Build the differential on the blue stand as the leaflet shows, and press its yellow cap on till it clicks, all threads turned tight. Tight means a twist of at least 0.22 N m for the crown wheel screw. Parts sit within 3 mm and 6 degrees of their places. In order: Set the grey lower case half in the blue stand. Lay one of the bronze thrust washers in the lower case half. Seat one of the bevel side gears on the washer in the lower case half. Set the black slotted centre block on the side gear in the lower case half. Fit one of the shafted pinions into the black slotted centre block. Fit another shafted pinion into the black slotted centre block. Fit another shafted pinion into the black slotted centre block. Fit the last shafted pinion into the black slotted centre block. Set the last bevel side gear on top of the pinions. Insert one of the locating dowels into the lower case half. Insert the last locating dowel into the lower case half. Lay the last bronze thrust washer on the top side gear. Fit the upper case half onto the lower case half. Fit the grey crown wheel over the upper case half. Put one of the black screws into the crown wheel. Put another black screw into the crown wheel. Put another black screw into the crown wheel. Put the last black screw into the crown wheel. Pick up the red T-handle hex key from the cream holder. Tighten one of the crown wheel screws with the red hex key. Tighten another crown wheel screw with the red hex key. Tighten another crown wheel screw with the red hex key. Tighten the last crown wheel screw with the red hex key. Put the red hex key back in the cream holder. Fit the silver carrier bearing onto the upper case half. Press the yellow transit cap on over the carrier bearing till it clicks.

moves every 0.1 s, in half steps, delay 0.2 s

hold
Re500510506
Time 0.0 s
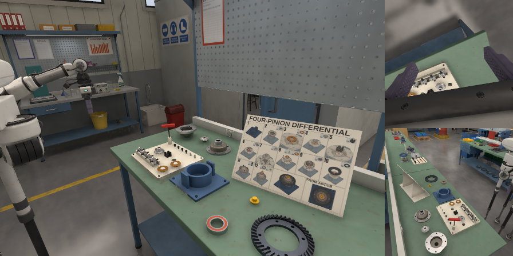C520 R361569522500600500457500590110e287540478

Re502524514
hold
Re501512507
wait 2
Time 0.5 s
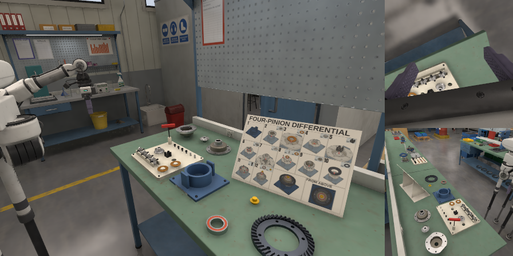C520 R361569522500600500457500590110e288544480

hold
B505499503
B516496509
B531493516
B544491523
B553490528
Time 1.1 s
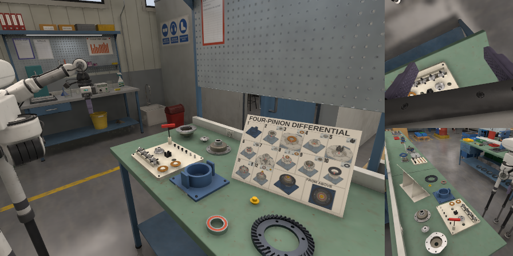C520 R362569524500600500456500590110e292544481

B559488532
B562488533
B562488533
B557489531
B549490527
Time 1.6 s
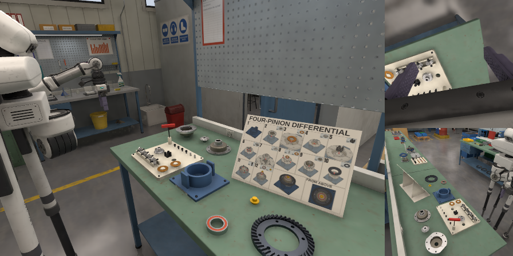C520 R377569539500600500446500584110e312544489

B539492521
B526494514
B512497507
hold
hold
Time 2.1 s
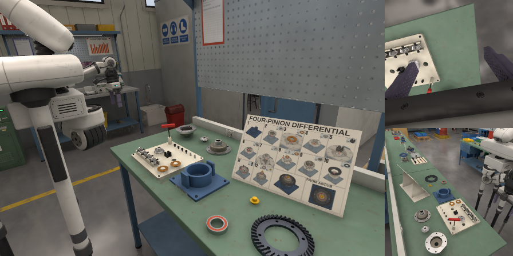C520 R387570551500600500440500580110e323544495

hold
hold
hold
hold
R518510508500500500460e510484505
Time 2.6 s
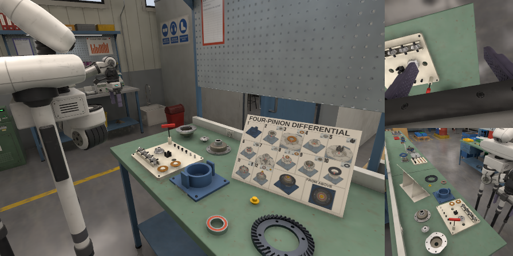C520 R386569551500600500440500580110e323544494

R540524517500502500460e522472512
R568538526500504500460e536482535
R585546536500504500460e548498557
R595552540500504500460e558506569
R599554542500504500473e563514570
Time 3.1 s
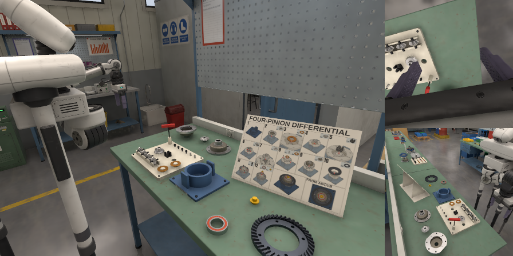C520 R396575555500600500441500581084e330541502

R600554540501506499500e568520570
R599556542501506499500e573522566
R599556542500506500500e577526562
R600554540500506500500e581528558
R600554540501506499500e584528553
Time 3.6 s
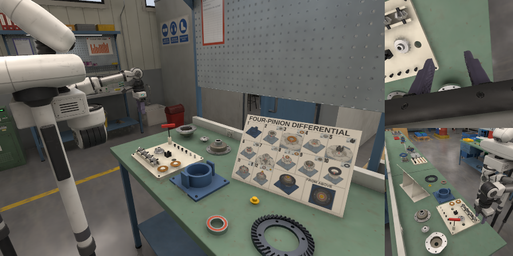C520 R422589566499600500445500583050e349546520

R599556542501506499500e586528546
R599556542501508499500e595532543
R600556543501508499500e598536537
R600556543501506499500e602534531
R599556542500504500500e607540524
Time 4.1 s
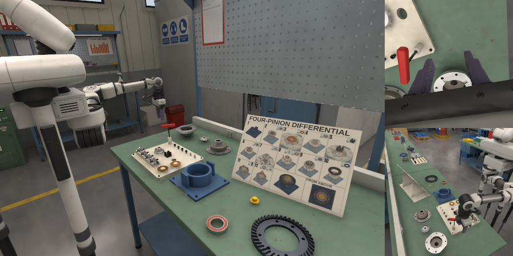C520 R448604578500600500450500587050e373554532

R596554542500504500500e608548517
R591552539501504499500
R572542531
R549528520503502500500
R524514511
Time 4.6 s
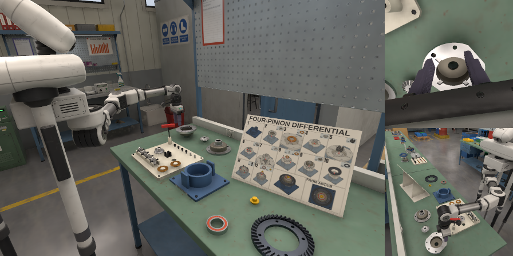C520 R473617588500600499454500589050e401564536

hold
hold
hold
R512512508
R525524515499500499500
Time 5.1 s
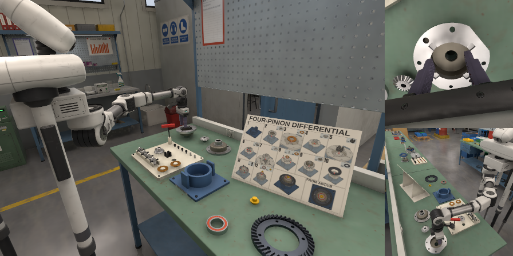C520 R477620590500600500455499589050e405565536

R522536512
R512540508
R504538504501500499500
R503532500501500499530
R500522500
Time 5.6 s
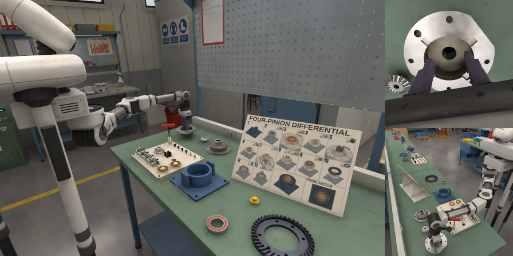C520 R481628593500600500455500589050e411571535

hold
R500502500
Re499490499
hold
hold
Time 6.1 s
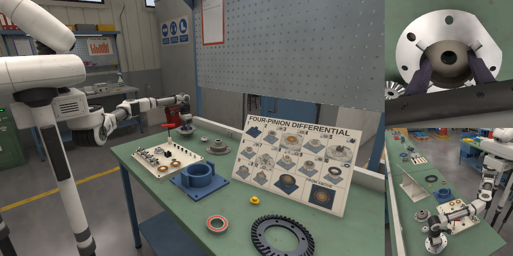C520 R481631593501600500455500589059e410572536

hold
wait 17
R500478500
R499452499500498500500
R500414492501492499500
R502388479501486499500
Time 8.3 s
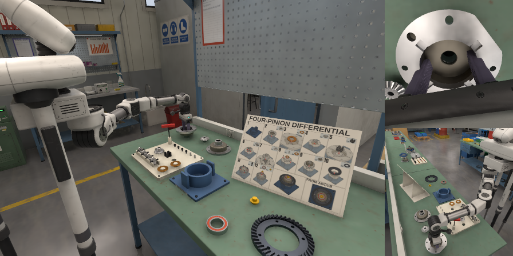C520 R481631593500600500454500589059e410570535

R504384458500482500500e482440495
R506398439500480500500e475440496
R508412424500478500500e468446495
R509426410500478500500e468454495
R511438400500476500500e473460495
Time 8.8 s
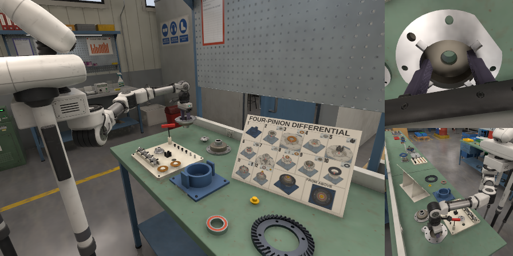C520 R483607583500600500442500581059e405557535

R511450394500476500500e475464493
R511460391500474500500e479468492
R511468389499474499500e485470492
R511474389499474499500e490474493
R511480389499472499500e497472491
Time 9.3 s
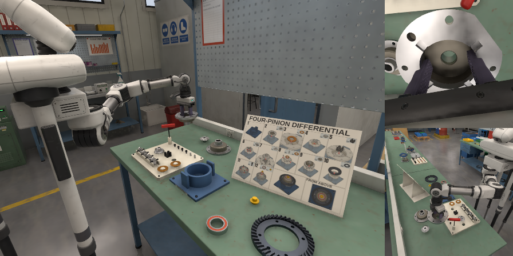C520 R486597556500600501425499566059e398548533

R513484387499472499500
R513488387500472500500
R513494387499472501500e519494496
R513496387499472499500e525506501
R513500387499472499500
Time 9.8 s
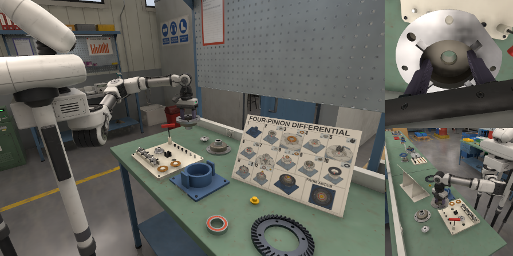C520 R489595527500600501410500544059e399544532

R511502389500474500500
R511504389500474500500e546500493
R512506390499474499500e553514495
R512510390499476499500e556506489
R511512391497478500500e557492482
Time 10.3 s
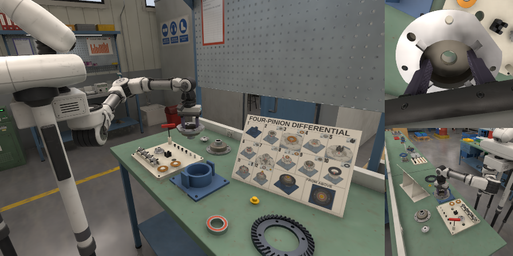C520 R493599498500600501402500520059e410545531

R511514391499478501500e563492480
R511518394500478500500e571516483
R512522396500480500500e577526480
R509526401499482499500e572514471
R507526422499488499500e556502472
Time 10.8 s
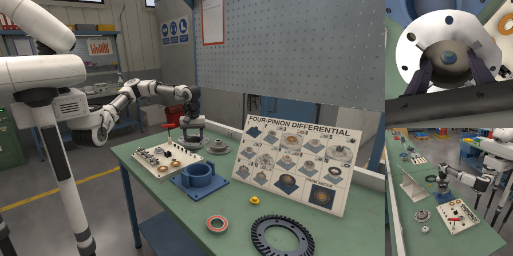C520 R497606470500600501400500499059e428548526

R503528445500492500500
R502528473
R500528492
R499514501
hold
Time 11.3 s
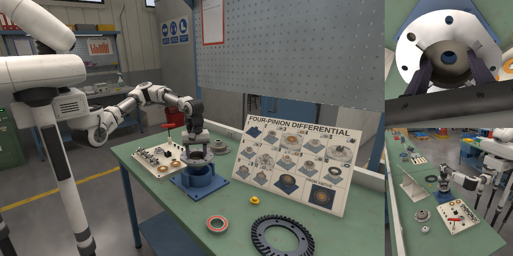C520 R499616455500600501401500490059e438551522

hold
hold
hold
hold
hold
hold
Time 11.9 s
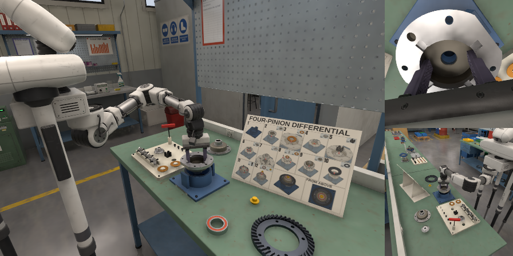C520 R499618455500600501400500490059e438552522

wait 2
R499490499
R500494497
R502498496
R500500497
R499500499
R499500499
R499500499
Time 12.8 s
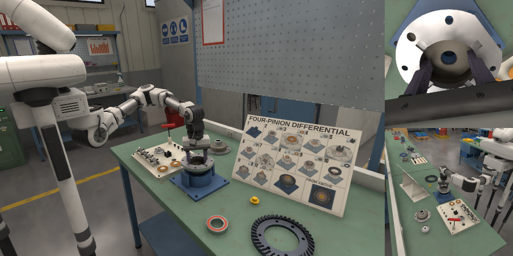C520 R499621455500600501400500490059e439553522

R499502499
R499500501
R499500501
R497502500
R499504499
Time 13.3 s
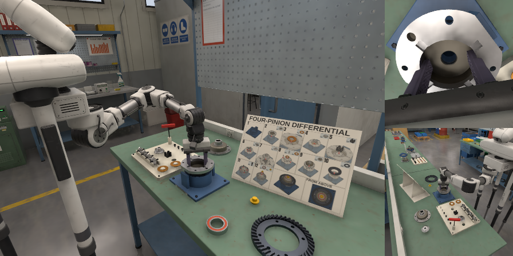C520 R499623455500600501401500490059e439554522

R496502498
R496502498
R496502498e500492497
R496502498e500492497
R496500498e499500501
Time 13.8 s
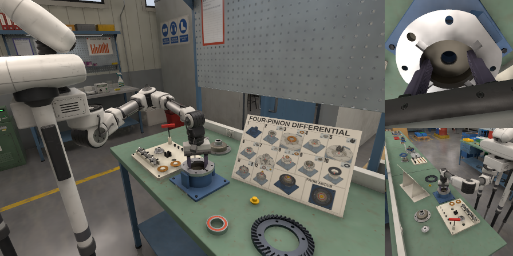C520 R499627455501600501401501490059e440555522

R496502498e500502500
R496502498e501500499
R496504496
R496506496
hold
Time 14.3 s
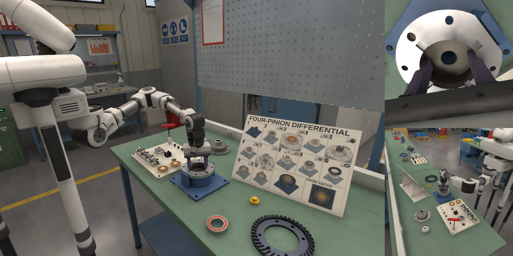C520 R499628455501600501401501490059e440556522

hold
hold
R496506496497500500490
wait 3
R497506500500500500492
hold
hold
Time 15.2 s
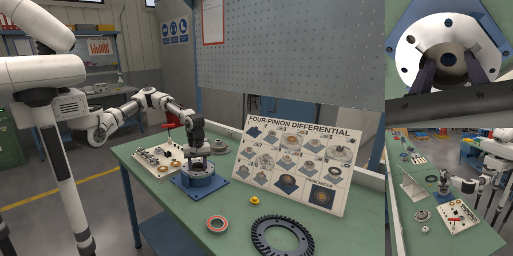C520 R499629455501600500401501490046e440556522

hold
R500478500
R499454501
R493442507500508500503
R482444519500522500519
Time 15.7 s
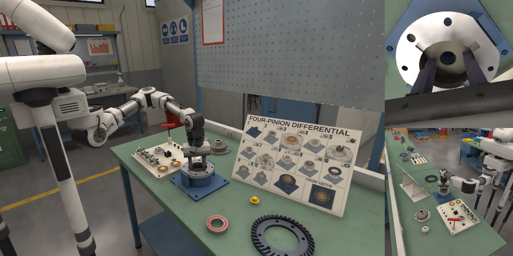C520 R499624455501600501401501490045e439554522

R460456551500548500500
R438472580500572500500e404506546
R423490596500592500500e381522551
R420506599501602501500e374536546
R424528595501600501500e376548537
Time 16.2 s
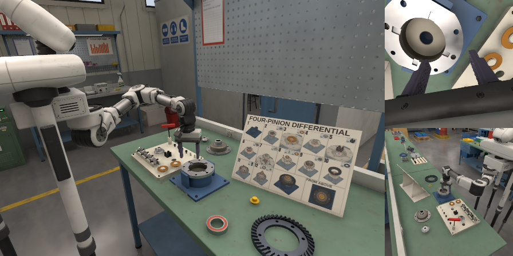C520 R486615470501600500408501539064e419554531

R432544585501590501500e389552524
R451552559501568501500e425548513
R475548532501542501500e462532506
R491532511501520501500
hold
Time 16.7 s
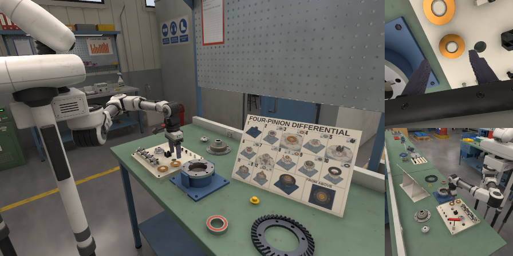C520 R471625488500600501454499589064e395566537

hold
R500498500500500500500
hold
hold
R501520499
R501538499
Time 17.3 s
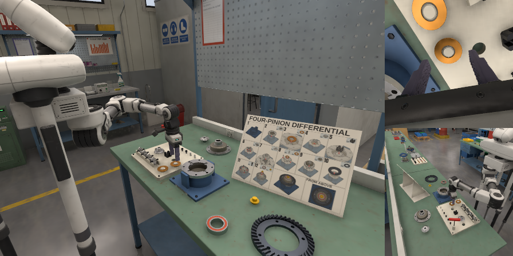C520 R471627489500600501457499590064e394567537

R500544500
R500536500
R500522500
R500508500
hold
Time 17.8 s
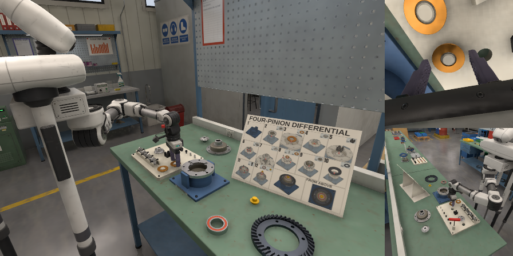C520 R471636489500600501457499590064e395572537

R500500500500500500460
R500500500500500500460
R500500500500500500460
hold
R500500500500500500460
R500500500500500500490
R500500500500500500490
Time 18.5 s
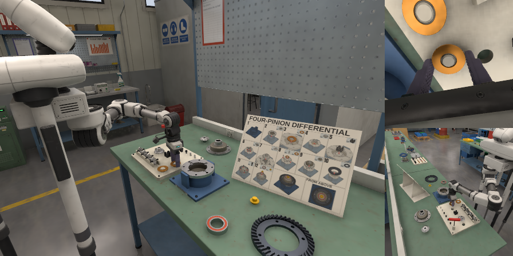C520 R471636489500600501457499590052e395572537

R500500500500500500490
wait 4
R500478500
R503454494e504472499
R516432479e527462497
R534420460e554454493
R553426437e588456486
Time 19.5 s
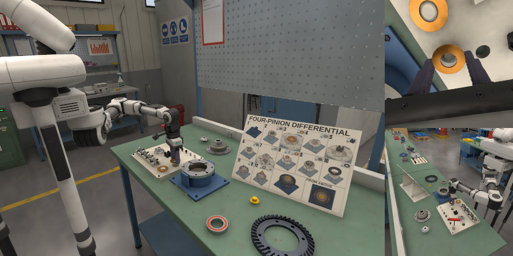C520 R472627487500600501456499590052e397567537

R566438422e611462476
R575456411e621468466
R578474408e622480458
R572498413e611492454
R562520426e591502457
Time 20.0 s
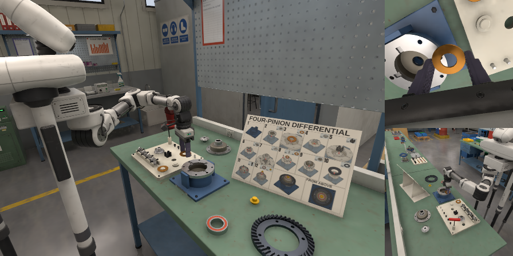C520 R490613466500600501457499590052e426558530

R540538452
R519542477
R504530496
hold
hold
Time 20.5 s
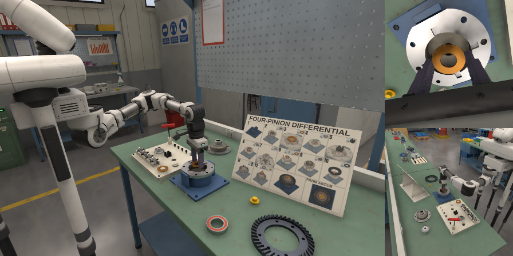C520 R499620455500600501457499590052e440561523

hold
R501510501
R503522500
R501528499
R500528500
R500526500
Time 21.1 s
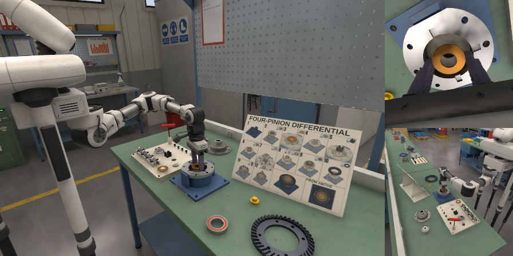C520 R500623455500600501457499590052e440563523

R500524500
R500514500
hold
hold
R500500500500500500510
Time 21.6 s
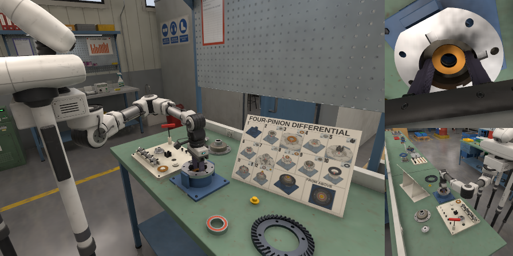C520 R500629455500600501457499590052e440566524

R500500500500500500505
hold
hold
hold
hold
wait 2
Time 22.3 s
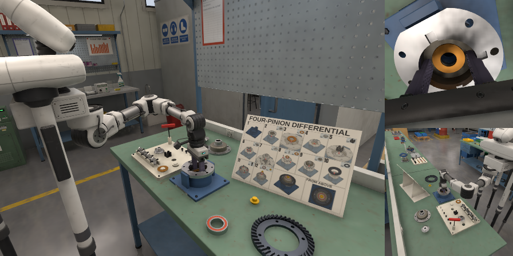C520 R500629455500600501457499590057e440566524

R500478500e499482499
R501456501e496470498
R501448507
R502454517500500500513
R505466553500498500500
R510478587500496500500
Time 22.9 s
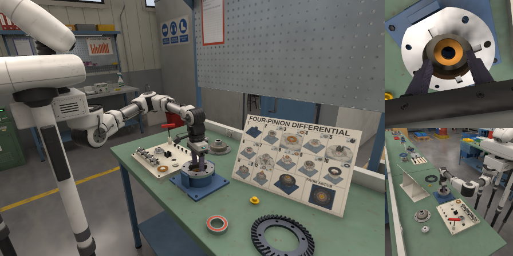C520 R500621456500600501457499590057e439560524

R513488614500494500500e442502529
R515496625500494500500e442502526
R517502629500494500500e447504522
R515504628500494500500e454508518
R515504628501494499500e460512516
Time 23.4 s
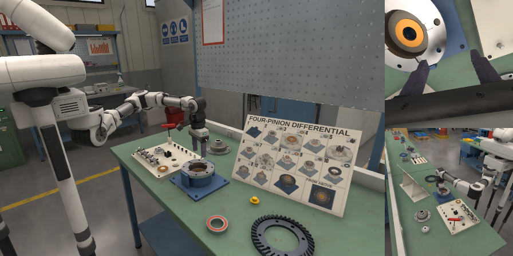C520 R502616482500600500453500588070e424561531

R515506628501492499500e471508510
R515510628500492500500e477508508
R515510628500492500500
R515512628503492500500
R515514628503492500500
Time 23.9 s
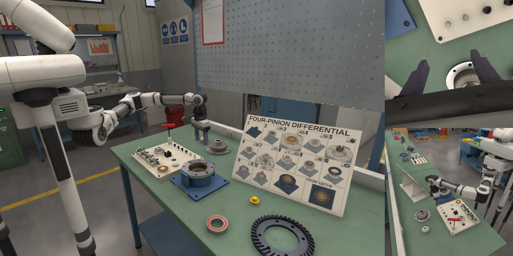C520 R506618516500600500447500585070e417564533

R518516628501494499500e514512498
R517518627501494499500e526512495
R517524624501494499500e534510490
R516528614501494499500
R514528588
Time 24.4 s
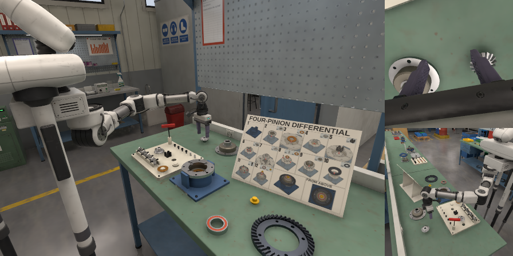C520 R509621550500600500442500581070e421567533

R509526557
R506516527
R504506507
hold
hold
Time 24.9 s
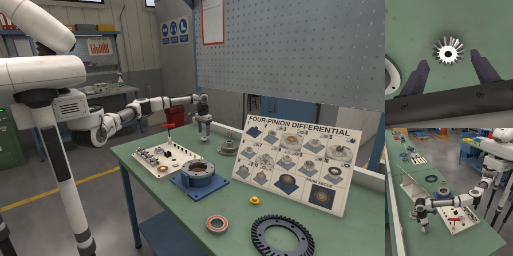C520 R511627567501600500440500580070e428571530

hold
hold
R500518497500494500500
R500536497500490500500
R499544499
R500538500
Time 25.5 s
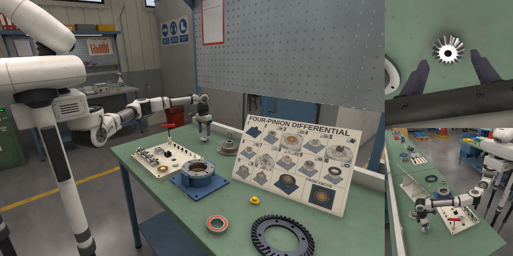C520 R511630567501600501438500579070e427573531

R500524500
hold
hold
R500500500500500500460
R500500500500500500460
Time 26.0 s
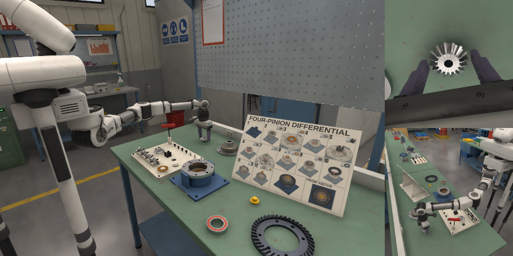C520 R511636567501600501437500578070e427576531

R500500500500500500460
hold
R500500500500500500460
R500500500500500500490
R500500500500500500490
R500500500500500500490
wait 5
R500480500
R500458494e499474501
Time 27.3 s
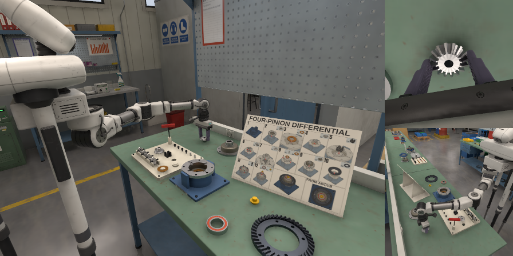C520 R511636567501600501437500578058e427576531

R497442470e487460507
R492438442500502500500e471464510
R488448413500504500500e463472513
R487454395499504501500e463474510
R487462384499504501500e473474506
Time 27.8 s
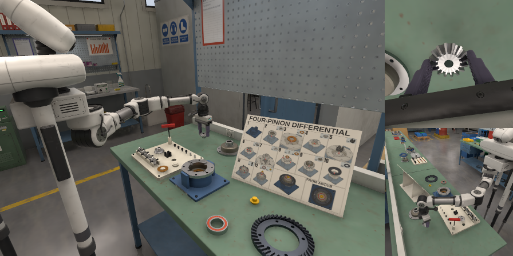C520 R510624556501600501438500578058e422568532

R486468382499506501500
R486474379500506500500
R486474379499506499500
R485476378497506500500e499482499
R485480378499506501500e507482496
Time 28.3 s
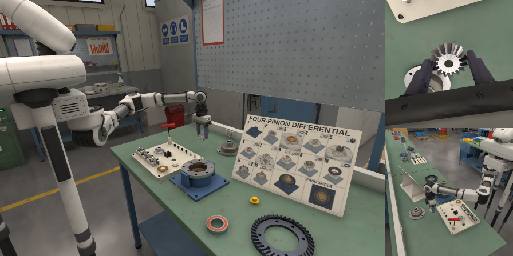C520 R507617525501600501442499581058e416564534

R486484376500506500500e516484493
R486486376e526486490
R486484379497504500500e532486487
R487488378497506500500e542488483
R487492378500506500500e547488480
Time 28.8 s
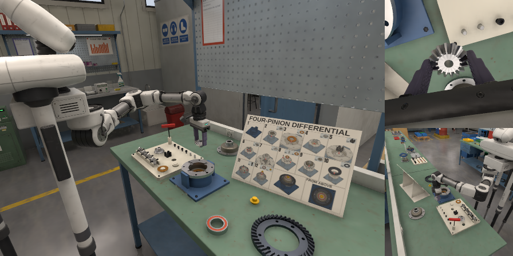C520 R503613493501600501445500584058e421559531

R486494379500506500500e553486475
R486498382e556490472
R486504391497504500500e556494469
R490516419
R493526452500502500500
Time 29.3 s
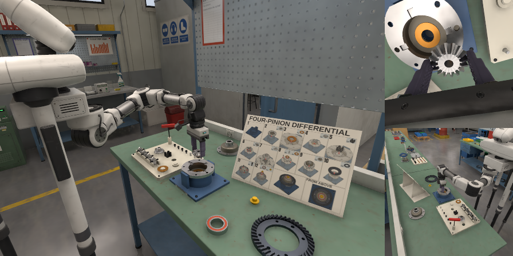C520 R500612462501600501449500586058e435556525

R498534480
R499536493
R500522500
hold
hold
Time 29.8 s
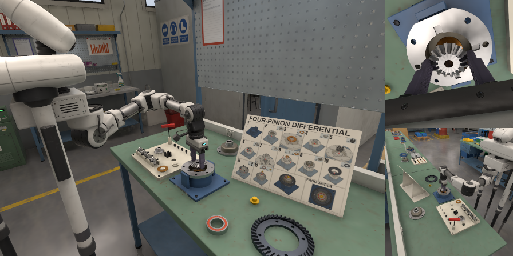C520 R499620455501600501450500587058e439560523

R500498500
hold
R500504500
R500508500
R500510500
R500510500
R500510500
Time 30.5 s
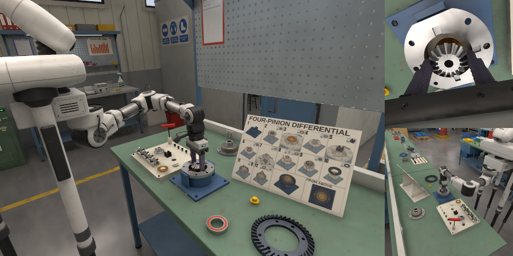C520 R500622455501600501450500587058e440561523

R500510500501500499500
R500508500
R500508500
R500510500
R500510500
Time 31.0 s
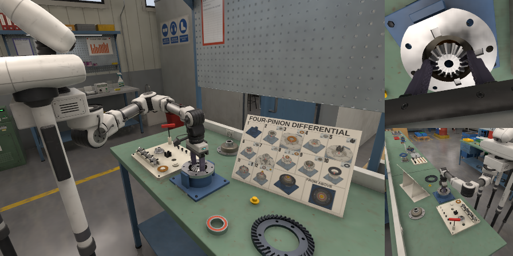C520 R500625455502600501450500587058e440562523

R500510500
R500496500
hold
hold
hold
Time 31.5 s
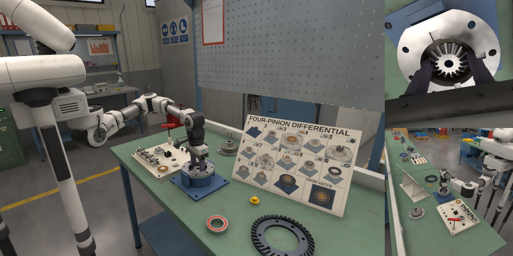C520 R499626455501600501450499587058e440563523

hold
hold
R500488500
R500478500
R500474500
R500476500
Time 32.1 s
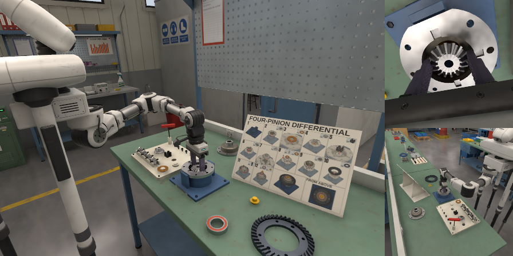C520 R499624455502600501450500587058e440562523

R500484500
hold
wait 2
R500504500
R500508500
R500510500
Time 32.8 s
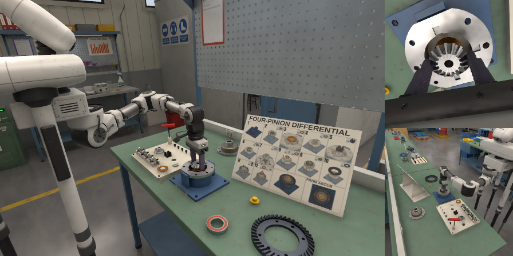C520 R499621455502600501450500587058e440561523

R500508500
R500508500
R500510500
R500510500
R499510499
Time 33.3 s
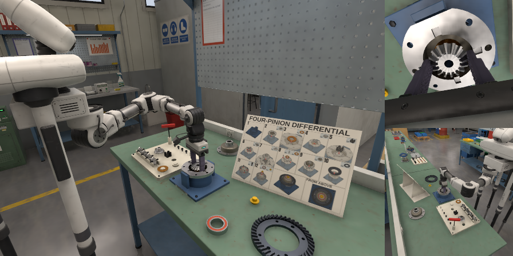C520 R499623455501600501450500587058e440563524

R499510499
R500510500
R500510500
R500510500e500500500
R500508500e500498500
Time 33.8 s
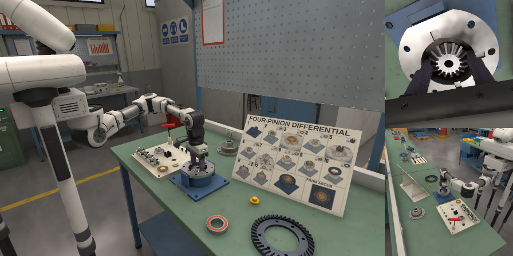C520 R499627455501600501450499587058e440564524

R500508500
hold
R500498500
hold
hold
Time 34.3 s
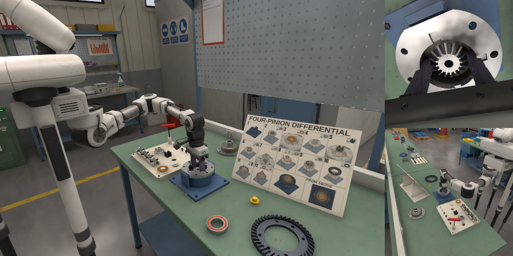C520 R499628455501600501450500587058e440564524

hold
hold
hold
R500500500500500500510
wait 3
R500500500500500500497
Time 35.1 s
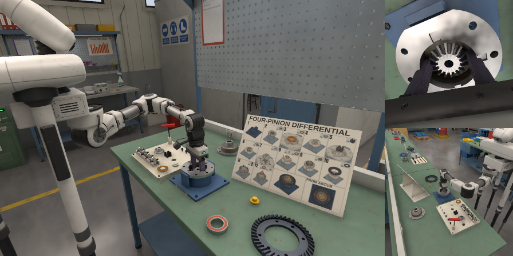C520 R499628455501600501450499587059e440564524

hold
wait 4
R500500500500500500496
R500500500500500500509
R500500500500500500510
hold
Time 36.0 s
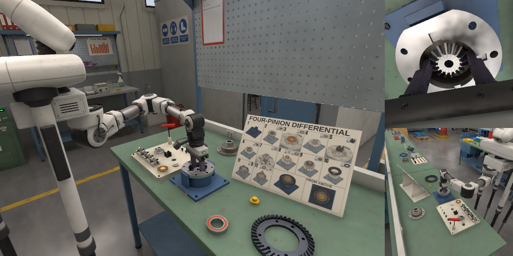C520 R499628455501600501450499587058e440564524

hold
R500500500500500500497
hold
hold
R500500500500500500509
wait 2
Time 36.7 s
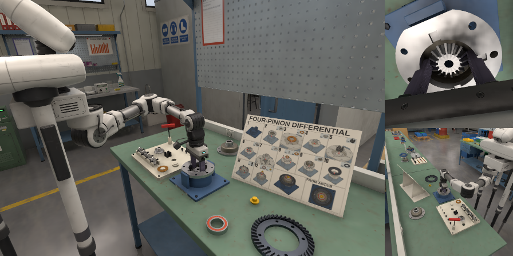C520 R499628455501600501450499587058e440564524

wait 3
R500482500
R500464500
R500456500
R500460500
R500476500
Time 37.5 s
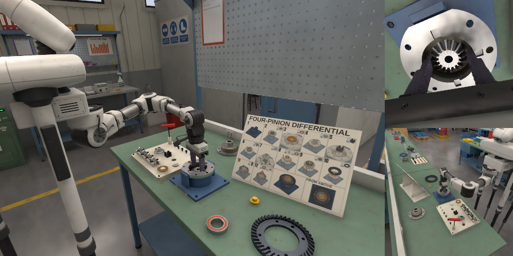C520 R499622455501600501450500587058e440562523

hold
hold
hold
R494486511
R483474526500498500486
R463474557e435488533
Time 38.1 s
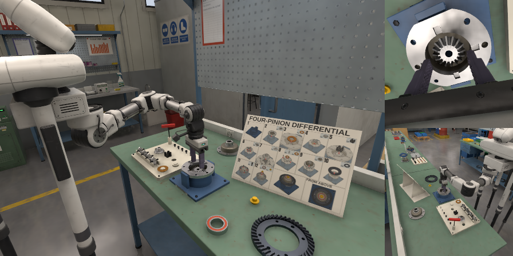C520 R499618456501600501450499587058e439560524

R443486583499496501500e402494545
R433496601499494501500e382506547
R430504606500492500500e375514539
R430510606500492500500e370514531
R430514606501494501500e372518521
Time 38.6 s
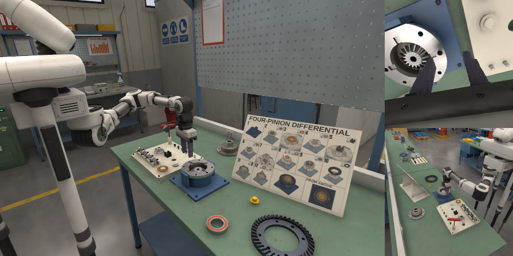C520 R484615477501600501446500584044e413560534

R428520605500494503500e375520510
R430524604500492503500e378520501
R433528601501492501500e387522493
R437532594501494501500e401526488
R452536569e431522488
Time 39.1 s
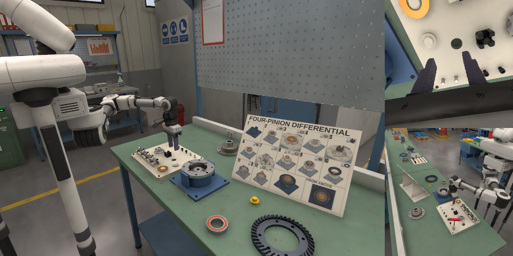C520 R465621505500600501441500581044e380566536

R470534544500498500500
R487522521
hold
R500500500501500501500
hold
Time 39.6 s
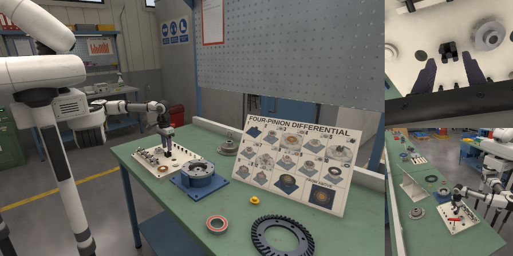C520 R457627516500600500439500580044e369570534

R501502499
R501518499
R501534499
R500540500
R500538500
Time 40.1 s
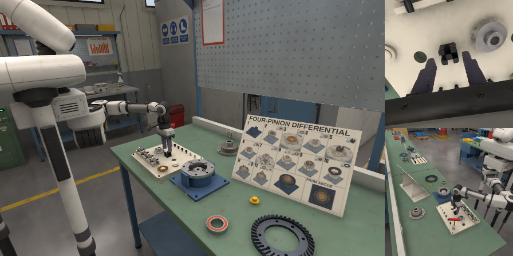C520 R458631516499600501439499580044e369572534

R500522500
hold
R500500500
R500500500500500500460
R500500500500500500460
R500500500500500500460
R500500500500500500463
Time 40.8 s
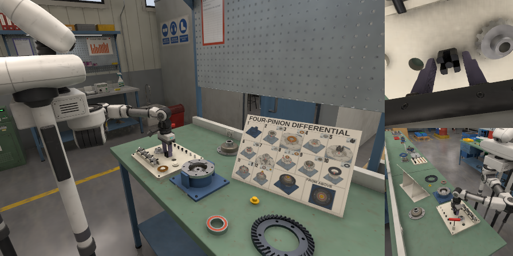C520 R458636516499600501439499580044e369575534

hold
hold
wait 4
R500478500
R500456500e497474500
R500446500e501466499
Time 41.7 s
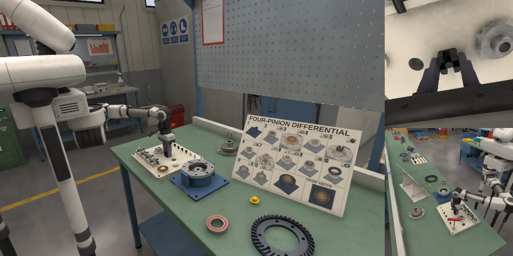C520 R458634516499600501439499580031e369574534

R500450500
R500470500
R500488500
hold
hold
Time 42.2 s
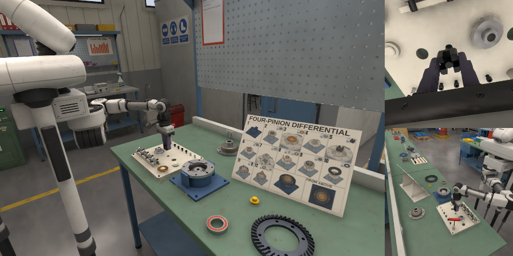C520 R458625515499600501439499580031e369569534

B500498500
B499493500
B498485500
B497476500
B496470500
B495465500
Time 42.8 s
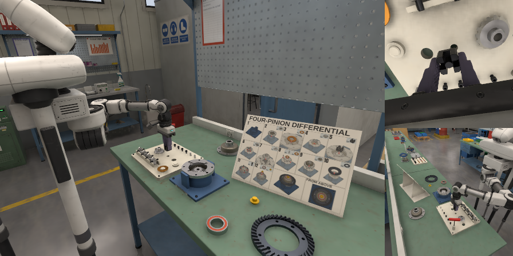C520 R460625511499600501439499580031e372569529

B495462500
B495461500
B495461500
B495464500
B496469500
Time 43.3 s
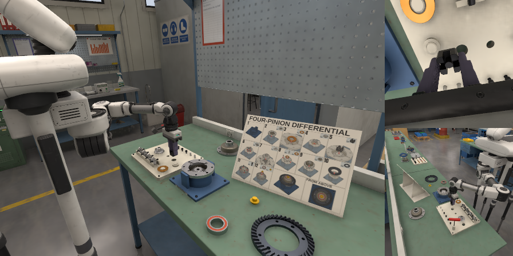C520 R470625493499600501439499580031e382569511

B497475500
B498482500
B499489500
hold
hold
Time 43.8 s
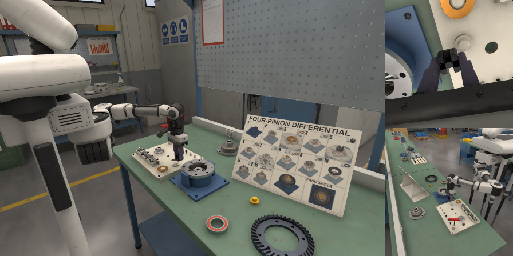C520 R477625482499600501439499580031e388569501

hold
hold
hold
R504478493
R512454483
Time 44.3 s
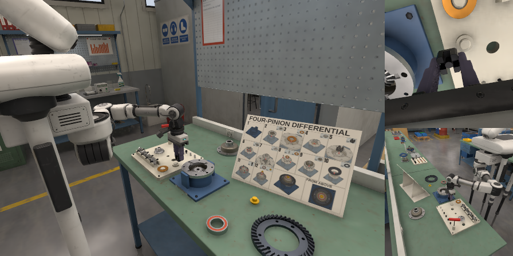C520 R477625483499600501439499580031e388569501

R533442459
R555444435e576462511
R568458418e603460508
R571478409e610470504
R565504415e602486501
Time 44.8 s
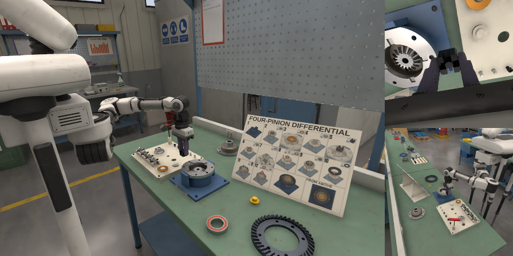C520 R487612470499600501439499580031e403561503

R553524431
R534536460
R513538485
R502524496
hold
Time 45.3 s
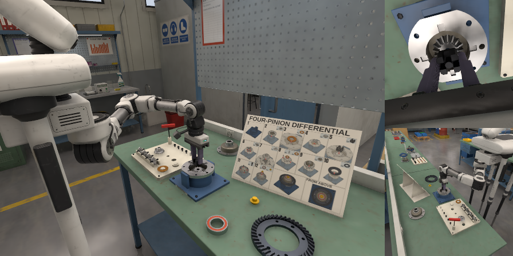C520 R499618455499600501439499580031e422561503

hold
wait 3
R500498503
hold
hold
hold
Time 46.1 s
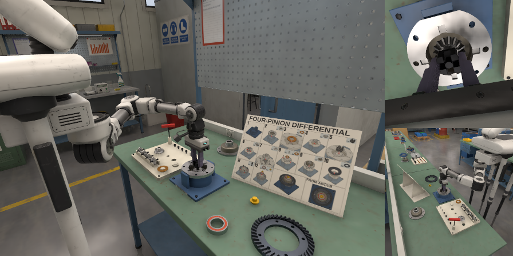C520 R499619455500600501439499580031e422562503

R500502500
R500506500
R500510500
R500512500
R500512500
R500510500
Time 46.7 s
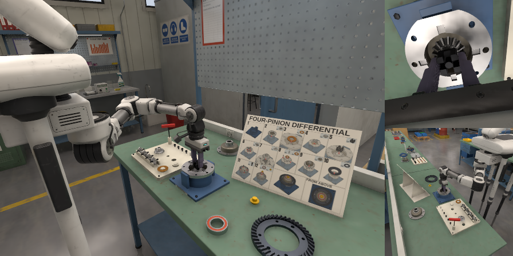C520 R499621456500600501439499580031e422563503

R500510500
R500510500
R500508500
R500500500
hold
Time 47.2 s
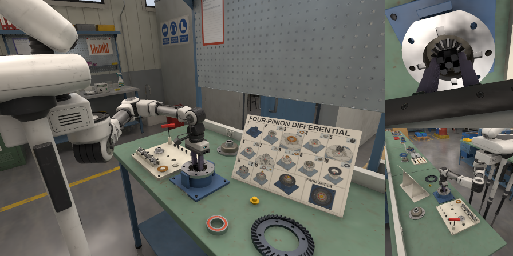C520 R499623456500600501439499580031e422564503

hold
hold
hold
hold
R500500500500500500510
R499500501500500500509
hold
hold
R500500500
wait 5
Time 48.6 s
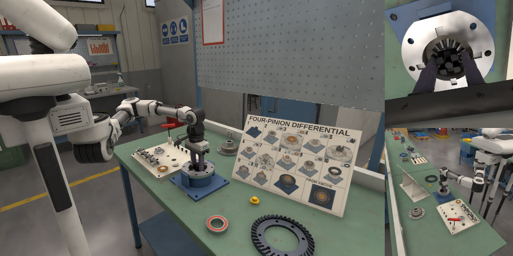C520 R499623456500600501439499580040e422564503

R501500499
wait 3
R497482500500504500500
R493466504500514500504
R474464519500538500500
R452474534500564500500
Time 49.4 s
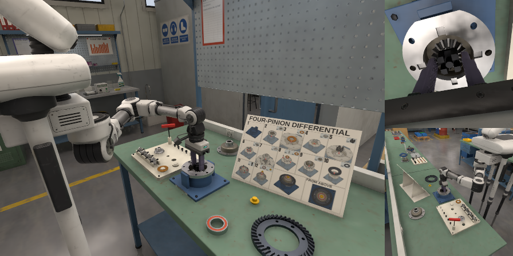C520 R499621456500600501441499581040e421563503

R439484543500586500500e415514505
R435492544500598500500e415520500
R436498543500604500500e415530497
R440500542500606500500e422534493
R443502542501606501500e428532490
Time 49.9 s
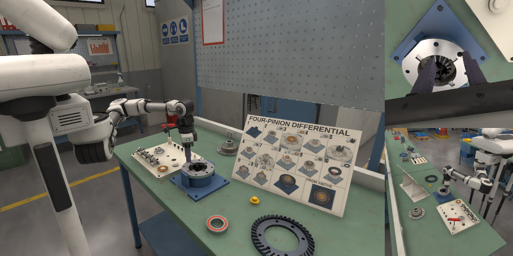C520 R485616465500600501506499600044e401568503

R445502540501606501500e428508485
R445504538500604500500e423492479
R445504538500604500500e429502476
R445506538500606500500e430514475
R445508540501606501500e429496471
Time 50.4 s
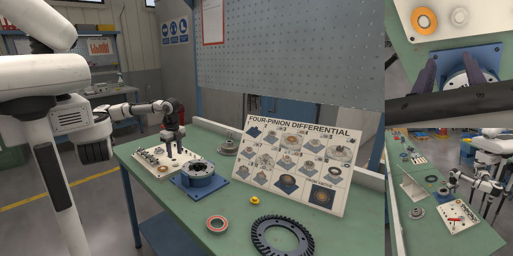C520 R470616475500600501585500553044e381571499

R440508542501606501500e428496466
R439510543500606500500e431518464
R436512546500604500500e429524459
R436514546500598500500e434498455
R445516538500578500500e446492460
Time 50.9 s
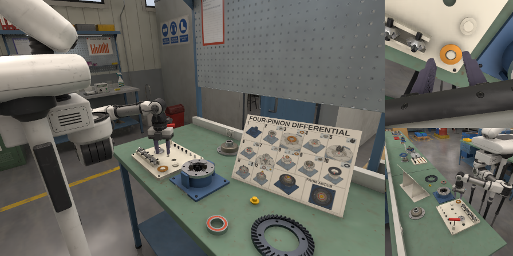C520 R454619486500600500592500461044e362574489

R458516528500554500500
R478512515500530500500
hold
hold
R500500500
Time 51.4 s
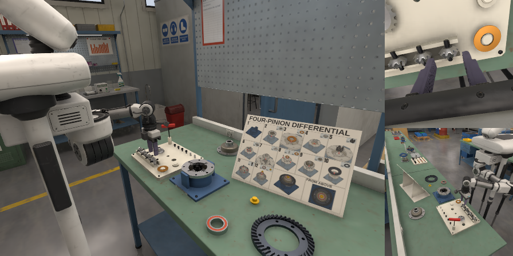C520 R443622494500600500560500420044e354575482

R500504500
R500520500
R500540500
R500548500
R501544499
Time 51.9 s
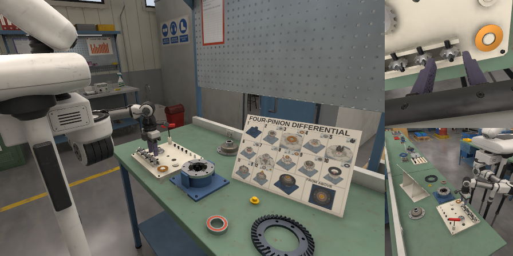C520 R443625494499600500560501420044e353577482

R500526500501500501500
R500510500
hold
R500500500500500500460
R500500500500500500460
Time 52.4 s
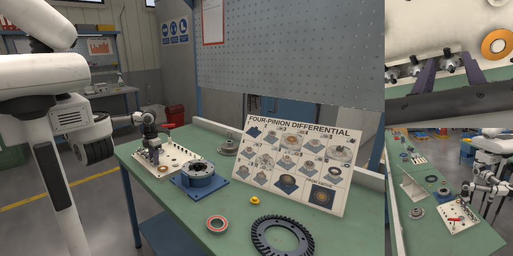C520 R443633494499600501560501420044e354580482

R500500500500500500460
R500500500500500500460
hold
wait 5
R500478500
R504454499500496500500e503470506
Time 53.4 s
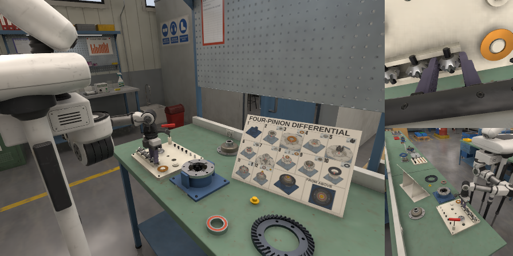C520 R443633494499600501560501420035e354581482

R519442488500484500500e516460518
R539444475500466500500
R571450456500440500500
R594456440500418500500e596448559
R604464433500404500500e613438556
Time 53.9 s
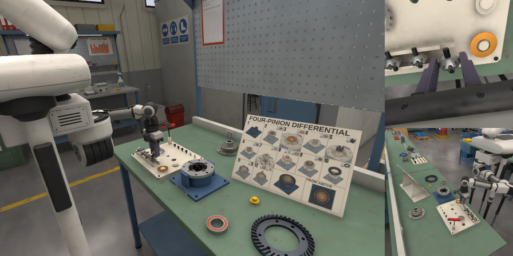C520 R449621490499600501574501432035e362572489

R604470433499396499500e619440545
R606476432499394499500e626442536
R607484430500396500500e634444526
R604494433500408500500e631452515
R594504440501424499500e617464506
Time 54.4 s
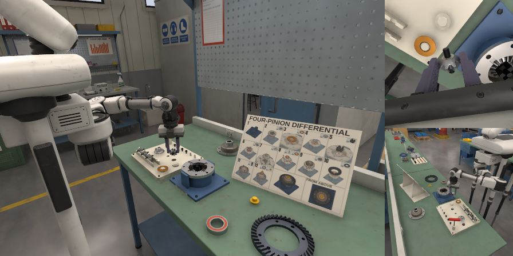C520 R477612473499600500599501515035e395556500

R564520460500448497500e579484500
R532530481499472499500
R509524495
hold
R500500500
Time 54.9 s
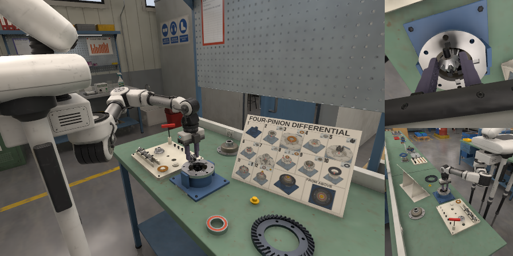C520 R494616462500600500580500560035e413552501

hold
hold
R501504501
R500508500501498499500
R500510500
R500508500
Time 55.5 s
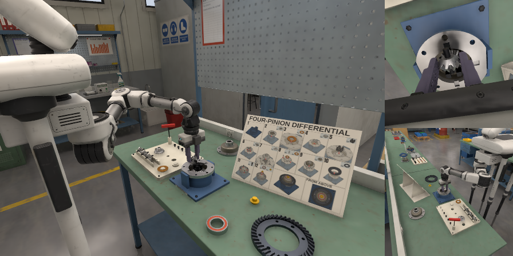C520 R494617462500600500580500560035e413553501

R500510500
R500510500
R500510500
R500508500
R500508500
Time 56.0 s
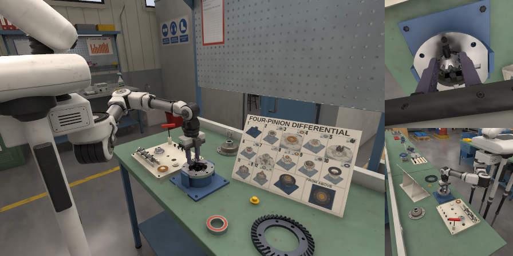C520 R494620462500600501579499561035e413554502

R500508500
R500506500
hold
hold
hold
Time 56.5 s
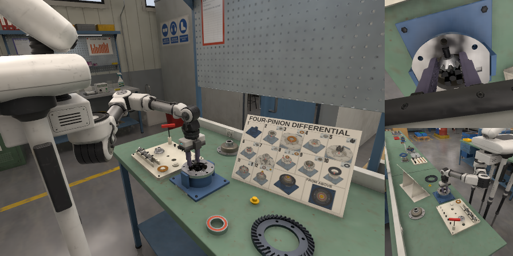C520 R494622462500600501579499561035e414555502

R500500500500500500510
R500500500500500500507
hold
hold
hold
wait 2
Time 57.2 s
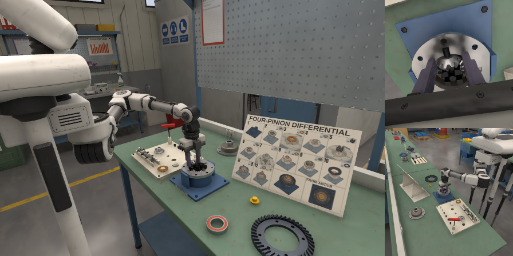C520 R494622462500600501579499561042e414555502

hold
R500480500
R497460500
R490454507500494500500e480472494
R475462518501484501503
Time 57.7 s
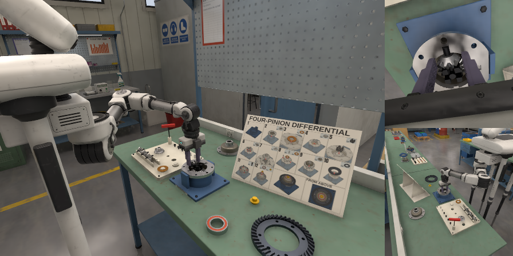C520 R494618462501600501579499561042e413553502

R448478541499464501500
R421492559500446500500
R404504573500430500500e371492476
R400510574500420500500e373488463
R400514574500414500500e379492455
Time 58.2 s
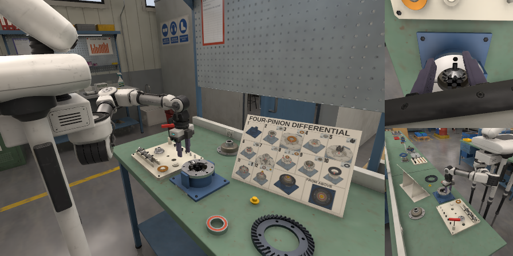C520 R478613473500600501551499586045e391550498

R400518574501412501500e386498451
R400520574501412501500e396496444
R401520573500414500500e406496440
R403520572500422500500e417500440
R408520569500434500500e431504447
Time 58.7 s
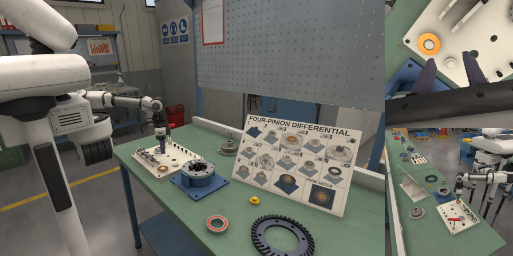C520 R451618493500600501474499597045e362548484

R427518554501452501500e452504460
R449512536501470501500e470504473
R474506519500486500500e488502487
hold
hold
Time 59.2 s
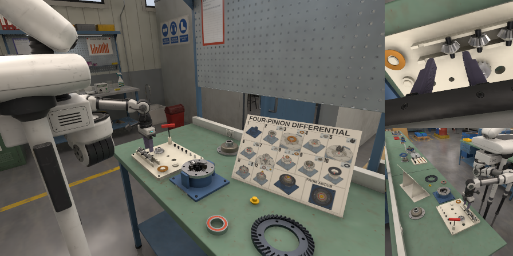C520 R434622505500600501439499579045e350550474

hold
hold
R501522499
R501544499
R501552499
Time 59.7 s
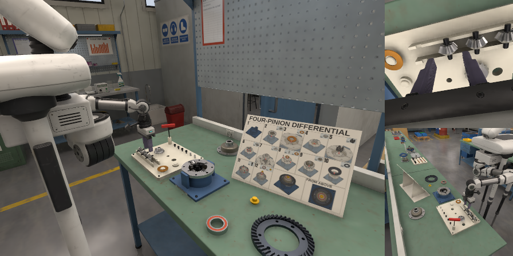C520 R434623505500600501439499579045e350550475

R500546500
R499528499
hold
R500500500
R500500500500500500460
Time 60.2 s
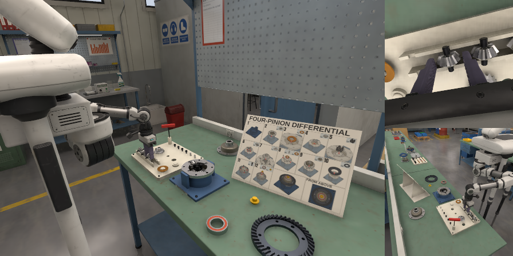C520 R434632505500600501439499579045e350555476

R500500500500500500460
R500500500500500500460
hold
R500500500499500501461
hold
hold
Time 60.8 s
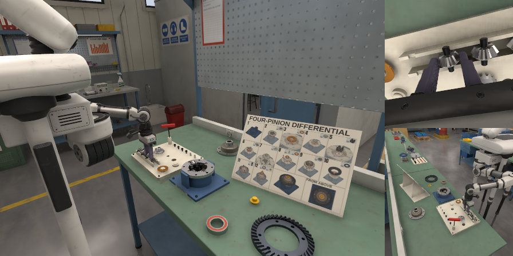C520 R434632505499600501439499579035e350555477

hold
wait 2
R500478500e500482494
R503458497
R516448491
R533450480
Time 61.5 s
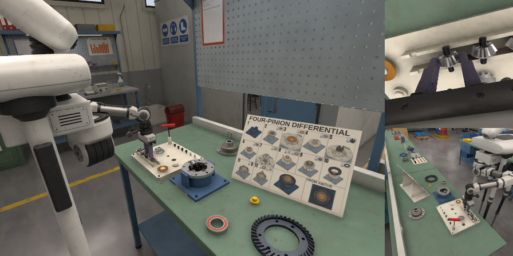C520 R435628505499600501439499579035e351552476

R561452463e543466526
R585456445e564472542
R600460434e577502559
R603466431
R604472433
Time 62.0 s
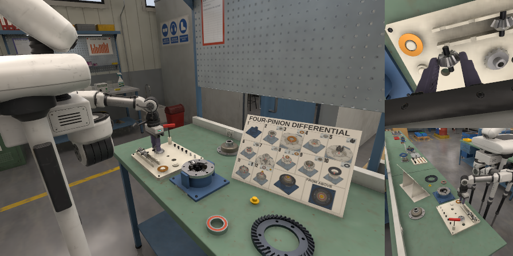C520 R452616494499600501439499579035e363547484

R606474432e610494551
R607478430e620512550
R606484432e627504537
R606488432e631490523
R606494432e628486512
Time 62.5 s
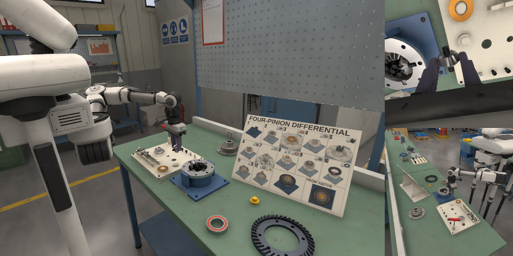C520 R481610476499600501439499579035e393547498

R600508434e626496503
R587524444e609502497
R556534464
R525538485
R506526497
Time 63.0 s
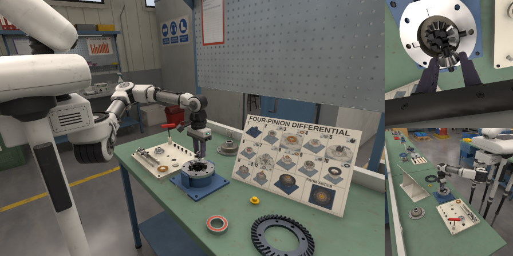C520 R504613460499600501439499579035e423546499

R500510500
R500500500500502500500
hold
hold
hold
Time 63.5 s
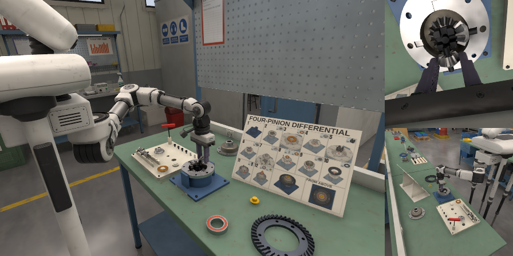C520 R505617460500600501440499580035e424548499

R500504500
R500508500
R500510500
R500510500
R500510500
R500508500
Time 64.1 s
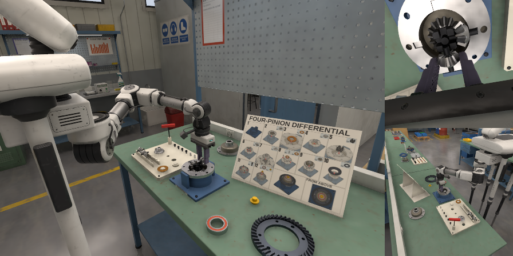C520 R505619460500600501440499580035e425549500

R500508500
R500510500
R500510500
R500510500
hold
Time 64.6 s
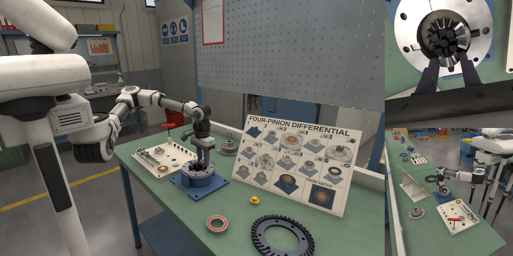C520 R505621460500600501440499580035e425551500

hold
hold
R500500500500498500510
R500500500500498500507
hold
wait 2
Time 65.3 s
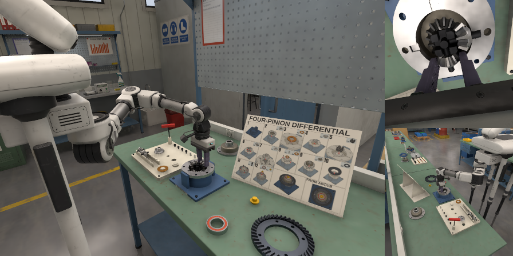C520 R505622460500600501439499579035e425551500

hold
hold
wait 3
R500480500
R499460501e492476494
R491456508e483472494
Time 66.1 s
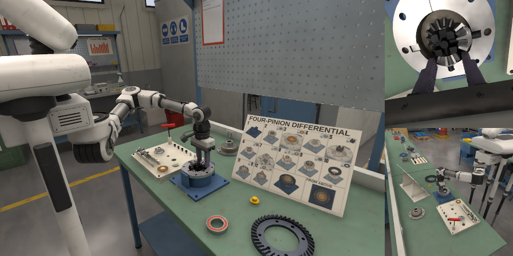C520 R505622460500600501439499579042e425551500

R478464515500502500503
R451476535
R424488554500500500500
R408498566e383506500
R404504570e379506490
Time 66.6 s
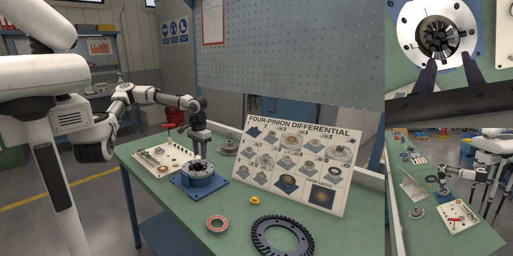C520 R498613465500600501440499580045e411547500

R401510573e376510481
R400512571
R401512570
R403512572e392518461
R403514572
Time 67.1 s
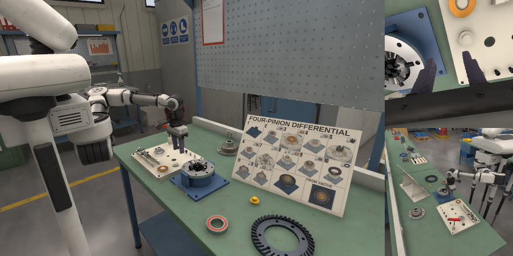C520 R472614484500600501440500580045e379551494

R401514570
R401516570e418522450
R401516570e424518448
R404516570e438516451
R410516565e446514454
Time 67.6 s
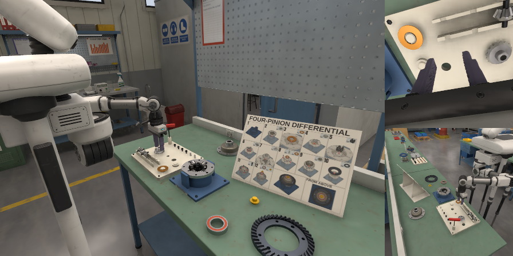C520 R445618502500600500440500580045e355557481

R429514553
R452510536
R475504518
hold
R500500500
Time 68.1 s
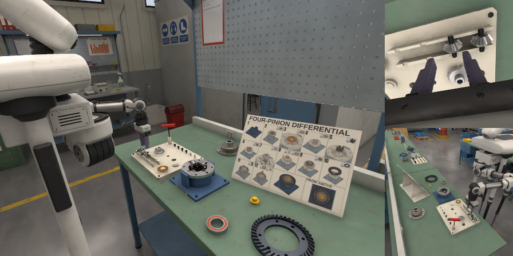C520 R426622516499600500440500580045e346560473

hold
hold
hold
R501522499
R501542499500498500500
R501550501
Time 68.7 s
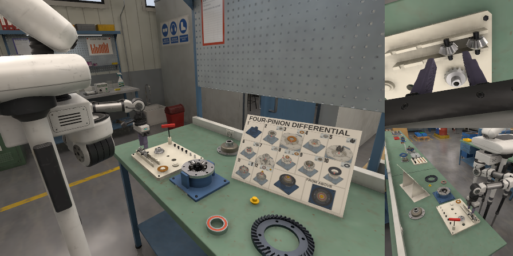C520 R426622516499600501440499580045e346561473

R501544501
R500528500
hold
hold
R500500500503500500460
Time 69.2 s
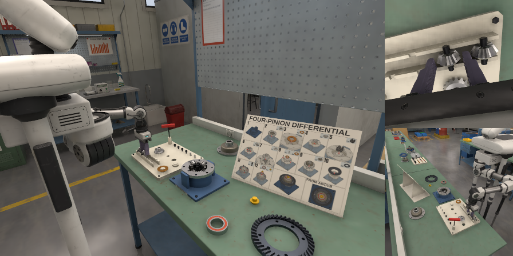C520 R426632516499600500439499579045e346566474

R500500500501500501460
R499500499500500500460
R500500500
hold
R500500500500500500490
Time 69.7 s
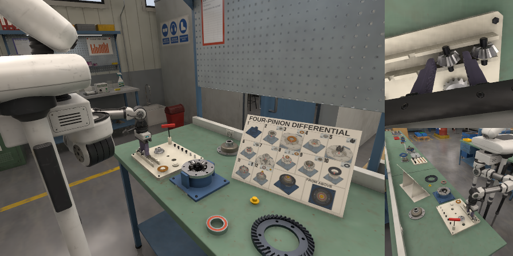C520 R426632516499600501439499579038e346566474

R500500500500500500490e499492499
R500500500500500500490
hold
hold
hold
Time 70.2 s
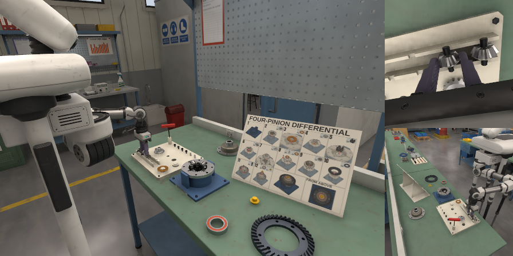C520 R426632516499600501439499579035e346565474

hold
R500480500
R501460499500502500500
R510444490500508500500
R526440478500516500500
R550444456500526500500e523468516
R570452437500536500500e537468528
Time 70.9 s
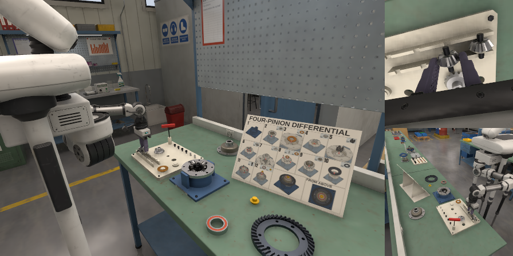C520 R427623514499600501442499581035e347561474

R583460425499546501500e548476540
R588468424499550501500e558484547
R589474423499554499500e568488549
R589478423499556499500e577490551
R589482423500558500500e586490551
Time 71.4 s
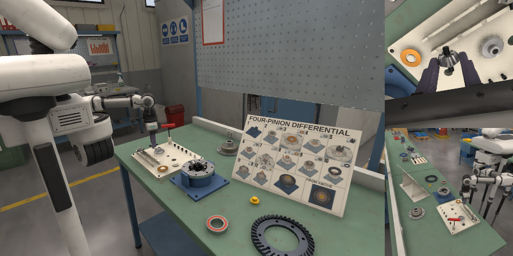C520 R448612497499600501476498597035e360555485

R589484423500558500500e597490549
R589486423499560499500e605494545
R588490421499558499500e613496539
R589494420500556500500e621492533
R591498421500556500500e626494524
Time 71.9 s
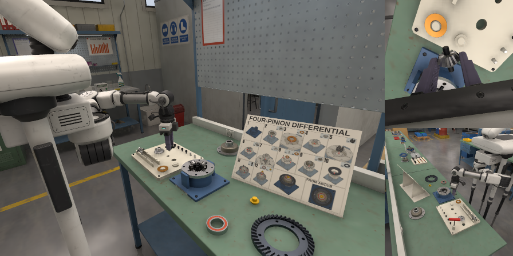C520 R472608477500600501530499595035e387552497

R591502421499552499500e628500514
R588508424499548499500e626504506
R580520428500542500500e619508499
R570530437500534500500e604514494
R545536461500522497500e564520495
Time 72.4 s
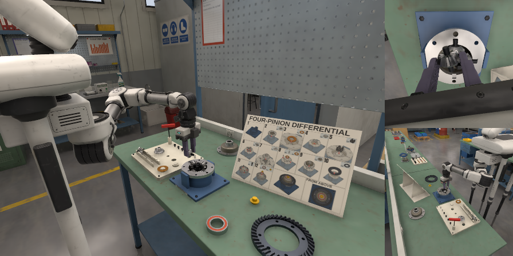C520 R496609456500600501570499571035e420552501

R520536484500510497500e527518500
R503524497
R500508500
R500500500500500500500
hold
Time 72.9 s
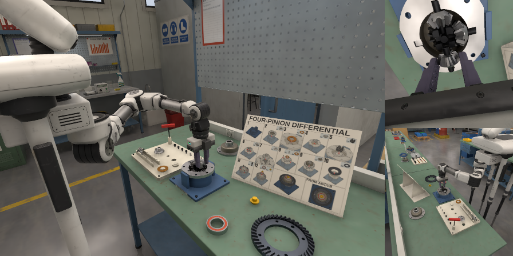C520 R504617449501600501580499561035e429556501

hold
R500502500
R500508500
R500510500
R500510500
R500508500
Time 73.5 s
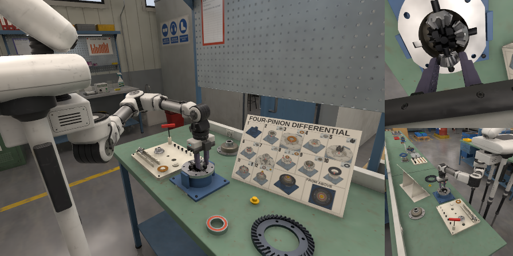C520 R504618449501600501580499561035e430556501

R500510500
R500510500
R499510501
R499510501
R500508500
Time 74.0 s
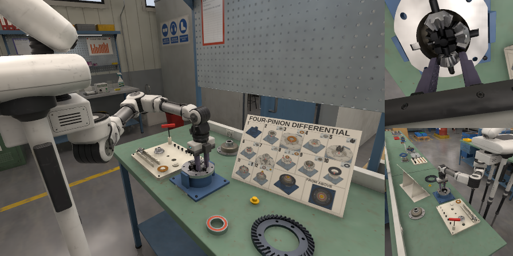C520 R504621449501600501580499561035e430558501

R500504500
hold
R500500500
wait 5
R500500500500500500510
R500500500500500500507
hold
hold
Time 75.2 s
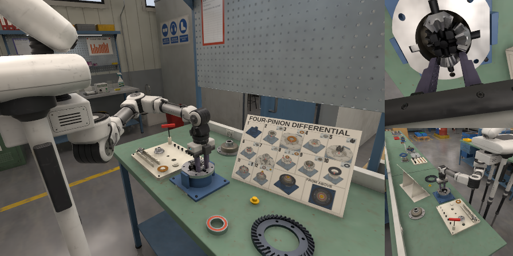C520 R504622449501600501580499561035e430559501

hold
hold
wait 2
R500478500
R499458501
R490456510500496500500
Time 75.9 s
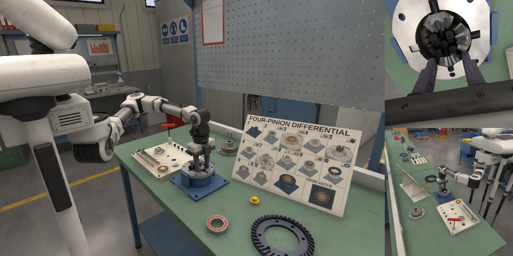C520 R504621449501600501580499561042e430558501

R477466522500490500503
R450478546499478501500e425488507
R427488568499468501500e389492507
R412496582500460500500e368500502
R406502584500454500500e364506492
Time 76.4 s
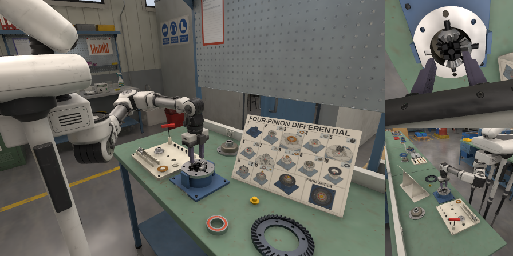C520 R494613458500600501570499572045e414554502

R406508584500450500500e365506481
R406508587500446500500e371506470
R406508587501442501500e378506463
R406510587501442501500e388508456
R408512586500442500500e396506450
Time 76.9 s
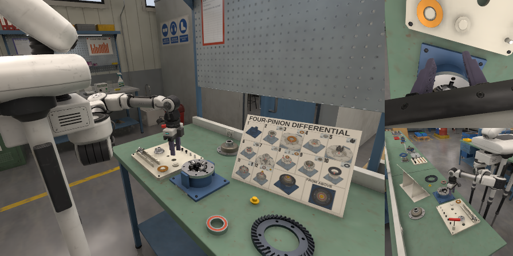C520 R469614481500600501530499595045e379556496

R408514586499442501500e408506449
R406514587500442503500e420506449
R406514587501444501500e431506449
R408514586501446501500e438504451
R408512586500450500500e448508456
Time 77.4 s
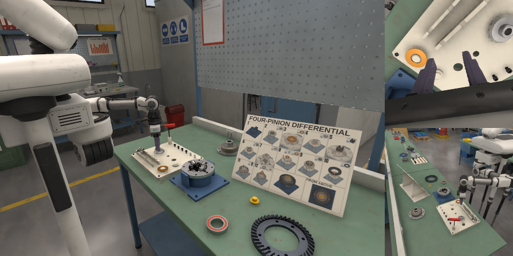C520 R443617504499600501477499597045e355559482

R409514585500454500500e460508463
R414514580501460501500
R431512564501472501500
R452508545501482501500
R477504522
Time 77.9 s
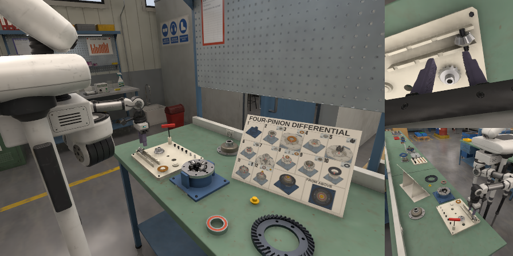C520 R420621524499600500442499582045e345561473

R493500507
R500500500
hold
R501502499
R501514499
R500528500
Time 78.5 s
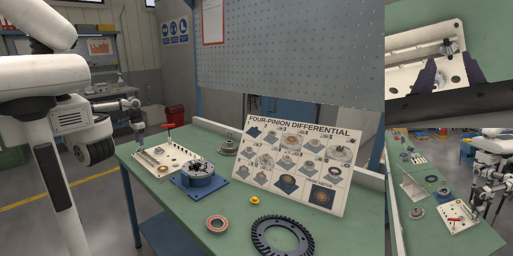C520 R417621527499600501439499580045e345562472

R500536500e499512501
R500538500e497512500
R500534500
R500528500
R500516500
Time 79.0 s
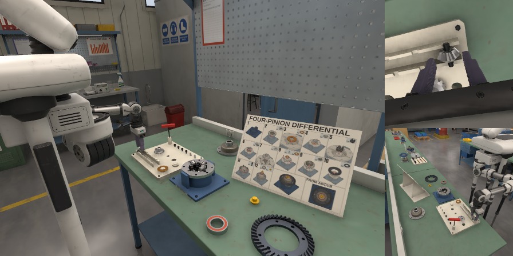C520 R417630527499600501439499580045e345566473

hold
hold
R500500500500498500460
R500500500500498500460
R500500500500500500460
hold
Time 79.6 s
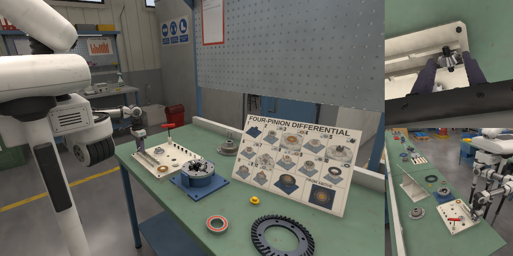C520 R417632527499600501439499579045e345567473

R500500500500500500464
hold
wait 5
R500480500
R501460499500502500500
R509452492500510500500
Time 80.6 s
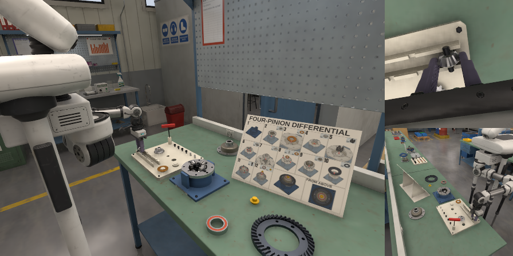C520 R417631527499600501439499579035e345566473

R521456478500522500500e506472500
R543460455500544500500e512476508
R565462434500564500500e516484515
R576466421499582499500e525490524
R579470418499592499500e530496529
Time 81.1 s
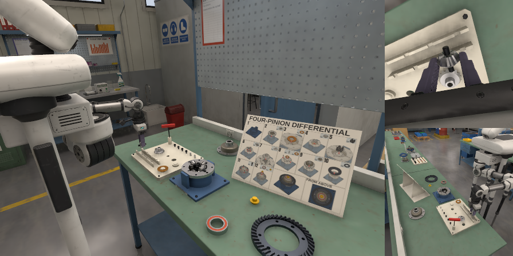C520 R426619518499600501465498594035e347561474

R578474419500596500500e538498535
R576478421500598500500e545500540
R573482423499598501500e552502544
R571484426499598501500e559504546
R570486429499600499500e564506545
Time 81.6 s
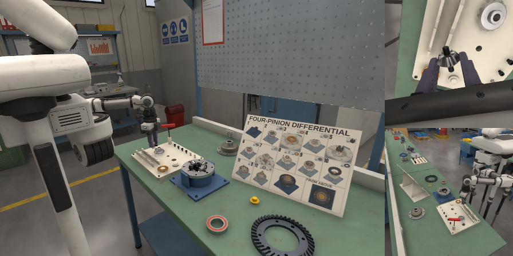C520 R447613497499600501550499587035e357560484

R571486426499600499500e572506545
R571488426500598500500e582508547
R572490425500598500500e593504544
R575492425500598500500e602506542
R576494421500598500500e613506537
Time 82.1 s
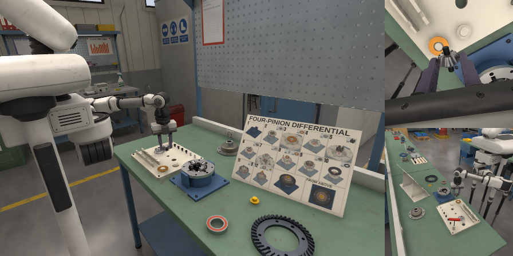C520 R466610478500600501599500514035e378561496

R579496418499596499500e625508529
R581502417499592499500e628506520
R576514421499580499500e623512511
R566526430500566500500e610516504
R541534456500544500500e571520500
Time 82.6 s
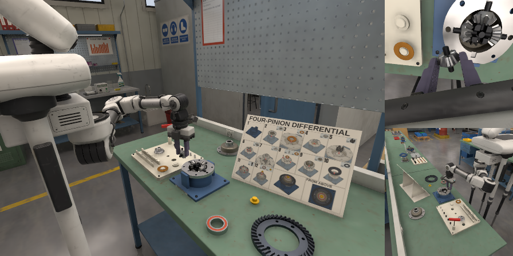C520 R487610457500600501576501435035e410563503

R518534481499522499500e527518500
R504522496499508499500
hold
R500500500
hold
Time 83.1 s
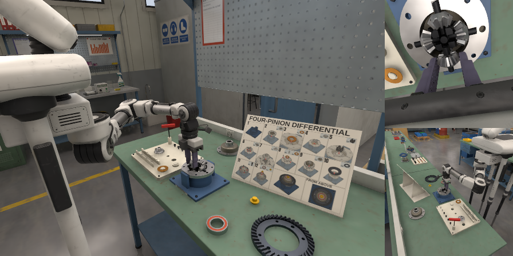C520 R493617451500600501560500420035e420566504

hold
R500502500
R500508500500498500500
R500510500
R500510500
R500510500
R500510500
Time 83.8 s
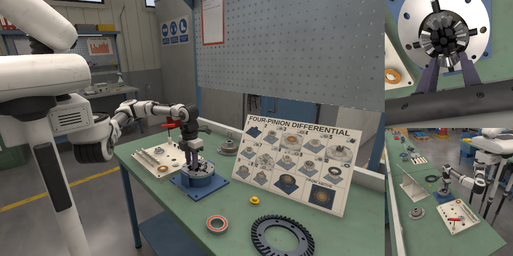C520 R493619451500600501561500421035e420567504

R500508500
R500508500
R500510500
R500510500
hold
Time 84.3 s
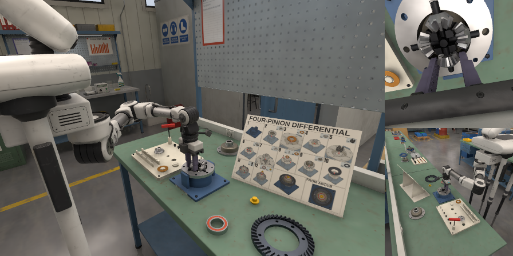C520 R493621451500600501561500421035e420569504

hold
R500502500500500500510
R500502500500500500507
hold
hold
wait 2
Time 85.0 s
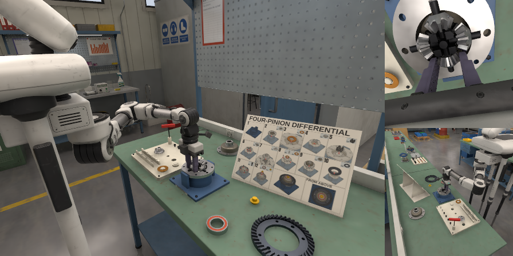C520 R493622451500600501561500421041e420569504

hold
hold
hold
R500482500
R499462501
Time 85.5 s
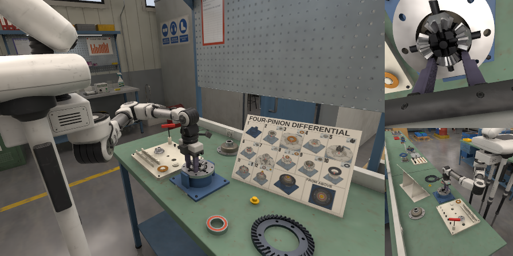C520 R493622451500600501561501421042e420569504

R494456508
R487464521500498500500
R470478547500494500500e439490502
R455490575500492500500e409498500
R443500591500490500500
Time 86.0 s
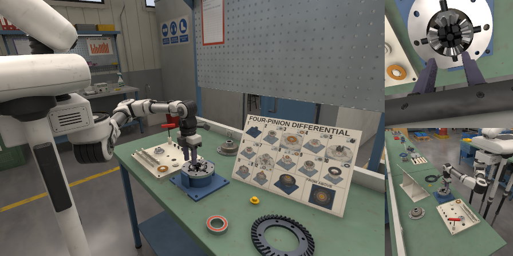C520 R490614456500600501562500422042e414566504

R438506598500488500500
R438512601500486500500e393520482
R438514601501486501500e400516478
R437516600501486501500e413518474
R438516601501486501500e422518472
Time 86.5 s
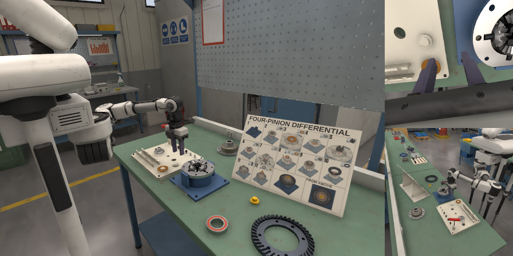C520 R473615481500600501571500429042e386570500

R438518601501484501500e433516472
R438518598501484501500e443516474
R438518598500486500500e449510474
R438522598500488500500e454510477
R441520598501488501500
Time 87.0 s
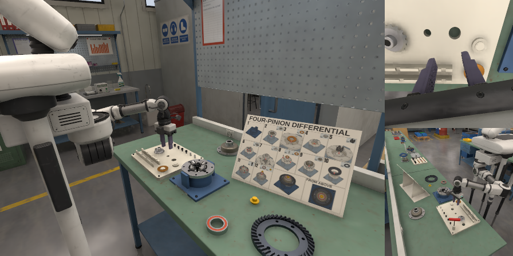C520 R456620507500600500579501439042e368575493

R443518591501490501500
R455514572501492499500
R470510550e487498495
R486506524501498501500e496494501
hold
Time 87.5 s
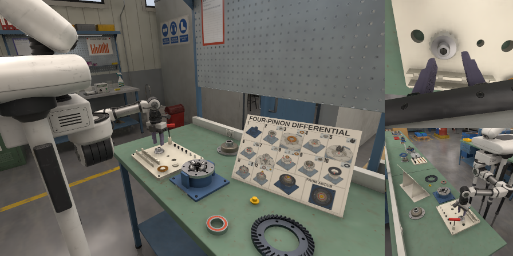C520 R443624528500600500584500446042e362577489

hold
hold
R503516497500480500500
R506532497500464500500
R504542499500472500500
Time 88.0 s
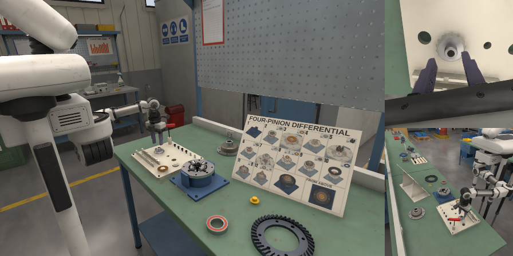C520 R442625529499600501587501451042e362578489

R501540499501490499460
R500526497501498499460
R500508500500500500460
R500500500
R500500500500502500461
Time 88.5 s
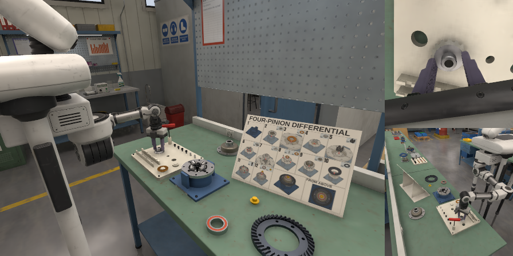C520 R443633528499600501593501462039e362582489

hold
R500500500500500500500
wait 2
R503482497
R507464490e504474504
R525450466
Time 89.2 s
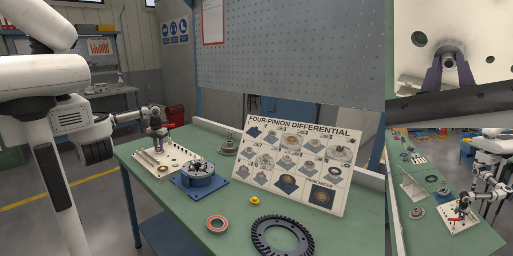C520 R443633528499600501592501462024e362582489

R546446438
R562448414e533474521
R570454405e543472526
R574458401
R574462401e563472529
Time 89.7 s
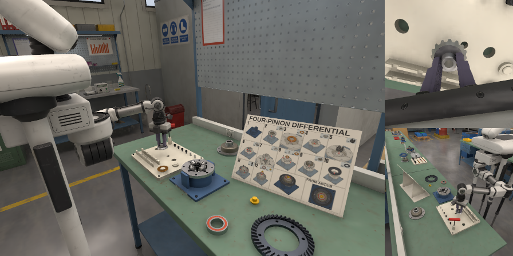C520 R454621514499600501592501462024e368575493

R574466398e571470529
R574466398e584470528
R576466397e594470527
R576472397e601474523
R577476398e608468517
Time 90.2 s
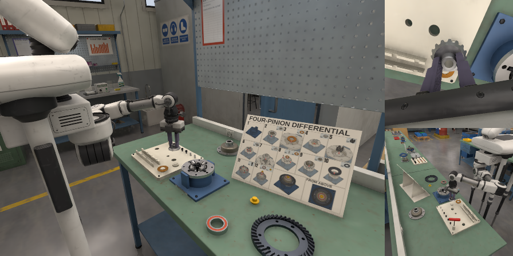C520 R474611488499600501592501462024e389567501

R576480399e614468508
R571486403e613474501
R564496413e602480495
R543510441
R522520471
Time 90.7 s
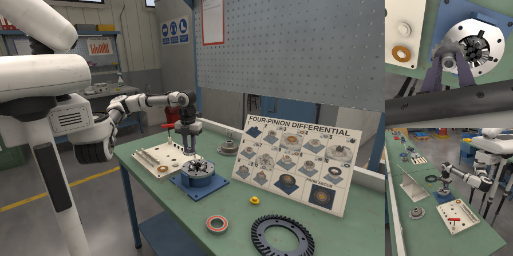C520 R494606461500600501592501461024e418560503

R507514490
hold
hold
hold
R500502503
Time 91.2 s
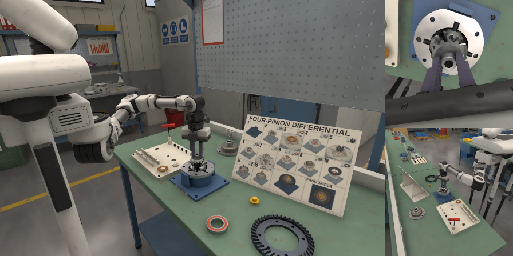C520 R499609455500600501592500462024e423561503

R500506503
R500508500499500501500
R500510500
R500510500
R500510500
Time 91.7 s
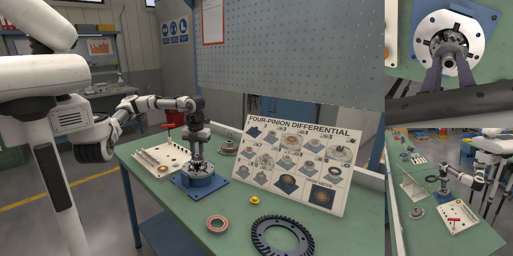C520 R499611455499600500592501462024e423562503

R500508500
R500510500
R500510500
R500510500
R500506500
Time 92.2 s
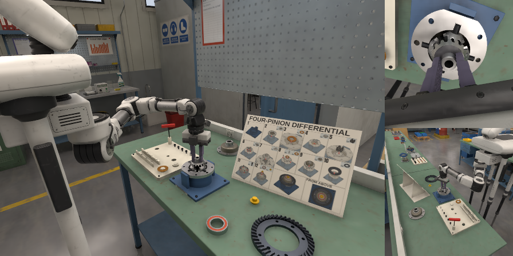C520 R499615456499600500592501462024e423564503

R500498500
hold
hold
hold
hold
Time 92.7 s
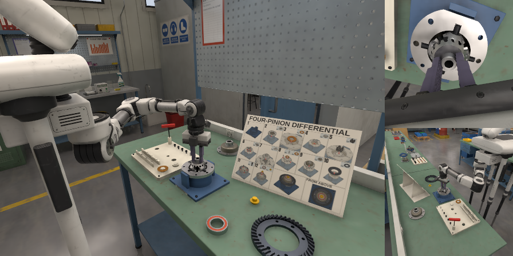C520 R499615455499600500592501462024e423564503

hold
R500500500500500500510
R500500500500500500508
hold
hold
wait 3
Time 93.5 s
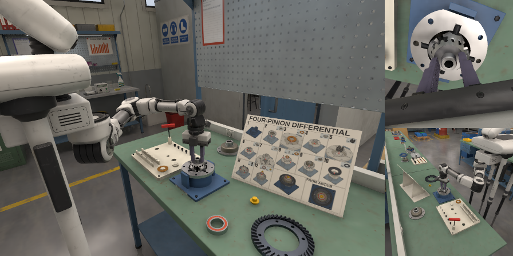C520 R499615455499600500592501462032e423564503

hold
R500478500
R500460506500498500490
R498466527501496501500
R497488555500492500500
R494516588500484500500e450510505
R492536612500478500500e440522506
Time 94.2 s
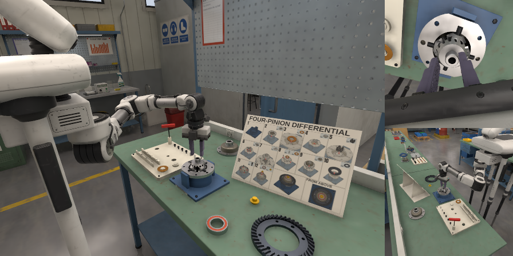C520 R499609461499600501593501464032e420562503

R493548621501474499500e442528505
R493554621501472499500e453530503
R493558619501474499500e460530501
R492556612501476499500e470528500
R494546588501482499500
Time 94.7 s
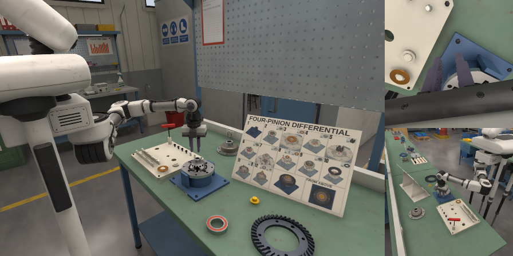C520 R496621492499600500599501486022e407569504

R496532561503490500500
R499516531503496500500
hold
R501500501
R501500499500500500500
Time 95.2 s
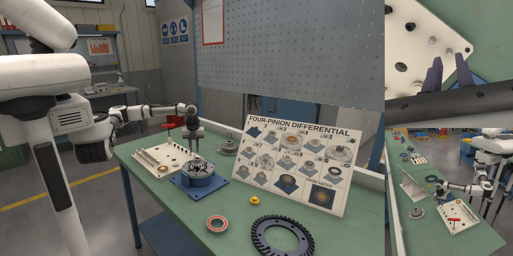C520 R495628506500600501600500496022e404573504

R501502499
R501514499
R500530500
R500536500
R500532500
R500518500
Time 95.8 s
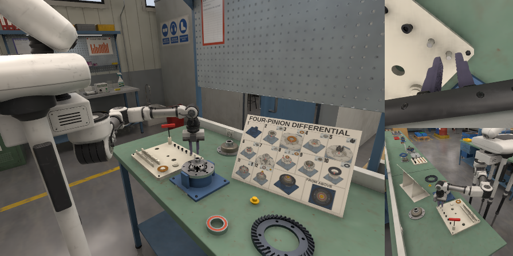C520 R495633506499600501600501496022e404576504

R500508500
hold
R500500500500500500478
hold
hold
hold
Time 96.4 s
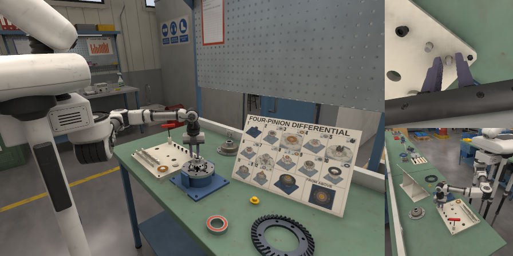C520 R495636506499600501600501496022e404577504

hold
hold
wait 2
R500478500e499482501
R499454496
R495436477
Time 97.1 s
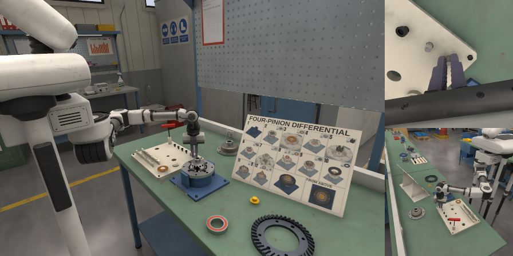C520 R495635506499600501600501496008e404576504

R493428454
R490426425e496462498
R485430402e500458497
R481440389e507460496
R480452387e509470497
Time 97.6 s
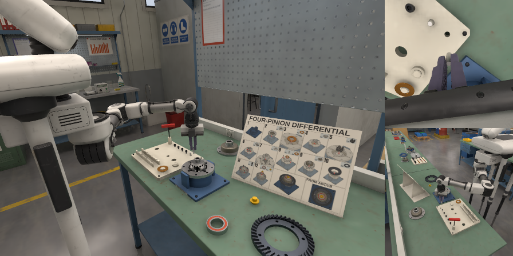C520 R493618494500600502600500496008e404567503

R482474399e514478498
R487496419
R493518452
R498532483
R500526497
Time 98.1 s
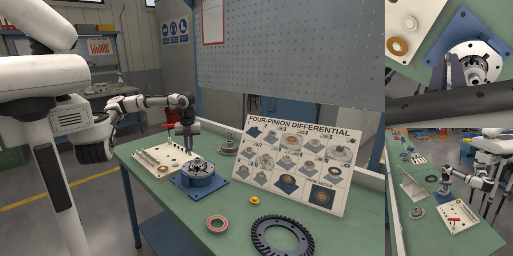C520 R490610469500600502600500495008e407562503

hold
hold
hold
R501506501
R501512501501500501500
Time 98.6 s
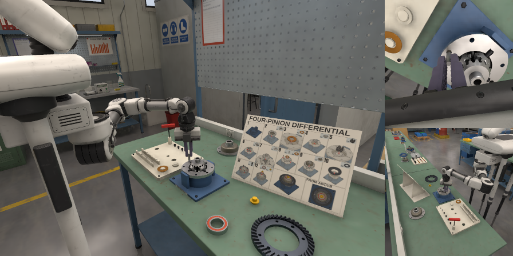C520 R489615468500600501600500496008e407564503

R500514500
R500514500
R500514500
R500516500
R500518500
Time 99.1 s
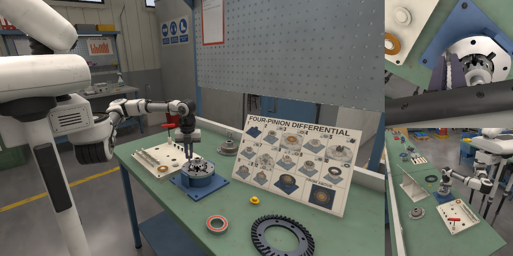C520 R489617468499600502600501496008e407566504

R500520500
R500522500
R500522500e500502500
R500524500
R500522500
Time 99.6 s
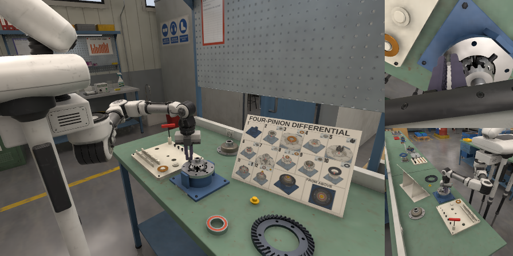C520 R489619468500600502600501496008e407566504

R500518500
R500512500
R500506500
R500502500
R500500500
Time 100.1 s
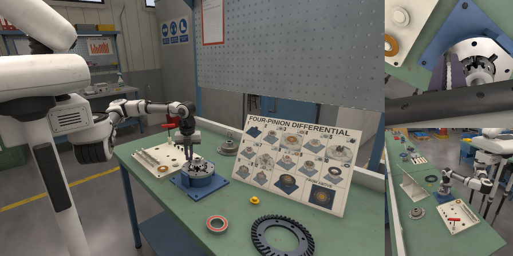C520 R489619468499600502600501496008e407566504

hold
hold
R500500500500500500510
hold
hold
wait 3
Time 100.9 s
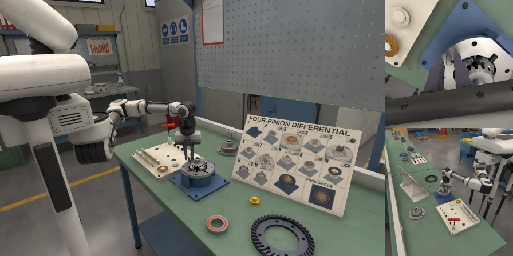C520 R489619468499600502600501496018e407566504

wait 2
R500482500
R501464504500500500504
R501466524
R501484548
R500506579e469506499
R501526600e469516499
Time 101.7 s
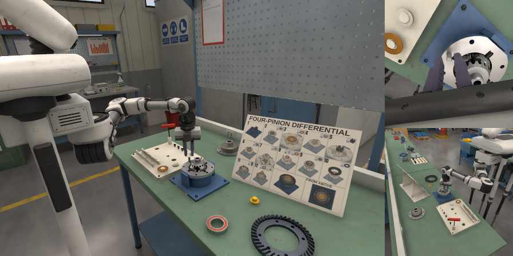C520 R490613471499600502600501496022e405564503

R500538612499500499500e472526499
R500544612e477528499
R500546609
R502544602
R501536581
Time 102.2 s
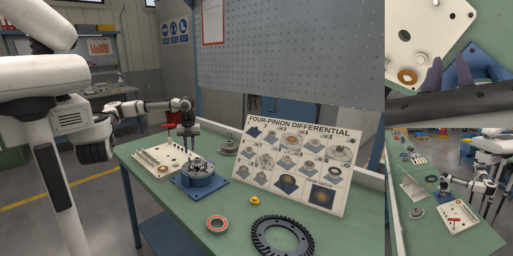C520 R489621498499600501600501496022e399570503

R501526554
R500514527
hold
hold
hold
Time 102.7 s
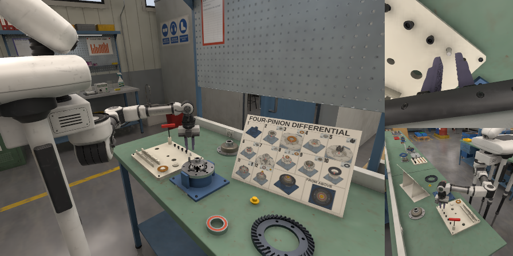C520 R489628514499600501600501496022e399574503

R501516499
R501532499e499510501
R500536500
R499532501
R500520500
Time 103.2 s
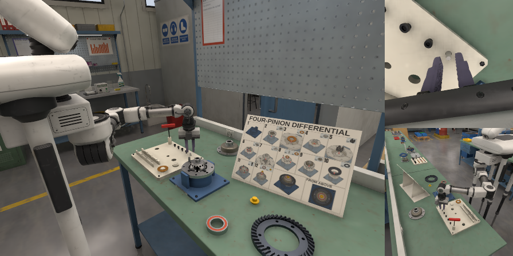C520 R489633514499600501600501496022e399576503

hold
hold
R499500499500500500478
hold
R500500500
hold
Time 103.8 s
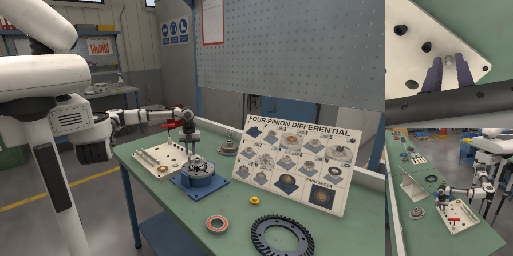C520 R489636514500600501600501496014e399577503

hold
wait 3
R500480500
R501458499
R509444483
R520444462e518468502
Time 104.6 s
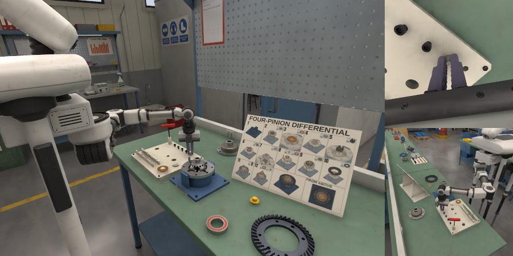C520 R489633514500600501600501496008e399576503

R535442435e532466503
R546442414e548462502
R549448400e558470501
R550452396e562472499
R548458393e570472495
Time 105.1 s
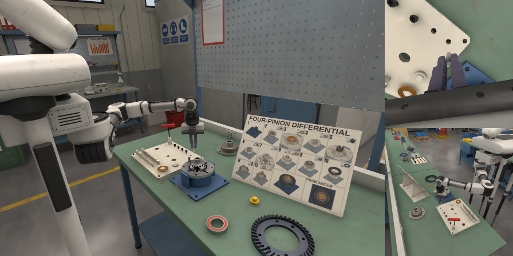C520 R497618498500600501600500496008e409567504

R545462390e570472493
R541468385e574474488
R535476382e574478486
R524486379e570484484
R510498381e563488482
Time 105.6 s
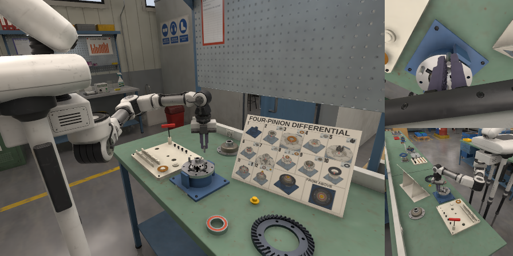C520 R510608469500600501600500496008e428560502

R489516401e541498489
R476530427e520504495
R479536460
R489532485
R497520497
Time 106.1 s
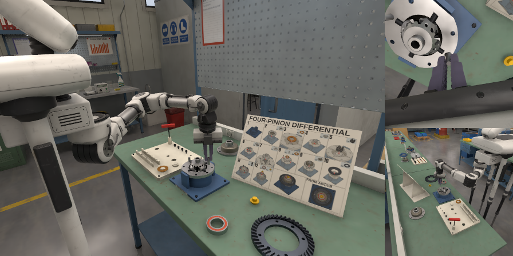C520 R509611444500600501600500496008e438559499

hold
hold
hold
R500506503501500501500
R500512503
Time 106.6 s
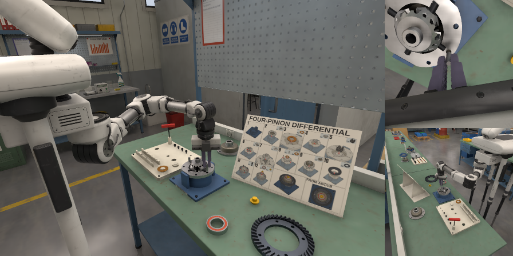C520 R508614443500600501600500496008e438561499

R500514500
R500514500
R500514500
R500514500
R500516500
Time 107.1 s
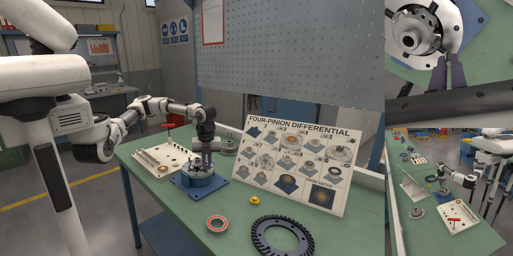C520 R508617443499600502600501496008e439562499

R500520500
R500522500
R500522500
R500524500
hold
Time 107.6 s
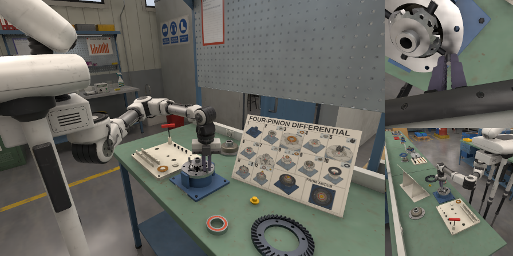C520 R508619443500600502600500496008e439563500

R499518501
R499512501
R500506500
R500502500
R500500500
hold
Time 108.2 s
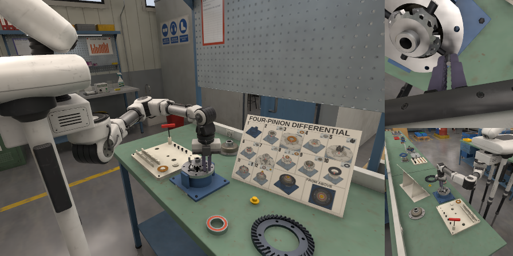C520 R508619443500600502600500496008e439563500

hold
R500500500501500501510
hold
hold
hold
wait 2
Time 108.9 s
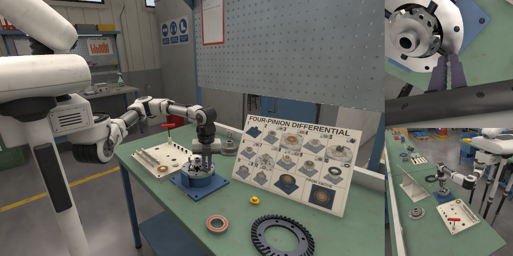C520 R508619443499600502600501496012e439563499

hold
hold
R500482500e497486500
R497460503500500500540e493474498
R485442511500500500540e477470502
R467438523499500499540e454474507
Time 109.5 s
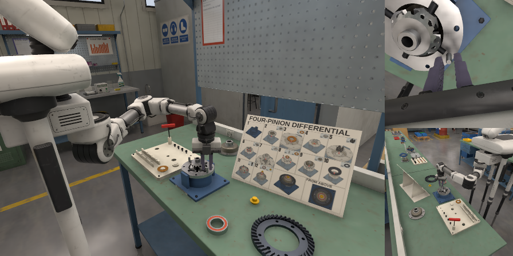C520 R508615443499600502600501496018e439560499

R439450540499500499540e422486516
R417472555500500500530e393500520
R406494563e379514517
R404510565499500501500e372526510
R406524563e370534501
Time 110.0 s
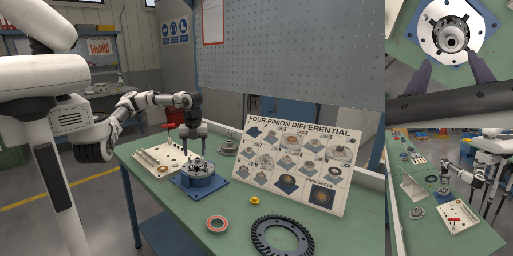C520 R491605454500600502600500496064e416558503

R406532563
R409540563500500500500
R413548559e377550470
R420558552e387548463
R432564547
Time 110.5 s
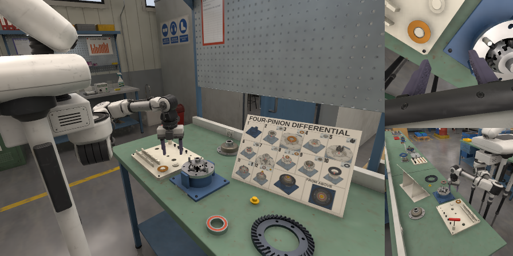C520 R467614471500600501600500496064e382570499

R454558532
R477544516
R491524505
hold
R500502500
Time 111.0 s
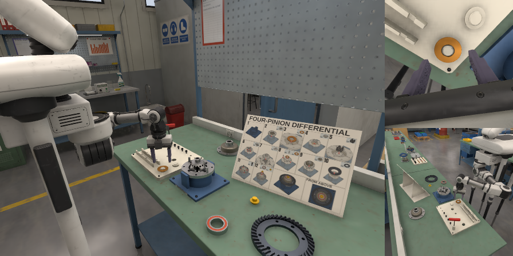C520 R456627478499600501600501496064e367579492

hold
R500504500
R500518500
R500536500
R500542500
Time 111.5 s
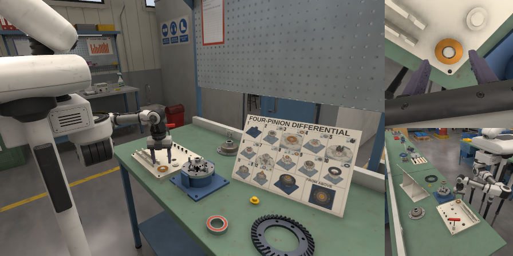C520 R455629478499600501600501496064e367580492

R500536500e494510497
R500520500e496502498
hold
hold
R500500500500500500460
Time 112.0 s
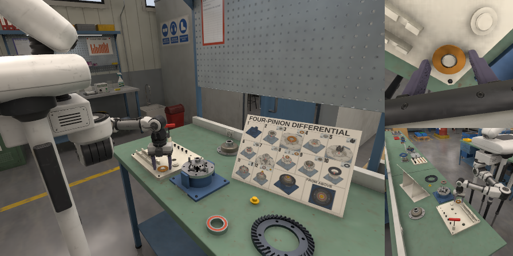C520 R455636478499600501600501496064e367583491

R500500500500500500460
R500500500500500500460
hold
R500500500500500500460
R500500500500500500490
R500500500500500500490
R500500500500500500490
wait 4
R500480500
R504458499
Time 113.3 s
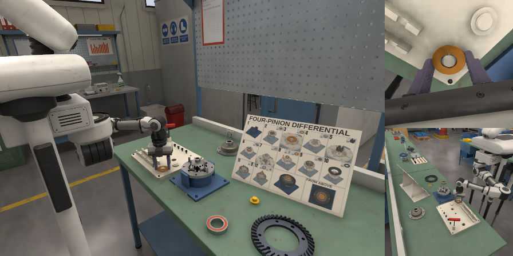C520 R455636478499600501600501496052e367583491

R519438491
R539426480
R561426468
R576432459e600446540
R588442454e618448535
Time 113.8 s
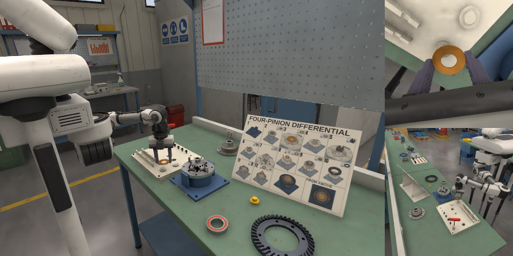C520 R461622475499600501600501496052e377575497

R594450451e624454527
R597458448e625460517
R597466448e623460506
R589482452
R575498460
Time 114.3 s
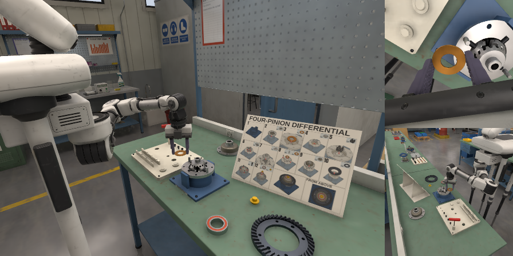C520 R485608462499600501600501496052e410562503

R546516476
R519526491
R504520499
hold
hold
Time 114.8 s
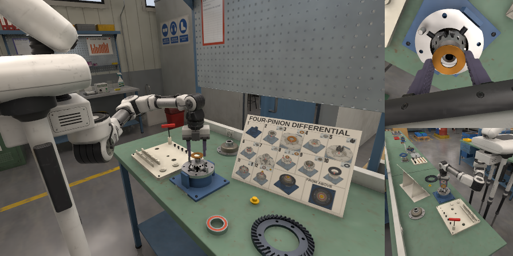C520 R499610455500600501600500496052e423563503

hold
R500502500
R500508500
R500510500
R500512500
R500512500
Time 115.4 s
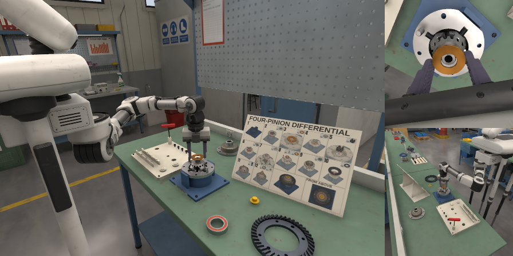C520 R499611455500600501600500496052e423564503

R500512500e501500499
R500510500e501498499
R500510500
R499510499
R499508499
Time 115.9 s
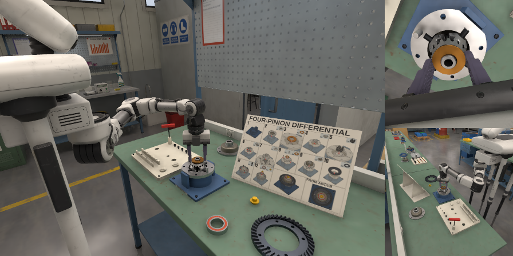C520 R499614455500600501600500496052e423565503

hold
R500500500
hold
R500500500500500500510
hold
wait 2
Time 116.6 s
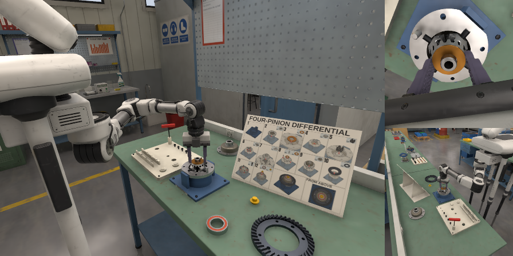C520 R499616455500600501600500496053e423565503

hold
hold
R500480500
R501460504
R505458517500496500500
R513470537500492500494
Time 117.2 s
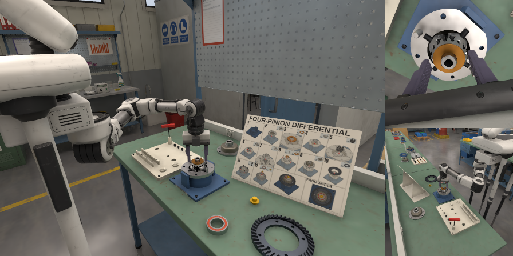C520 R499612456500600501600500496062e423564503

R524486570500482500500e486488499
R533498597500474500500e489494500
R540508613500468500500e493504501
R541514618501464499500e499508501
R541520618501460499500e508510500
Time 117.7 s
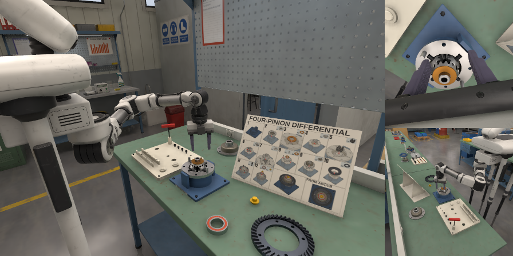C520 R505608475499600500599500514056e420562503

R541520618501458499500e518510499
R541522618501458499500e526508498
R541524618501458499500e533510497
R540524616501460499500e545514496
R541524615501462499500e553512492
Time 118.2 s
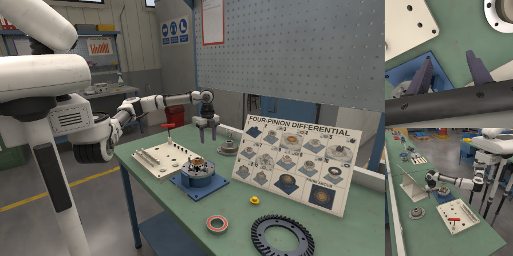C520 R515613506500600500587500549056e425565503

R541526612503466500500e561512487
R539526606503470500500e569512483
R532522585501478499500
R522514559501486499500
R512506530
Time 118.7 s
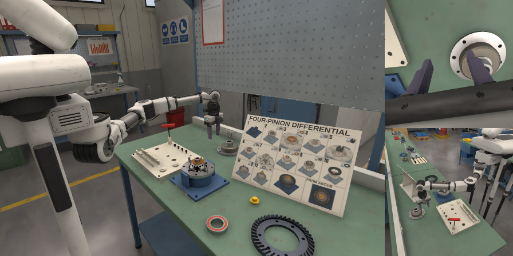C520 R525619534500600500570500572056e441568499

hold
hold
hold
R509500489
R516500477
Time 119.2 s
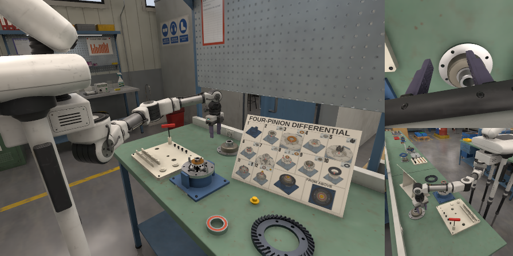C520 R526620538500600501568499573056e444569498

R519500471
R516500477
R510500485
hold
hold
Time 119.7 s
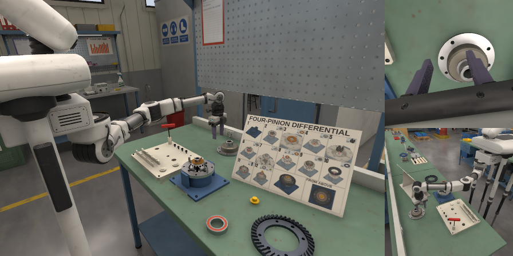C520 R530620532500600501568499573056e446569498

hold
B503498500
B513491500
B523485500
B526482500
B519487500
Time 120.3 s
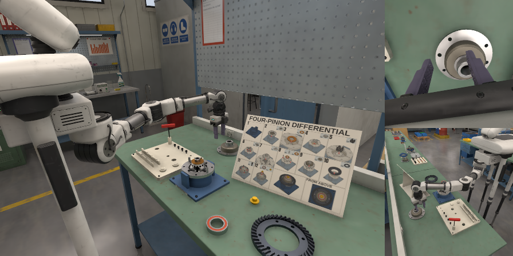C520 R535619532501600501568499573056e452569498

hold
hold
hold
hold
hold
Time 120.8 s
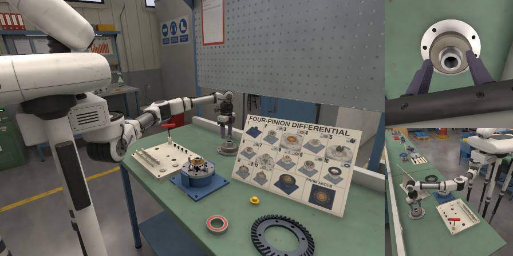C520 R541619533500600501568499573056e457569498

hold
hold
R510512490
R519524482
R520534481
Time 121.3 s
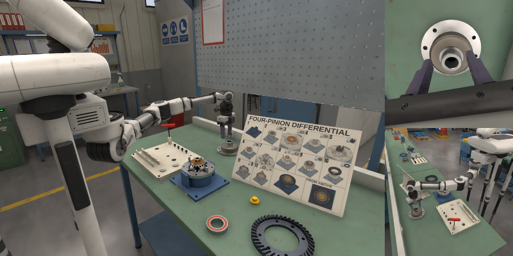C520 R542620532500600501568499573056e458569498

R513536488
R506536495
R501532499
R500518500
R500506500
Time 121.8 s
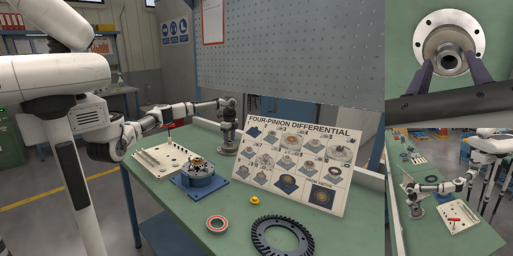C520 R545629529500600501568499573056e460574497

hold
R500500500500500500460
R500500500500500500460
R500500500500500500460
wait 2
R500500500500500500460
R500500500500500500490
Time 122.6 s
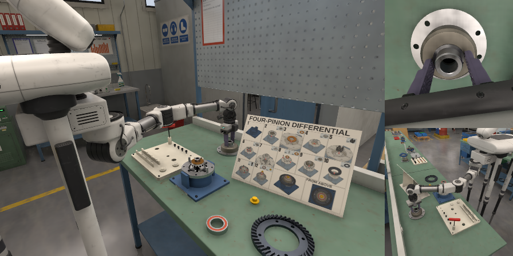C520 R545630529500600501568499573042e460575497

R500500500500500500490
R500500500500500500490
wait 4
R499478496500508500500
R493452487500520500500e487472504
R483424464500550500500e469458510
R470400441501580499500e451456515
R462406426500600497500e446462518
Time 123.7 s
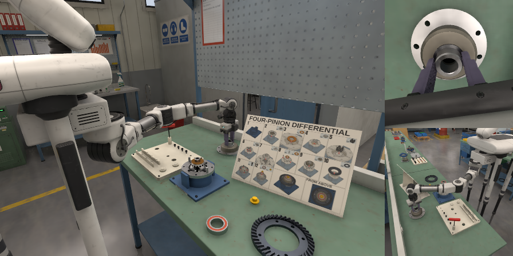C520 R544626528500600500575500566042e457571498

R457426422500604500500e446472515
R459436418500604500500e450472511
R458438416500600500500e456478508
R464446429500578500500e469482505
R474458448500550500500e477484502
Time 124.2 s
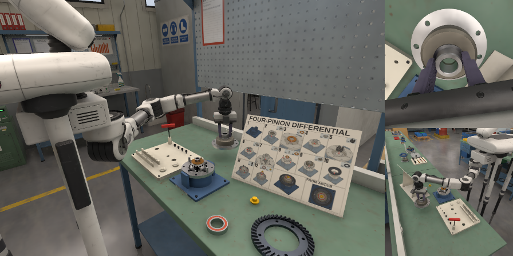C520 R534609508500600501598500481042e444564502

R485474473499524499500e487490501
Re494492500
R499488499
hold
hold
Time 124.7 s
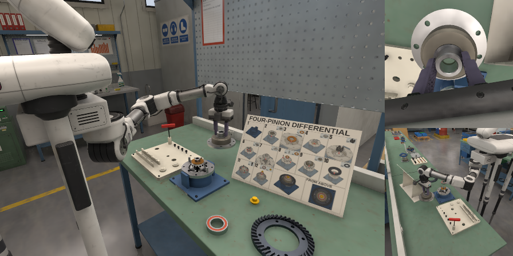C520 R530603499500600500587500450042e440562502

hold
R499486499
hold
hold
hold
B499500500
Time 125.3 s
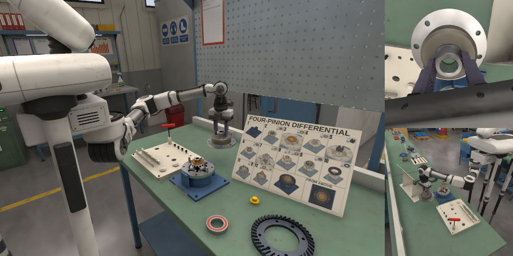C520 R530603498500600500587500451042e441562502

B490500500
B475500500
B461500500
B455500500
B461500500
B476500500
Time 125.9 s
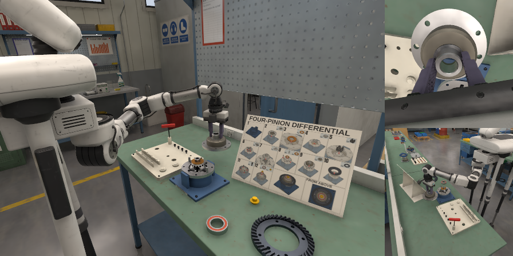C520 R519603490500600500587500451042e429562494

hold
hold
hold
hold
hold
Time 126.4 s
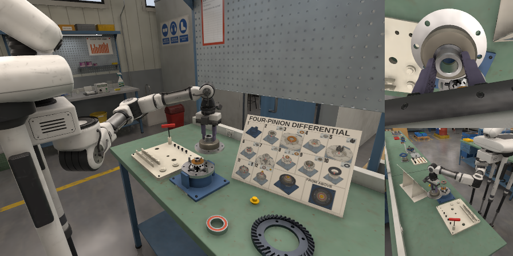C520 R514603487500600500587500451042e425562490

hold
hold
R489476480
R477460458e486480499
R464452432e472452496
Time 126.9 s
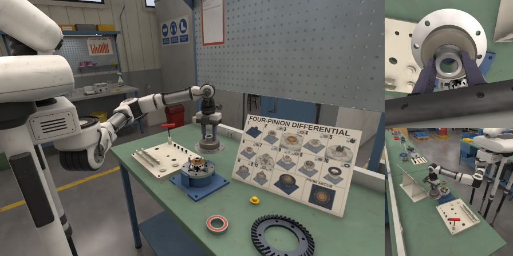C520 R513602485500600500587500451042e424562490

R455456413e465446495
R448466401e469462496
R448476401e476476498
R458496419e483488499
R468516442e490502501
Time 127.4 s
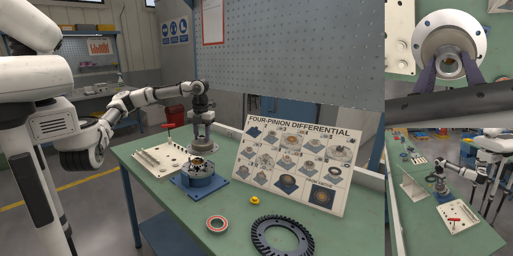C520 R503595463501600500587500451042e417553490

R484530471e497512503
R495532491e498516504
R500518500e500510503
hold
R499488499
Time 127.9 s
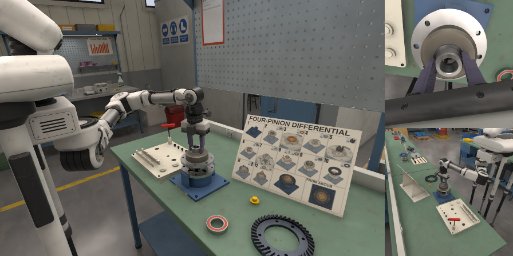C520 R499604455500600500587500451042e416556491

hold
hold
R500494500
R500500500501500501500
R499502499
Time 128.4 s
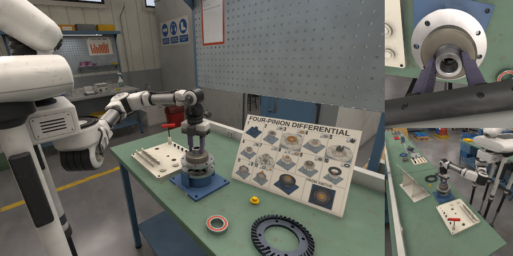C520 R499604455500600500587500451042e416556491

R499500499
R499500499
R499500501
R497502500
R497500500e496500501
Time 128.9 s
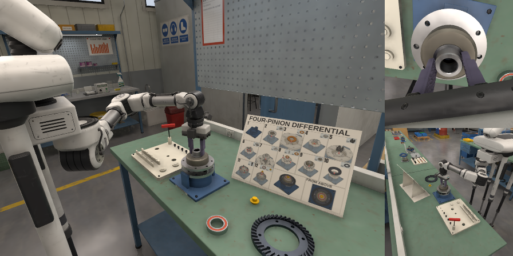C520 R499607455500600501587501451042e416558491

R497500500e497496500
R497500500e500498500
R499500499
R499502499
R497502500
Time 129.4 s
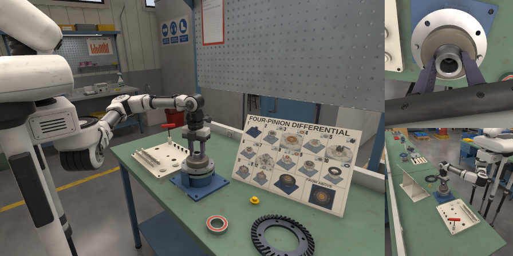C520 R499610455500600501587500451042e416559491

R497500500
R497500500
R499502499
R499504499e500500500
R500490500500500500500
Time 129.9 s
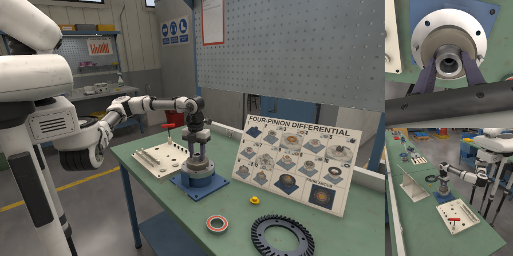C520 R499611455500600501587500451042e416560491

hold
hold
hold
hold
hold
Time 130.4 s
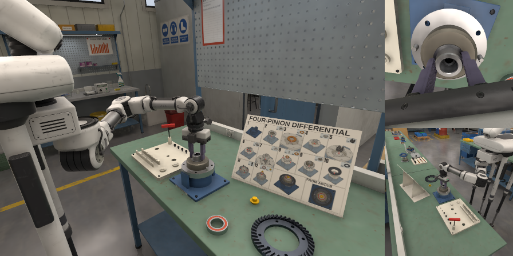C520 R499611455500600501587500451042e416560491

R497500500500500500510
R497500500500500500508
hold
hold
hold
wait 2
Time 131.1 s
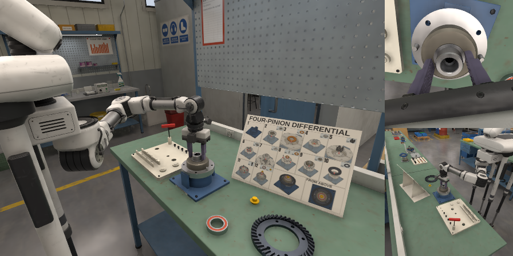C520 R499611455500600501587500451052e416560491

hold
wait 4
R501502501
hold
hold
hold
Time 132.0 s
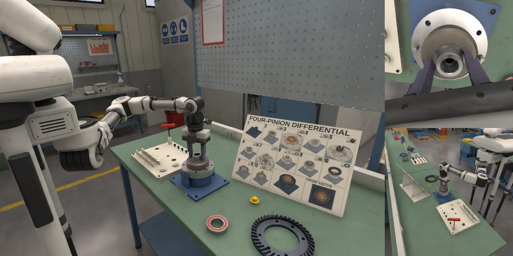C520 R499612456500600501587500451050e416560491

R500478500
R503456497
R513448485500502500500
R525456468501504501538e541470489
R549474441501508501500e571472483
R568492418500512500500e599482474
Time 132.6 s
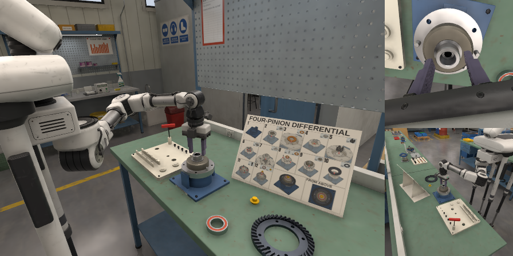C520 R500603453500600501586500450050e420556490

R580508407500514500500e609492467
R581516405500516500500e613498457
R578520405500518500500e611506452
R577524404501518499500e607510444
R578530405501518499500e603512437
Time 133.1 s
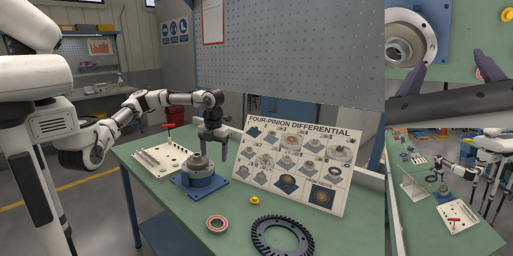C520 R519603431499600501580501440088e448554481

R578532405500518500500e599516430
R577534407500518500500e593520424
R577536407500518500500e588522418
R577540409500518500500e582526412
R577542409501518499500e576526405
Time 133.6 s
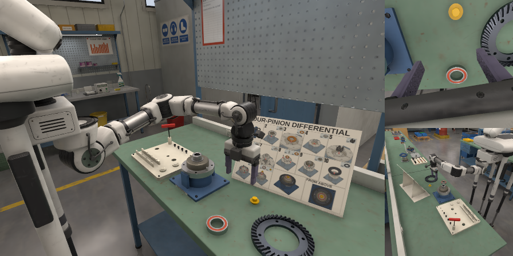C520 R540611406499600502569502427088e474558462

R574548412501516499500e567528402
R568548418500514500500e554534409
R552546441e538530429
R532540464500506500500
R515522486
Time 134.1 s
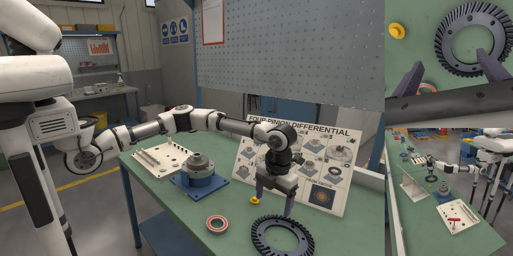C520 R559622383498600503558504418088e491566438

R504506496
R501500501500500497500
hold
hold
R493514496500498500500
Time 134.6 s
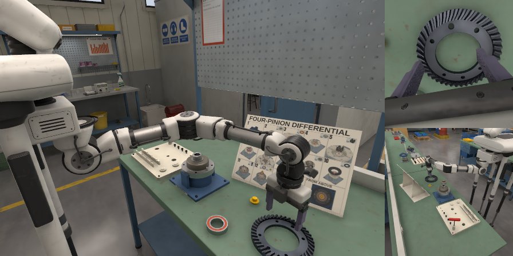C520 R562626381499600503556503417088e492567435

R486530488
R481544485500498500500
R482544487500496500500
R488540490
R496532496500500500522e499512501
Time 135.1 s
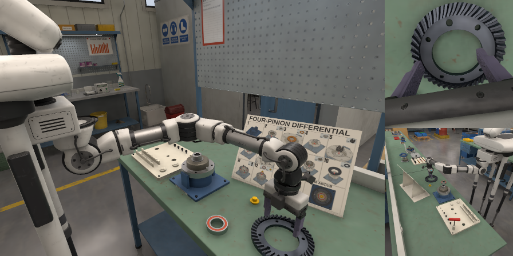C520 R559633378499600503557503418088e492571436

R499520499e499506501
R500510500e497500503
hold
R500502500
hold
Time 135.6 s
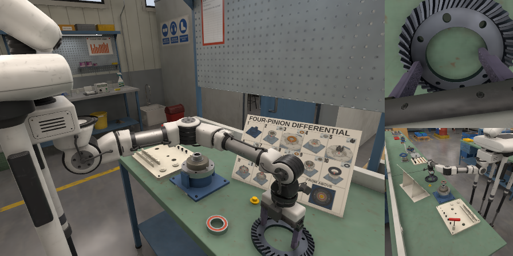C520 R558639377499600503558503419099e492573436

hold
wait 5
R499486501500498500500
R497468506500496500500
R487446521499488499500
R472428537500480497500
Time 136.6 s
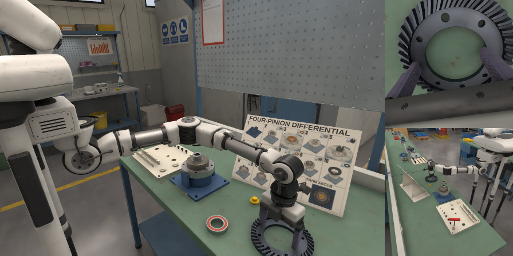C520 R558638378498600504559504419099e492573437

R456424555502472496500e464454567
R448428565500466494500e453450576
R444430572500460494500e445450579
R442432573500456494500e441454574
R441434571500454494500e437458570
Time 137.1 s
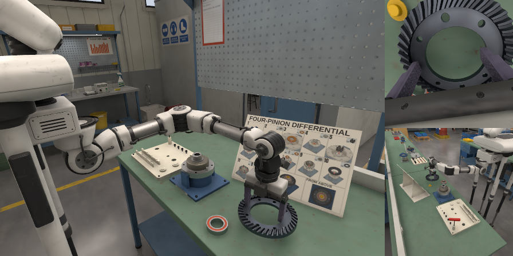C520 R547623392501600504578502438099e482562453

R442436573502452493500e431458567
R441438574502450493500e426460564
R441440574500450492500e420462561
R439442576499450493500e413460556
R439444576499450493500e409462552
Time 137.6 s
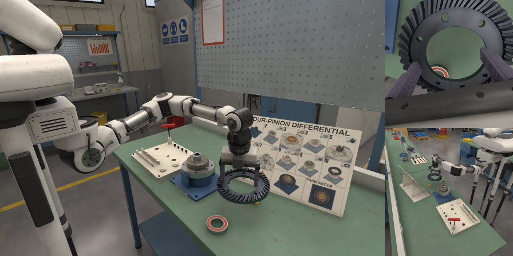C520 R531610411504600506598497478099e463553471

R439446576499450490500e406466546
R438448577499450490500e402472542
R436452578499452493500e398476537
R438454580499454493500e396478532
R438460580497456491500e393482526
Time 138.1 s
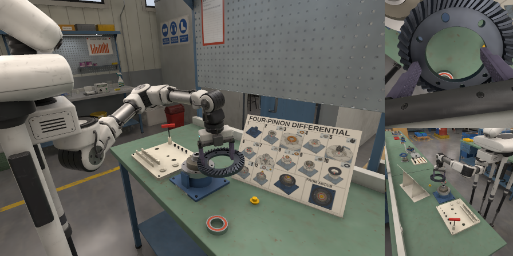C520 R514599431507599508597491524099e438546482

R435468580497460491500e390488520
R439486576499466493500
R448504565500472494500
R467526541500480494500
R485540519500488497500
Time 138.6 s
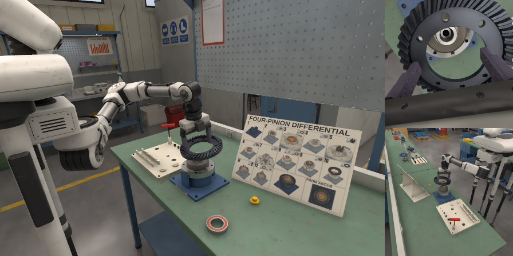C520 R498596451510599509582487555099e412545488

R496542504e494516505
R499532499e497508503
R499512499
R499496499
hold
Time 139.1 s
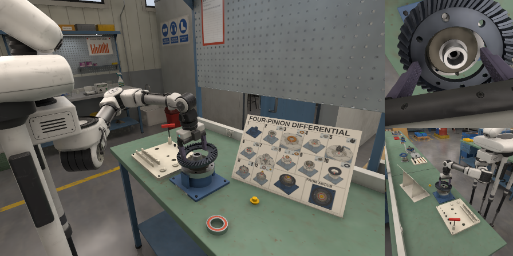C520 R496608454510599509579487559099e410550489

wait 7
R499492499502500496500
R499496499502502496500
R497500500
R497500500
R499500499
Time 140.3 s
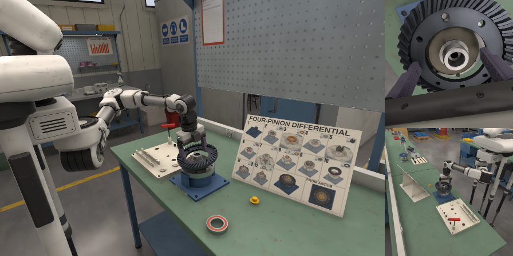C520 R496609454511599509580486559099e409551490

R499500499
R499500499
R499500499
R500500500
R500500500
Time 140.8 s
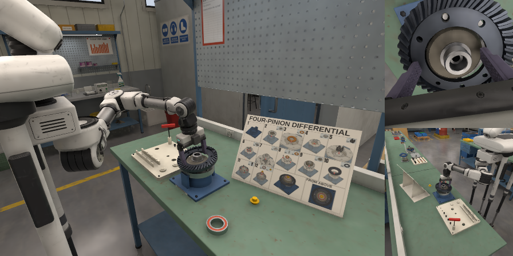C520 R496612454511599509580486559099e409553490

R499498499
R499500499
R499500499
R499500499
hold
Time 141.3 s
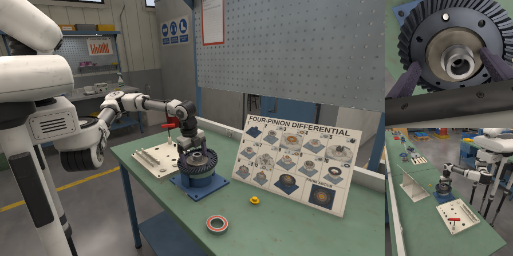C520 R496614454511599509580485559099e409554490

hold
hold
R499498501500502500490
R500498500500502500490
R500498500500500500490
hold
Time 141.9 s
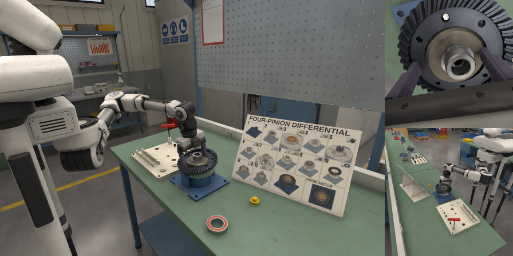C520 R496614454512599510580484558098e409554490

R497500500501500501503
hold
R500500500
hold
hold
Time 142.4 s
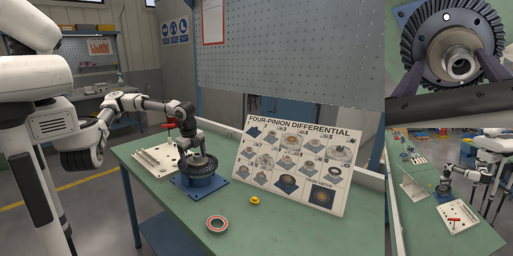C520 R496614454512599511580484558092e409554490

hold
hold
R500478500e497486497
R499458501e495476494
R497454508e487478495
R492466524499502501460e480490496
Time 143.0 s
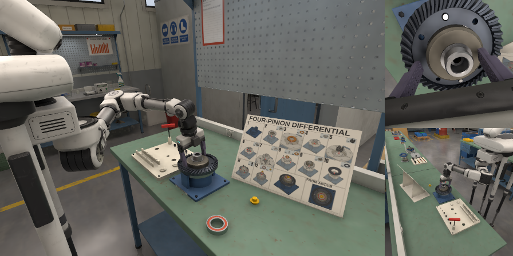C520 R496610454512599511580484558092e409551490

R482482557500508503460e459502500
R471498590503512503460e443516501
R465512609504514504500e438522501
R460520616504516507460e439524499
R460524619505520509460e449524498
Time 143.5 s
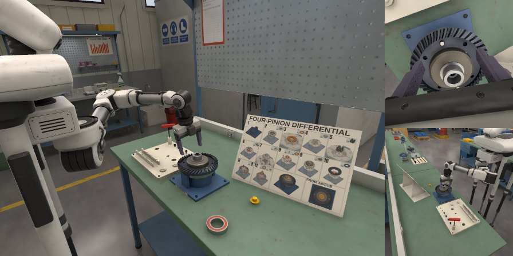C520 R490606471510599510584486552072e397553490

R460526619505520509466e456522497
R460528619505522509500e465522497
R460528616505522509500e470520498
R460530616505522509500e479516498
R462532618505522509500e486518499
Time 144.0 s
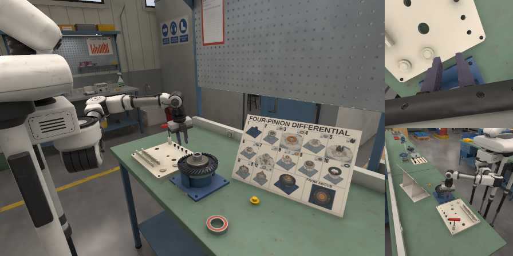C520 R479613502504599513593492535024e386559489

R463534616504520507500e493520501
R462536615504520507500e500518503
R463536613504518507500
R465536606504516507500
R474534581504510504500
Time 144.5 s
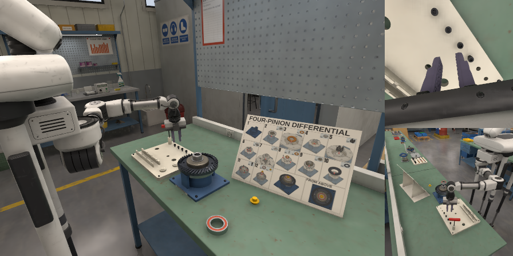C520 R468622533499599515599498517024e385564489

R485526555503506503500
R495514527501504501500
hold
hold
hold
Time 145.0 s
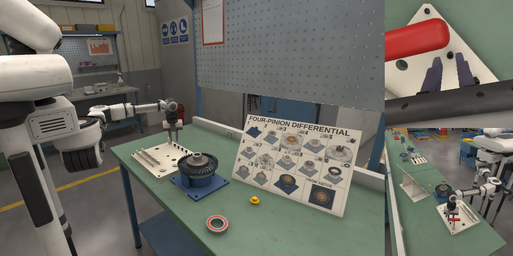C520 R464628545497599516599501511024e387569490

R501512499e500500500
R501526499e496508498
R501532499e500510500
R500528500
R500516500
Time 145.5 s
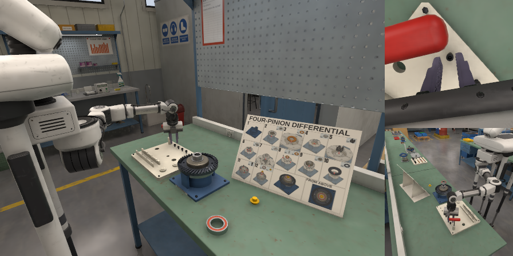C520 R464632545497599516599501511024e387570490

hold
hold
R500500500501500499476
hold
hold
hold
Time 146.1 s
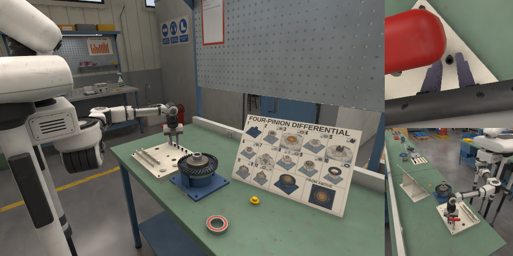C520 R464634545498599517599500511024e387571490

hold
hold
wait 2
R500480500
R501458499
R505448485
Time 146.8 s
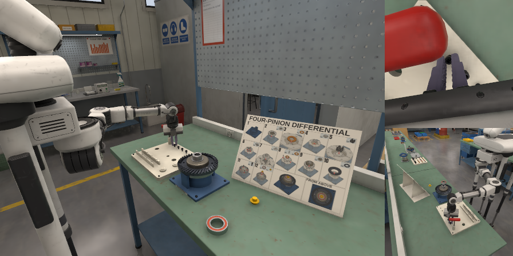C520 R464633545498599517599500511010e387570490

R510448464
R519444436e492462494
R527440412499502501500e493456493
R532440396e493462493
R532446391497502500500e500468494
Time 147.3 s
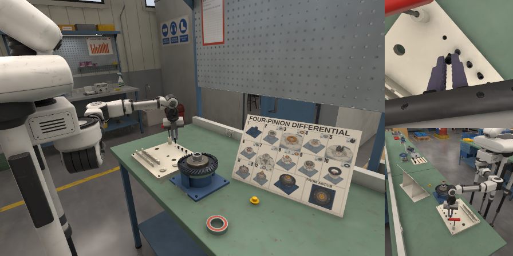C520 R468618533498598517599500511010e385562489

R531450389499502499500e506466495
R532452388500502500500e513468496
R532452388499502501500e523468498
R534456387499504501500e531466498
R535460385e537466498
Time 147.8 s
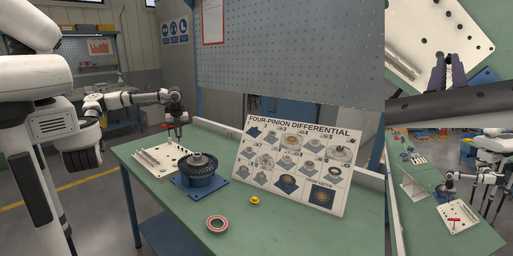C520 R477605504498598517600500509010e388553488

R535464385499502499500e544468497
R534466384499502499500e551468496
R535470382e558468495
R535476382499502501500e568468494
R534484381499502501500e575470490
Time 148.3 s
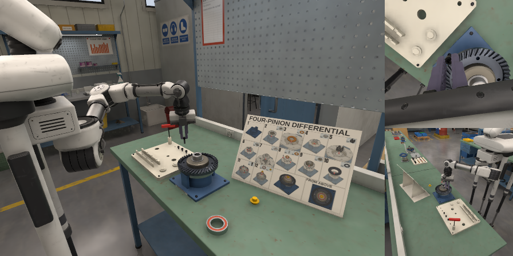C520 R487595473499598517600499506010e400544487

R534498381e584488493
R534516387499502499500e593520500
R527542409
R521562437500502500500
R508562468
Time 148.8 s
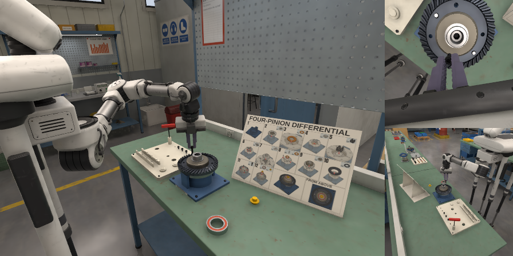C520 R496597444500599517600499505010e422543486

R503548489
R500528500
hold
hold
hold
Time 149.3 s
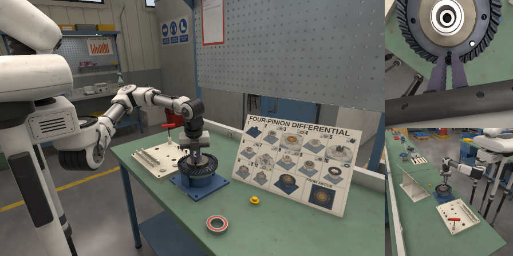C520 R497608440500599517600500504010e427547487

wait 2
R500504500
R500508500
R500512500
R500512500e501498499
R500512500
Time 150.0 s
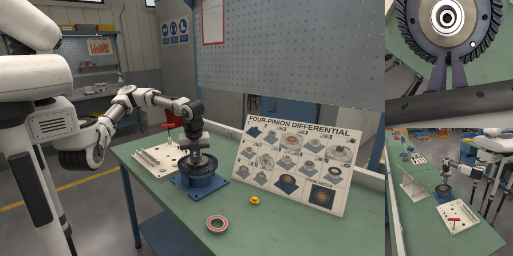C520 R497609440499598517600500504010e427548487

R500512500
R500512500
R500512500
R500510500
R500512500
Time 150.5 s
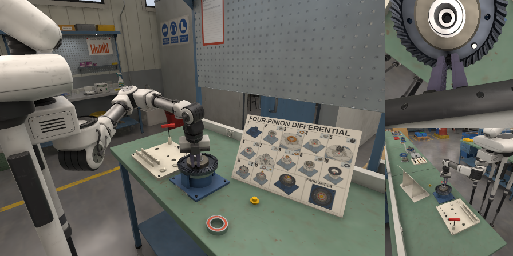C520 R497612440500598517600500504010e427549487

R500512500
R500512500
hold
R500500500
hold
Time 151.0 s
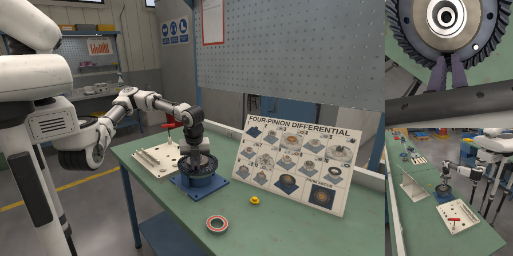C520 R497615440500598517600500504010e427550487

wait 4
R500500500500500500510
R500500500500500500508
hold
hold
hold
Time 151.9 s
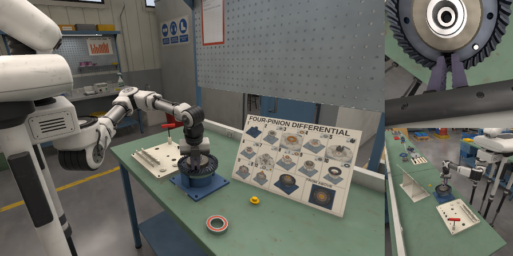C520 R497614440500598517600500504019e427550487

hold
hold
hold
R500476503
R498452507500500500506
R492436532
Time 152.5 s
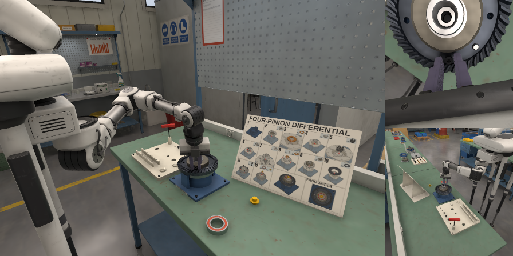C520 R497613440500598517600500504018e427549487

R484436562497500500500e439484505
R477456593494500500500e419500510
R472480611494500500500e413518512
R470502621494500500500e416532513
R470514621494500500500e426534509
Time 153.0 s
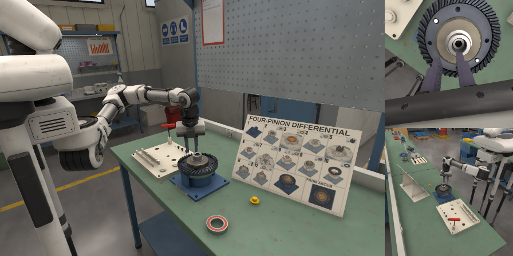C520 R492600458500599514600500504024e411548489

R470524618496500501500e435534506
R469530616496500501500e443538504
R472536616494500500500e452534501
R472538616494500500500
R472540614494500500500
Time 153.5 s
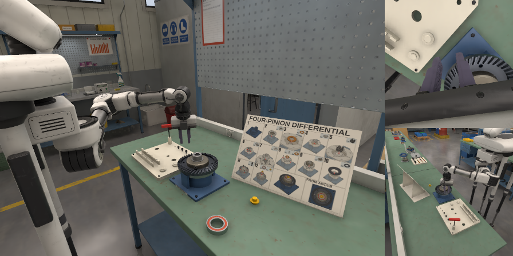C520 R483606489499600508600500504024e394558490

R471544612494500500500e476534501
R472546614496500498500e487528501
R472548611497500500500e497528503
R475550608497500500500e507532504
R477550601497500500500e513532505
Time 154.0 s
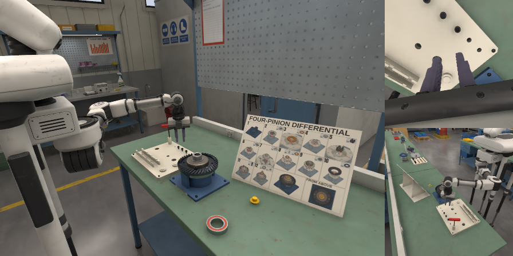C520 R475618519500600503600500504024e389567491

R480544579e515522505
R488534552500500500500
R498518524
hold
hold
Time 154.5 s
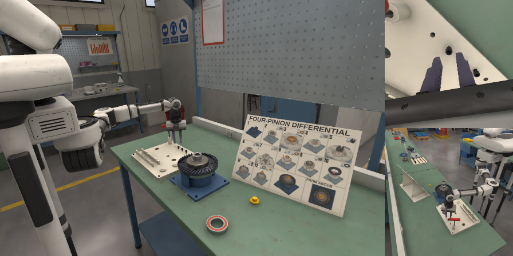C520 R470628537500600500600500504024e392572491

hold
R500512500
R500526500
R500532500
R500526500
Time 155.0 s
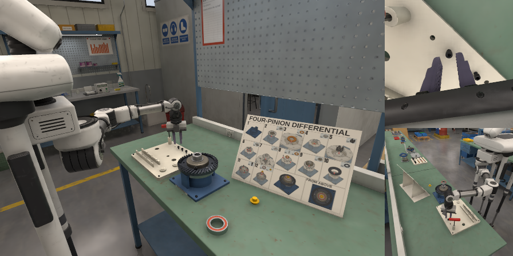C520 R470630537500600501600500504024e392574491

R500516500
hold
hold
R500498500500500500476
hold
hold
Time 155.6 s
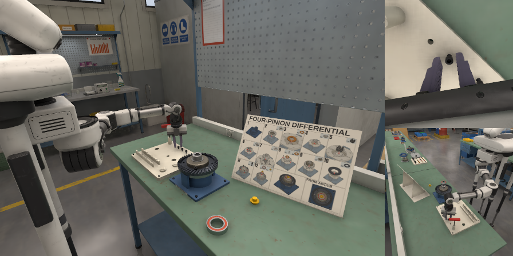C520 R470634537500600501600500504024e392576491

hold
hold
hold
hold
hold
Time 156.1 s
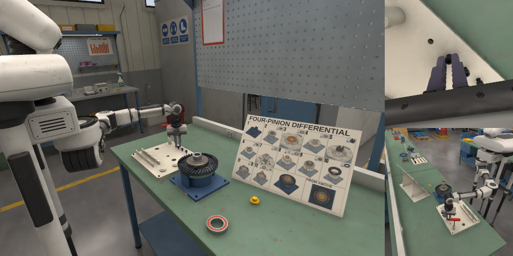C520 R470634537500600501600500504010e392576491

R500480500
R501460499
R508448485e499468499
R515448464
R528444436
R538444415
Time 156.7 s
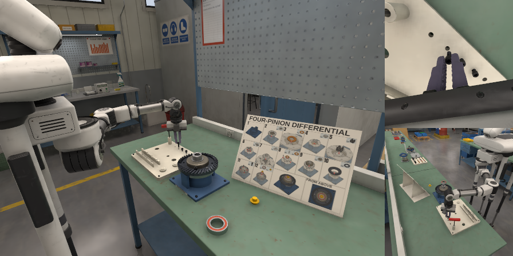C520 R472624534500600501600500504010e392571491

R545448401e510468499
R546452397e516466499
R546456394e525474501
R546460394e531478501
R548464393e538474500
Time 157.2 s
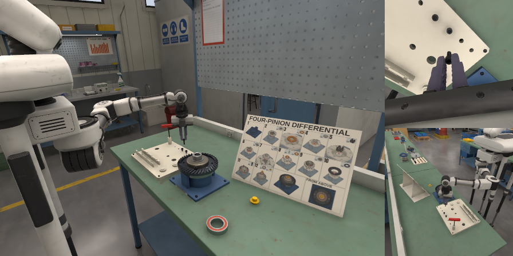C520 R484611508500600502600500504010e395563491

R548466393e544478500
R548470393e551478499
R546478394e555480498
R539490409e551486496
R529506432e541496497
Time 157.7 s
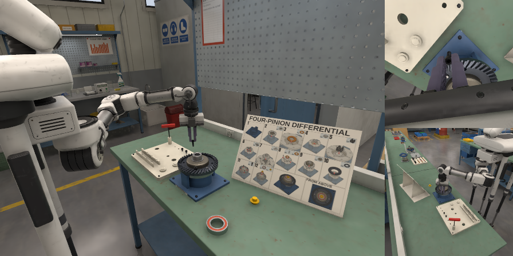C520 R497603480500600501600500504010e408557491

R517522462e523508501
R508530488e506514503
R501522499
hold
hold
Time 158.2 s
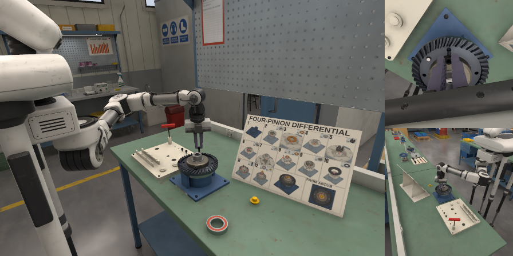C520 R501607471500600501600500504010e413558491

hold
R500504500
R500508500501502501500
R500510500
R500512500
R500512500
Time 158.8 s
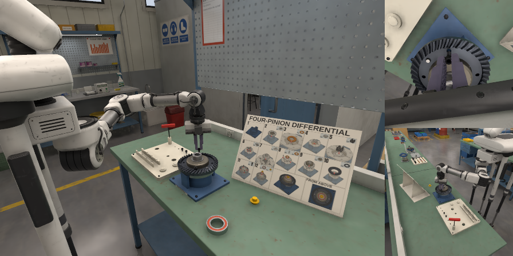C520 R501608471499600502600501503010e414558491

R500512500
R500512500
R500512500
R500512500
R500512500
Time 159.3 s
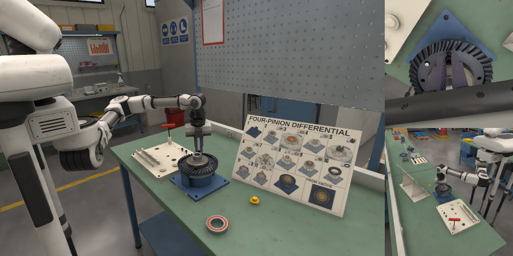C520 R501612471499600502600501503010e414560492

R500510500
R500510500
R500510500
hold
R500500500
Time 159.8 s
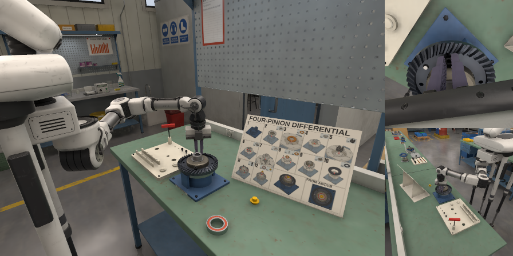C520 R501615471499600502600501503010e414562492

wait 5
R501500501500500500510
R501500501500500500508
hold
hold
hold
hold
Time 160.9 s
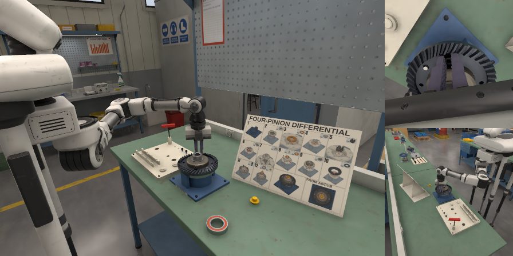C520 R501615471499600502600501503020e414562492

hold
hold
R499484501500498500500
R497470508500494500506
R487476534500484500500
R475494561500470500500
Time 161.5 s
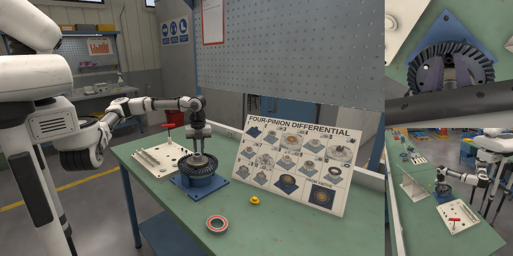C520 R501611472499600502600501505018e413561492

R463512589500452500500e449502501
R458522605500438500500e443506501
R456530609501430499500e448510500
R456536609501426499500e455512498
R456540609500426500500e463516499
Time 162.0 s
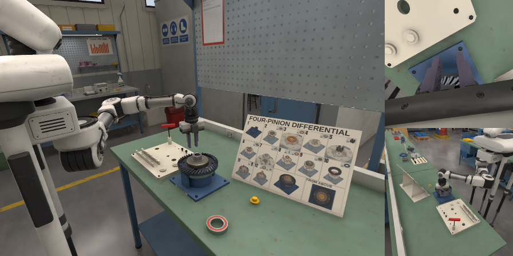C520 R491614494499600501588500548024e401562492

R458540607499426499500e469520499
R458540605501432499500e475520499
R461540599501442499500e487522501
R469530578500460500500e496516501
R478522553500476500500e497508500
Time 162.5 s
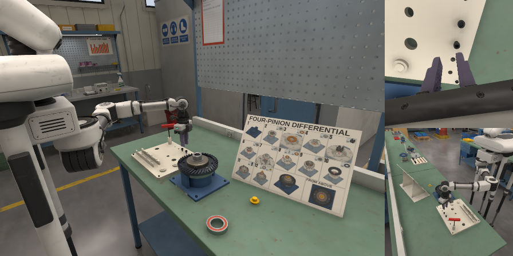C520 R480625522500600501542499591024e394567492

R489510527503488500500e501506501
Re500500500
hold
R501500499
hold
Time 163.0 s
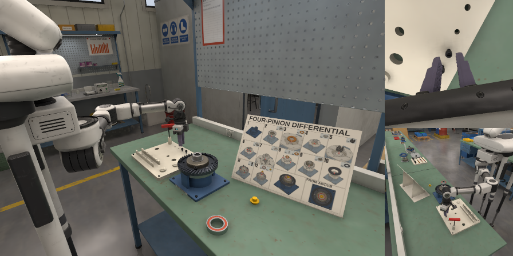C520 R477628529500600501531499595024e394568492

hold
R500514500
R500528500
R500532500
R500528500
R501516499
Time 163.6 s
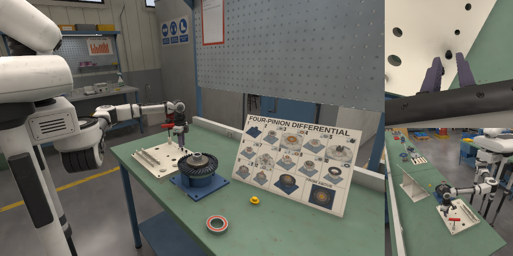C520 R477631529500600501531499595024e394571492

hold
R500500500
R500500500500500500476
hold
hold
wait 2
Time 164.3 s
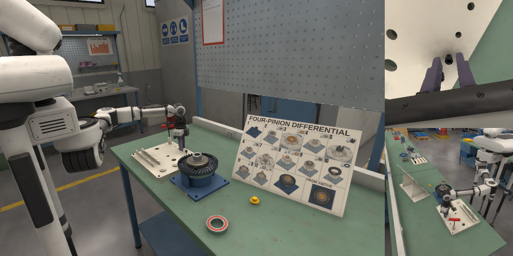C520 R477634529500600501531499595024e394572492

hold
hold
hold
R500480500
R500460497
R501448483e496472498
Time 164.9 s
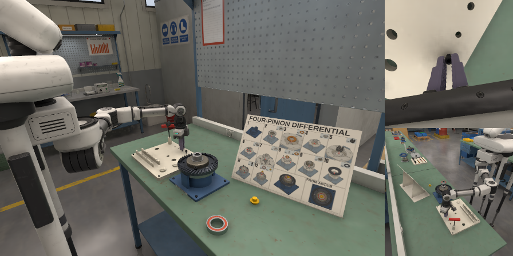C520 R477634529500600501531499595010e394572492

R503448465e492470497
R505444435e483464494
R506446407e479466492
R507446393e485466492
R508452388e492472494
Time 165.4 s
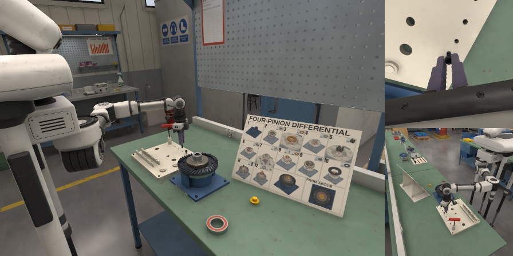C520 R478620519500600502531498595010e391563490

R510456387e497470494
R510460384e503468494
R510462381e510472496
R510466381e520476498
R510472381e526474498
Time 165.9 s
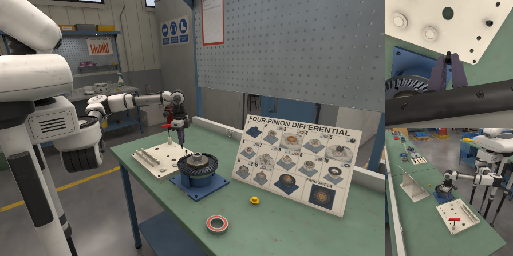C520 R481608489500600502531498595010e390555489

R510478384e531472498
R509490401e533480500
R507504425e528490501
R504522458e521504502
R502530485e507512504
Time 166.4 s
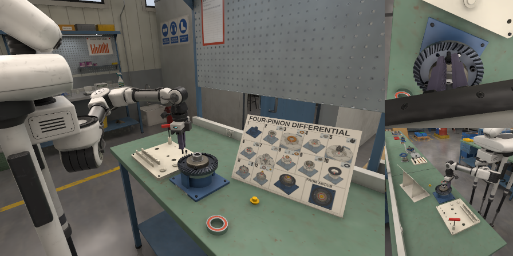C520 R483603461500600502531498595010e398549489

R501522499e500510503
R501508501
R500502500
hold
hold
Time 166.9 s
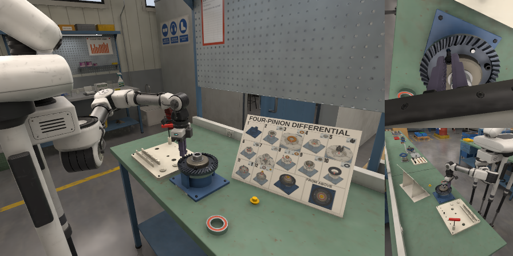C520 R484608458500600501531499595010e399551489

R500504500
R500508500501500501500
R500512500
R500512500
R500512500
R500512500
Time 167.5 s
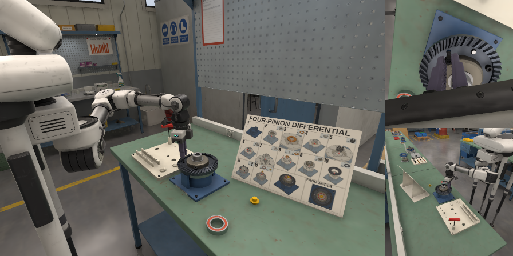C520 R484610458499600502531499595010e400552489

R500512500
R500512500
R500510500
R500510500
R500512500
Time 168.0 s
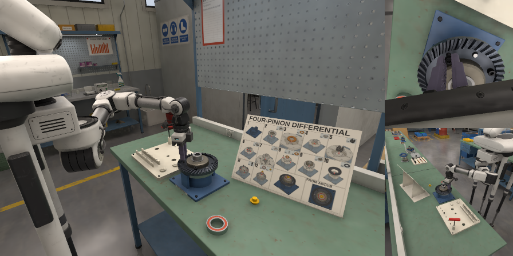C520 R484613458499600502531499595010e400553490

R500512500
R500508500
R500500500
hold
hold
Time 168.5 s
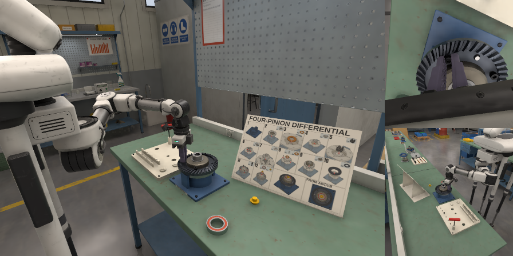C520 R484615458499600502531498595010e400554490

hold
hold
hold
R500500500500500500510
R500500500500500500508
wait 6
R500484503
R501468513500500500506
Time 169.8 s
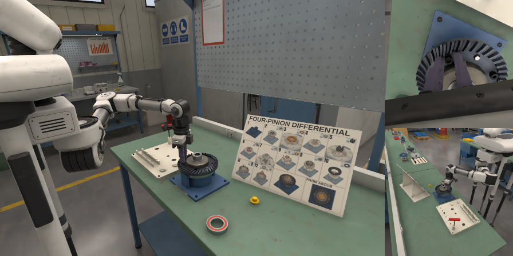C520 R484615458499600502531498595018e400554490

R501468545
R500478579
R500494606e472510499
R501506619e476514501
R500516626500500500500e483520502
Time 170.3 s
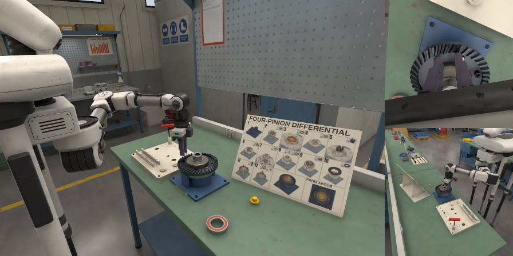C520 R484609469499600502531499595024e395554490

R500524626e493524504
R501532625e498524504
R501538622e508528506
R502548616501500499500e512536508
R502558602e518536508
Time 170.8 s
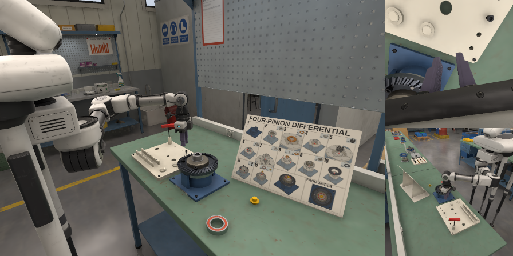C520 R483614502499600501531500595024e394561491

R502558569e517532506
R500550538e513526505
R501528516
R501510504
hold
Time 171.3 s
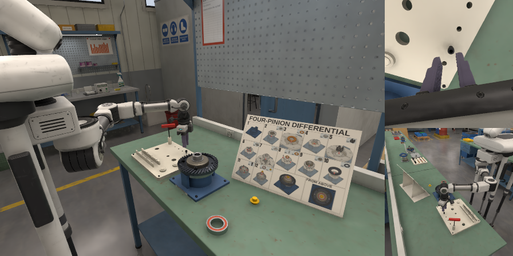C520 R483627521499600501531500595024e397568492

R501500499500500500500
R500502500
R500514500
R500526500
R501530499
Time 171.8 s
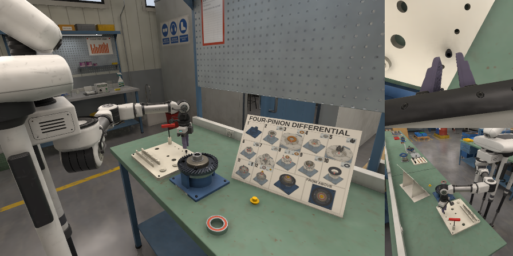C520 R483629521500600501531499595024e397569492

R501526499
R500516500
R500506500
hold
R500500500500500500476
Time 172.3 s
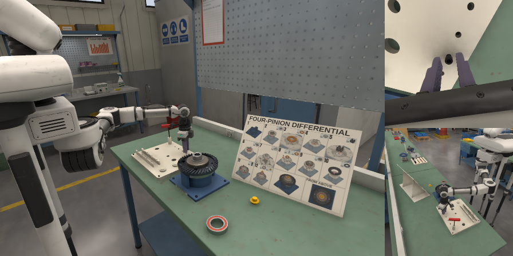C520 R483634521500600501531499595024e397572492

hold
hold
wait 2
R500504500
hold
hold
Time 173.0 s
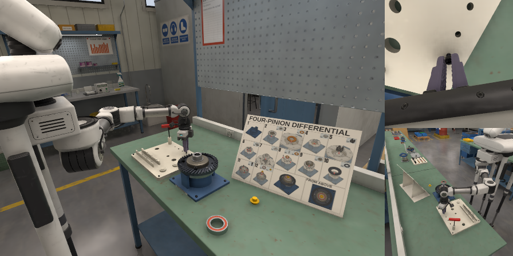C520 R483634521500600501531499595010e397572492

hold
hold
R500478500
R501456499
R508442482
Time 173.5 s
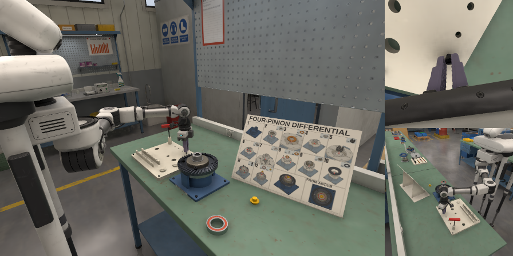C520 R483632521500600501531499595010e397571492

R518440461e506466497
R529436435e517460498
R540432414e521460497
R545434401e530464497
R546438397e537464496
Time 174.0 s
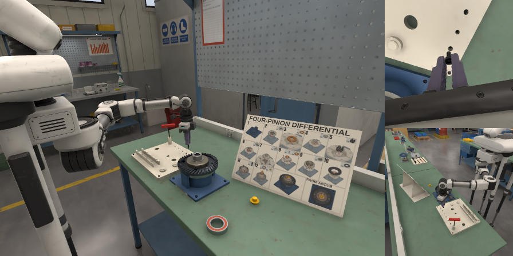C520 R489616509500600501531499595010e400562492

R546444394e544464494
R548450393e551468493
R549454391e557468491
R549460389e563470488
R551470387e570472484
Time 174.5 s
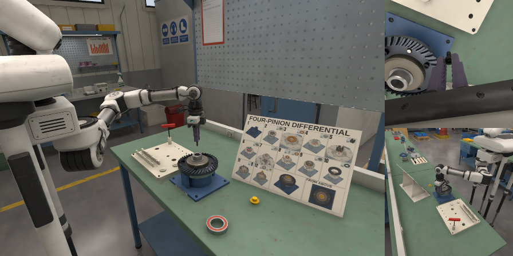C520 R502602481500600501531499595010e412553490

R549486389e570482484
R542512407e564498487
R531538430e547508492
R517550462
R506546486
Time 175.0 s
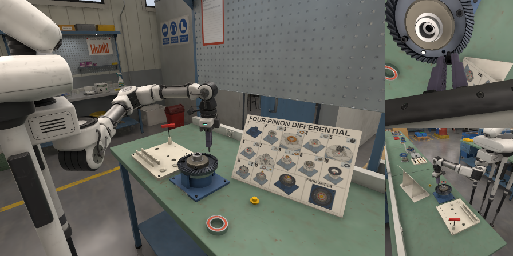C520 R514601455500600501531499595010e429549486

R500528500
hold
hold
hold
R500502500
R500506500
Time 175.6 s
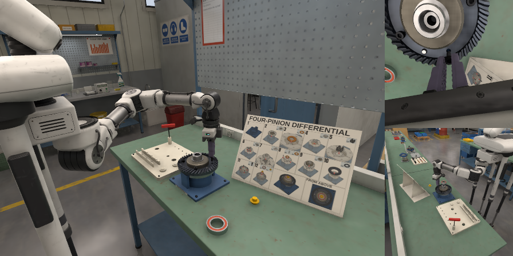C520 R514607453500600501531499595010e430552487

R500510500500500497500
R500512500
R499512501
R500512500
R500512500
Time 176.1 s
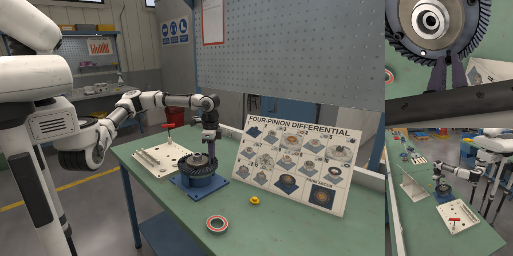C520 R514610453501600501531499595010e430554488

R500512500
R500512500
R500512500
R500512500
R500512500
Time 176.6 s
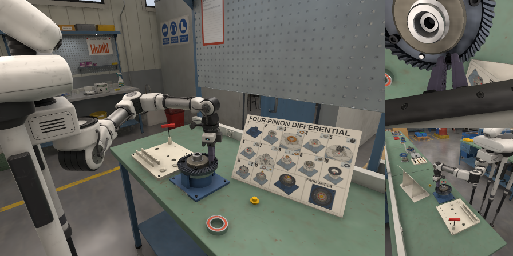C520 R514613453501600501531499595010e430556488

R500510500
hold
R500500500
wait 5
R500500500500500500510
R500500500500500500508
hold
hold
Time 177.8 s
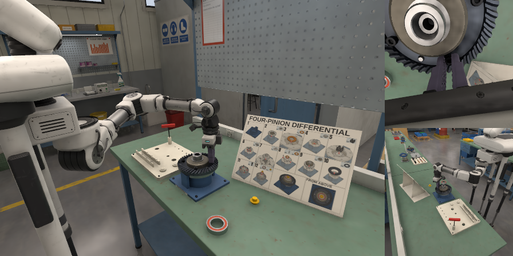C520 R514615453501600501531499595010e430557488

hold
hold
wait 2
R500478503
R495456510500500500519
R480442535500496500500
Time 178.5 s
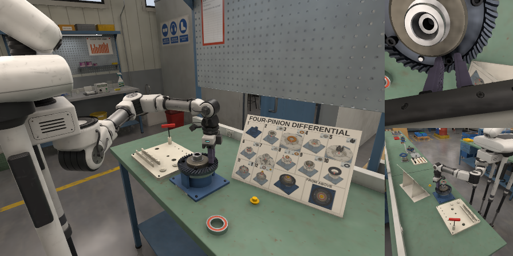C520 R514613453501600501531499595018e430556488

R465444565500494500500e447476505
R452454589500492500500e430482507
R445468600500490500500e423492509
R442478605499490501500e425500507
R442486608500490503500e430504505
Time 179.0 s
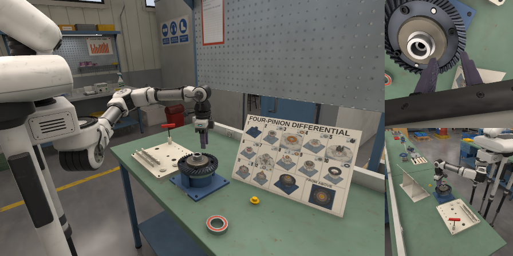C520 R504600471501600501525499597037e416552489

R441492607501488501500e436506502
R441494607500488500500e442504499
R441496607500488500500e446506498
R441500607501488501500e453506497
R442502608501488501500e462508497
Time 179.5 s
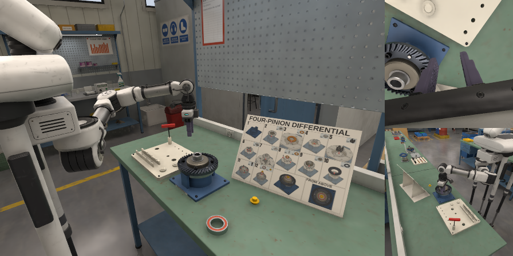C520 R488598499501600500515500599037e399553490

R442502608500488500500e470508498
R442504605500488500500e476508498
R442506605501488501500e482508498
R442506608501488501500e493510501
R442508608501490501500e503510503
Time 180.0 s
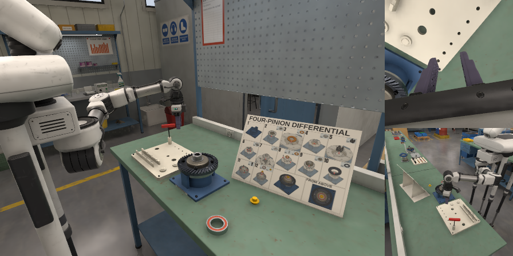C520 R473598527500600500504500600037e391555489

R442510605500492500500e507508502
R446508597501492499500
R459506576503494500500
R473506553501496501500
R488504528
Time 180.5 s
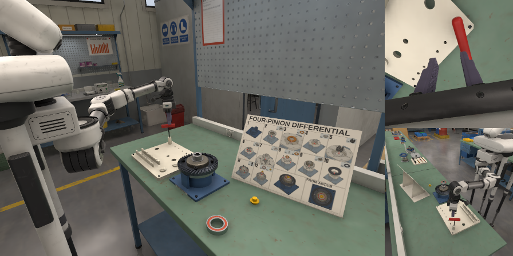C520 R458600552500600500497500600037e394558490

hold
hold
hold
R501510499503490500500
R503524500503482500500
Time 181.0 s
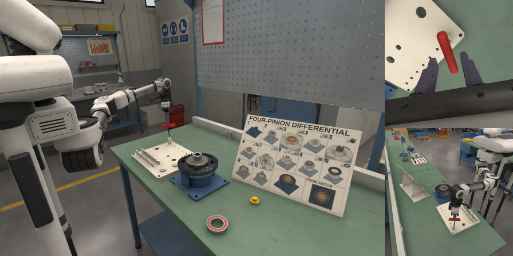C520 R456601556500600500496500600037e396559490

R501536499500486500500
R501540499e497512503
R501542499
R500540500
R500540500
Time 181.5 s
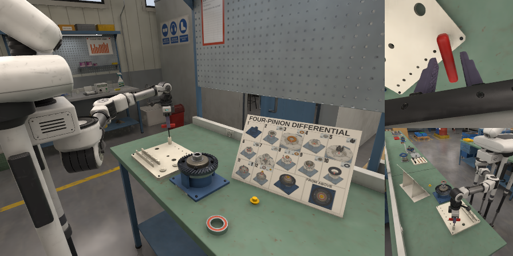C520 R456609556500600501487499599037e394562491

R500534500
R500522500
hold
hold
R500498500500500500463
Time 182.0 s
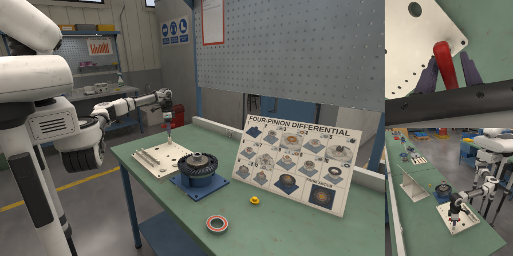C520 R456616556500600501487499599037e393566491

hold
hold
hold
hold
hold
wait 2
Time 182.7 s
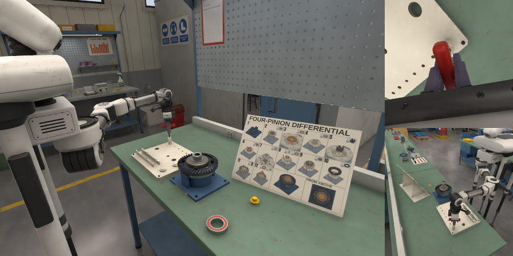C520 R456616556500600501487499599016e393566491

R500476500
R500450500
R500424500e510458496
R500414500e513452493
R500420500
R500440500
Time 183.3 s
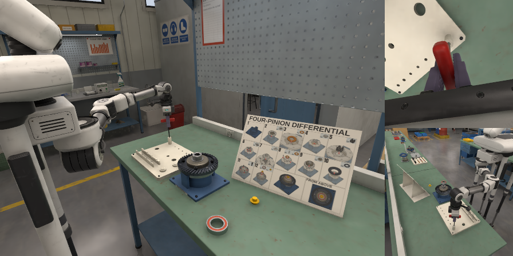C520 R456602556500600501487499599016e395558490

R500468500
hold
hold
hold
hold
R512494478500490500500
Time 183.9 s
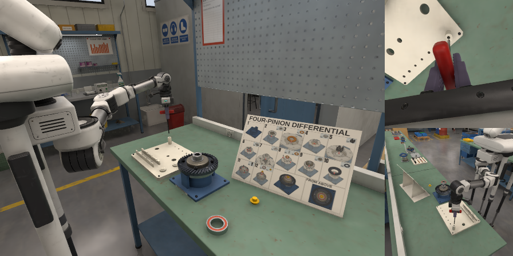C520 R456594556500600501487499599016e397555490

R526488451500476500500
R540482422500458500500e475482491
R550478401500442500500e478472488
R555478389500428500500e483470488
R556478385499418499500e493470490
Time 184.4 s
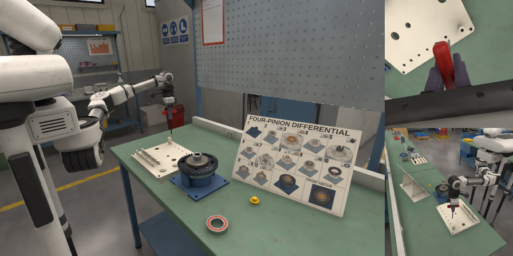C520 R464591541500600502460498592016e392551488

R558478386499412499500e503464489
R558478386499408499500e513460488
R559478385497406500500e520456487
R559480385499406499500e529470493
R559482385499408499500e535482497
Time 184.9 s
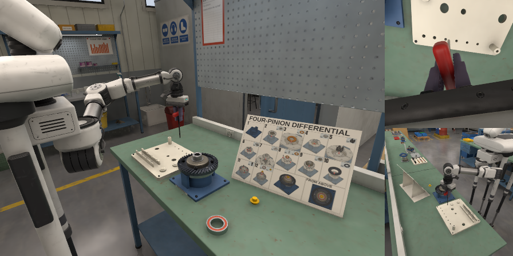C520 R480586511500600502407499536016e394542485

R559484385499412499500e544498503
R559486385499418499500e552492500
R556492387499426499500e558500503
R549500403499440499500e552500500
R538512424497456500500e544496497
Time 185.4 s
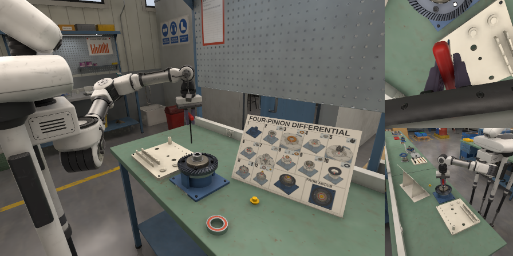C520 R496582481500600501408501461016e406539485

R523524457499476501500
R508530485500490500500
R501524499
hold
R500500500
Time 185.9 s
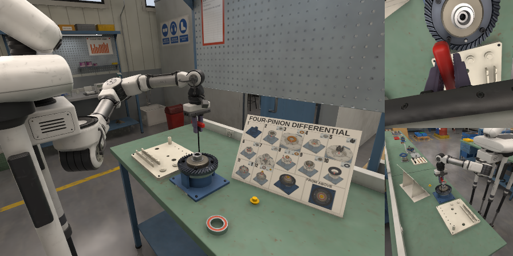C520 R501588471500600501418500442016e412540485

hold
R499498499
R497490491
R496482484
R495484472
R494492467e501504501
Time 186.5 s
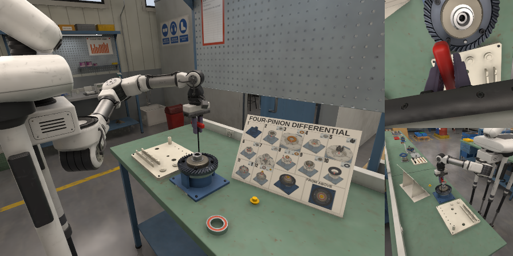C520 R501586469500600501418500442016e412539485

R497500476e501510504
hold
hold
hold
R502500517500474500500
R503500533500450500500
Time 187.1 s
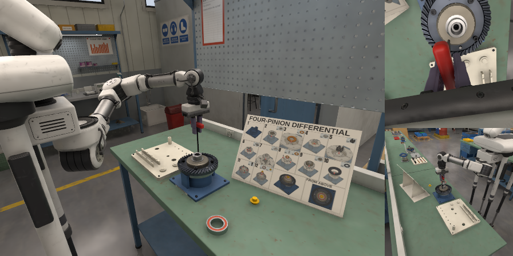C520 R500585464500600501418501443016e413539485

R503508533500442500500
R502516523500448500500
R502514511501468499500
hold
hold
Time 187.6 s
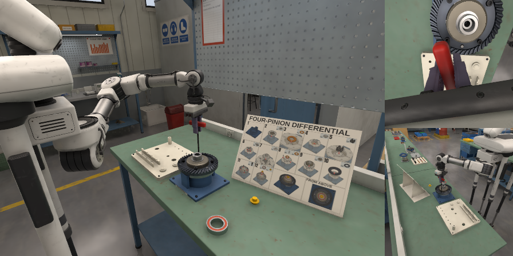C520 R501588471500600501448500415016e411538485

hold
R501500501500526500500e501504501
R501504501499570501500
R501506501499582501500
R500510500500558500500
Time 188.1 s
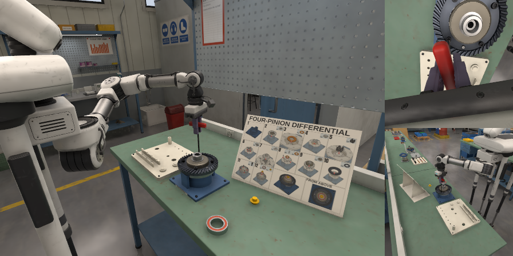C520 R501588471500600501438501422016e412540486

R500510500500536500500e500512506
R500508500500548500500e500514506
R501506501500582500500e505526509
R501502501500610500500
R503502500500620500500e511540512
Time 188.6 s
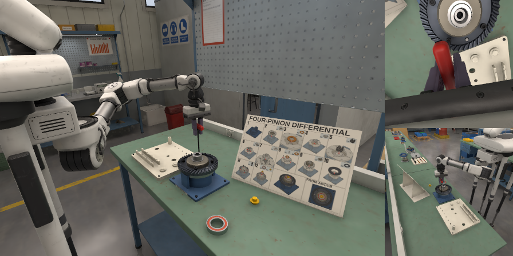C520 R501590471500600501406501467016e413546488

R501502499500622500500
R501502499500622500500e503502500
R501502499500622500500e499494499
R500502500500622500500e500500500
R501502499500622500500e500500500
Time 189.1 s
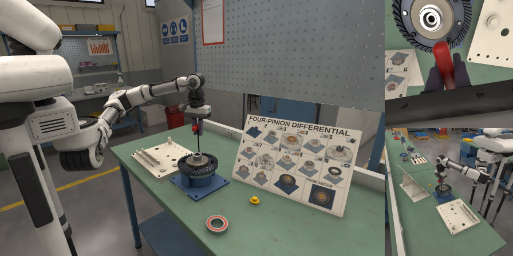C520 R501590471500600500427500568016e414551489

R501502499500622500500
R501502499500622500500e500498500
R500502500500622500500e499494499
R499502499500622500500e496492498
R499502499501622499500e497498500
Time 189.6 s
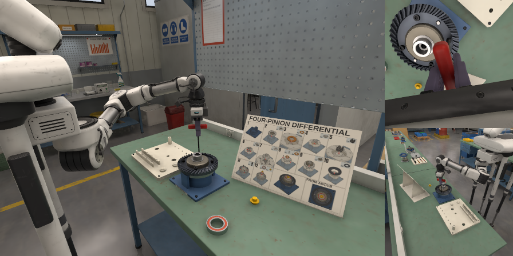C520 R501590470500600500528500596016e415552489

R499502499500622500500e500510503
R500502500500622500500e497498500
R500502500500622500500e497500500
R499502501500622500500e496504501
R499502501500622500500e497500500
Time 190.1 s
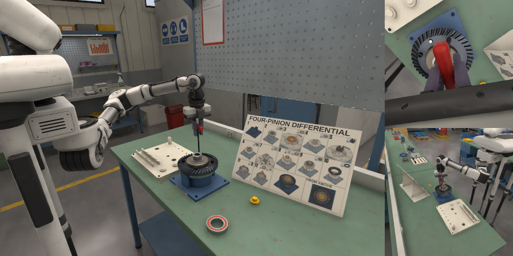C520 R501590470500600500598500517016e415551489

R499502501500622500500e499504501
R499502501501622499500e496494498
R499502501500622500500e496502501
R499502501500600500500
R500502500500562500500
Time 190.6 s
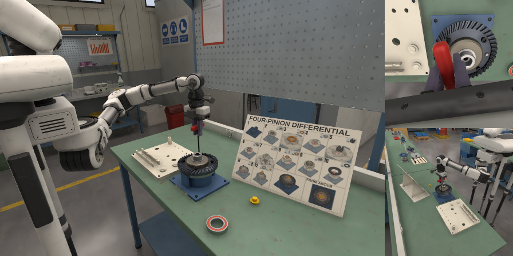C520 R501590470500600500560500420016e414552490

R500502500500528500500
hold
hold
R500494500500494500500e497488497
R500486500500480500500
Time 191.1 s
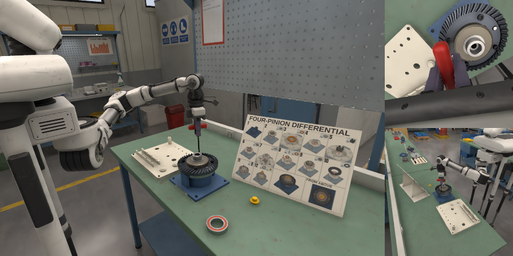C520 R500590470500600501523500403016e415554490

R501486499500442500500
R501492499500404500500e495466491
R501498499500384500500e489458488
R500498500500378500500
R501500499500378500500e492460486
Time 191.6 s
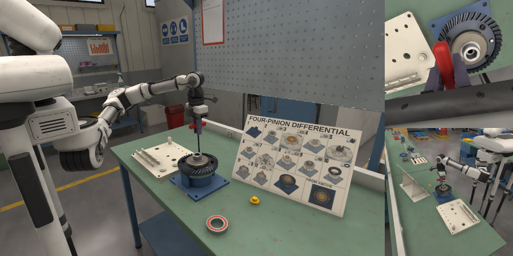C520 R501588470500600500567500426016e413547488

R503500500500378500500
R501498501500380500500e499488496
R501500501500380500500
R501502501500378500500e501504501
R500500500500378500500e500500500
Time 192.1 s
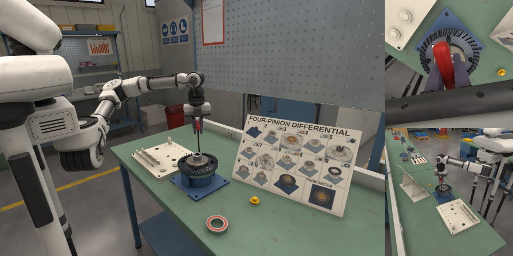C520 R501588470500600500596499526016e412541486

R500498500500378500500e503506503
R501498501500378500500
R501500501500378500500e501504501
R500500503500378500500
R500500503500380500500e501506501
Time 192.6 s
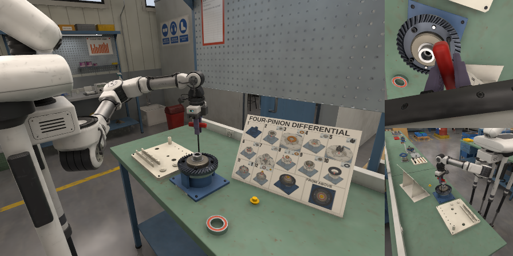C520 R501588471500600501519499598016e413541486

R499498501500380500500
R500500500500378500500e500506503
R499500501500378500500e499502501
R499500501499378499500e500508503
R497500500500378500500e497500500
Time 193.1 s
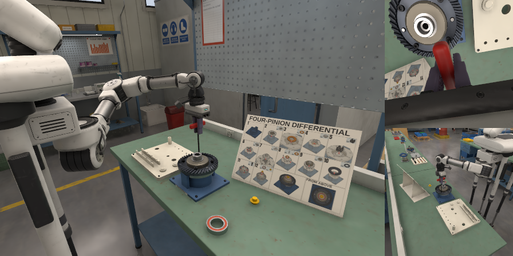C520 R501588471500600501421500561016e413542486

R497500500500378500500e499502501
R499500499500378500500
R499500499500378500500e497500500
R499498499500388500500
R500500500499428499500
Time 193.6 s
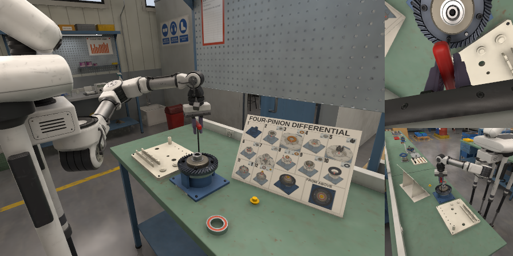C520 R501588471500600501410500457016e412541486

R500500500500472500500
hold
R500500500500500500500
hold
R500504500500502500500
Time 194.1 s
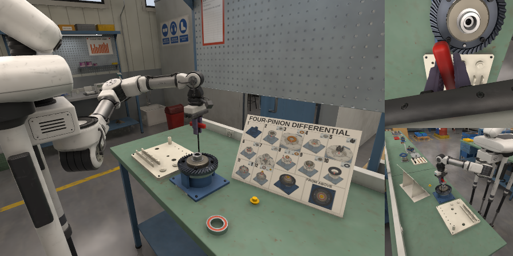C520 R501588471500600501436501423016e412540486

R500508500500506500500
R501512499500508500500
R500510500500530500500
R500506500500572500500
R501502501500606500500e507536513
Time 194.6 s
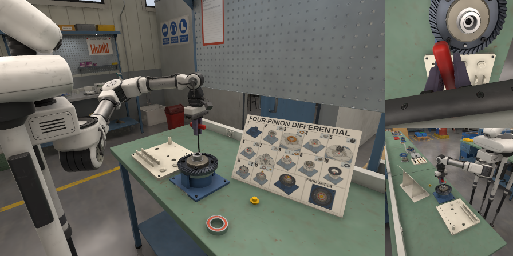C520 R501590471500600501432501426016e412542486

R501502501500620500500
R501502501500622500500e508538512
R503502500500624500500
R503502500500624500500e506512503
R503502500500622500500e501496499
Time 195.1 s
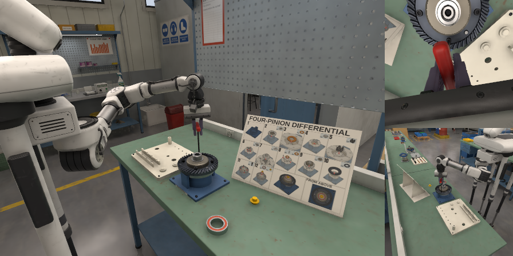C520 R501590471500600501401500515016e414552490

R501502499500622500500e501504501
R501502499500622500500e500498500
R500502500500622500500e499504501
R500502500500622500500e497500500
R500502500500622500500e499496499
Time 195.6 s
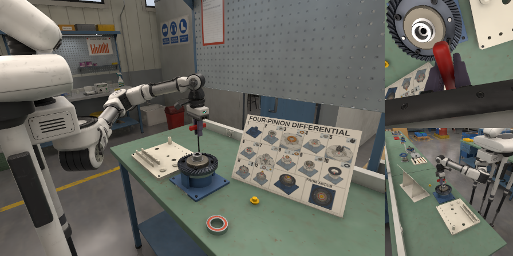C520 R501591471500600500470500595016e415552490

R500502500500622500500e500500500
R499502499501622499500e499496499
R499502499501622499500e501506501
R500502500500622500500e497498500
R500502500500622500500e500500500
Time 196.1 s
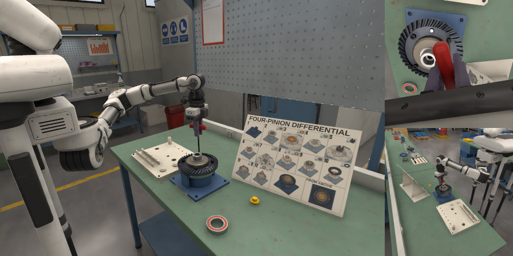C520 R501591470500600501572499570016e415552490

R500502500500622500500e497508503
R499502501501622499500e497498500
R499502501500622500500e496502501
R499502501500622500500e497500500
R500502500500622500500e497500500
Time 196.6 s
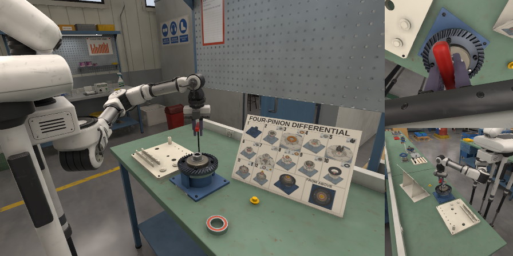C520 R501591470500600500594500467016e414552490

R499502501500620500500e500510503
R499502501500596500500
R500502500500552500500
hold
hold
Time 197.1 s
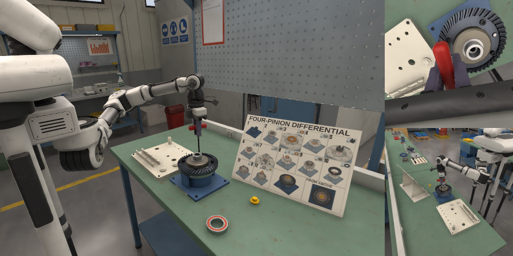C520 R501591470500600501526501403016e415555490

R500494500500494500500
R500486500500480500500
R500486500500442500500e496472493
R501492499500402500500e490460490
R501498499500382500500e490462490
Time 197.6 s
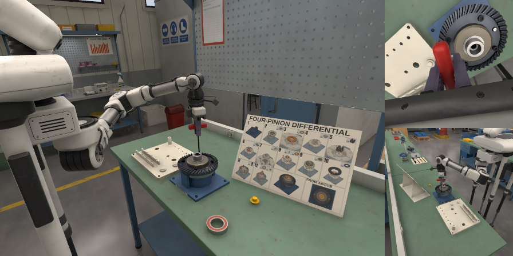C520 R501589470500600501533501406016e415552490

R501500499499380499500e490464490
R503500500500380500500
R500500500500378500500e492460486
R501500501500378500500e496484493
R501498501500378500500
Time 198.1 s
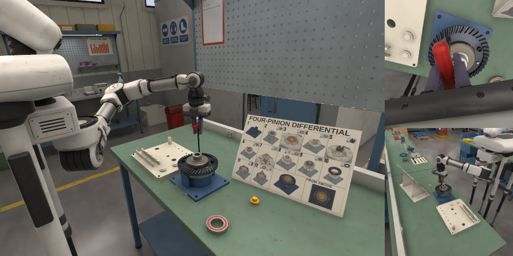C520 R501589470500600500599500483016e413542487

R503498500500380500500e504506502
R501498501500378500500
R500500500500378500500e501508504
R500500503500378500500
R501502501500380500500e501504501
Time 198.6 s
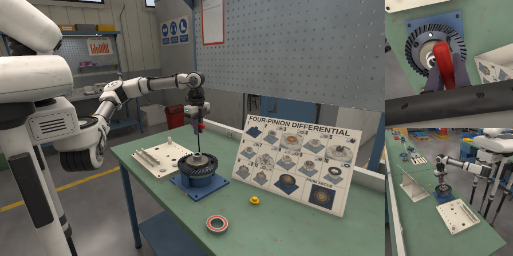C520 R501588470500600501559499581016e413542486

R499500501500378500500
R499498501500378500500e500502500
R499498501500378500500
R500500500500378500500e500506503
R499500501500378500500
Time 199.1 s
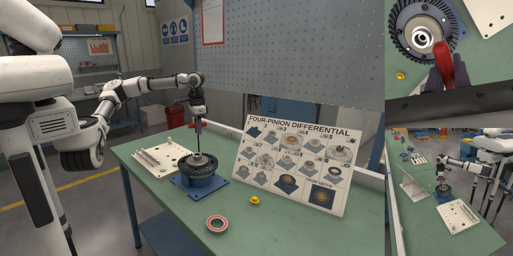C520 R501588471500600501455499589016e412541486

R499502501499380499500e500506503
R499500501500378500500
R499500499500378500500e500506503
R499498499500378500500
R499500499499380499500e496490496
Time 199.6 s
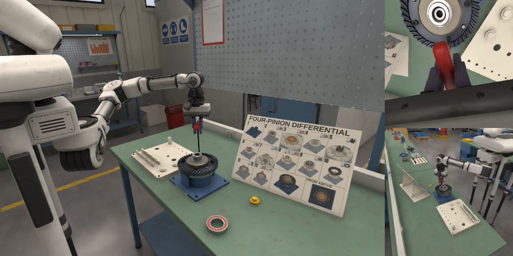C520 R501589471500600501400500500016e412541486

R499498501500386500500e499498499
R499500499500428500500
R500500500500472500500
R500500500
hold
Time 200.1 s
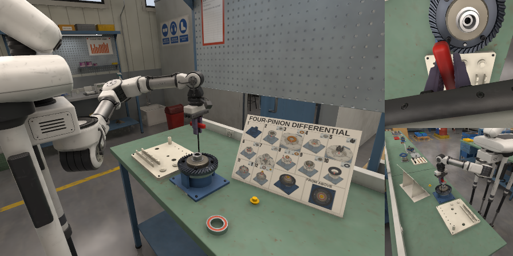C520 R501589471500600501436501424016e412541486

hold
R500504500500504500500
R500510500500506500500
R500512500500508500500
R500510500500528500500
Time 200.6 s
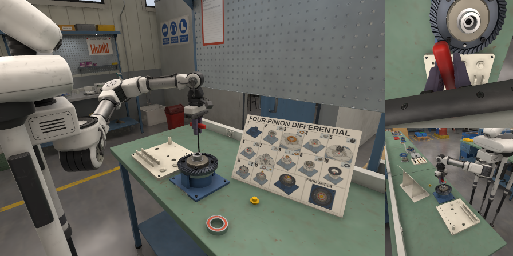C520 R501590471500600501435501424016e412541486

R501504501500572500500
R501502501500606500500
R501502501500620500500e511538512
R501502501500622500500
R501502501500622500500e508524506
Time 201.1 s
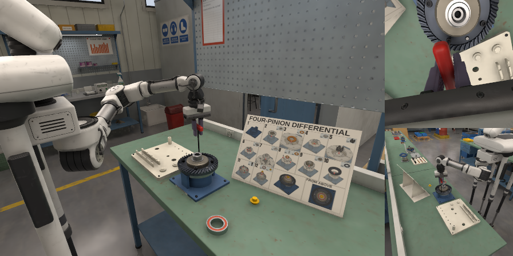C520 R501591471500600501402500482016e413549489

R503502500500622500500e503500500
R501502499500622500500
R501502499500622500500e500498500
R500502500500622500500e499494499
R500502500500622500500e500502500
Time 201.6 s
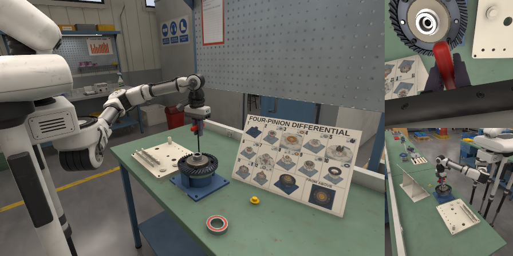C520 R501591471500600500440500580016e415552490

R501502499501622499500e501498499
R501502499500622500500e503502500
R500502500500622500500e500498500
R500502500501622499500e497498500
R499502499501622499500e501508501
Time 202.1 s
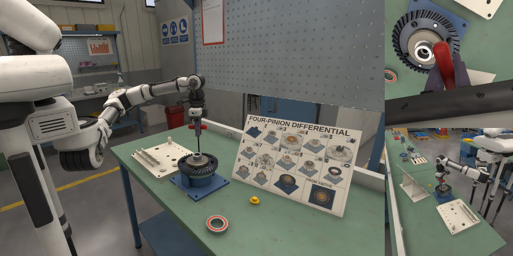C520 R501591470500600500545500589016e415552490

R500502500501622499500e497500500
R500502500500622500500e497500500
R499502501500622500500e497500500
R499502501501622499500e497498500
R499502501501622499500e499504501
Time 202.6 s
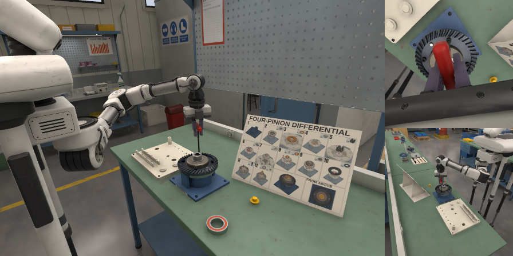C520 R501591470500600500600500499016e415552490

R499502501501622499500e496494498
R499502501500620500500e497500500
R500502503500620500500
R501502501500598500500e508524506
R501500501500552500500
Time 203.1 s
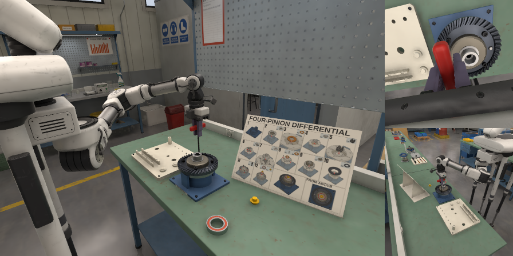C520 R501591470500600500545500411016e415554490

R500500500
hold
hold
R500494500500494500500
R500486500501482499500
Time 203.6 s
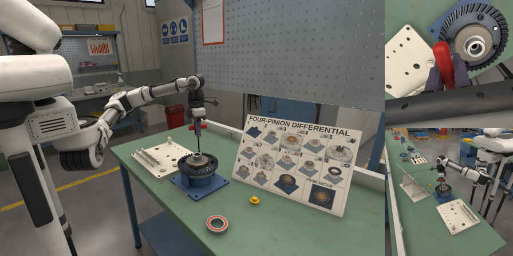C520 R501591471500600500523500403016e415555490

R501486499501442499500e497478494
R501492499500402500500e495468491
R501498499499384501500e490462490
R501500499500380500500
R500500500500378500500e492462488
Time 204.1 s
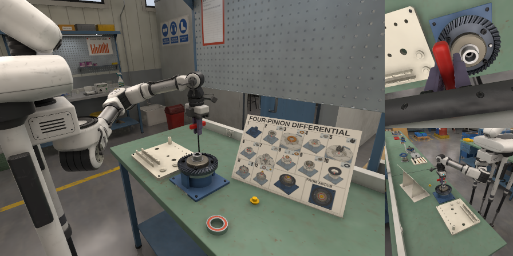C520 R501589470500600501575500434016e414549489

R500500500500378500500
R503500500500380500500e496480493
R503500500500380500500
R501500501500378500500e500502500
R500498503500378500500
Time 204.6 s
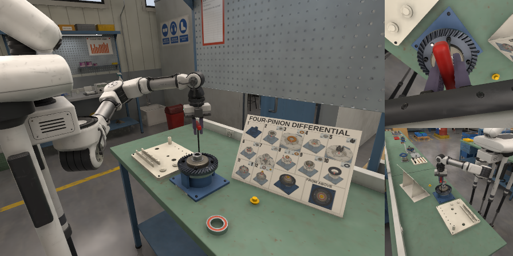C520 R501589470500600500593500537016e413542486

R501500501500378500500e500500500
R501498501500378500500e500498500
R500500500500378500500e501502501
R499500501500378500500e500502500
R499500501500380500500e500502500
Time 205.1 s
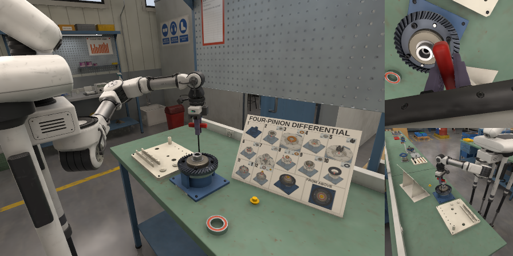C520 R502589471500600501508499600016e413542486

R500500503500380500500e500500500
R499500501500378500500e500500500
R499500501500378500500e499502501
R497498500500378500500e499502501
R497498500500378500500e499502501
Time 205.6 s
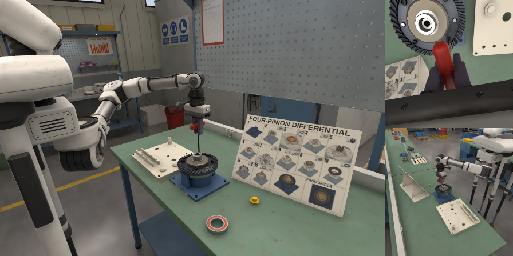C520 R501589471500600501415500552016e412542486

R499500499500378500500e499502501
R500500500500378500500e500500500
R499500499500378500500
R499500499499386499500
R499500499499428499500
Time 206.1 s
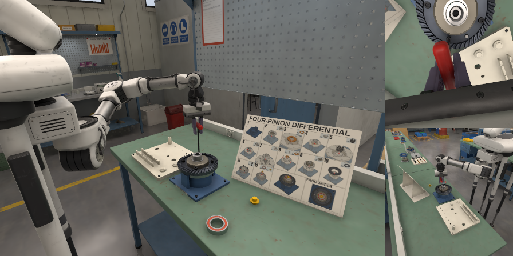C520 R501589471500600501415500447016e412541486

R500500500500472500500
hold
hold
R500500500
R500504500500504500500
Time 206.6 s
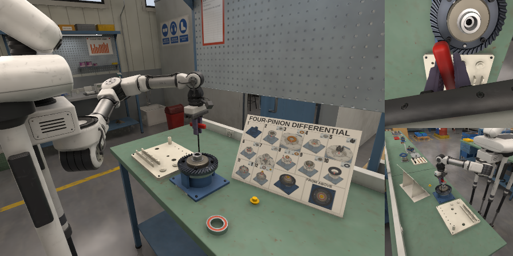C520 R501589471500600501437501423016e411539485

R500510500500506500500
R500512500500508500500e500502500
R500510500500530500500e500508503
R500504500500572500500e504524510
R501502501500606500500
R501502501500620500500e511542515
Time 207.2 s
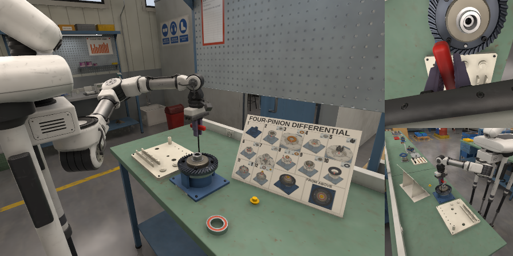C520 R501591471500600501424501435016e412542486

R503502500500622500500
R503502500500622500500e510536510
R503502500500622500500
R501502501500622500500e504516504
R503502500500622500500e500498500
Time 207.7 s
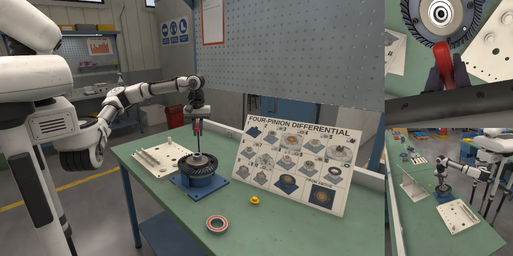C520 R501591471500600501407500537016e415552490

R501502499500620500500e501504501
R501502499501622499500e499496499
R500502500500622500500e500500500
R500502500500622500500e500502500
R500502500500622500500e497498500
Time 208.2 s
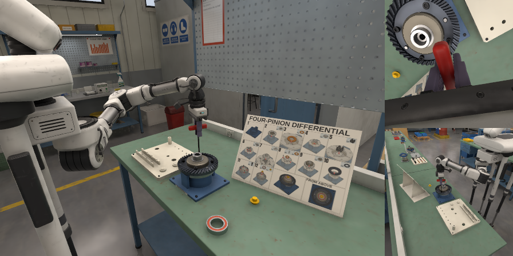C520 R501591471500600500491500600016e415552490

R500502500501622499500e501506501
R500502500501622499500e497496500
R500502500501622499500e497498500
R500502500500622500500e499504501
R500502500501622499500e497500500
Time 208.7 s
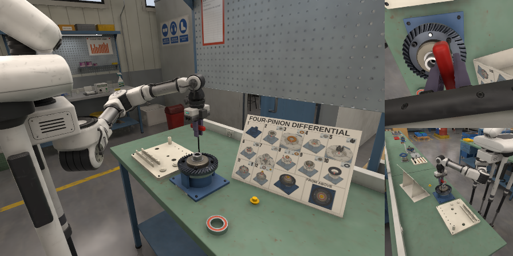C520 R501591470500600500585500552016e415552490

R499502501501622499500e497502500
R499502501501622499500e493492498
R499502501500622500500e497498500
R500502503500622500500e500500500
R500502503500620500500e497498500
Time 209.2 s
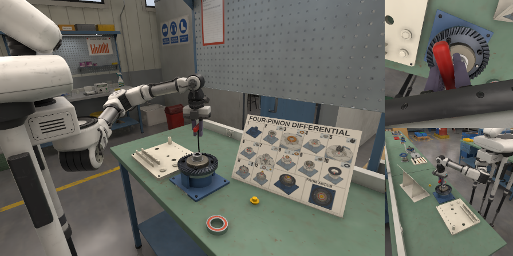C520 R501591470500600500585500447016e414552490

R501502501501596499500
R500502500501552499500
hold
hold
R501494501500494500500e497490497
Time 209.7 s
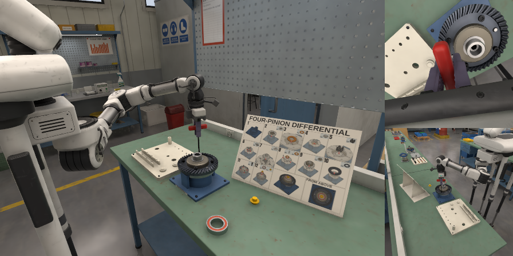C520 R501591470500600501523501403016e414553490

R501486501500480500500e496482496
R501486499501442499500e496474493
R501492499501404499500e492466491
R500498497500384500500e492462488
R501498499500378500500e492458486
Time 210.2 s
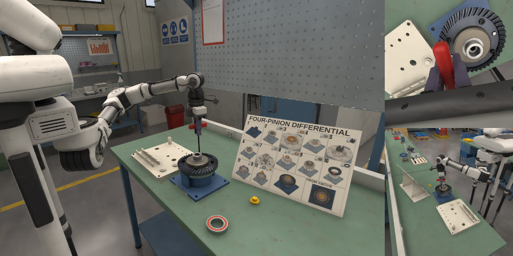C520 R501589470500600501550501413016e413548489

R500500500500378500500
R501500501500378500500e499490496
R501500501500380500500
R503500500500380500500e501504501
R501498501500378500500
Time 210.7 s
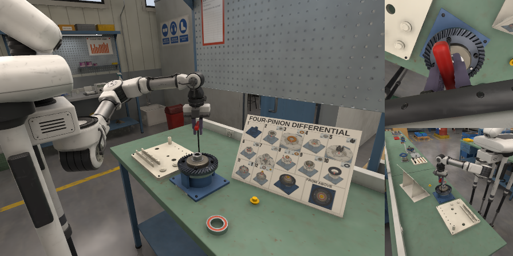C520 R501589470500600501600500505016e413542486

R501500501500378500500e503506503
R501500501500378500500
R500500500500378500500e500508503
R499498501500378500500
R500500503500378500500e500506503
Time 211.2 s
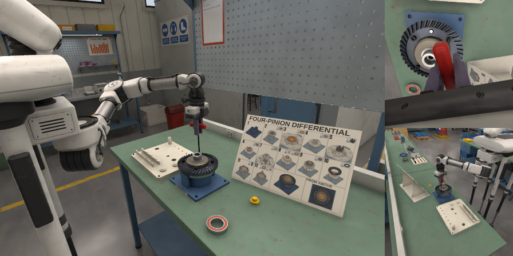C520 R502589471500600501540499591016e413542486

R500500503500378500500
R500500500500380500500e499502501
R497500500500380500500
R499500501500378500500e500506503
R499498501500378500500
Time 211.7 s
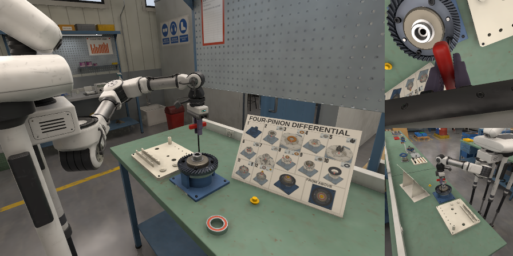C520 R501589471500600501437500577016e412541486

R500500500500378500500e500508503
R499500499500378500500
R499500499500378500500e500508503
R497498500500378500500
R499500499500386500500
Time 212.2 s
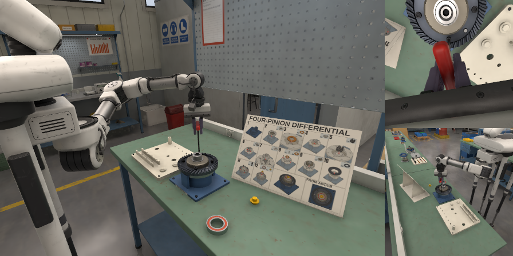C520 R501589471500600501402500478016e412542486

R500500500500428500500
R500500500500472500500
hold
hold
hold
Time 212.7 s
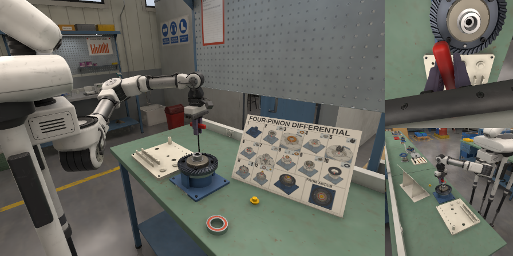C520 R501589471500600501437500423016e412539485

R500504500500504500500
R500510500500506500500
R500512500500508500500
R500510500500530500500
R500506500500572500500e504526510
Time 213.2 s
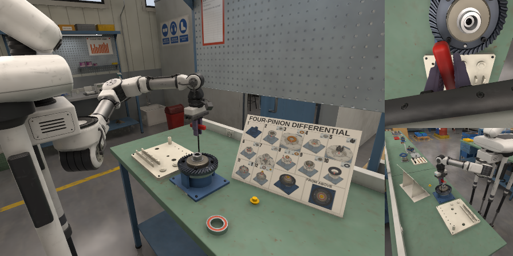C520 R501591471500600501434500425016e412540486

R501502501500606500500
R501502501500620500500e507538513
R501502501500622500500
R503502500500622500500e510536510
R503502500500622500500e510528507
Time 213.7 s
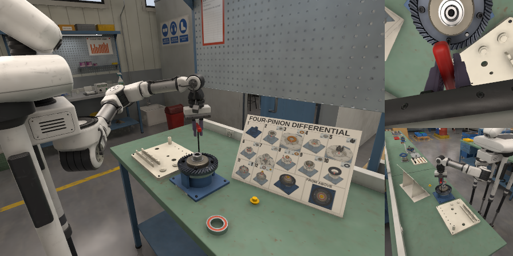C520 R501591471500600501400500504016e413549489

R501502499500622500500e503502500
R501502499500622500500e500502500
R501502499500622500500e500500500
R500502500500622500500e500498500
R500502500500622500500e501506501
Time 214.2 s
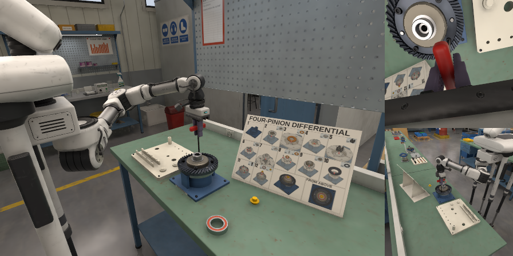C520 R501591471500600501459500591016e415552490

R500502500500622500500e499496499
R501502499500622500500e500500500
R499502499501622499500e500500500
R499502499501622499500e500500500
R500502500500614500500e501506501
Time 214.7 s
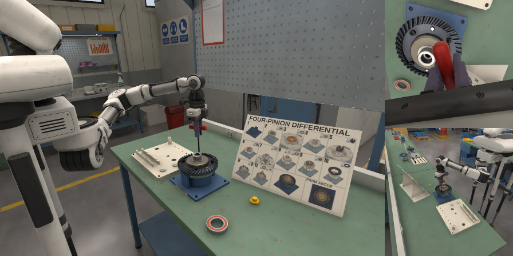C520 R501591470500600500564500577016e415552490

R500502500500596500500e503512503
R500502500501578499500e497490497
R500502500501560499500
R500502500501550499500e497498500
R501502501500548500500
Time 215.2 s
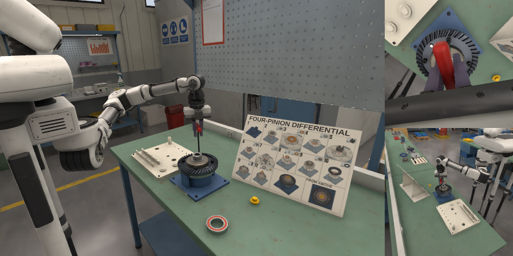C520 R501591470500600500600500507016e414552490

R501502501500548500500
R500502500501548499500e501508501
R500502500501548499500e493482496
R500502500500548500500e493480496
R501502501500544500500
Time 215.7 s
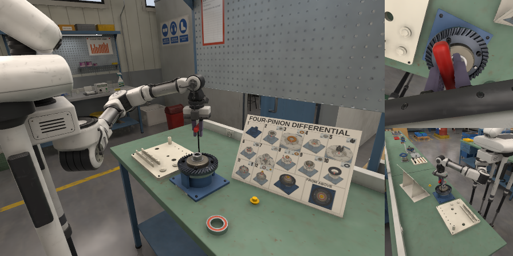C520 R501591470500600500593500464016e414552490

R500500500500494500500
hold
hold
hold
hold
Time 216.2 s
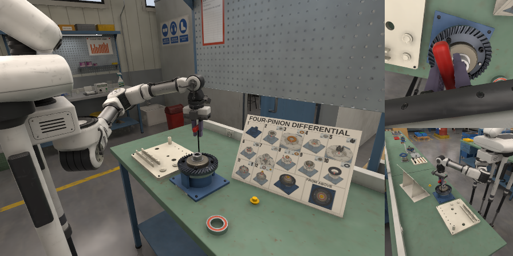C520 R501591470500600500591500459016e414551489

R500484500
R501468499500494500500
R500458494500466500500e500466489
R499458490500434500500e496454484
R496460481500410500500e494446481
R494464470500396500500e494444479
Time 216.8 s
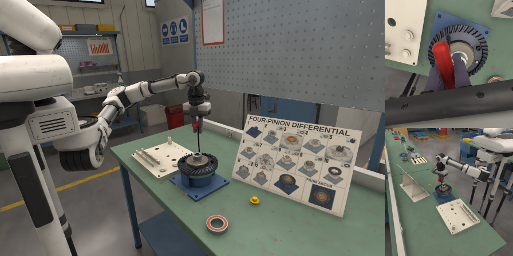C520 R501585469500600500597500474016e414545487

R494474462500390500500e501466486
R494482462499388501500e503482492
R494490462499386501500e504492496
R493494460500386500500e508502500
R494496459500388500500e507498499
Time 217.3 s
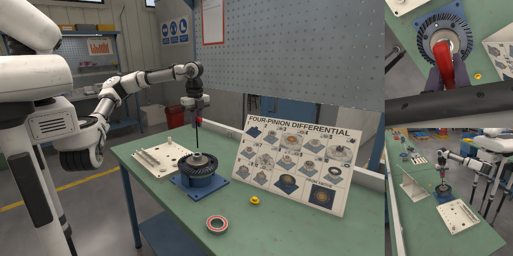C520 R500578461500600500577500564016e414537484

R496500460500388500500e509496497
R494502462499386501500e511504500
R493506460499386501500e514512503
R494512459500388500500e510500499
R493516457500390500500e510500499
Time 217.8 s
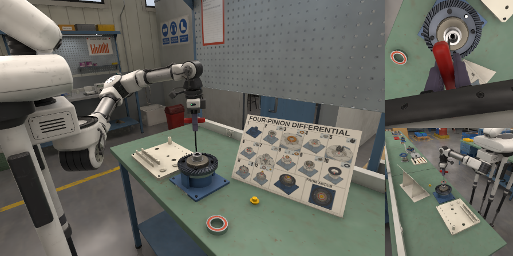C520 R498577450500600500484500599016e416537484

R494524462500394500500e511506500
R495534469500406500500e513516505
R496538481500438500500e508516506
R499536493500472500500e503512506
R500522497
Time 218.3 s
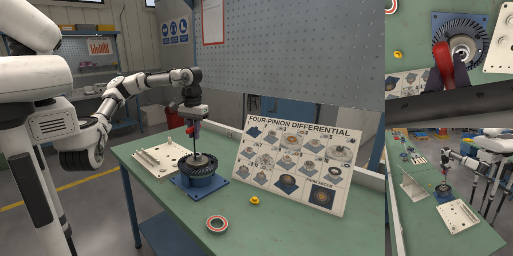C520 R497584441500600501412500548016e419539485

R500508500499498499500
hold
hold
hold
R500502500
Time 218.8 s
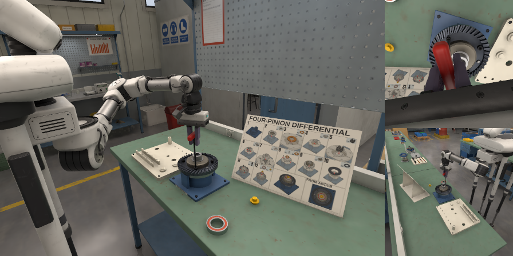C520 R497588440501600500409500542016e419540485

R501504499501502501500
R501508499501510501500
R500510500500520500500
R500510500500532500500
R500506500500564500500
R501504499499598501500e517542512
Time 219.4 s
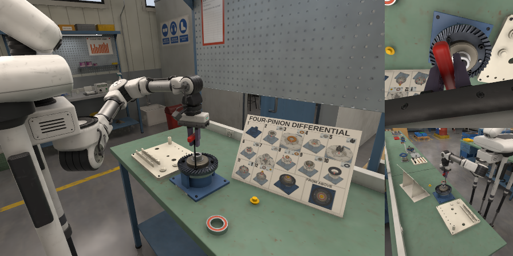C520 R497590440500600501414500551016e420543486

R501502499499618501500
R501502499500622500500e510520505
R500502500500622500500e506512503
R500502500500622500500e500500500
R500502500500622500500e503504500
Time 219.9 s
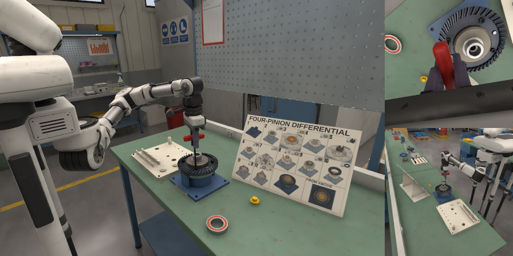C520 R497590440500600501489499599016e423551488

R500502500500616500500e497490497
R500502500500588500500
R500502500500560500500e503504500
R500502500500544500500
R500502500500540500500e500502500
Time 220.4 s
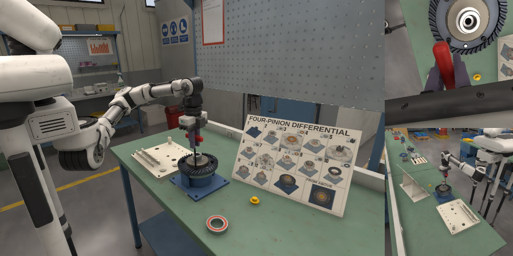C520 R497590439500600500575500566016e423551488

R500502500501540499500e494486497
R500502500501546499500e494486497
R500502500500572500500e497496500
R500502500500602500500e501506501
R499502501500618500500e501506501
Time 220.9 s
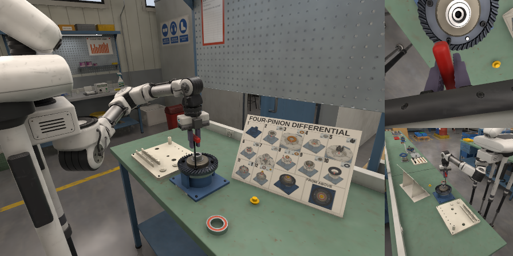C520 R497590439500600500595500530016e423550488

R499502501500622500500e500506503
R499502501500622500500e494494500
R499502501500622500500e499504501
R499502501500622500500e499504501
R499502501500616500500e500508503
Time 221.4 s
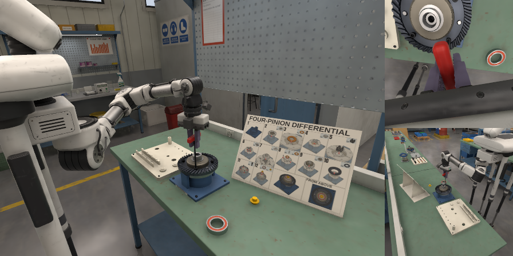C520 R497590439499600500572501431016e423551488

R499502501500582500500
R500502500500548500500e503512503
R501502501500530500500
R501502501500524500500
R500502500500524500500e503504500
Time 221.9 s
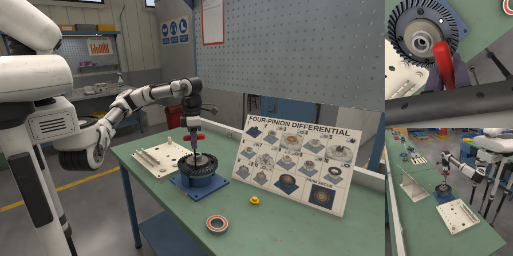C520 R496591440500600501505501400016e424553489

R500502500500522500500e494492500
R500502500500514500500
hold
hold
R500494500500494500500
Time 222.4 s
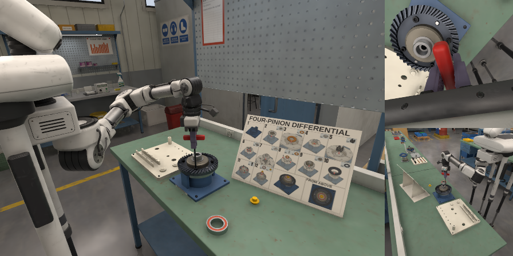C520 R496591440500600501488501401016e423553489

R500486500500482500500
R500486500500442500500e490468493
R501492499500402500500e481448488
R501498499500382500500e479442484
R501500499500380500500
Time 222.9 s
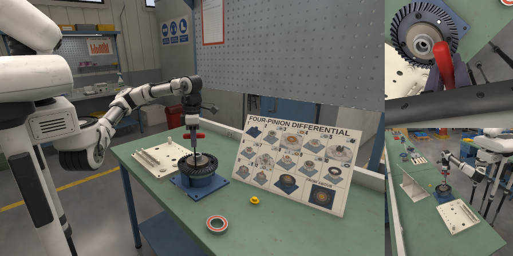C520 R496589440500600501517501401016e421547487

R500500500500380500500e493480493
R501498499501378499500e504506502
R501500499501378499500
R503500500500380500500e501498499
R501500501500380500500e503502500
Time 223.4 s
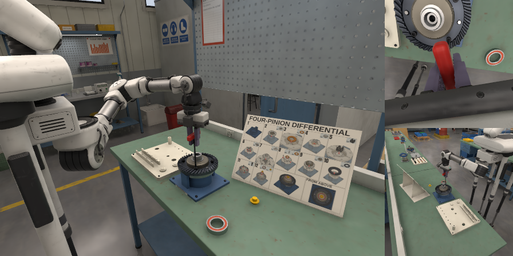C520 R497588439500600501595500470016e420541485

R501500501500378500500e503502500
R501500501501378501500e501496499
R500498500500378500500e501500499
R500500500500378500500e501504501
R500500503500378500500e501504501
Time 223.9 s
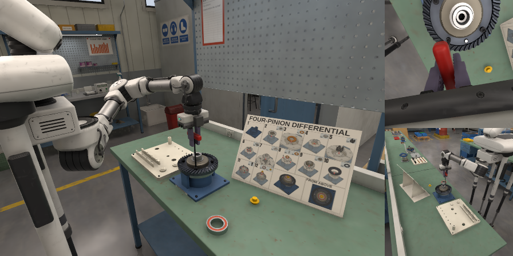C520 R497588440500600501570499571016e420541485

R500500503500378500500e499494499
R499500501500378500500e500500500
R499500501500380500500e497494497
R500500500500380500500e499498499
R499500501500378500500e501508501
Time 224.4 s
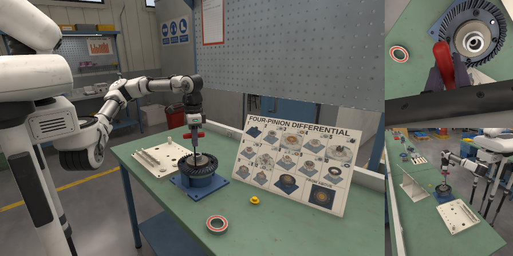C520 R497588440500600501467499595016e420541485

R500500500500378500500e499502501
R499500501500378500500e499502501
R497498500500378500500e497498500
R499500499500378500500e497498500
R499500499500386500500
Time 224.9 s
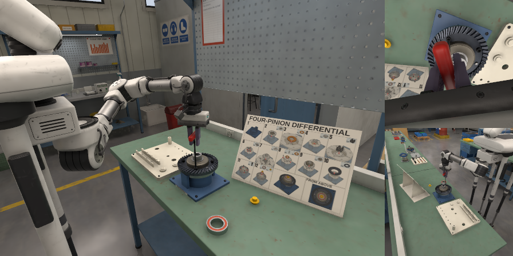C520 R497588440500600500401500513016e419541486

R500500500500428500500
R499500501500472500500
R500500500
hold
hold
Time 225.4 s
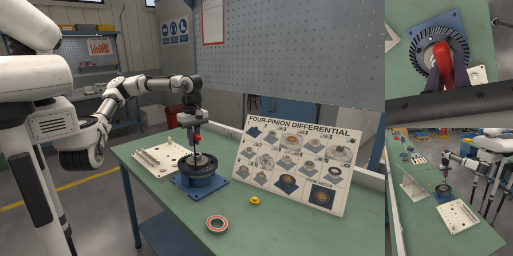C520 R497589440500600500413500450016e418538484

R500504500500504500500
R500508500500506500500
R500510500500508500500
R500508500501528499500
R500506500500572500500
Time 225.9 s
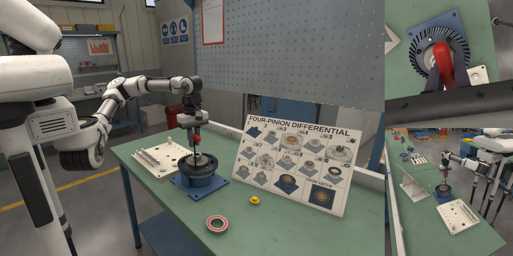C520 R497590440500600500412500453016e418539485

R501502501500606500500
R503502500500620500500e521550513
R503502500500622500500
R501502499500622500500e508516503
R501502499500622500500e504508502
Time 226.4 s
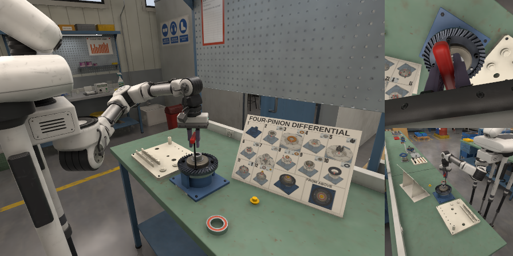C520 R497591440500600501408500539016e423551488

R500500500500470500500e501506501
hold
hold
hold
hold
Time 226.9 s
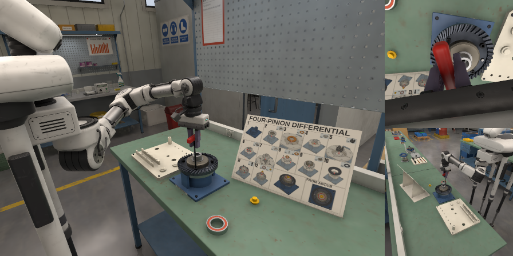C520 R497591440500600501412499547016e423552488

hold
R500490500500478500500
R499482501500452500500
R498474504500424500500
R497474508501404499500e475446485
R497484517500394500500e467444485
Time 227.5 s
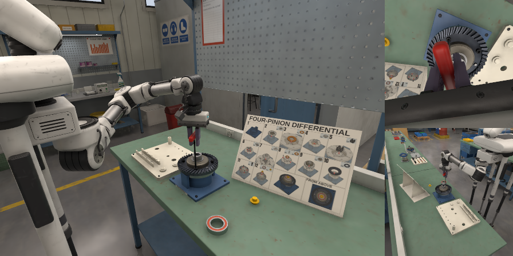C520 R497587440500600501401500517016e422547487

R493492525499396499500e462454486
R492498527499416499500e465466489
R492500521500442500500
R497500511500468500500
hold
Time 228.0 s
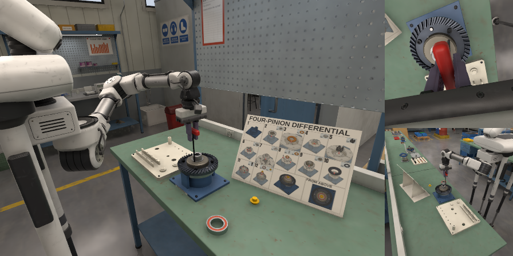C520 R495585446500600501419501441016e413536484

hold
hold
R502500482500502500500
R507502466500504500500
R507512466500506500500
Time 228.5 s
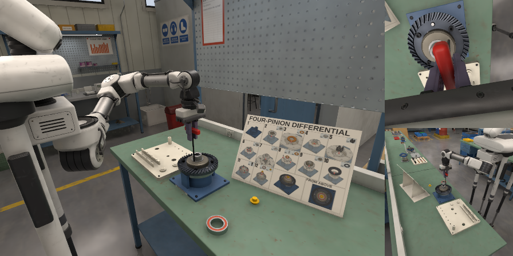C520 R495585445500600500422500437016e413535484

R505520479500504500500
R502516490
hold
hold
hold
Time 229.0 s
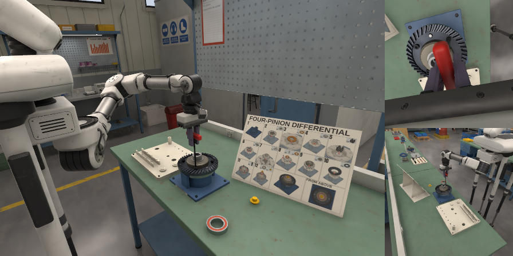C520 R497588440500600501420501439016e417536483

hold
R500502500
R500506500500506500500
R500510500500516500500
R501512501500524500500
R501510501500546500500
R501504501500584500500e512538513
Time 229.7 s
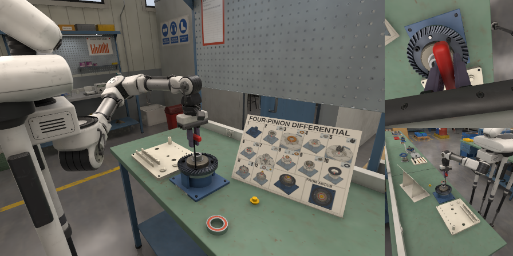C520 R497590440500600501415501448016e418538484

R501500501500610500500
R501500501500620500500
R503500500500622500500e521550513
R503500500500622500500e510518505
R501500499500622500500e506510503
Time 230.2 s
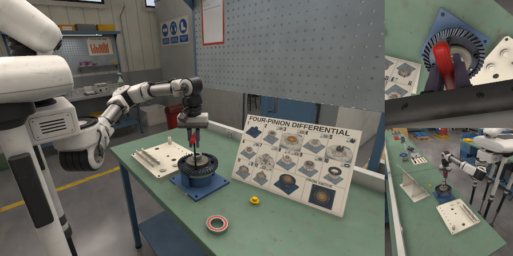C520 R497591440500600500407500538016e422550488

R501500499501622499500e499494499
R501500499501622499500e503502500
R500500500500620500500e499496499
R501500499501622501500e507508502
R499500499501622499500e503498497
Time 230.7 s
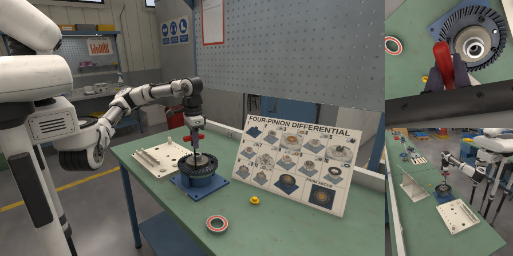C520 R497591440500600500492500600016e423551488

R499500499501622499500e500500500
R500500500500622500500e496492498
R500500500501622501500e503500500
R499500499503622500500e500498500
R497500500501622499500e496494498
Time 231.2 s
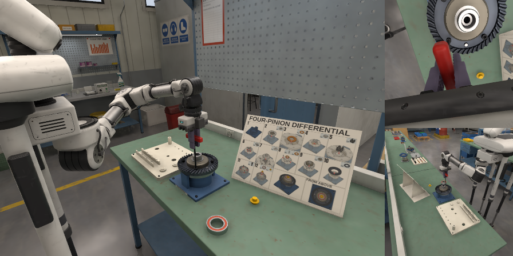C520 R497591439500600500586500552016e423551488

R499500501500622500500e497498500
R499500501500622500500e500502500
R499500501503622500500e500500500
R499500501501622499500e496494498
R499500501500622500500e499504501
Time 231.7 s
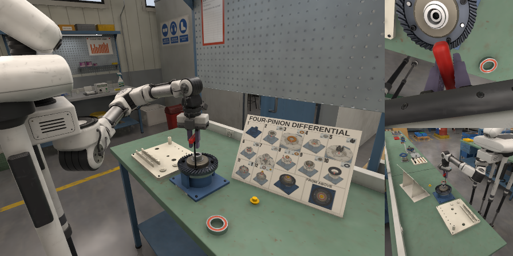C520 R497591439500600501584500446016e423551488

R500500503500622500500e497498500
R500500503503622500500e501506501
R500500503501596499500e506516503
R500500500501554499500
hold
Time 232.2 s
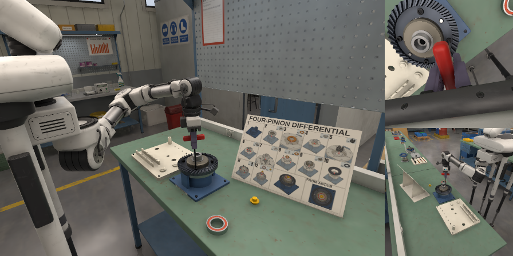C520 R496591440500600501496501400016e423553489

R500500500500504500500
hold
hold
hold
R500492500500494500500
R500486500500482500500
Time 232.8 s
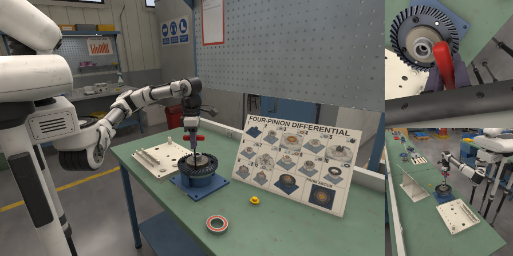C520 R496591440500600501488501401016e423554489

R500488500500442500500e490468493
R501494499500404500500e483450488
R501498499500384500500
R501498499500380500500e482448484
R501500499500378500500e490470490
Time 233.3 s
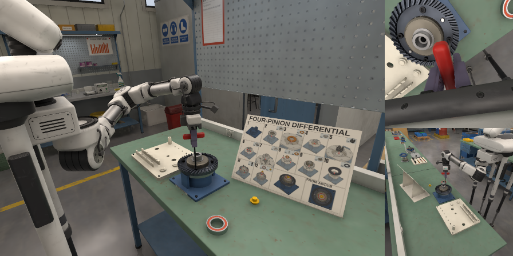C520 R496589440500600501537501407016e421546487

R501498499501378499500e496486496
R501500499501378499500e500498500
R503500500500378500500e500500500
R503500500499380499500e500502500
R501500501500380500500e503506503
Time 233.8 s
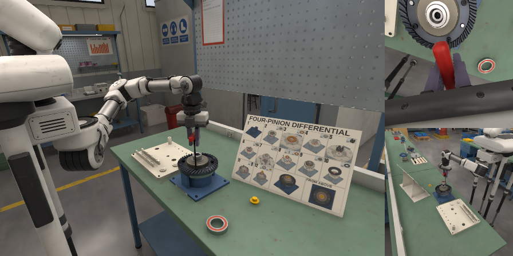C520 R497589439500600501600500491016e420541485

R501498501500378500500e501502501
R501500501500378500500e499496499
R501500501500378500500e500500500
R499500501500378500500e499496499
R499500501500378500500e499500501
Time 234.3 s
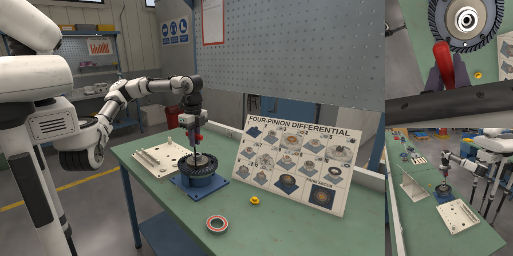C520 R497589440500600501553499585016e420541485

R499500501500378500500e500508503
R501500501500380500500e500502500
R500500503500380500500e499502501
R499498501500378500500e496494498
R497500500500378500500e497498500
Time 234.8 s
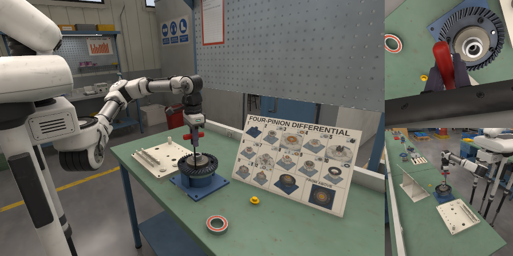C520 R497589440500600501448499586016e420542485

R497500500500378500500e497500500
R497500500501378499500e497498500
R499500499501378499500e499502501
R500498500499386499500e496496498
R500500500499428499500
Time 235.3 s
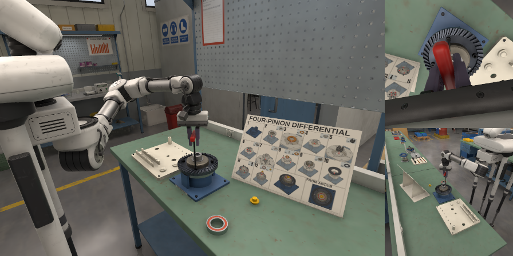C520 R497589440500600501400500492016e419541485

R500500500500472500500
hold
hold
hold
R499504501500504500500
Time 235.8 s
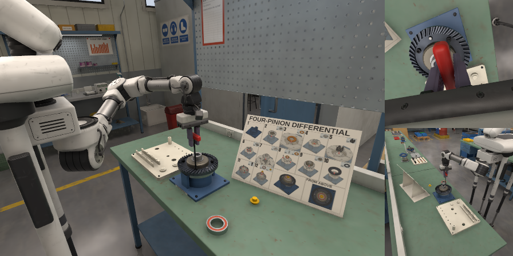C520 R497589440500600501413501450016e418540485

R500508500500506500500
R500512500500508500500
R500510500500528500500
R501504501500572500500
R501500501500606500500
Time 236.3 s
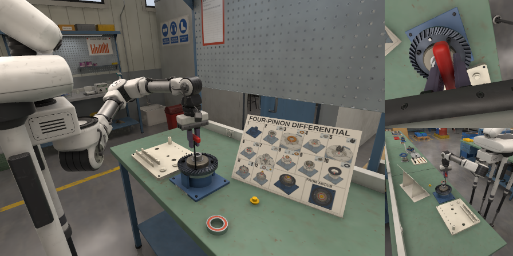C520 R497591440500600501408501460016e419542486

R503502500500620500500e521550513
R503502500500622500500e510520505
R503502500500622500500e507510502
R501502499500622500500e503502500
R501502499500622500500e506506500
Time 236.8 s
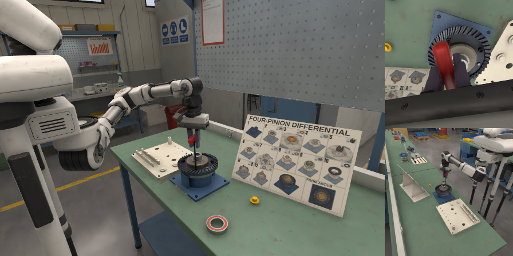C520 R497591440500600500419500559016e422551488

R501500499500622500500e501498499
R501500499500622500500e503502500
R500500500501622499500e499494499
R499500499501622499500e503504500
R499500499501622499500e499496499
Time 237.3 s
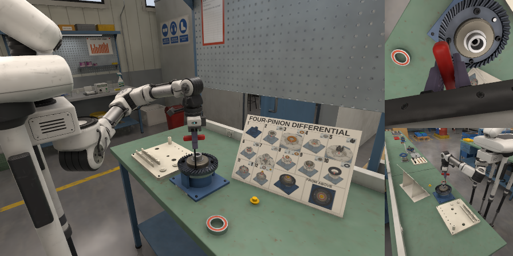C520 R497591440500600500517500599016e423551488

R500500500501622501500e501496499
R500500500500620500500e499494499
R499500499501622499500e500500500
R499500499501622499500e497496500
R499500501501622499500e501508501
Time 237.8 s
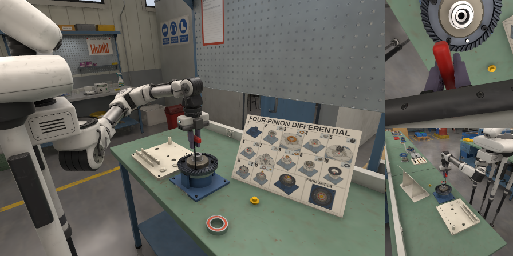C520 R497591439500600500595500530016e423551488

R499500501500622500500e500502500
R499500501500622500500e496494498
R499502501501622499500e497498500
R499502501501622499500e500502500
R500500503500622500500e501506501
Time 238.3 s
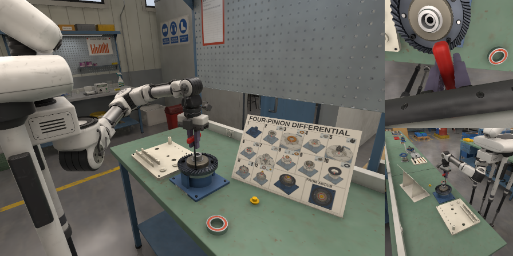C520 R496591439500600501569500428016e423551488

R500500503500620500500e499498499
R500502503500596500500e496492498
R500500500501552499500
hold
hold
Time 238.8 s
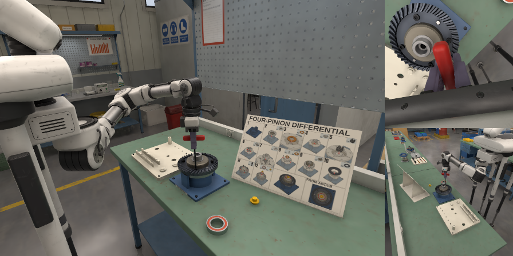C520 R496591440500600501488501401016e422551489

hold
R500494500500494500500
R500486500500480500500
R500486500500442500500e489466491
R501494499500404500500e482450487
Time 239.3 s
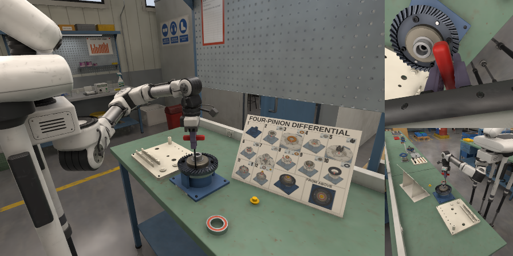C520 R496590440500600501494501400016e422550488

R501498499500384500500
R501500499500380500500e493478493
R501500499500378500500e496492498
R501500499500378500500e499496499
R501498501500378500500e503502500
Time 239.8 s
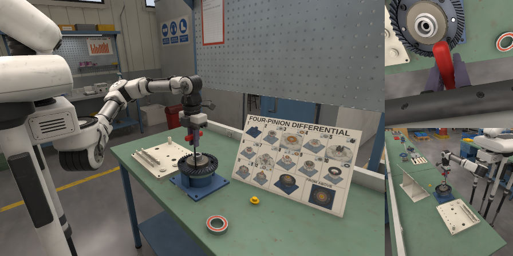C520 R497589439500600501580500440016e420542486

R501498501500380500500e501504501
R503500500500380500500e503502500
R501500499500378500500e503502500
R501500501500378500500e499496499
R501500501500378500500e499500501
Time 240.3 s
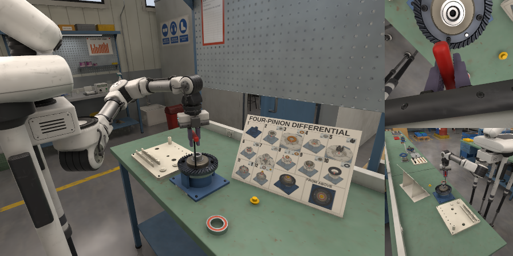C520 R497589439500600500590500545016e420542486

R500500503500378500500e499496499
R501500501500378500500e500500500
R499500501500378500500e500500500
R499500501500380500500e500500500
R499500501500380500500e501506501
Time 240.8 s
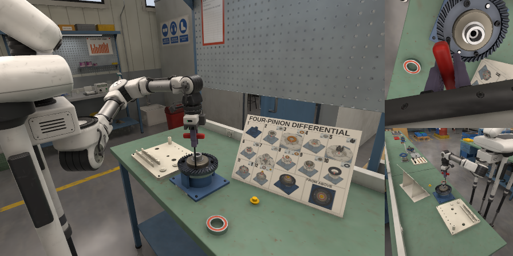C520 R497589440500600501500499600016e420541486

R499500501500378500500e500502500
R499498501500378500500e500500500
R499498501500378500500e499500501
R500500500500378500500e496494498
R500502500500378500500e499502501
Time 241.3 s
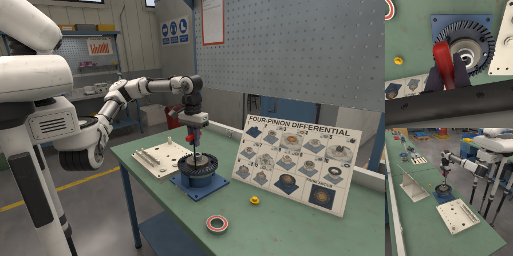C520 R497589440500600501411500545016e419542486

R497500500500378500500
R497500500500386500500
R499498499500428500500
R500498500499472499500
hold
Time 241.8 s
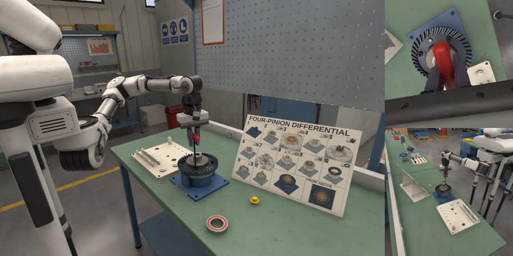C520 R497589440500600501412500452016e418537484

hold
hold
R500504497501504501500
R500510500501506501500
R500512500500508500500
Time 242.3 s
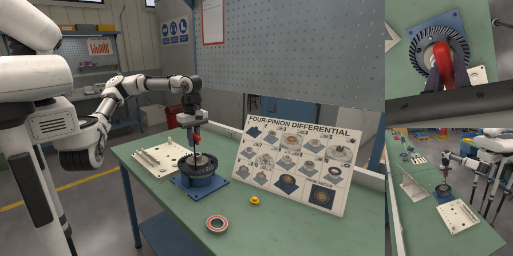C520 R497589440500600501413500451016e417537484

R500510500500528500500
R500506500500572500500
R501502501500608500500
R501502501500620500500e518554516
R501502501500622500500
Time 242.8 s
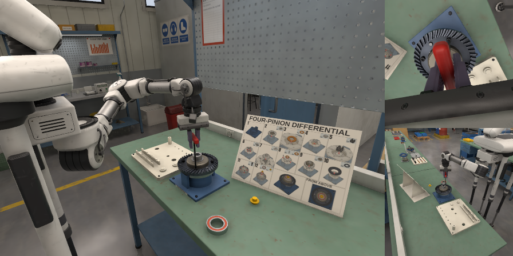C520 R497591440500600501400500496016e420545487

R501502499500622500500e512530508
R501502499501622501500e510510502
R501502499501622501500e504498499
R501502499501622501500e503502500
R500502500500622500500e496492498
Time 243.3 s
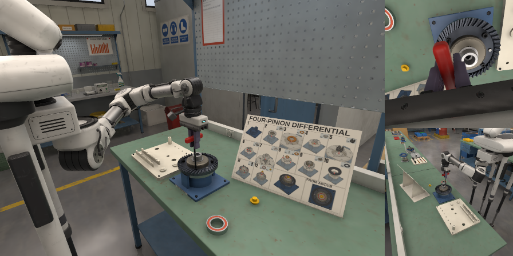C520 R497591440500600501452499588016e423551488

R500502500500622500500e500500500
R500502500500622500500e501498499
R500502500501622501500e506506500
R499502499501620501500e501496499
R499502499501622499500e500500500
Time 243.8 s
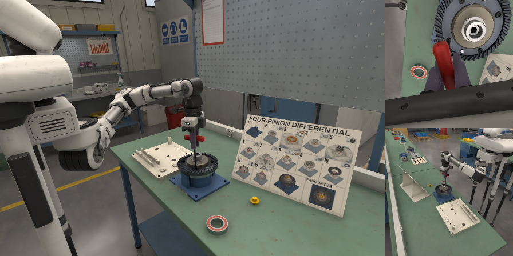C520 R497591440500600500557500582016e423552488

R497502500500622500500e496492498
R499502501500622500500e500502500
R499502501501622501500e500500500
R499502501503622500500e500498500
R499502501500622500500e497496500
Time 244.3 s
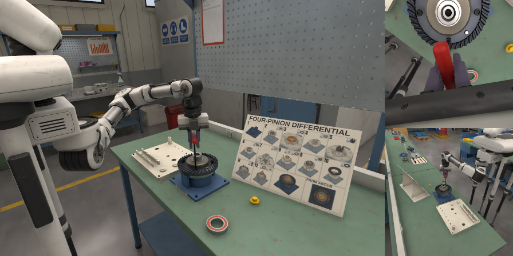C520 R497591439500600500599500486016e423552488

R499502501500622500500e497498500
R499502501500622500500e500502500
R499502501501622499500e499498499
R500502503500620500500e500502500
R500502503500596500500
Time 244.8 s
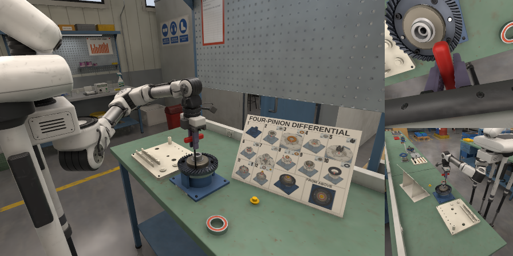C520 R496591440500600501532500405016e422551488

R500500500500552500500
R500500500
hold
hold
R500494500500494500500
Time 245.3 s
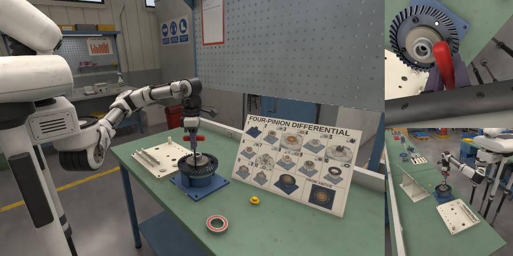C520 R496591440500600500488500401016e423554489

R500486500500482500500e497478494
R501486499501442499500e492464491
R500494497500402500500e485450487
R500498497500384500500
R500498500500380500500
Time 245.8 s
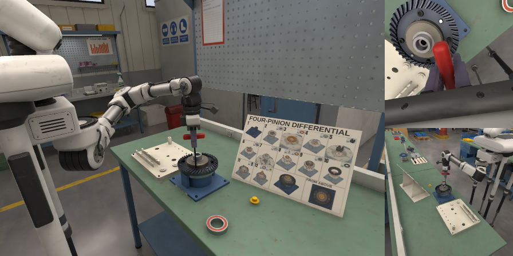C520 R496589439500600501527501404016e421547487

R501500501500378500500e493478493
R503500500500378500500e500494497
R503500497500380500500e501498499
R501500499500380500500e504504502
R501498501500378500500e503506503
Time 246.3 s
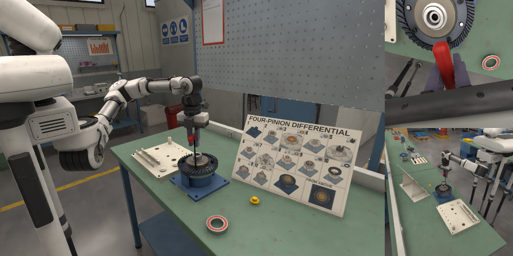C520 R497589439500600501598500480016e420542485

R501500501500378500500e500498500
R501500501500378500500e501500499
R501500501500378500500e497494497
R501500501500378500500e500502500
R501500501500380500500e500498500
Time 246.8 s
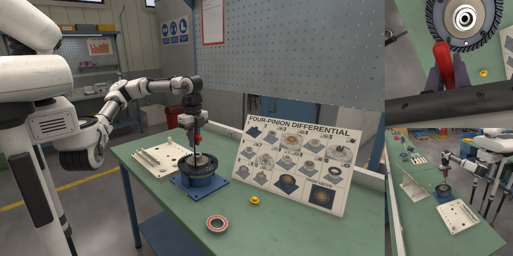C520 R497589440500600501562499579016e420542485

R500500500500380500500e500498500
R499500501500378500500e499502501
R499500501500378500500e500502500
R499498501500378500500e497504503
R499498501500378500500e499502501
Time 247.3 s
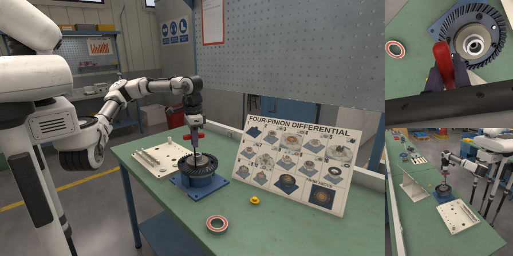C520 R497589440500600501458499591016e420542486

R499500501500378500500e497498500
R499500501500378500500e499502501
R497500500500378500500e496494498
R499500499500380500500e497498500
R499500499500388500500e496490496
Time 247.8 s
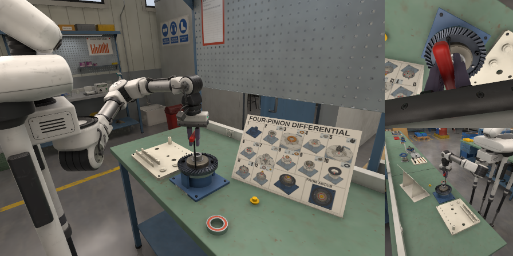C520 R497589440500600501400500502016e419541486

R500500500500428500500
R499500501500470500500
hold
hold
hold
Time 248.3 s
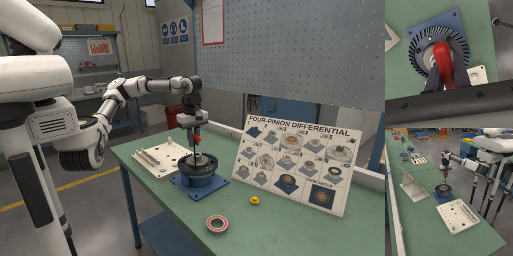C520 R496589440500600501413500450016e418539485

R500504500501504499500
R500508500501506499500
R500512500500508500500
R501510499499530501500
R501506501500572500500
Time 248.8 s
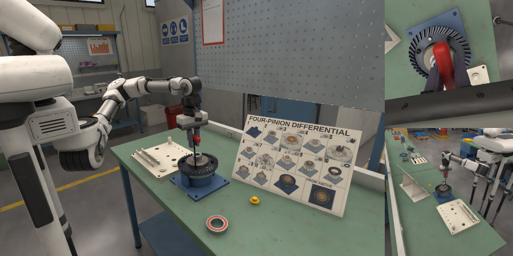C520 R497591440501600501412501453016e418541485

R501500501500606500500
R503500500500620500500e521550513
R503502500501622501500e515530508
R501502499500622500500e507510502
R501502499500622500500e503504500
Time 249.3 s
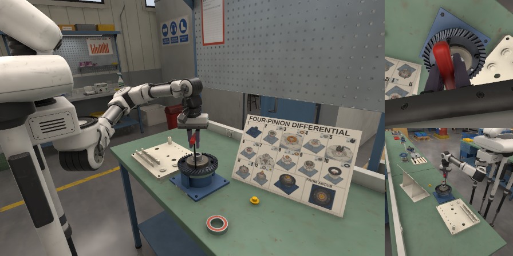C520 R497591440500600501408500539016e422551488

R501502499500622500500e501498499
R501502499501622501500e503500500
R501502499500622500500e503502500
R500502500500622500500e499496499
R500502500500622500500e500502500
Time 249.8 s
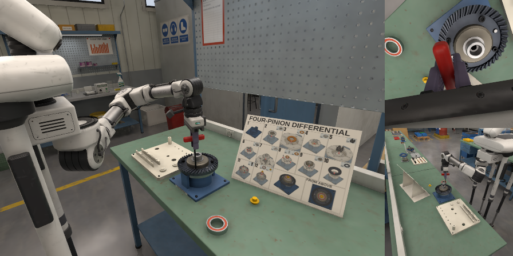C520 R497591440500600501494499600016e423552488

R500502500500614500500e503502500
R500502500503596500500e501494499
R500500500501582499500
R500500500501578499500e500502500
R500502500500572500500e494486497
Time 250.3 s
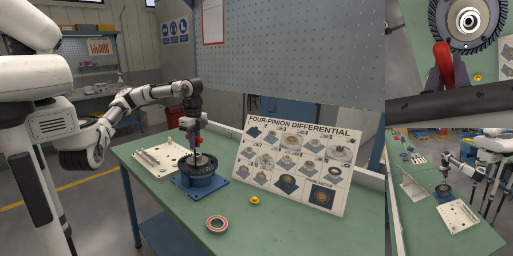C520 R497591439500600500578500563016e423552489

R500500500501560499500
R500500500501550499500
R500500500501548499500e504510502
R500502500500548500500e494486497
R500502500501548499500e492484497
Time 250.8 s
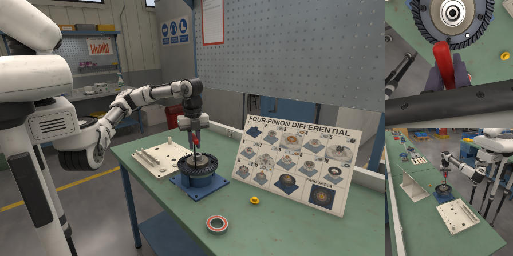C520 R497592439500600500599500513016e424553489

R499500501501546499500
R500500500500546500500
R501500501500548500500e501504501
R500500500500550500500e493480496
R499500501501542499500
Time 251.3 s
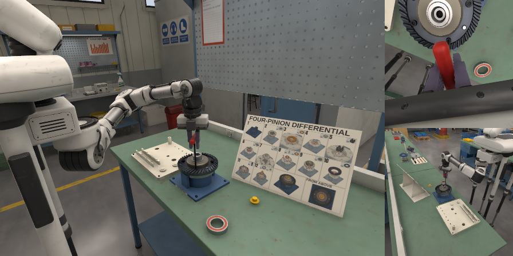C520 R497592439500600500596500471016e423553489

R500500500501530499500
R501500501500492500500
hold
R500500500
hold
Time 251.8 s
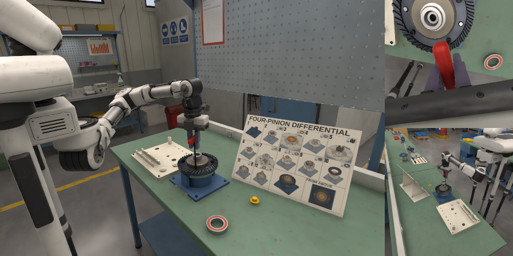C520 R497592439500600500591500460016e422551488

hold
R500484500
R501470501500494500500
R504466502500468500500e496466490
R506472503500436500500e489452485
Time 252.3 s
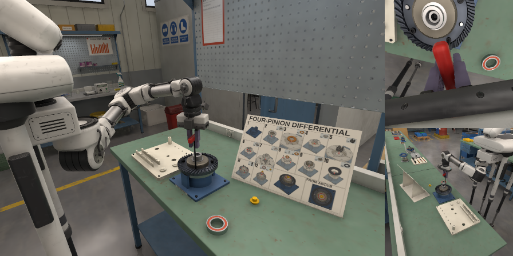C520 R497589439500600500592500461016e422550488

R508476506500410500500e486446483
R512480510500396500500e492454483
R515482513500390500500e500476489
R515486513500390500500e507494496
R515488513500390500500e510496496
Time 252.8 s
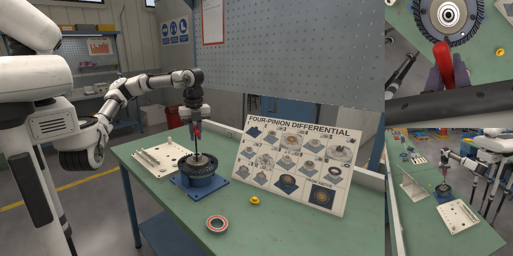C520 R499582441500600500592499538016e421539484

R517490512500388500500e513502499
R517492512500388500500e511500498
R518494513500390500500e511500498
R515496513500390500500e507494496
R515496513500388500500e509498497
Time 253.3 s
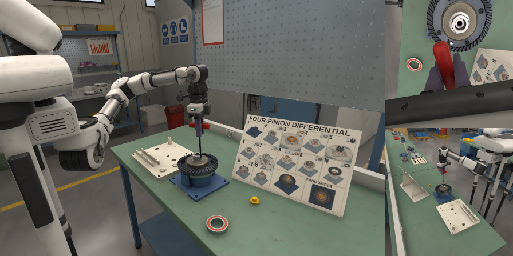C520 R504580445500600500517499599016e423539484

R517496512500388500500e509492495
R518498513500388500500e510498496
R518500513500388500500e513506499
R516502515500388500500e511506500
R516502515500390500500e511504500
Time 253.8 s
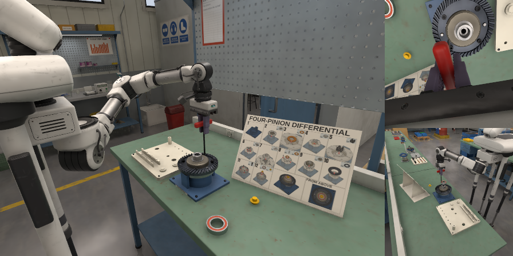C520 R508579448500600500425500566016e426538483

R518504513500390500500e510502499
R518510513500388500500e509496495
R518514513500390500500e510504499
R514518512501396499500e506502500
R510524507500408500500e500492497
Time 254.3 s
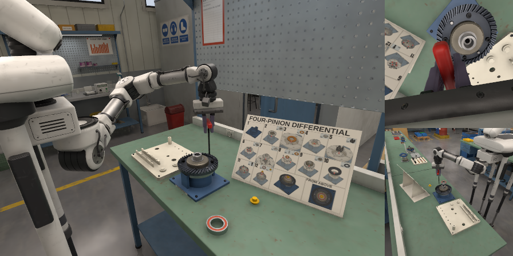C520 R513581452500600500404500472016e429539482

R504528504500440500500
R501530501500474500500
R500522500
R500508500500498500500
hold
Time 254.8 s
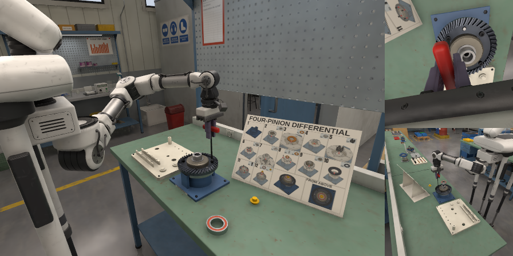C520 R514588453500600500427500432016e429539483

hold
hold
R500502500500496500500
R500504500
R500506500501504499500
R500510500500518500500
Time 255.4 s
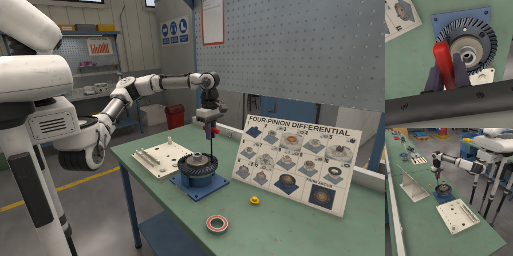C520 R514588453500600500428500430016e429539483

R500510500500530500500
R501506501500564500500
R501502501500600500500e510534510
R501502501500618500500
R503502500500620500500e511534509
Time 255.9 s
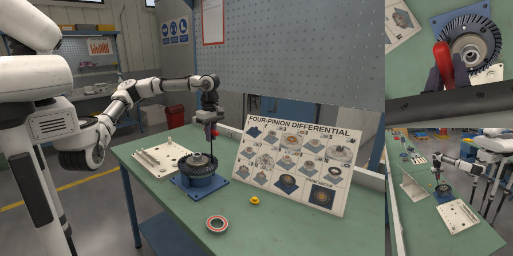C520 R514590453500600501408501460016e430544485

R503502500500622500500
R503502500500622500500e511532506
R501502499500622500500e507514502
R501502499500622500500e500498500
R501502499500622500500
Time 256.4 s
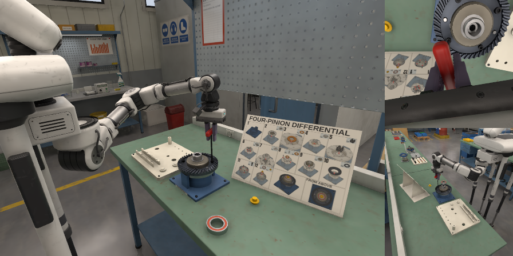C520 R515590453500600500423500563016e432552486

R501502499500622500500e499496499
R501500499500622500500e500492497
R500500500500622500500e500500500
R499502499501622499500e497496500
R499502499501622499500e500502500
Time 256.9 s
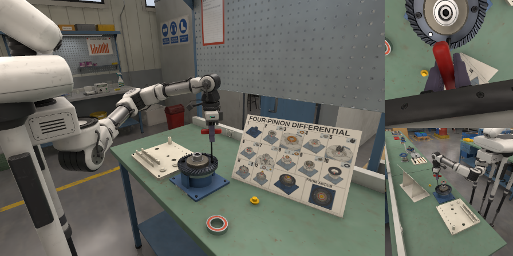C520 R515590453500600500522500598016e433552486

R499502499501622499500e499494499
R500502500500622500500e501496499
R500502500500622500500e501506501
R500502500500622500500e497498500
R499502501501622499500e499502501
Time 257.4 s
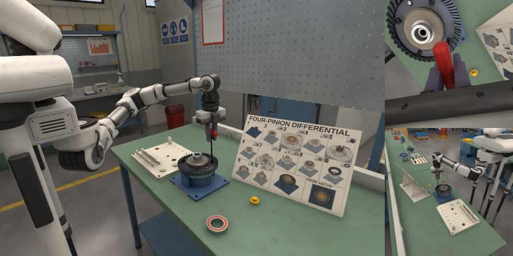C520 R514590453500600500597500524016e433552486

R499502501501622499500e496498501
R499502501500622500500e496498501
R499502501500622500500e497508503
R499502501500620500500e497498500
R500502503500608500500e497496500
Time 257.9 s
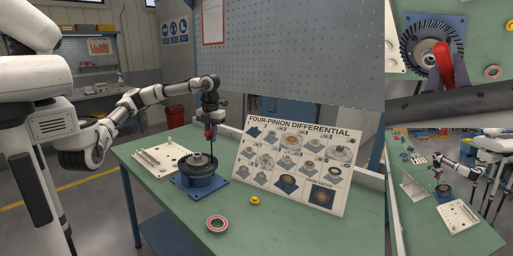C520 R514590453500600500565500424016e432552487

R501502501500568500500
R500500500500526500500
hold
hold
R500494500500494500500
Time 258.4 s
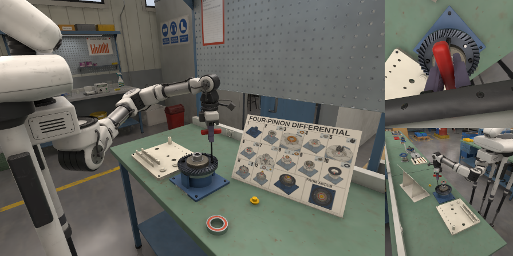C520 R514590453500600500507500400016e432552487

R500486500500482500500
R501486499500442500500e496474493
R501492499500402500500e492466491
R500498500500384500500e488460490
R501500499500380500500
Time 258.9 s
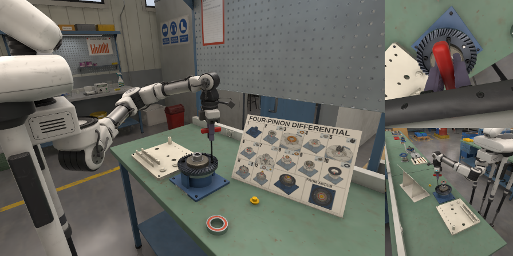C520 R514588453500600500535500406016e431548485

R501500499500378500500
R503500500500378500500e499488496
R503500500500380500500
R503500500500380500500e503502500
R501498501500378500500
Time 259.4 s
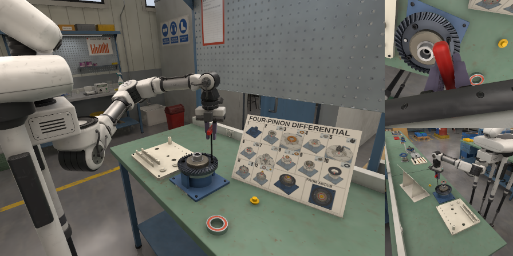C520 R514588453500600500599500489016e430542483

R501500501500378500500e501504501
R500500500501378501500
R500500500500378500500e504508502
R500498503500378500500
R500500503500378500500e500506503
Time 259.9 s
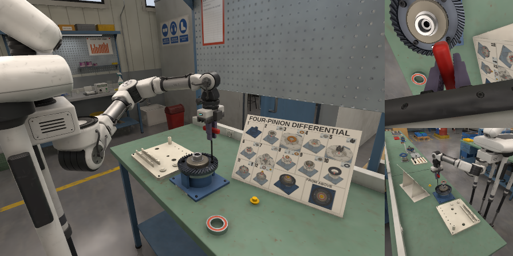C520 R515588453500600501555499584016e430542483

R500500503500378500500
R500500500500380500500e500506503
R499500501500380500500
R499500501500378500500e499502501
R499500501500378500500e497498500
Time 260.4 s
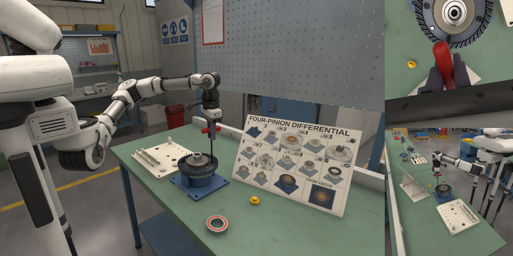C520 R515588453500600501450499587016e430542484

R497500500500378500500e499504501
R497500500500378500500e497500500
R497500500499378499500e497504503
R499498499499378499500e499500501
R499498499500386500500
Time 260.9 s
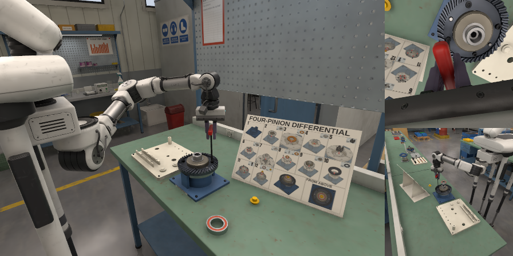C520 R514588453500600501400500494016e429542484

R500500500500428500500
R500500500500472500500
hold
hold
R500500500
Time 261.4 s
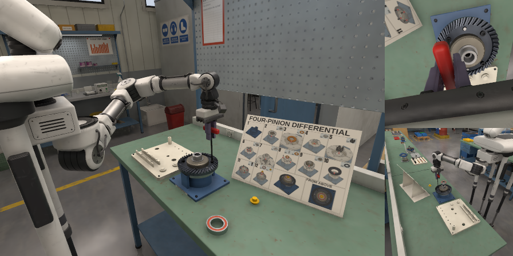C520 R514588453500600500425501434016e429540483

R500504500500504500500
R499510501500506500500
R500512500500508500500
R501510501500524500500
R501504501500568500500e504522507
R501502501500604500500
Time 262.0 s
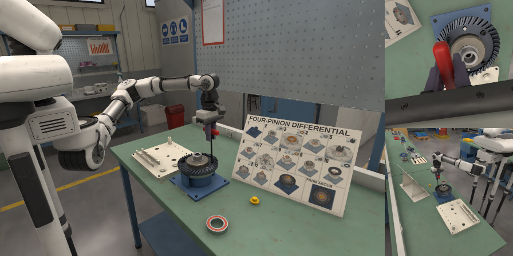C520 R514590453500600501421501439016e429542484

R501502501500620500500e511534509
R503502500500622500500
R503502500500622500500
R503502500500622500500e511522503
R500502500500620500500e500500500
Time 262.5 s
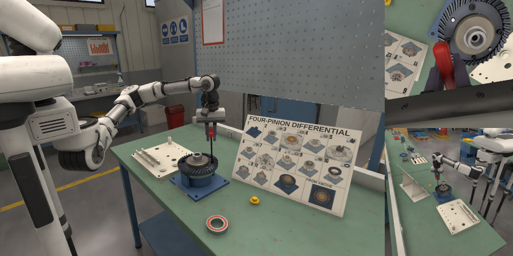C520 R514590453500600500404500530016e432551486

R501502499501620499500e500502500
R501502499501622499500e503504500
R501502499501622501500e501496499
R501502499500622500500e503504500
R500502500500622500500e499494499
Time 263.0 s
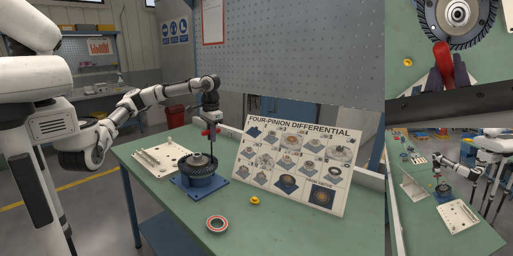C520 R515591453500600500483500599016e432552486

R500502500500622500500e500498500
R499502499501622499500e499502501
R499502499501622499500e499496499
R500502500501622499500e499504501
R500502500500622500500e497496500
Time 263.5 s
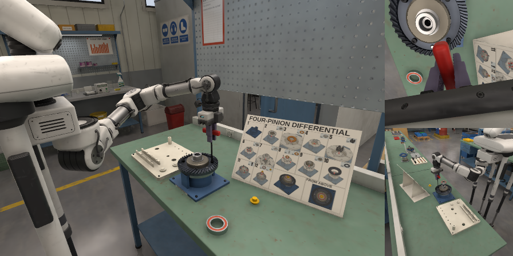C520 R514591453500600500581499559016e432552486

R499502501500622500500e500498500
R499502501501622499500e497506503
R499502501501622499500e497498500
R499502501501622499500e500502500
R499502501501622499500e497498500
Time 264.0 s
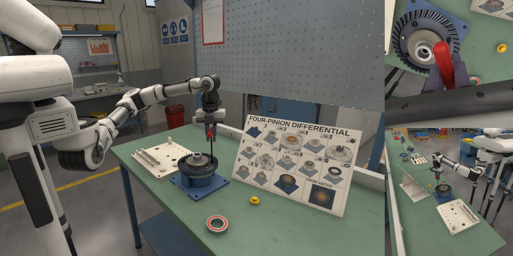C520 R514591453500600500589500454016e432552486

R500502503500620500500e497496500
R500502503500602500500
R501502501500558500500
hold
hold
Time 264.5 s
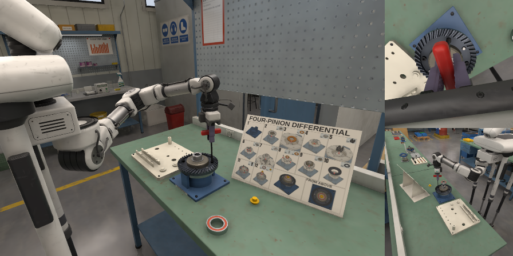C520 R514591453500600500510500400016e432553487

R500494500501494499500
R500486500501480499500e496482496
R500486500501442499500e493470493
R501492499500404500500e492464491
R501498499500384500500e492464491
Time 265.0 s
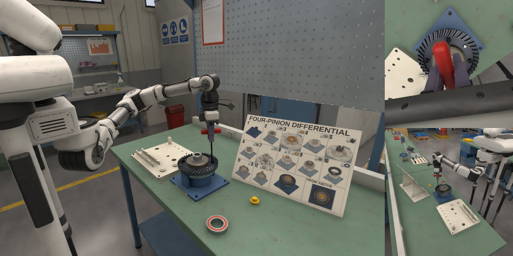C520 R514589453500600501518501402016e432550486

R501500499500378500500e490462490
R500500500500378500500
R501498499500378500500e496486496
R503498500500380500500
R503500500500380500500e503504500
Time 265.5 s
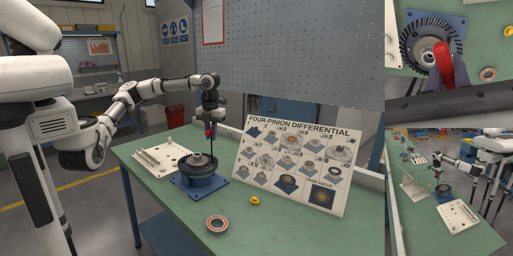C520 R514589453500600501594500467016e430542484

R501500501500378500500
R501500501500378500500e500500500
R501498501500378500500e501496499
R500500500500378500500e501504501
R500500500500378500500e500500500
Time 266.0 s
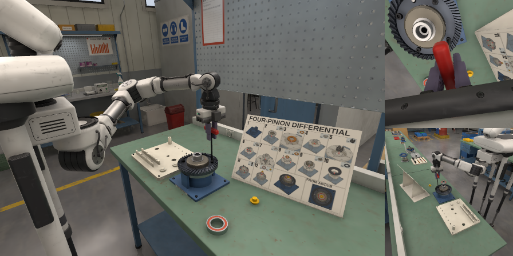C520 R515588453500600500572499569016e430542483

R500500503500380500500
R500500503500380500500e500500500
R499500501500378500500e501504501
R499500501500378500500e501506501
R499500501500378500500e500500500
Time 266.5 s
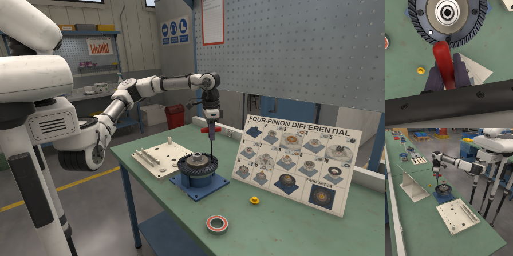C520 R515588453501600501471500596016e430542484

R499500501500378500500e501504501
R497500500500378500500
R497500500500378500500e500500500
R497498500500378500500
R500500500500378500500e500506503
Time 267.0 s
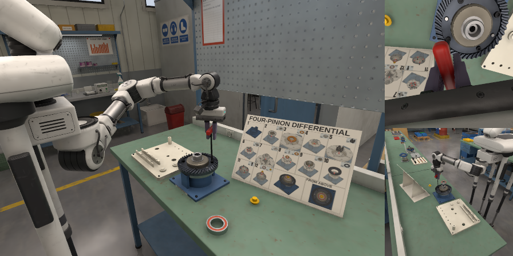C520 R514589454500600501401500516016e429541483

R499500499500386500500
R499500499500428500500
R500498500500472500500
R500500500
hold
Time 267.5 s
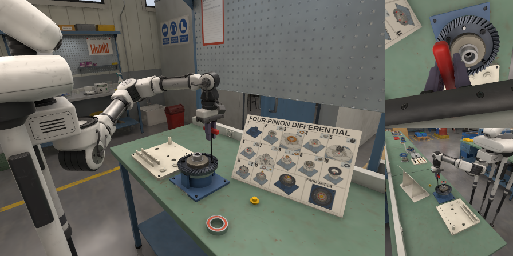C520 R514588453500600501424500435016e429540483

hold
R500504500501504499500
R500508500501506499500
R500512500500508500500
R500510500500524500500
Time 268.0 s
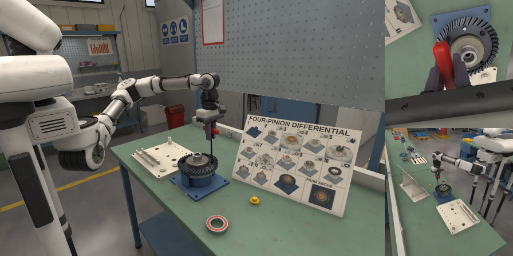C520 R514589453500600501423501436016e429541483

R501506501500568500500
R501502501500604500500
R501502501500620500500e510538510
R503502500500622500500
R503502500501622501500e514534506
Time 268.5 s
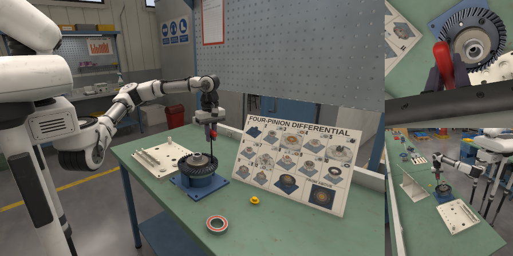C520 R514591453501600501401501485016e431548486

R503502500501622501500e507512502
R503502500500622500500e497496500
R500502500500622500500
R501502499500622500500e500500500
R501502499501622501500e503494497
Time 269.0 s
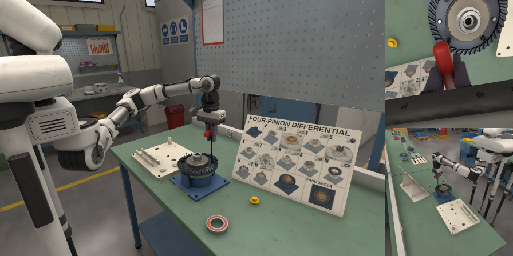C520 R515591453500600500443500582016e432553487

R501502499500622500500e503502500
R500502500501622499500e499494499
R500502500501622499500e500500500
R499502499501622499500e497498500
R500502500503622500500e499494499
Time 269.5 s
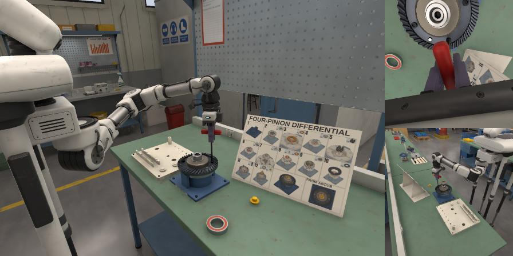C520 R515591453500600500548500588016e432552486

R500502500501622499500
R500502500500622500500e499502501
R499502501500622500500e497496500
R499502501501622499500e499502501
R499502501501622499500e494494500
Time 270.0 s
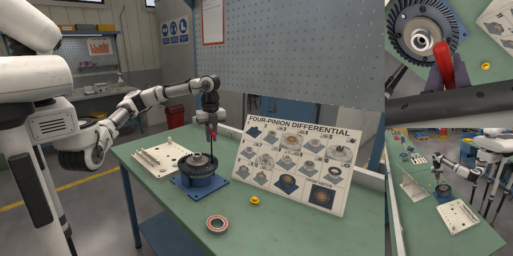C520 R514591453500600500600500496016e432552486

R499502501501622499500e497498500
R499502501501622499500e497498500
R500502503500620500500e497498500
R500502503500600500500
R501502501501556499500
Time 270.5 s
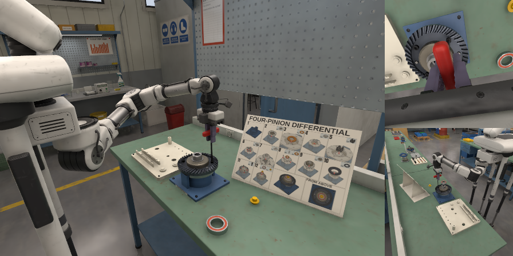C520 R514591453500600501542500409016e432552486

R500502500501520499500
hold
hold
R501494501500492500500e500488497
R501488501500480500500e499482496
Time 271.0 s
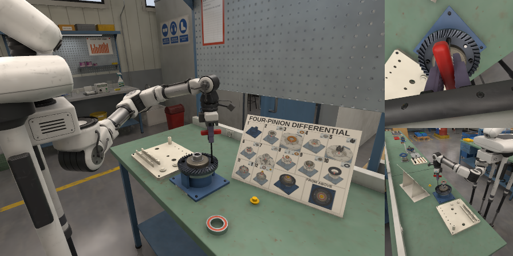C520 R514591453500600501506501400016e432554487

R501486499500442500500e495474494
R501492499501404499500e493470493
R501496499501384499500e489462491
R501500499500380500500
R500500500500378500500e489462488
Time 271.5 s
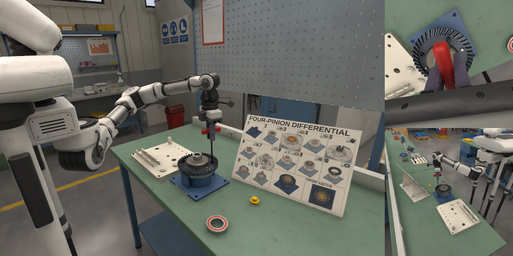C520 R514589453501600501554501416016e431547485

R501500499499378499500e495476491
R503498500500378500500e499490496
R503500500500380500500e504504502
R501500501500380500500
R500500500500378500500e501504501
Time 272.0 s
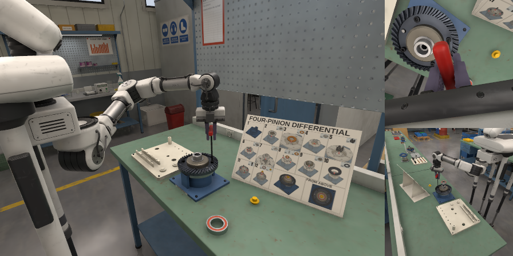C520 R514589453500600501599499511016e430542484

R500500500500378500500
R501500501500378500500e499498499
R500498503500378500500e499502501
R500500503499378499500
R500500503500378500500e500504503
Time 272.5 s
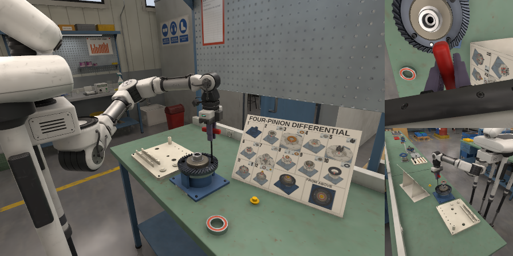C520 R515589453500600501535499594016e430542483

R499500501500378500500
R500500500500380500500e501504501
R499500501500380500500
R499500501499378499500e501506501
R497498500500378500500
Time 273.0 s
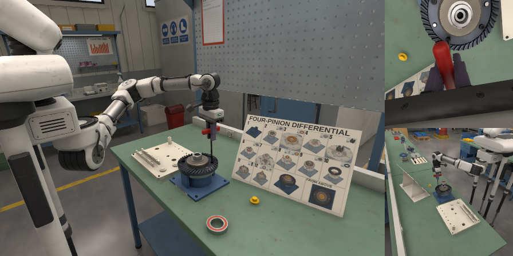C520 R515589453500600501433500574016e430542483

R497500500500378500500e500508503
R497500500500378500500
R499500499499378499500e494496500
R499498499500386500500e497496500
R500500500500428500500
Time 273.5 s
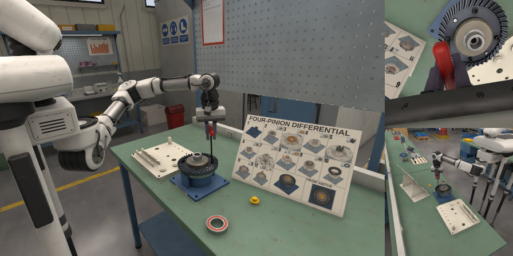C520 R514589453500600501404500473016e429541483

R500500500500472500500
R500500500
hold
hold
R500504500500504500500
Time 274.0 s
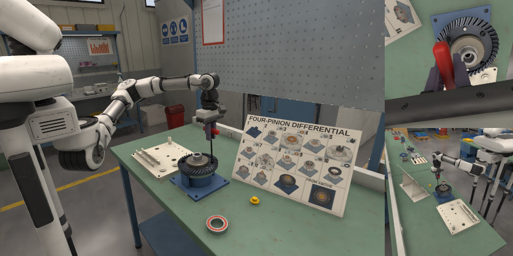C520 R514589453500600501424501435016e429541484

R500510500500506500500
R500512500500508500500
R501510501500528500500
R501504501500572500500
R501502501500606500500e510536510
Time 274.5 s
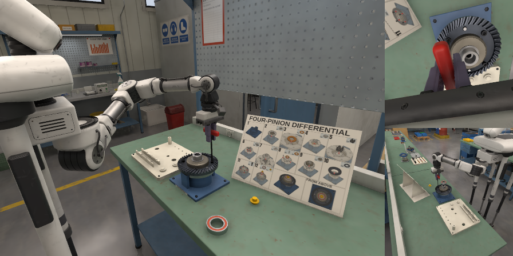C520 R514591453500600501418501443016e429543484

R501502501500620500500
R503502500500622500500e512536508
R503502500500624500500
R503502500500624500500e504510502
R501502499500622500500e497496500
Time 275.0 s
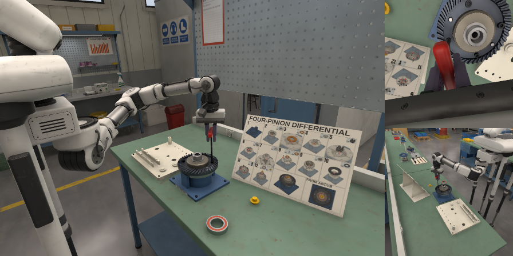C520 R514591453500600501409500542016e432553487

R501502499500622500500e500500500
R501502499500622500500e499494499
R501502499500622500500e500500500
R500502500501622499500e506508500
R500502500501622499500e500500500
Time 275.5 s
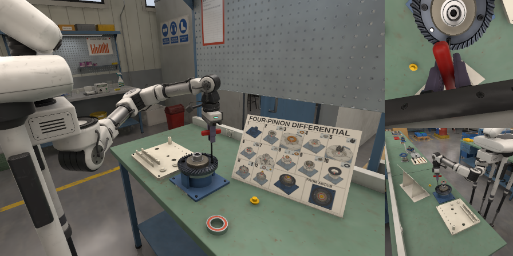C520 R515591453500600500497500600016e432552486

R500502500500622500500e500500500
R499502499501622499500e499494499
R499502499501622499500e501498499
R500502500501622499500e501506501
R500502500500622500500e497496500
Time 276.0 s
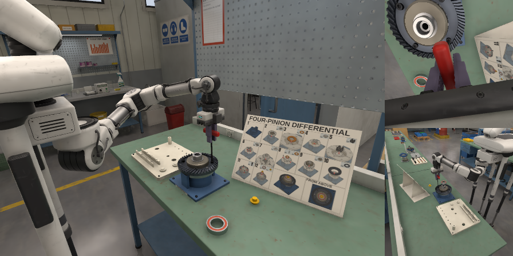C520 R514591453500600500588500547016e432552486

R500502500501622499500e500500500
R499502501501622499500e497498500
R499502501501622499500e497498500
R499502501501622499500e501508501
R499502501501622499500e500500500
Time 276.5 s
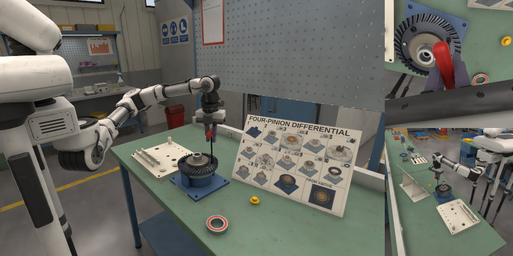C520 R514591453500600500582500442016e432552486

R500502503500620500500e497496500
R500502503500596500500
R501502501500552500500
hold
hold
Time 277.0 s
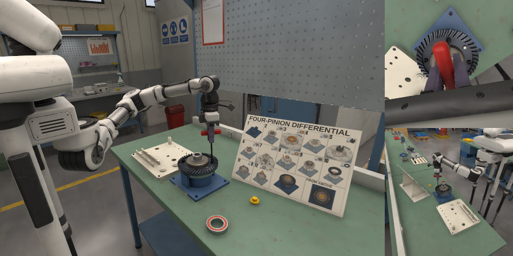C520 R514591453500600500508500400016e432554487

hold
R500494500501494499500
R500488500501480499500e497486497
R501486499501442499500e495472494
R501492499500404500500e490464493
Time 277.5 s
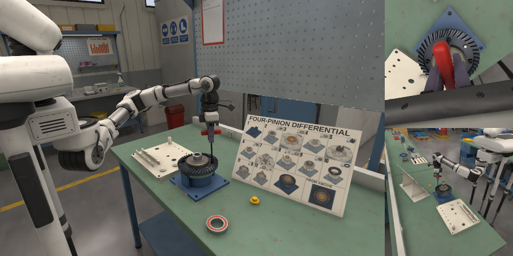C520 R514590453500600501513501401016e432553487

R501498499499384499500e489464491
R500500500499378499500
R500500500500378500500e492464488
R501498499500378500500e497474491
R503498500500378500500
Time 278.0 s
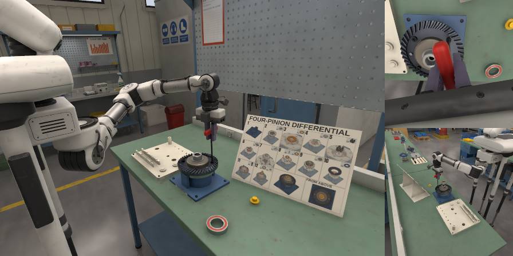C520 R514589453500600501590500457016e430544484

R503500500500380500500e503504500
R501500501500380500500
R501500501500378500500e501498499
R501498501500378500500e501502501
R501500501500378500500
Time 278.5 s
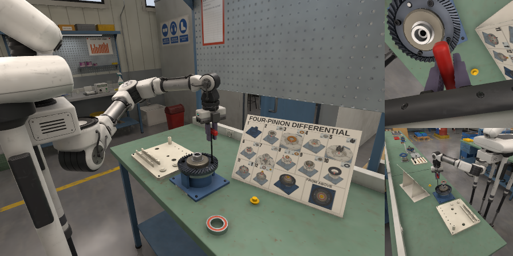C520 R515589453500600501579499561016e430542483

R501500501500378500500e501504501
R499500501500378500500
R499500501499380499500e500506503
R499500501500378500500
R499500501500378500500e500508503
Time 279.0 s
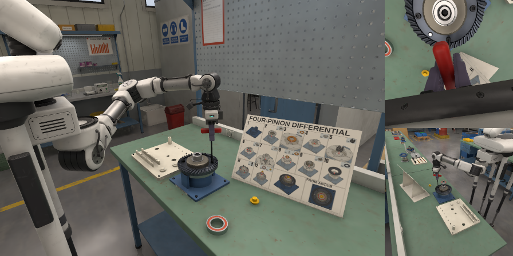C520 R515589453501600501481499598016e430542484

R499500501500378500500
R499500501499378499500e499502501
R499498501500378500500
R497500500500380500500e499504501
R497500500500378500500
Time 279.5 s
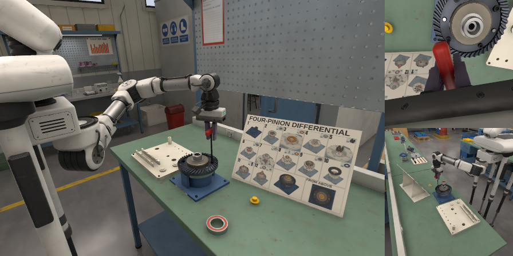C520 R514589453500600501404500527016e429541484

R499500499499378499500e497492497
R499498499500386500500e499500501
R500500500500428500500
R501500501500472500500
R500500500
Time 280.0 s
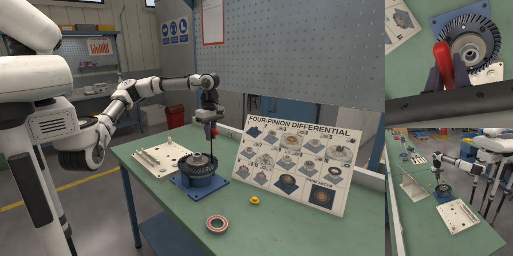C520 R514589453500600501423501436016e429541484

hold
hold
R500504500500504500500
R500510500500506500500
R500512500500508500500
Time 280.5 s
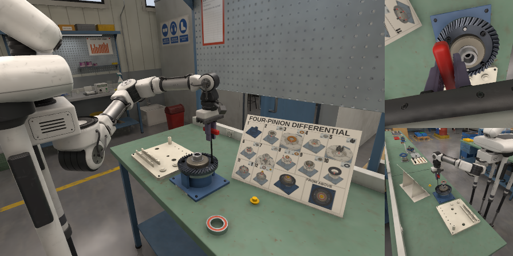C520 R514589453500600501424501435016e429541484

R500510500500528500500
R500504500500572500500
R501502501500606500500
R501502501500620500500e511538509
R503502500500622500500
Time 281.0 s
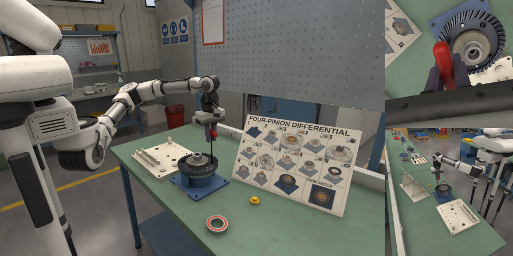C520 R514591453501600501403501477016e430548486

R503502500500622500500e511532506
R503502500500622500500e503502500
R501502499500622500500e501496499
R501502499500622500500e504510502
R501502499500622500500e501498499
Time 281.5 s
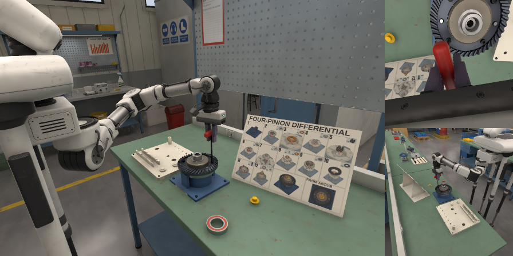C520 R515591453501600500436500576016e432552486

R501502499500622500500e500500500
R501502499500622500500e497496500
R500502500500622500500e501496499
R499502499501622499500e501508501
R499502499501614499500e501506501
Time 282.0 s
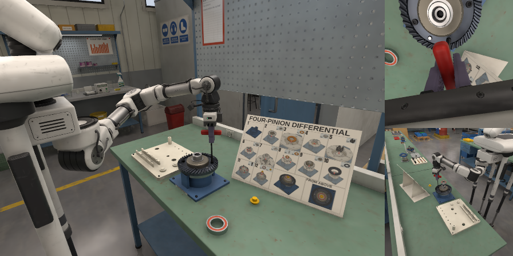C520 R515591453500600500540500592016e432552486

R500502500500598500500e499492499
R500502500500582500500
R500502500501576499500e501510501
R500502500501572499500e500502500
R500502500500562500500e494482497
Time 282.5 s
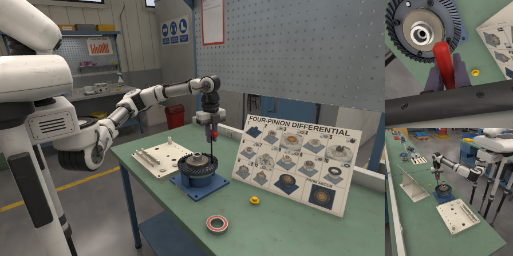C520 R514591453500600500596500529016e433553487

R500502500501552499500
R500502500501548499500e496500501
R500502500500548500500
R500502500500548500500
R500502500501542499500
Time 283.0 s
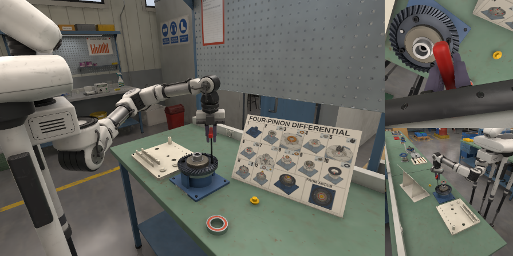C520 R514591452500600500598500480016e432552486

R500502500501532499500
R500500500500488500500
hold
hold
hold
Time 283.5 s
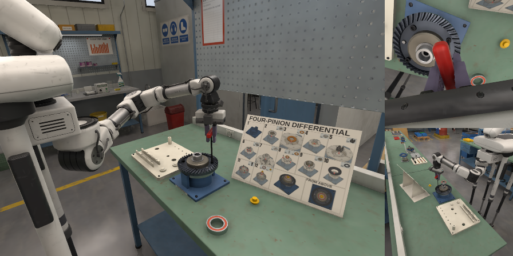C520 R514591453500600500596500471016e433554487

hold
R500484500e499484496
R500466500500492500500
R496456501500464500500
R489456502500432500500e485460492
R477460505500406500500e471450492
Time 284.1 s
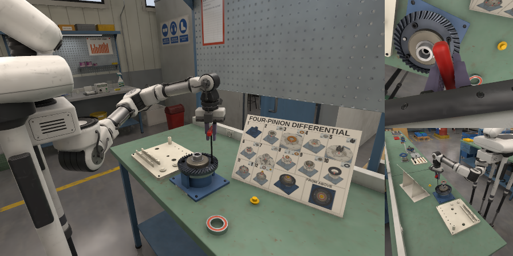C520 R514587452500600500597500475016e432550486

R467466506500392500500e459448491
R463474507499388501500e451450491
R461482509499386501500e451458491
R460490507500386500500e458482498
R460494507501386501500e462502506
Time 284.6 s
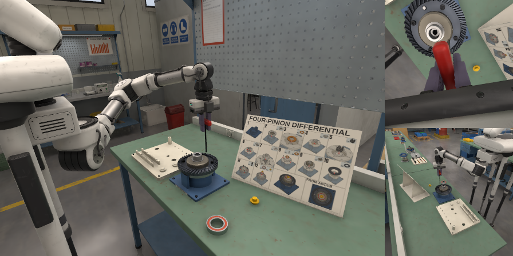C520 R507578454500600500580500561016e422537483

R459498508499384501500e463500504
R460500507499384501500e460498504
R460502507500386500500e457496501
R459506508501386501500e460508504
R459510508501384501500e453500500
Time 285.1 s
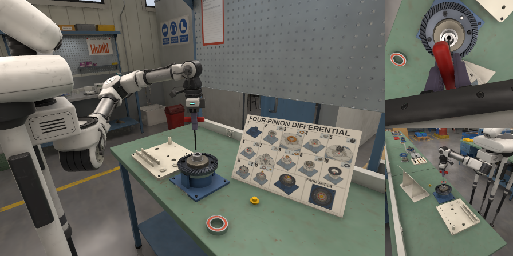C520 R496577455500600500487500599016e411537484

R459516508500386500500e455506501
R460524507500392500500e453502500
R467534506499404501500e466520507
R480538505499438501500e481526509
R493536501500472500500e493524510
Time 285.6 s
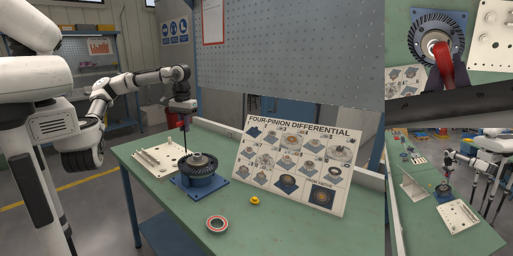C520 R485582458500600501409500542016e399539485

R500522500500490500500
hold
R500502500
hold
hold
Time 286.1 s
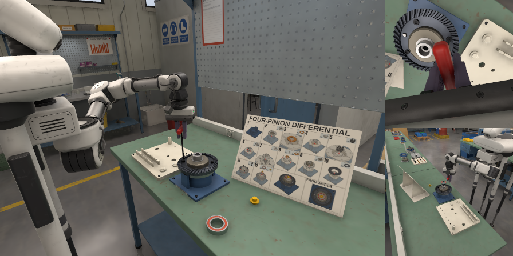C520 R484588458500600500402500522016e399542486

R499502499501500499500
R499504499501502499500
R500508500501510499500
R500510500500520500500
R500510500500532500500
R500506500500564500500
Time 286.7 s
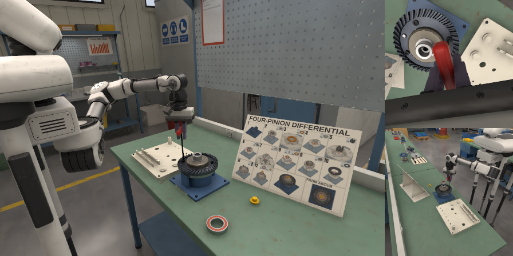C520 R484589458501600501404500527016e398544487

R501502499500600500500e516542515
R501502499501618501500e514528509
R501502499501620501500e508510503
R500502500500620500500e501498499
R500502500500622500500e503502500
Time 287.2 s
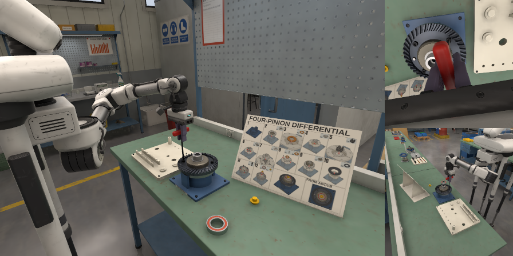C520 R484590458500600501449499586016e401551489

R500502500501622501500e497496500
R500502500501622501500e501496499
R499502499501622501500e497496500
R499502499503622500500e500506503
R499502499500622500500e503502500
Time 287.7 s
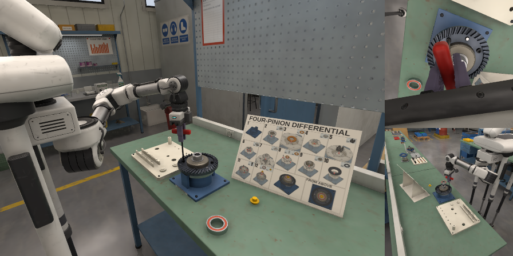C520 R484590457500600500554500584016e401551489

R499502501501622501500e499496499
R499502501500622500500e500502500
R499502501500622500500e496496498
R499502501501622499500e497500500
R499502501501616499500e497494497
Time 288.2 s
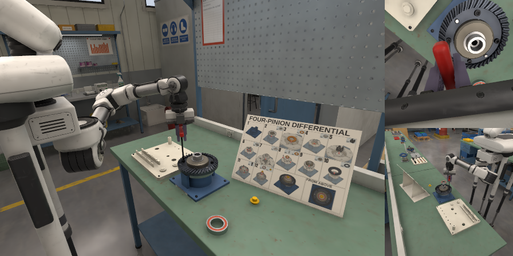C520 R483590457500600500599500489016e401551489

R501500499500464500500e501498499
R503500500
hold
R500500500500488500500
hold
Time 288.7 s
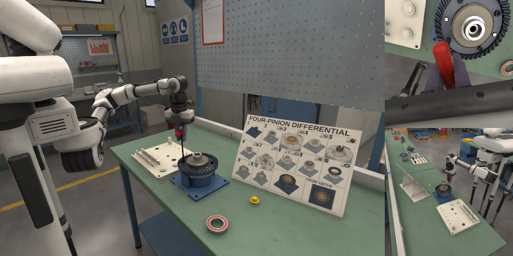C520 R483590457500600500596500471016e401551489

R500500500500506500500
R500500500500520500500
R500502500500536500500e500500500
R499502501501552499500e493486496
R499502501501568499500e497500500
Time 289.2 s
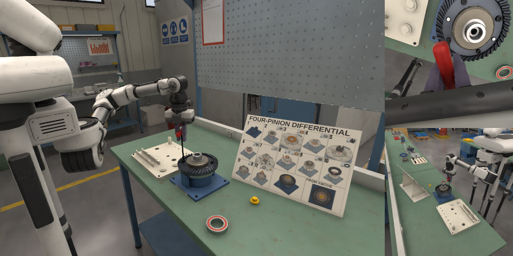C520 R483590457500600500593500463016e401552489

R499502501500582500500e497500500
R500502503500594500500e500502500
R499502501500608500500e503504500
R499502501500612500500e501506501
R501502501500602500500e507516504
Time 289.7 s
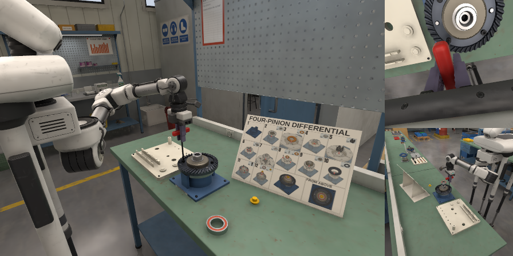C520 R483591457500600500546500411016e400552489

R501502501500580500500
R500502500500542500500
R500502500500514500500
hold
hold
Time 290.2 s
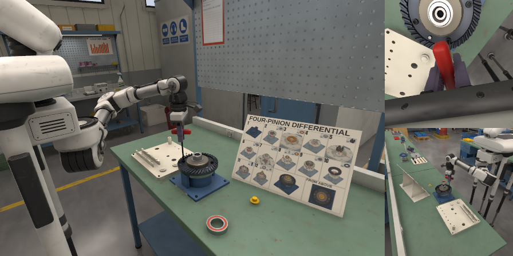C520 R483591457500600500480500402016e402555490

R500494500500492500500
R500488500500480500500e496482496
R500488500500442500500e490464490
R500492500500402500500e484450485
R501496499500382500500e482444481
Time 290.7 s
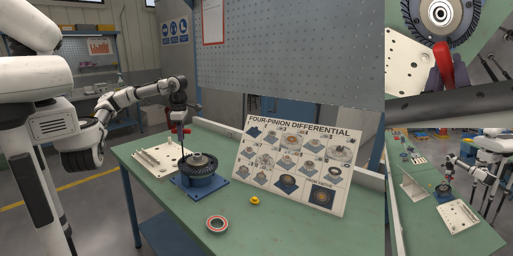C520 R483589457500600500490500401016e401552489

R500498497500380500500e482442478
R501500499501380499500e491468487
R501500499501378499500e497488494
R503500500500378500500e503500500
R503500500500378500500e504508504
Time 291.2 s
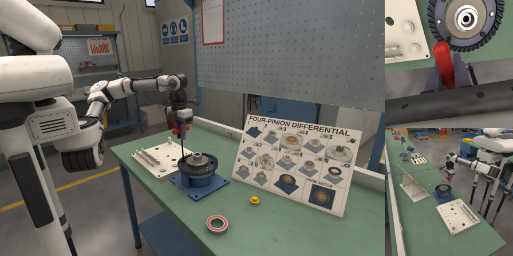C520 R483589457500600501582500443016e398541486

R501500499500380500500
R500500500500380500500e501498499
R501498501500378500500e504510504
R503500503500378500500
R501500504500378500500e500500500
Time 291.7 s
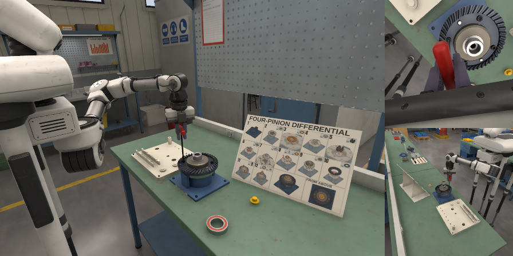C520 R484589457500600501588500547016e399542486

R499498501500378500500e499498499
R500500500500378500500e500500500
R500500503500378500500e501504501
R501500501500380500500e497500500
R499500501500380500500e499498499
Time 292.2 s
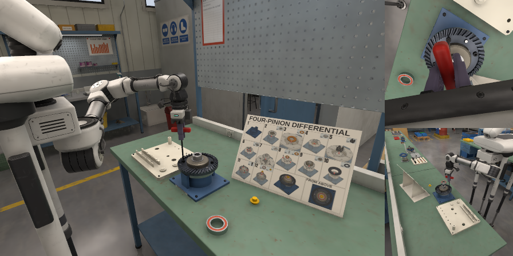C520 R484589458500600501497499600016e398542486

R499500501500378500500e500506503
R497500500500378500500e497498500
R497500500500378500500e497500500
R497498500500378500500e499506501
R500500500500378500500e499498499
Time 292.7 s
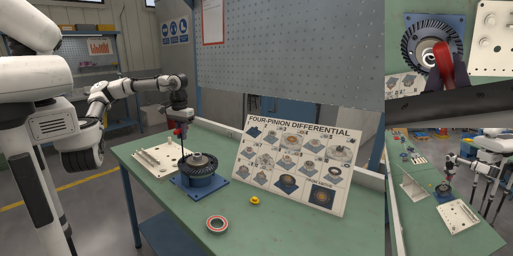C520 R484589458500600501409499542016e398541486

R500500500500386500500e501502501
R499500499500428500500e501510504
R499500499500472500500
hold
hold
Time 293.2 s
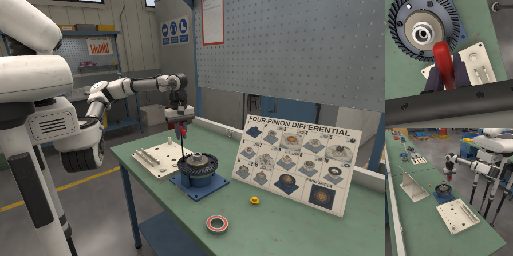C520 R483589458500600500409500458016e398543486

hold
R501504501500504500500
R501510501500506500500
R500512500501508499500
R500508500501532499500
R501504501500576500500
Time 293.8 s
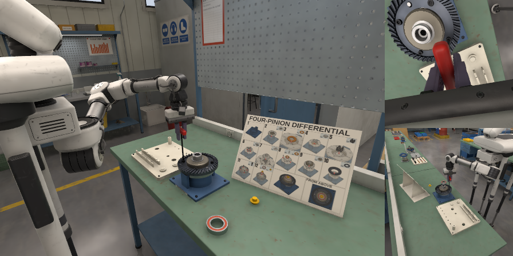C520 R483590458500600501408500460016e398544486

R503502500500610500500e519550518
R503502500500620500500e510522507
R503502500500622500500e507514504
R503502500500622500500e501502501
R503502500500622500500e501502501
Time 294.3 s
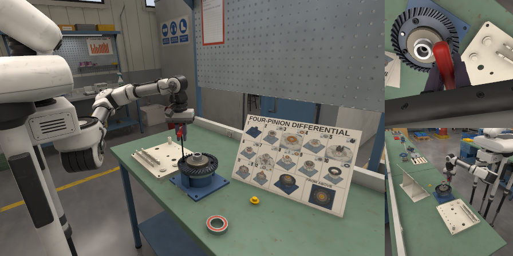C520 R484591458500600501408500538016e401551489

R501502499500622500500e497498500
R501502499501622499500e499496499
R501502499501622499500e500500500
R500502500500622500500e501504501
R500502500500622500500e501506501
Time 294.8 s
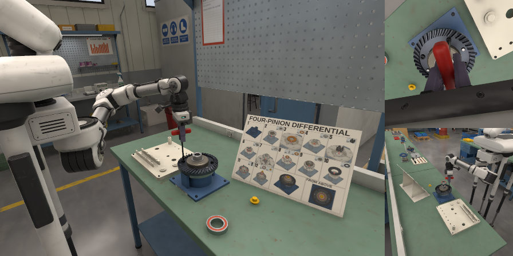C520 R484591457500600501493499600016e401551489

R500502500501622499500e497494497
R499502499501622499500e501500499
R500502500501622499500e499496499
R500502500501622499500e497500500
R499502501501622499500e497502500
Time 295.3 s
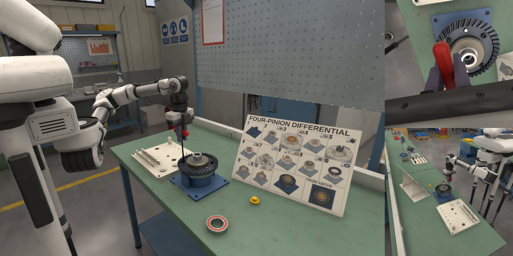C520 R484591457500600500586500551016e401551489

R499502501501622499500e499506501
R499502501501622499500e499506501
R499502501501622499500e496496498
R500502503501622499500e497502500
R500502503501622499500e496496498
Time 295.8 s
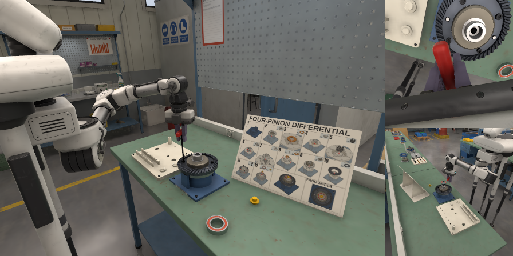C520 R483591457500600500584500446016e401552489

R501502501501608499500e500502500
R501502501501582499500
R501502501501552499500
hold
hold
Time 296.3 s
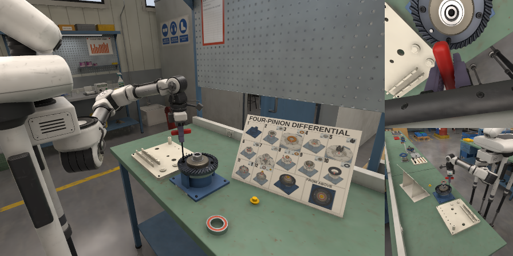C520 R483591457500600501508501400016e401554490

hold
R501494501500494500500
R500486500500482500500e497480494
R501486499501442499500e489460488
R501492499501402499500e482450484
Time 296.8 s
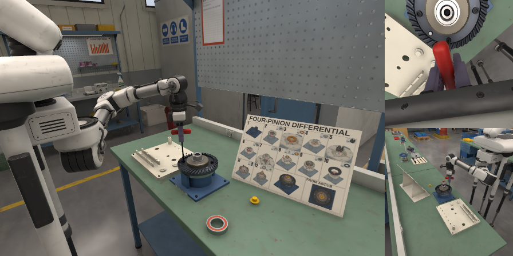C520 R483590457500600500508500400016e401553490

R501498499500382500500e482446481
R501500499499380499500
R501500499499380499500e493476490
R501500499500380500500e501496499
R503500500500378500500e503498500
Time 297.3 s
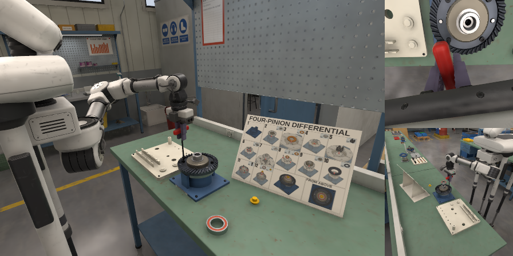C520 R483589457501600501588500453016e398542486

R503500500500378500500e504502502
R501498501500378500500e503500500
R501500501500378500500e501498499
R501500501500378500500e501504501
R501500501500380500500e499500501
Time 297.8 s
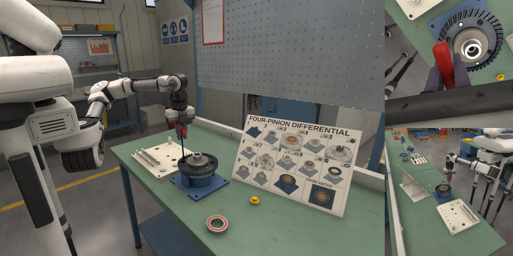C520 R484589457500600501582499558016e398541486

R500498503500380500500e500498500
R499500501500378500500e497498500
R499500501499378499500e496498498
R499500501499378499500e497502500
R499500501500378500500e500502500
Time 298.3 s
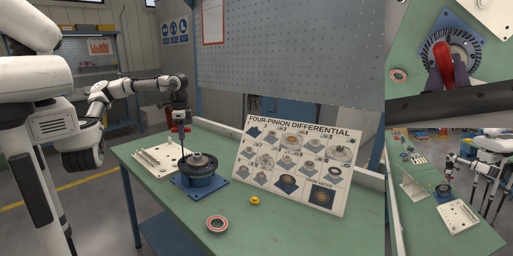C520 R484589458500600501486499599016e398541486

R500500500500378500500e500498500
R500500500500378500500e501502501
R499498501500378500500e497500500
R499500501499380499500e499500499
R497500500499380499500e497500500
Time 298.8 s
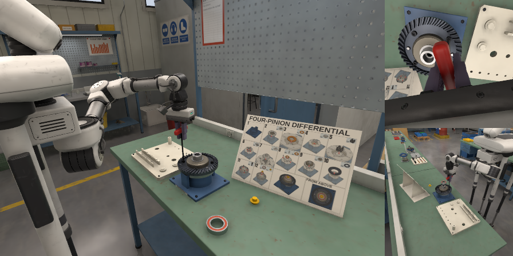C520 R484589458500600501405500531016e398541486

R499500499500378500500e497492497
R499500499500386500500e496486493
R500498500500428500500
R497498500499472499500
R499500501
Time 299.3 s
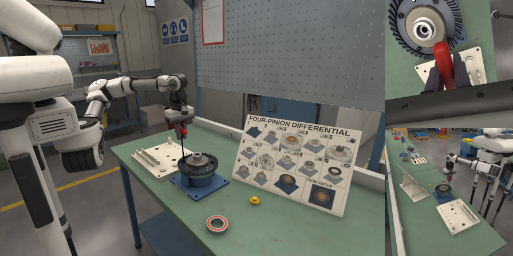C520 R483589458500600501420501440016e397539485

hold
hold
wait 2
R501502499501502501500
R501504499501504501500
R500508500500506500500
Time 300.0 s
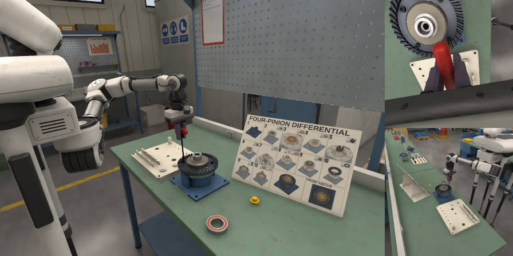C520 R483589458501600501421501438016e397539485

R499510499500506500500
R500510500500532500500
R501506501500576500500
R501502501500608500500
R503502500500620500500
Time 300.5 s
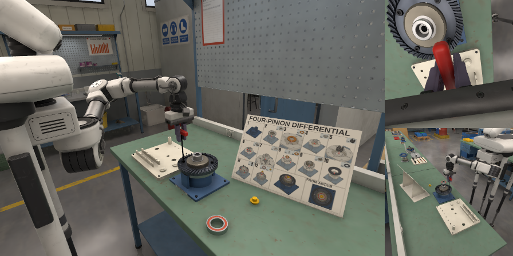C520 R483591458500600501411501454016e398544487

R503502500500622500500e511526509
R503502500500622500500e507506502
R501502499500622500500e499494499
R501502499500622500500e504506502
R501502499500622500500e503502500
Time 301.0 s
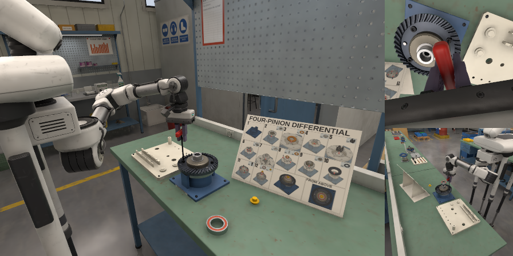C520 R484591458500600501418500557016e401551489

R501502499500622500500e503500500
R501502499500622500500e500498500
R501502499500622500500e499494499
R500502500500622500500e500502500
R499502499500622500500e500502500
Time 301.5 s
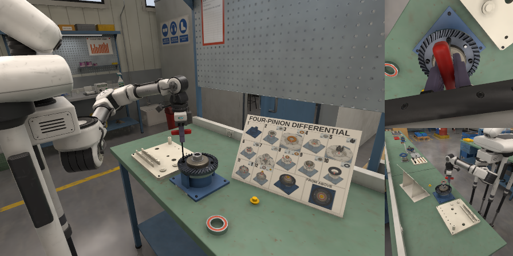C520 R484591457500600501514499599016e401551489

R499502499500622500500e501506501
R499502499500622500500e499496499
R500502500500622500500e499502501
R499502501500622500500e497500500
R499502501500622500500e496496498
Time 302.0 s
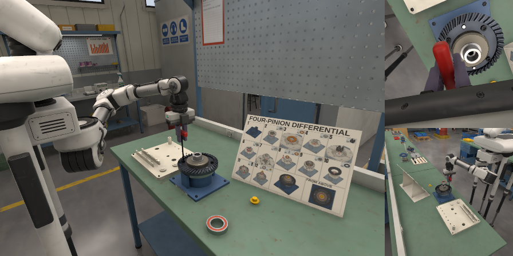C520 R484591457500600501595500531016e401551489

R499502501500622500500e497502500
R499502501501622499500e499506501
R499502501500622500500e500508503
R500502503500622500500e496496498
R500502503500620500500e499506501
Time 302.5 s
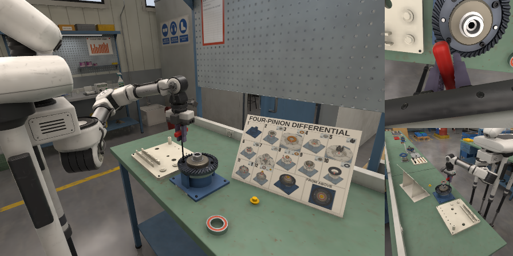C520 R483591457500600501570501429016e401552489

R501502501500592500500
R500502500500546500500
hold
hold
hold
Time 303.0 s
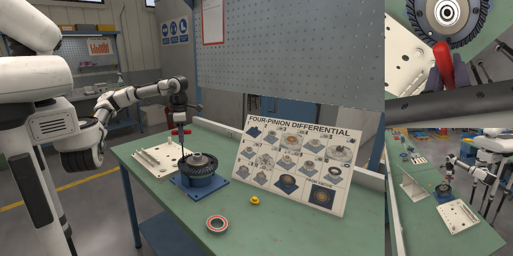C520 R483591457499600501503501400016e402554490

R500494500500494500500
R500486500500482500500e496482496
R501486499500442500500e490462490
R501492499500402500500e485450484
R501498499500382500500e481444480
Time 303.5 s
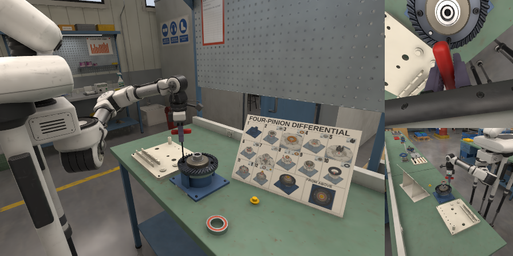C520 R483589457500600501513501401016e401550489

R501500499501380499500
R501500499501380499500e492476491
R501500499500378500500e500498500
R503500500499378499500e503500500
R501500501500378500500e501502501
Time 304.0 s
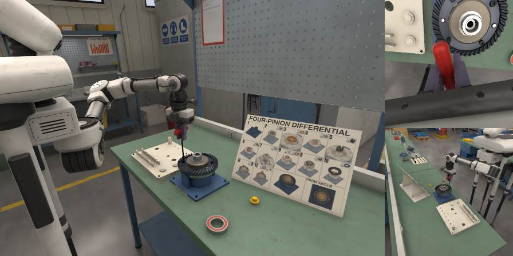C520 R483589457500600501593500463016e398541486

R501498501500380500500e503500500
R503500500500380500500e501498499
R501500501500378500500e504504502
R501500501500378500500e500500500
R501498501500378500500e499496499
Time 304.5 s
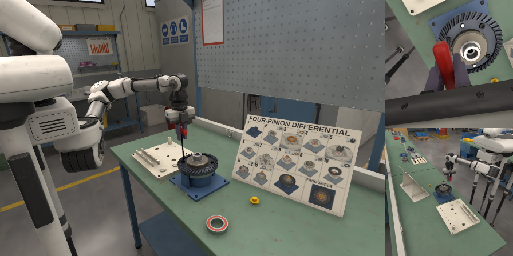C520 R484589457500600501575500566016e399542486

R500500503500378500500e501506501
R499500501500378500500e500500500
R499500501500378500500e500500500
R499498501500378500500e501504501
R499500501500380500500e499498499
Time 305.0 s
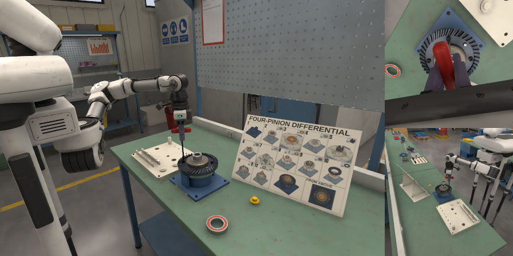C520 R484589458500600501474499597016e398541486

R499500501500380500500e500500500
R499500501500378500500e499496499
R500500500500378500500e499498499
R497500500500378500500e501506501
R499500499500378500500
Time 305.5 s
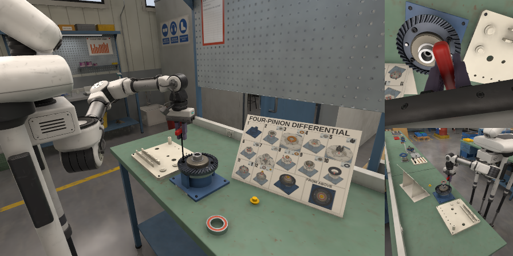C520 R484589458500600501402500521016e398541486

R499500499500386500500e493482493
R499498499500428500500
R497500500500472500500
R499500501
hold
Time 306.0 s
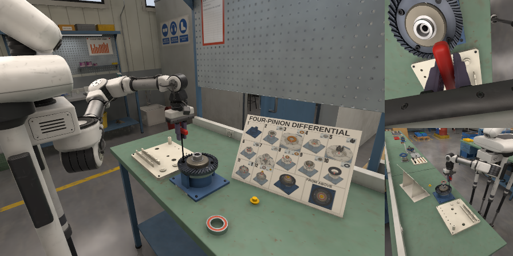C520 R483589457500600501421500438016e397539484

hold
R500504500500504500500
R500510500500506500500
R500512500500508500500
R500510500500528500500
R501504501500572500500
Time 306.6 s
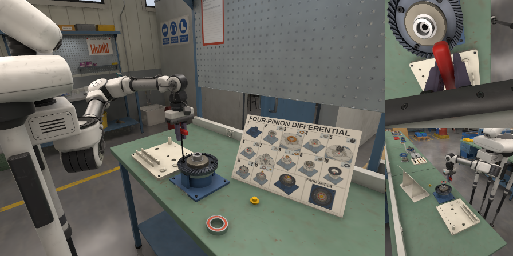C520 R483590458500600501420500440016e397540485

R501502501500606500500
R503502500500620500500
R503502500500622500500e511528509
R503502500500622500500e506512503
R501502499500622500500e500500500
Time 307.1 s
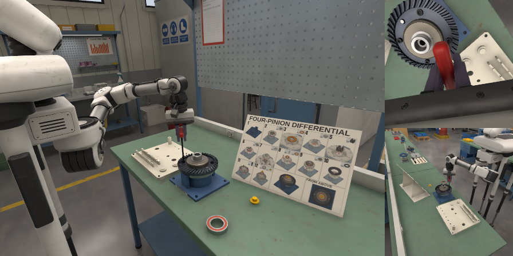C520 R484591458500600501401500514016e401551489

R501502499500622500500e504504502
R501502499500622500500e500498500
R501502499500622500500e503500500
R501502499500622500500e501496499
R501502499500622500500e501504501
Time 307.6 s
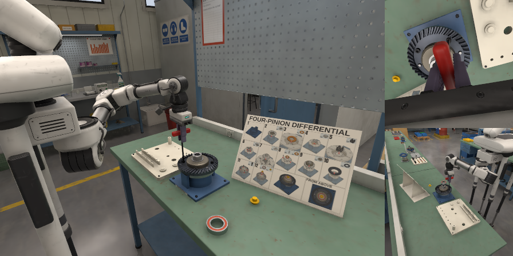C520 R484591457500600501468499595016e401551489

R500502500500622500500e500502500
R499502499500622500500e499498499
R499502499500622500500e499502501
R499502499500622500500e496494498
R500502500500622500500e501504501
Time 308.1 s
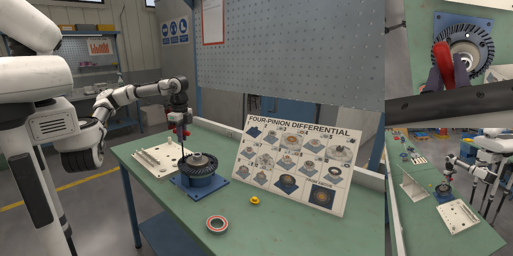C520 R484591457500600500571500571016e401552489

R500502500500622500500e499502501
R499502501500622500500e499504501
R499502501499622499500e493498498
R499502501500622497500e496500498
R499502501501622499500e497502500
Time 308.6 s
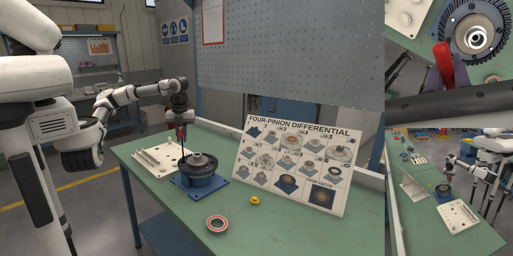C520 R483591457499600500595501468016e401551489

R499502501500622500500e496496498
R500502503500620500500e499504501
R501502501500596500500
R501502501500552500500e505518506
hold
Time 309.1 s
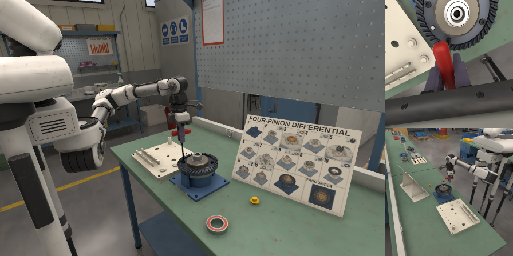C520 R483591457500600501516501401016e401553490

R500502500
hold
R500498500500496500500
R500490500500492500500
R500486500500468500500
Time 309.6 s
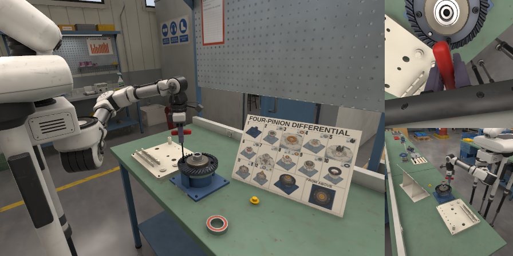C520 R483591457500600501503501400016e401553490

R501490499501424499500e486460488
R501496499501392499500e482444481
R500498497500382500500e480440478
R501498499499380499500e492466486
R503498500500378500500e499488496
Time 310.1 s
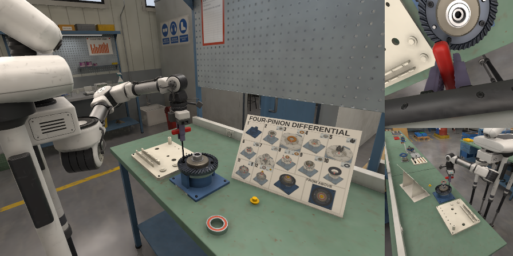C520 R483589457500600501558501419016e399543486

R503500500500378500500e503500500
R501500499500378500500e503500500
R501500499500378500500e500498500
R501500501500380500500e504504502
R501500501500380500500e501502501
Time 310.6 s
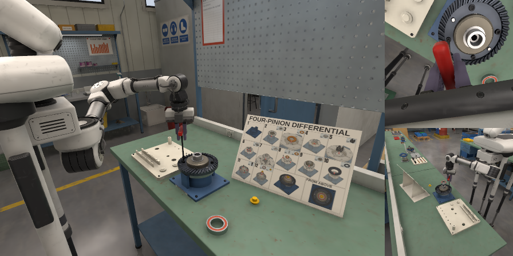C520 R484589457500600501599500515016e398541486

R501500501500378500500e501498499
R501500501500378500500e501504501
R500500503500378500500e500502500
R500498503500378500500e499498499
R500498503500378500500e499498499
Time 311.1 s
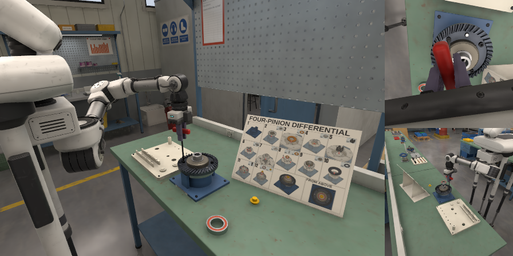C520 R484589457500600501531499595016e399542486

R500500500500378500500e497498500
R499500501500378500500e499502501
R499500501500380500500e499502501
R499500501500380500500e499498499
R499500501500378500500e499504501
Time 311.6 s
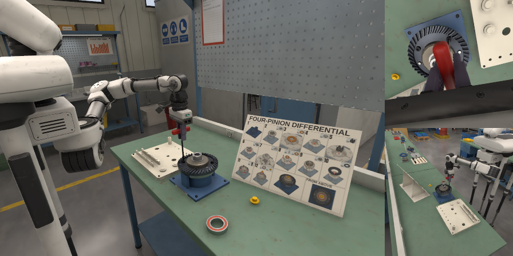C520 R484589458500600501429500570016e398542486

R497500500500378500500e497500500
R499500499500378500500e497498500
R499500499500378500500
R499500499500400500500e493484493
R497498500500446500500
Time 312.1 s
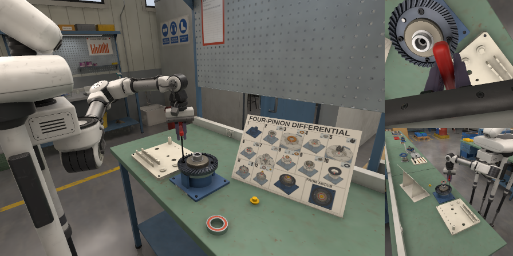C520 R483589458500600501405500468016e398540485

hold
hold
hold
R500502500500502500500
R500506500500504500500
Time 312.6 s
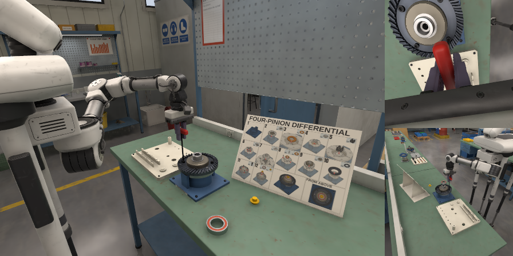C520 R483589458500600501422500438016e397539485

R501510499500506500500
R501512499500510500500
R501510501500542500500
R501504501500584500500
R501502501500612500500
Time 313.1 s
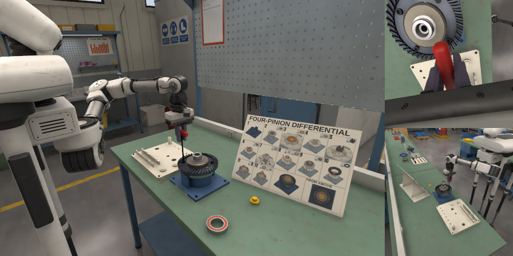C520 R483591458500600501414500450016e398542486

R503502500500622500500e518554519
R503502500500622500500e508524509
R503502500500622500500e504512504
R501502499500622500500e499496499
R501502499500622500500e501498499
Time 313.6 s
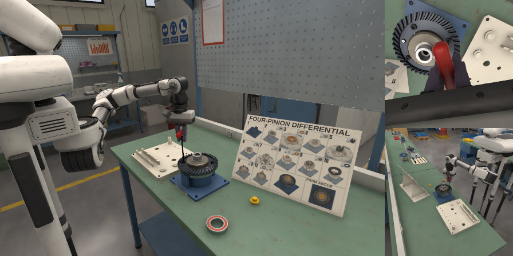C520 R484591458500600501414500551016e401552490

R501502499500622500500e497498500
R501502499500622500500e504506502
R501502499500622500500e501504501
R501502499500622500500e499494499
R500502500500622500500e500500500
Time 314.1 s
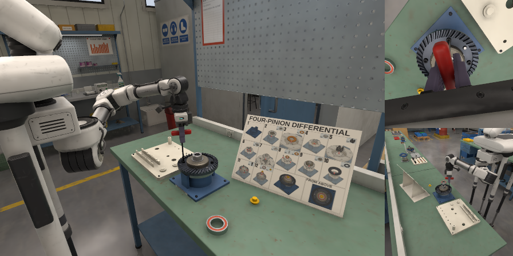C520 R484591457500600501508499600016e402552489

R499502499500622500500e499504501
R499502499500622500500e500508503
R499502499501622499500e496496498
R500502500500622500500e497500500
R500502500500622500500e496496498
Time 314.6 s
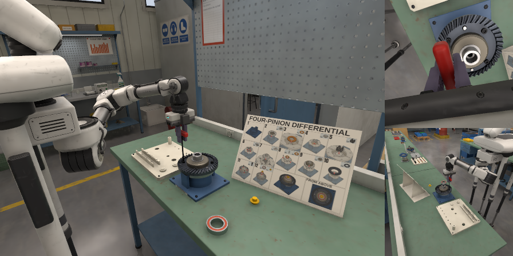C520 R484592457500600501593500538016e401552489

R500502500500610500500e497506503
R499502501500592497500e493496498
R499502501499580499500e494500500
R500502500500576500500e498512504
R500502500500568500500e503502500
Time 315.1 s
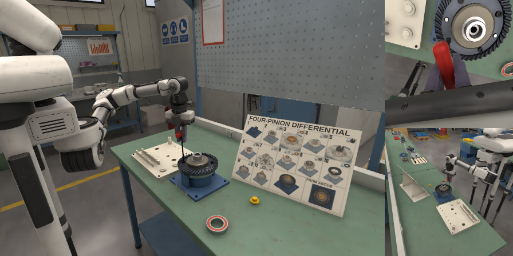C520 R483592457500600500586500449016e400551489

R500502500500556500500e494488497
R500502500499550499500
R500502500500548500500e501514504
R501502501500548500500e503512503
R500502500500548500500e494490497
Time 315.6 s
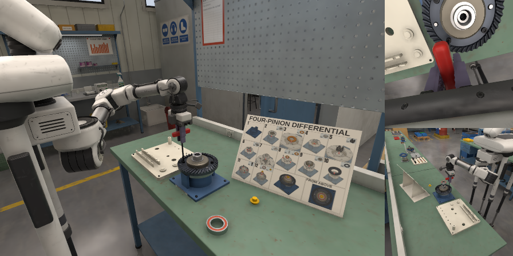C520 R483592457500600501548501412016e401552490

R500502500500548500500e494488497
R500502500500548500500
R501502501500548500500
R501502501500548500500e505520506
R501502501500538500500
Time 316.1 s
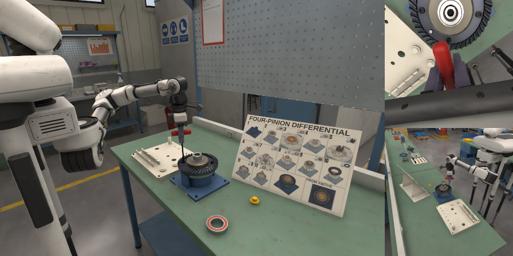C520 R483592457500600501507501400016e401553490

R500500500500488500500
hold
R500500500500488500500
hold
hold
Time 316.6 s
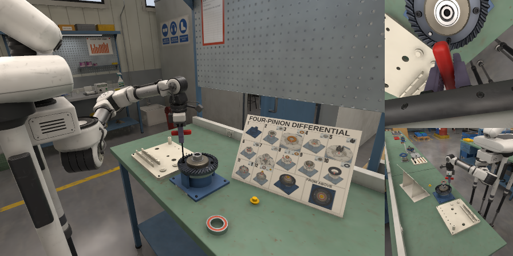C520 R483592457500600501504501400016e401554490

R500482500
R500466506500494500500
R493464528500478500500e483480494
R485474557500460500500e464478490
R477484590500434500500e448480488
R472492608500412500500e443482485
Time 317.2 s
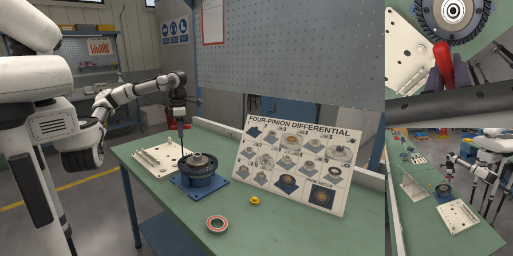C520 R482585463500600500519500402016e398550489

R469498616501398501500e447482484
R470502618503390500500e457478483
R472504614503388500500e467478485
R473506609503386500500e476478486
R474508607503386500500e486480488
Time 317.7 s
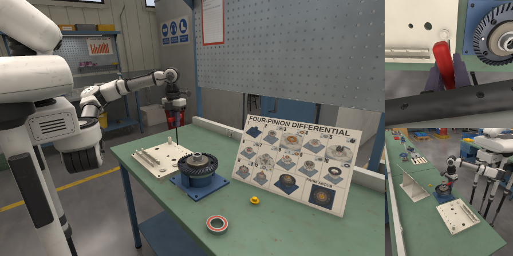C520 R474585493500600500589500455016e385545485

R474510604501386499500e495484491
R472512605500386500500e502488496
R474512607500386500500e510490499
R473514609503386500500e518494502
R473518612503386500500e525502507
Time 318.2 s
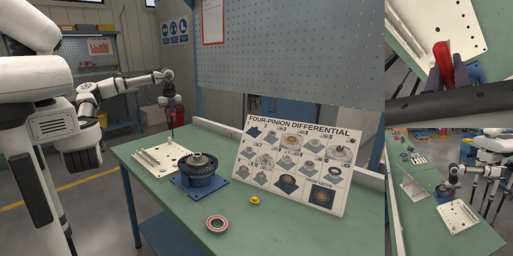C520 R466587521500600500583500555016e385541483

R472522614501392501500e536508513
R473526612501400501500e546516517
R477530601503416500500e543524517
R483534581503436500500e539528516
R490538548501464499500e522522512
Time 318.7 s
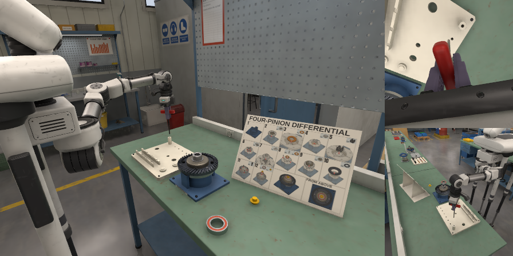C520 R458593550500600500505500600016e394545486

R498536518500486500500
R501522501
R503508500
R501502499500500500500
R501500499
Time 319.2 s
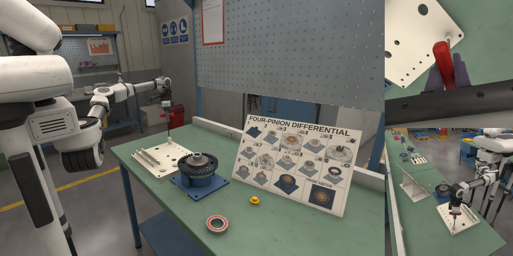C520 R456599556500600501488499599016e397548488

hold
R500500500
R501508499
R503516500501500499500
R501526501
R500532500
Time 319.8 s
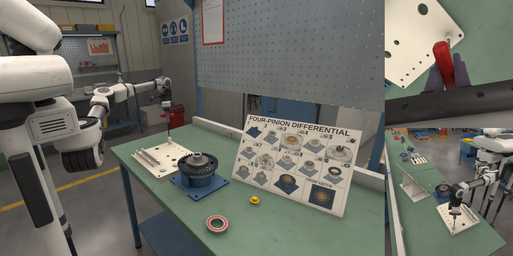C520 R457600556500600501487499599016e396549488

R500544500
R500552500
R500552500e496520504
R500542500e498514504
R501524499
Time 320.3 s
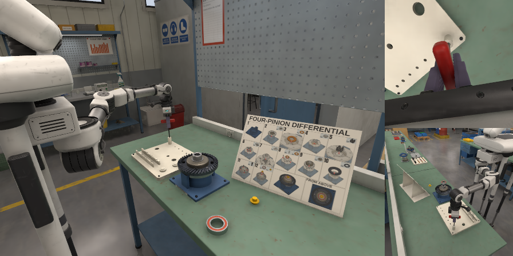C520 R457611556500600501487499599016e395555489

hold
R500500500
hold
R500498500500500500514
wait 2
R500500500
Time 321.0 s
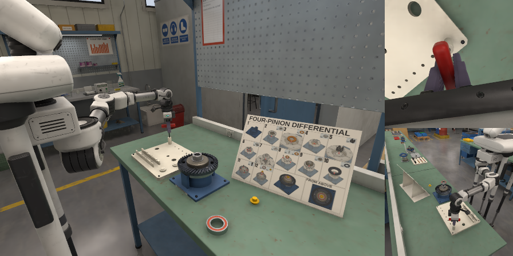C520 R457616556500600501487499599016e394556490

hold
hold
hold
hold
hold
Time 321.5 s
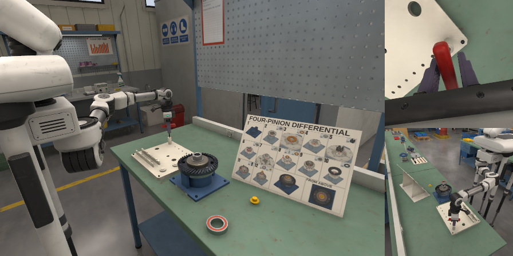C520 R457616556500600501487499599030e394556490

hold
hold
hold
R500480500
R500458500
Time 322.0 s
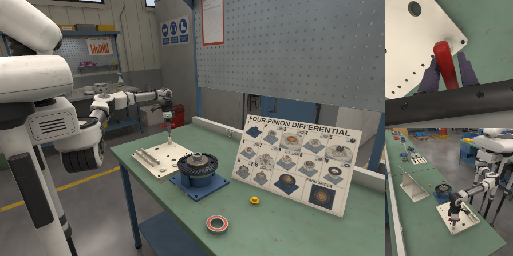C520 R457616556500600501487499599030e394556490

R500442500
R500440497e507470493
R505440490e506466492
R508448476500500500540e496468490
R518458443500500500540e479466487
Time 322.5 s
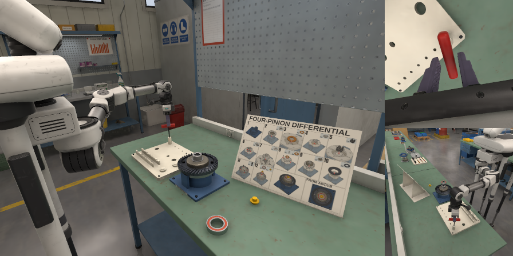C520 R457602555500600501487499599030e396549488

R526468410499500501540e465476486
R535474391499500501540e464486487
R537482384500500500540e466492490
R538488382500500500533e470506495
R537490384e483504497
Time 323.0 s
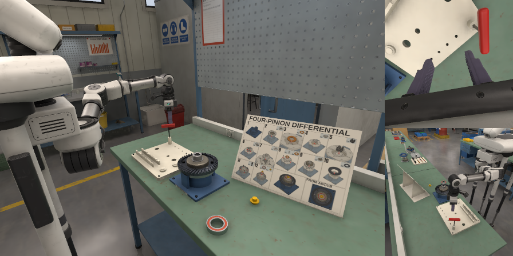C520 R465594533500600502487498599067e388544485

R538494382e493494496
R538498380
R538500380e510512507
R538502380
R540506381
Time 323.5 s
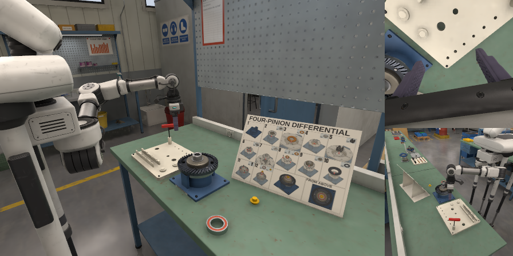C520 R475593502500600502487498599086e386544484

R540506381e532488503
R538508382e543508511
R538510382e555516515
R538514382e562506511
R538514382e566488501
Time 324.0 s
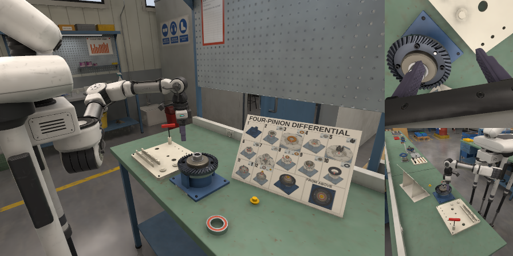C520 R485595471500600502487498599086e397545487

R537516384e578498501
R537518384e589518505
R537522384
R537526384
R537528387499500499500
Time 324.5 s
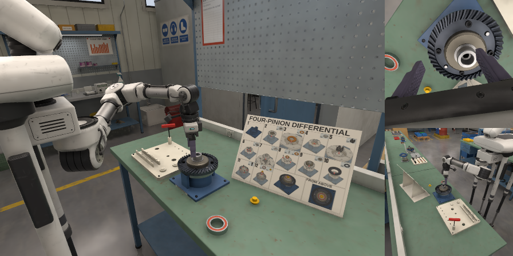C520 R496600440500600501487499599086e419545487

R537532387e607514474
R536538390e611532470
R535546391
R533554395
R532562402
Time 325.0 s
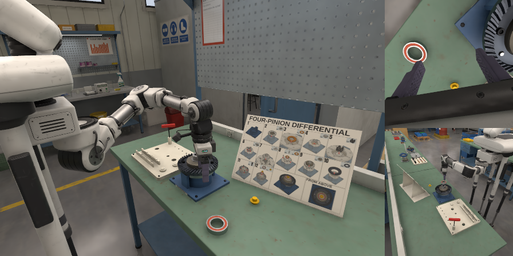C520 R506609410500600501487499599086e448549479

R527576415e582528451
R522584433e567534457
R514576459e542534475
R506556483e520528489
R502530496
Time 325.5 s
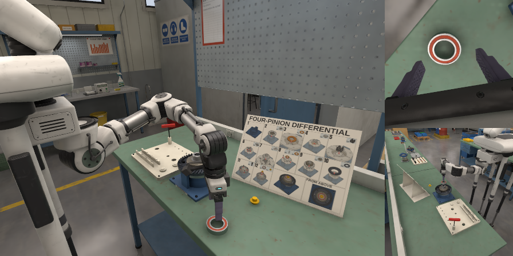C520 R513629390500600501487499599086e468557468

hold
hold
hold
R500516500
R501534499
R501542499
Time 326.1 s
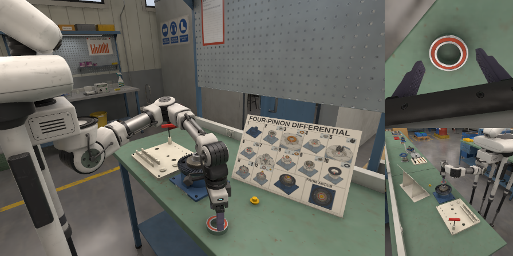C520 R513633390501600501487499599086e469560467

R500536500
R500522500
R500508500
hold
R500500500500500500460
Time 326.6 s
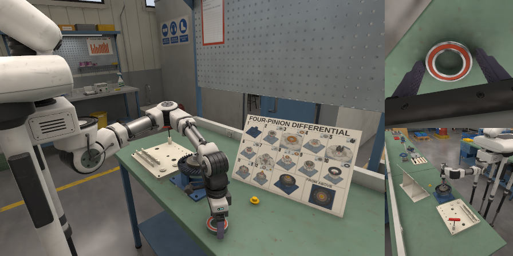C520 R513641390501600501487499599086e470564467

R500500500500500500460
R500500500500500500460
hold
R500500500500500500460
R500500500500500500460
R500500500500500500490
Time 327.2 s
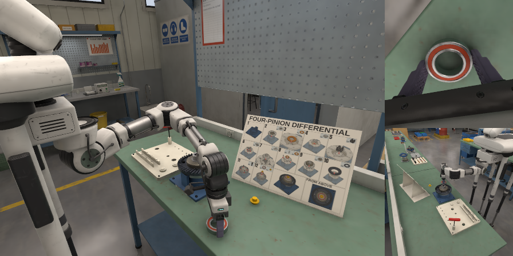C520 R513641390501600501487499599071e470564467

R500500500500500500490
R500500500500500500490
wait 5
R500476503e494482503
R500450508e487468507
R496420528e468456519
R488404552e445452535
R483404576e426456547
R483414590e416466551
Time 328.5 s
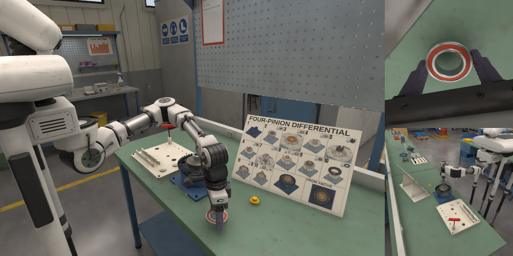C520 R512629394501600501487499599071e464556471

R481424600e409472549
R478432605e405478545
R478440611e407486538
R479446612e405490533
R479454615e408496528
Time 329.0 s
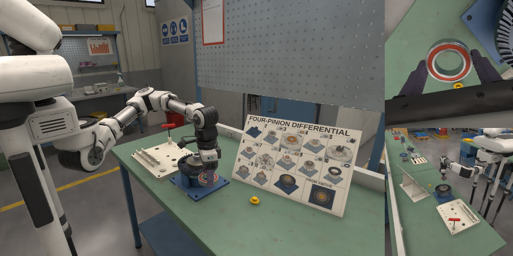C520 R507608419501600501487499599071e439549483

R477464617e413502524
R478482614e423512520
R481500603e437516515
R488520566
R495532530
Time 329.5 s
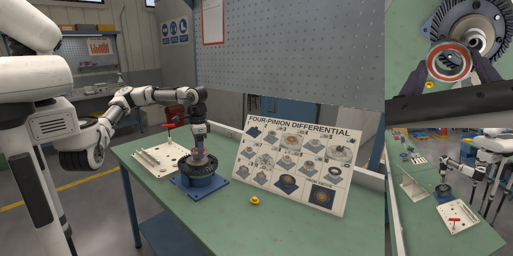C520 R500599449500600501487500599071e418551489

R500524508
hold
hold
R499498499
R499500499
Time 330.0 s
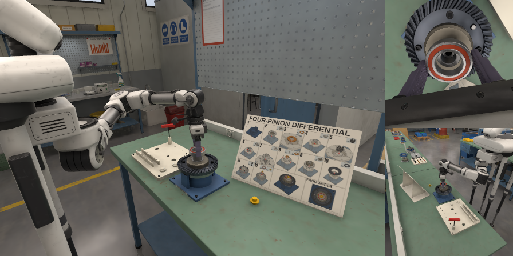C520 R499604455500600501487499599071e416554490

R500504500
R500508500
R500512500
R500512500
R500512500
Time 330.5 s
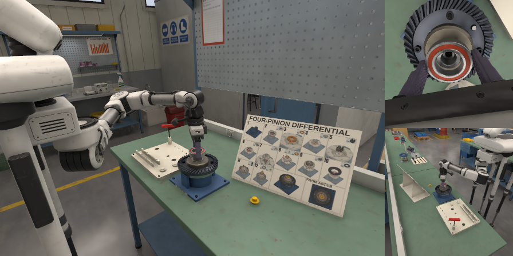C520 R499606455500600501487499599071e415555490

R500514500
R500516500500500503500
R500518500
R500522500
R500526500500500500500
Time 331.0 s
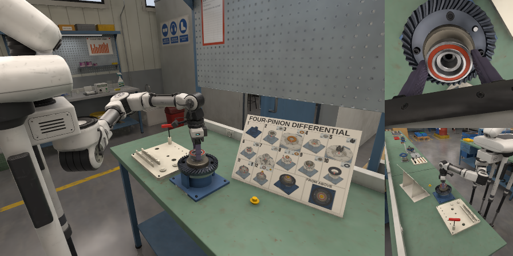C520 R499608455500600501487499599071e416556490

R500528500
R500532500
R500532500
R500530500
R500526500
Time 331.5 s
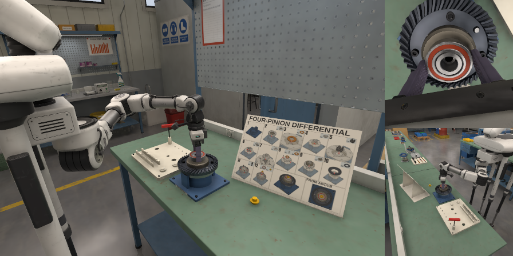C520 R499611455500600501487499599071e416558491

hold
R500516500
R500512500
R500506500e497494500
R500502500
R500500500
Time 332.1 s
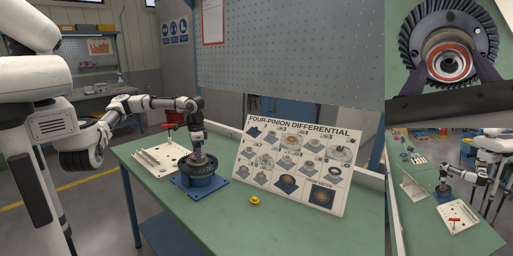C520 R499611455500600501487499599071e416558491

hold
hold
R500502500500500500510
R500502500500500500508
hold
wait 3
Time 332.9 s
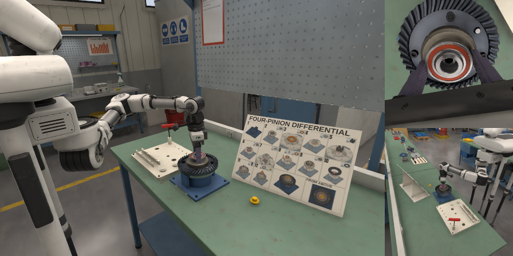C520 R499611455500600501487499599078e416557491

hold
hold
R500478500
R501458499
R516452488
R535460473500500500460
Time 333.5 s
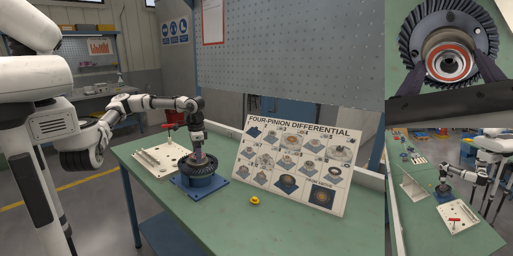C520 R499608455500600501487499599079e416556490

R563480453499502501460e576478481
R584500438500500500460e603486473
R595520428500500500500e612498467
R595532428e609508461
R593540430500500497466
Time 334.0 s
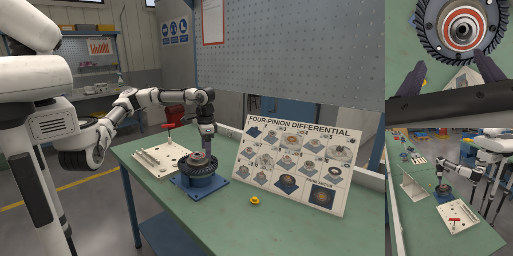C520 R514602444499600501487499599075e437552485

R592548431500500497500
R587554432
R586560437e590532444
R580568442e578530443
R570574449
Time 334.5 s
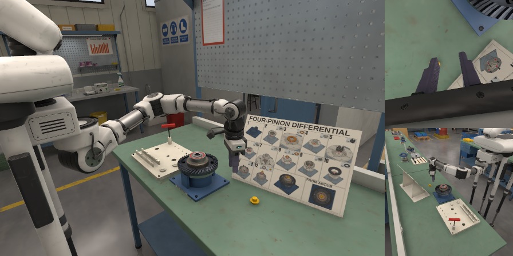C520 R538614426500600501487499599034e463558472

R548566464
R526552481
R509530495
hold
R500500500
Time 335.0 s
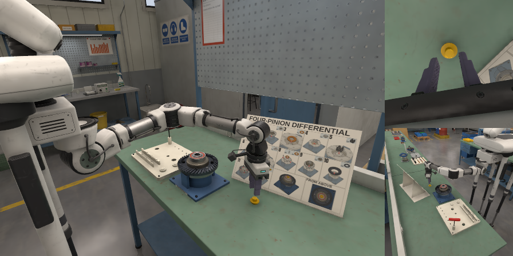C520 R551630417500600501487499599034e474567464

hold
R500502500
R501516501
R500532503
R500538503
R500536500e499510501
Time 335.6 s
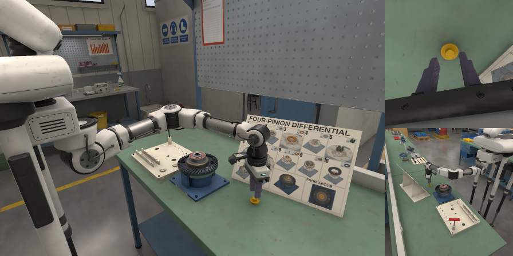C520 R551632417501600501487499599034e474568464

R500522500e501502499
Re500502500
hold
R500500500500500500466
hold
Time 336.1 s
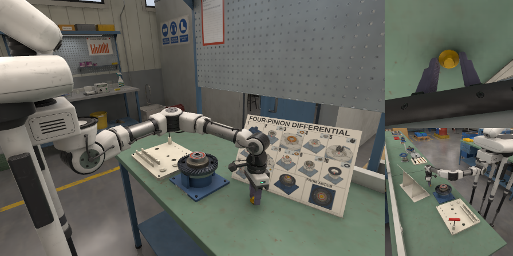C520 R551638417501600501487499599034e474570464

hold
hold
hold
hold
hold
hold
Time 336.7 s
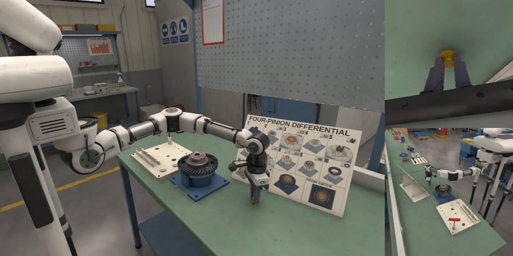C520 R551638417501600501487499599016e474570464

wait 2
R499478501
R493454507
R474432522
R452422536e452452539
R435420550e435448550
R424426557e420454555
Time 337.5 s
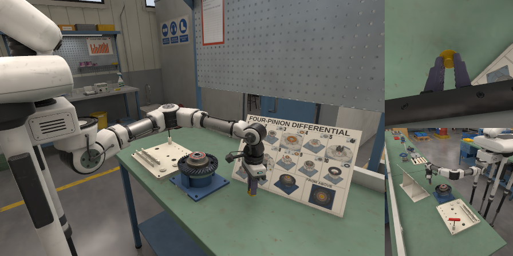C520 R546626421501600501487499599016e468564469

R419434562e416466554
R414440563e409468549
R413444565e405470545
R411448566e401476540
R411452569e398482535
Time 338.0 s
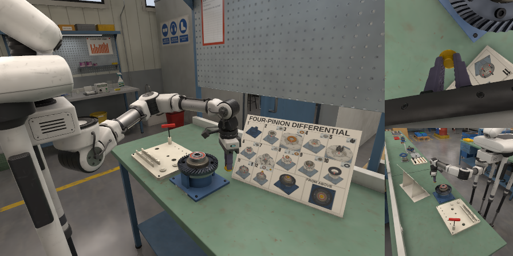C520 R524609437501600501487499599016e445554482

R411460569e396486529
R417470564e400490522
R427482554
R452504536
R475518518
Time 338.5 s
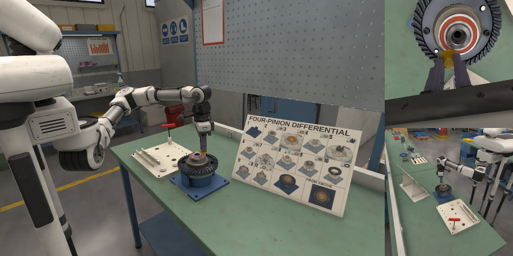C520 R502599453501600501487499599016e419551489

R493516507
R499506501
hold
hold
R501506499
R501512499
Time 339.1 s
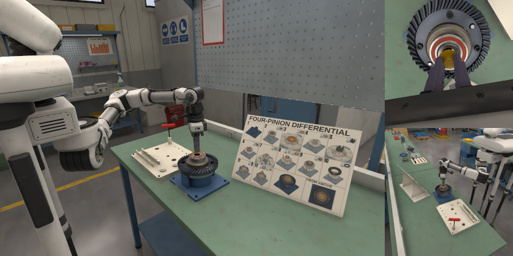C520 R499602455500600501487499599016e415553490

R500514500500500497500
R500514500
R500512500500500500500
R500512500
R500514500
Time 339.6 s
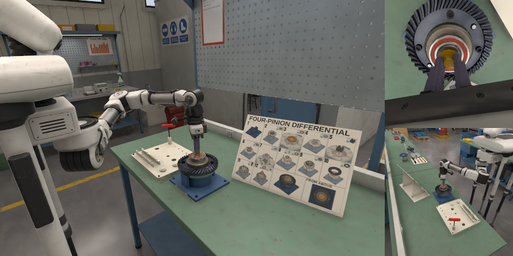C520 R499605455501600501487499599016e415554490

R500518500
R500522500
R500526500
R500526500
hold
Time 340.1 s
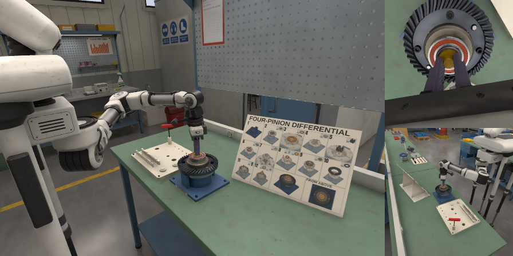C520 R499606455501600501487499599016e415555490

R500518500
R500512500
R500504500e499494499
R500498500
R500496500
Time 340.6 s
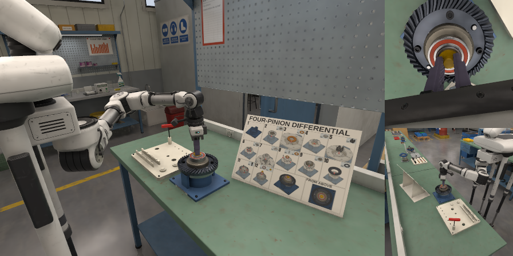C520 R499606455501600501488499599016e415555490

hold
hold
R500500500
hold
hold
hold
R500500500500500500510
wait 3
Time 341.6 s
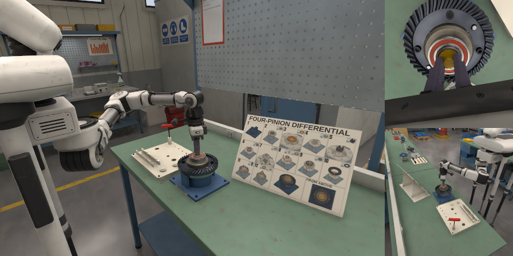C520 R499606455501600501488499599016e415554490

hold
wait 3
R500474500
R499446499500500500540
R486418491500500500540
R472406485499500501540e486452485
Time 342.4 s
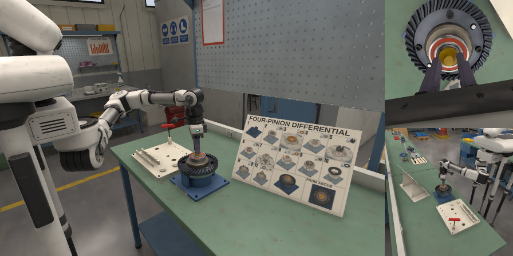C520 R499600455501600501487499599026e415552490

R468418483500500503540
R472442485501500501528
R483472491
hold
hold
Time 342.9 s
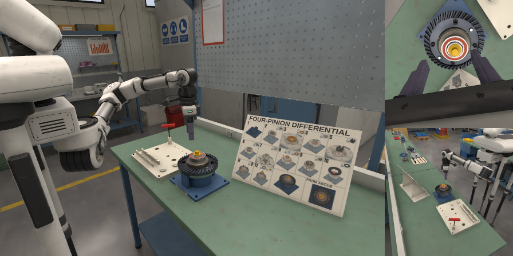C520 R492582451500600501487499599070e411544487

hold
hold
hold
hold
hold
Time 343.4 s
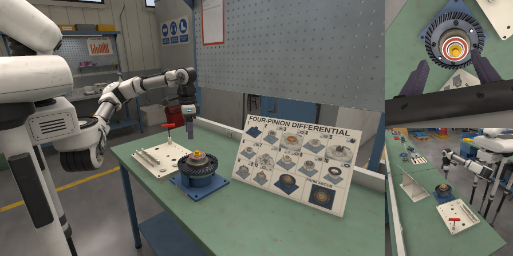C520 R492583451500600501488499599070e411544487

hold
hold
hold
hold
hold
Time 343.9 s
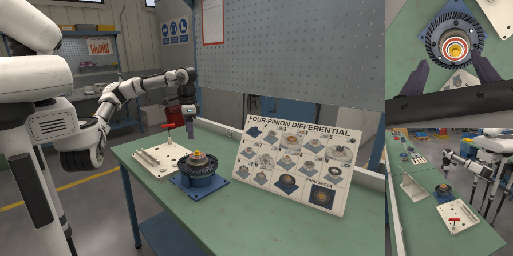C520 R492583451500600501488499599070e411544487

done
